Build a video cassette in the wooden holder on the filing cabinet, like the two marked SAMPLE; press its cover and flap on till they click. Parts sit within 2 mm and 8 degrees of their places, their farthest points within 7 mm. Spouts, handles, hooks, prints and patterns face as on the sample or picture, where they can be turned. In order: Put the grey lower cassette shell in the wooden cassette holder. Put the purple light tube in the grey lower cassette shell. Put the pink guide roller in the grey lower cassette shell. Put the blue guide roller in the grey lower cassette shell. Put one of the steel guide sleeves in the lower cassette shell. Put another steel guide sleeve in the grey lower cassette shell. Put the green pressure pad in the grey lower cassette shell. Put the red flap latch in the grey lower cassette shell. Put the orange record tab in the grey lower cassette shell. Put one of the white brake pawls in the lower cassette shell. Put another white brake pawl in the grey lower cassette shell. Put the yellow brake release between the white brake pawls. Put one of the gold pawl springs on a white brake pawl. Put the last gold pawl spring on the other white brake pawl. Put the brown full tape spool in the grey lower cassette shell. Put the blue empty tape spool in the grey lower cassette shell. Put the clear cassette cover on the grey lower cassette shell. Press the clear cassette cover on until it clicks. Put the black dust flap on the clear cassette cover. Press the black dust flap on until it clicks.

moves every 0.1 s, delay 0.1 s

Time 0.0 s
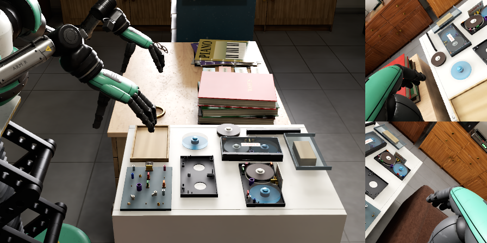C530 R464624460500600500600500506096t515488623i521606624m504606625r487607622l472604602e384590394 L466641574501600500400501495096t515512623i521394624m504394625r487393622l472396602e396639630

hold
Rm500498500
Ri498500500m500481499r500489501l500498501
Ri496500500m500456485r500458494l502476507
Ri495500500m502445462r502437467l506446496
Rm502459456r503449447l507439468
Ri498500500m502482469r502476456l505461455
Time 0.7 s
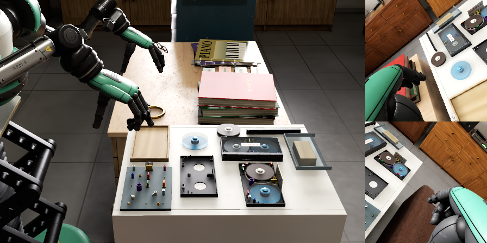C530 R464624460500600500600500505073t515488623i516605624m505548591r489543591l477550598e384590394 L466641574501600500400501495096t515512623i521394624m504394625r487393622l472396602e396639630

Rr501496479l501489465
Rm500499494l500501483
Rm500500495r500500498
Rr500501496l501500497
R502501498501501500500
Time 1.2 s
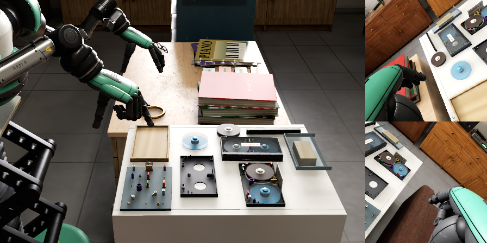C530 R464624460500600500600500505072t515488623i516605624m506544575r490539568l479539560e384590394 L466641574501600500400501495096t515512623i521394624m504394625r487393622l472396602e396639630

R505503496503503500500r500500498
R508505493504505500500r500500499
R511507491505506500500
R513510491507507501500e502519500 Le500500500
R516514492508508501500e505526501
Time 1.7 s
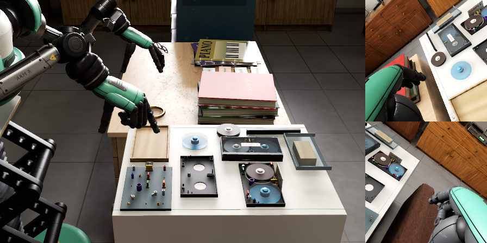C530 R469627456499600509600501496072t515488623i516605624m506544574r490540566l479539560e385597394 L466641574501600500400501495096t515512623i521394624m504394625r487393622l472396602e396639630

R518518494509508501500e507528503
R519523497509508502500e510529505
R521526503509508503500e514530507
R522529510509507503500e519531511
R523531518507505503500e523529514
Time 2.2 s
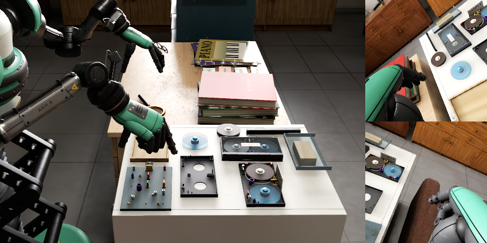C530 R479639458497596527598508483072t515488623i516605624m506544574r490540566l479539560e392613397 L466641574501600500400501495096t515512623i521394624m504394625r487393622l472396602e396639630

R523533527506503504500e528527517
R522532535504501503500e531523520
R520532541502499503500e533519523
R519529546499497502500e535514525
R516525549497496500500e536508527
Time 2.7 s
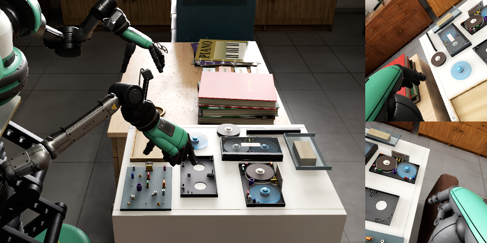C530 R491656477491594532597515484072t515488623i516606624m506544574r490540566l479539560e409625408 L466641574501600500400501495096t515512623i521394624m504394625r487393622l472396602e396639630

R514522549495495499500e535503528
R512519546493495498500e534499529
R510516542491494497500e532495528
R509512538490494495500e528492527
R508509532490495494500e524490525
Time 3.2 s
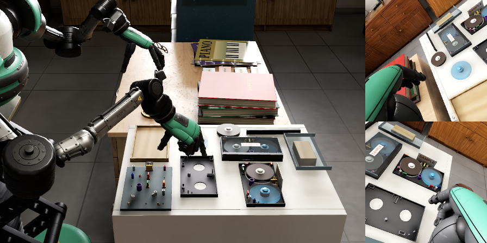C530 R498666500492598517599510492072t515488623i516606624m506544574r490540566l479539560e427624424 L466641575501600500400501495096t515512623i521394624m504394625r487393622l472396602e396639630

R507507526491495494500e520489522
R507505521492496495500e517489519
R506503516493497495500e513490516
R505502511494497496500e509492512
R503500507496498497500e506495507
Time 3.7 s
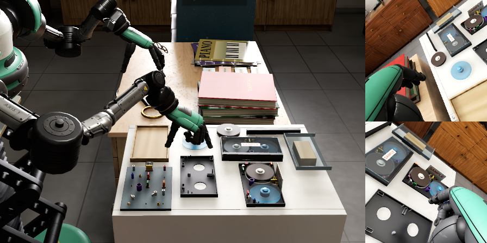C530 R502669510500600502600500499072t515488623i516606624m506544574r490540566l479539560e436618434 L466641575501600500400501495096t515512623i521394624m504394625r487393622l472396602e396639630

R501500503e503498503
hold
hold
hold
R500506500t500504501i500496501 L501499508
R500514500t500510501i500491501 L502499519500501500500
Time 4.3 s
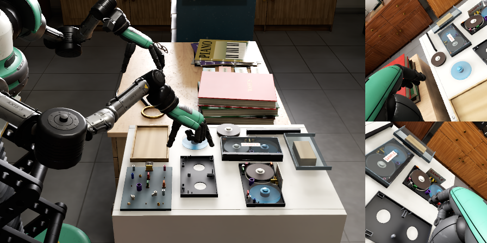C530 R502669511502600500600498499072t515488623i516605624m506544574r490540566l479539560e436618434 L466641575501600500400501495096t515512623i521394624m504394625r487393622l472396602e395639630

R499525500t500511501i500489501 L503500534500505500500
R499533500500500499500t500511500i500487497 L503500546500508500500
R499538500t500510495i499487489 L500500555500511500500
R500536500t500512488i500486483e497512506 L496499559500513500500e459493513
R500528500t501512483i501489486e498508505 L491499559500513500500e464502503
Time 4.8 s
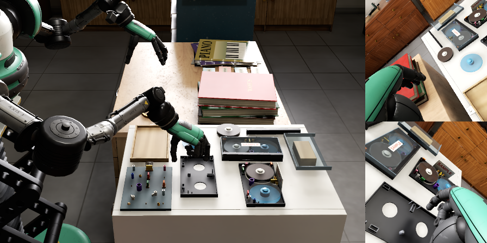C530 R502686511502600500600498499043t515505622i515584618m506544574r490540566l479539560e435625437 L467641597500600500400500509096t515512623i521394624m504394625r487393622l472396602e377633640

R500519500t501509487i502490493 L486499559500513500500e471508497
R500509499t501511493i502490499 L483499555500512500500
Rt500511498i501489500 L482499548501509500500
Rt501511499i500495500 L485499535501505500500
Rt501508499i500495499 L489499523
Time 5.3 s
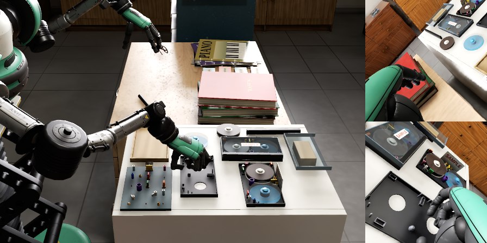C530 R502692511502600500600498499017t517523607i517567608m506544574r490540566l479539560e434627438 L459641626501600499404501529096t515512623i521394624m504394625r487393622l472396602e366637637

Rt500501500 L495499511501501501500
Rt500505497i502487494m500500498r500501498l500500498
Rt500498500i500499500m500500501r500501500l500500499
Rt500501499i500499500m500500501
R499500501t500500501i499506503r500500501l500500501
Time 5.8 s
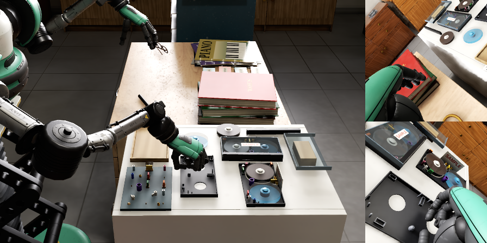C530 R502692511502600500600498499008t517529605i518560606m506543574r490541565l479539559e434627438 L457641630500600500405500530096t515512623i521394624m504394625r487393622l472396602e365637637

R499504503499499500500
R500509505
R500515505500499500500
R500518504500499500500
R500516502
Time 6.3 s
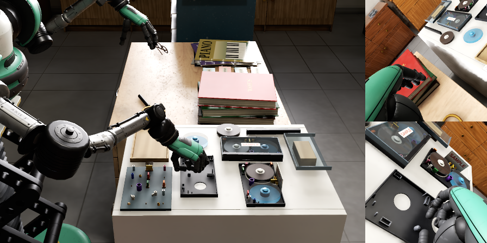C530 R502697513502600500600498501009t517530606i518564608m506544574r490541566l479539559e434629440 L457641630500600500405500530096t515512623i521394624m504394625r487393622l472396602e365637637

R500511500
R500505499
R499503499
hold
Rt501499502
L500500500
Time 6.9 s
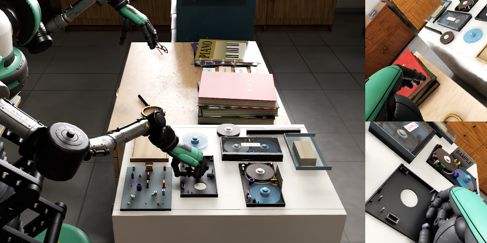C530 R502701513502600500600498501008t517531606i518564608m506544574r490541566l479539559e434630441 L457641630500600500405500530096t515512623i521394624m504394625r487393622l472396602e365637637

R499502500
R499501500500500499500
R499501501
R499501500
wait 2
Rt500502501i500497500
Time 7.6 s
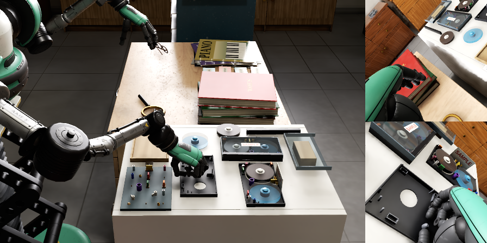C530 R502700513502600500600498501008t518531606i518564608m506544574r490541566l479539559e434630441 L457641630500600500405500530096t515512623i521394624m504394625r487393622l472396602e365637637

Rt500504500i500495500
Rt500504500
Rt500503500i501495500
Ri501495500
Rt500502500i501495500
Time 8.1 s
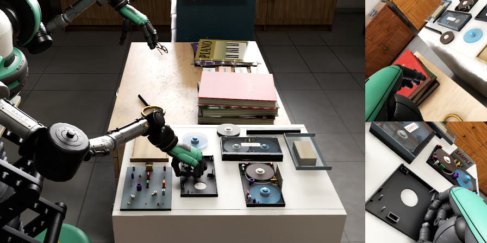C530 R502700513502600500600498501001t518535606i519558608m506543574r490541566l479539559e434630441 L457641630500600500405500530096t515512623i521394624m504394625r487393622l472396602e365637637

Rt500497500i500495500
Rt500499499i500498499
Rt501503498i501497498m500500498r500500498l500500499
Rt501508496i501496496m500500497r500500497l501500497
R500499500i501495497m500500497
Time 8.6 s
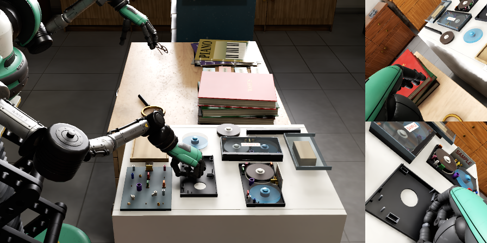C530 R502701513502600500600498501000t518535605i519555607m506544573r490541564l479539558e434630441 L457641630500600500405500530096t515512623i521394624m504394625r487393622l472396602e365637637

R500493500t501508497i501493497m500500497r500500497l501501497
R499484501m500500497r500500497l501501497
R494473508m500500497e505489497
R487467516500500499500i501492496m500500497r500500497l500500498e506488500
R476474528e506495509
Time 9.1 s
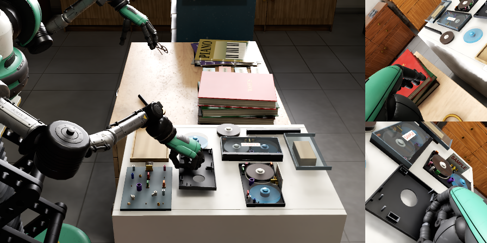C530 R499691516503600500600497501000t518536606i519555608m506544568r490540560l479540554e435627440 L457641630500600500405500530096t515512623i521394624m504394625r487393622l472396602e365637637

R467484539500500498500i501492495m500500497r500501497l500500498e505503518
R462494544500499498500e505508526
R463498544500499498500m500500497r500501498l500501498
R463500543499500498500
R466500539500500498500m500501498r499501499
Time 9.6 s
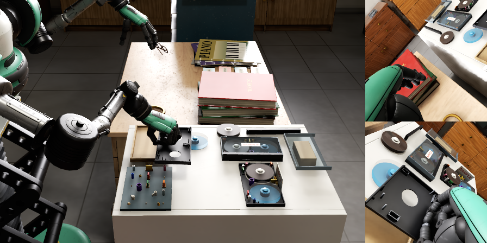C530 R480687538507600499600493502000t518536606i519555608m506544564r491541557l479541551e437631454 L457641630500600500405500530096t515512623i521394624m504394625r487393622l472396602e365637637

R475503529500500498500
R484505518e500504517
R493503508r500501499l500501500
R498500502
hold
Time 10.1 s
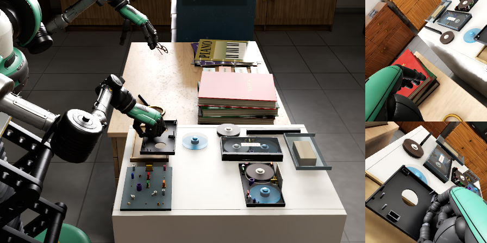C530 R473688547509600499600491501000t518536606i519555608m506545563r490543556l478542551e437633462 L457641630500600500405500530096t515512623i521394624m504394625r487393622l472396602e365637637

hold
R493500505
R484500511500499501500
R473502518500497501500
R468506522500497501500
R477512516500498500500
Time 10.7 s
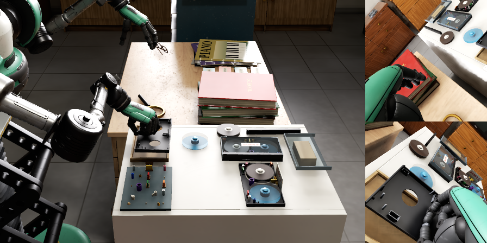C530 R464689553508600500600492504000t518536606i519555608m506545563r490543556l478542551e436636467 L457641630500600500405500530096t515512623i521394624m504394625r487393622l472396602e365637637

R490516507500499500500e496504507
R498512501
hold
hold
hold
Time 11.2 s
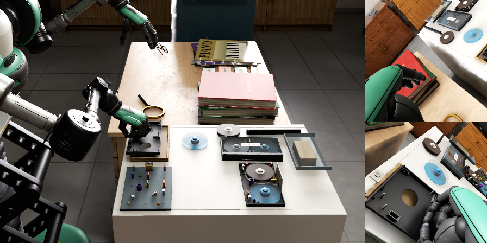C530 R460694556507600500600493505000t518536606i519555608m506545563r490543556l478542551e434637469 L457641630500600500405500530096t515512623i521394624m504394625r487393622l472396602e365637637

hold
R504500500
R508502501
R510504502
R510505503500500499500
R506506502
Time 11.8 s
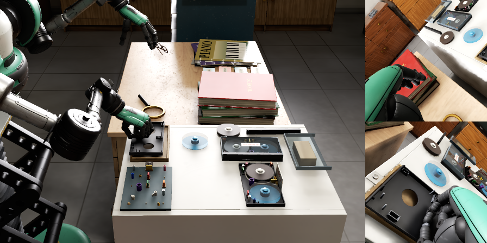C530 R464696557507600500600493505000t518536606i519555608m506545563r490543556l478542551e434637470 L457641630500600500405500530096t515512623i521394624m504394625r487393622l472396602e365637637

R502506500
R500506500t500507497i502492494
R499506499
R499504500
hold
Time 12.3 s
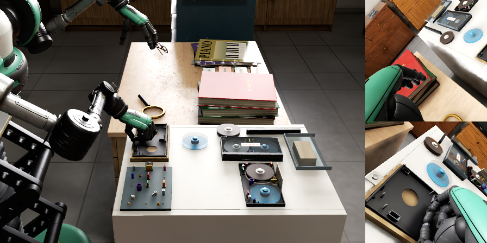C530 R465698557508600500600492505000t518536606i519555608m506545563r490543556l478542551e434638471 L457641630500600500405500530096t515512623i521394624m504394625r487393622l472396602e365637637

hold
Rt501505498i501493496
Rt500502500i500498499
Rt500499500i500501500
Rt500498500
Rt500497500i500502500
Rt500496501i500502500
Rt500493501i499507499m500500502r500499501l500499501
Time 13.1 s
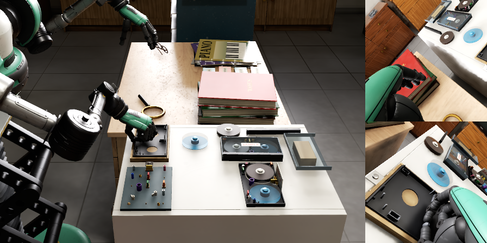C530 R465698557508600500600492505001t517535605i519557609m506545563r490543556l478542551e434638471 L457641630500600500405500530096t515512623i521394624m504394625r487393622l472396602e365637637

Rt501491502i499507499m500499506r500498504l500500503
R498503499499500500500t501490503m500500506r500499504l501498505
Rt501491502i499502500m500500506r500499507l500499503
R498503499t500492502m500500506l501498504
R498498499r500499505
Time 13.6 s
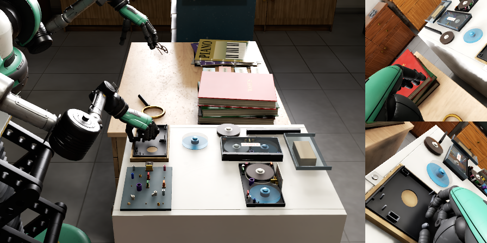C530 R465698557508600499600492505010t517529605i518564608m506544570r490541562l478540555e434638471 L457641630500600500405500530096t515512623i521394624m504394625r487393622l472396602e365637637

R498489500r500500502l501499503
R500475500t501497501r500500501e507490498
R500465500t501504500l500500502e509486497
R500467500t500507499e507488498
R500475500e505492499
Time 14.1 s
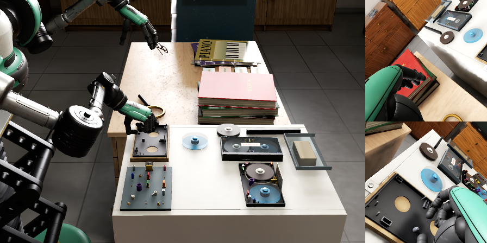C530 R464687557508600499600492505014t518525607i518564608m506544574r490540566l479539559e437634470 L457641630500600500405500530096t515512623i521394624m504394625r487393622l472396602e365637637

R500487500t500503500
hold
hold
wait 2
Rt500498504i499504506
Rt500487514i497516515
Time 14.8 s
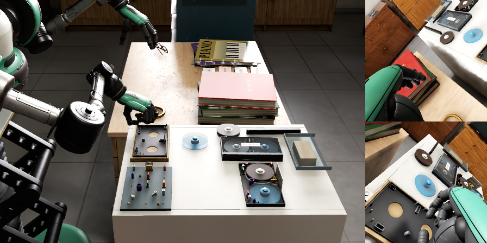C530 R465682557508600499600492505009t518530607i518565608m506544574r490540566l479539560e437633470 L457641630500600500405500530096t515512623i521394624m504394625r487393622l472396602e365637637

Rt499471517i497531516
Rt500464512i499534508
Rt499471503
Rt498485499i501511499
hold
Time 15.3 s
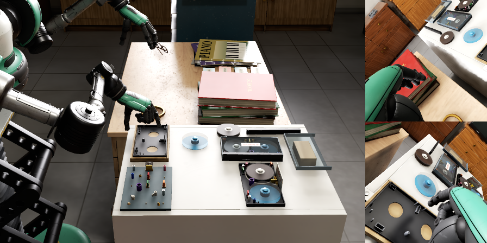C530 R465682557508600499600492505068t517491624i515604624m506544574r490540566l479539560e437633470 L457641630500600500405500530096t515512623i521394624m504394625r487393622l472396602e365637637

hold
R500493500t499503501i500497501
R500486497t500509501i500493501
R501485484t500514501i500488501
R502489469t500513500i500490500
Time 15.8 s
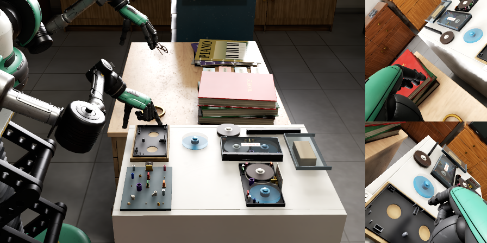C530 R465678556508600499600492506062t516494625i515598626m506544574r490540566l479539560e438632467 L457641630500600500405500530096t515512623i521394624m504394625r487393622l472396602e365637637

R503493452501501500500t499511500i499494499e500494453
R503497441t499512500i499493499e495492442
R503500436500501500500t500514500i500489500e488491438
R503500436500502500500t500512500i500489500e482490438
R503501436t500510500i500488500e477487439
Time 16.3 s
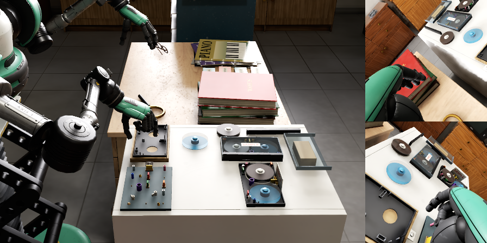C530 R466676528508600500600492504034t515515625i515583626m506544574r490540566l479539560e433627437 L457641630500600500405500530096t515512623i521394624m504394625r487393622l472396602e365637637

R503503437500501501500t500508500i500488500e472485442
R503508441500501501500t500508500i500488500e468485449
R503514449500501500500t501501499i501496499l500500499e469488460
R501517466t501507498i501491498m500500498r500500498l500501498
R500517483t500503500i500497500m500500501r500500501l501500500
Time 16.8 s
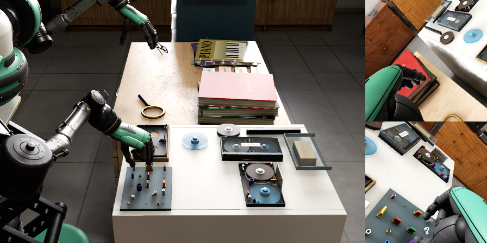C530 R467681497508600501600492502016t515525624i515568625m506544574r490540566l478539559e418621413 L457641630500600500405500530096t515512623i521394624m504394625r487393622l472396602e365637637

R501511494t500503500i500497500m500499500r500500501
Rt500506499i501494499m500500498r500500499l500500499
Rt500499500i500501500m500500501r500500501l500500501
Rt500503499i500497499m500501500r500500499l500500499
R499500500t500497501i499504501m500500502r500500501l500500501
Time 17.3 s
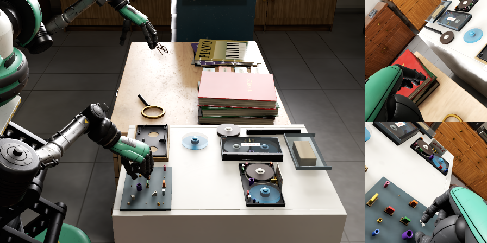C530 R467684495508600501600492502009t515530623i516563625m506544573r490540566l479539559e417622412 L457641630500600500405500530096t515512623i521394624m504394625r487393622l472396602e365637637

R498506502t500498501
R497512503
R497517503
R497520502
R498517501
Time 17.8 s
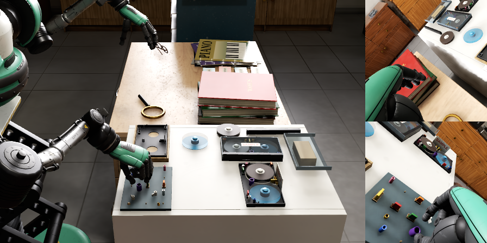C530 R466691496508600501600492501012t515528624i515565625m506543574r490540566l479539560e417625414 L457641630500600500405500530096t515512623i521394624m504394625r487393622l472396602e365637637

R498512501
R500506500
hold
hold
hold
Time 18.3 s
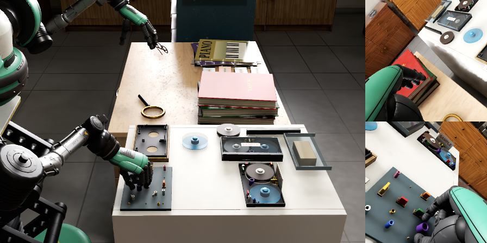C530 R466694496508600501600492501012t515528624i515565625m506543574r490540566l479539560e417626415 L457641630500600500405500530096t515512623i521394624m504394625r487393622l472396602e365637637

hold
R500498499499501500500
R500496499
R500496500500500500500
R500498500
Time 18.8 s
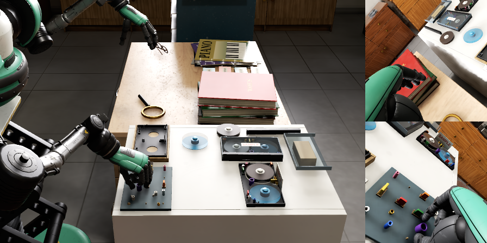C530 R466693496508600500600492501012t515528624i515565625m506543574r490540566l479539560e417626415 L457641630500600500405500530096t515512623i521394624m504394625r487393622l472396602e365637637

hold
hold
Rt500505500i500496500
hold
Rt500505500i500496500
Rt499504500i500495500
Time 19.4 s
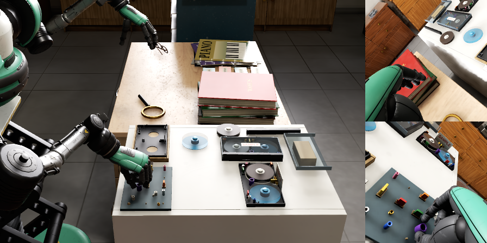C530 R466693496508600500600492501005t515532624i516562625m506543574r490540566l479539560e417626415 L457641630500600500405500530096t515512623i521394624m504394625r487393622l472396602e365637637

Rt499504500
Rt500504500i501495500
Rt501503499i501497499
Rt501504498i501496498m500500497r500500498l500500498
R500496500t501507498i501494498r500500497
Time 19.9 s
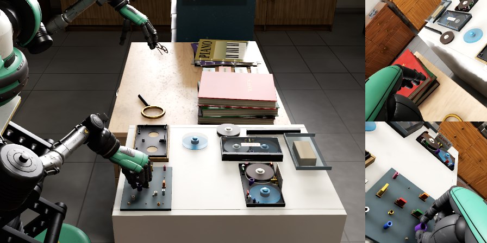C530 R466693496508600500600492501002t515534624i516559625m506544574r490540566l478539559e417626415 L457641630500600500405500530096t515512623i521394624m504394625r487393622l472396602e365637637

R500490500m500500497l501500497e502493499
R500484507500499500500t501506499m500500497r500500497
R499479519500498500500
R499482535500494500500m500500498r500501498l500501498
R499489551500488500500e525508531
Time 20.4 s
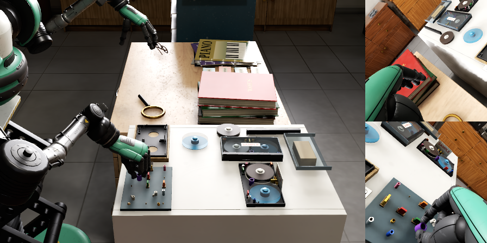C530 R466685504508600501600492505002t515534625i516559626m507544569r490540561l479539556e421625419 L457641630500600500405500530096t515512623i521394624m504394625r487393622l472396602e365637637

R499495560500484500500e527508538
R499498562500482499500e524508540
R499499561501482499500e521506541
R498500561501482500500e518504542
R498500559501483500500e515503543
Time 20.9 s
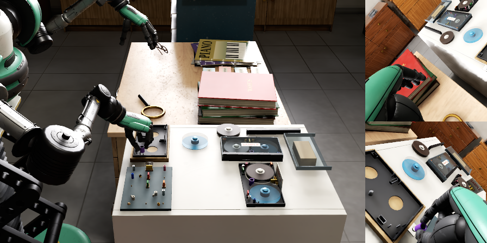C530 R465684537508600503593492536002t515534625i516559626m507544569r490541561l479540555e434629440 L457641630500600500405500530096t515512623i521394624m504394625r487393622l472396602e365637637

R499501556501486499500e512503542
R499503545501490499500
R499506530
R500506515
hold
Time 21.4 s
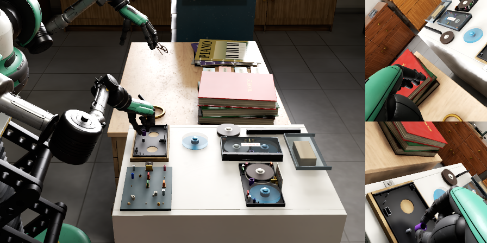C530 R465686557508600504586491550002t515534625i516559626m507544569r490541561l479540555e438631457 L457641630500600500405500530096t515512623i521394624m504394625r487393622l472396602e365637637

R500500500
hold
hold
R498504499501500497500
R496508499503499494500
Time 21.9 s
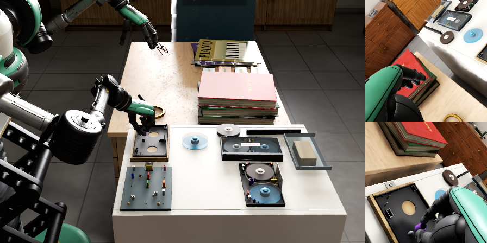C530 R465687557510599505586489550002t515534625i516559626m507544569r490541561l479540555e437632457 L457641630500600500405500530096t515512623i521394624m504394625r487393622l472396602e365637637

R496509499
R498508500501500498500
R500508500
R499508500
R499505500t502506499i500495499m500500499
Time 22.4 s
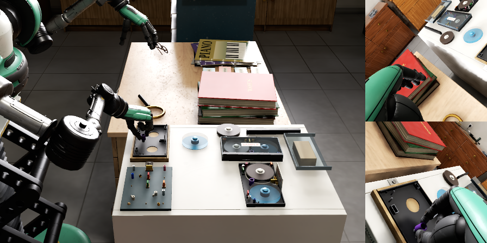C530 R464691557514599507585484550002t515534625i516559626m507544569r490541561l479540555e436634456 L457641630500600500405500530096t515512623i521394624m504394625r487393622l472396602e365637637

hold
hold
hold
Rt502509497i501491497
Rt502518494i503482494
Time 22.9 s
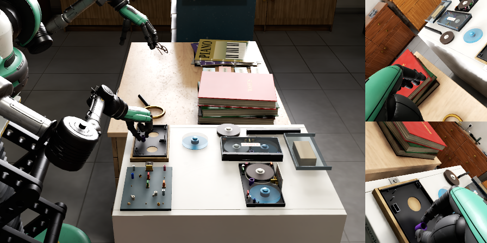C530 R464692557514599508585484550001t516535625i516559626m507544568r490541561l479540555e436635456 L457641630500600500405500530096t515512623i521394624m504394625r487393622l472396602e365637637

R500503500t503528488i505473488m500500499r500501498l500500499
R500505500t504531486i506469485m500500497l500501498
R500506500t504532485r500501497
R501506499i506469484m500500497l500501498
Rm500501498r499501498l500501498
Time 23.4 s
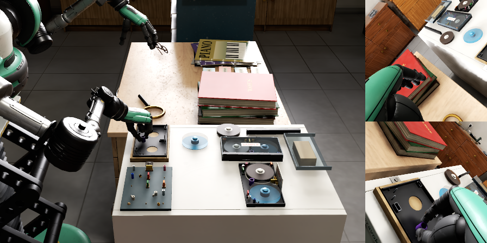C530 R464693557514599508585484550000t516537624i516558626m507544565r490542558l478541553e435635456 L457641630500600500405500530096t515512623i521394624m504394625r487393622l472396602e365637637

Rt504530486m500501498r499501498
R500501500e502497501
R500499500
R500499500
hold
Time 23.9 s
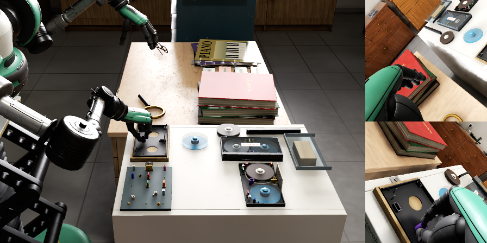C530 R464693557514599507585484550000t515537624i516558626m507545563r490543556l478542551e436634456 L457641630500600500405500530096t515512623i521394624m504394625r487393622l472396602e365637637

hold
Rt502516494i503483494
Rt499500500i500499500
Rt500499500i500501500
Rt500499500i500501500
Rt501499499i500502499
Rt500498499
Rt500497500i499503500
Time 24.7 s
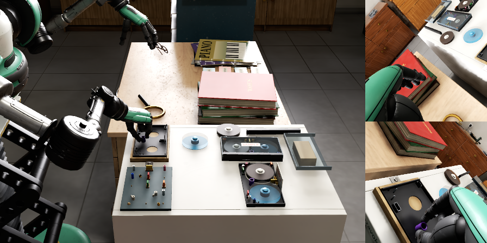C530 R464693557514599507585484550005t515533624i516562626m507545563r490543556l478542551e436634456 L457641630500600500405500530096t515512623i521394624m504394625r487393622l472396602e365637637

Ri499502500
R500496500i500501500m500498503r500498503l501498502
R500491500i500499500m500497505r500497504l500499503
R503485495500499500500i500499500m500499507r500498506l501498505
R508480486500497501500l500499504
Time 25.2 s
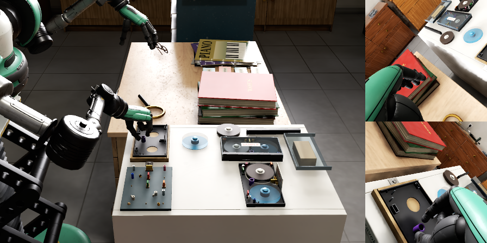C530 R464689557514599507585484550007t515531624i515563626m507542568r490540560l478540554e436633455 L457641630500600500405500530096t515512623i521394624m504394625r487393622l472396602e365637637

R515482473499492501500t500501500m500500504
R521489460499484502500m500500502r500500502l500500502e500471454
R525495451498478503500m499500502r500500502
R527497448498476504500m499500502r500500502l501500502
R526499451498477503500m500500502r500500502
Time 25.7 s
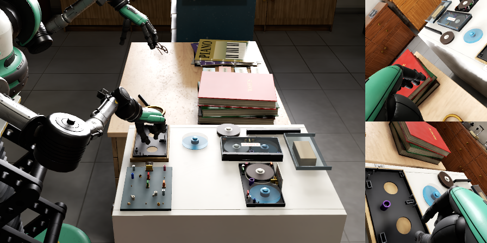C530 R475684535507599507567490574006t515532624i515563626m506543572r490540564l478539558e435618433 L457641630500600500405500530096t515512623i521394624m504394625r487393622l472396602e365637637

R525499455498480502500m500501502
R521499463499486501500
R515499474500492501500e498483490
R508501485
R503501493
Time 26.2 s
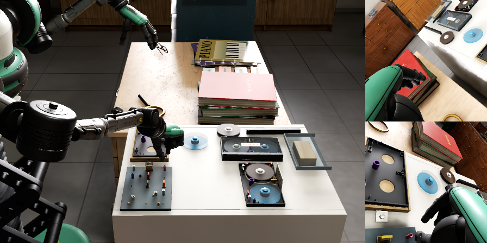C530 R484684518504600507549492587006t515532624i515563626m506543574r490540566l479539559e433607425 L457641630500600500405500530096t515512623i521394624m504394625r487393622l472396602e365638637

hold
hold
hold
hold
R498506501
R496512501499500500500
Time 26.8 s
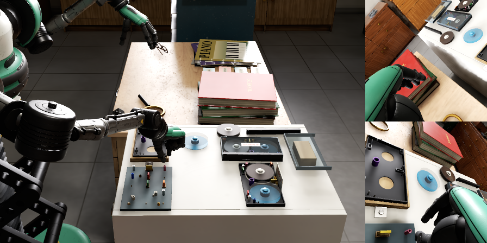C530 R484685518503600507549492587006t515532624i515563626m506543574r490540566l479539559e433608425 L457641630500600500405500530096t515512623i521394624m504394625r487393622l472396602e365637637

R495518501
R496521500
R498518500
R499512500
R499505500
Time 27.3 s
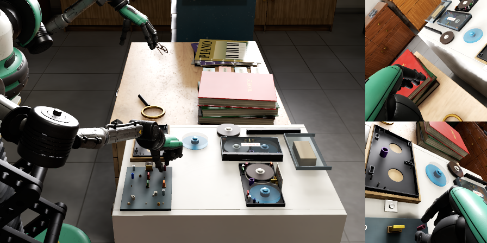C530 R482694518503600506549493587006t515532624i515563626m506543574r490540566l479539559e434612426 L457641630500600500405500530096t515512623i521394624m504394625r487393622l472396602e365637637

R499502500
hold
hold
R500498500t500499500
R501496500
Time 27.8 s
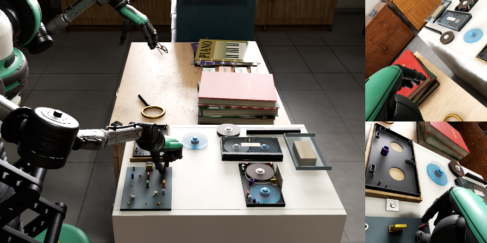C530 R482694518503600506549493587006t515532624i515563626m506543574r490540566l479539559e433612426 L457641630500600500405500530096t515512623i521394624m504394625r487393622l472396602e365637637

hold
hold
hold
Rt500505500i501494500
hold
Rt500505500i501494500
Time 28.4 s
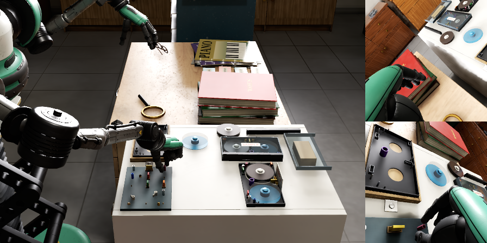C530 R482694519503600506549493587002t515534624i516558626m506543574r490540566l479539559e434612426 L457641630500600500405500530096t515512623i521394624m504394625r487393622l472396602e365637637

Rt500505500i500494500
Rt500504500i500494500
Rt500501500i500497499
Rt500503499i501495498m500500499r500500499
Rm500500497r500500498l500500499
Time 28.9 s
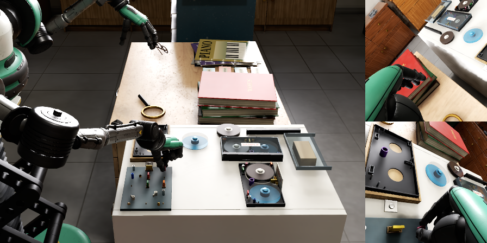C530 R482694519503600506549493587000t515536625i516555626m506544574r490540566l479539559e434612426 L457641630500600500405500530096t515512623i521394624m504394625r487393622l472396602e365637637

R499496500l500500498
R499490500t501503499r500500498
R498483507500499500500
R494479519500498500500e506490507
R489481535500494500500e512492518
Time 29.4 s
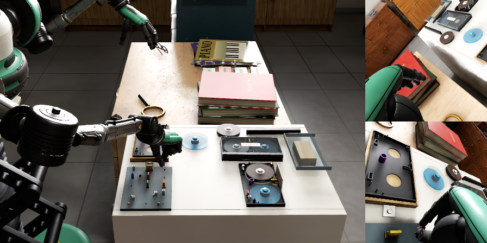C530 R481687522503600506548493588000t515536625i516555626m506544572r490540563l478539557e434609427 L457641630500600500405500530096t515512623i521394624m504394625r487393622l472396602e365637637

R484489549500488500500e517497531
R482496558500484500500e519502540
R481498560501482500500e517505545
R480499560501482500500e514508548
R480500560501482500500e509511550
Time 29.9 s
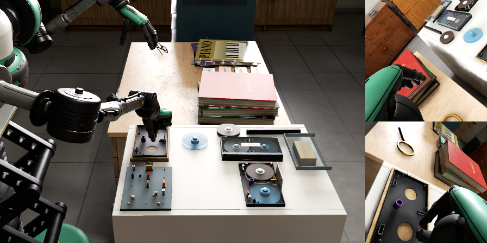C530 R472685552501600507521493597000t515536625i516555626m506544571r490540563l478539557e444610448 L457641630500600500405500530096t515512623i521394624m504394625r487393622l472396602e365637637

R481501558501483500500e505513550
R483501554501486500500
R486503543501490500500
R490505528
R495506515500499499500
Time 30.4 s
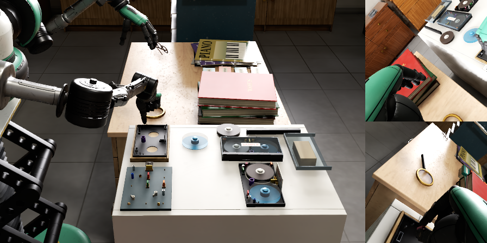C530 R464686577499600508499492600000t515536625i516555626m506544571r490540563l478539557e444617471 L457641630500600500405500530096t515512623i521394624m504394625r487393622l472396602e365637637

R498503505
hold
hold
hold
R500504500
R500507500
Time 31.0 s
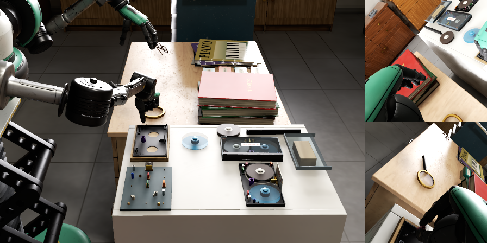C530 R463687578500600508499492600000t515536625i516555626m506544571r490540563l478539557e444618473 L457641630500600500405500530096t515512623i521394624m504394625r487393622l472396602e365637637

R499509499
R500508499
hold
hold
hold
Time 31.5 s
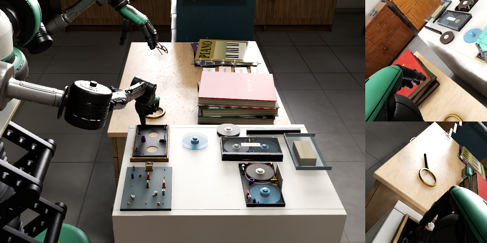C530 R463691578500600508499492600000t515536625i516554626m506544571r490540563l478539557e443620473 L457641630500600500405500530096t515512623i521394624m504394625r487393622l472396602e365637637

hold
R500503500
R500505500
R499504500
hold
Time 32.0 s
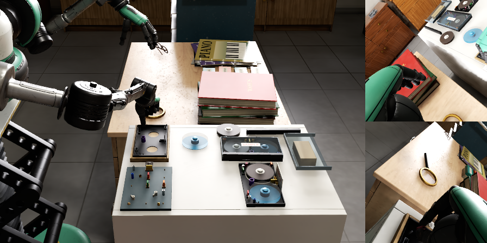C530 R463692578500600508499492600000t515536625i516554626m506544571r490540563l478539557e443621474 L457641630500600500405500530096t515512623i521394624m504394625r487393622l472396602e365637637

hold
hold
Rt500502499i500499499m500500499
Rt500499500i500499500m500500499
Ri500501500m500500501
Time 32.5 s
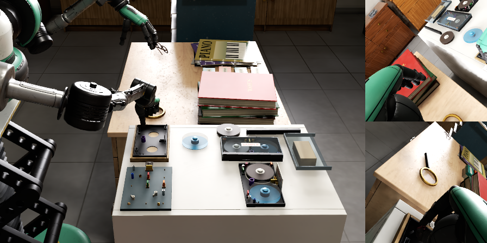C530 R463692578500600508499492600000t515536625i516555626m506544571r490540563l478539557e443621474 L457641630500600500405500530096t515512623i521394624m504394625r487393622l472396602e365637637

Rt500498500i500502500m500500501
Rt500498500i500503500
Rt500497500i499503500
Rt500496500i499506500m500500501r500500501l500500501
Rt500498500r500500502
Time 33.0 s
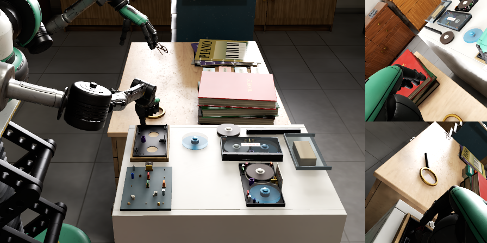C530 R463692578500600508499492600003t515533625i516558626m506544572r490540563l478539557e443621474 L457641630500600500405500530096t515512623i521394624m504394625r487393622l472396602e365637637

Rm500500502l500500502
Rr500500502
R500496500l501500501
R500491500
R500485494e504488492
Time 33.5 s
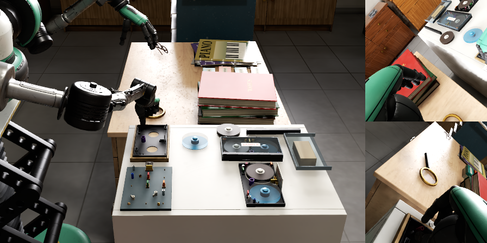C530 R463691578500600508499492600007t515531625i515562626m506544574r490540566l478539559e443620473 L457641630500600500405500530096t515512623i521394624m504394625r487393622l472396602e365637637

R500481483500501500500e506483480
R499484468500504500500e506482465
R498491453500509500500e503482452
R498496444500513500500e498483445
R498498441500515501500e492488444
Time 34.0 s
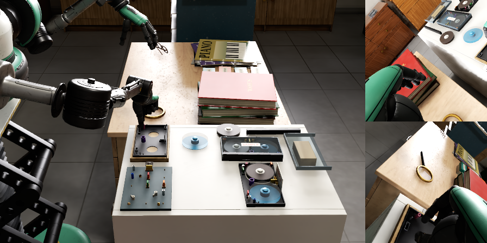C530 R463684562501600508509492599007t515531625i515562626m506544574r490540566l479539559e445610453 L457641630500600500405500530096t515512623i521394624m504394625r487393622l472396602e365637637

R497500441500515501500e486494445
R498501442500515501500
R498501442499515501500
R497501441499515500500
R498501443499514500500
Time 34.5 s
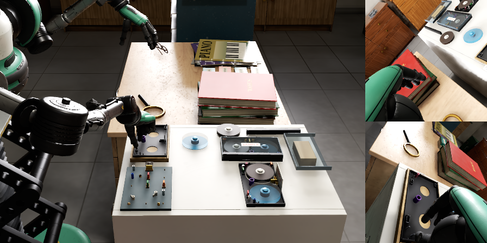C530 R461684531502600508536492593007t515531625i515562626m506544574r490540566l479539559e432610424 L457641630500600500405500530096t515512623i521394624m504394625r487393622l472396602e365637637

R498501448499511500500
R498502458499507500500e474492472
R499502471
R500501484500501501500
hold
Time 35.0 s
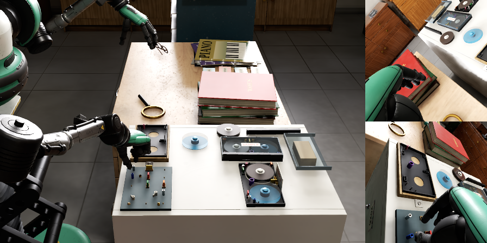C530 R460685509504600507549492587007t515531625i515562626m506544574r490540566l479539559e419607410 L457641630500600500405500530096t515512623i521394624m504394625r487393622l472396602e365637637

R500500499
hold
hold
R499506501
R498513502499500500500
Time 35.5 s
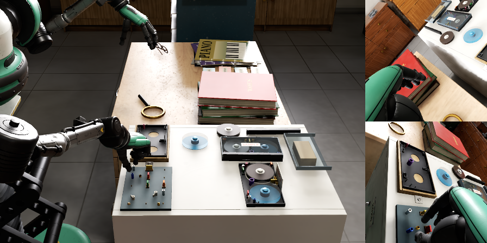C530 R460686508503600507549492587007t515531625i515562626m506544574r490540566l479539559e419607410 L457641630500600500405500530096t515512623i521394624m504394625r487393622l472396602e365637637

R498518502
R498519502
R498516501
R499511500
R500505500
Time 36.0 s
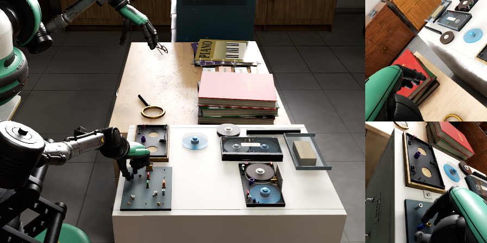C530 R459694509503600507549493587007t515531625i515562626m506544574r490540566l479539559e420612412 L457641630500600500405500530096t515512623i521394624m504394625r487393622l472396602e365637637

hold
R500502500t500501500
hold
hold
R500499500
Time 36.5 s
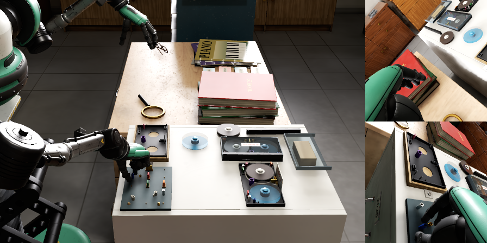C530 R459694509503600506549493587007t515531625i515562626m506544574r490540566l479539559e421612412 L457641630500600500405500530096t515512623i521394624m504394625r487393622l472396602e365637637

R500497500
R501497500
hold
R500499500
hold
Rt500504500i500496500
Rt500506500i501494500
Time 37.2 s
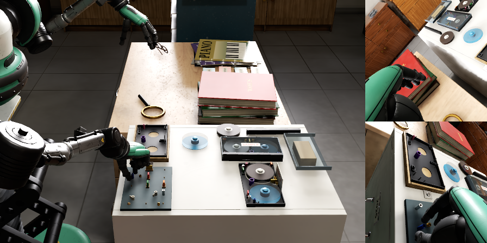C530 R459694509503600507549493587006t515532625i515562626m506544574r490540566l479539559e420612412 L457641630500600500405500530096t515512623i521394624m504394625r487393622l472396602e365637637

Ri501494500
Rt500506500i501494500
Rt500505500i501494500
Rt500503499i500496499
R500499500i500496498m500500498r500500498l500500499
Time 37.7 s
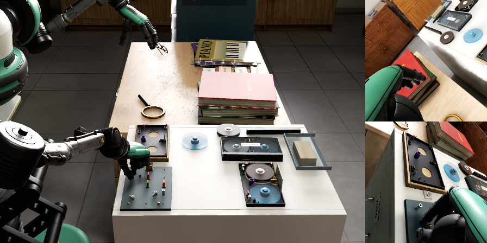C530 R459693509503600507549493587000t515538625i516556627m506544574r490540566l479539559e420612412 L457641630500600500405500530096t515512623i521394624m504394625r487393622l472396602e365637637

R500495500m500500497l500500498
R500489501r500500498
R501482506500503499500m500500498r500501498
R501479513500508500500
R502485523500518500500
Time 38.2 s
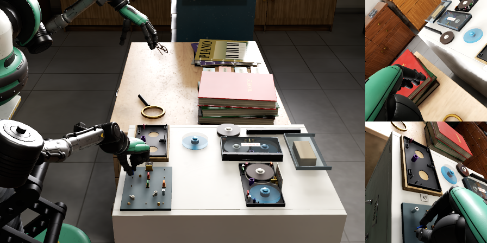C530 R460688511504600506552492585000t515537625i516555626m506544571r490541563l479539557e421611412 L457641630500600500405500530096t515512623i521394624m504394625r487393622l472396602e365637637

R503493531500528500500e517525525
R505498535501533499500e521531536
R506499536501534499500e522532545
R504500534501531499500e520529549
R503502530500526499500
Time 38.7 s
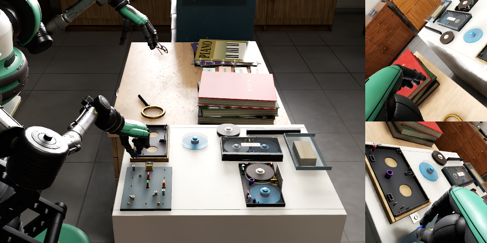C530 R462685527506600505588492547000t515537625i516555626m506544571r490541563l479539557e431626431 L457641630500600500405500530096t515512623i521394624m504394625r487393622l472396602e365637637

R502505523500517499500
R501506515500509499500
R500505507
hold
hold
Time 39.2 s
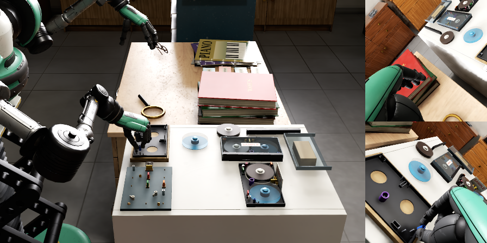C530 R463687536508600503596491527000t515537625i516555626m506544571r490541563l479539557e433632442 L457641630500600500405500530096t515512623i521394624m504394625r487393622l472396602e365637637

hold
R500504501499500501500
R500507502497500501500
R500508502498500501500
R500507501
R500505500
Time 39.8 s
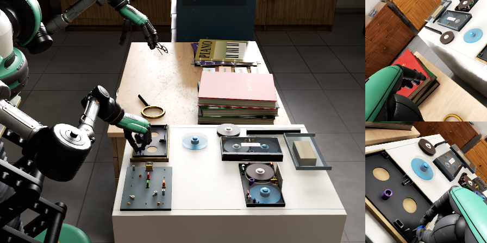C530 R463690537507600501596493527000t515537625i516555626m506544571r490541563l479539557e434633444 L457641630500600500405500530096t515512623i521394624m504394625r487393622l472396602e365637637

hold
hold
hold
Rt501504499i500498499l500500499
hold
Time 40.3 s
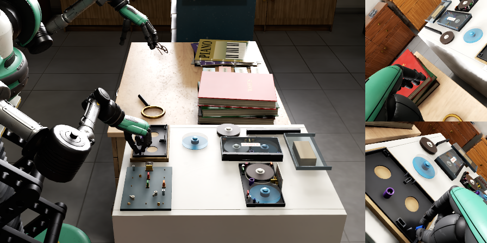C530 R463691537507600501596493527000t515537625i516555626m506544571r490541563l479539557e433633444 L457641630500600500405500530096t515512623i521394624m504394625r487393622l472396602e365637637

R500500499
R500503499
R500505500
hold
R500503500
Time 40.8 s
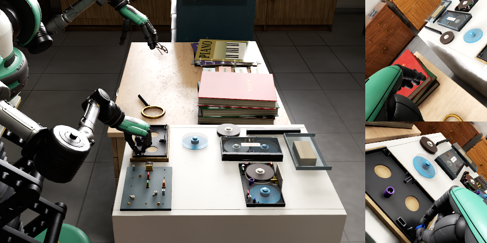C530 R463692537507600501596493527000t515538625i516556626m506544571r490541563l478539557e433633444 L457641630500600500405500530096t515512623i521394624m504394625r487393622l472396602e365637637

hold
hold
hold
hold
R500498499
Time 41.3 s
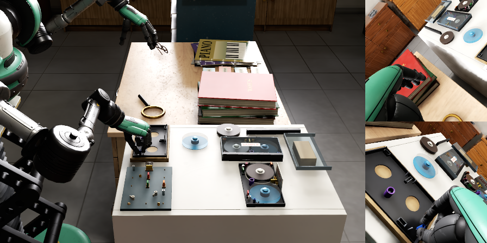C530 R463692537507600501596493527000t514538624i516556626m506544571r490541563l478539557e433633444 L457641630500600500405500530096t515512623i521394624m504394625r487393622l472396602e365637637

R500493499
R500488500
R500488500e504493500
R500493500
hold
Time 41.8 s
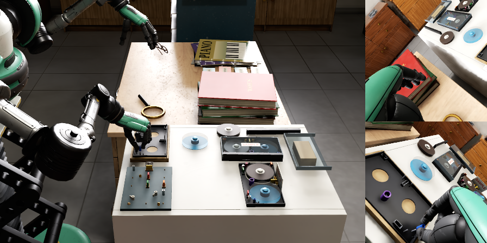C530 R463687536507600501596493527000t515538625i516556626m506544571r490541563l478539557e434631443 L457641630500600500405500530096t515512623i521394624m504394625r487393622l472396602e365637637

R500499500
hold
hold
hold
R499504500497500498500
R499508501495500495500
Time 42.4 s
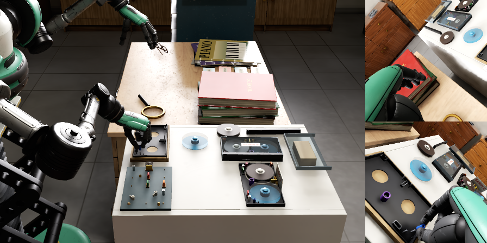C530 R463688536508600499596492527000t515538625i516556626m506544571r490541563l478539557e434631444 L457641630500600500405500530096t515512623i521394624m504394625r487393622l472396602e365637637

R499509501496500496500
R499507500
hold
R500501500
R500500500
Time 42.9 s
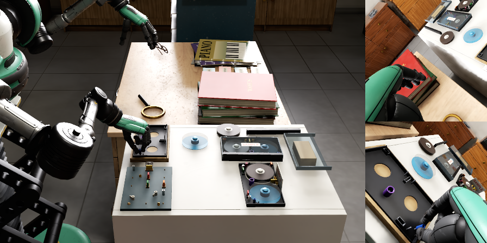C530 R463691536512599496596490527000t515538625i516556626m506544571r490541563l478539557e434633446 L457641630500600500405500530096t515512623i521394624m504394625r487393622l472396602e365637637

hold
R500500500
R500503500
R500505500
hold
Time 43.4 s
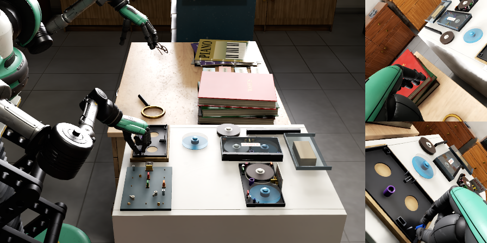C530 R463692537512599496596490527000t515538624i516556626m506544571r490541563l478539557e434633446 L457641630500600500405500530096t515512623i521394624m504394625r487393622l472396602e365637637

hold
hold
hold
R500498499
R500493499
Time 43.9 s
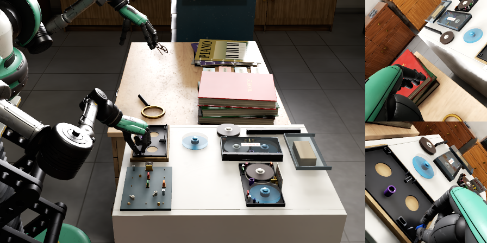C530 R463691536512599496596490527000t515538625i516556626m506544571r490541563l478539557e434633446 L457641630500600500405500530096t515512623i521394624m504394625r487393622l472396602e365637637

R500488500
R500488500
R500493500
hold
hold
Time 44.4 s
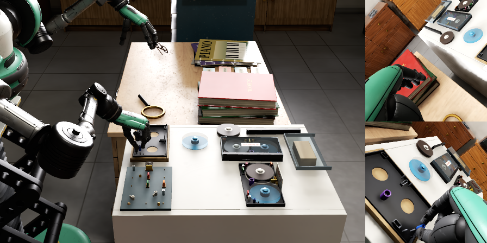C530 R463687536512599496596490527000t515538625i516556626m506544571r490541563l478539557e435632446 L457641630500600500405500530096t515512623i521394624m504394625r487393622l472396602e365637637

R500503499
R501506499
R501508499
R500507499e500499500
R499505499
hold
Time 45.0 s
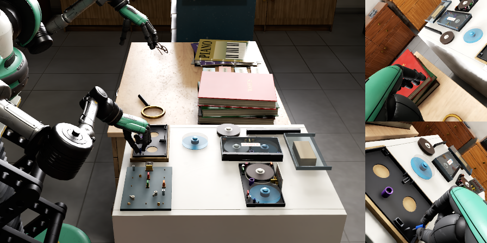C530 R463691536512599496596490527000t515538625i516556626m506544571r490541563l478539557e434632446 L457641630500600500405500530096t515512623i521394624m504394625r487393622l472396602e365637637

hold
hold
R500501500
R500502500
hold
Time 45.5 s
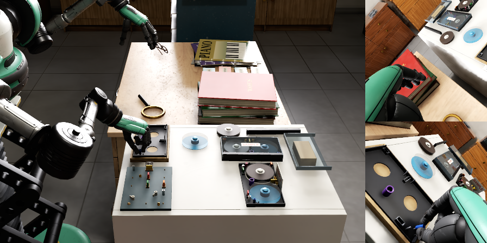C530 R463691536512599496596490527000t515538625i516556626m506544571r490541563l478539557e434633446 L457641630500600500405500530096t515512623i521394624m504394625r487393622l472396602e365637637

hold
hold
R500501500
R500503500
hold
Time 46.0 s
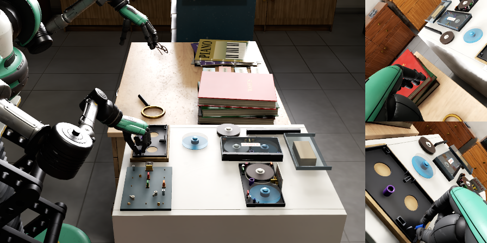C530 R463692536512599496596490527000t515538625i516556626m506544571r490541563l478539557e434633446 L457641630500600500405500530096t515512623i521394624m504394625r487393622l472396602e365637637

hold
hold
R501497499
R501492499
R501489500
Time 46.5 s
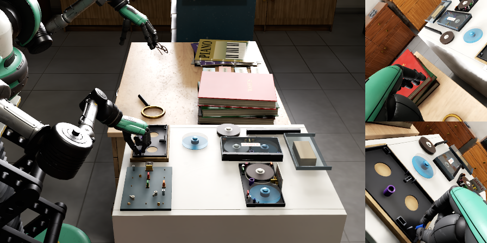C530 R463691536512599496596490527000t515538625i516556626m506544571r490541563l478539557e434632446 L457641630500600500405500530096t515512623i521394624m504394625r487393622l472396602e365637637

R500489500
R499493500
hold
R500499501
hold
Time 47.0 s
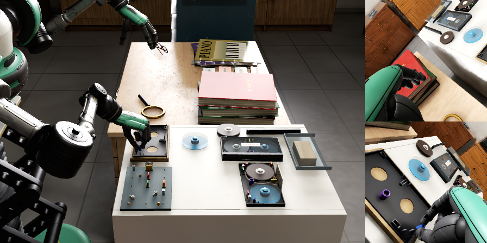C530 R463687536512599496596490527000t515538625i516556626m506544571r490541563l478539557e435632445 L457641630500600500405500530096t515512623i521394624m504394625r487393622l472396602e365637637

hold
hold
R500503500
R500507500500500499500
R499509500
R499508500
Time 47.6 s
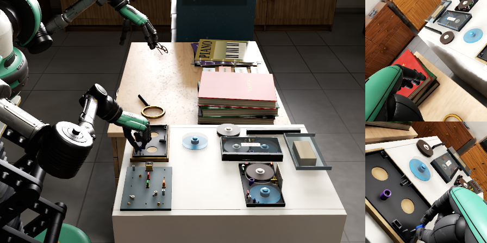C530 R463689536512599496596489527000t515538625i516556626m506544571r490541563l478539557e434633446 L457641630500600500405500530096t515512623i521394624m504394625r487393622l472396602e365637637

R500505500
hold
hold
hold
R500502500
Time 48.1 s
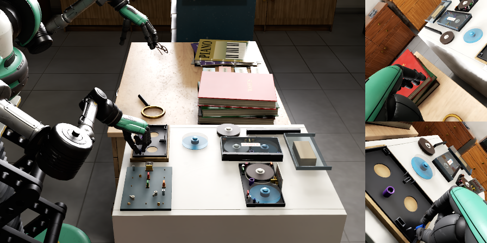C530 R463691536513599496596489527000t515538625i516556626m506544571r490541563l478539557e434633446 L457641630500600500405500530096t515512623i521394624m504394625r487393622l472396602e365637637

R500505500
hold
hold
hold
R501498499
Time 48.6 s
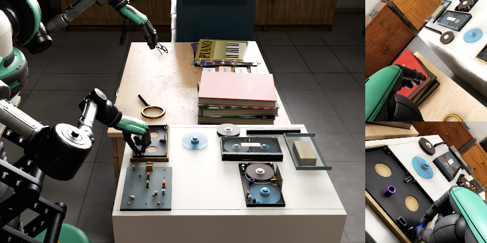C530 R463692537513599496596489527000t515538624i516556626m506544571r490541563l478539557e434634446 L457641630500600500405500530096t515512623i521394624m504394625r487393622l472396602e365637637

R501493499e503494498
R500488500
R500488500
R500493500
hold
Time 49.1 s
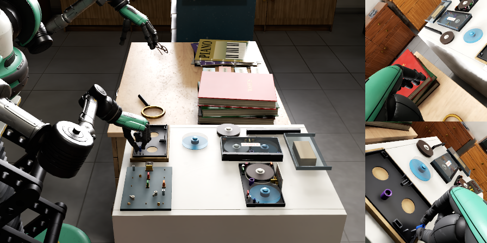C530 R464688536513599496596489527000t515538625i516556626m506544571r490541563l478539557e435631446 L457641630500600500405500530096t515512623i521394624m504394625r487393622l472396602e365637637

hold
hold
R500503500
R501507499
R501508499
R500507499500500501500
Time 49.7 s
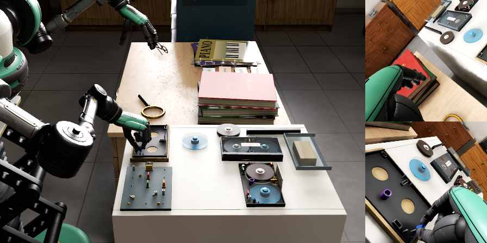C530 R464689536512599496596489527000t515538625i516556626m506544571r490541563l478539557e434632446 L457641630500600500405500530096t515512623i521394624m504394625r487393622l472396602e365637637

R499504500
R500502500
hold
hold
R500501500
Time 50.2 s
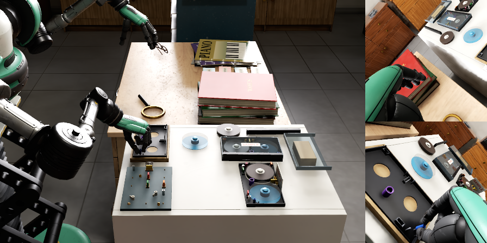C530 R464691536512599496596490528000t515538625i516556626m506544571r490541563l478539557e434633446 L457641630500600500405500530096t515512623i521394624m504394625r487393622l472396602e365637637

R500502500
hold
hold
hold
R500502500
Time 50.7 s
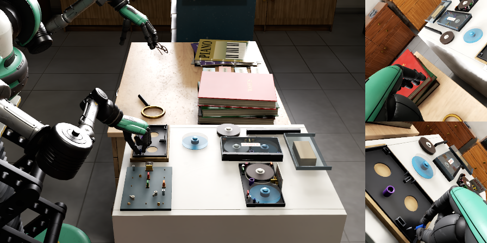C530 R464691536512599496596490528000t515538625i516556626m506544571r490541563l478539557e434633446 L457641630500600500405500530096t515512623i521394624m504394625r487393622l472396602e365637637

R500503500
hold
hold
R501501499
R501500499
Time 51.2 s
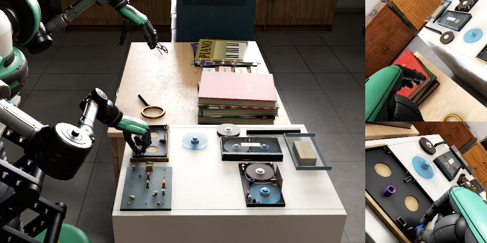C530 R463692536512599496596490528000t515538625i516556626m506544571r490541563l478539557e434633446 L457641630500600500405500530096t515512623i521394624m504394625r487393622l472396602e365637637

hold
hold
R500500500
Rt500502500i500498500
Rt499500500i500500501
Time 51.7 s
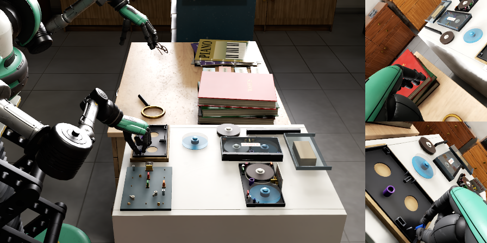C530 R464691536512599496596490527000t515538625i516556626m506544571r490541563l478539557e434633446 L457641630500600500405500530096t515512623i521394624m504394625r487393622l472396602e365637637

Rt500499500i500501500
Rt500498499i500502499
Rt500497500i500503499
Rt500497500i499504500
Rt500494500i499504500m500500501r500500501l500500501
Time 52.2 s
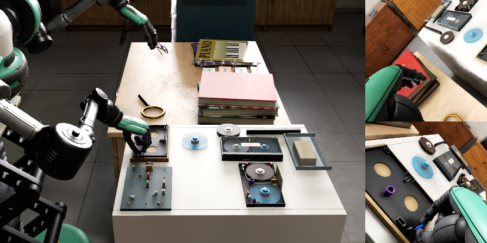C530 R464692536512599496596490527000t515536624i516558625m506544571r490541563l478539557e434633446 L457641630500600500405500530096t515512623i521394624m504394625r487393622l472396602e365637637

Rt500494500m500500502r500500502l500500502
Rt500494500m500500502
Rm500500502r500500502
R500497500l501500501
R500491500t500497501m500500501r500499501
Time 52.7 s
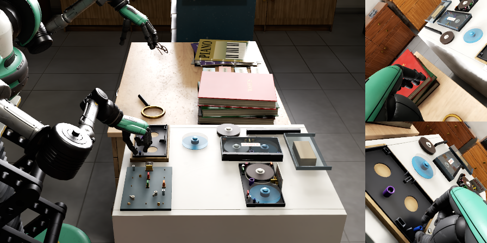C530 R464691536512599496596490527007t515531624i515561625m506544573r490541565l478539558e434633446 L457641630500600500405500530096t515512623i521394624m504394625r487393622l472396602e365637637

R499485494501500500500t500500501
R496481483502500501500t500502500e499489479
R494484471503500502500e494486466
R492491460504500503500e485487455
R491498460504500503500t500501500e480490457
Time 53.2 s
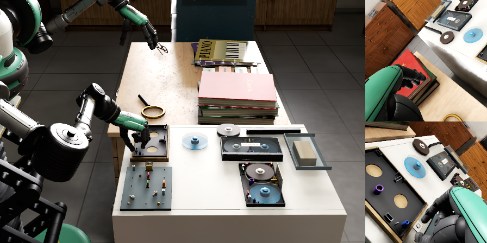C530 R462684528510600499596491527007t515531624i515562625m506544574r490540566l479539559e431628432 L457641630500600500405500530096t515512623i521394624m504394625r487393622l472396602e365637637

R493502470e483493469
R496502484501500501500
R499501494
hold
hold
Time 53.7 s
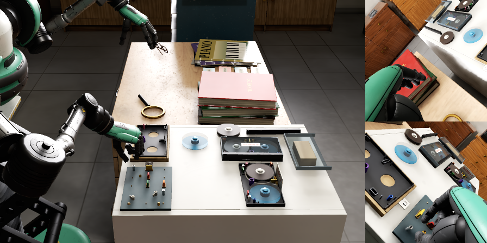C530 R459684517507600503596492527006t515531624i515562625m506544574r490540566l479539559e426626423 L457641630500600500405500530096t515512623i521394624m504394625r487393622l472396602e365637637

R500499500
hold
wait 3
R500505502
R500512504
R500518505
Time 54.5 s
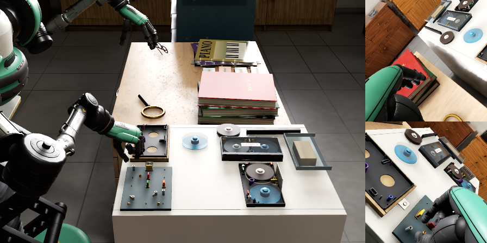C530 R459686517507600503596492527006t515531624i515562625m506544574r490540566l479539559e426627424 L457641630500600500405500530096t515512623i521394624m504394625r487393622l472396602e365637637

R501521504
R501518502
R499512501
R499506500
hold
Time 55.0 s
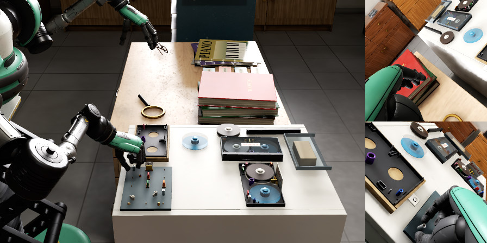C530 R459694519507600503596492527006t515531624i515562625m506544574r490540566l479539559e425631426 L457641630500600500405500530096t515512623i521394624m504394625r487393622l472396602e365637637

hold
hold
R500501500
R500498500
R500496500e503496500
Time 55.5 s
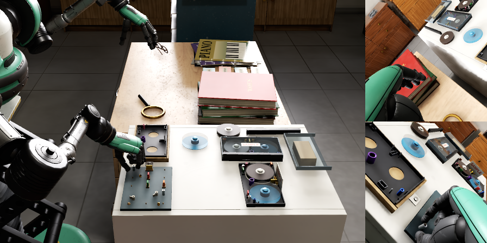C530 R459694519507600503596492527006t515532624i515562625m506544574r490540566l479539559e425631426 L457641630500600500405500530096t515512623i521394624m504394625r487393622l472396602e365637637

hold
hold
R500499499
hold
Rt500503500i500498500
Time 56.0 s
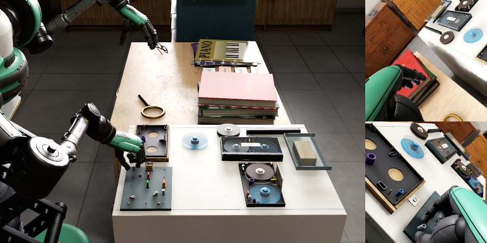C530 R459693519507600503596492527006t515531624i515562625m506544574r490540566l479539559e426629426 L457641630500600500405500530096t515512623i521394624m504394625r487393622l472396602e365637637

Rt500505500i500496500
Rt500505500i500496500
Rt500505500i501495500
Rt500505500i501495500
Rt500505500i501495500
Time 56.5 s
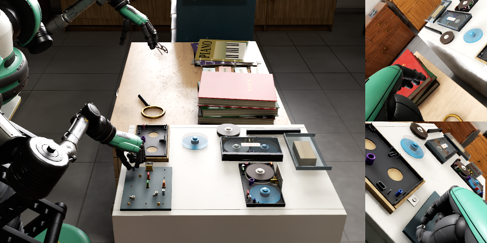C530 R459693519507600503596492527000t515537625i516557626m506544574r490540566l479539559e426629426 L457641630500600500405500530096t515512623i521394624m504394625r487393622l472396602e365637637

Rt500503499i500497499
Rm500500498r500500499l500500499
R500499500r500501498l500500498
R500494500m500500497
R500488502
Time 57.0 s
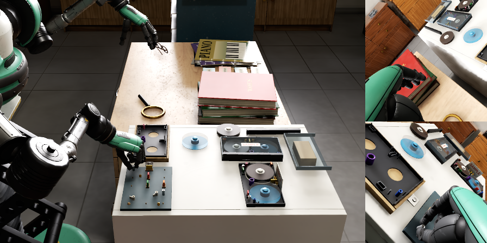C530 R459693519507600503596492527000t515538625i516557626m506544572r490540564l479539558e426629426 L457641630500600500405500530096t515512623i521394624m504394625r487393622l472396602e365637637

R500482511500501500500
R500480523500502500500
R500485539500504500500r500500499l500500499e519507540
R500492552500507500500e520512557
R499497558500509500500e516514566
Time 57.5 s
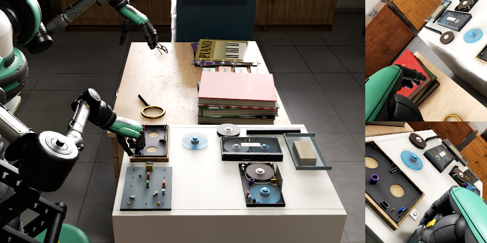C530 R460685531507600502597492522000t515538625i516556626m506544571r490541563l478539557e433632442 L457641630500600500405500530096t515512623i521394624m504394625r487393622l472396602e365637637

R499499559500510500500e509513568
R499500559500510499500e503510568
R499500558500509499500e497506566
R499501554501507499500e492503560
R499502547501506499500e489500551
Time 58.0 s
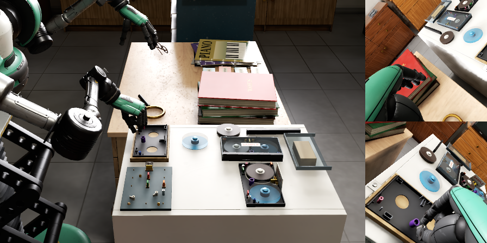C530 R460685562508600500600492505000t515538625i516556626m506544571r490541563l478539556e434636478 L457641630500600500405500530096t515512623i521394624m504394625r487393622l472396602e365637637

R499505533
R500506519
R501504507
hold
R500500500500500500500
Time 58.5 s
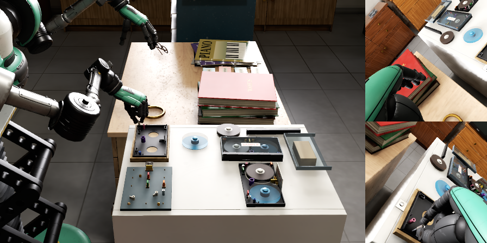C530 R460687575509600501600491501000t515538625i516556626m506544571r490541563l478539556e431636488 L457641630500600500405500530096t515512623i521394624m504394625r487393622l472396602e365637637

hold
hold
R501504499499500501500
R503508498499500502500
R502508499499500501500
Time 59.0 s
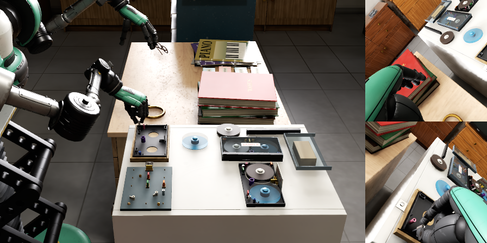C530 R460688575508600500600492501000t515538625i516556626m506544571r490541563l478539556e431636489 L457641630500600500405500530096t515512623i521394624m504394625r487393622l472396602e365637637

R501507499
R500504500
hold
hold
R500504500
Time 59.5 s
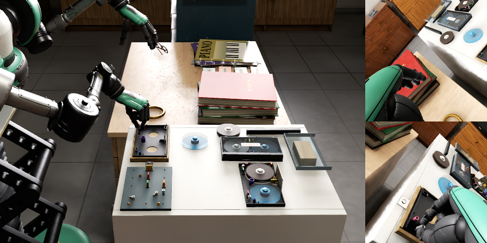C530 R460690575507600499600493501000t515538625i516556626m506544571r490541563l478539556e430637489 L457641630500600500405500530096t515512623i521394624m504394625r487393622l472396602e365637637

R500507500
R500506499
hold
hold
R500500500t501502499i500498499
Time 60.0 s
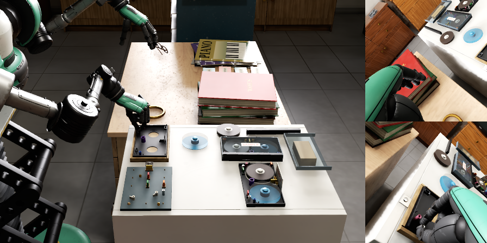C530 R461693575507600499600493501000t515537625i516557626m506544571r490541563l478539556e430638489 L457641630500600500405500530096t515512623i521394624m504394625r487393622l472396602e365637637

Rt500501500i500499500
Rt500499500i500501500
Rt500499500i500502500
Rt500497500i500502500
Rt500497500i500503500
Rt500493500i499504500m500500501r500500501l500500501
Rm500500502r500500502l500500502
Rt499492501
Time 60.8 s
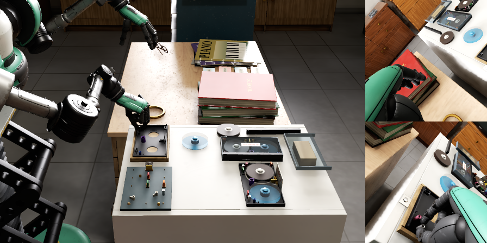C530 R461693575507600499600493501001t515536624i516560625m506544571r490541563l478539557e430638489 L457641630500600500405500530096t515512623i521394624m504394625r487393622l472396602e365637637

Rm500500502r500500502
R499499500t499492502i500501500l501500501
R499493500t499491502
R499486498m500500501
R503481486500501500500t501500500l500500501
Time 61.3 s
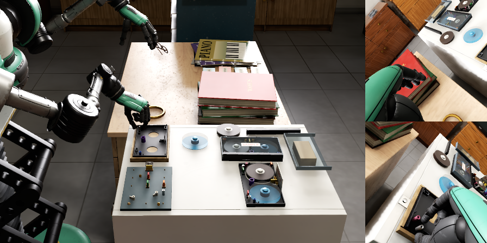C530 R460690575507600499600493501011t514527625i515562625m507544574r490541566l479539559e430637488 L457641630500600500405500530096t515512623i521394624m504394625r487393622l472396602e365637637

R507481472500504500500t501504499e513495475
R511486457500509500500e512497466
R514493446500513500500e507501460
R514497442500516500500e503503458
R514500441500519500500t500501500e500504460
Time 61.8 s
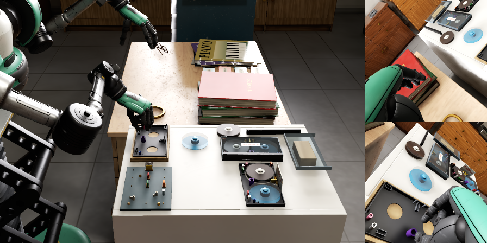C530 R466684551507600499598492483007t515531624i515562625m507544574r490541566l479539560e435637470 L457641630500600500405500530096t515512623i521394624m504394625r487393622l472396602e365637637

R514501441500520500500e498504462
R515500440500520500500e496502462
R515500440500520500500e494501463
R514500440499519500500e493499464
R514501441499519500500e492498466
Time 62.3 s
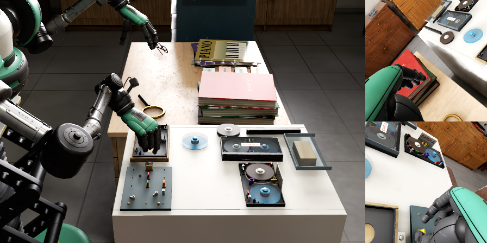C530 R474684519507600497586493449007t515531624i515562625m507544574r490541566l479539560e432638449 L457641630500600500405500530096t515512623i521394624m504394625r487393622l472396602e365637637

R514500442500519500500e490497467
R513500445500515500500e489495467
R512501450499510500500e489493469
R509501463499506499500e491494476
R506500477
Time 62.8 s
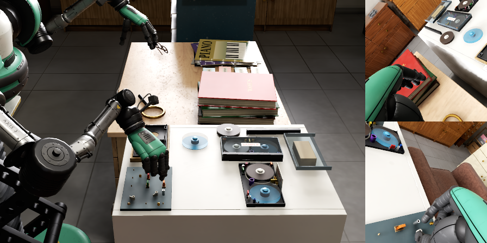C530 R480684492506600496571492430007t515531624i515562625m507544574r490541566l479539560e426635433 L457641630500600500405500530096t515512623i521394624m504394625r487393622l472396602e365637637

R503500489
hold
hold
hold
R502506501
R504513503500500501500
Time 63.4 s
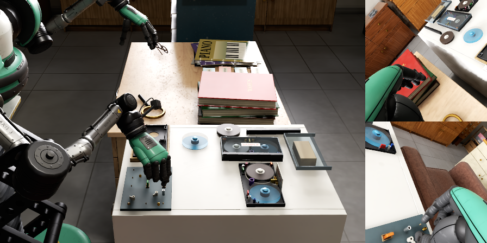C530 R481685489507600495571492430007t515531624i515562625m507544574r490541566l479539560e426635431 L457641630500600500405500530096t515512623i521394624m504394625r487393622l472396602e365637637

R505518504
R504520503
R502517502
R500512501
R500506500
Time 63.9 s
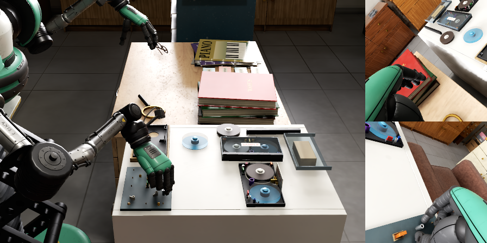C530 R483694491505600495571493430007t515531624i515562625m507544574r490541566l479539560e425638434 L457641630500600500405500530096t515512623i521394624m504394625r487393622l472396602e365637637

hold
hold
hold
hold
R499499499
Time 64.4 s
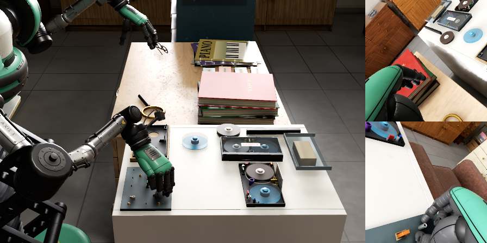C530 R483694491506600496571493430006t515532624i515562625m507544574r490541566l479539560e425638434 L457641630500600500405500530096t515512623i521394624m504394625r487393622l472396602e365637637

R499497499
R500496500
hold
hold
hold
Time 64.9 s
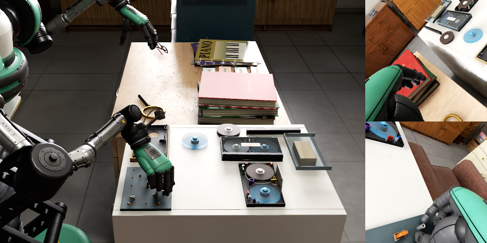C530 R483693491506600495571493430006t515532624i515562625m507544574r490541566l479539560e425638434 L457641630500600500405500530096t515512623i521394624m504394625r487393622l472396602e365637637

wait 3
R500500500t500504500i501495500
hold
Rt500504500i501495500
Rt500504500i500495500
Rt500504500i500495500
Rt500504500i500497500
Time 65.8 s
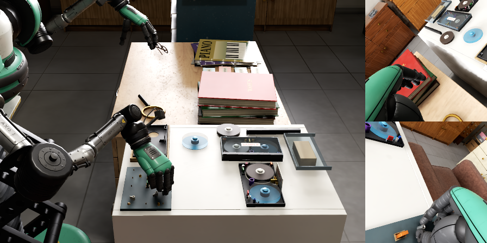C530 R483693491506600495571493430000t515536624i516556626m507544574r490541566l479539560e425638434 L457641630500600500405500530096t515512623i521394624m504394625r487393622l472396602e365637637

Rt500502499i501496498m500499499l500500499
Rm500499498r500500498l500500498
R500497500m500500497
R500491500t500503499r500500498l501500498
R498484506500499500500e505494501
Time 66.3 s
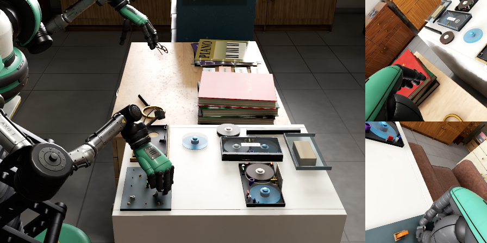C530 R483692491506600495571493430000t515536624i517555625m507544572r490541564l478539558e425637434 L457641630500600500405500530096t515512623i521394624m504394625r487393622l472396602e365637637

R493480515500497500500e508494505
R487482528500491500500
R481489540499482500500
R478495547499476500500
R477498549500473500500e506500514
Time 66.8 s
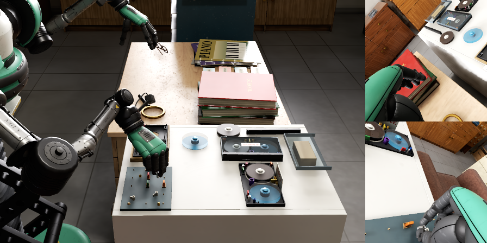C530 R477685505507600496583492445000t515536624i517555625m507544571r490541563l479539557e429637439 L457641630500600500405500530096t515512623i521394624m504394625r487393622l472396602e365637637

R477499549501472500500e507498514
R477500549500472500500e507499515
R478501546500475500500t501503499i500498500m500500499r500500499e506501518
R480501544501479500500e505502519
R484503535501485500500e504503518
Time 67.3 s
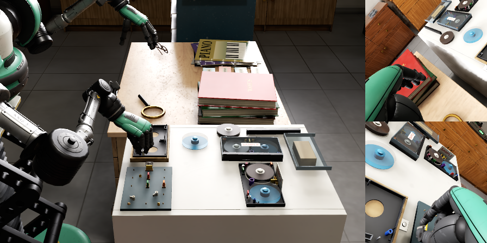C530 R465685531508600499599492491000t515537624i516556626m507544571r490540563l479539557e433636448 L457641630500600500405500530096t515512623i521394624m504394625r487393622l472396602e365637637

R489506523e501504515
R494505512501498500500
hold
hold
hold
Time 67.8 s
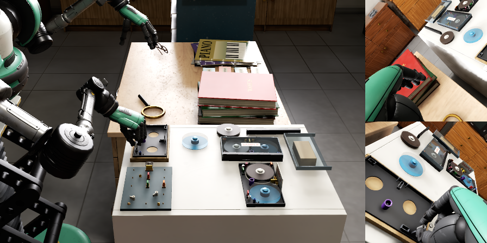C530 R460687540508600501600492501000t516537624i516556626m507544570r490540563l479539557e433638453 L457641630500600500405500530096t515512623i521394624m504394625r487393622l472396602e365637637

R500500500
hold
R500501500
hold
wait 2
R500503499499500500500
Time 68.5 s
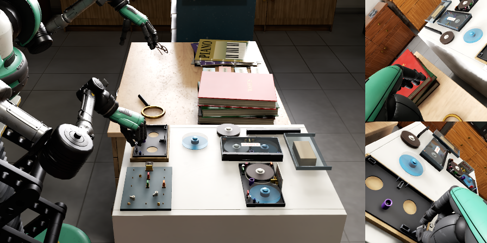C530 R461687540508600501600492501000t516537624i516556626m507544570r490540563l479539557e433638453 L457641630500600500405500530096t515512623i521394624m504394625r487393622l472396602e365637637

R500506499499500501500
R500507500499500501500
R500506500
R499504500
hold
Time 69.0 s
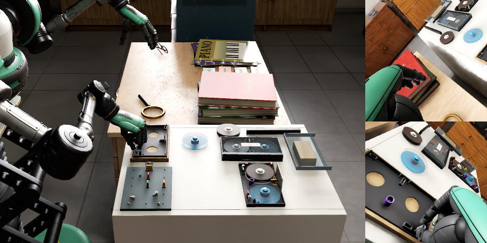C530 R460690539507600499600493501000t516537624i516556626m507544570r490540563l479539557e432639453 L457641630500600500405500530096t515512623i521394624m504394625r487393622l472396602e365637637

Rt499502500i500496499
hold
R500501500
R500504499
R500507499
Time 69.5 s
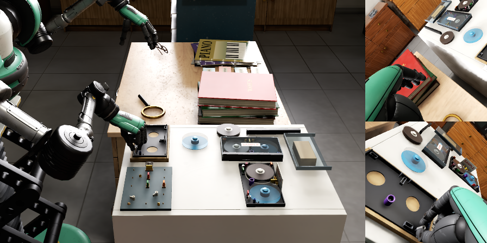C530 R460691539507600499600493501000t515536625i516555626m507544570r490540563l479539557e432639453 L457641630500600500405500530096t515512623i521394624m504394625r487393622l472396602e365637637

hold
R500502500
hold
hold
Rt500502499i500498499
Rt500501500i500499500
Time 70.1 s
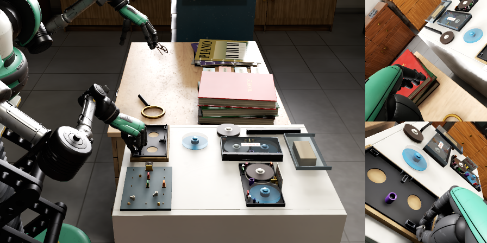C530 R461692539507600499600493501000t515536625i516555626m507544570r490540563l479539557e432640453 L457641630500600500405500530096t515512623i521394624m504394625r487393622l472396602e365637637

Rt500499500i500501500
Rt500498500i500501500
Rt500497500i500502500
Rt500496500i500503500
Rt500494500i499505499m500500501r500500501
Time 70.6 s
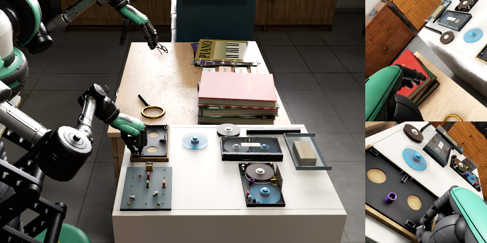C530 R461692539507600499600493501001t515535624i516557626m507544570r490540563l479539557e432640453 L457641630500600500405500530096t515512623i521394624m504394625r487393622l472396602e365637637

Rm500500502r500500502l500500502
Rt500495500
Rm500500502r500500502
R500499500t500499500l500500501
R500494500t500503500m500500502
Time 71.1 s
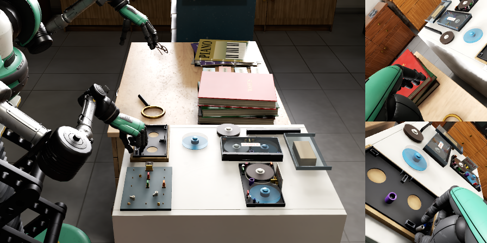C530 R461692539507600499600493501009t515529624i515561625m507544573r490540565l479539559e432640453 L457641630500600500405500530096t515512623i521394624m504394625r487393622l472396602e365637637

R500488499
R502482492
R505480482e504488482
R509485466e500485466
R514491453e492485453
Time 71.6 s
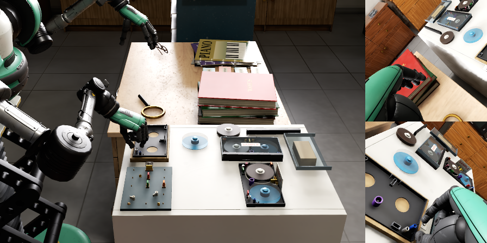C530 R463684531508600499600492501006t515532624i515562625m507544574r490540565l479539559e432635445 L457641630500600500405500530096t515512623i521394624m504394625r487393622l472396602e365637637

R515496446501500499500e485485448
R515498446e482483449
R513500450e480483456
R512500457e480484464
R509500468e484488475
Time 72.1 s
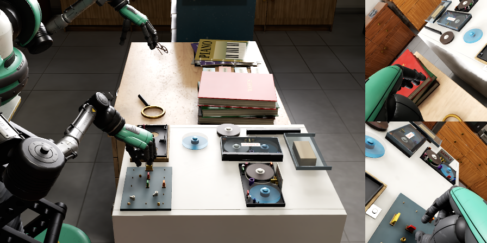C530 R470683505508600500600492501006t515532624i515562625m507544574r490540565l479539559e423626420 L457641630500600500405500530096t515512623i521394624m504394625r487393622l472396602e365637637

R506501479e490492484
R503501490
R501500497
hold
hold
R499506501
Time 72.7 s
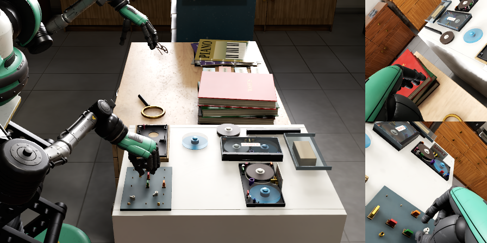C530 R472684499508600500600492501006t515532624i515562625m507544574r490540565l479539559e420624416 L457641630500600500405500530096t515512623i521394624m504394625r487393622l472396602e365637637

R499512502500499499500
R499517502
R499518502500499500500
R499516501
R500511500
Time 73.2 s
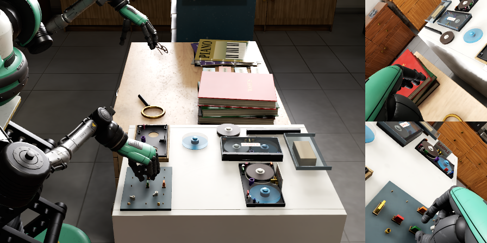C530 R471691500509600501600491502006t515532624i515562625m507544574r490540565l479539559e419628418 L457641630500600500405500530096t515512623i521394624m504394625r487393622l472396602e365637637

hold
R499501500
hold
R500500500
Rt500502500i500499500
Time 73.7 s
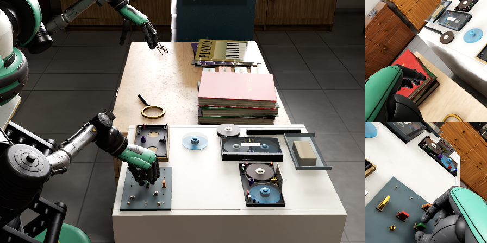C530 R471693500509600501600491502006t515532624i515562625m507544574r490540565l479539559e419628418 L457641630500600500405500530096t515512623i521394624m504394625r487393622l472396602e365637637

Rt500504500i500496500
hold
Rt500504500i500496500
Rt500504500i500496500
Rt500504500i501496500
Rt500504500i501496500
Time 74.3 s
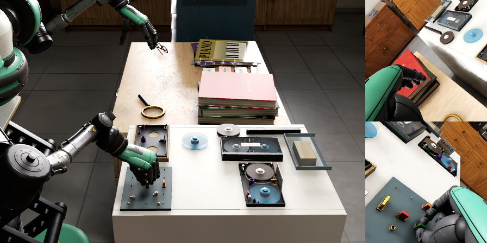C530 R471693500509600501600491502000t515538624i516556625m507544574r490540565l479539559e419628418 L457641630500600500405500530096t515512623i521394624m504394625r487393622l472396602e365637637

Rt500501500i500497500
Rt500504498i500496498m500500499
Rt501508497i501492497m500500497r500500498l500500498
R500499500t501511496i502490496r500500497
R500493500m500500497l501500497
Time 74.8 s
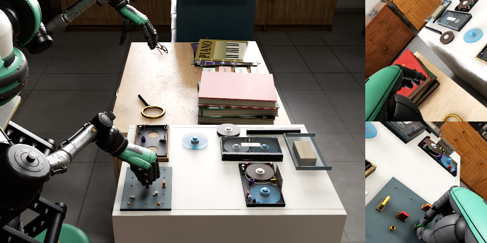C530 R471693500509600501600491502000t515539624i516554625m507544572r490540564l479539558e419628418 L457641630500600500405500530096t515512623i521394624m504394625r487393622l472396602e365637637

R500487502i502490496m500500497r500500497
R498482511m500500497r500500497l501501498
R496480523501500500500m500500497l500500498e513499513
R493484539504501500500m500500497r499500497l500500498e518506525
R491492551507502501500e519515535
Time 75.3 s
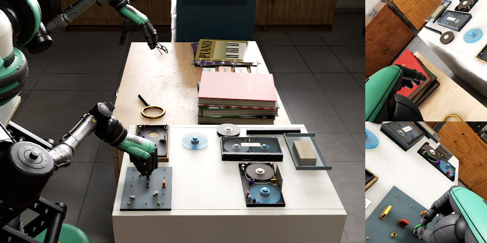C530 R470685507509600502600491502000t515540624i517554625m507544568r491540560l479540555e424628423 L457641630500600500405500530096t515512623i521394624m504394625r487393622l472396602e365637637

R490498557508502501500m500500497r500501497l500501498e517520541
R490499558509502500500e513519543
R490499558509503500500t502510497m500500497r500501498l500501498e510517544
R490500557509503500500e506516545
R489501557510502500500e503515545
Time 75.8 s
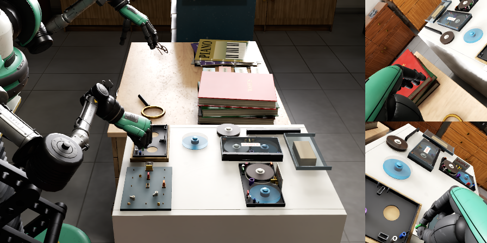C530 R465684538508598517600492496000t515540624i517554625m507544564r490541557l478541552e431638447 L457641630500600500405500530096t515512623i521394624m504394625r487393622l472396602e365637637

R490501556510502500500m500501499r500501499l500501499e500513544
R490503552508502500500e498511544
R492503546505502500500e497508540
R494505533503501500500e497505529
R496507519
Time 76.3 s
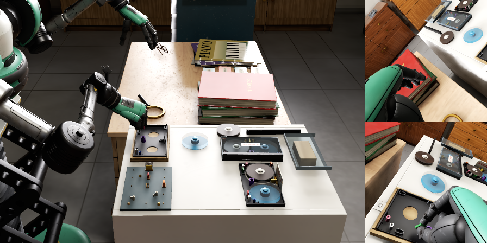C530 R460685566509595529599493491000t515540624i517554625m507545563r490542556l478542551e430643469 L457641630500600500405500530096t515512623i521394624m504394625r487393622l472396602e365637637

R498505507
hold
R500500500
R500500500
R500501500500499500500
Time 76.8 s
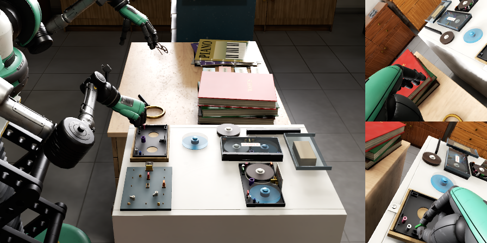C530 R460687569509595530599493491000t515540624i517554625m507545563r490542556l478542551e430644471 L457641630500600500405500530096t515512623i521394624m504394625r487393622l472396602e365637637

R501505499500498502500
R501510499499497504500
R501509500
R501504500500499501500
R501501500
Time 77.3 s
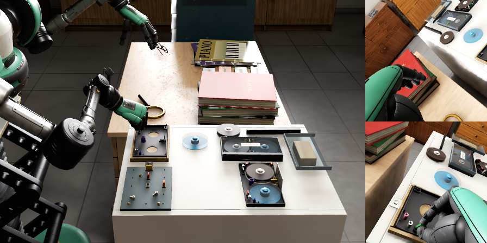C530 R460691569504595530600497495000t515540624i517554625m507545563r490542556l478542551e429644470 L457641630500600500405500530096t515512623i521394624m504394625r487393622l472396602e365637637

R501501500
R499501500
R497500499499500500500
R499499499495500500500
R500499501491500500500
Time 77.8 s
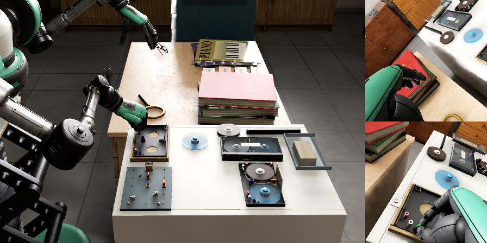C530 R460691569504596527600497495000t516540624i517554625m507545563r490542556l478542551e429644471 L457641630500600500405500530096t515512623i521394624m504394625r487393622l472396602e365637637

R501500503487500500500
R500500504484500500500
R499501505484500500500e501489530
R499503505486500500500e500490526
R499504503492500500500
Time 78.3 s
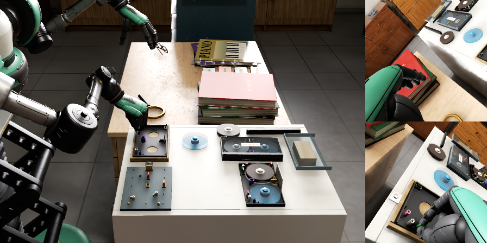C530 R460692570504600501600496496000t515540624i517554625m507545563r490542556l478542551e430639484 L457641630500600500405500530096t515512623i521394624m504394625r487393622l472396602e365637637

R499505501
R500504500
hold
R500500500
R500498500t503510496r499501500
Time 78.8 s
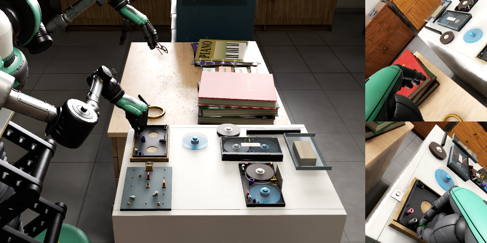C530 R460693570505600499600495496000t515540624i517554625m507545563r490542556l478542551e430639486 L457641630500600500405500530096t515512623i521394624m504394625r487393622l472396602e365637637

hold
hold
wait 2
Rt502508498i501493498
Rt500503499i500498499
Rt500499500i500501500
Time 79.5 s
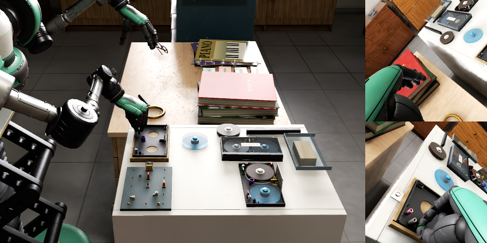C530 R460692570505600499600495496000t516539624i517555625m507545563r490543556l478542551e430639486 L457641630500600500405500530096t515512623i521394624m504394625r487393622l472396602e365637637

Rt500499500i500501500
Rt500498500i500502500
Rt501498500i500502500
Rt501497500i500503500
Rt500497500i499503500m500499503r500499502l500499502
Rt499497500i499503500m500500504r500499504l500499503
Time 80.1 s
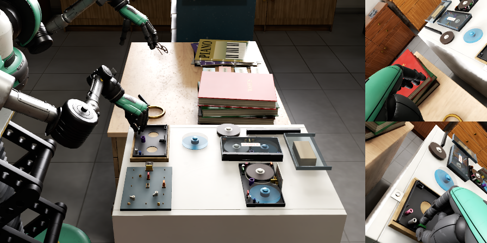C530 R460692570505600499600495496001t516536624i517558625m507545563r490543556l478542551e430639486 L457641630500600500405500530096t515512623i521394624m504394625r487393622l472396602e365637637

Rm500499508r501497505l501498506
R500499500t499498500m499500505r500499506l501499504
R500493500m499501504r500500504l500500503
R500486498m500500502r500501503l500500502
R502482487m500500502r500500502
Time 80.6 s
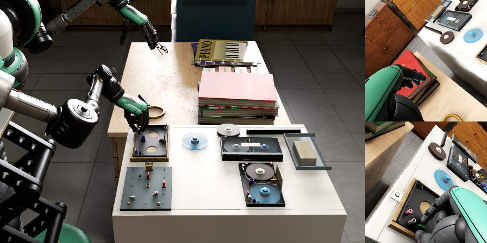C530 R460690570505600499600495496005t515533624i516561625m506545571r490541563l478540557e431639485 L457641630500600500405500530096t515512623i521394624m504394625r487393622l472396602e365637637

R505482473m500500502r500500502
R508487456500499499500m500500502l501500501e511497455
R511493444r500500501e509496442
R512497438500498499500i499501500e504495437
R511500437500498499500m500499501l500499501e498494435
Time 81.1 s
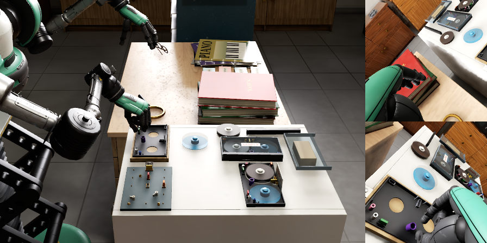C530 R464684550506600500600494497005t515533624i516561625m506544573r490541566l479540559e434637461 L457641630500600500405500530096t515512623i521394624m504394625r487393622l472396602e365637637

R511500438501498499500e492491436
R511500439500498499500e487488438
R511500442500499499500e484486444
R509501448500499499500e482485451
R507501461
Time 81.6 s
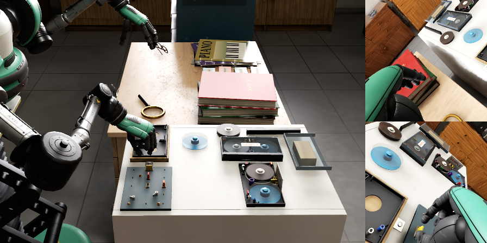C530 R469684517508600501600492500005t515533624i515561625m506544574r490541566l478539560e427631429 L457641630500600500405500530096t515512623i521394624m504394625r487393622l472396602e365637637

R505501474
R502501487
hold
hold
hold
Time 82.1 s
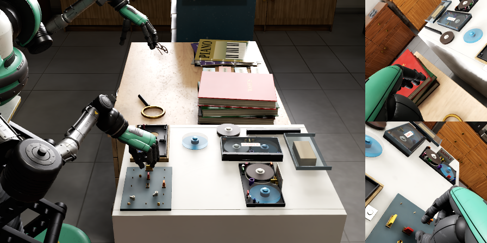C530 R471684508508600501600492501005t515533624i515561625m506544574r490541566l478539560e424629423 L457641630500600500405500530096t515512623i521394624m504394625r487393622l472396602e365637637

R500505502500499500500
R501511504
R501516504500499500500
R501517503
R500514501500499500500
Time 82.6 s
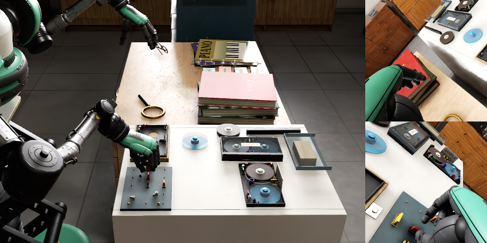C530 R471691509508600501600492503005t515533624i515561625m506544574r490541566l478539560e424631425 L457641630500600500405500530096t515512623i521394624m504394625r487393622l472396602e365637637

R499510500
R500505500
R500502500
hold
hold
Rt500502500i500498500
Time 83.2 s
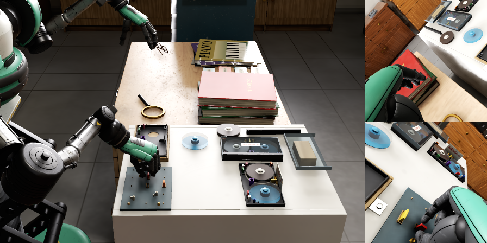C530 R471694509508600501600492503004t515533624i515561625m506544574r490541566l478539560e423632425 L457641630500600500405500530096t515512623i521394624m504394625r487393622l472396602e365637637

Rt500504500i501495500
hold
Rt500504500i501495500
Rt500504500i500495500
Ri500495500
Ri500497500
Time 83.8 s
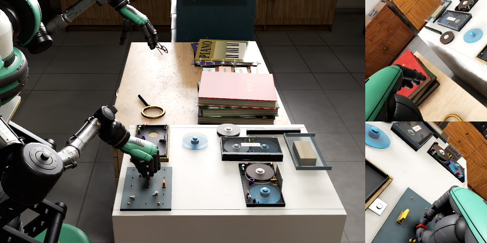C530 R471693509508600501600492503000t515538624i516555626m506543574r490541566l478539560e423632425 L457641630500600500405500530096t515512623i521394624m504394625r487393622l472396602e365637637

Rt500503499i501495498
Rt501507497i502492496m500500497r500500498l501501498
Rt501511496i502489495r500500497
R500498500m500500497l501500497
R500492500m500500497r500500497l500500498
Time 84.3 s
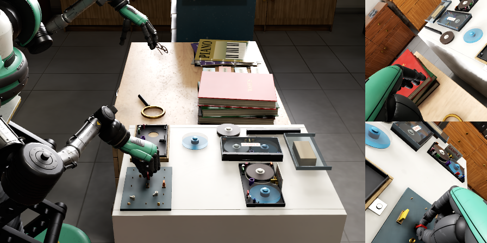C530 R471693509508600501600492503000t515539624i517553625m506543572r490541564l479540558e423632425 L457641630500600500405500530096t515512623i521394624m504394625r487393622l472396602e365637637

R499485503m500500497r500500497l500500498e505493501
R495480515497501499500m500500497l500500498e513497514
R490480531493502499500m500500497r500500497l501501498e521504534
R486487549488503500500e526512561
R483494560484505499500m500500497r500501497l500501498e525514583
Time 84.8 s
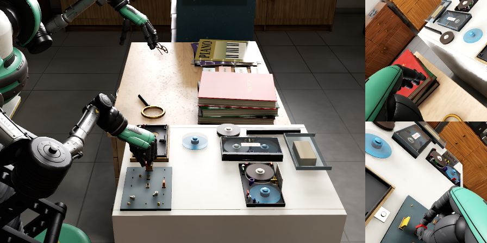C530 R469685518509599494600491502000t515539624i516553625m506544567r490540560l479540554e431633439 L457641630500600500405500530096t515512623i521394624m504394625r487393622l472396602e365637637

R481499562483505499500e516511590
R482502556485504499500m500500497r500501498l500500498e505507582
R486505540491503500500e497504557
R491507523496501500500
R496505509m500501499r499501499l500501499
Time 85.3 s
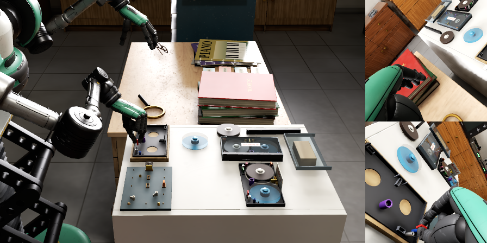C530 R461686544509595469599490497000t515539624i516553625m507544564r490542557l479541552e434637475 L457641630500600500405500530096t515512623i521394624m504394625r487393622l472396602e365637637

R499502503
hold
hold
R500506499501504503500
R501512498500508505500
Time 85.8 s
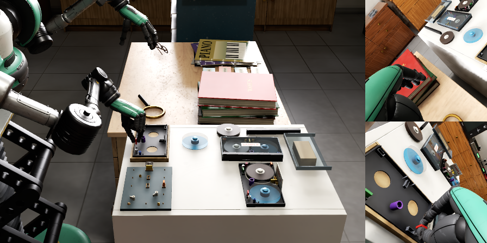C530 R460688545507595469599491495000t515539624i516553625m507545563r490542556l478542551e434638476 L457641630500600500405500530096t515512623i521394624m504394625r487393622l472396602e365637637

R501510499500506504500
R500505500
R499502500
hold
R500500500
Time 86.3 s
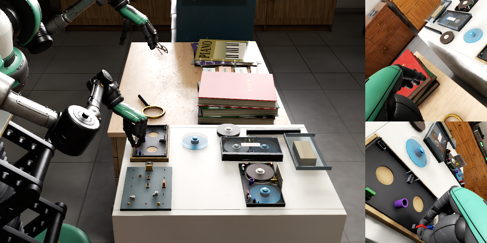C530 R460691545502595469599495490000t515539624i516553625m507545563r490542556l478542551e432639477 L457641630500600500405500530096t515512623i521394624m504394625r487393622l472396602e365637637

R502500500
R501500500504500500500
R500499500509500500500
R499500497514500500500
R500501495517500500500
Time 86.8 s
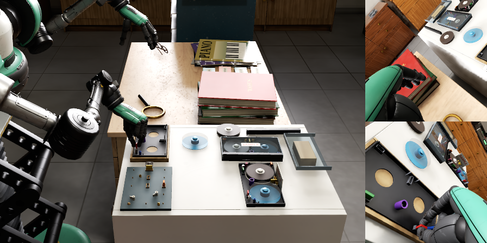C530 R460691545502598481599496489000t515539624i516553625m507545563r490542556l478542551e432641471 L457641630500600500405500530096t515512623i521394624m504394625r487393622l472396602e365637637

R500502494516500500500e498504470
R500503495513500500500
R500502497508500500500
Rt503510497r500501499
hold
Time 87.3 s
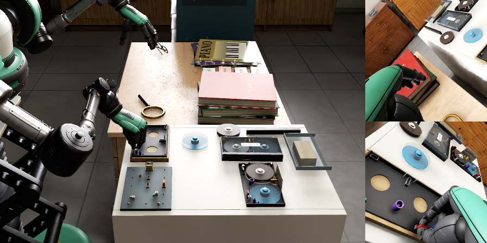C530 R460692544501600500599499489000t515539624i516553625m507545563r490542556l478542551e431642461 L457641630500600500405500530096t515512623i521394624m504394625r487393622l472396602e365637637

hold
Rt501505498i501495498
Rt499500500i500499500r500499500
Rt500499500i500501500
Rt500498500i500502500
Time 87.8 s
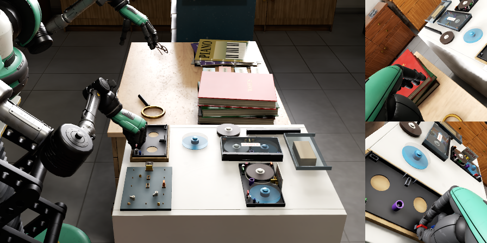C530 R460692544501600500599499489000t515538624i516554625m507545563r490542556l478542551e431642461 L457641630500600500405500530096t515512623i521394624m504394625r487393622l472396602e365637637

Rt500498500i500502500
Rt500497500i499503500
Rt500497500i499504500m500500501r500500501l500500501
Ri499504500m500499505r500498503l500499504
Rt500498500m500499504r500499506l500499503
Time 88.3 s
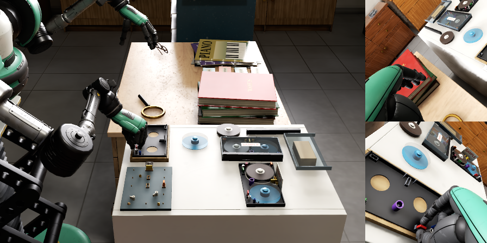C530 R460692544501600500599499489002t515534624i516559625m507544564r490541557l478541552e431642461 L457641630500600500405500530096t515512623i521394624m504394625r487393622l472396602e365637637

Ri500502500m500499507r500499504l501498505
R500496500m500500504l500500503
R500490500i500501500m500501504r500500502l500500503
R504484493m500500502l500500502
R510480481500499499500m500500503r500500502
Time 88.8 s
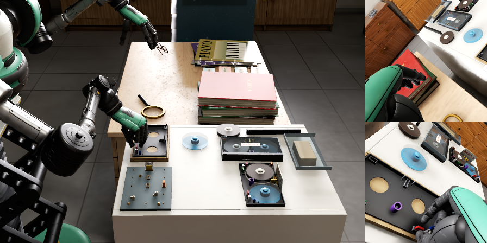C530 R461689543502600500599498489004t515533624i516561625m507544571r490540562l478540558e431641460 L457641630500600500405500530096t515512623i521394624m504394625r487393622l472396602e365637637

R517483466500498499500r500500502
R523490452500496498500r500500502l501500501e499484451
R527496445500495497500r500500502e494481444
R528498443500495497500r500500502e487481444
R527500444500495497500l500499501e483482449
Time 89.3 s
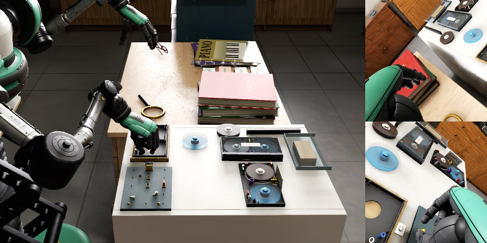C530 R473684519506600500600494496004t515533624i516561625m507544574r490540565l479540559e429633435 L457641630500600500405500530096t515512623i521394624m504394625r487393622l472396602e365637637

R525500448500495498500e481482455
R520501457500497499500e483485467
R515500470500499499500e488489479
R509501483
hold
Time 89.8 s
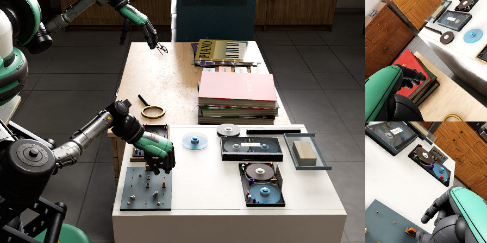C530 R483684499508600501600492501004t515533624i516561625m507544574r490540566l478539560e421626419 L457641630500600500405500530096t515512623i521394624m504394625r487393622l472396602e365637637

R500500498
hold
R500500500
R500503501500499500500
R500508503
R500513504500499500500
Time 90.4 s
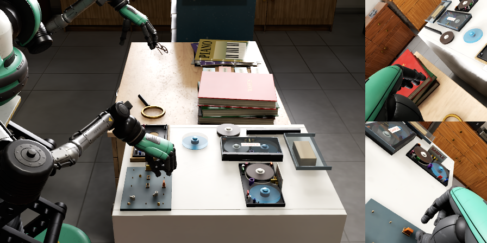C530 R483685499508600501600492501004t515533624i516561625m507544574r490540566l478539560e421627419 L457641630500600500405500530096t515512623i521394624m504394625r487393622l472396602e365637637

R500516504500498499500
R500516502
R499513500
R499508500
hold
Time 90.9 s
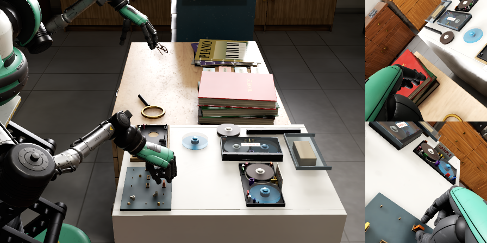C530 R483693500509600501600491503004t515533624i516561625m507544574r490540566l478539560e421630421 L457641630500600500405500530096t515512623i521394624m504394625r487393622l472396602e365637637

hold
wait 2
Rt500502500i500498500
Rt500504500i500496500
Ri500496500
Rt500504500i500495500
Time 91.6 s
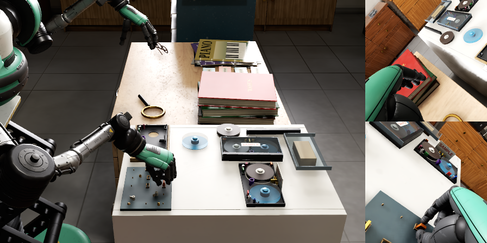C530 R483693500509600501600491503000t515536624i516558625m507544574r490540566l478539560e421630421 L457641630500600500405500530096t515512623i521394624m504394625r487393622l472396602e365637637

Rt500504500i500495500
Ri500495500
Rt501500500i500498500
Rt501504498i501494497r500500499l500500499
Rt501509497i502490496m500500497r500500497l501500497
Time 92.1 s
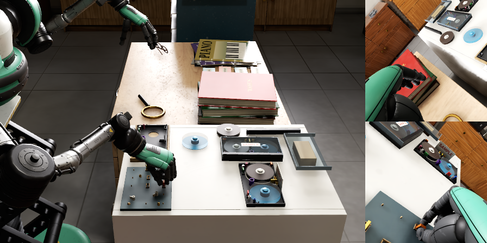C530 R483693500509600501600491503000t515537624i516554626m507544574r490540566l478539560e421630421 L457641630500600500405500530096t515512623i521394624m504394625r487393622l472396602e365637637

Rt501512496i502490496
R500499500m500500497r500500497l501501497
R500493500i502490496m500500497r500500497l501501497
R500486502m500500497
R500481513i501489496m500500497r500500497l500500498e510495507
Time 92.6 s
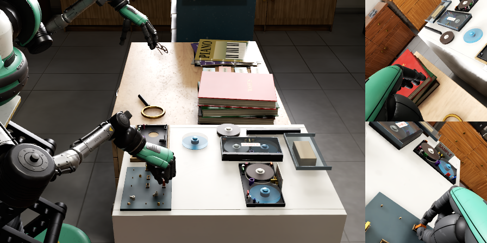C530 R483691500509600501600491503000t515539624i517554625m507544569r490540561l479540555e421629421 L457641630500600500405500530096t515512623i521394624m504394625r487393622l472396602e365637637

R499479528502501501500
R499484545504501501500m500500497r500501497l500500498
R499492557507502501500
R499498562509502501500e517514544
R499500562510503500500m500501497r500501498l500501499e514512545
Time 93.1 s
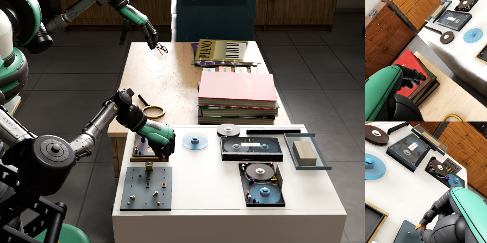C530 R482684525507599510600493500000t515539624i516554625m507544565r490541558l479540553e430633437 L457641630500600500405500530096t515512623i521394624m504394625r487393622l472396602e365637637

R499500562510503500500e510512546
R498500562510502500500e506512547
R498500562510502500500i502490496r499501499l500501499e503510548
R498501561510503500500e500508549
R498502558509502500500e498505548
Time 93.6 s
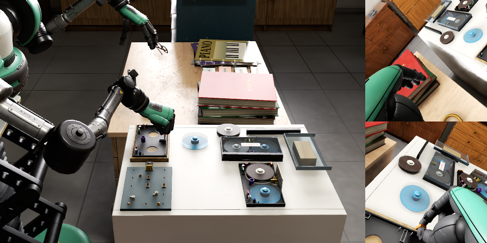C530 R482684559507596527600494493000t515539624i517554625m507545563r490542556l478541551e433639463 L457641630500600500405500530096t515512623i521394624m504394625r487393622l472396602e365637637

R498503552506501499500e496503545
R499506537504501499500e496501534
R499508522e499497521
R501505509e501496509
hold
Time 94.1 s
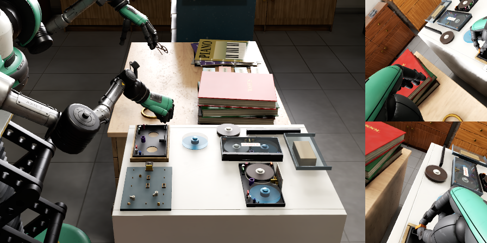C530 R482687577508594533599494492000t515539624i517554625m507545563r490542556l478542551e433638479 L457641630500600500405500530096t515512623i521394624m504394625r487393622l472396602e365637637

hold
hold
hold
R499506500498502501500e502496505
R499511500497504501500t503510496r500501500e503492510
R500509500498503501500e502494508
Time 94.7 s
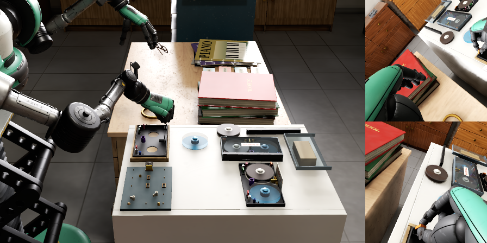C530 R482689577508594532599495490000t515539624i517554625m507545563r490542556l478542551e433637481 L457641630500600500405500530096t515512623i521394624m504394625r487393622l472396602e365637637

R501504500
R501502500
R501501499
R499501499
R497500500499500500500
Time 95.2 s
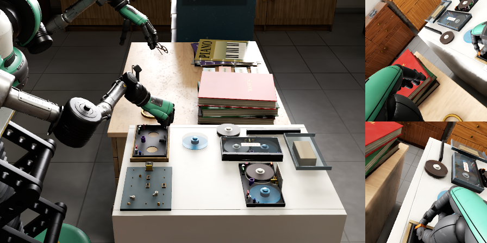C530 R482691577508595530599495488000t515539623i517554625m507545563r490543556l478542551e433636482 L457641630500600500405500530096t515512623i521394624m504394625r487393622l472396602e365637637

R498499500495500500500
R500499501490500500500
R501499503485500500500
R500500505482500500500
R499502506482500500500
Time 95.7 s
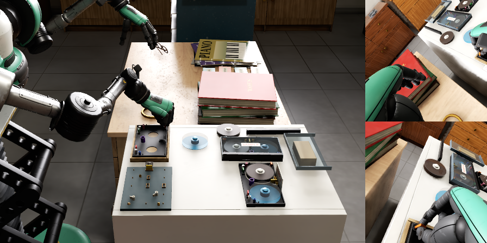C530 R482691577508599514599493489000t516539623i517554625m507545563r490543556l478542551e432633492 L457641630500600500405500530096t515512623i521394624m504394625r487393622l472396602e365637637

R499503506485500500500
R499502503492500500500
hold
hold
hold
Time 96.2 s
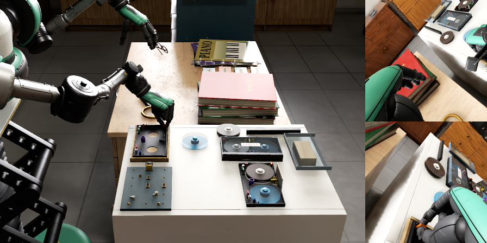C530 R482692578508600497599491490000t516539623i517554625m507545563r490543556l478542551e429630500 L457641630500600500405500530096t515512623i521394624m504394625r487393622l472396602e365637637

Rt501505499i501495498
Rt499500500i500499500
Rt500499500i500501500
Rt500498500i499501500
Rt501498500i500502500
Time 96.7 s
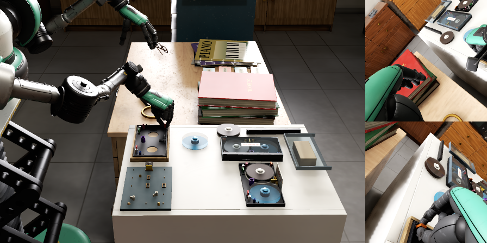C530 R482692578508600497599491490000t515538624i517556626m507545563r490543556l478542551e429630500 L457641630500600500405500530096t515512623i521394624m504394625r487393622l472396602e365637637

Rt501497500i500503500
Rt500498500i500503500
Rt500499500i500503500
Ri500501500
Rt500499500i500502500m500500502r500499502l500499501
R500498500i499502500m500499507r500500504l501498505
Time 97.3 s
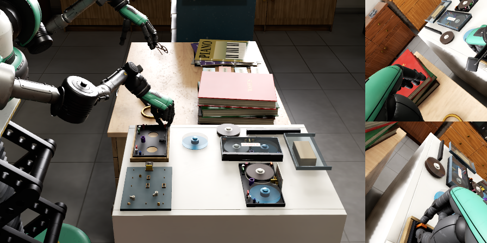C530 R482692578508600497599491490002t516535624i517559625m507545563r490543556l478542551e429630500 L457641630500600500405500530096t515512623i521394624m504394625r487393622l472396602e365637637

R500496500t499498501m500499505r500499504l500499504
R500493500501500503500m500497505r500497505l500499503
R502491500503500510500m500498504r500497504l500500502
R498491500504500511500t500499500r500499504e507493495
R490495500r500501503l501500502e507495494
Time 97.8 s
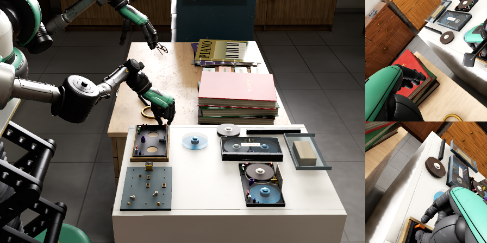C530 R482689578500600499600500490003t515533625i516561625m507542571r490540563l478540556e431628499 L457641630500600500405500530096t515512623i521394624m504394625r487393622l472396602e365637637

R488500500m499501502r500500502
R493504500l500500502
R498506500500500501500r500500501l500500502
R499508500m500501501
R499509500i500499500m500501501
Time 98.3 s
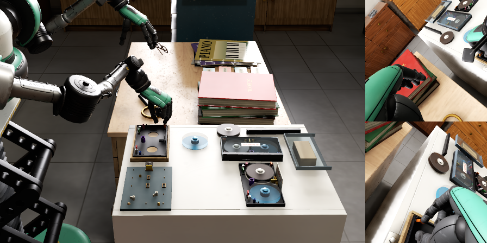C530 R478689578497600501599503490005t515532624i516562625m506543573r490540566l478540559e432628498 L457641630500600500405500530096t515512623i521394624m504394625r487393622l472396602e365637637

Rl501499500
R498505500
R498499500i500498500
R499493497
R499488492i500496499
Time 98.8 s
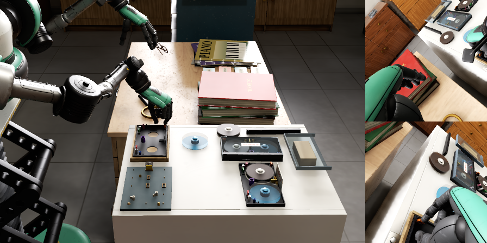C530 R478689578497600501599503490006t515532624i515563626m506543574r490540566l479539559e432629497 L457641630500600500405500530096t515512623i521394624m504394625r487393622l472396602e365637637

R501488480500495500500i500498500
R502493464500486499500i500501500
R502497453500477499500i500501500
R501498451500468499500
R501499453501463499500
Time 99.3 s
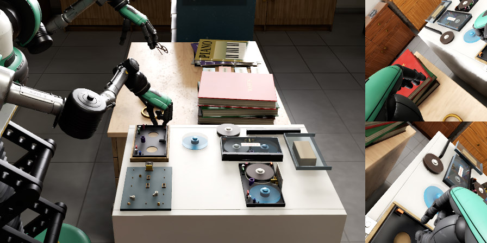C530 R478685562498600500599502515005t515532624i516561625m506544574r490540566l479539559e439630469 L457641630500600500405500530096t515512623i521394624m504394625r487393622l472396602e365637637

R500499454501462499500
R500499455501461499500e495483434
R501500455501461499500e493477442
R501500456501462499500
R501500458502464500500
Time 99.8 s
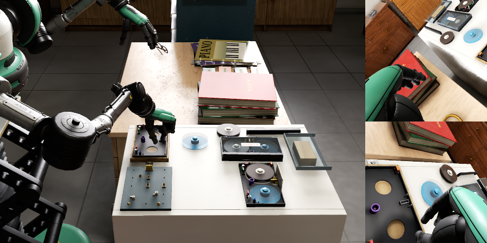C530 R478685537500600500565500576005t515532624i516561625m506544574r490540566l479539559e436622436 L457641630500600500405500530096t515512623i521394624m504394625r487393622l472396602e365637637

R501499460502466500500
R502499461502468500500
R502500461501468500500
R502500459502465500500
R501500457502463501500
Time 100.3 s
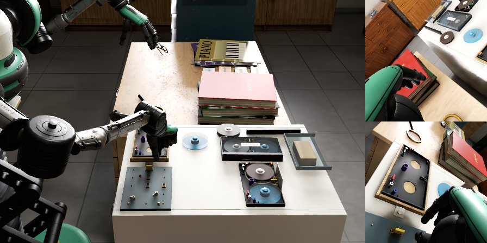C530 R478685516500600502509498600005t515532624i516561625m506544574r490540566l479539559e430618424 L457641630500600500405500530096t515512623i521394624m504394625r487393622l472396602e365637637

R501500454502466501500
R501501452502472501500
R500502459501482501500
R500502470500491501500
R501502484
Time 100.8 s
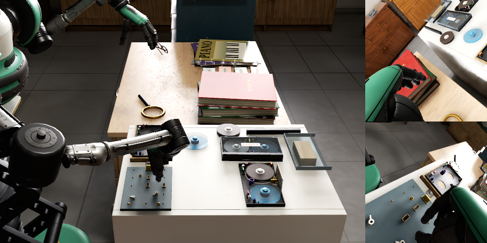C530 R478685494498600506461494592005t515532624i516561625m506544574r490540566l479539559e427619421 L457641630500600500405500530096t515512623i521394624m504394625r487393622l472396602e365637637

hold
R500500500
hold
Rt500499500i500502500
R500504499500497500500e503498502
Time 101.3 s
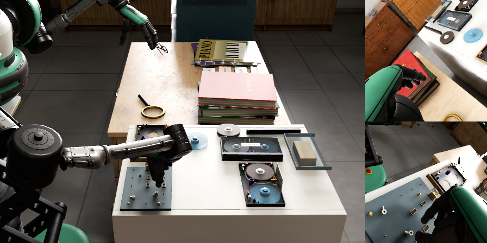C530 R478686491497600505460494592005t515532624i516561625m506544574r490540566l479539559e427619421 L457641630500600500405500530096t515512623i521394624m504394625r487393622l472396602e365637637

R500510498500494500500
R500515498499493500500
R499518498499493500500
R499517498500495500500
R500513499
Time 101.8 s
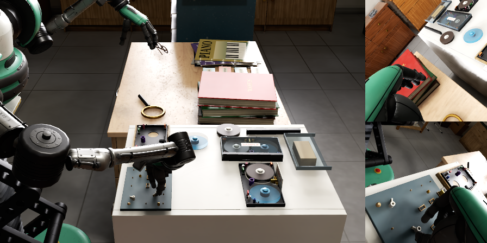C530 R478693490497600504450495587006t515531624i516562625m506544574r490540566l479539559e429622425 L457641630500600500405500530096t515512623i521394624m504394625r487393622l472396602e365637637

R500507500
hold
hold
hold
hold
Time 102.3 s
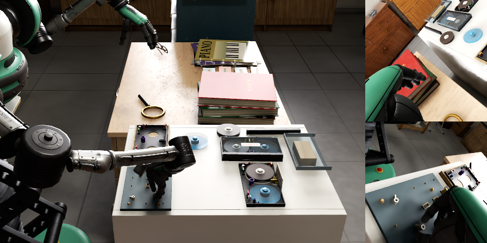C530 R479694490497600504450495587006t515532624i516562625m506544574r490540566l479539559e429622426 L457641630500600500405500530096t515512623i521394624m504394625r487393622l472396602e365637637

R499501499
R499499499
hold
R500499500
hold
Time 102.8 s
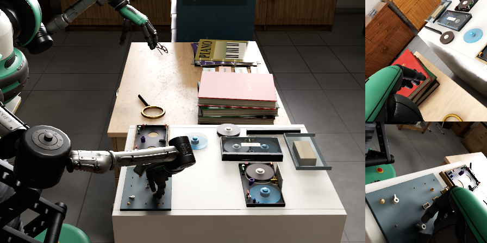C530 R478694490497600504450495587006t515532624i516562625m506544574r490540566l479539559e429622425 L457641630500600500405500530096t515512623i521394624m504394625r487393622l472396602e365637637

hold
hold
hold
R501500501
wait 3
Rt500505500i500496500
hold
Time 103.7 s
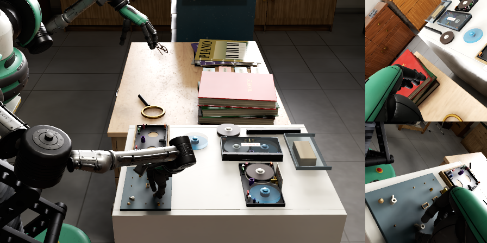C530 R479694490497600504450495587006t515532624i516562625m506544574r490540566l479539559e429622426 L457641630500600500405500530096t515512623i521394624m504394625r487393622l472396602e365637637

Rt500505500i500496500
Rt500505500i500495500
hold
Rt500501499i500498499
Rt500503499i500497499m500500498r500500498l500501499
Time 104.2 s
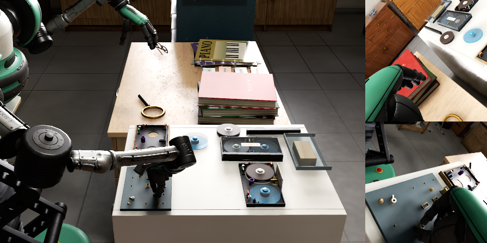C530 R479694490497600504450495587000t515537625i516557626m506544574r490540566l479539559e429622426 L457641630500600500405500530096t515512623i521394624m504394625r487393622l472396602e365637637

Rt501505499i501496499m500500497r500500497l500501498
R500496500
R500490500i501496499m500500498r500501498l500500498
R500484506
R501479516500501500500
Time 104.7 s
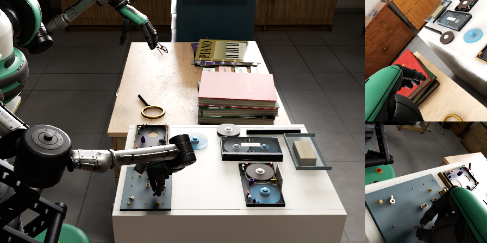C530 R479692490497600504450495587000t515538625i516557626m506544571r490541563l479540557e429621425 L457641630500600500405500530096t515512623i521394624m504394625r487393622l472396602e365637637

R502481531500502500500e509493511
R502488547500505500500e514497520
R502494558501507501500e515502528
R502499560501507501500e515505532
R503499560501508500500e514504534
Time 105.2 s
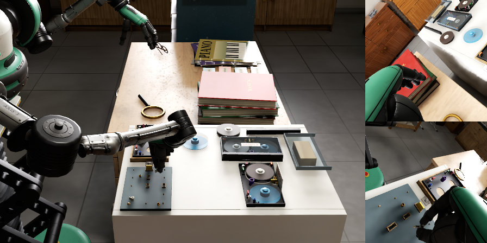C530 R480685512496600505457494590000t515538625i516557626m506544571r490541563l479540556e436621437 L457641630500600500405500530096t515512623i521394624m504394625r487393622l472396602e365637637

R502500560501508500500e512505536
R502500560501508500500e510504539
R502501559501508500500e509503541
R502501557501507500500e506502542
R502502553501506500500e503502543
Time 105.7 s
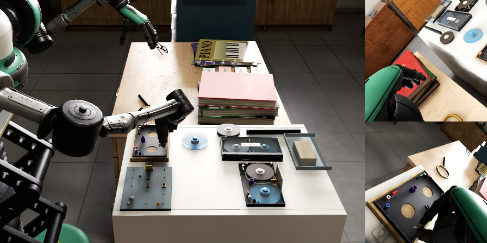C530 R481685544496600506470493595000t515538625i516557626m506544571r490541563l479540556e442622459 L457641630500600500405500530096t515512623i521394624m504394625r487393622l472396602e365637637

R501503542501504499500e500501537
R501506527e498502527
R501506513e498503515
R500503505
hold
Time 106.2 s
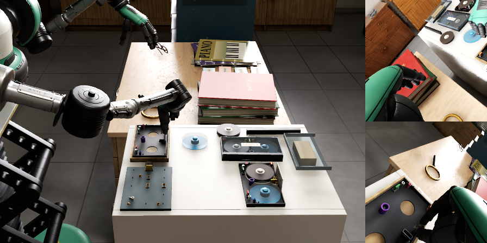C530 R482687561497600507475492596000t515538625i516557626m506544571r490541563l479540556e442623471 L457641630500600500405500530096t515512623i521394624m504394625r487393622l472396602e365637637

hold
R500500499
hold
R500500499500502500500
R501501499498508500500
R501502499497513499500
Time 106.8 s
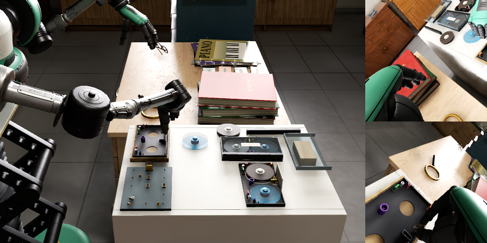C530 R482687561497600507477492597000t515538625i516557626m506544571r490541563l479540556e442623470 L457641630500600500405500530096t515512623i521394624m504394625r487393622l472396602e365637637

R500503499498513499500
R499504499499510499500
R499504500
R500505500
R500507500500500500500
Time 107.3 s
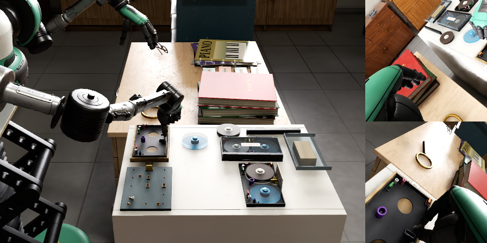C530 R482690560499600505494495600000t515538625i516557626m506544571r490541563l479540556e442623466 L457641630500600500405500530096t515512623i521394624m504394625r487393622l472396602e365637637

R500506500
R500504499
hold
hold
Rt501502499i500498499
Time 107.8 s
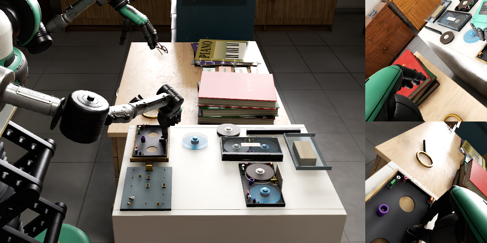C530 R482691560499600505494495600000t515538625i516557626m506544571r490541563l479540556e442624467 L457641630500600500405500530096t515512623i521394624m504394625r487393622l472396602e365637637

Rt500499500i500499500
Ri500501500
Rt500498500i500501500
Rt500497500i500502499
Rt500496500i500503499
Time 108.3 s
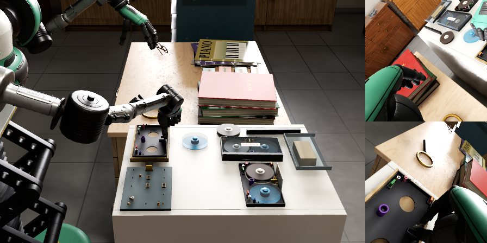C530 R482692560499600505494495600000t515537624i516559626m506544571r490541563l479540556e442624467 L457641630500600500405500530096t515512623i521394624m504394625r487393622l472396602e365637637

Rt500492500i499505499m500500501r500500501l500500501
Rt500491500i499504500m500500502r500500502l500500502
Ri499501501m500500502
R500500500t500494501m500500502r500500502l500500502
R500497500t500495501i500499500m500500502
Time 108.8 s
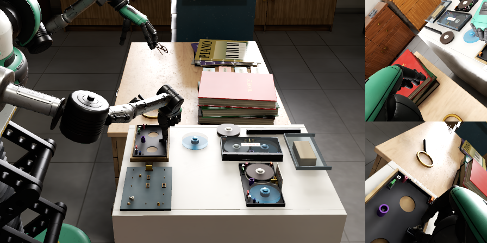C530 R482692560499600505494495600007t515532623i515563626m506544572r490541564l478540558e442624467 L457641630500600500405500530096t515512623i521394624m504394625r487393622l472396602e365637637

R500490500r500499501
R499485492e504490487
R495483478t500500501e504488472
R492487463t500503500e499490457
R489493449500501500500t500504500e493493447
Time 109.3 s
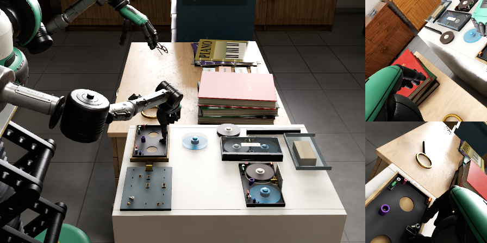C530 R481686554499600504494496600010t515528625i516562625m506544574r490540566l478540559e443619455 L457641630500600500405500530096t515512623i521394624m504394625r487393622l472396602e365637637

R486497441e487495442
R485499439e481496443
R485500439500500501500e477496446
R486500439e473494450
R486500438500501501500e469493453
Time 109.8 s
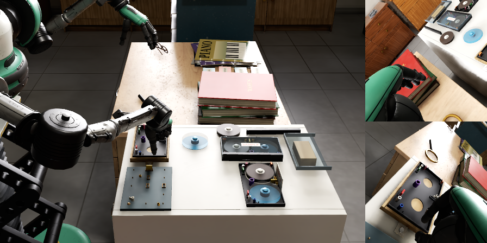C530 R473685523500600505495495600006t515531625i516562625m506544574r490540566l478540559e432617426 L457641630500600500405500530096t515512623i521394624m504394625r487393622l472396602e365637637

R486499438e466492456
R485501440e465492462
R487501445e467493469
R490500455e472492476
R492502468
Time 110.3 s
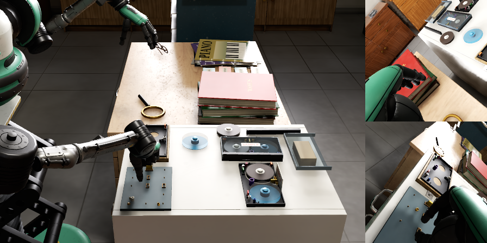C530 R466685492500600505497495600006t515531625i516562625m506544574r490540566l478540559e414612407 L457641630500600500405500530096t515512623i521394624m504394625r487393622l472396602e365637637

R496501481
R498501492
hold
hold
R498505500500502500500
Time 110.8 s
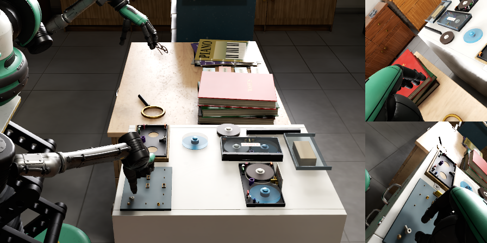C530 R464685485499600505496495600006t515531625i516562625m506544574r490540566l478540559e411611405 L457641630500600500405500530096t515512623i521394624m504394625r487393622l472396602e365637637

R496511499500503500500
R496516498500503500500
R497518499500503499500
R498516500
R499512500
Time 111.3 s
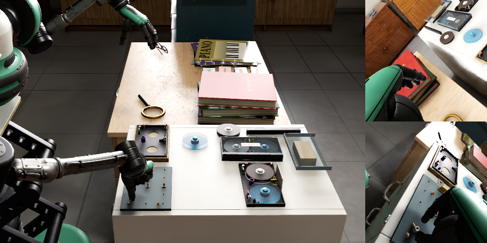C530 R462693485500600505501495600006t515531625i516562625m506544574r490540566l478540559e410614405 L457641630500600500405500530096t515512623i521394624m504394625r487393622l472396602e365637637

hold
hold
hold
hold
R500500500
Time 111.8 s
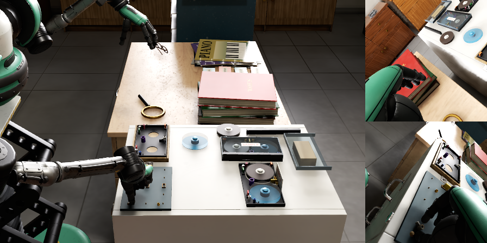C530 R462694485500600505501495600006t515532624i516562625m506544574r490540566l478540559e410614405 L457641630500600500405500530096t515512623i521394624m504394625r487393622l472396602e365637637

R500499499
hold
R500499500
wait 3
R499500500
hold
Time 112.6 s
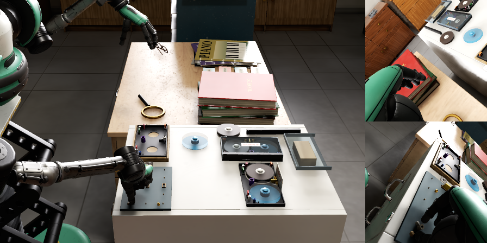C530 R462694485500600505501495600006t515532625i516562625m506544574r490540566l478540559e410614405 L457641630500600500405500530096t515512623i521394624m504394625r487393622l472396602e365637637

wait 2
Rt500505500i500495500
hold
Rt500505500i500495500
Rt500505500i501494500
Rt500505500
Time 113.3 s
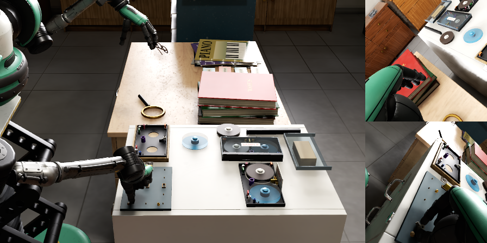C530 R462694485500600505501495600000t515536625i516558626m506544574r490540566l478540559e410614405 L457641630500600500405500530096t515512623i521394624m504394625r487393622l472396602e365637637

Rt501503499i501496499
R500496500m500500498r500500498l501500499
R500490500m500500497l501500498
R502484506m500500497r500500497
R504479517t500504499m500500498r500501498l500500498
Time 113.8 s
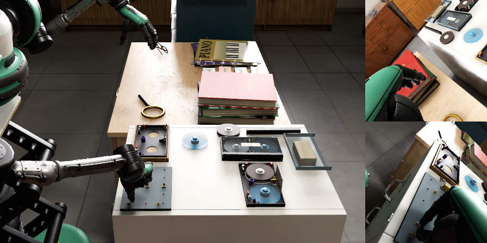C530 R462691485500600505501495600000t515536625i516556626m506544572r490540564l479540558e410613404 L457641630500600500405500530096t515512623i521394624m504394625r487393622l472396602e365637637

R508481532e520499513
R514488547e531502523
R516494556501501501500e537507532
R517498559e536509537
R516500559501500500500e533509540
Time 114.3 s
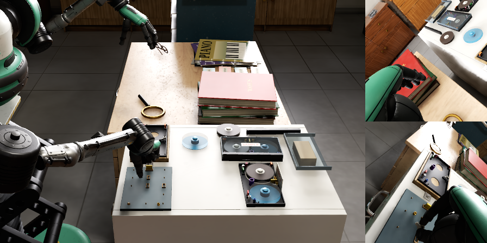C530 R469685507499600506502494600000t515537625i516556626m506544571r490541562l479540556e425615418 L457641630500600500405500530096t515512623i521394624m504394625r487393622l472396602e365637637

R516499559502500499500e530508543
R516500558e527507546
R516500558e523507549
R516500556501501500500e519507550
R515501552e514506549
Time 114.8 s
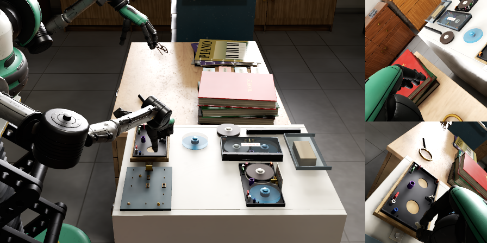C530 R478685538499600507502493600000t515537625i516556626m506544571r490541562l479540556e440619443 L457641630500600500405500530096t515512623i521394624m504394625r487393622l472396602e365637637

R512504541e508505541
R507506527501500499500e503505528
R504506513
R502503504
hold
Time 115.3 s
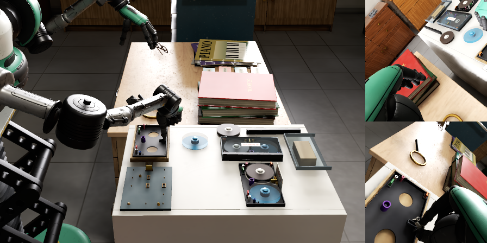C530 R482687554499600508502492600000t515537625i516556626m506544571r490541562l479540556e442621457 L457641630500600500405500530096t515512623i521394624m504394625r487393622l472396602e365637637

hold
hold
R498503499502496499500
R497506498504493499500
R498507498503495500500
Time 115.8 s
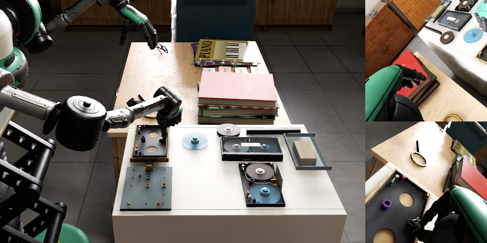C530 R482688554500599511497489599000t515537625i516556626m506544571r490541562l479540556e441624457 L457641630500600500405500530096t515512623i521394624m504394625r487393622l472396602e365637637

R500507500
R500506501
R499506500
Rt501503499m500500499
R500501499
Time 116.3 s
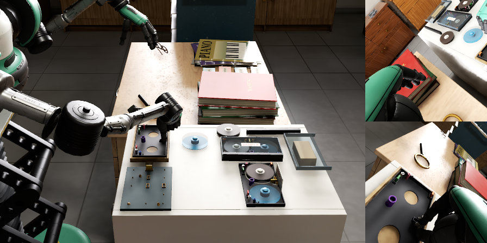C530 R482691554499599512495488599000t515537625i516556626m506544570r490541562l479540556e440626457 L457641630500600500405500530096t515512623i521394624m504394625r487393622l472396602e365637637

hold
hold
Rt501502500i500498499
Rt500501500i500499500
Rt500499500i500501500
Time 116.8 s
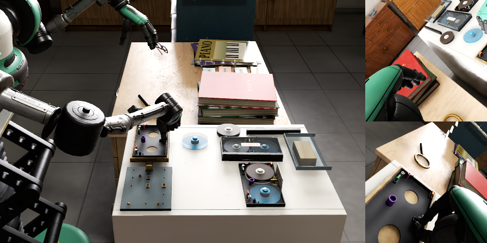C530 R482691554499599512496488599000t515538624i516557626m506544570r490541562l479540556e440626457 L457641630500600500405500530096t515512623i521394624m504394625r487393622l472396602e365637637

Rt500498500i500501500
Rt500497500i500501500
Rt500496500i500502500
Rt500493500i499505499m500500501r500500501l500500501
Rt500493500i499504499m500500502r500500502l500500502
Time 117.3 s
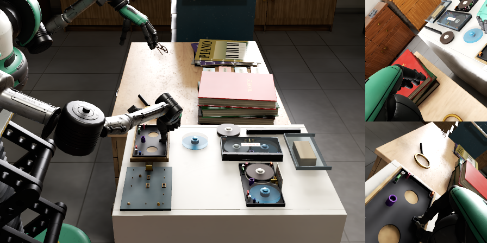C530 R482691554499599512496488599002t515535624i516560626m506544570r490541563l479540556e440626457 L457641630500600500405500530096t515512623i521394624m504394625r487393622l472396602e365637637

Rt500493501m500500502
Rt500494501i500501500m500500502r500500502
R500499500m500500502l500500501
R500494500t500495501
R500488498500501500500r500499501
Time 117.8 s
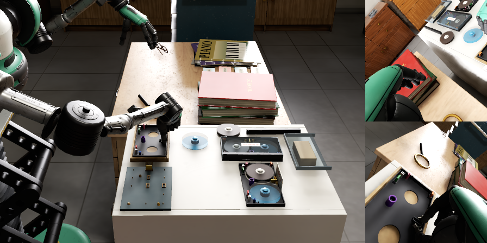C530 R482691554499599512496488599010t515528624i516563625m506544573r490541565l478540559e441625457 L457641630500600500405500530096t515512623i521394624m504394625r487393622l472396602e365637637

R498483490500507500500t500502500m500500501l501500501
R494482482499514500500t500504500
R493487478499522500500i500499500
R492495478499528500500e495488467
R492499479499532501500e487506470
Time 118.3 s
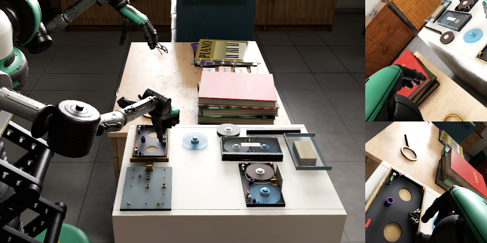C530 R479684545503600509526490596007t515531625i516562625m506544574r490540566l479539560e440618442 L457641630500600500405500530096t515512623i521394624m504394625r487393622l472396602e365637637

R492499479499535501500e483518475
R494499477499537501500
R493500476499539501500
R493500475499540501500
R493500474499540501500
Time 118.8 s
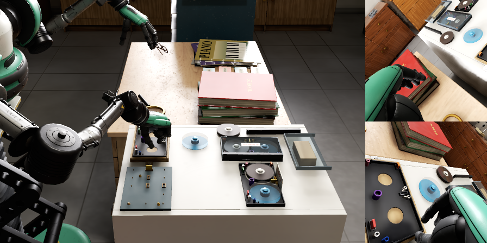C530 R475684533506600506581492558007t515531625i516562625m506544574r490540566l479539560e431628432 L457641630500600500405500530096t515512623i521394624m504394625r487393622l472396602e365637637

R493500474498539501500e494513503
R493501475498537501500e497511506
R493501477499531501500e496510505
R493502479499520502500e495506498
R495502483499510501500
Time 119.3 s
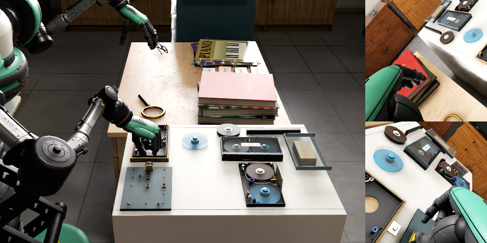C530 R471684520506600502600494504007t515531625i516562625m506544574r490540566l479539560e427634433 L457641630500600500405500530096t515512623i521394624m504394625r487393622l472396602e365637637

R497502490
hold
R500501500499500501500
hold
hold
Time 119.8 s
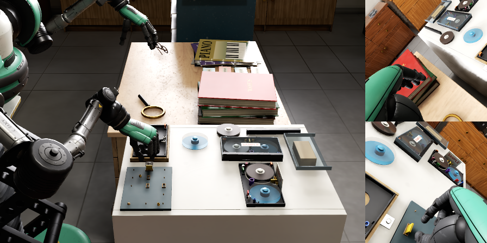C530 R470684517505600501600495501007t515531625i516562625m506544574r490540566l479539560e427634432 L457641630500600500405500530096t515512623i521394624m504394625r487393622l472396602e365637637

R501504502t500496500i499505500
R502510504500499500500t500495500
R502515504499498500500
R501517503499498500500i500502500
R501514502500499500500
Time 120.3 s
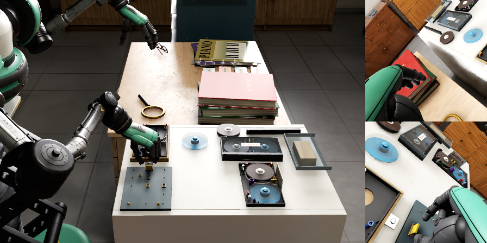C530 R471690519505600500600495503014t515527625i515566625m506544574r490540566l479539560e426636434 L457641630500600500405500530096t515512623i521394624m504394625r487393622l472396602e365637637

R500510501
R500505500
hold
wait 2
Rt500506500i500495500
hold
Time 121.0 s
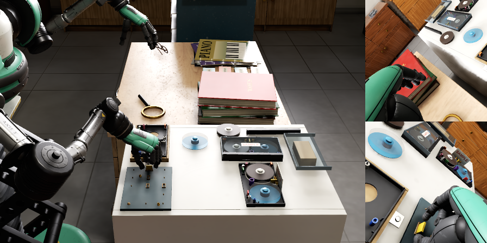C530 R471693519505600500600495503012t515527625i515566625m506544574r490540566l479539560e426637434 L457641630500600500405500530096t515512623i521394624m504394625r487393622l472396602e365637637

Rt500506500i500495500
Rt500505500i500495500
Rt500502499i500498499
Rt500506498i501494498m500500498r500501498l500500498
R499497500t500507497i501493497m500500497r500500497
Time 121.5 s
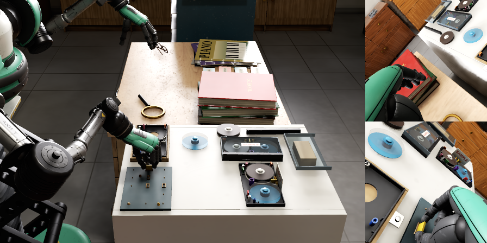C530 R471693519505600500600495503006t515532625i515562625m506544574r490540566l479540559e426637434 L457641630500600500405500530096t515512623i521394624m504394625r487393622l472396602e365637637

R499492500t501508498i501493498l500500497
R501485504m500500497r500500497
R503480511500500499500m500500497r500500497l500500498e509494509
R505481525500501497500m500500497r500500497l500501498e513498522
R507488540500502493500e514505538
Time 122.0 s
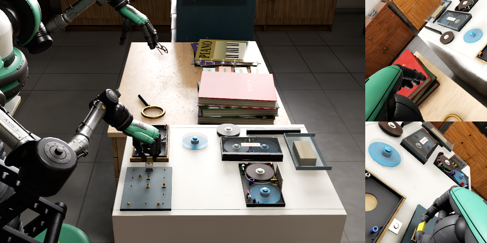C530 R473685524507600500600493503005t515533624i515561625m507544569r491540561l479540555e429635438 L457641630500600500405500530096t515512623i521394624m504394625r487393622l472396602e365637637

R508495550500503490500m500500497r500501498l500501498e513509550
R508499554500503488500e509508555
R508501551501503489500e505506553
R508502546501503491500m500500498r499501498l500500498e501504548
R506505535500502493500e498503538
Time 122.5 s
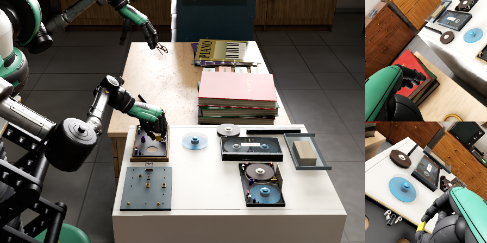C530 R478685551525597500597475497005t515533624i515561625m507544566r490541559l478541553e434639466 L457641630500600500405500530096t515512623i521394624m504394625r487393622l472396602e365637637

R503507522e497502524
R502507510
R501504503
hold
hold
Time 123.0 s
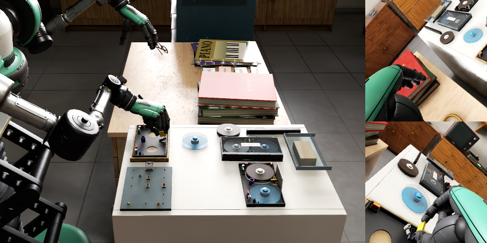C530 R479687557528596499596472497005t515533624i515561625m507544565r490542557l478541552e433640473 L457641630500600500405500530096t515512623i521394624m504394625r487393622l472396602e365637637

hold
R500506500500495498500
R500511500500490497500
R500509500500492498500
R501504500
R500502500
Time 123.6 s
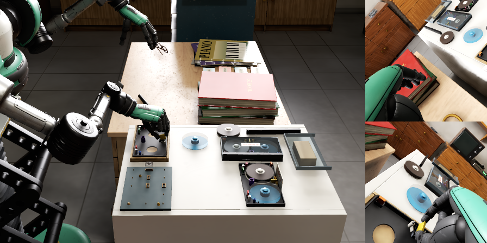C530 R480690557531595502595469506005t515533624i515561625m507544565r490542557l478541552e433640470 L457641630500600500405500530096t515512623i521394624m504394625r487393622l472396602e365637637

R499502500
R498501500500500501500
R497501500500500503500
R498502499500500506500
R501502499500500508500
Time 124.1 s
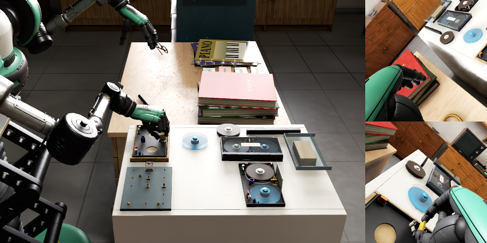C530 R479691557528596502596471506005t515533624i515562625m507544565r490542557l478541552e432640469 L457641630500600500405500530096t515512623i521394624m504394625r487393622l472396602e365637637

R503501500500500509500
R504500500500500509500
R504501500500500509500
R504501500500500508500
R502501500500500505500
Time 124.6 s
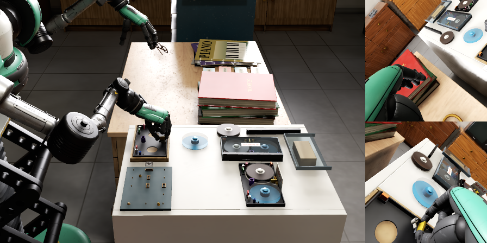C530 R480692557512599502599488506005t516533624i515562625m507544565r490542557l478541552e433639470 L457641630500600500405500530096t515512623i521394624m504394625r487393622l472396602e365637637

R501499500
Re502497500
hold
hold
Rt500505499i501494499r500501500
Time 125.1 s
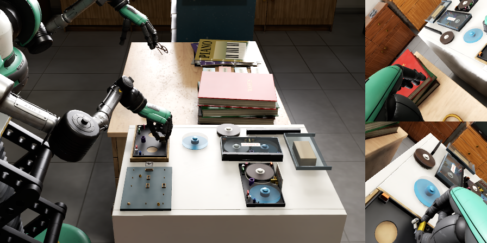C530 R480692557509600502599490506005t516533624i515562625m507544565r490542557l478541552e434639470 L457641630500600500405500530096t515512623i521394624m504394625r487393622l472396602e365637637

Rt500502500i500498500r500501500
Rt500499500i500501500r500499500
Rt500499500i500502500r500499500
Rt500498500i500502500
R500500500t500498500i500503500
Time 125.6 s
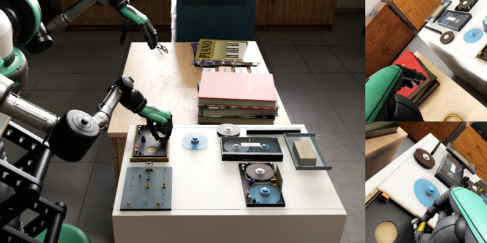C530 R480692557510600502599490506008t515531625i515563626m507544565r490541557l478541552e434639470 L457641630500600500405500530096t515512623i521394624m504394625r487393622l472396602e365637637

Rt500496500i500503500
Rm500500502r500500503l500500502
Rm500501504r500499504l500499503
Rm500500505
Rm499501504l501498503
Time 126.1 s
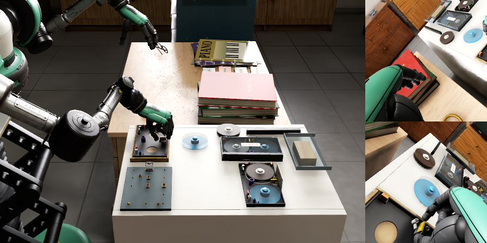C530 R480692557510600502599490506014t515527625i515567626m507545568r490540561l478540554e434639470 L457641630500600500405500530096t515512623i521394624m504394625r487393622l472396602e365637637

Rt500499500m499500502r500500502l501498503
Rm500500502r500500502l501499503
R500499500m500500502r500500502
R500498500m500500502r500500502
R500497504500498500500m500500502r500500502l500500501
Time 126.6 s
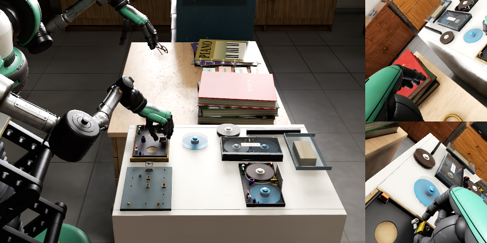C530 R480692557510600502599490506014t515526625i516567626m506545572r490540564l479538558e434639470 L457641630500600500405500530096t515512623i521394624m504394625r487393622l472396602e365637637

R501497509500496500500r500500502
R502498511500495500500m500499501l500501501
R504500511499493500500m500499501
R506502509499494500500
R508503505500496500500
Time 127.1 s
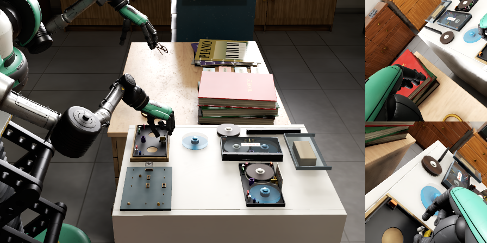C530 R482691563509600502598491516014t515526625i516567626m506544574r490540566l479539559e434637474 L457641630500600500405500530096t515512623i521394624m504394625r487393622l472396602e365637637

R505502501
R501501500500499500500
R500500500
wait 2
R501501499
R502502499501499501500
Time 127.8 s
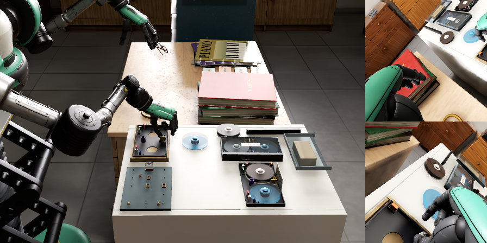C530 R483692563509600502598491518014t515526625i516567626m506544574r490540566l479539559e434637474 L457641630500600500405500530096t515512623i521394624m504394625r487393622l472396602e365637637

R503501498
R503500498
R503500499
hold
R501499500500496500500
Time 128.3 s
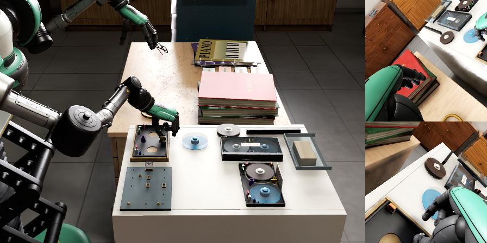C530 R485693563508600503598492519015t515525625i516567626m506544574r490540566l479539559e434637473 L457641630500600500405500530096t515512623i521394624m504394625r487393622l472396602e365637637

R500499501500492500500t499501499
R500500501500490500500
R500500501500490500500t499502499e504495493
R500499501500493500500
Rt499503500
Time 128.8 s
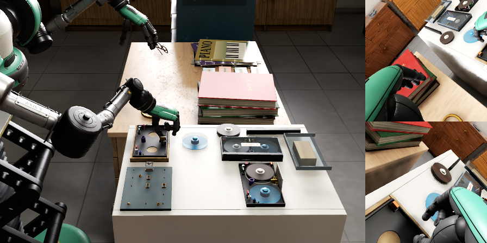C530 R485693563508600504594492533015t515525624i516567626m506544574r490540566l479539559e436635470 L457641630500600500405500530096t515512623i521394624m504394625r487393622l472396602e365637637

hold
hold
hold
R499500500t499504499
R498500501
R497500501
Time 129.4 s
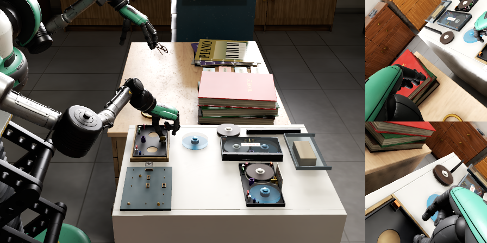C530 R484693563507600504594492534014t515526624i516567626m506544574r490540566l479539559e436636470 L457641630500600500405500530096t515512623i521394624m504394625r487393622l472396602e365637637

R497498501
R498493500500499500500
R499488499500497501500t500499501
R496485492499493502500t501498501
R494484484499490502500
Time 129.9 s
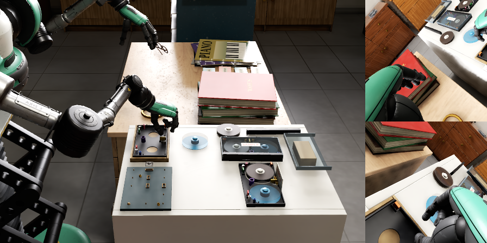C530 R483688562506600504592493539013t514527625i516567626m506544574r490540566l479539559e437634467 L457641630500600500405500530096t515512623i521394624m504394625r487393622l472396602e365637637

R494487483500492501500
R494493487500495501500
R496497493
hold
hold
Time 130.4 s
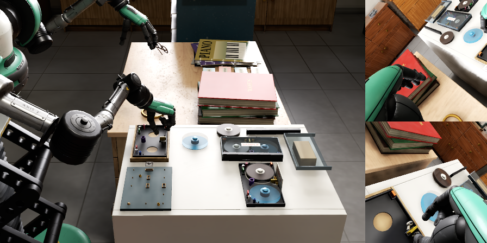C530 R480685557504600504588494546013t515527625i516567626m506544574r490540566l479539559e437633459 L457641630500600500405500530096t515512623i521394624m504394625r487393622l472396602e365637637

hold
R502502503500504500500
R504504507500509499500
R505506511500515499500e499503524
R505508513500520498500
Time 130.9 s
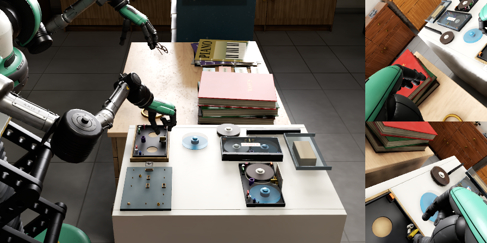C530 R482686559505600503594494535013t515527625i516567626m506544574r490540566l479539559e437634465 L457641630500600500405500530096t515512623i521394624m504394625r487393622l472396602e365637637

R505510510499518498500
R503513505499513498500
R502512502500507499500
R501510500
R502505500
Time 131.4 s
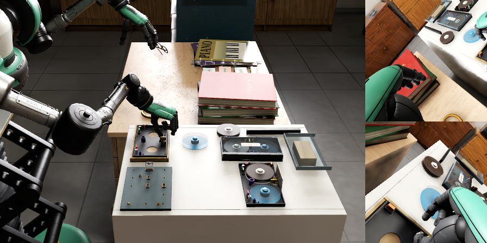C530 R484692562508600502599492515013t515527625i516567626m506544574r490540566l479539559e434637474 L457641630500600500405500530096t515512623i521394624m504394625r487393622l472396602e365637637

R502502500
R502500501500497500500
R502499502500494500500
R502499502500493500500
R501499502500493500500t500501499
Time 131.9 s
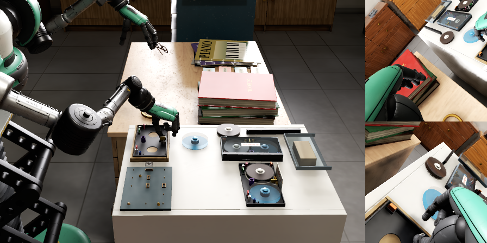C530 R485693563507600502597492522015t515526625i516567626m506544574r490540566l479539559e435636474 L457641630500600500405500530096t515512623i521394624m504394625r487393622l472396602e365637637

R501500501500492500500t499501499
R500500502500492500500
R499500502500495500500
R498499502
R498500500
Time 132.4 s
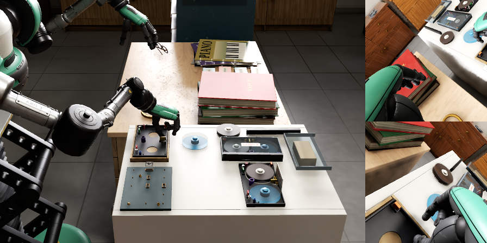C530 R485693564507600502595492532014t515526624i516567626m506544574r490540566l479539559e435636472 L457641630500600500405500530096t515512623i521394624m504394625r487393622l472396602e365637637

R498500499
R498500497
R499499497
R499500497
hold
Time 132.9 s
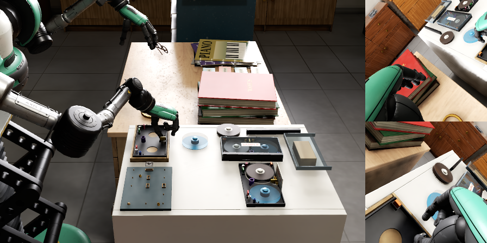C530 R484693563507600503595492531014t515526624i516567626m506544574r490540566l479539559e435636471 L457641630500600500405500530096t515512623i521394624m504394625r487393622l472396602e365637637

hold
hold
R500498501e503496500
R500495502500499500500
R499490501500498500500
R498487498500497501500
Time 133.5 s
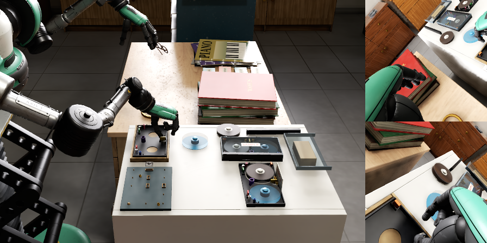C530 R484692563507600503594492532014t515526624i516567626m506544574r490540566l479539559e436635470 L457641630500600500405500530096t515512623i521394624m504394625r487393622l472396602e365637637

R496485490500494502500
R494486482500492502500
R494490480499493502500
R495494485499496501500
R497497492500498501500
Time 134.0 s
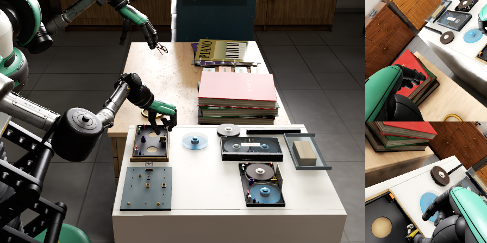C530 R481685556504600502591495542014t515526624i516567626m506544574r490540566l479539559e437633460 L457641630500600500405500530096t515512623i521394624m504394625r487393622l472396602e365637637

hold
hold
hold
R497501503499495501500
R494503505499489502500
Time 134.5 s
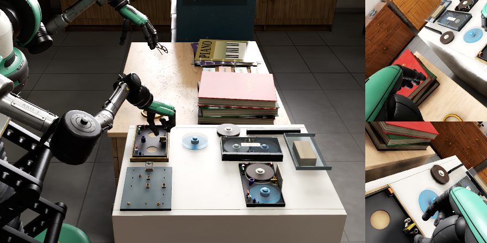C530 R480685555503600502590496544014t515526624i516567626m506544574r490540566l479539559e437632459 L457641630500600500405500530096t515512623i521394624m504394625r487393622l472396602e365637637

R492504507498481503500e504492499
R492506508497475505500e506489500
R494509507497476504500
R495512504498482503500
R498513501499490502500
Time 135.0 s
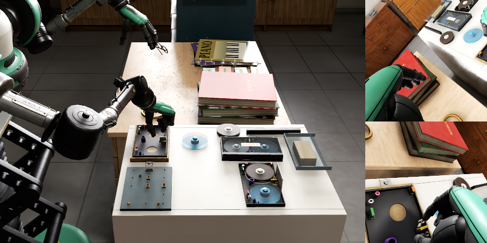C530 R476689559497600497568504574014t515526624i516567626m506544574r490540566l479539559e439629460 L457641630500600500405500530096t515512623i521394624m504394625r487393622l472396602e365637637

R499511500
R499507500
hold
hold
hold
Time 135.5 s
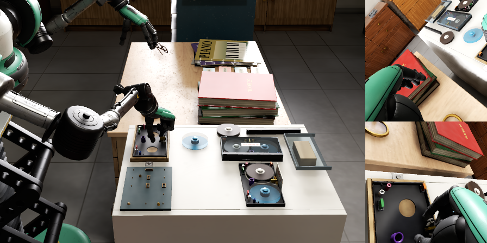C530 R476693559496600497563505577014t515526624i516567626m506544574r490540566l479539559e439630460 L457641630500600500405500530096t515512623i521394624m504394625r487393622l472396602e365637637

R502500499
R503500498
R503500498
hold
hold
R501499500i499501500
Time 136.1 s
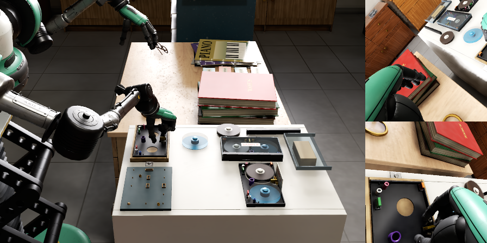C530 R477693558496600497563505577014t515526624i516567626m506544574r490540566l479539559e439630460 L457641630500600500405500530096t515512623i521394624m504394625r487393622l472396602e365637637

hold
hold
hold
hold
hold
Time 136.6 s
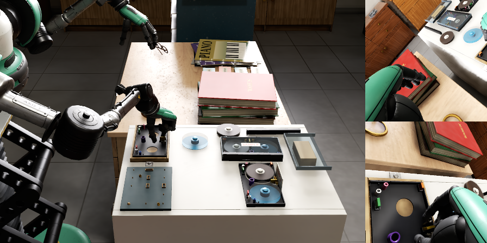C530 R477693558496600497563505577014t515526624i515567626m506544574r490540566l479539559e439630460 L457641630500600500405500530096t515512623i521394624m504394625r487393622l472396602e365637637

R501500499i499500499
hold
hold
hold
hold
R499499500
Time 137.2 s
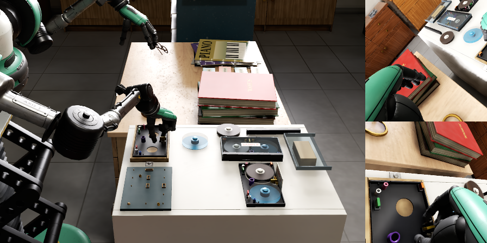C530 R477693558496600497563505577014t515526624i515567625m506544574r490540566l479539559e439630460 L457641630500600500405500530096t515512623i521394624m504394625r487393622l472396602e365637637

R499499501
R498497502i500501501
R498495502
R498491502
R499490501i500499500
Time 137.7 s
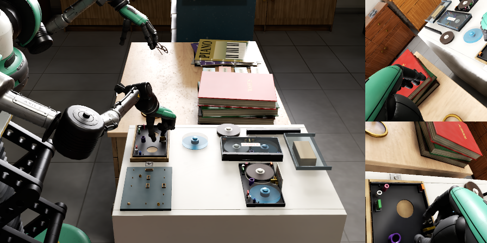C530 R476692559496600497564505577014t515526624i515568626m506544574r490540566l479539559e439630460 L457641630500600500405500530096t515512623i521394624m504394625r487393622l472396602e365637637

R499493500
hold
R500500500
hold
hold
R497504498
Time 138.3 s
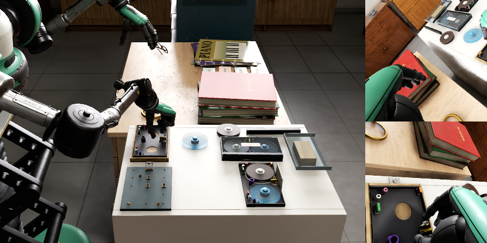C530 R476689559496600497564505577014t515526624i515568626m506544574r490540566l479539559e439629460 L457641630500600500405500530096t515512623i521394624m504394625r487393622l472396602e365637637

R495507497
R497509497
R500507498
R501504497
R501501497
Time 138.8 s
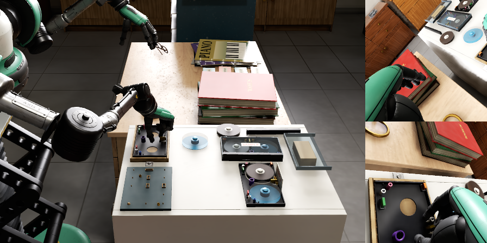C530 R475693558496600497563505577014t515526624i515568626m506544574r490540566l479539559e438631459 L457641630500600500405500530096t515512623i521394624m504394625r487393622l472396602e365637637

R501500498
hold
R500500499
hold
hold
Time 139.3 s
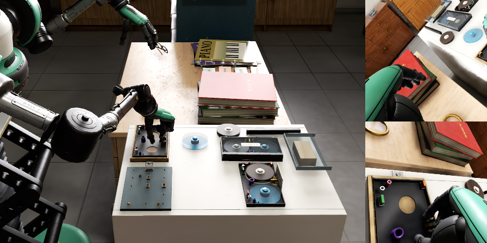C530 R475693557496600497564505577014t515526624i515568626m506544574r490540566l479539559e438631459 L457641630500600500405500530096t515512623i521394624m504394625r487393622l472396602e365637637

R500499500
hold
R499498501
R498497502
R498491502
R499487502e504492501
R500491501
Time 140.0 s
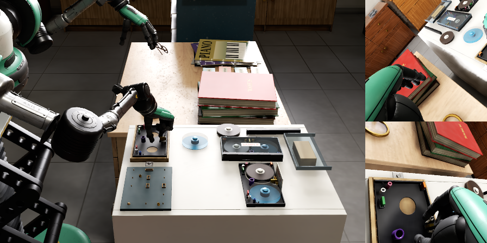C530 R475691558496600497564505577014t515526624i515568626m506544574r490540566l479539559e439629459 L457641630500600500405500530096t515512623i521394624m504394625r487393622l472396602e365637637

hold
R499500500
R500499500
hold
hold
R500493500
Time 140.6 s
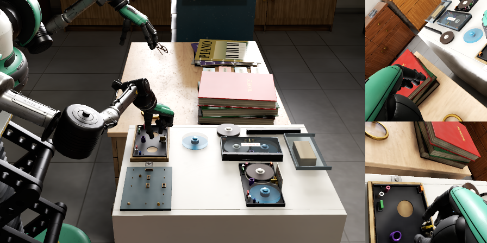C530 R475689558496600497563505577014t515526624i515568626m506544574r490540566l479539559e439629459 L457641630500600500405500530096t515512623i521394624m504394625r487393622l472396602e365637637

R500486500
R500482500
R500483500
R500490500
hold
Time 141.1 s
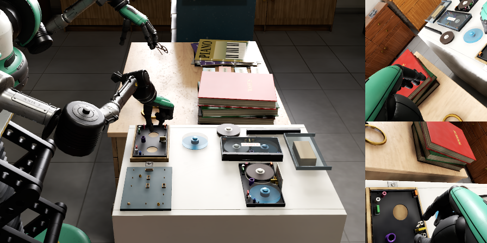C530 R475682558496600497564505577014t515526624i515568626m506544574r490540566l479539559e440626458 L457641630500600500405500530096t515512623i521394624m504394625r487393622l472396602e365637637

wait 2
Rt500496501i499505501
Rt500484503i499518502
Rt500471501i500530500
Rt501468498i501531497
Rt501476496i501520496
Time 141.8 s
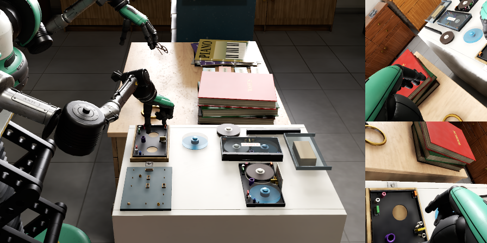C530 R475682558496600497563505577055t515500626i515597626m506544574r490540566l479539559e440626458 L457641630500600500405500530096t515512623i521394624m504394625r487393622l472396602e365637637

hold
hold
hold
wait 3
R500500492t500511502i500495502
R501501482500499500500t500516502i500490502
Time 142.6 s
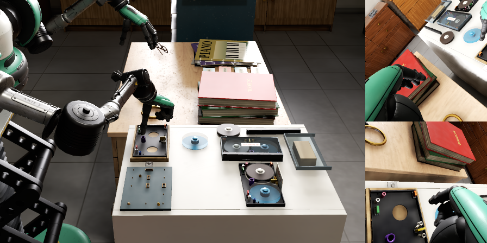C530 R475682558496600497563505577072t515488623i515605624m506544574r490540566l479539559e440626457 L457641630500600500405500530096t515512623i521394624m504394625r487393622l472396602e365637637

R503503469500496499500t500515498i500489501
R504504458500492499500t500512493i500488497e493494461
R505505448500487500500t500511486i500490492e490490454
R506504444501483500500t500510485i500488485
R506505442501482500500t501511489i501489485
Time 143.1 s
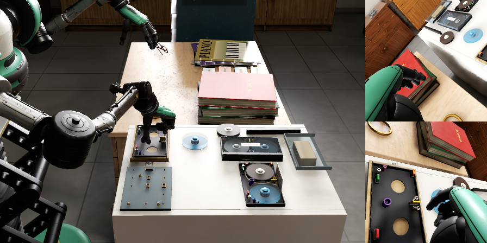C530 R477684537498600496551504586038t516511615i515586620m506544574r490540566l479539559e435623436 L457641630500600500405500530096t515512623i521394624m504394625r487393622l472396602e365637637

R505505442501481500500t501512494i501490490
R505505442501481500500t501510498i501490497
R506505442501481500500t501511499i501490499
R505506441501481500500t501507500i502489500
R505506442501482500500i501495500
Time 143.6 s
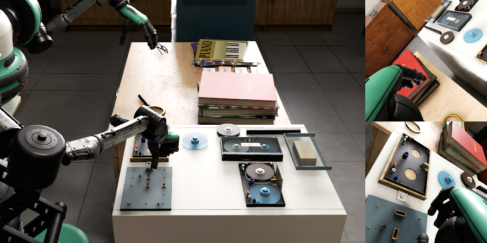C530 R480687506499600498519502598013t517527606i517568608m506544574r490540566l479539559e424620418 L457641630500600500405500530096t515512623i521394624m504394625r487393622l472396602e365637637

R505506447501486500500t500503500i500496500e487496485
R505505454501490500500t499495499i500498499
R503504465500494501500t500496500i500498500
R502504477499497501500t500501500
R501502489t500502500i500498500
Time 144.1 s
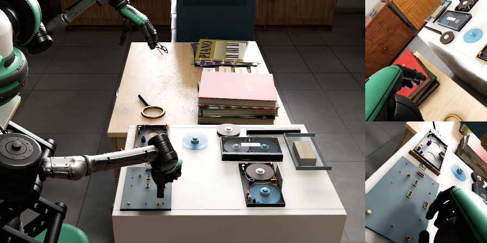C530 R482690482499600500500500600011t517527606i518563608m506543574r490540566l479539559e419619413 L457641630500600500405500530096t515512623i521394624m504394625r487393622l472396602e365637637

Rt500501500i500499500
Rt500500499
Rt500502500i500501500
hold
hold
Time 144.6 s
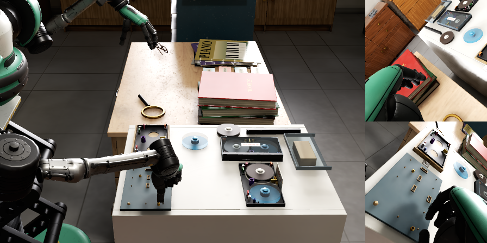C530 R482690480499600500499500600007t517531606i518563608m506543574r490540566l479539559e418619413 L457641630500600500405500530096t515512623i521394624m504394625r487393622l472396602e365637637

hold
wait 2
R499506500
R497512499
R496518499501500500500
R497519499
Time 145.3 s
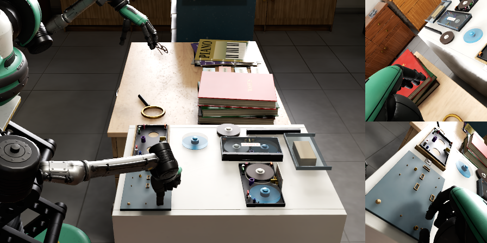C530 R481695480499600500499500600007t517531606i518563608m506543574r490540566l479539559e418621413 L457641630500600500405500530096t515512623i521394624m504394625r487393622l472396602e365637637

R499516499
R500511500
R500506501
hold
R499501499
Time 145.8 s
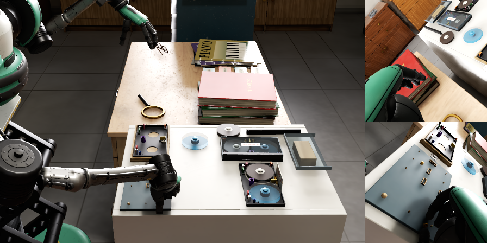C530 R481699480499600501499499600007t517531606i518562607m506543574r490540566l479539559e418623414 L457641630500600500405500530096t515512623i521394624m504394625r487393622l472396602e365637637

hold
hold
R499500499t501500500
R499499499i500500501
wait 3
Rt499500500
hold
R500501500i499500500
hold
hold
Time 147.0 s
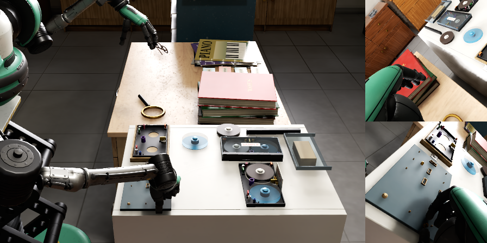C530 R481699480499600501499499600006t517532606i518562608m506543574r490540566l479539559e418623414 L457641630500600500405500530096t515512623i521394624m504394625r487393622l472396602e365637637

Rt500502500i500497500
Rt500505500i500495500
hold
Ri500495500
R500500499i500495500
Rt500501500
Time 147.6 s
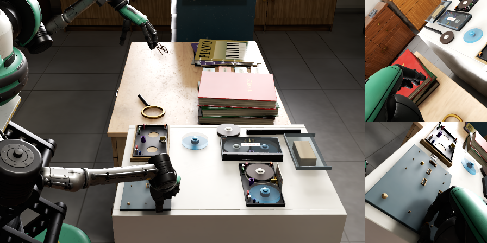C530 R481699480499600501499499600000t517536606i518557608m506543574r490540566l479539559e418623414 L457641630500600500405500530096t515512623i521394624m504394625r487393622l472396602e365637637

Rt500501500i500495500
Rt500499499i500499499
R500500499t501499499i501499499m500500498r500500498l500500498
R500495499t501501499i501498499m500500497r500500497
R500488502l500500498
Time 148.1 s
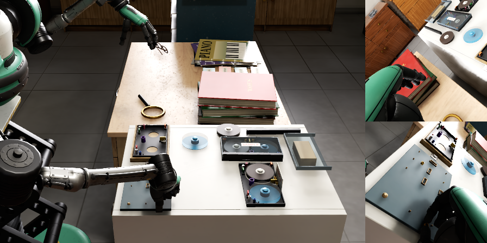C530 R481699480499600500499500600000t518535606i519555608m506544572r490540564l478539558e418623414 L457641630500600500405500530096t515512623i521394624m504394625r487393622l472396602e365637637

R500481510500501499500m500500498r500501498l501501498
R500478520500504500500m500500498e504490499
R501482534501513500500r500501499e507492502
R501490546501522500500r500500499
R501496549502528500500
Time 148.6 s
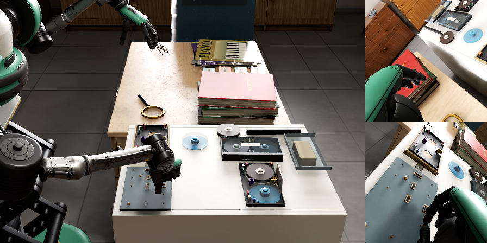C530 R481690493499600501518499598000t518536606i519555608m506544569r490541562l479540556e420620414 L457641630500600500405500530096t515512623i521394624m504394625r487393622l472396602e365637637

R500498547502530499500
R499499545502530499500e508510514
R500499544502530498500
R500500545502531498500
R500500547502532498500
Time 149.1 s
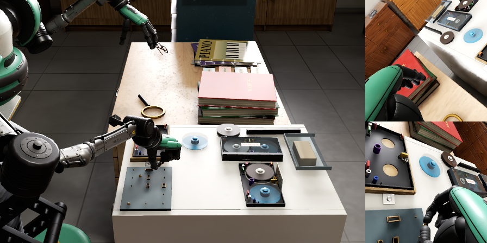C530 R481690518502600504567496574000t518536606i519555608m506544569r490541562l479540556e425626424 L457641630500600500405500530096t515512623i521394624m504394625r487393622l472396602e365637637

R500500548502533498500
R501500548501534497500
R500501547501534497500e509527561
R499501548500533498500e507520568
R499501548500528498500e504514570
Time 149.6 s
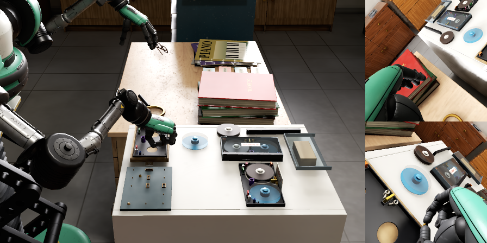C530 R482690544508600504597492523000t518536606i519555608m506544569r490541562l479540556e430641453 L457641630500600500405500530096t515512623i521394624m504394625r487393622l472396602e365637637

R499502546500522498500e500507566
R499505536499513499500
R499506523499506500500
R499505510
R499502503
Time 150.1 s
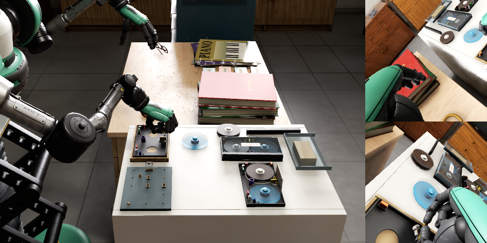C530 R482692560509600502600491501000t518536606i519555608m506544569r490541562l479540556e430643475 L457641630500600500405500530096t515512623i521394624m504394625r487393622l472396602e365637637

R500501500
hold
hold
R501501500500500499500
R503504499
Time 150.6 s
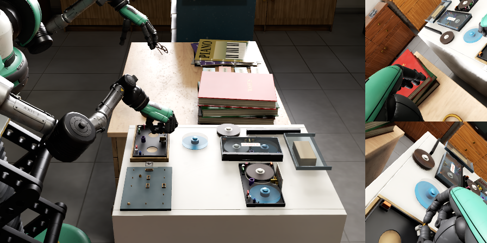C530 R482692560510599502599490501000t518536606i519555608m506544569r490541562l479540556e430643476 L457641630500600500405500530096t515512623i521394624m504394625r487393622l472396602e365637637

R503506499
R501507500
R500507500
R500507500499500500500
R500505500
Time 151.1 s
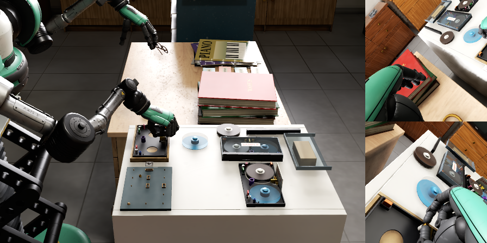C530 R483696560510599501599490501000t518536606i519555608m506544569r490541562l479540556e429644476 L457641630500600500405500530096t515512623i521394624m504394625r487393622l472396602e365637637

hold
R500501499i500498499
R500499499
hold
R500499500
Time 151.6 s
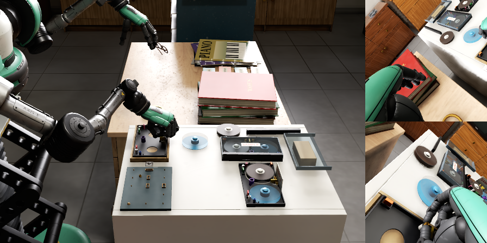C530 R483696560510599501599490501000t518536606i519554608m506544569r490541562l479540556e429644476 L457641630500600500405500530096t515512623i521394624m504394625r487393622l472396602e365637637

R500499500
hold
hold
Rt500501500i500499500
Rt500499500i500501500
hold
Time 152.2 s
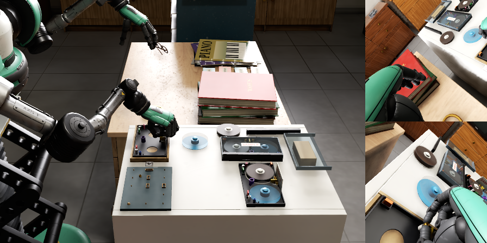C530 R483695560510599501599490501000t518536606i519555608m506543569r490541562l479540556e429644476 L457641630500600500405500530096t515512623i521394624m504394625r487393622l472396602e365637637

Rt500498500i500502500
Rt500497500i500503500
Rt500496500i499504500
Ri499506500m500500502r500500501l500500501
Rt500499501m500500503r500500502l500500502
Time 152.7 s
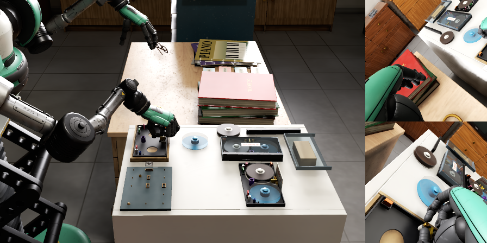C530 R483695560510599501599490501005t518531606i518560608m506543570r490541562l479540556e429644476 L457641630500600500405500530096t515512623i521394624m504394625r487393622l472396602e365637637

Rm500500504l500499503
Rr500500502
R500498500r500500502
R500495500m500500501l500500501
R501493500500500504500
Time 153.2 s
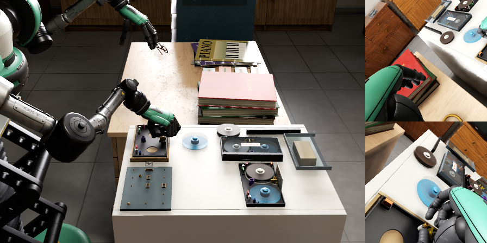C530 R483695560510599501599490501007t518531607i518563608m506543574r490541565l479539559e429643476 L457641630500600500405500530096t515512623i521394624m504394625r487393622l472396602e365637637

R501493500500500509500r500500501
R494495500500500509500
R485497500
R486501500
R493504500
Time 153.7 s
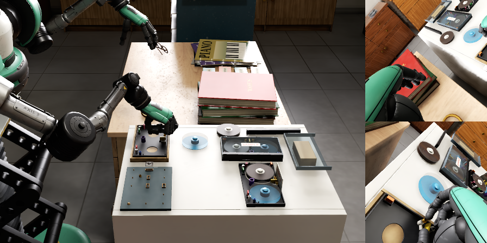C530 R479693560500600501600499501007t518531607i518563608m506543574r490541566l479539559e429644476 L457641630500600500405500530096t515512623i521394624m504394625r487393622l472396602e365637637

R498507500
R500508500e501499500
R499507500
Ri499501502
R499502500
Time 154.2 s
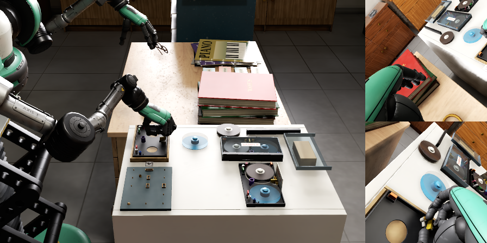C530 R478694560501600501600499501006t518531607i518562606m506543574r490541566l479539559e429643476 L457641630500600500405500530096t515512623i521394624m504394625r487393622l472396602e365637637

R499496499i499501503
R499492497
R499488493500499500500
R497490483500491500500i500500499
R495494471500481500500
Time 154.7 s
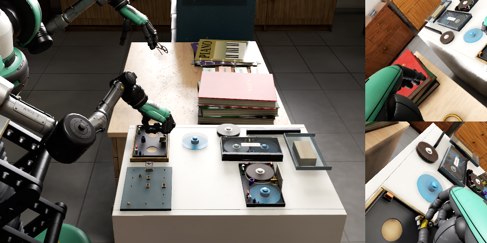C530 R477690557501600501600499506007t518531607i518563609m507543574r490541566l479539559e430643471 L457641630500600500405500530096t515512623i521394624m504394625r487393622l472396602e365637637

R493497465500472500500
R493498466500466500500e500488439
R493499467500463500500e499482443
R493500468500462501500e497478448
R493500468500462501500e496476454
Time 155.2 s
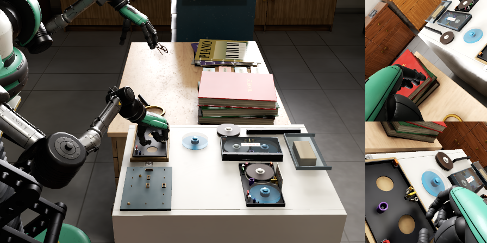C530 R473690539501600500578500563007t518531607i518563608m507543574r490541566l479539559e429637441 L457641630500600500405500530096t515512623i521394624m504394625r487393622l472396602e365637637

R494499467500462501500
R494499467500462501500
R494499467501463501500
R494499468501466501500
R494500468501469500500
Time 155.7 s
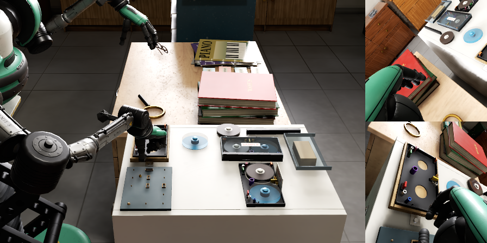C530 R469690521500600500521500598007t518531607i518563608m507543574r490541566l479539559e427625424 L457641630500600500405500530096t515512623i521394624m504394625r487393622l472396602e365637637

R495501471500477500500
R496502477500488501500
R497502486
R498501495500499501500
R500500499
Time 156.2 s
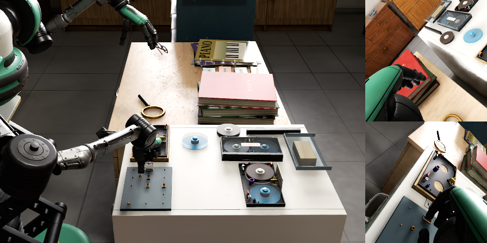C530 R467690511500600501499499600007t518531607i518563608m507543574r490541566l479539559e423624420 L457641630500600500405500530096t515512623i521394624m504394625r487393622l472396602e365637637

hold
hold
R499504500
R497510500
R497515500499500500500
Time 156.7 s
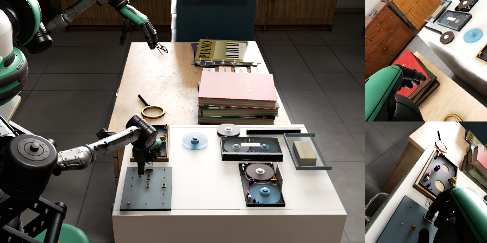C530 R467692511500600500499500600007t518531607i518563608m507543574r490541566l479539559e423625420 L457641630500600500405500530096t515512623i521394624m504394625r487393622l472396602e365637637

R498518499
R498517499
R499513500
R499507500
hold
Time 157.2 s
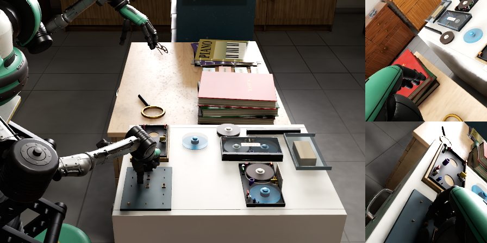C530 R466699511500600500499500600007t518531607i518563607m507543574r490541566l479539559e423627421 L457641630500600500405500530096t515512623i521394624m504394625r487393622l472396602e365637637

hold
R500501499
R499500499i500500501
Rt500501500
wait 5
Rt500499500
R499501500
hold
hold
Rt500505500i501495500
hold
hold
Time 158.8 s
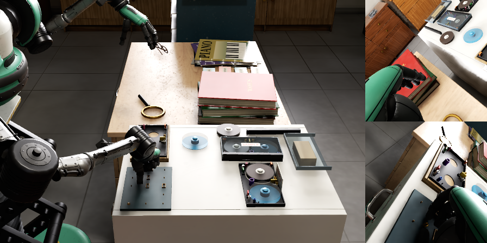C530 R466699511500600500499500600004t518533607i518561608m507543574r490541566l479539559e423627421 L457641630500600500405500530096t515512623i521394624m504394625r487393622l472396602e365637637

Ri500495500
Rt500501500i500495500
Rt500501500i500495500
Rt500502500i501495500
Rt500500499i500499499
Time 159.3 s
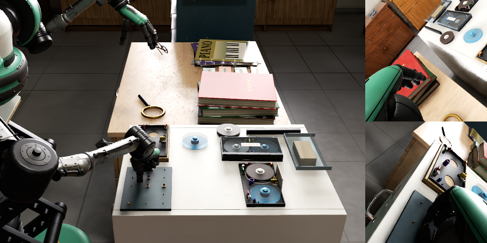C530 R466699511500600500499500600000t518536607i519556608m507543574r490541566l479539559e423627421 L457641630500600500405500530096t515512623i521394624m504394625r487393622l472396602e365637637

Ri500499498m500500498r500500498l500500498
Rt500502498i500497498m500500497r500500497
R500497499i500497500m500500497l500500497
R500491499m500500497r500500498
R503484506501502500500r500500498e505492500
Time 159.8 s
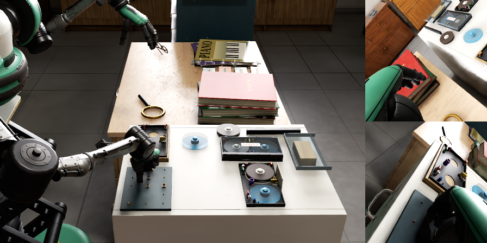C530 R466699511500600500499500600000t517536606i519555608m507543571r490541563l478539557e422627421 L457641630500600500405500530096t515512623i521394624m504394625r487393622l472396602e365637637

R506479516501505500500
R510480527501513500500
R514488536502524500500
R515495541503532499500
R516498542503534498500
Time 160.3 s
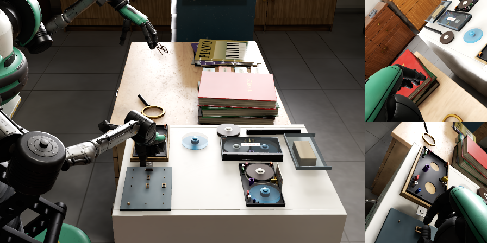C530 R471691523499600502525498597000t517537606i519554608m507543569r490541562l478539556e428626427 L457641630500600500405500530096t515512623i521394624m504394625r487393622l472396602e365637637

R515499542503535498500
R515501541503535497500
R516501541503534497500
R515502540502530497500
R512503533501522497500
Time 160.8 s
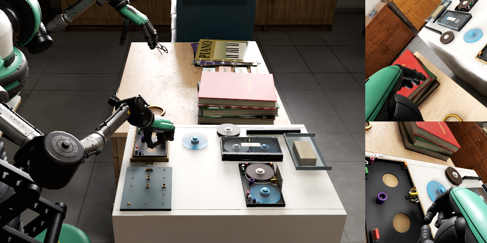C530 R480691545505600506577493563000t517537606i519554608m507543569r490541562l478539556e431639449 L457641630500600500405500530096t515512623i521394624m504394625r487393622l472396602e365637637

R508506523500512498500
R505505513500505499500
R502503505
R500501500t501501500i501498498
hold
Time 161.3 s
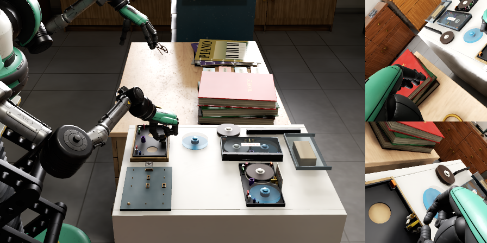C530 R483692554508600505586491550000t517537606i519554608m507543569r490541562l478539556e431641458 L457641630500600500405500530096t515512623i521394624m504394625r487393622l472396602e365637637

hold
hold
R500502500
R500505501499500500500
R500507501
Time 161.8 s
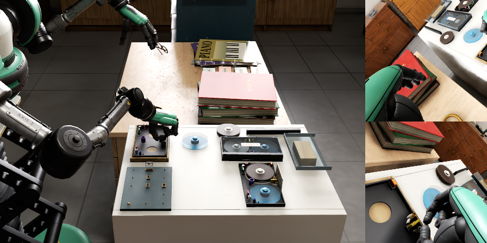C530 R483693554508600505586491550000t518536606i519554607m507543569r490541562l478539556e431642458 L457641630500600500405500530096t515512623i521394624m504394625r487393622l472396602e365637637

R500506501
R500506500
R500506500
hold
hold
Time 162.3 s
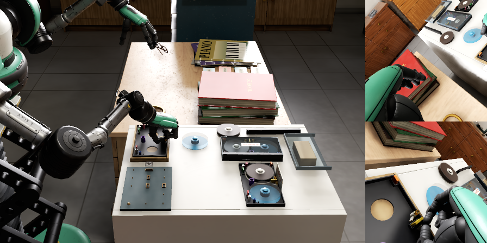C530 R483696555508600505586491550000t518537605i520553607m507543569r490541562l478539556e430642459 L457641630500600500405500530096t515512623i521394624m504394625r487393622l472396602e365637637

R501501499
R501499499t500501500
Ri500500501
hold
hold
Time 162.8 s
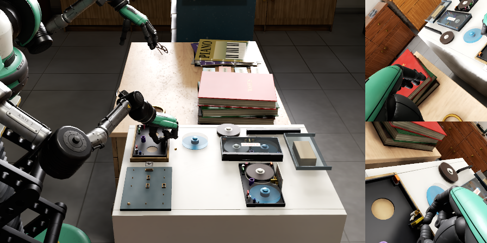C530 R483696555508600505586491550000t518537605i520553607m507543569r490541562l478539556e430642459 L457641630500600500405500530096t515512623i521394624m504394625r487393622l472396602e365637637

hold
Rt500502500
hold
hold
hold
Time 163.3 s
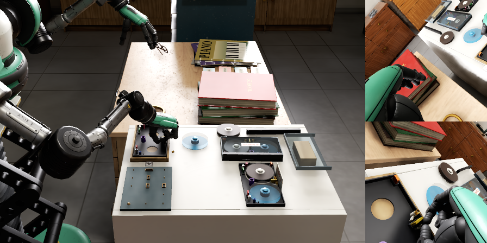C530 R483696555508600505586491550000t518537606i520553607m507543569r490541562l478539556e430642459 L457641630500600500405500530096t515512623i521394624m504394625r487393622l472396602e365637637

hold
R500494500t500501500
R500488500500498500500t500499500i499503500m500500501r500500501l501500501e505493497
R502485499500490500500t499495501i498507501m500500504r500500502l500500502e509487491
R503486497499480502500t499494500i498509500m500500505r500501503l501499503
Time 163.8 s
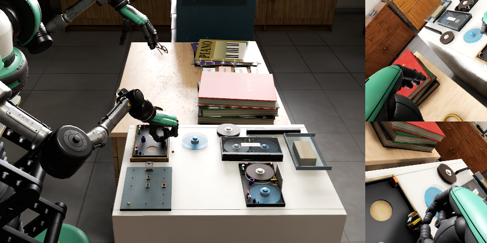C530 R483692554508600505584491553000t518537606i519554607m507543570r490540562l479539557e432640457 L457641630500600500405500530096t515512623i521394624m504394625r487393622l472396602e365637637

R506490493498471503500i499507500m500500502r500500502l500500502
R508492491498465503500m500500501r500500502l500500502
R510495490498463503500
R510497489498463502500
R509499490498465502500
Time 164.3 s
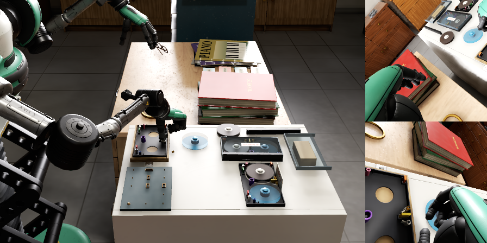C530 R487689550501600502542497591006t517532606i518562608m507543574r490541565l479539560e438629453 L457641630500600500405500530096t515512623i521394624m504394625r487393622l472396602e365637637

R508501491499469501500
R505503494499477501500
R503505495499485500500
R502503497500492500500
hold
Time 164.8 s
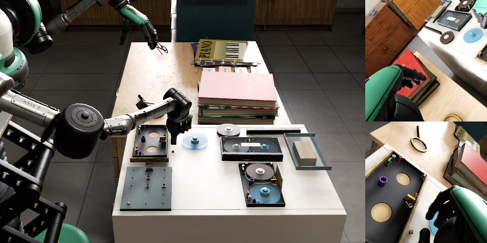C530 R490690546500600500500500600006t517532606i518562608m507543574r490541566l479539560e439628459 L457641630500600500405500530096t515512623i521394624m504394625r487393622l472396602e365637637

R500500499
hold
hold
hold
R499506499500499500500
R499512499499498500500
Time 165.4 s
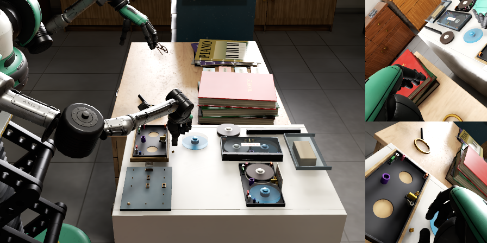C530 R490691546499600500498500600006t517532606i518562608m507543574r490541566l479539560e439629460 L457641630500600500405500530096t515512623i521394624m504394625r487393622l472396602e365637637

R499517499499497500500
R499518500500496500500
R498516500
R499512500
R500509499
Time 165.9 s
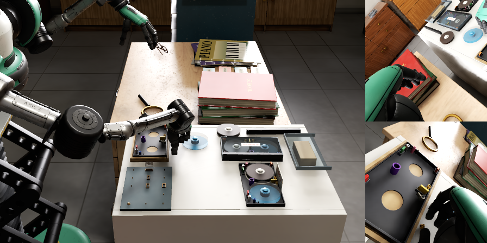C530 R490699546499600500494500600006t517532606i518562608m507543574r490541566l479539560e438632464 L457641630500600500405500530096t515512623i521394624m504394625r487393622l472396602e365637637

R500507500
R500504500
hold
hold
R500501499
R500502499i500501501
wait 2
R500501500i499501502
R499500500
hold
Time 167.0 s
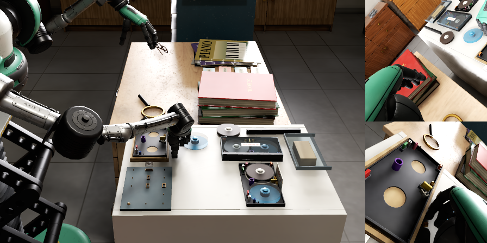C530 R490701546499600500494500600006t517532606i518562607m507543574r490541566l479539560e437633464 L457641630500600500405500530096t515512623i521394624m504394625r487393622l472396602e365637637

R499500499
R499501499
hold
R499502500
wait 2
Rt500502501i500498501
Rt500504500i500495500
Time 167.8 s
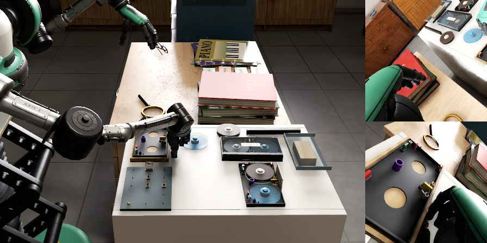C530 R490701546500600500494500600006t517532606i518562608m507543574r490541566l479539560e437633464 L457641630500600500405500530096t515512623i521394624m504394625r487393622l472396602e365637637

Ri501495500
Rt501503500i501495500
Rt500502500i500495500
Ri500496500
Rt500499500i500498500
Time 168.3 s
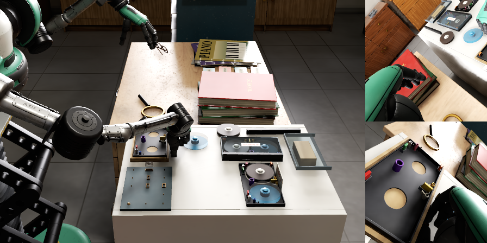C530 R489701546499600500494500600000t517536606i519555608m507543574r490541566l479539560e437633464 L457641630500600500405500530096t515512623i521394624m504394625r487393622l472396602e365637637

Rt500500499i500499499l500500499
Rt501502498i501498498m500500497r500500497l501500497
hold
Rt500503499i500497499m500500497
Ri500497500m500500497r500500497l500500498
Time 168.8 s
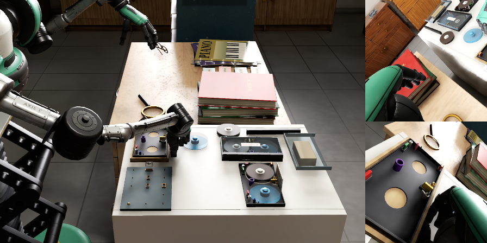C530 R489701546499600500494500600000t518536605i519554606m507543571r490541563l479539557e437633464 L457641630500600500405500530096t515512623i521394624m504394625r487393622l472396602e365637637

Rm500500497l500500498
Rm500500497r499500497l500500498
R501498499i500497499m500500497r499500497l500501498
R501494499m500500497l500501498
R500488500
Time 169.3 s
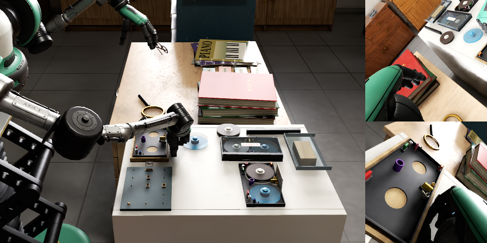C530 R489701545499600500494500600000t517537606i519554607m507543567r490541559l479540554e437633464 L457641630500600500405500530096t515512623i521394624m504394625r487393622l472396602e365637637

R500484501t501503499i501496498m500501498r500501499l500501499
R500483501
R500484501e504491494
R500490500
hold
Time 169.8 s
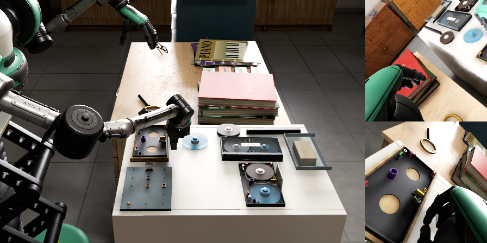C530 R489693546500600500494500600000t518537606i519553607m507544564r490541558l478541553e439629461 L457641630500600500405500530096t515512623i521394624m504394625r487393622l472396602e365637637

hold
R500499500
R500498500
R499493499500500499500
R499487496499500496500
R496481488498500487500
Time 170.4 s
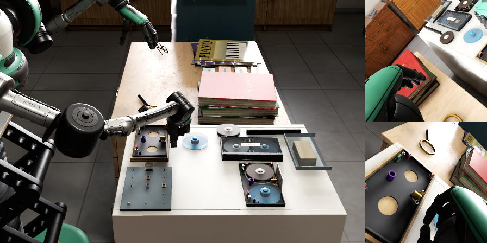C530 R489691545501600500494500600000t518537606i519553608m507544564r490541558l478541553e439628458 L457641630500600500405500530096t515512623i521394624m504394625r487393622l472396602e365637637

R492479478498501479500
R488485469497501471500
R485492463496501467500
R483499463497501466500
R485504465497502467500
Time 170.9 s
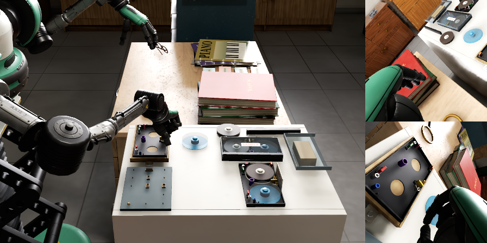C530 R485683530546588494498508600000t518537606i519553607m507544564r490541558l478541553e431625430 L457641630500600500405500530096t515512623i521394624m504394625r487393622l472396602e365637637

R487510469498503469500e459528469
R489518471498503471500e452537478
R490523475498503476500
R494524485498502485500
R498520495
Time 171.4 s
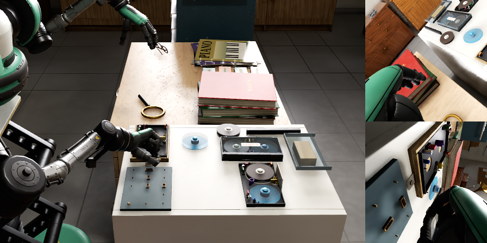C530 R480690515582556489508509599000t518537606i519553607m507544564r490541558l478541553e410640420 L457641630500600500405500530096t515512623i521394624m504394625r487393622l472396602e365637637

R500511500499500498500
hold
hold
hold
hold
R501504500
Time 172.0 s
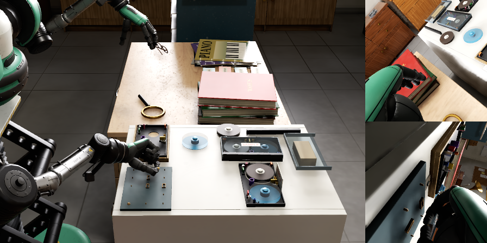C530 R480694515584553488508510599000t518537606i519553607m507544564r490541558l478541553e409641421 L457641630500600500405500530096t515512623i521394624m504394625r487393622l472396602e365637637

R502507500
R501508500501500499500
R501507501
R500505501
R500503500
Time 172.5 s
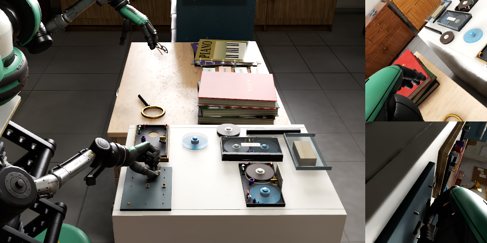C530 R481697515585552488508509599000t518536606i519553607m507544564r490541558l478541553e408643422 L457641630500600500405500530096t515512623i521394624m504394625r487393622l472396602e365637637

hold
hold
Rt500502500i500498499
Rt500501500i500500501
Rt500499500i500501500
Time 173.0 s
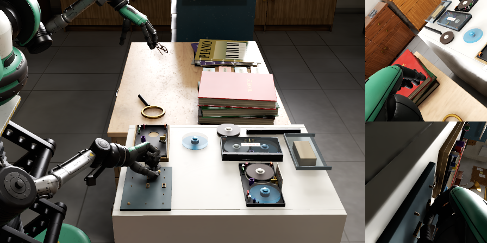C530 R481697515585552489508508599000t518536606i519553607m507544564r490541558l478541553e408643422 L457641630500600500405500530096t515512623i521394624m504394625r487393622l472396602e365637637

Rt500498500i500502500
Rt500497500i500503500
Rt500497500i500504501
Rt500494500i499511501m500499504r500500502l500499502
Rt500497500i498513502m500500506r500498503l500499504
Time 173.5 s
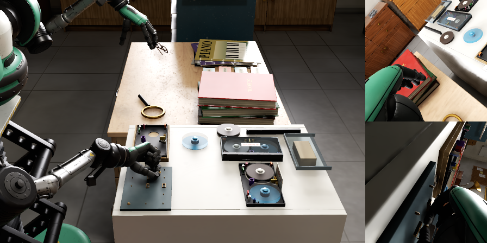C530 R481697515585552488508508599002t518532606i519553606m507544564r490541558l478541553e408643422 L457641630500600500405500530096t515512623i521394624m504394625r487393622l472396602e365637637

Rt499500500i498514502m499499507r500499506
Ri498511503m499500506l500500503
Ri498509503m500500502l501500502
Rm500500502r500500502
Rr500500502l501500501
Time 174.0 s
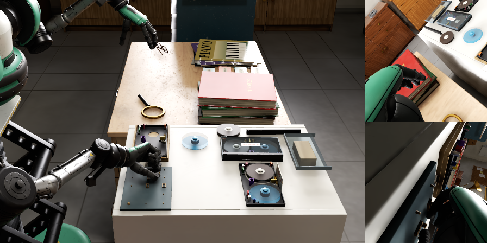C530 R481697514585552488508508599008t517531606i518566607m506543573r490540565l479540558e408643422 L457641630500600500405500530096t515512623i521394624m504394625r487393622l472396602e365637637

Ri499505503m500500502l500500501
Ri499504503
R500500501l500499501
R500496501i499503503
R501490501499500502500i499502503
R501483501499500505500i500497500
R501481500499500512500i501495498
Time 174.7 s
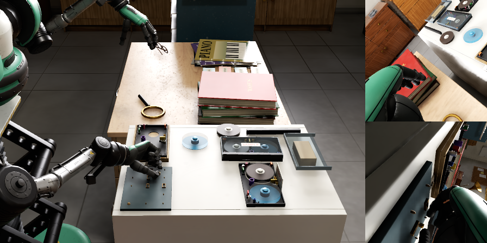C530 R481694515583554488508509599010t517531606i517568610m506544574r490540566l478539559e411640421 L457641630500600500405500530096t515512623i521394624m504394625r487393622l472396602e365637637

R503484500499500522500
R504487501499500529500
R505487501498501531500
R504487501498501532500
R503487501499500527500i500499500
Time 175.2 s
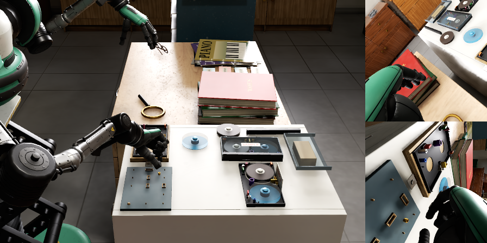C530 R482688515552584486503515599008t517531606i518564608m506544574r490540566l478539559e425625423 L457641630500600500405500530096t515512623i521394624m504394625r487393622l472396602e365637637

R502489501500500519500
R500493501500500511500
hold
hold
hold
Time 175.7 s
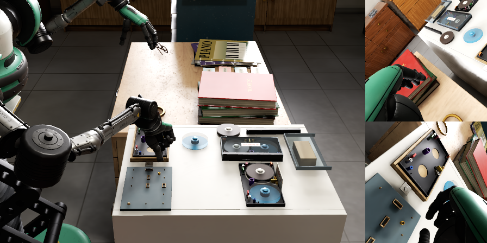C530 R481685515531594485499516599007t517531606i518563608m506544574r490540566l478539559e429622426 L457641630500600500405500530096t515512623i521394624m504394625r487393622l472396602e365637637

R500503499502500504500
R501506498504500509500
R501509496508501515500
R501510495510502519500
R502509496509502517500
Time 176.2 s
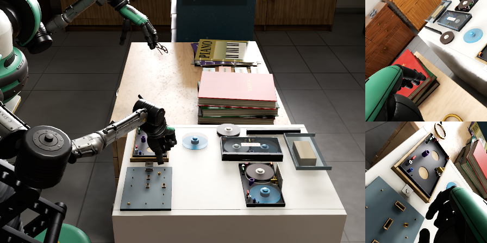C530 R481688514514599493498508600007t517531606i518563608m506544574r490540566l478539559e429625427 L457641630500600500405500530096t515512623i521394624m504394625r487393622l472396602e365637637

R501507498507501511500
R500504499504501506500
hold
hold
hold
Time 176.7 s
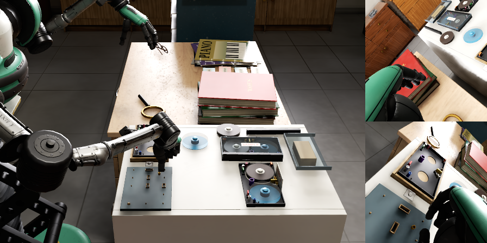C530 R481690514499600501499499600007t517531606i518563608m506544574r490540566l478539559e429627429 L457641630500600500405500530096t515512623i521394624m504394625r487393622l472396602e365637637

R500500500
hold
hold
R500500499
Re502496499
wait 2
R498506501
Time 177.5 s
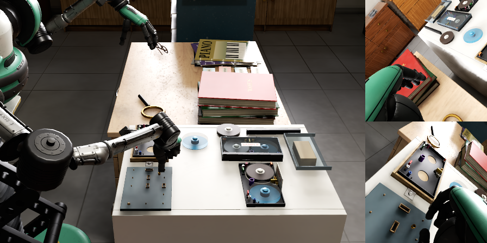C530 R481690513500600501499499600007t517531606i518563608m506544574r490540566l478539559e429626428 L457641630500600500405500530096t515512623i521394624m504394625r487393622l472396602e365637637

R497512502499500500500
R496516501
R498517501
R499516500
R499512500
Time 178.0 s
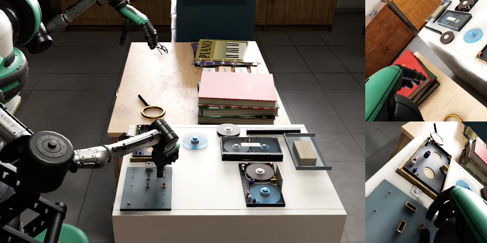C530 R480698514499600500499500600007t517531606i518563608m506544574r490540566l478539559e428629430 L457641630500600500405500530096t515512623i521394624m504394625r487393622l472396602e365637637

hold
hold
hold
R499501499i500500501
R499499499
hold
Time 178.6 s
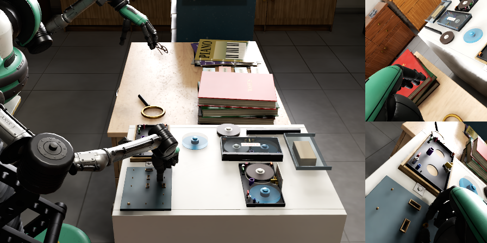C530 R480699514500600500499500600007t517531606i518563608m506544574r490540566l478539559e428630430 L457641630500600500405500530096t515512623i521394624m504394625r487393622l472396602e365637637

hold
R500500499
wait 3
R500500499
R500500498
hold
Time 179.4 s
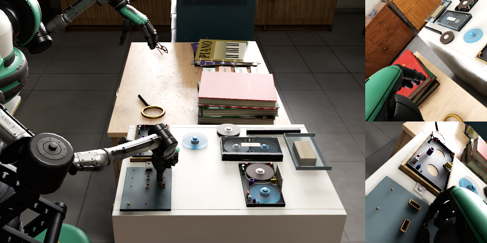C530 R480699514500600500499500600007t517531606i518563608m506544574r490540566l478539559e428630430 L457641630500600500405500530096t515512623i521394624m504394625r487393622l472396602e365637637

hold
Ri499499500
hold
hold
R499501500
hold
Ri500499499
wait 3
Rt500503500i500498500
Rt500505500i500496501
hold
Ri500495500
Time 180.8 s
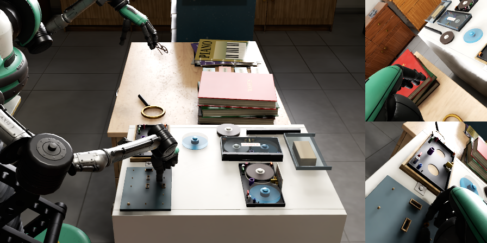C530 R479699514500600500499500600002t517534606i518560608m506544574r490540566l478539559e428630430 L457641630500600500405500530096t515512623i521394624m504394625r487393622l472396602e365637637

Ri501495500
Rt501501500i501495500
Rt501502500i501495500
Rt500499499i500499499
R500500499t500500499i500499499m500500498r500500498l501500499
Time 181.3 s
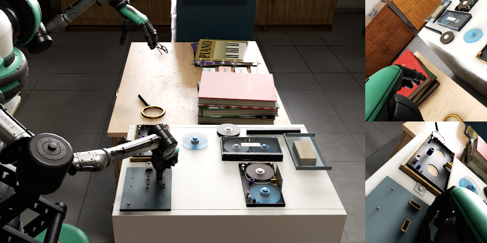C530 R480699514500600500499500600000t518536607i519556608m506544574r490540566l478539559e428630430 L457641630500600500405500530096t515512623i521394624m504394625r487393622l472396602e365637637

R500495499t500501499i500498499m500500497r500500497l501501498
R500488501m500500497
R501480509501503500500m500500497r500501498l500500498
R502478518501509500500t500502499r500501498l500500498
R502484529501519500500
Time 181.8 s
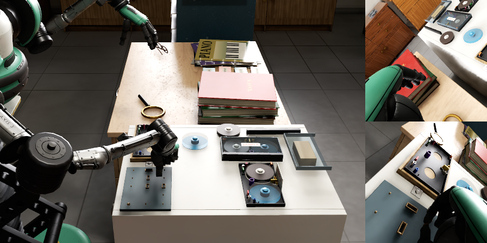C530 R480693516499600501502499600000t518536606i519555608m507544571r490541563l479540557e429628429 L457641630500600500405500530096t515512623i521394624m504394625r487393622l472396602e365637637

R502492536502528500500m500500499
R502496540503533499500
R502498540503535498500
R501500540503535498500
R501501540503535497500
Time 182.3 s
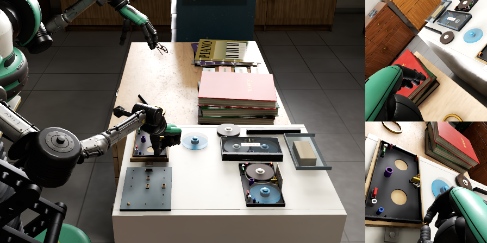C530 R481690535501600504554496584000t517536606i519555608m507544569r490541562l479540556e432632438 L457641630500600500405500530096t515512623i521394624m504394625r487393622l472396602e365637637

R501502539503532497500
R502502535502527497500
R501504527501517498500
R500506517500508499500e501505521
R500505508
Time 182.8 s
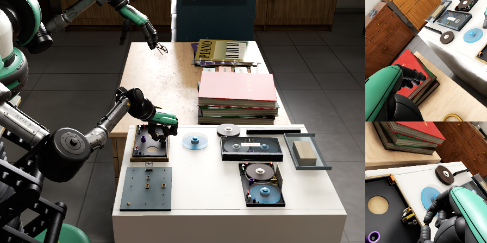C530 R482691553507600506585490552000t517536606i519555608m507544569r490541562l479540556e431641456 L457641630500600500405500530096t515512623i521394624m504394625r487393622l472396602e365637637

hold
R500500500500500499500
hold
hold
R500503500500500498500
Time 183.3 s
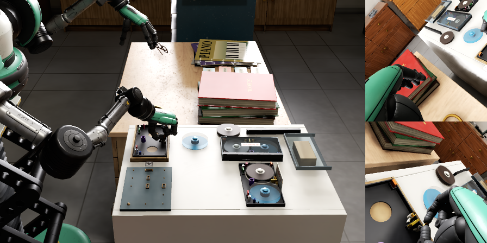C530 R482692554508599506586490551000t517536606i519555608m507544569r490541562l479540556e431641457 L457641630500600500405500530096t515512623i521394624m504394625r487393622l472396602e365637637

R500506501499500496500
R500507501
R500507500500500498500
R500507500
R500507499500500500500
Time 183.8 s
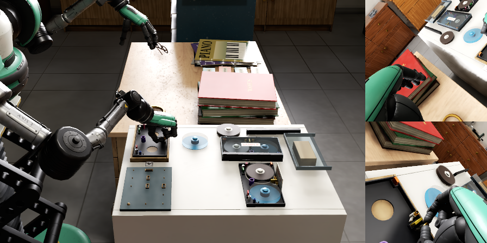C530 R483695555513599505585486551000t517536606i519555608m507544569r490541562l479540556e430643458 L457641630500600500405500530096t515512623i521394624m504394625r487393622l472396602e365637637

hold
hold
R500501500
R500500500t500500501i500498499
R500499500
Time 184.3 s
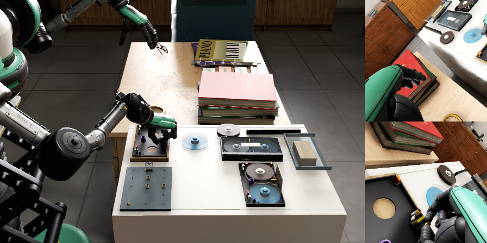C530 R483696555513599505585486551000t517537605i519555608m507544569r490541562l479540556e430643458 L457641630500600500405500530096t515512623i521394624m504394625r487393622l472396602e365637637

hold
hold
hold
hold
Ri500499500
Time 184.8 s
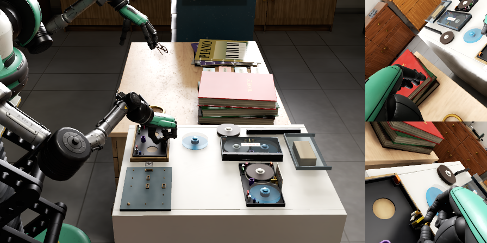C530 R483696555512599505585487551000t517536606i519555608m507544569r490541562l479540556e430643458 L457641630500600500405500530096t515512623i521394624m504394625r487393622l472396602e365637637

Ri500501500
Rt500499500
Rt500498500i500502500
Rt500496501i500503500
Rt500495500i499504500
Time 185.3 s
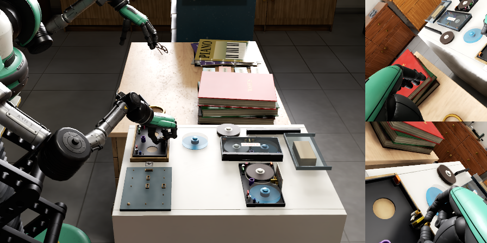C530 R483696555512599505585487551000t517535606i519556608m507544569r490541562l479540556e430643458 L457641630500600500405500530096t515512623i521394624m504394625r487393622l472396602e365637637

Rt500497500i499505500m500500502r500500502l500500501
Rt500499500m500500503l500500502
Rm500499503r500500502l500499502
Ri500501500m500500502r500500502l501499502
R500498500m500500502l500500502
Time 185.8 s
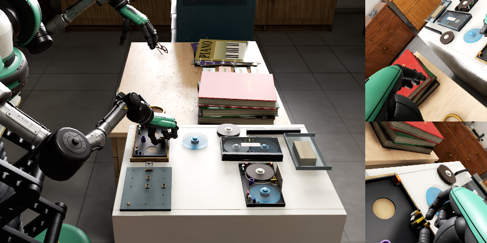C530 R483696555512599505585487551006t517532606i518562608m507543572r490541564l478539558e430643458 L457641630500600500405500530096t515512623i521394624m504394625r487393622l472396602e365637637

R500496500r500500502
R501493500498500505500r500499501l500500501
R502492500496500511500
R496493498496500511500
R487497492
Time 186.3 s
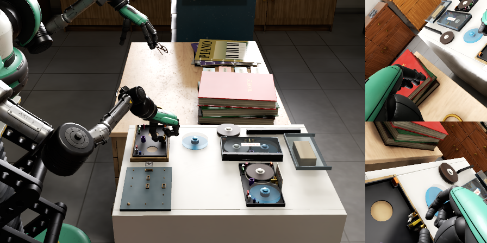C530 R482693554501600501586499551006t517532606i518562608m507543574r490540566l478539560e432640460 L457641630500600500405500530096t515512623i521394624m504394625r487393622l472396602e365637637

R487501492
R494505495
R499507499
R500508500
R499507500
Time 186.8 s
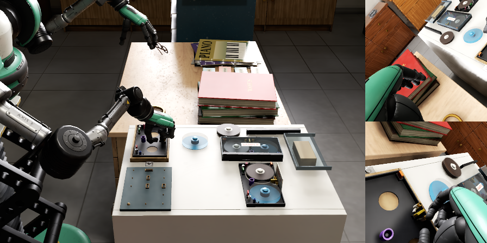C530 R479694552501600501586499551006t517532606i518561606m507543574r490540566l478539560e431641457 L457641630500600500405500530096t515512623i521394624m504394625r487393622l472396602e365637637

hold
R499502499i499502503e502497500
R499496499
R499489500i499502503
R500482501500499500500
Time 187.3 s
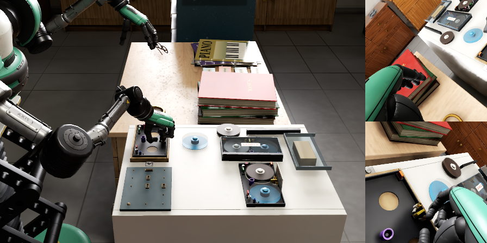C530 R478692552500600501586500551007t517532606i518563609m507543574r490540566l478539560e432640457 L457641630500600500405500530096t515512623i521394624m504394625r487393622l472396602e365637637

R503474504500494500500i500500499
R506468508500488500500i500499499
R509475512500487500500
R510490514500491500500
R507499511
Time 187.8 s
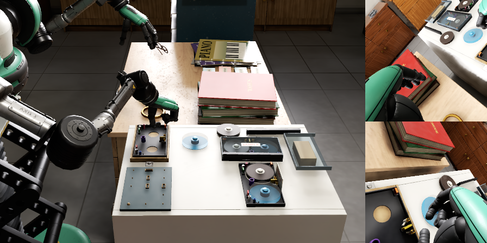C530 R482681557500600500577500564006t517531606i518563608m507543574r490540566l478539560e436635459 L457641630500600500405500530096t515512623i521394624m504394625r487393622l472396602e365637637

R503500505500499500500
hold
hold
hold
Rt501496506i499506508
Rt500482516i497521516
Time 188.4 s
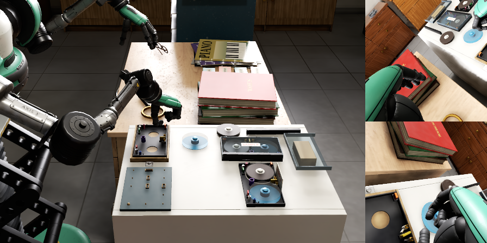C530 R483681558500600500576500565008t517531607i517564610m507543574r490540566l478539560e436634461 L457641630500600500405500530096t515512623i521394624m504394625r487393622l472396602e365637637

Rt500469518i497535515
Rt500464510i499534506
Rt498473501
Ri501508498
hold
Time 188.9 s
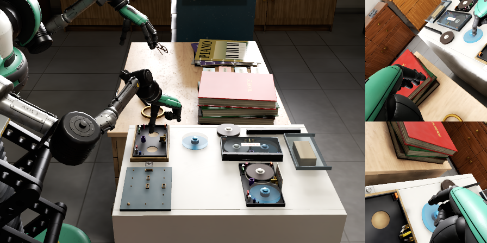C530 R483681558500600500576500565069t516489623i515604624m507543574r490540566l478539560e436634461 L457641630500600500405500530096t515512623i521394624m504394625r487393622l472396602e365637637

Rt499498500
Ri500501500
R498501500500499500500t500511502i500488502
R495504501498497499500t500512502i500482502
R490509502495494498500t500514501i500484501
R485511504492490496500i500488500
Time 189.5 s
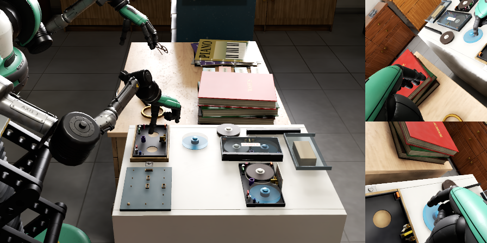C530 R481682558501600498574500567056t515496624i515591625m507543574r490540566l478539560e436635461 L457641630500600500405500530096t515512623i521394624m504394625r487393622l472396602e365637637

R485512504491489495500i500488500
R488511503493492496500i500488500e502497505
R492508502496495498500t500502498i500488500
R496503501498498499500t500508499i500489500
Rt500511500i500495500
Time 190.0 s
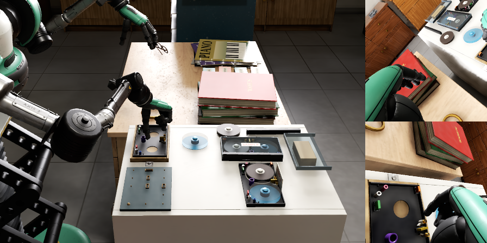C530 R475688559508599487564505577038t515505624i515573625m507543574r490540566l478539560e437634463 L457641630500600500405500530096t515512623i521394624m504394625r487393622l472396602e365637637

Rt500512500i500496500
Rt500512500
Rt500511500
Rt500501500i500497500
Rt500501499i500496499m500500498r500501498l501500498
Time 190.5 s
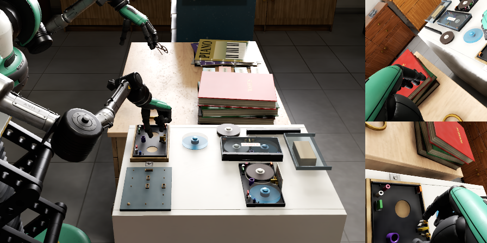C530 R475688559509599487564505577018t515522624i515568626m507543574r490540566l478539560e437634463 L457641630500600500405500530096t515512623i521394624m504394625r487393622l472396602e365637637

Rt500503500i499500500m500500501r500500501l501500500
Ri500498499m499500500r500501500
Rt500503500m500500499r500500499l500500499
Rt499502500i500501500m500500501r500500501l500500501
Rm500500501r500500501l500500501
R500504499l500500501
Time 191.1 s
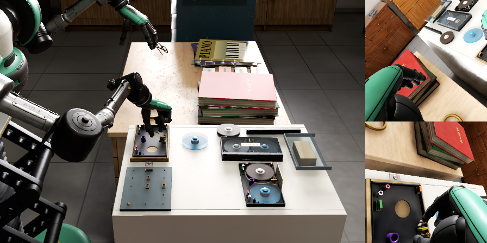C530 R475688559509599487564505577014t515525624i515565625m507543574r490540565l479539559e437634463 L457641630500600500405500530096t515512623i521394624m504394625r487393622l472396602e365637637

R500510499
R500513499
R500512500
R500508500
hold
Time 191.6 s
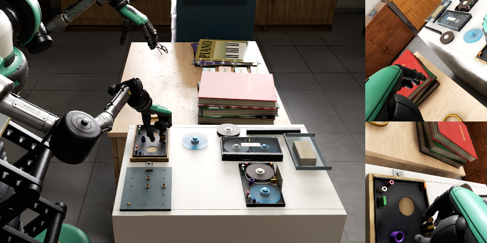C530 R476693559508599487564505577014t515526624i515567625m506543574r490540566l479539560e435636464 L457641630500600500405500530096t515512623i521394624m504394625r487393622l472396602e365637637

hold
R501500500i500501500
R502500501
R503500501
R502500500i499502501
R501500499
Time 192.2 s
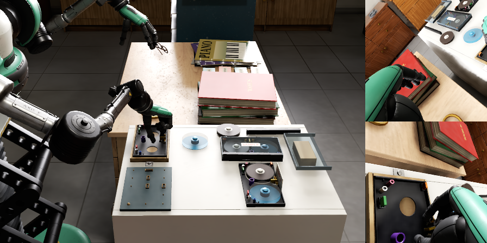C530 R476693559509599487564505577014t515526624i515566625m506543574r490540566l479539560e435636464 L457641630500600500405500530096t515512623i521394624m504394625r487393622l472396602e365637637

R501500499
hold
hold
hold
R500501500
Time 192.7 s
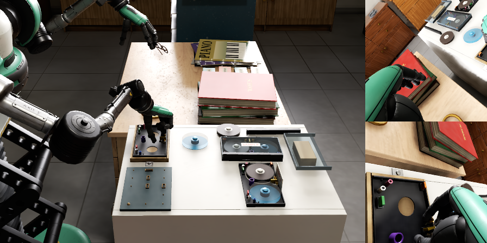C530 R477693559509599487564504577014t515526624i515567626m506543574r490540566l479539560e435636464 L457641630500600500405500530096t515512623i521394624m504394625r487393622l472396602e365637637

R499501501i500502500
R499500501
R498499502
R498497502
R498495502
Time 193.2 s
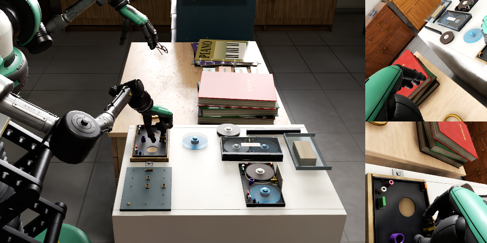C530 R476693560508599487564505577015t515526624i515568626m506543574r490540566l479539560e435636465 L457641630500600500405500530096t515512623i521394624m504394625r487393622l472396602e365637637

R499492501i500499500
R499490501
R499489501
R499489501
R499492500
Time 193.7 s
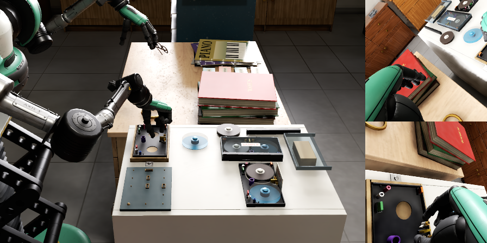C530 R475688560509599487564505577014t515526624i515568626m506543574r490540566l479539560e436634465 L457641630500600500405500530096t515512623i521394624m504394625r487393622l472396602e365637637

R500495500
R500497500
hold
hold
R500494500
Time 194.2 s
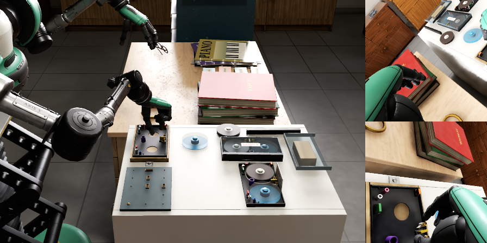C530 R475687560509599487564505577014t515526624i515568626m506543574r490540566l479539560e437634465 L457641630500600500405500530096t515512623i521394624m504394625r487393622l472396602e365637637

R500487500
R500479500
R500475499e507489498
R500478499e506489498
R500484500
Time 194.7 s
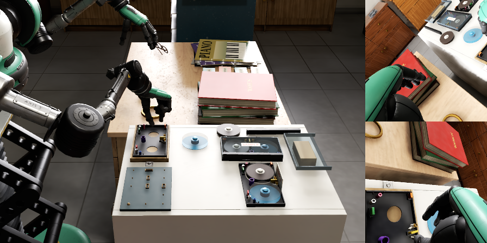C530 R475677560509599487564505577014t515526624i515568626m506543574r490540566l479539560e439630464 L457641630500600500405500530096t515512623i521394624m504394625r487393622l472396602e365637637

hold
R500497500
R500499500
hold
B500500501
B503502511
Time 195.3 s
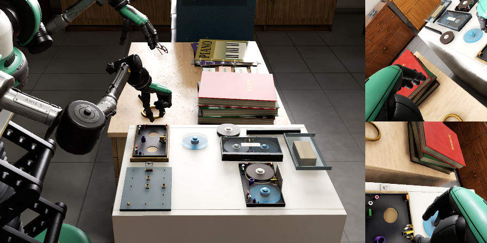C530 R476675560509599487564505577014t515526624i515568626m506543574r490540566l479539560e439629464 L457641630500600500405500530096t515512623i521394624m504394625r487393622l472396602e365637637

B508505528
B513508545
B515510554
B515510555
B513508547
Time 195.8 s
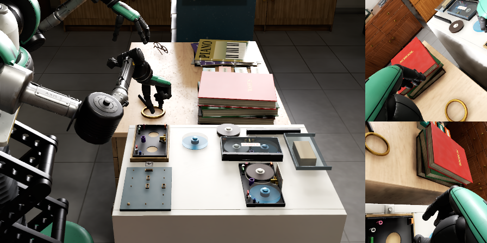C530 R474675581510599488553505585014t515526624i515568626m506543574r490540566l479539560e453629482 L447641647500600500401500516096t515512623i521394624m504394625r487393622l472396602e352637642

B508505531
hold
hold
R499499498
hold
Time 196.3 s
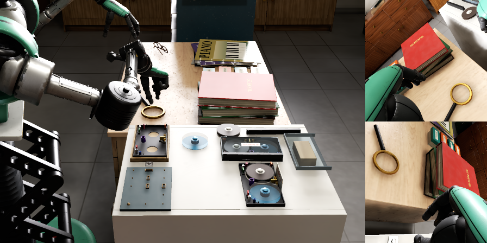C530 R472674591511599489546505588014t515526624i515568626m506543574r490540566l479539560e457629489 L439641655500600500400500509096t515512623i521394624m504394625r487393622l472396602e348637643

hold
hold
hold
hold
hold
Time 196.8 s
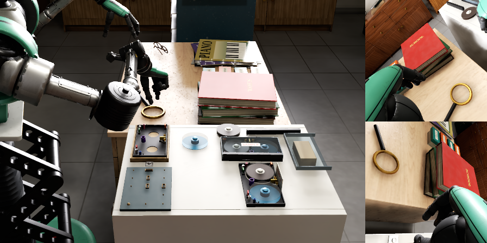C530 R472675591511599489546505588014t515526624i515568626m506543574r490540566l479539560e457629489 L439641655500600500400500509096t515512623i521394624m504394625r487393622l472396602e348637643

R500499500 L500499500
Re503504500 Le502504503
R500498500e505508501 L500498500e504507504
Re507512501 Le506510506
Re508512502 Le506510507
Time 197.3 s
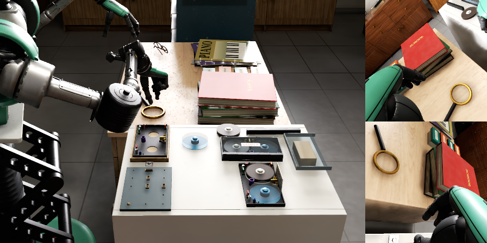C530 R472675591511599489546505589014t515526624i515568626m506543574r490540566l479539560e459632489 L439641655500600500400500509096t515512623i521394624m504394625r487393622l472396602e349640644

R500498500e509515502 Le507512507
Re510516503 Le508512508
Re511517504 Le508512509
Re511518505 Le509512510
Re511518506 Le510512509
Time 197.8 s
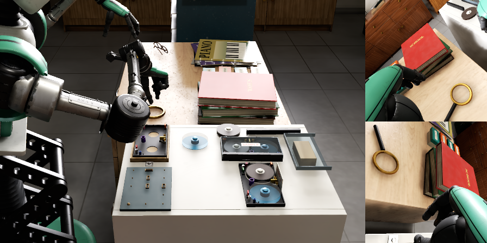C530 R472674591511599489546505588014t515526624i515568626m506543574r490540566l479539560e464641491 L439641655500600500400500509096t515512623i521394624m504394625r487393622l472396602e354646649

R500498501e511517506 Le510512509
Re510516506 Le509510509
R500500500e509515506 Le507509508
Re508513505 L500500500e506507506
R499500500e506511505 Le505506505
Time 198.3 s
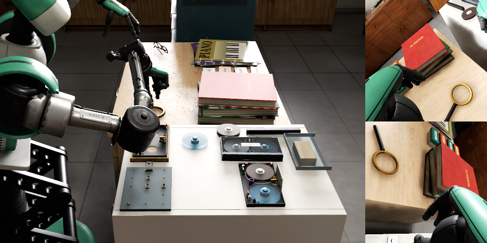C530 R472675591511599489546505588014t515526624i515568626m506543574r490540566l479539560e469650493 L439640655500600500400500509096t515512623i521394624m504394625r487393622l472396602e358652653

Re504508504 L500501499e504505504
Le502503502
R500500500
L499500500
hold
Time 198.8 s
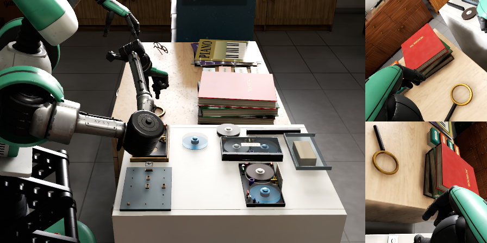C530 R472674591512599489546505589014t515526624i515568626m506543574r490540566l479539560e471652495 L440640655500600500400500509096t515512623i521394624m504394625r487393622l472396602e359653654

hold
hold
hold
Rt500494501i499507501
Rt500482502i499516502
Rt500474501i499526500
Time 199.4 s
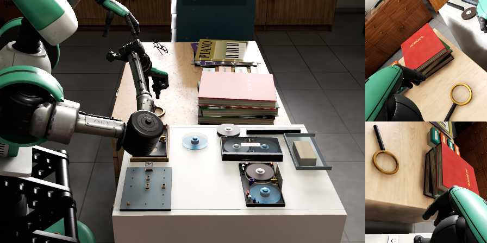C530 R472675591512599489546505588024t515520625i514575627m506543574r490540566l479539560e471652495 L439641655500600500400500509096t515512623i521394624m504394625r487393622l472396602e359653654

Rt501473499i500528497
Rt501478497i501517498
Ri501509498
Rt500493498i501503499
Ri500504499
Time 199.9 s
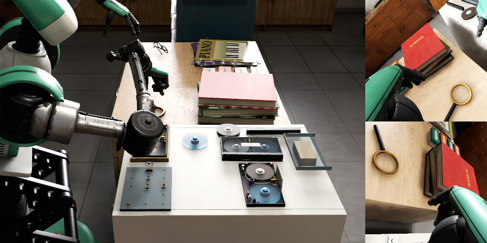C530 R472675591512599489546505588068t515489623i515600626m506543574r490540566l479539560e471652495 L439641655500600500400500509096t515512623i521394624m504394625r487393622l472396602e359653654

hold
R502500499t500503501i500498500
R509502498t500509502i500490501
R519505495501502501500t500511501i500488500
R532508492501505502500t500512500i500493499
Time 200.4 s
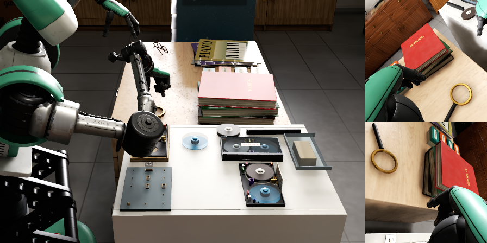C530 R476676590511599489547505588057t516496625i515592626m506543574r490540566l479539560e471653493 L439641655500600500400500509096t515512623i521394624m504394625r487393622l472396602e359653654

R544511489502509502500t500509498i500493491
R552512487503513502500t499509492i500489483
R555513485504515502500t500512485i501489484
R556513485505516502500t500510484i501491490e501501490
R556513485505517502500t501510489i501490497e501499493
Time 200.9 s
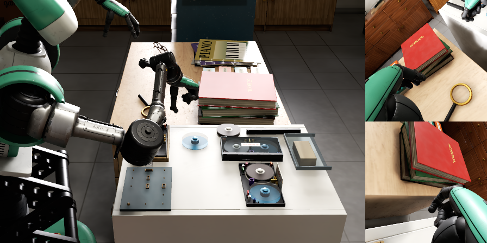C530 R503682583504600493566503575031t516514611i516577608m506543574r490540566l479539560e471654486 L439641655500600500400500509096t515512623i521394624m504394625r487393622l472396602e359653654

R556513486505517502500t501512495i501493499
R554514486504516502500i500495500
R550513487504513501500t501505500i500499500
R543511489503509500500t500497500i500498500m500500498r500500498l500500498
R531508492502505499500t500497500i500497500m500501500r500499500l501500500
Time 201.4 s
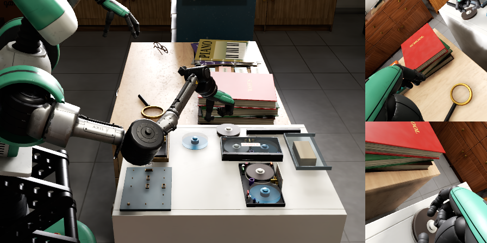C530 R531689576499600500583501556017t517524607i517569608m506543574r490541566l479539559e471654488 L439641655500600500400500509096t515512623i521394624m504394625r487393622l472396602e359653654

R519505496t500502500m500500501
R508502499i500498500m500500501r500500501l500500501
Rt500504500
Rt500500499i500498499
Rt500499500i500499500
Rt500499500
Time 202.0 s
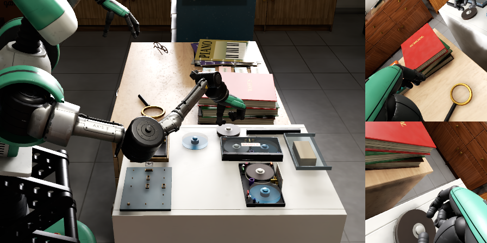C530 R536690575500600501584499554013t517526606i517565608m506543573r490540565l478539559e471653489 L439641655500600500400500509096t515512623i521394624m504394625r487393622l472396602e359653654

Rt500502500i500499500m500500498r500500498l500500498
Rt501500500i500501500m500501500r499500500l501500500
Rt501501500m500500501
Rt501501500i500501500m500500501r500500501l500500501
Rt500502500
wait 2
R500502499
R500507497
R501510497
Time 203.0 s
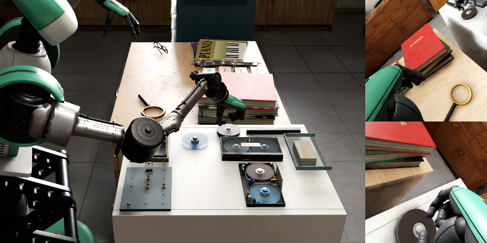C530 R536692575500600501584500554012t517528606i517566608m506544574r490540566l478539560e471654489 L439641655500600500400500509096t515512623i521394624m504394625r487393622l472396602e359653654

R501511498
R500511499
R499509499
R500505499
hold
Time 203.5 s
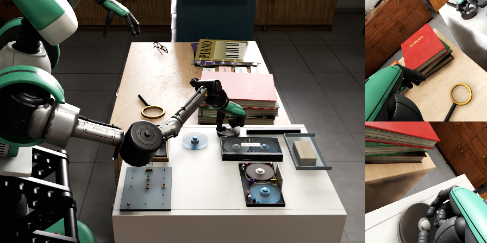C530 R536697574500600501584499554012t517528606i518566607m506544574r490540566l478539560e470656488 L439641655500600500400500509096t515512623i521394624m504394625r487393622l472396602e359653654

hold
hold
R500500500
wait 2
Rt500504500i500496501
hold
Ri500495500
Rt500499500i501495500
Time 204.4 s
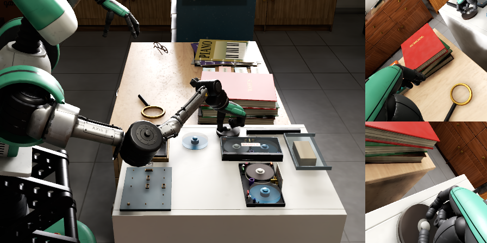C530 R536696574500600501584499554007t517531607i518562608m506543574r490540566l478539560e470656488 L439641655500600500400500509096t515512623i521394624m504394625r487393622l472396602e359653654

Rt500497500i501495500
Ri501495500
Ri500495500
Ri500496501
Ri500496500
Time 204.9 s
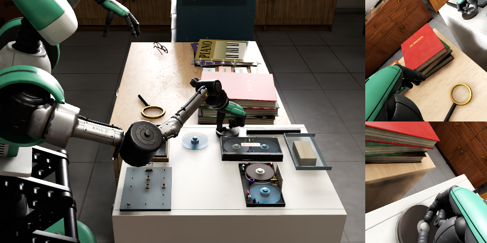C530 R536696574500600501584499554007t517528607i519555608m506543574r490540566l478539560e470656488 L439641655500600500400500509096t515512623i521394624m504394625r487393622l472396602e359653654

Rt500503499i500499499
Rt500505498i500498498m500500497r500500497l501500498
hold
R500497500i501497498m500500497r500500497l501500497
R500492500m500500497r500500497l501500497
R498482500m500500497r500500497
R493471499t500501499m500500497r500500497l500500498e505489495
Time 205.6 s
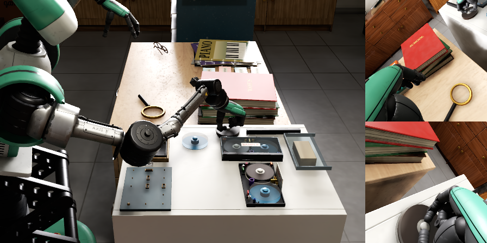C530 R536695574500600501584500554005t518530606i519557608m506544570r490540562l479539556e471655488 L440641655500600500400500509096t515512623i521394624m504394625r487393622l472396602e359653654

R480470498e505492488
R462478496i501495497m500500497r500501498l500501498e501501480
R448489495e498509477
R444494494
R443498494m500501499r499501499l500501499
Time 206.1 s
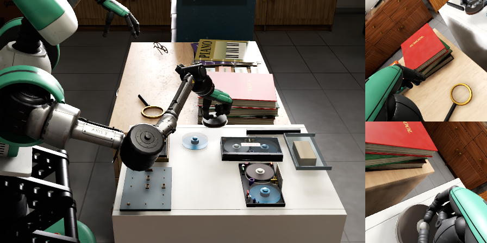C530 R518684572501600501584499554005t518530607i519556608m506544566r491541559l479540553e471656478 L439641655500600500400500509096t515512623i521394624m504394625r487393622l472396602e359653654

R442499495
R442500495
R442500494i500496498r500501499e496508494
R445501495e496506497
R450503495e495508500
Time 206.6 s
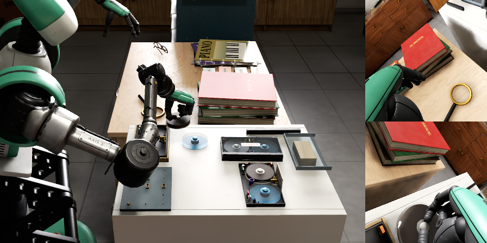C530 R488684569501600501584499554005t518530607i519556608m506545565r490542558l478541553e468662473 L439641655500600500400500509096t515512623i521394624m504394625r487393622l472396602e359653654

R460505496e495508502
R474508498499500501500e496507502
R487507499e498504501
hold
hold
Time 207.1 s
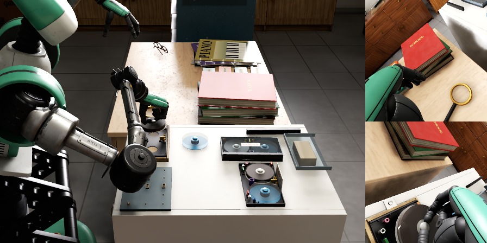C530 R473687568500600501584500554005t518530607i519556608m506545565r490542558l478541553e466665473 L439641655500600500400500509096t515512623i521394624m504394625r487393622l472396602e359653654

hold
hold
R501505502499500503500
R502511503499500506500
R501515502499500505500
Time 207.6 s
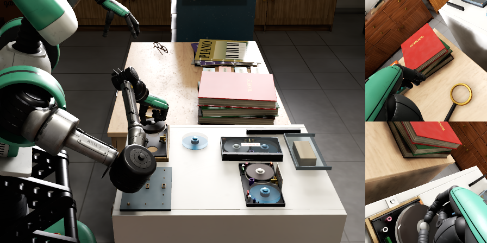C530 R473689568495600499584504554005t518530607i519556608m506545565r490542558l478541553e466665474 L439641655500600500400500509096t515512623i521394624m504394625r487393622l472396602e359653654

R500515501
R500512500
R500508500
R500504500
hold
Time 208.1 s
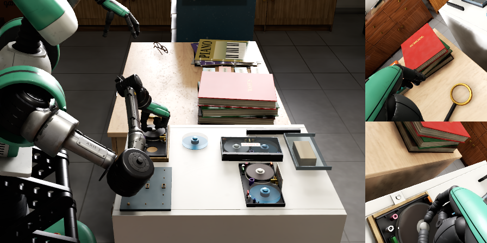C530 R473695569494600499584506554005t518530607i519556608m506545565r490542558l478541553e464667473 L439641655500600500400500509096t515512623i521394624m504394625r487393622l472396602e359653654

hold
Ri500498499
Rt500500501i500499500
Rt500499500i500501500
Rt500498500i500502500
Rt500497500i500503500
Rt500496500i500504500
Ri499510501m500499503r500500502l500500502
Rt499500500i498510501m500500506r500500504
Rt500502500i498509501m500500506r500499503l501497503
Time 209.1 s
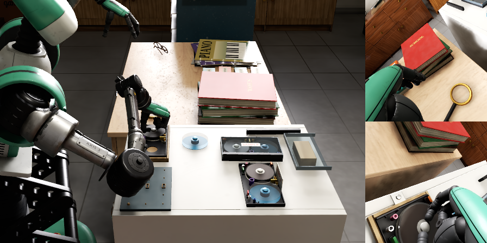C530 R473695569494600499584506554013t518525607i518563607m506544566r490542559l478541553e464667473 L439641655500600500400500509096t515512623i521394624m504394625r487393622l472396602e359653654

Ri499506500m500500506r500500502l501498503
R500497499i499504500r500500502l501499503
R500491500r500500502l500500502
R507486498i500498501r500500502l500500502
R520486494500500499500i501496500m500500501r500500502l500500502
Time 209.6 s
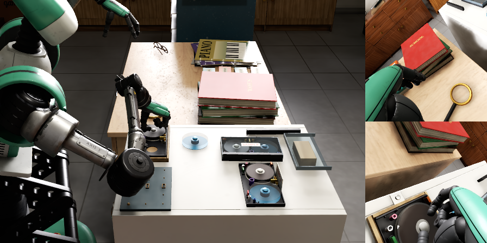C530 R473692569494600499584506554015t518528607i517571607m506544574r490541563l479539558e465666473 L439641655500600500400500509096t515512623i521394624m504394625r487393622l472396602e359653654

R536490489501500498500r500500502
R549495485501500497500i500498500e504488481
R554499484501500497500r500499501e503488482
R552500484501500497500r500499501e502491485
R543501487501500497500
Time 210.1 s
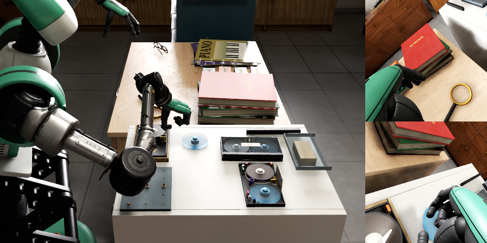C530 R496689562497600500584502554012t518528607i517567608m506544574r490541565l479539559e467661465 L439641655500600500400500509096t515512623i521394624m504394625r487393622l472396602e359653654

R530503491
R516502495
R506501497
hold
hold
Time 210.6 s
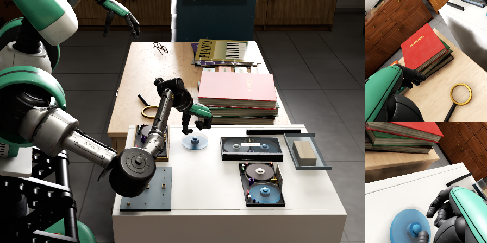C530 R507690559500600501584500554012t518528607i517567608m506544574r490540566l479539559e467660463 L439641655500600500400500509096t515512623i521394624m504394625r487393622l472396602e359653654

hold
R499505500
R499510500
R499513500
R499513500
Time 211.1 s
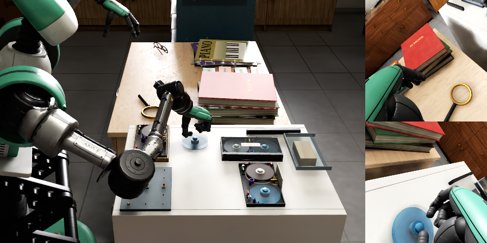C530 R507694559500600501584500554012t518528607i517567608m506544574r490540566l479539559e466662463 L439641655500600500400500509096t515512623i521394624m504394625r487393622l472396602e359653654

R499512499
R500509499
R500504500
hold
hold
hold
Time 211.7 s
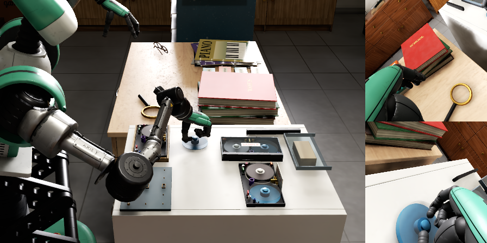C530 R507697559500600501584500554012t517528606i517566607m506544574r490540566l479539559e465663463 L439641655500600500400500509096t515512623i521394624m504394625r487393622l472396602e359653654

R499501500
hold
Rt499500500
hold
hold
Rt500505500i500495501
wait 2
Rt501498500i501495500
Ri501495500
Rt500497500
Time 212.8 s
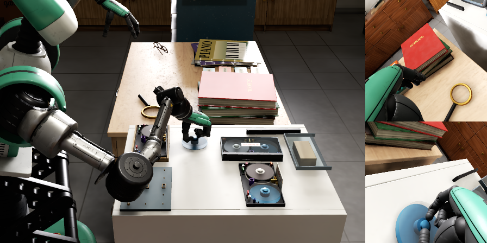C530 R507697559500600501584500554006t517531607i518559608m507544574r490540566l479539559e465663463 L439641655500600500400500509096t515512623i521394624m504394625r487393622l472396602e359653654

Ri500496501
Rt500502499i499500500m500500499
Rt500505498i500499499m500500497r500500497l500501498
Rl501500497
R500497500t501504499i501497499m500500497r500500497l501500497
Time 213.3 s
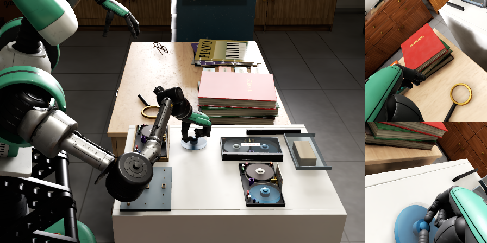C530 R507697559500600501584500554005t517531606i518557607m507544573r490540564l478539558e465663463 L439641655500600500400500509096t515512623i521394624m504394625r487393622l472396602e359653654

R500491500m500500497r500500497l501501498
R496481500500499500500t500502499i501495498m500500497r500500497l500500498
R491470498500496500500m500500497r500500497l500500498
R481470493500488500500e502487486
R467480488499476500500m500500497r500501498l500501498e497488473
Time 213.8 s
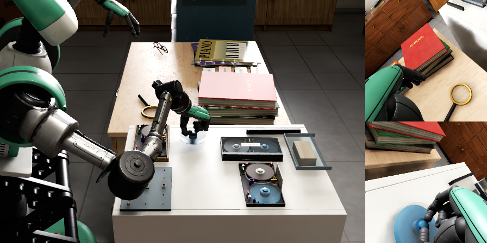C530 R504688558500600501581500558004t518532607i519558608m507544568r490540560l479539554e466659460 L439641655500600500400500509096t515512623i521394624m504394625r487393622l472396602e359653654

R458489484500469500500
R455496483500466500500
R456500484500467500500m500501498r499501499l500501499
R458503485500469501500
R465505488500477501500
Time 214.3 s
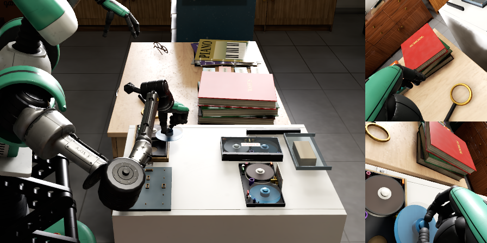C530 R482684550501600500538500593004t518532607i519558608m507545565r490541558l478541553e460656444 L439641655500600500400500509096t515512623i521394624m504394625r487393622l472396602e359653654

R476509491500487501500
R486508495
R494504498
R499501500
hold
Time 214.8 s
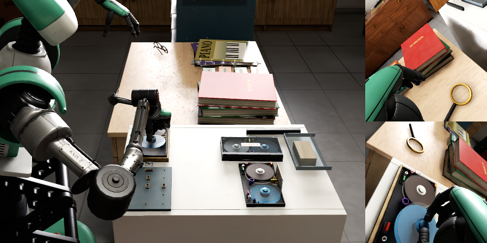C530 R473687546500600500522500598004t518532607i519558608m507545564r490542558l478541552e457657440 L439641655500600500400500509096t515512623i521394624m504394625r487393622l472396602e359653654

hold
R500505499501499501500
R500510499502499501500
R500513499
R500513499
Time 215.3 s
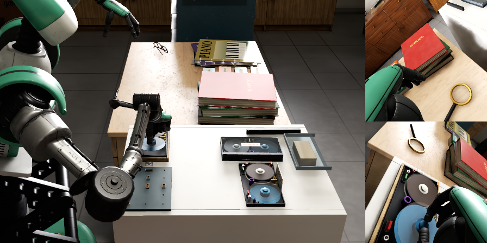C530 R473691546499600502521498598004t518532607i519558608m507545564r490542558l478541552e456658439 L439641655500600500400500509096t515512623i521394624m504394625r487393622l472396602e359653654

R500510500
R499507500
R499504500
hold
hold
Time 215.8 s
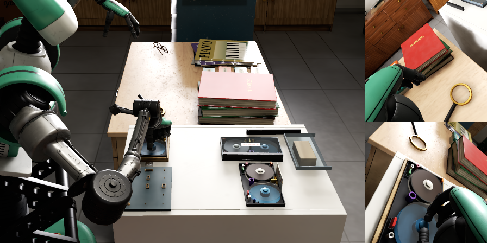C530 R473694546499600502521498598004t518532607i519558608m507545564r490542558l478541552e455659439 L439641655500600500400500509096t515512623i521394624m504394625r487393622l472396602e359653654

hold
R500501500
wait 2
Rt500501499i500497498
Rt500500501i500499500
Rt500499500i500501500
Rt500498500i500502500
Rt500497500i500503500
R500501500t500496501i500504500
Rt499496500i499507500m500499504r500500502l500499502
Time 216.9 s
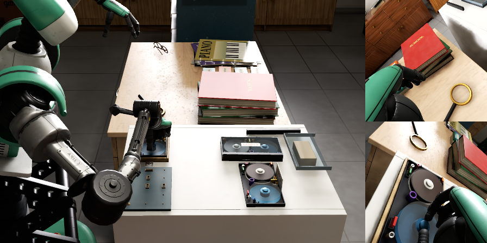C530 R473695546499600502521498598009t518529607i519561608m507545564r490542558l478541552e455659439 L439641655500600500400500509096t515512623i521394624m504394625r487393622l472396602e359653654

Rt499498500i499505500m500500506l501498503
Rm500500506r500499506l501498503
Rm500500505l501498503
R500496500m500499504r500499505l501499503
R500491500r500500502l500500502
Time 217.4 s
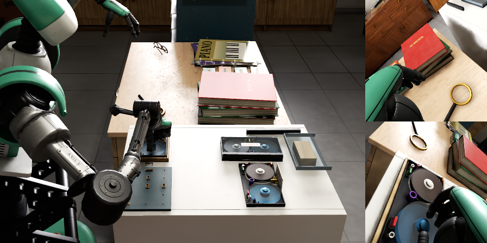C530 R473694546499600502521498598013t517527607i518566608m507544572r490540564l479538557e455659439 L439641655500600500400500509096t515512623i521394624m504394625r487393622l472396602e359653654

R500483500500502500500t500501500m500500502r500500502
R501473501500505500500l500500501
R507464504500510500500l500500501e512488508
R515458508499516500500l500500501
R524464513499518500500
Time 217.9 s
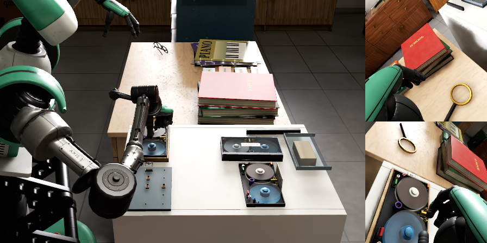C530 R476679548499600501535499594012t517528607i518566608m507544574r490540566l478538559e460654443 L439641655500600500400500509096t515512623i521394624m504394625r487393622l472396602e359653654

R532481516499517500500
R532495516499513500500
R524500512499507500500
R513501506
R505501502
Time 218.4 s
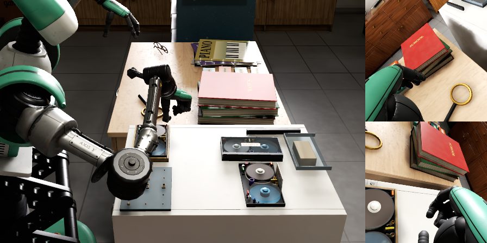C530 R490675555499600500552501585012t517528607i518566608m507544574r490540566l478539559e466654454 L439641655500600500400500509096t515512623i521394624m504394625r487393622l472396602e359653654

R501500500500500499500
hold
hold
B500500503
B501501510
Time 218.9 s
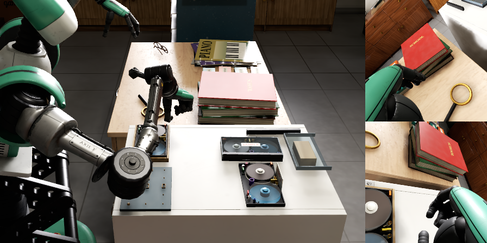C530 R490675555500600500552500585012t517528607i518566608m507544574r490540566l478539559e466654454 L439641656500600500400500509096t515512623i521394624m504394625r487393622l472396602e359653654

B502502522
B503504534
B503505544
B504506553
B505506562
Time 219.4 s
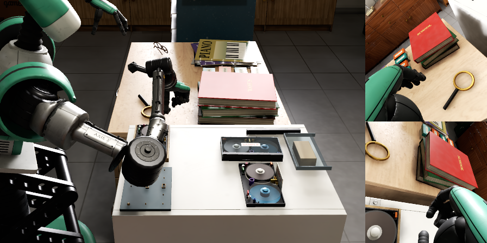C530 R486675574500600500540500592012t517528607i518566608m507544574r490540566l478539559e476654471 L422641667500600500400500495096t515512623i521394624m504394625r487393622l472396602e343653654

B506507569
B506508574
B506508577
B505508578
B505508578
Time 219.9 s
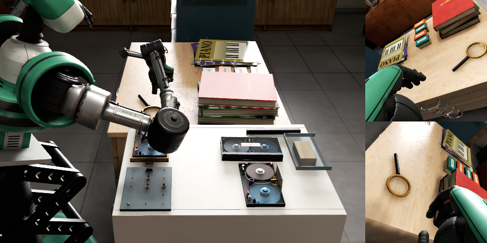C530 R470675611500600499513501599012t517528607i518566608m507544574r490540566l478539559e489654509 L383641682500600500405500468096t515512623i521394624m504394625r487393622l472396602e310653648

B506508576
B506508572
B505507566
B505506559
B504505550
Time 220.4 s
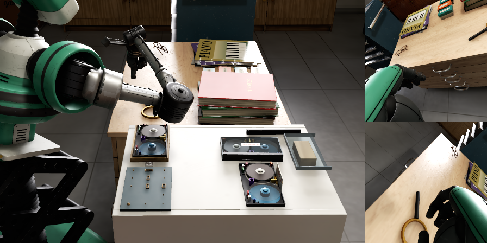C530 R446675640500600499487501599012t517528607i518566608m507544574r490540566l478539559e491654546 L343641687500600500417500444096t515512623i521394624m504394625r487393622l472396602e282653635

B503505540
B502503530
B502502519
hold
hold
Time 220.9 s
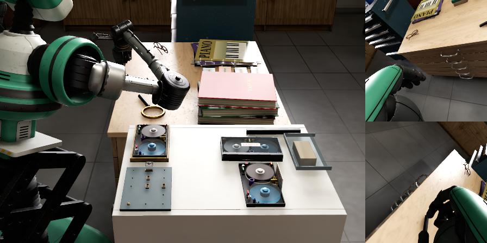C530 R435675649500600499478501597012t517528607i518566608m507544574r490540566l478539559e489654560 L328641685500600500423500437096t515512623i521394624m504394625r487393622l472396602e272653628

hold
hold
hold
hold
Rt501496505i499505507m499499506
Rt501485514i500518516m498506525
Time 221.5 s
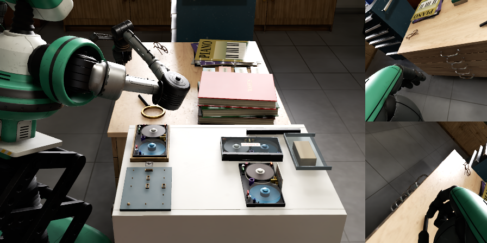C530 R435675649500600499478500598013t517527608i517567610m506544575r490540566l478539559e489654560 L329641685500600500423500437096t515512623i521394624m504394625r487393622l472396602e273653628

Rt499471517i501532516m498525543
Rt499468511i504532507m496557542
Rt499476503i506518501m501555525
Rt498487498i505508498m503535506
Ri503503500m503514500
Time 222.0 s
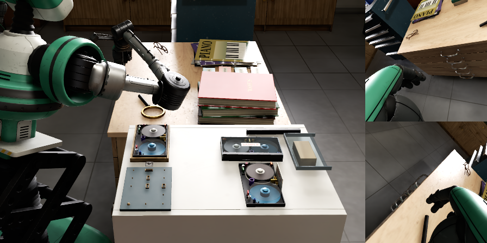C530 R435675649500600499478500598096t517490624i522604625m505601625r490540566l478539559e489654560 L329641685500600500423500437096t515512623i521394624m504394625r487393622l472396602e273653628

hold
Rm501503500
Rt500499500
hold
R503500498
R509500493
R519500487500501500500
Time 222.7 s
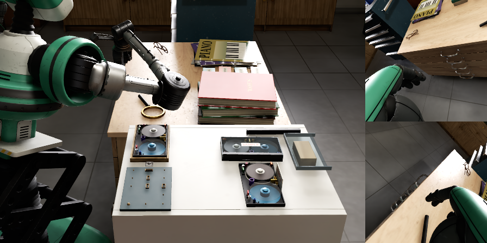C530 R436675648500600499478501598096t515487623i523606624m506606625r490540566l478539559e490653558 L329641685500600500423500437096t515512623i521394624m504394625r487393622l472396602e273653628

R531500479500503500500
R541502472500506500500
R547502467500509500500
R550502465500512500500
R551501465500516500500
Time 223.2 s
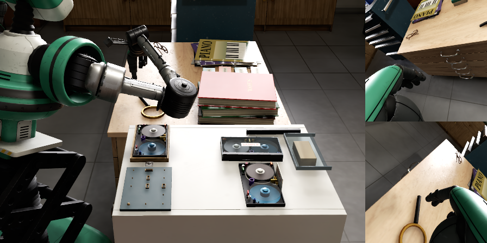C530 R456676635500600500489500599096t515488623i523606624m506606625r490540566l478539559e496648533 L329641685500600500423500437096t515512623i521394624m504394625r487393622l472396602e273653628

R551501465500518500500
R550501465500519499500
R550501466500520499500
R550501466500521500500
R550501466500521500500
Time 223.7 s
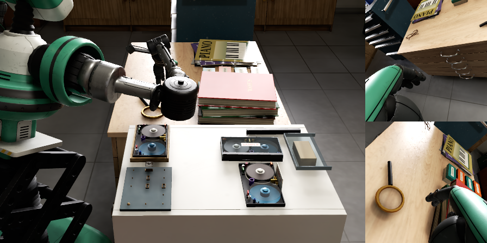C530 R483677616500600501523499597096t515488623i523606624m506606625r490540566l478539559e493629506 L329641685500600500423500437096t515512623i521394624m504394625r487393622l472396602e273653628

R550502465499520499500e484465470
R550502465499520499500e484472476
R550501465500520500500e484477480
R550501465500521500500
R550501466500521499500
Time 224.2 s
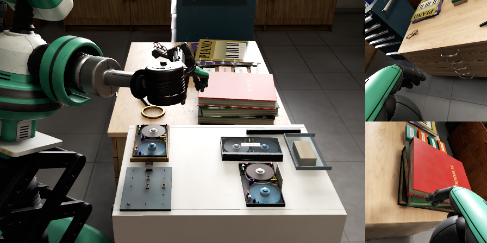C530 R510678597500600501558500581096t515488623i523606624m506606625r490540566l478539559e484614493 L329641685500600500423500437096t515512623i521394624m504394625r487393622l472396602e273653628

R550501466500520499500
R550502465500520499500
R550502465500520499500
R549501466500520499500
R549501466500521500500
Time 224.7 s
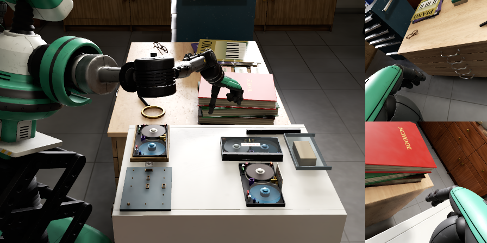C530 R537679579501600501584499553096t515488623i523606624m506606625r490540566l478539559e481609490 L329641685500600500423500437096t515512623i521394624m504394625r487393622l472396602e273653628

R550502466500521500500
R550502466500520499500
R549502466500519499500
R549501466500518499500
R550501466500515499500
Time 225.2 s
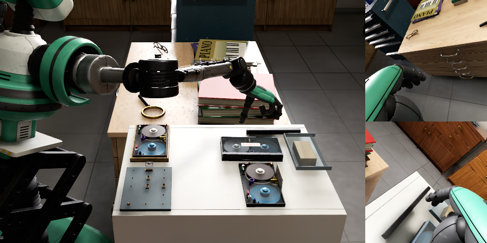C530 R564680560501600501598499519096t515488623i523606624m506606625r490540566l478539559e484613493 L329641685500600500423500437096t515512623i521394624m504394625r487393622l472396602e273653628

R549502466499512499500
R545503468499508499500
R538503473500505499500
R528503481
R517503489
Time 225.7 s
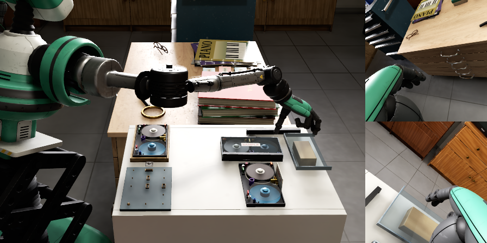C530 R588681543502600501600498502096t515488623i523606624m506606625r490540566l478539559e490623500 L329641685500600500423500437096t515512623i521394624m504394625r487393622l472396602e273653628

R507501496499500500500
hold
hold
hold
R500500500
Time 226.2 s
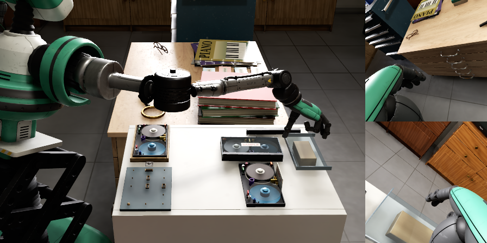C530 R591682542502600500600498502096t515488623i523606624m506606625r490540566l478539559e490624501 L329641685500600500423500437096t515512623i521394624m504394625r487393622l472396602e273653628

R501500500
R501500501
R501499501
hold
hold
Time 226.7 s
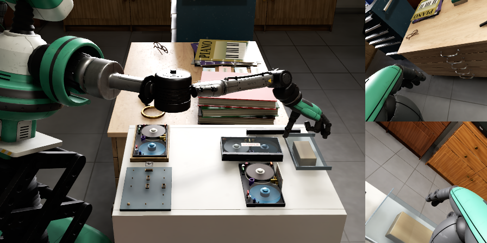C530 R591682542502600500600498502096t515488623i523606624m506606625r490540566l478539559e491625502 L329641685500600500423500437096t515512623i521394624m504394625r487393622l472396602e273653628

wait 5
R500501499
R500505496
R500511493500501499500
R500519492
R500523493501501500500
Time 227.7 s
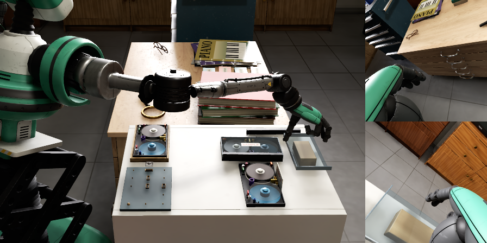C530 R591687540502600500600498501096t515488623i523606624m506606625r490540566l478539559e490625501 L329641685500600500423500437096t515512623i521394624m504394625r487393622l472396602e273653628

R500520495
R500514498
R500507500
hold
hold
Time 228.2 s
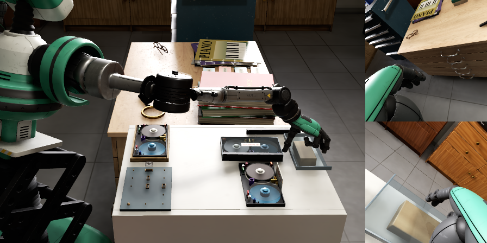C530 R591693539502600501600498500096t515488623i523606624m506606625r490540566l478539559e491626502 L329641685500600500423500437096t515512623i521394624m504394625r487393622l472396602e273653628

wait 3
Rt500510501i500491501m500495500
hold
Rt500509501i500493501m500494500
Rt500501500i501500500m500495500
Rm500495500
Ri500499500m500494500
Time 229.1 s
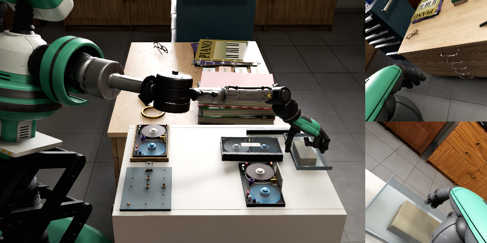C530 R591693539502600501600498500089t515495624i524599625m506599625r490540566l478539559e491626502 L329641685500600500423500437096t515512623i521394624m504394625r487393622l472396602e273653628

Rt500509502i499497501m500498501
Rt500517502i499493502m500496501r500500498l501501498
Rt500523501i499491501m500493500r500500497l501501497
Ri500489502m500491500
R500496500t500519501r500500497l501501498
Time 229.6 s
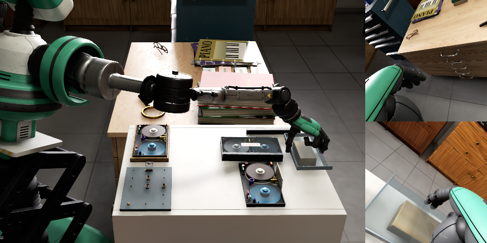C530 R591693539502600501600498500085t515498624i523599625m506598625r490541564l479539557e491626502 L329641685500600500423500437096t515512623i521394624m504394625r487393622l472396602e273653628

R500490500i500488502m500491500r500500497l501501498
R500485500l500501498
R499482500t501519501r500500497l500500498
R499484500
R500491499m500493500r500501497l500501498
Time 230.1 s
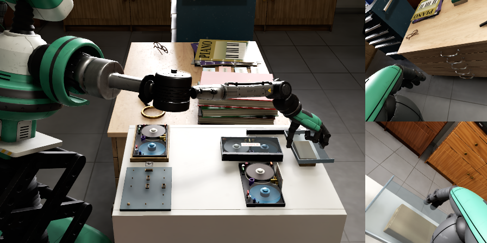C530 R591687539502600501600498500085t514498624i524598626m507597625r490541560l479540554e490624501 L329641685500600500423500437096t515512623i521394624m504394625r487393622l472396602e273653628

hold
hold
Rt502520501r500501498l500501499
R499496500
R499489500
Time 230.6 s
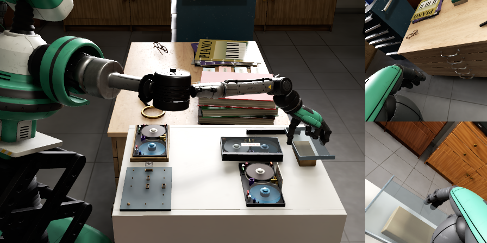C530 R591686538502600501600498500085t515498624i524598626m507597625r490542557l478542552e490624500 L329641685500600500423500437096t515512623i521394624m504394625r487393622l472396602e273653628

R491485502500498500500
R475486505500495500500e486477481
R462489506500489500500e479469475
R455494506500481500500e475468474
R456498506500474501500e476475477
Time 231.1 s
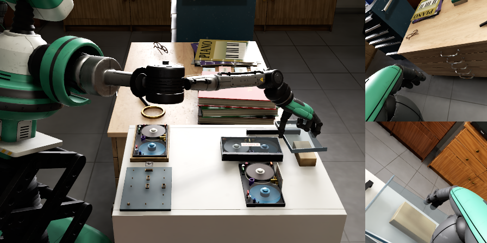C530 R580680540502600501599497512085t515498624i524598626m507597625r490542556l478542551e482611491 L329641685500600500423500437096t515512623i521394624m504394625r487393622l472396602e273653628

R461499506500471501500e478485479
R464500505501470501500e481496481
R466501505501469502500
R467500505500468502500
R467500505500468501500
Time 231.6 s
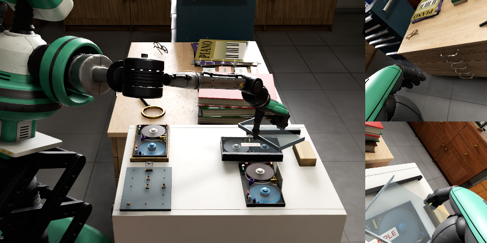C530 R559680544500600502579499561085t515498624i524598626m507597625r490542556l478542551e472609481 L329641685500600500423500437096t515512623i521394624m504394625r487393622l472396602e273653628

R466500505501469501500
R466500506501469502500
R467499506500468502500
R467500506500468501500
R467500506500468501500
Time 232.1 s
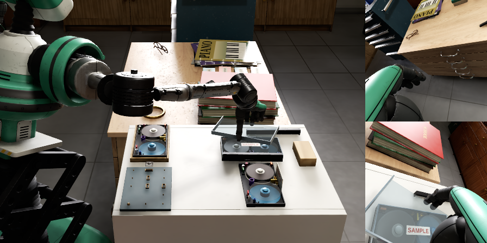C530 R541680546498600502532499595085t515498624i524598626m507597625r490542556l478542551e468616476 L329641685500600500423500437096t515512623i521394624m504394625r487393622l472396602e273653628

R467500506500469502500
R467500506500469502500
R466500506499468502500
R466499506499468501500
R467499506500469501500
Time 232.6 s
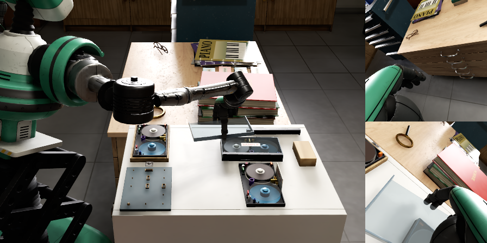C530 R522680549495600499476499597085t515498624i524598626m507597625r490542556l478542551e469619477 L329641685500600500423500437096t515512623i521394624m504394625r487393622l472396602e273653628

R467500507500469502500t503520501i498489501m499492500r500501499
R467500507499468502500
R466500506499468501500
R466500506499469501500
R466500506499469501500t500520501m500493500
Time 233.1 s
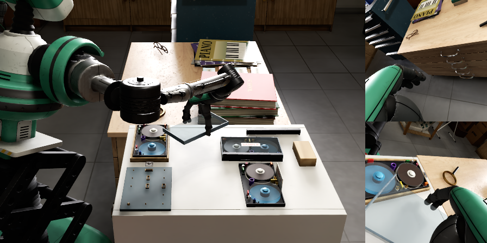C530 R504680552495600496426499568085t517497624i523598625m506597625r490543556l478542551e473620480 L329641685500600500423500437096t515512623i521394624m504394625r487393622l472396602e273653628

R466499506499469501500
R464500506499470501500
R461502507499471501500
R459506507499475501500t499520501i500489502e509506509
R457511507499481501500
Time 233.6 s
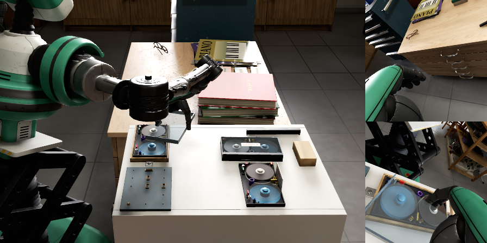C530 R485681555498600492402500518085t516498624i523598625m506597625r490543556l478542551e478621484 L329641685500600500423500437096t515512623i521394624m504394625r487393622l472396602e273653628

R465515506500487500500
R480517503500494500500
R492513501
R498506500500500501500
hold
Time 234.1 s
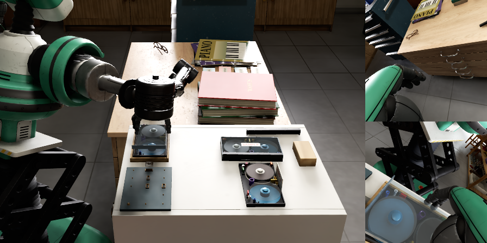C530 R472688557499600491400499502085t515498624i523598625m506597625r490543556l478542551e480622486 L329641685500600500423500437096t515512623i521394624m504394625r487393622l472396602e273653628

hold
hold
R502504498501500500500
R503508497501499500500
R502506498501499500500
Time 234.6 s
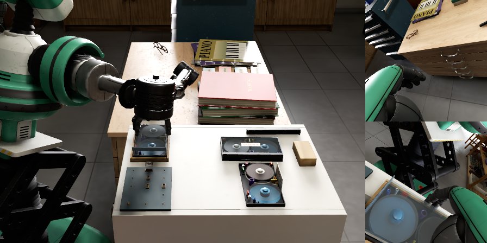C530 R473690557499600492400499501085t515498624i523598625m506597625r490543556l478542551e480622486 L329641685500600500423500437096t515512623i521394624m504394625r487393622l472396602e273653628

hold
hold
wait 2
R500503500499500500500
R500506500497499500500
R499505500
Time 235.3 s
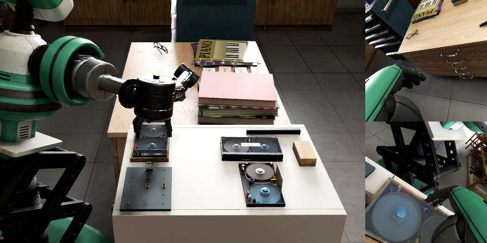C530 R473691557499600492400499501085t515498624i523598625m506597625r490543556l478542551e481622487 L329641685500600500423500437096t515512623i521394624m504394625r487393622l472396602e273653628

R498501500
hold
R498499500
hold
hold
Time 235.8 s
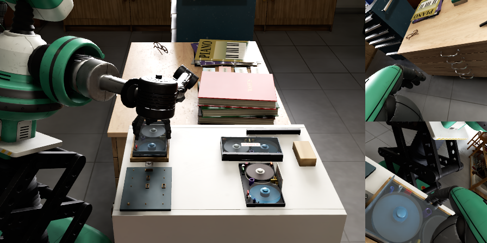C530 R472692557499599490400499500084t515498624i524599625m506597625r490543556l478542551e481622488 L329641685500600500423500437096t515512623i521394624m504394625r487393622l472396602e273653628

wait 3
R499500500
hold
hold
Rt500514501i500491501m500495500
Rt500505500i500497500m500498500
Rt500499500i500501500m500501500
Rt500499500i500502500m500502500
Rt500499500i500502500m500502500
Rt500499500i500502500m500502500
Rt500495500i500505500m500505500r500499501l500499501
Rt500492499i500505499m500508500r500499502l500500503
Rt500494499r500498506l500499504
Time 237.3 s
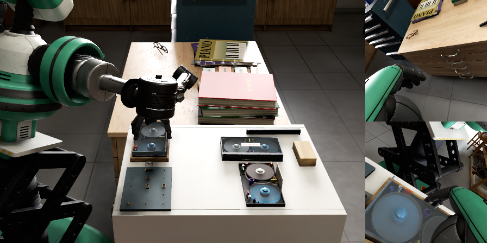C530 R472692557499600490400499500096t515491624i524604625m506602625r490542556l478542552e481622488 L329641685500600500423500437096t515512623i521394624m504394625r487393622l472396602e273653628

Ri500501500r500499504l501498506
Rr500497504l501497504
Rr500498503l500499502
R500499500t500501500r500499503l500500502
R500494499r500500502
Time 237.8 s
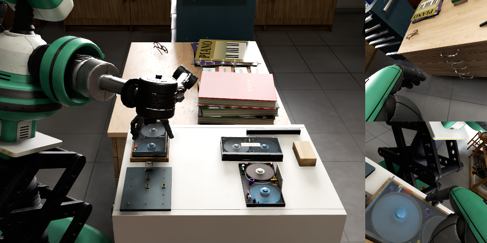C530 R472692557499600490400499500096t515487623i524606624m506607625r490539563l478539558e481622488 L329641685500600500423500437096t515512623i521394624m504394625r487393622l472396602e273653628

R500489499r500500502
R499484500r500501502
R499483500
R500489500
hold
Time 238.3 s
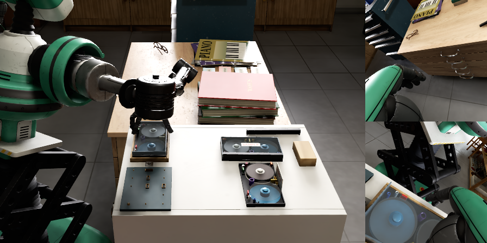C530 R472685557499600490400499500096t515488623i524606624m506607625r490540566l478540559e480622486 L329641685500600500423500437096t515512623i521394624m504394625r487393622l472396602e273653628

hold
hold
R500499499505500499500t500509502i500495501m500494500
R500499499509500499500t500514502i500489501m500489500
R499499499507500499500t500514501i500488501m500488500
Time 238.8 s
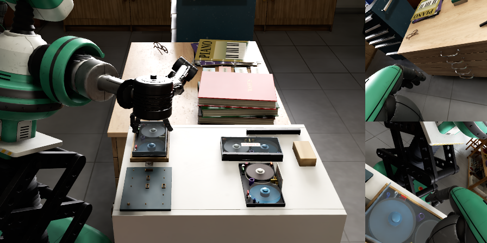C530 R472685557500600497400500500091t515495624i524600625m506601625r490540566l478540559e478621484 L329641685500600500423500437096t515512623i521394624m504394625r487393622l472396602e273653628

R499500500503500500500i500488500m500488500
Ri500489500m500488500
R501500500i500489500m500488500
Rt500501498i500496500m500495500
Rt500507500i500496500m500495500
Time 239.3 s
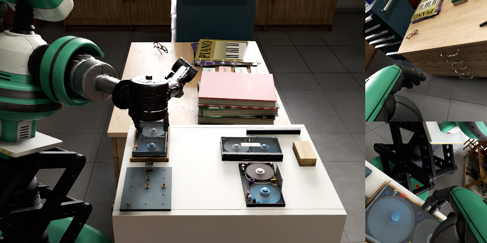C530 R472685557500600499400500500064t515504624i524583626m506583625r490540566l478540559e477620483 L329641685500600500423500437096t515512623i521394624m504394625r487393622l472396602e273653628

R500501500t500502500i500499500m500498500
R500505500t500507500i500495499m500495499r500500499l501500499
R501510499t500502500i500498500m501499500r499500500l501499500
R501510499t500504500
R500508500t500503500i500499500m500499500
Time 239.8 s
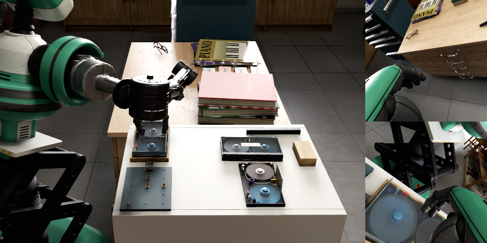C530 R472688557500600499400500500054t515511625i524580625m506580625r490540566l479539559e477620483 L329641685500600500423500437096t515512623i521394624m504394625r487393622l472396602e273653628

R500504500t501510499i500495499m500495499r500501498l500501498
Rt501517498i499492499m499492499r501500497l501500497
Rt501516498l501500497
Rt500510499i500497500m500498500r500500497l501500498
R500503500t500499500i500501500m500503500r500500497l500500498
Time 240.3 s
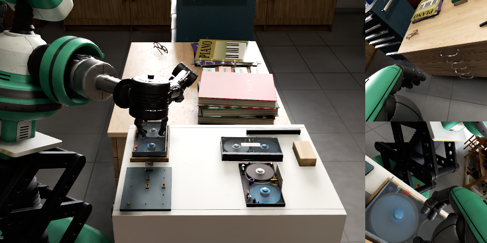C530 R472689557499600499400499500033t516526623i523575625m506573624r491540563l479539556e477620484 L329641685500600500423500437096t515512623i521394624m504394625r487393622l472396602e273653628

R501505500t500494501m500505501l500500498
R501507500t499492501i500503501m500504501r500501498l500501498
R501510500t499492501m500504501l500501499
R501511500t499491501i500504501r499501500l500501501
R502514500r499500501l500500502
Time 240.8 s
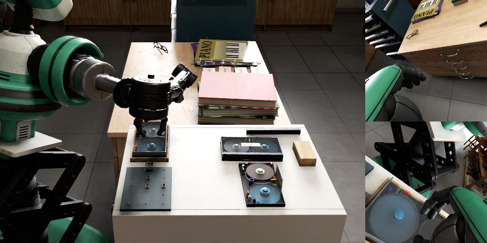C530 R472689557499600499400499500035t516524623i523574624m506575624r490541560l479540554e478620484 L328641685500600500423500437096t515512623i521394624m504394625r487393622l472396602e273653628

R502516500t499491501r500500502
Rm500505501r500500502l500499502
Rr500500502
R503516500
Rr500500501l501500501
Rt499491502i500506502r500500501
R503518500
R503519500r500500501l500500501
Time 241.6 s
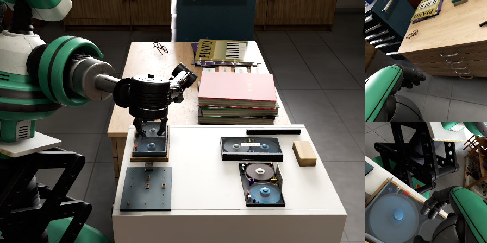C530 R472689557499600499400499500036t516523622i523574624m506575624r490540564l479540557e478621484 L328641685500600500423500437096t515512623i521394624m504394625r487393622l472396602e273653628

R502501500500500500500 L503500501
hold
hold
R500503500
hold
R501502500i500502500 L501500500
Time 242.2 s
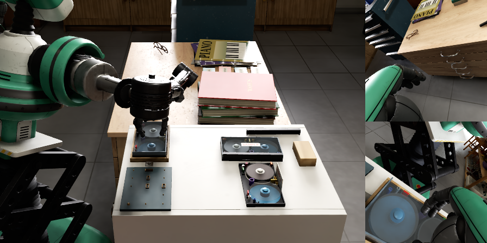C530 R472689557499600498400499500046t515517624i524578626m506579625r490540564l479539558e478620484 L329641685500600500423500437096t515512623i521394624m504394625r487393622l472396602e273653628

R501494500
R501483500
R500476500t500498500i500501500r500500502l500500501
R499476500t500498500
R499485500
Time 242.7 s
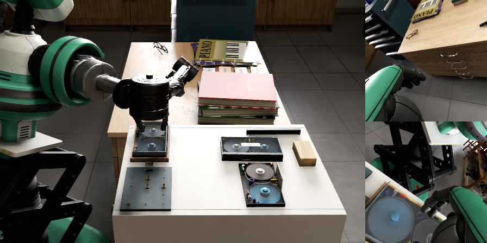C530 R472682557499600499400499500050t515514624i524580626m506580625r490540565l478539559e476620483 L329641685500600500423500437096t515512623i521394624m504394625r487393622l472396602e273653628

hold
hold
hold
R500499500
L500499499
R500499500e499507500 Le500502503
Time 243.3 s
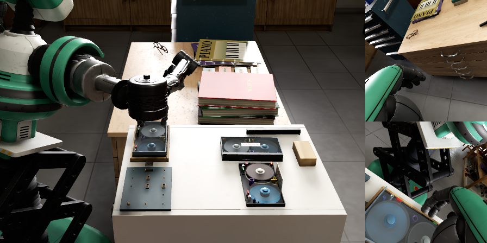C530 R472679557499600499400499500051t515513624i524580626m506580625r490540566l478539559e476620483 L329641685500600500423500437096t515512623i521394624m504394625r487393622l472396602e273653628

Re497512499 L500499500e500504506
Re496515499 L500499500e500506509
R500498500e496516499 Le501505510
Re496518500 Le501506511
Re495520501 Le501507511
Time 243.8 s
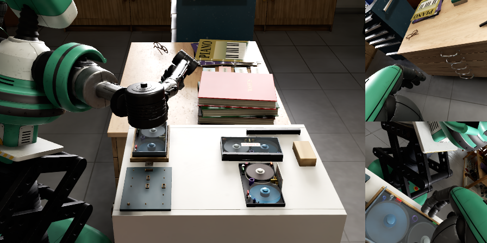C530 R472679557499600499400499500051t515513624i524580626m506580625r490540566l478539559e474627482 L329641685500600500423500437096t515512623i521394624m504394625r487393622l472396602e273656633

R500500500500500501500e496524502 Le501508512
Re496524502 Le502507512
Re497523503 L500499500e502506511
R499500500e497521503 Le502505509
Re498519503 L500500500e502505508
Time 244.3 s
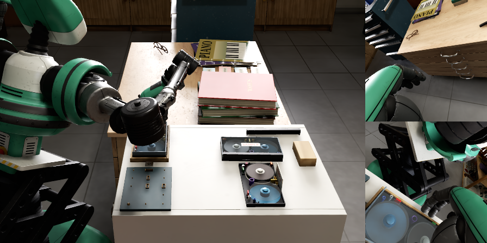C530 R472679557499600499400499500051t515513624i524580626m506580625r490540566l478539559e472640484 L329641685500600500423500437096t515512623i521394624m504394625r487393622l472396602e274660639

Re499516503 Le502504507
Re500512503 L500501500e502503505
R500501500 Le502503504
hold
hold
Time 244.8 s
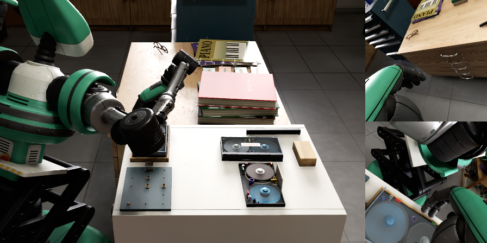C530 R472679557499600499400499500051t515513624i524580626m506580625r490540566l478539559e472646485 L329641685500600500423500437096t515512623i521394624m504394625r487393622l472396602e275662641

hold
hold
hold
hold
Rt500497501i499504501m500496499
Rt500490501i497513501m499483489
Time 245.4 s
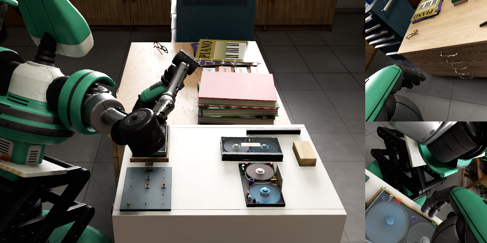C530 R472679557499600499400499500052t515513624i524580626m506580625r490540566l478539559e472645485 L329641685500600500423500437096t515512623i521394624m504394625r487393622l472396602e275662641

Rt500484500i495517500m499469471
Rt501482499i495520497m500470458
Rt501486498i495513497m501484465
Rt500490498i497507498m501495483
Ri498503500m501498493
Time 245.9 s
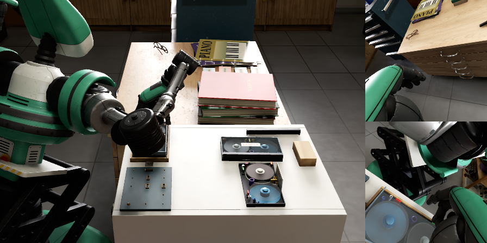C530 R472679557499600499400499500067t515492624i517604624m506545580r490540566l478539559e472645485 L329641685500600500423500437096t515512623i521394624m504394625r487393622l472396602e275662641

Ri499501500m500499495
hold
R500498500
R500490500
R500482500
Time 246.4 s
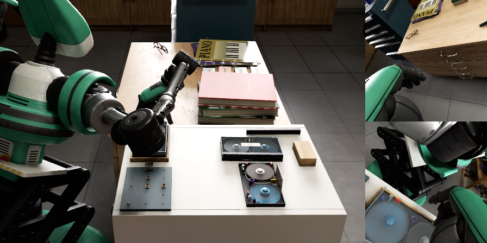C530 R472678557499600498400499500072t515488623i515606624m506543574r490540566l478539559e472645485 L329641685500600500423500437096t515512623i521394624m504394625r487393622l472396602e275662641

R500479499
R500481499
R499489500
hold
R500500500
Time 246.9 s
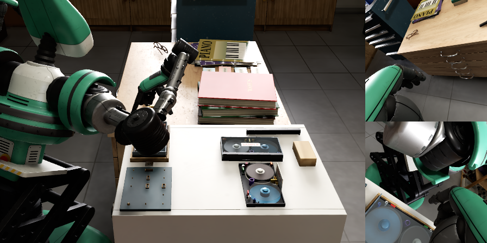C530 R472670557499600499400499500072t515488623i515606624m506543574r490540566l478539559e474646486 L329641685500600500423500437096t515512623i521394624m504394625r487393622l472396602e275662641

hold
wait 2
R501499500
R505498502501502499500
R513497505502504497500
R522495508503506496500e508504505
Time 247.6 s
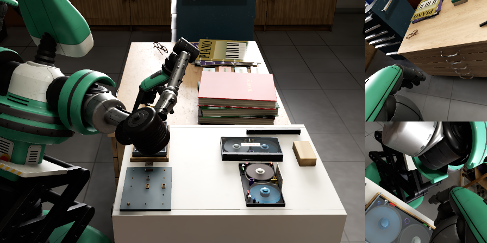C530 R475669558501600500400501503072t515488623i515606624m506543574r490540566l478539559e475646487 L329641685500600500423500437096t515512623i521394624m504394625r487393622l472396602e275662641

R531493511504509494500e511506508
R538491513505513493500e513506510
R545489515505516493500e515506512
R552486515506518492500e516506514
R558485515506520492500e518506518 L500500500
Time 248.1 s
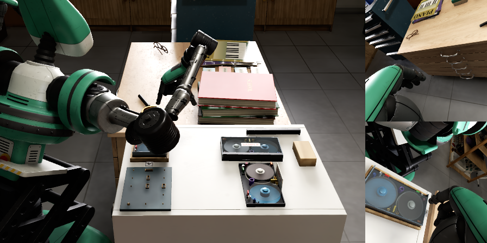C530 R497664565513599507405511528072t515488623i515606624m506543574r490540566l478539559e483649493 L329641685500600500423500437096t515512623i521394624m504394625r487393622l472396602e275662641

R563484514506522493500e518506519
R565485512506524494500e519506522
R566487510506526496500e518506523
R566490508505527498500e518504526
R564492505504528499500e517503527
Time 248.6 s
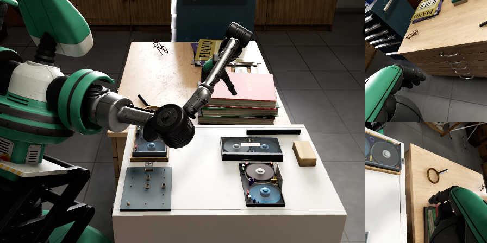C530 R532657572524597508427512568072t515488623i515606624m506543574r490540566l478539559e493652506 L329641685500600500423500437096t515512623i521394624m504394625r487393622l472396602e275661641

R560497503503528501500
R556501501502527503500
R550506500501525504500
R543510500499523505500
R537513500498522506500
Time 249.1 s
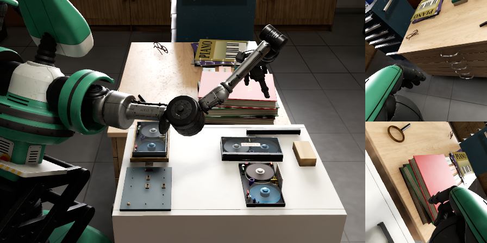C530 R561658572518598500466506594072t515488623i515606624m506543574r490540566l478539559e501652521 L329641685500600500423500437096t515512623i521394624m504394625r487393622l472396602e275662641

R531515500498520507500
R524515499497517507500
R518515499497514506500
R514513500497512505500
R510511500497510504500
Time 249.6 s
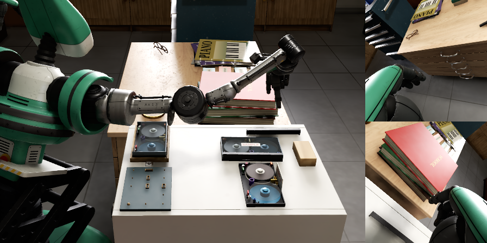C530 R572666572504600492495508600072t515488623i515606624m506543574r490540566l478539559e503650533 L329641685500600500423500437096t515512623i521394624m504394625r487393622l472396602e275662641

R506508500498506503500
R503505500499504502500
R501502500
hold
hold
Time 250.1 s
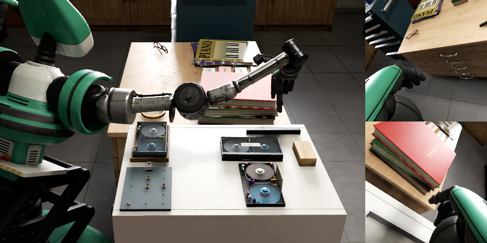C530 R574669572499599490501510599072t515488623i515606624m506543574r490540566l478539559e504650535 L329641685500600500423500437096t515512623i521394624m504394625r487393622l472396602e275662641

hold
R500506500501500500500t500509501i500496501
R500514501505500499500t500514502i500490502
R501524501512500499500t500515499i500489501
R501530500519499500500t500512494i500487497
R501532500523499500500t500511487i499488491
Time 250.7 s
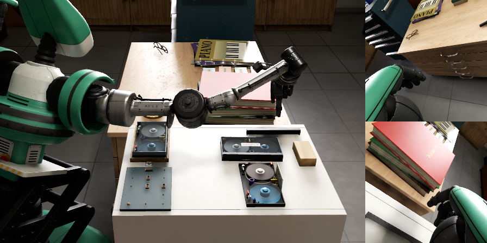C530 R574677573500600502501498600051t515503624i515594625m506543574r490540566l478539559e502656525 L329641685500600500423500437096t515512623i521394624m504394625r487393622l472396602e275662641

R501531500523500499500t501511484i500488484
R501524499517501499500t501509488i501489486
R501517499509501500500t501511493i501490491
R500510500504500500500t501510498i502490497
Rt500503499i500497499r500500499
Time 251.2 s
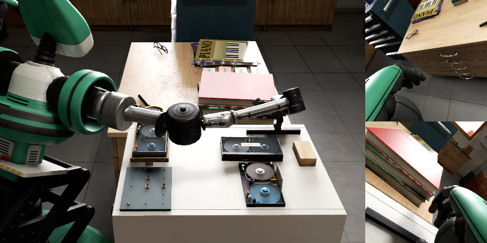C530 R574690574500596530501470595024t516520607i516574608m506543574r490540566l478539559e498656514 L329641685500600500423500437096t515512623i521394624m504394625r487393622l472396602e275662641

Rt500498500i500499500r500499500
Rt500499500i500498500r500499500
Rt500501500r500500501
Rt500503500
Rt500502499i500498499r500501500
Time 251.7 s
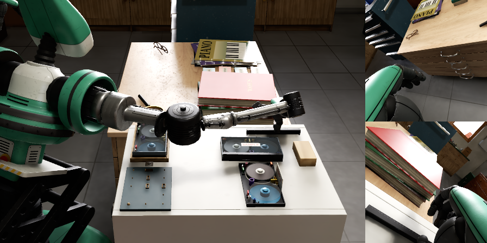C530 R574691574500595530500470595019t517522606i517570608m506543574r490540566l478539559e498656514 L329641685500600500423500437096t515512623i521394624m504394625r487393622l472396602e275662641

Rt501506498i501494498m500500497r500500497l501500498
Rt500499500i500499500m501500500r500500499l501500501
Rt500503500i500497500m500500499r500500499l501500500
Rt500499501i499503501m500500502r500500501l500500501
hold
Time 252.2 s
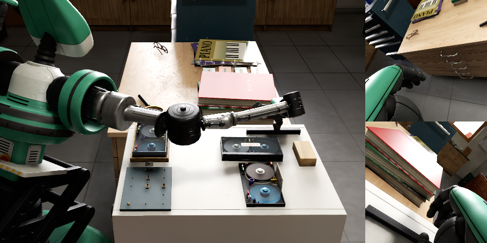C530 R574691574500595530500470595014t517526606i517566607m506543573r490540565l479539559e498656514 L329641685500600500423500437096t515512623i521394624m504394625r487393622l472396602e275662641

R500500500
R500505500
R500511499501499500500
R501516499
R501517499
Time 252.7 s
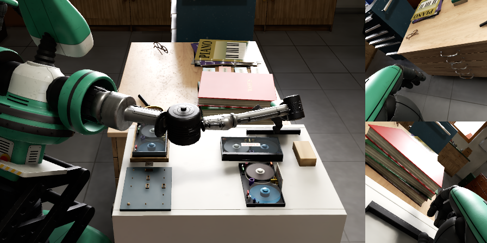C530 R574695574500595531500469595016t517525606i517569607m506543574r490540566l479539559e498657515 L329641685500600500423500437096t515512623i521394624m504394625r487393622l472396602e275662641

R500514499
R500509499
R500504500
hold
hold
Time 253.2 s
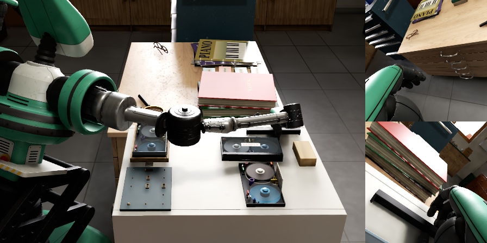C530 R574700574500595531500469595016t517525606i517569607m506543574r490540566l479539559e498658515 L329641685500600500423500437096t515512623i521394624m504394625r487393622l472396602e275662641

R500500500
R500501500
hold
R500501500
hold
Rt500500501
R500501500498499500500
R499499499488499500500
R499497499478500501500
R500495498474501500500
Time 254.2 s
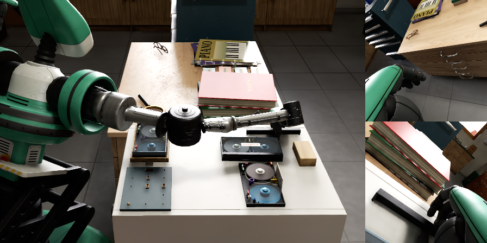C530 R574700573499598519499481598016t517525607i517569607m506543574r490540566l479539559e499659518 L329641685500600500423500437096t515512623i521394624m504394625r487393622l472396602e275662641

R500495497474501500500
R500496498483500500500t500500499
hold
hold
hold
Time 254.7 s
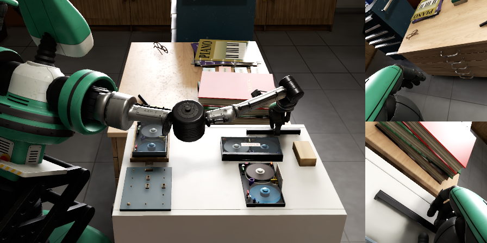C530 R574698571499599490499510599016t517525606i517569607m506543574r490540566l479539559e502660524 L329641685500600500423500437096t515512623i521394624m504394625r487393622l472396602e275662641

Rt500502500i500498500
Rt501505500i501495500
hold
Ri500495500
Ri500495500
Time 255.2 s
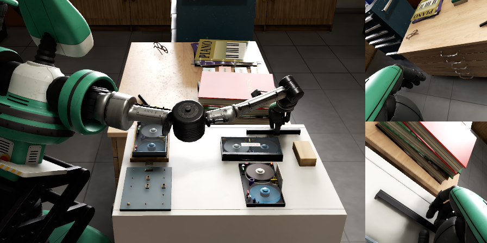C530 R574698571500599490499510599009t518530606i518564608m506543574r490540566l479539559e502660524 L329641685500600500423500437096t515512623i521394624m504394625r487393622l472396602e275662641

Rt500501500i500495500
Rt500502500i501495500
Rt500503500i501495500
Rt500504500i501495500
Rt500504500i500495500
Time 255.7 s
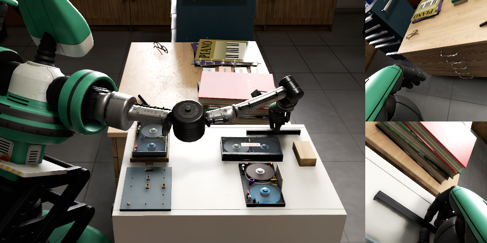C530 R574698571500599490499510599002t518533606i519557608m506543574r490540566l479539559e502660524 L329641685500600500423500437096t515512623i521394624m504394625r487393622l472396602e275662641

Rt500499500i500499500
Rt500501498i500498498m500500498r500500499l500500499
R500499500t500502498m500500497r500500497l500500497
R500495500t500504498i500497498m500500497
R500488500t500503500m500500497r500500497
R500478500t500502500m500500497r500500497l501501498
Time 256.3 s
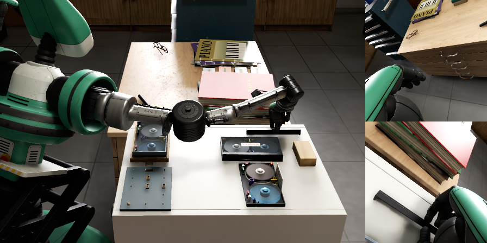C530 R574696571500599490499510599000t518534605i519556608m506543571r490540563l478539557e502660525 L329641685500600500423500437096t515512623i521394624m504394625r487393622l472396602e275662641

R498470500i501496498m500500497l501501498
R494461500m500500497r500501498l500501498
R488456499
R477468499
R468486499m500501499r499501499
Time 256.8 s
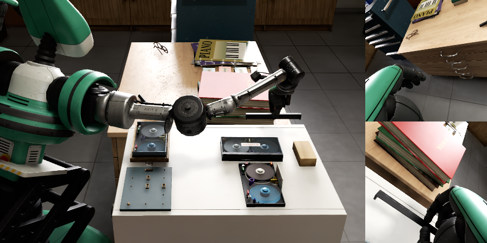C530 R571678571500599490499510599001t518534606i519556608m506543567r490541560l478541554e501656523 L329641685500600500423500437096t515512623i521394624m504394625r487393622l472396602e275662641

R470497499
R478500500
R489501500
hold
R500500500
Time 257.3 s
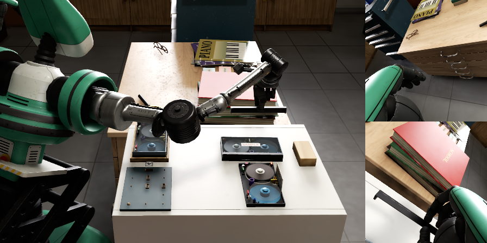C530 R559677571500599489499511599001t518534606i519556608m506544566r490541559l478541554e496653511 L329641685500600500423500437096t515512623i521394624m504394625r487393622l472396602e275662641

hold
B500500499
B497502489
B491506472
B485511455
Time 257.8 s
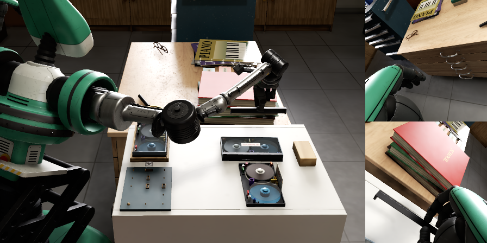C530 R559677567499599489501511599001t518534606i519556608m506544566r490541559l478541554e494653506 L331641686500600500421500438096t515512623i521394624m504394625r487393622l472396602e277662644

B482513445
B482514443
B484512449
B488509462
B494504481
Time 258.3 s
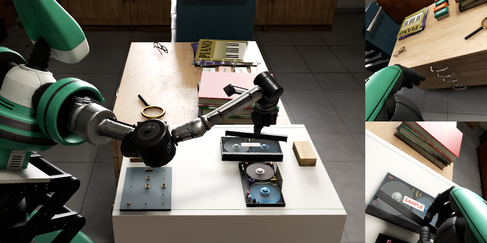C530 R550676525497599490520510597001t518534606i519556608m506544566r490541559l478541554e474653478 L349641686500600500411500455096t515512623i521394624m504394625r487393622l472396602e287662655

hold
hold
hold
hold
hold
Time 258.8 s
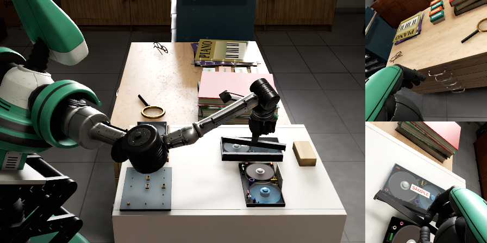C530 R549677521497599490522510597001t518534606i519556608m506544566r490541559l478541554e474653477 L351641686500600500410500456096t515512623i521394624m504394625r487393622l472396602e288662655

hold
hold
R493499503
R483499506500498500500
R471500510500493500500
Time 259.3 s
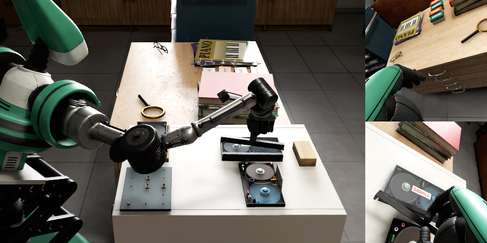C530 R546677522497599490521510597001t518534606i519556608m506544566r490541559l478541554e471651475 L351641686500600500410500456096t515512623i521394624m504394625r487393622l472396602e288662655

R462501514500488500500
R459501516501482500500
R459501516501476500500
R459501516501473501500
R460501515501473501500
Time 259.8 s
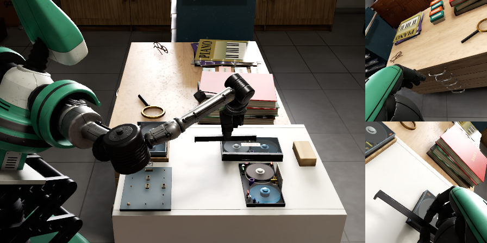C530 R524678531501599490486510598001t518534606i519556608m506544566r490541559l478541554e463646468 L351641686500600500410500456096t515512623i521394624m504394625r487393622l472396602e288662655

R460501515501472501500
R460501515501472501500
R461501515501472502500
R461501515500472502500
R461501516500472501500
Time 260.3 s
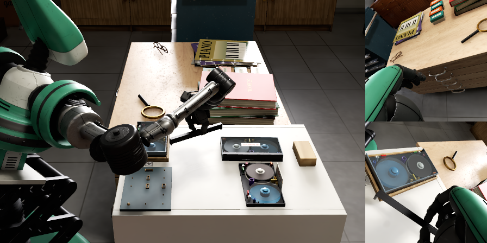C530 R503678539504600492439509579001t518534606i519556608m506544566r490541559l478541554e463647468 L351641686500600500410500456096t515512623i521394624m504394625r487393622l472396602e288662655

R461501516501472501500
R461501515501472501500
R461501515500472502500
R461501515500473502500
R460502516500473501500
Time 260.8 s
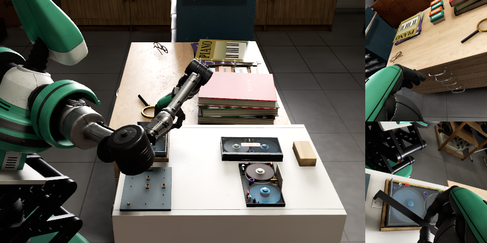C530 R482679547506600495408507538001t518534606i519556608m506544566r490541559l478541554e468650472 L351641686500600500410500456096t515512623i521394624m504394625r487393622l472396602e288662655

R459502516500473501500
R459504516500475502500
R460508516500480502500
R462512515500486501500
R474514510500493501500
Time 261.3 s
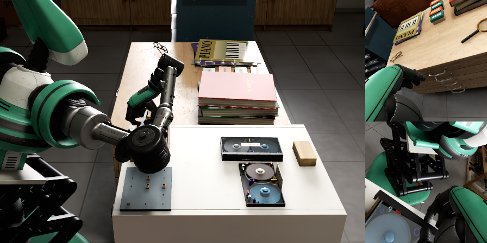C530 R461683555506600497400506498001t518534606i519556608m506544566r490541559l478541554e477656482 L351641686500600500410500456096t515512623i521394624m504394625r487393622l472396602e288662655

R487514504501497501500
R495509501
R499503500
R500500500500501500500
hold
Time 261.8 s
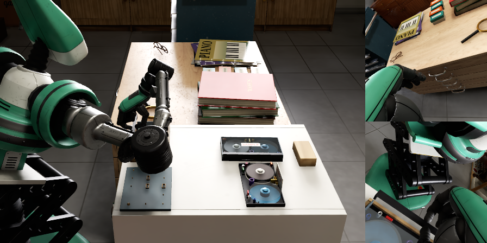C530 R457687557506600498400505496001t518534606i519556608m506544566r490541559l478541554e477656482 L351641686500600500410500456096t515512623i521394624m504394625r487393622l472396602e288662655

hold
R502504501
R503507502500501500500
R502505501
R501501500
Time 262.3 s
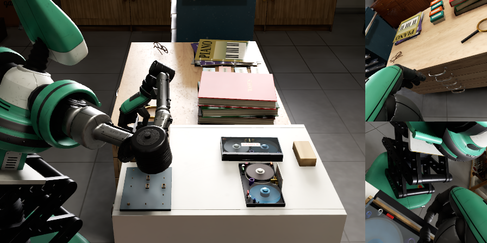C530 R458689557505600498400505497001t518534606i519556608m506544566r490541559l478541554e477657482 L351641686500600500410500456096t515512623i521394624m504394625r487393622l472396602e288662655

hold
hold
R500502500
R499505499
R499506499
R500506500
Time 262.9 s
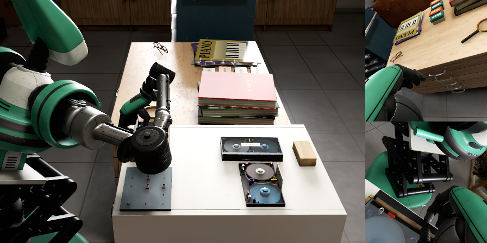C530 R458691557506600498400506497001t518534606i519556608m506544566r490541559l478541554e477656482 L351641686500600500410500456096t515512623i521394624m504394625r487393622l472396602e288662655

R501505500
R502504500
R503502500
R504501500500499500500
R502502500
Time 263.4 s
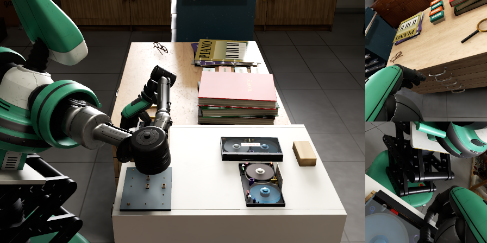C530 R459693557505600498400505497001t518534606i519556608m506544566r490541559l478541554e477657482 L351641686500600500410500456096t515512623i521394624m504394625r487393622l472396602e288662655

R501503500
R500504499
R500504499
R500503500
R500503500
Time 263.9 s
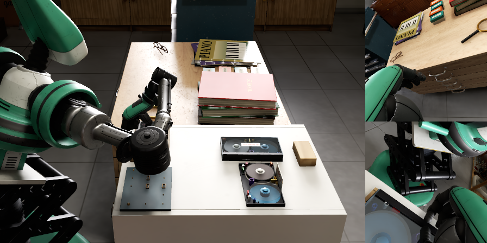C530 R459694557506600498400505496001t518535605i519556608m506544566r490541559l478541554e477657481 L351641686500600500410500456096t515512623i521394624m504394625r487393622l472396602e288662655

hold
hold
R500501500
R499499500
hold
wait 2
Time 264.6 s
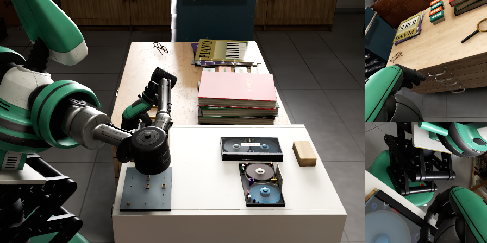C530 R459694557505600498400505496001t518534606i519556608m506544566r490541559l478541554e477657481 L351641686500600500410500456096t515512623i521394624m504394625r487393622l472396602e288662655

Rt500501500i500498499
Rt500500499i500499500
Rt500499500i500501500
Rt500498500i500502500
Rt500497500i500503499
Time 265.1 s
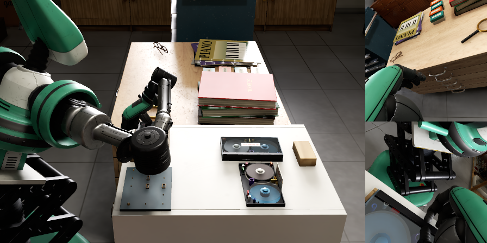C530 R459694557505600498400505496002t518534606i519557608m506544566r490541559l478541554e477657481 L351641686500600500410500456096t515512623i521394624m504394625r487393622l472396602e288662655

Rt500496501i500503500
Rt500495501i499507500m500499503r500500502l500500502
Rt500498500m500499505r500500503l501498503
Rt500498500m500500506r500500503
Rm500500505r500500503l501499503
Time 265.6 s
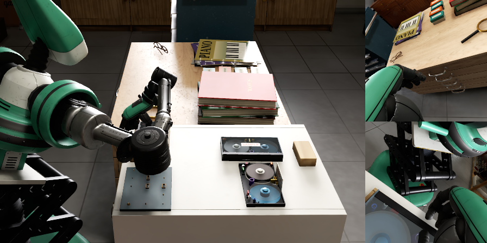C530 R459694557505600498400505496010t518529606i518565608m506543570r490541562l478540556e477657481 L351641686500600500410500456096t515512623i521394624m504394625r487393622l472396602e288662655

R500498500t500500501
R500494500r500500502l500500502
R502491500500500498500t500501500r500500502
R504488500501500494500l500500501
R507490500501500492500r500499501
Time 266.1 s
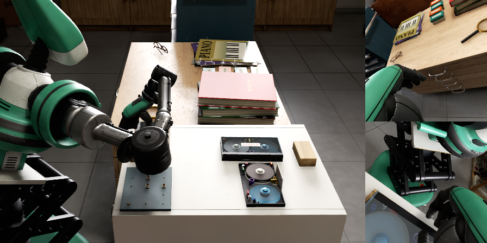C530 R460691557508600498400508496011t518529607i518565608m506543574r490541565l478539559e477657482 L351641686500600500410500456096t515512623i521394624m504394625r487393622l472396602e288662655

R509495500501500493500m500500501
R508499500501500495500
hold
hold
hold
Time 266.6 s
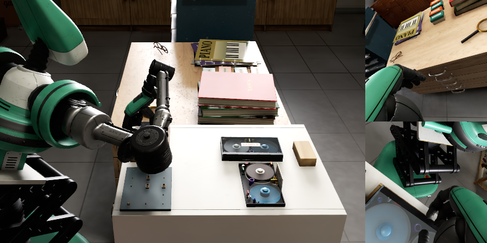C530 R463689557517599500402517496010t518529606i518565608m506543574r490540566l478539559e477656482 L351641686500600500410500456096t515512623i521394624m504394625r487393622l472396602e288662655

R501505500
R503510500500501500500
R502511500
R501508500
R500505500
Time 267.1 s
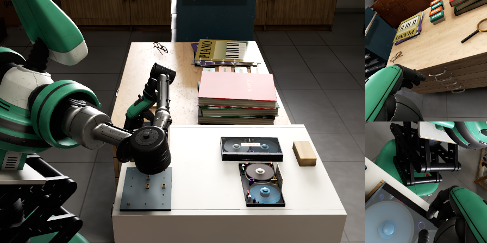C530 R464693557517599500401517497009t518529606i518564607m506543574r490540566l478539559e477656481 L351641686500600500410500456096t515512623i521394624m504394625r487393622l472396602e288662655

hold
hold
Ri499502503
R501503500500500499500
R501505500i499503503
R501507500i499503504
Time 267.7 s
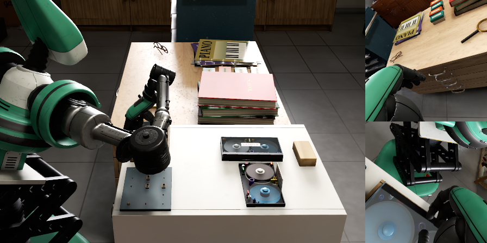C530 R464693557517599500401517497009t518529606i518563606m506543574r490540566l478539559e477656481 L351641686500600500410500456096t515512623i521394624m504394625r487393622l472396602e288662655

R502509500i499504504
R502511500
R503512500i498505505
R503514500i498507507
R504515500i498508508
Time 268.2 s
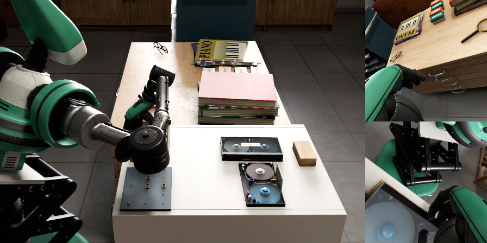C530 R463694558516599500401516497008t518529606i519561603m506543574r490540566l478539559e477656481 L350641686500600500410500456096t515512623i521394624m504394625r487393622l472396602e288662655

R504516499i497509510
Ri497511511
R503502500500500500500t499499500i496513512 L503500500
Ri496514512
Rt500499500i497514509
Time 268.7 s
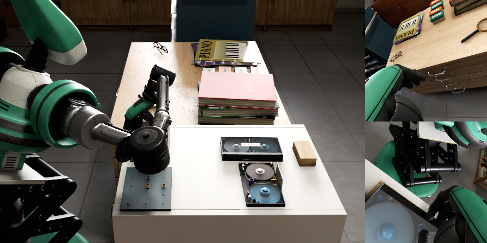C530 R464693557515599499401515497009t517529606i518563607m506543575r490540566l478539559e477656481 L351641686500600500410500456096t515512623i521394624m504394625r487393622l472396602e288662655

Ri497513507
Ri497513507
R500507501i497514507
R500505501i497515507
hold
R500504500i497515506
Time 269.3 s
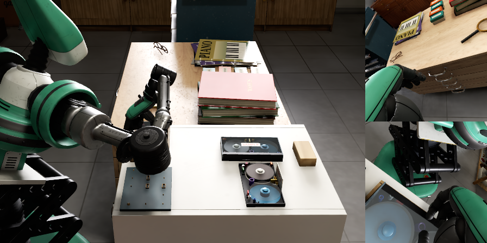C530 R464693557515599499401515497010t517528606i518564608m506543575r490540566l478539559e477656481 L351641685500600500410500456096t515512623i521394624m504394625r487393622l472396602e288662655

R500503500i497516505
R500503500
hold
R499502500
R499501500i497513504
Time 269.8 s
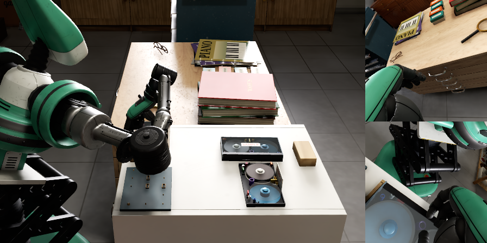C530 R465692557515599500401515497012t517528606i517567609m506543575r490540566l478539559e477656481 L351641685500600500410500456096t515512623i521394624m504394625r487393622l472396602e288662655

R499499500500500500500
R498494500
R499487501500504500500i498507501
R500481501500511501500i500498498
R501477500501520503500i502490496
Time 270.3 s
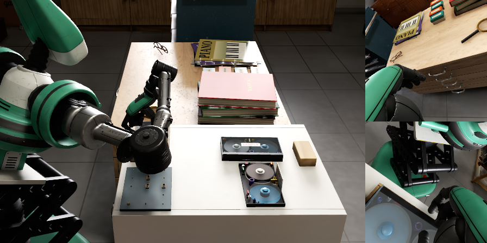C530 R464687558515599498401515505017t518528606i515577612m506543575r490540566l478539559e477656481 L351641686500600500410500456096t515512623i521394624m504394625r487393622l472396602e288662655

R502477499501529504500i502489496
R505478498502534505500
R508480498503536505500i501496499
R511484497504535505500
R514490496504532504500
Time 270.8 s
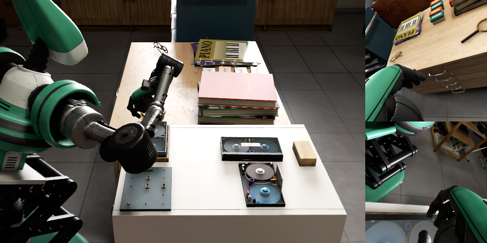C530 R467676557504600497421505561011t518528606i518566608m506543575r490540566l478539559e464646469 L351641686500600500410500456096t515512623i521394624m504394625r487393622l472396602e288662655

R516496495503526503500e474489483
R515500496502517502500
R512502497501509500500
hold
R501500500
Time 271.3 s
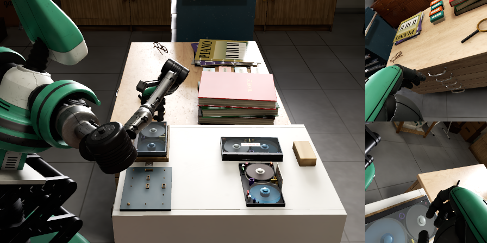C530 R474676555500600499442501581011t518528606i518566608m506543575r490540566l478539559e456643464 L351641686500600500410500456096t515512623i521394624m504394625r487393622l472396602e288662655

R500500500500500500500
R500500500
hold
hold
hold
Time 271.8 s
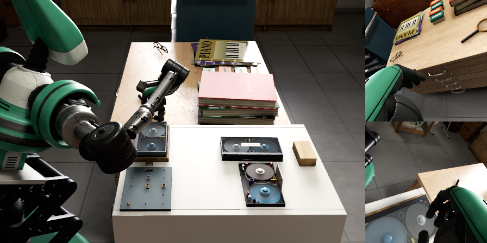C530 R474676555500600499442501581011t518528606i518566608m506543575r490540566l478539559e456643464 L351641686500600500410500456096t515512623i521394624m504394625r487393622l472396602e288662655

hold
hold
hold
hold
hold
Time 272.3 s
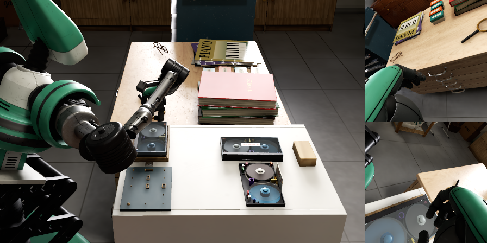C530 R474676555500600499442501581011t518528606i518566608m506543575r490540566l478539559e456643464 L351641686500600500410500456096t515512623i521394624m504394625r487393622l472396602e288662655

done
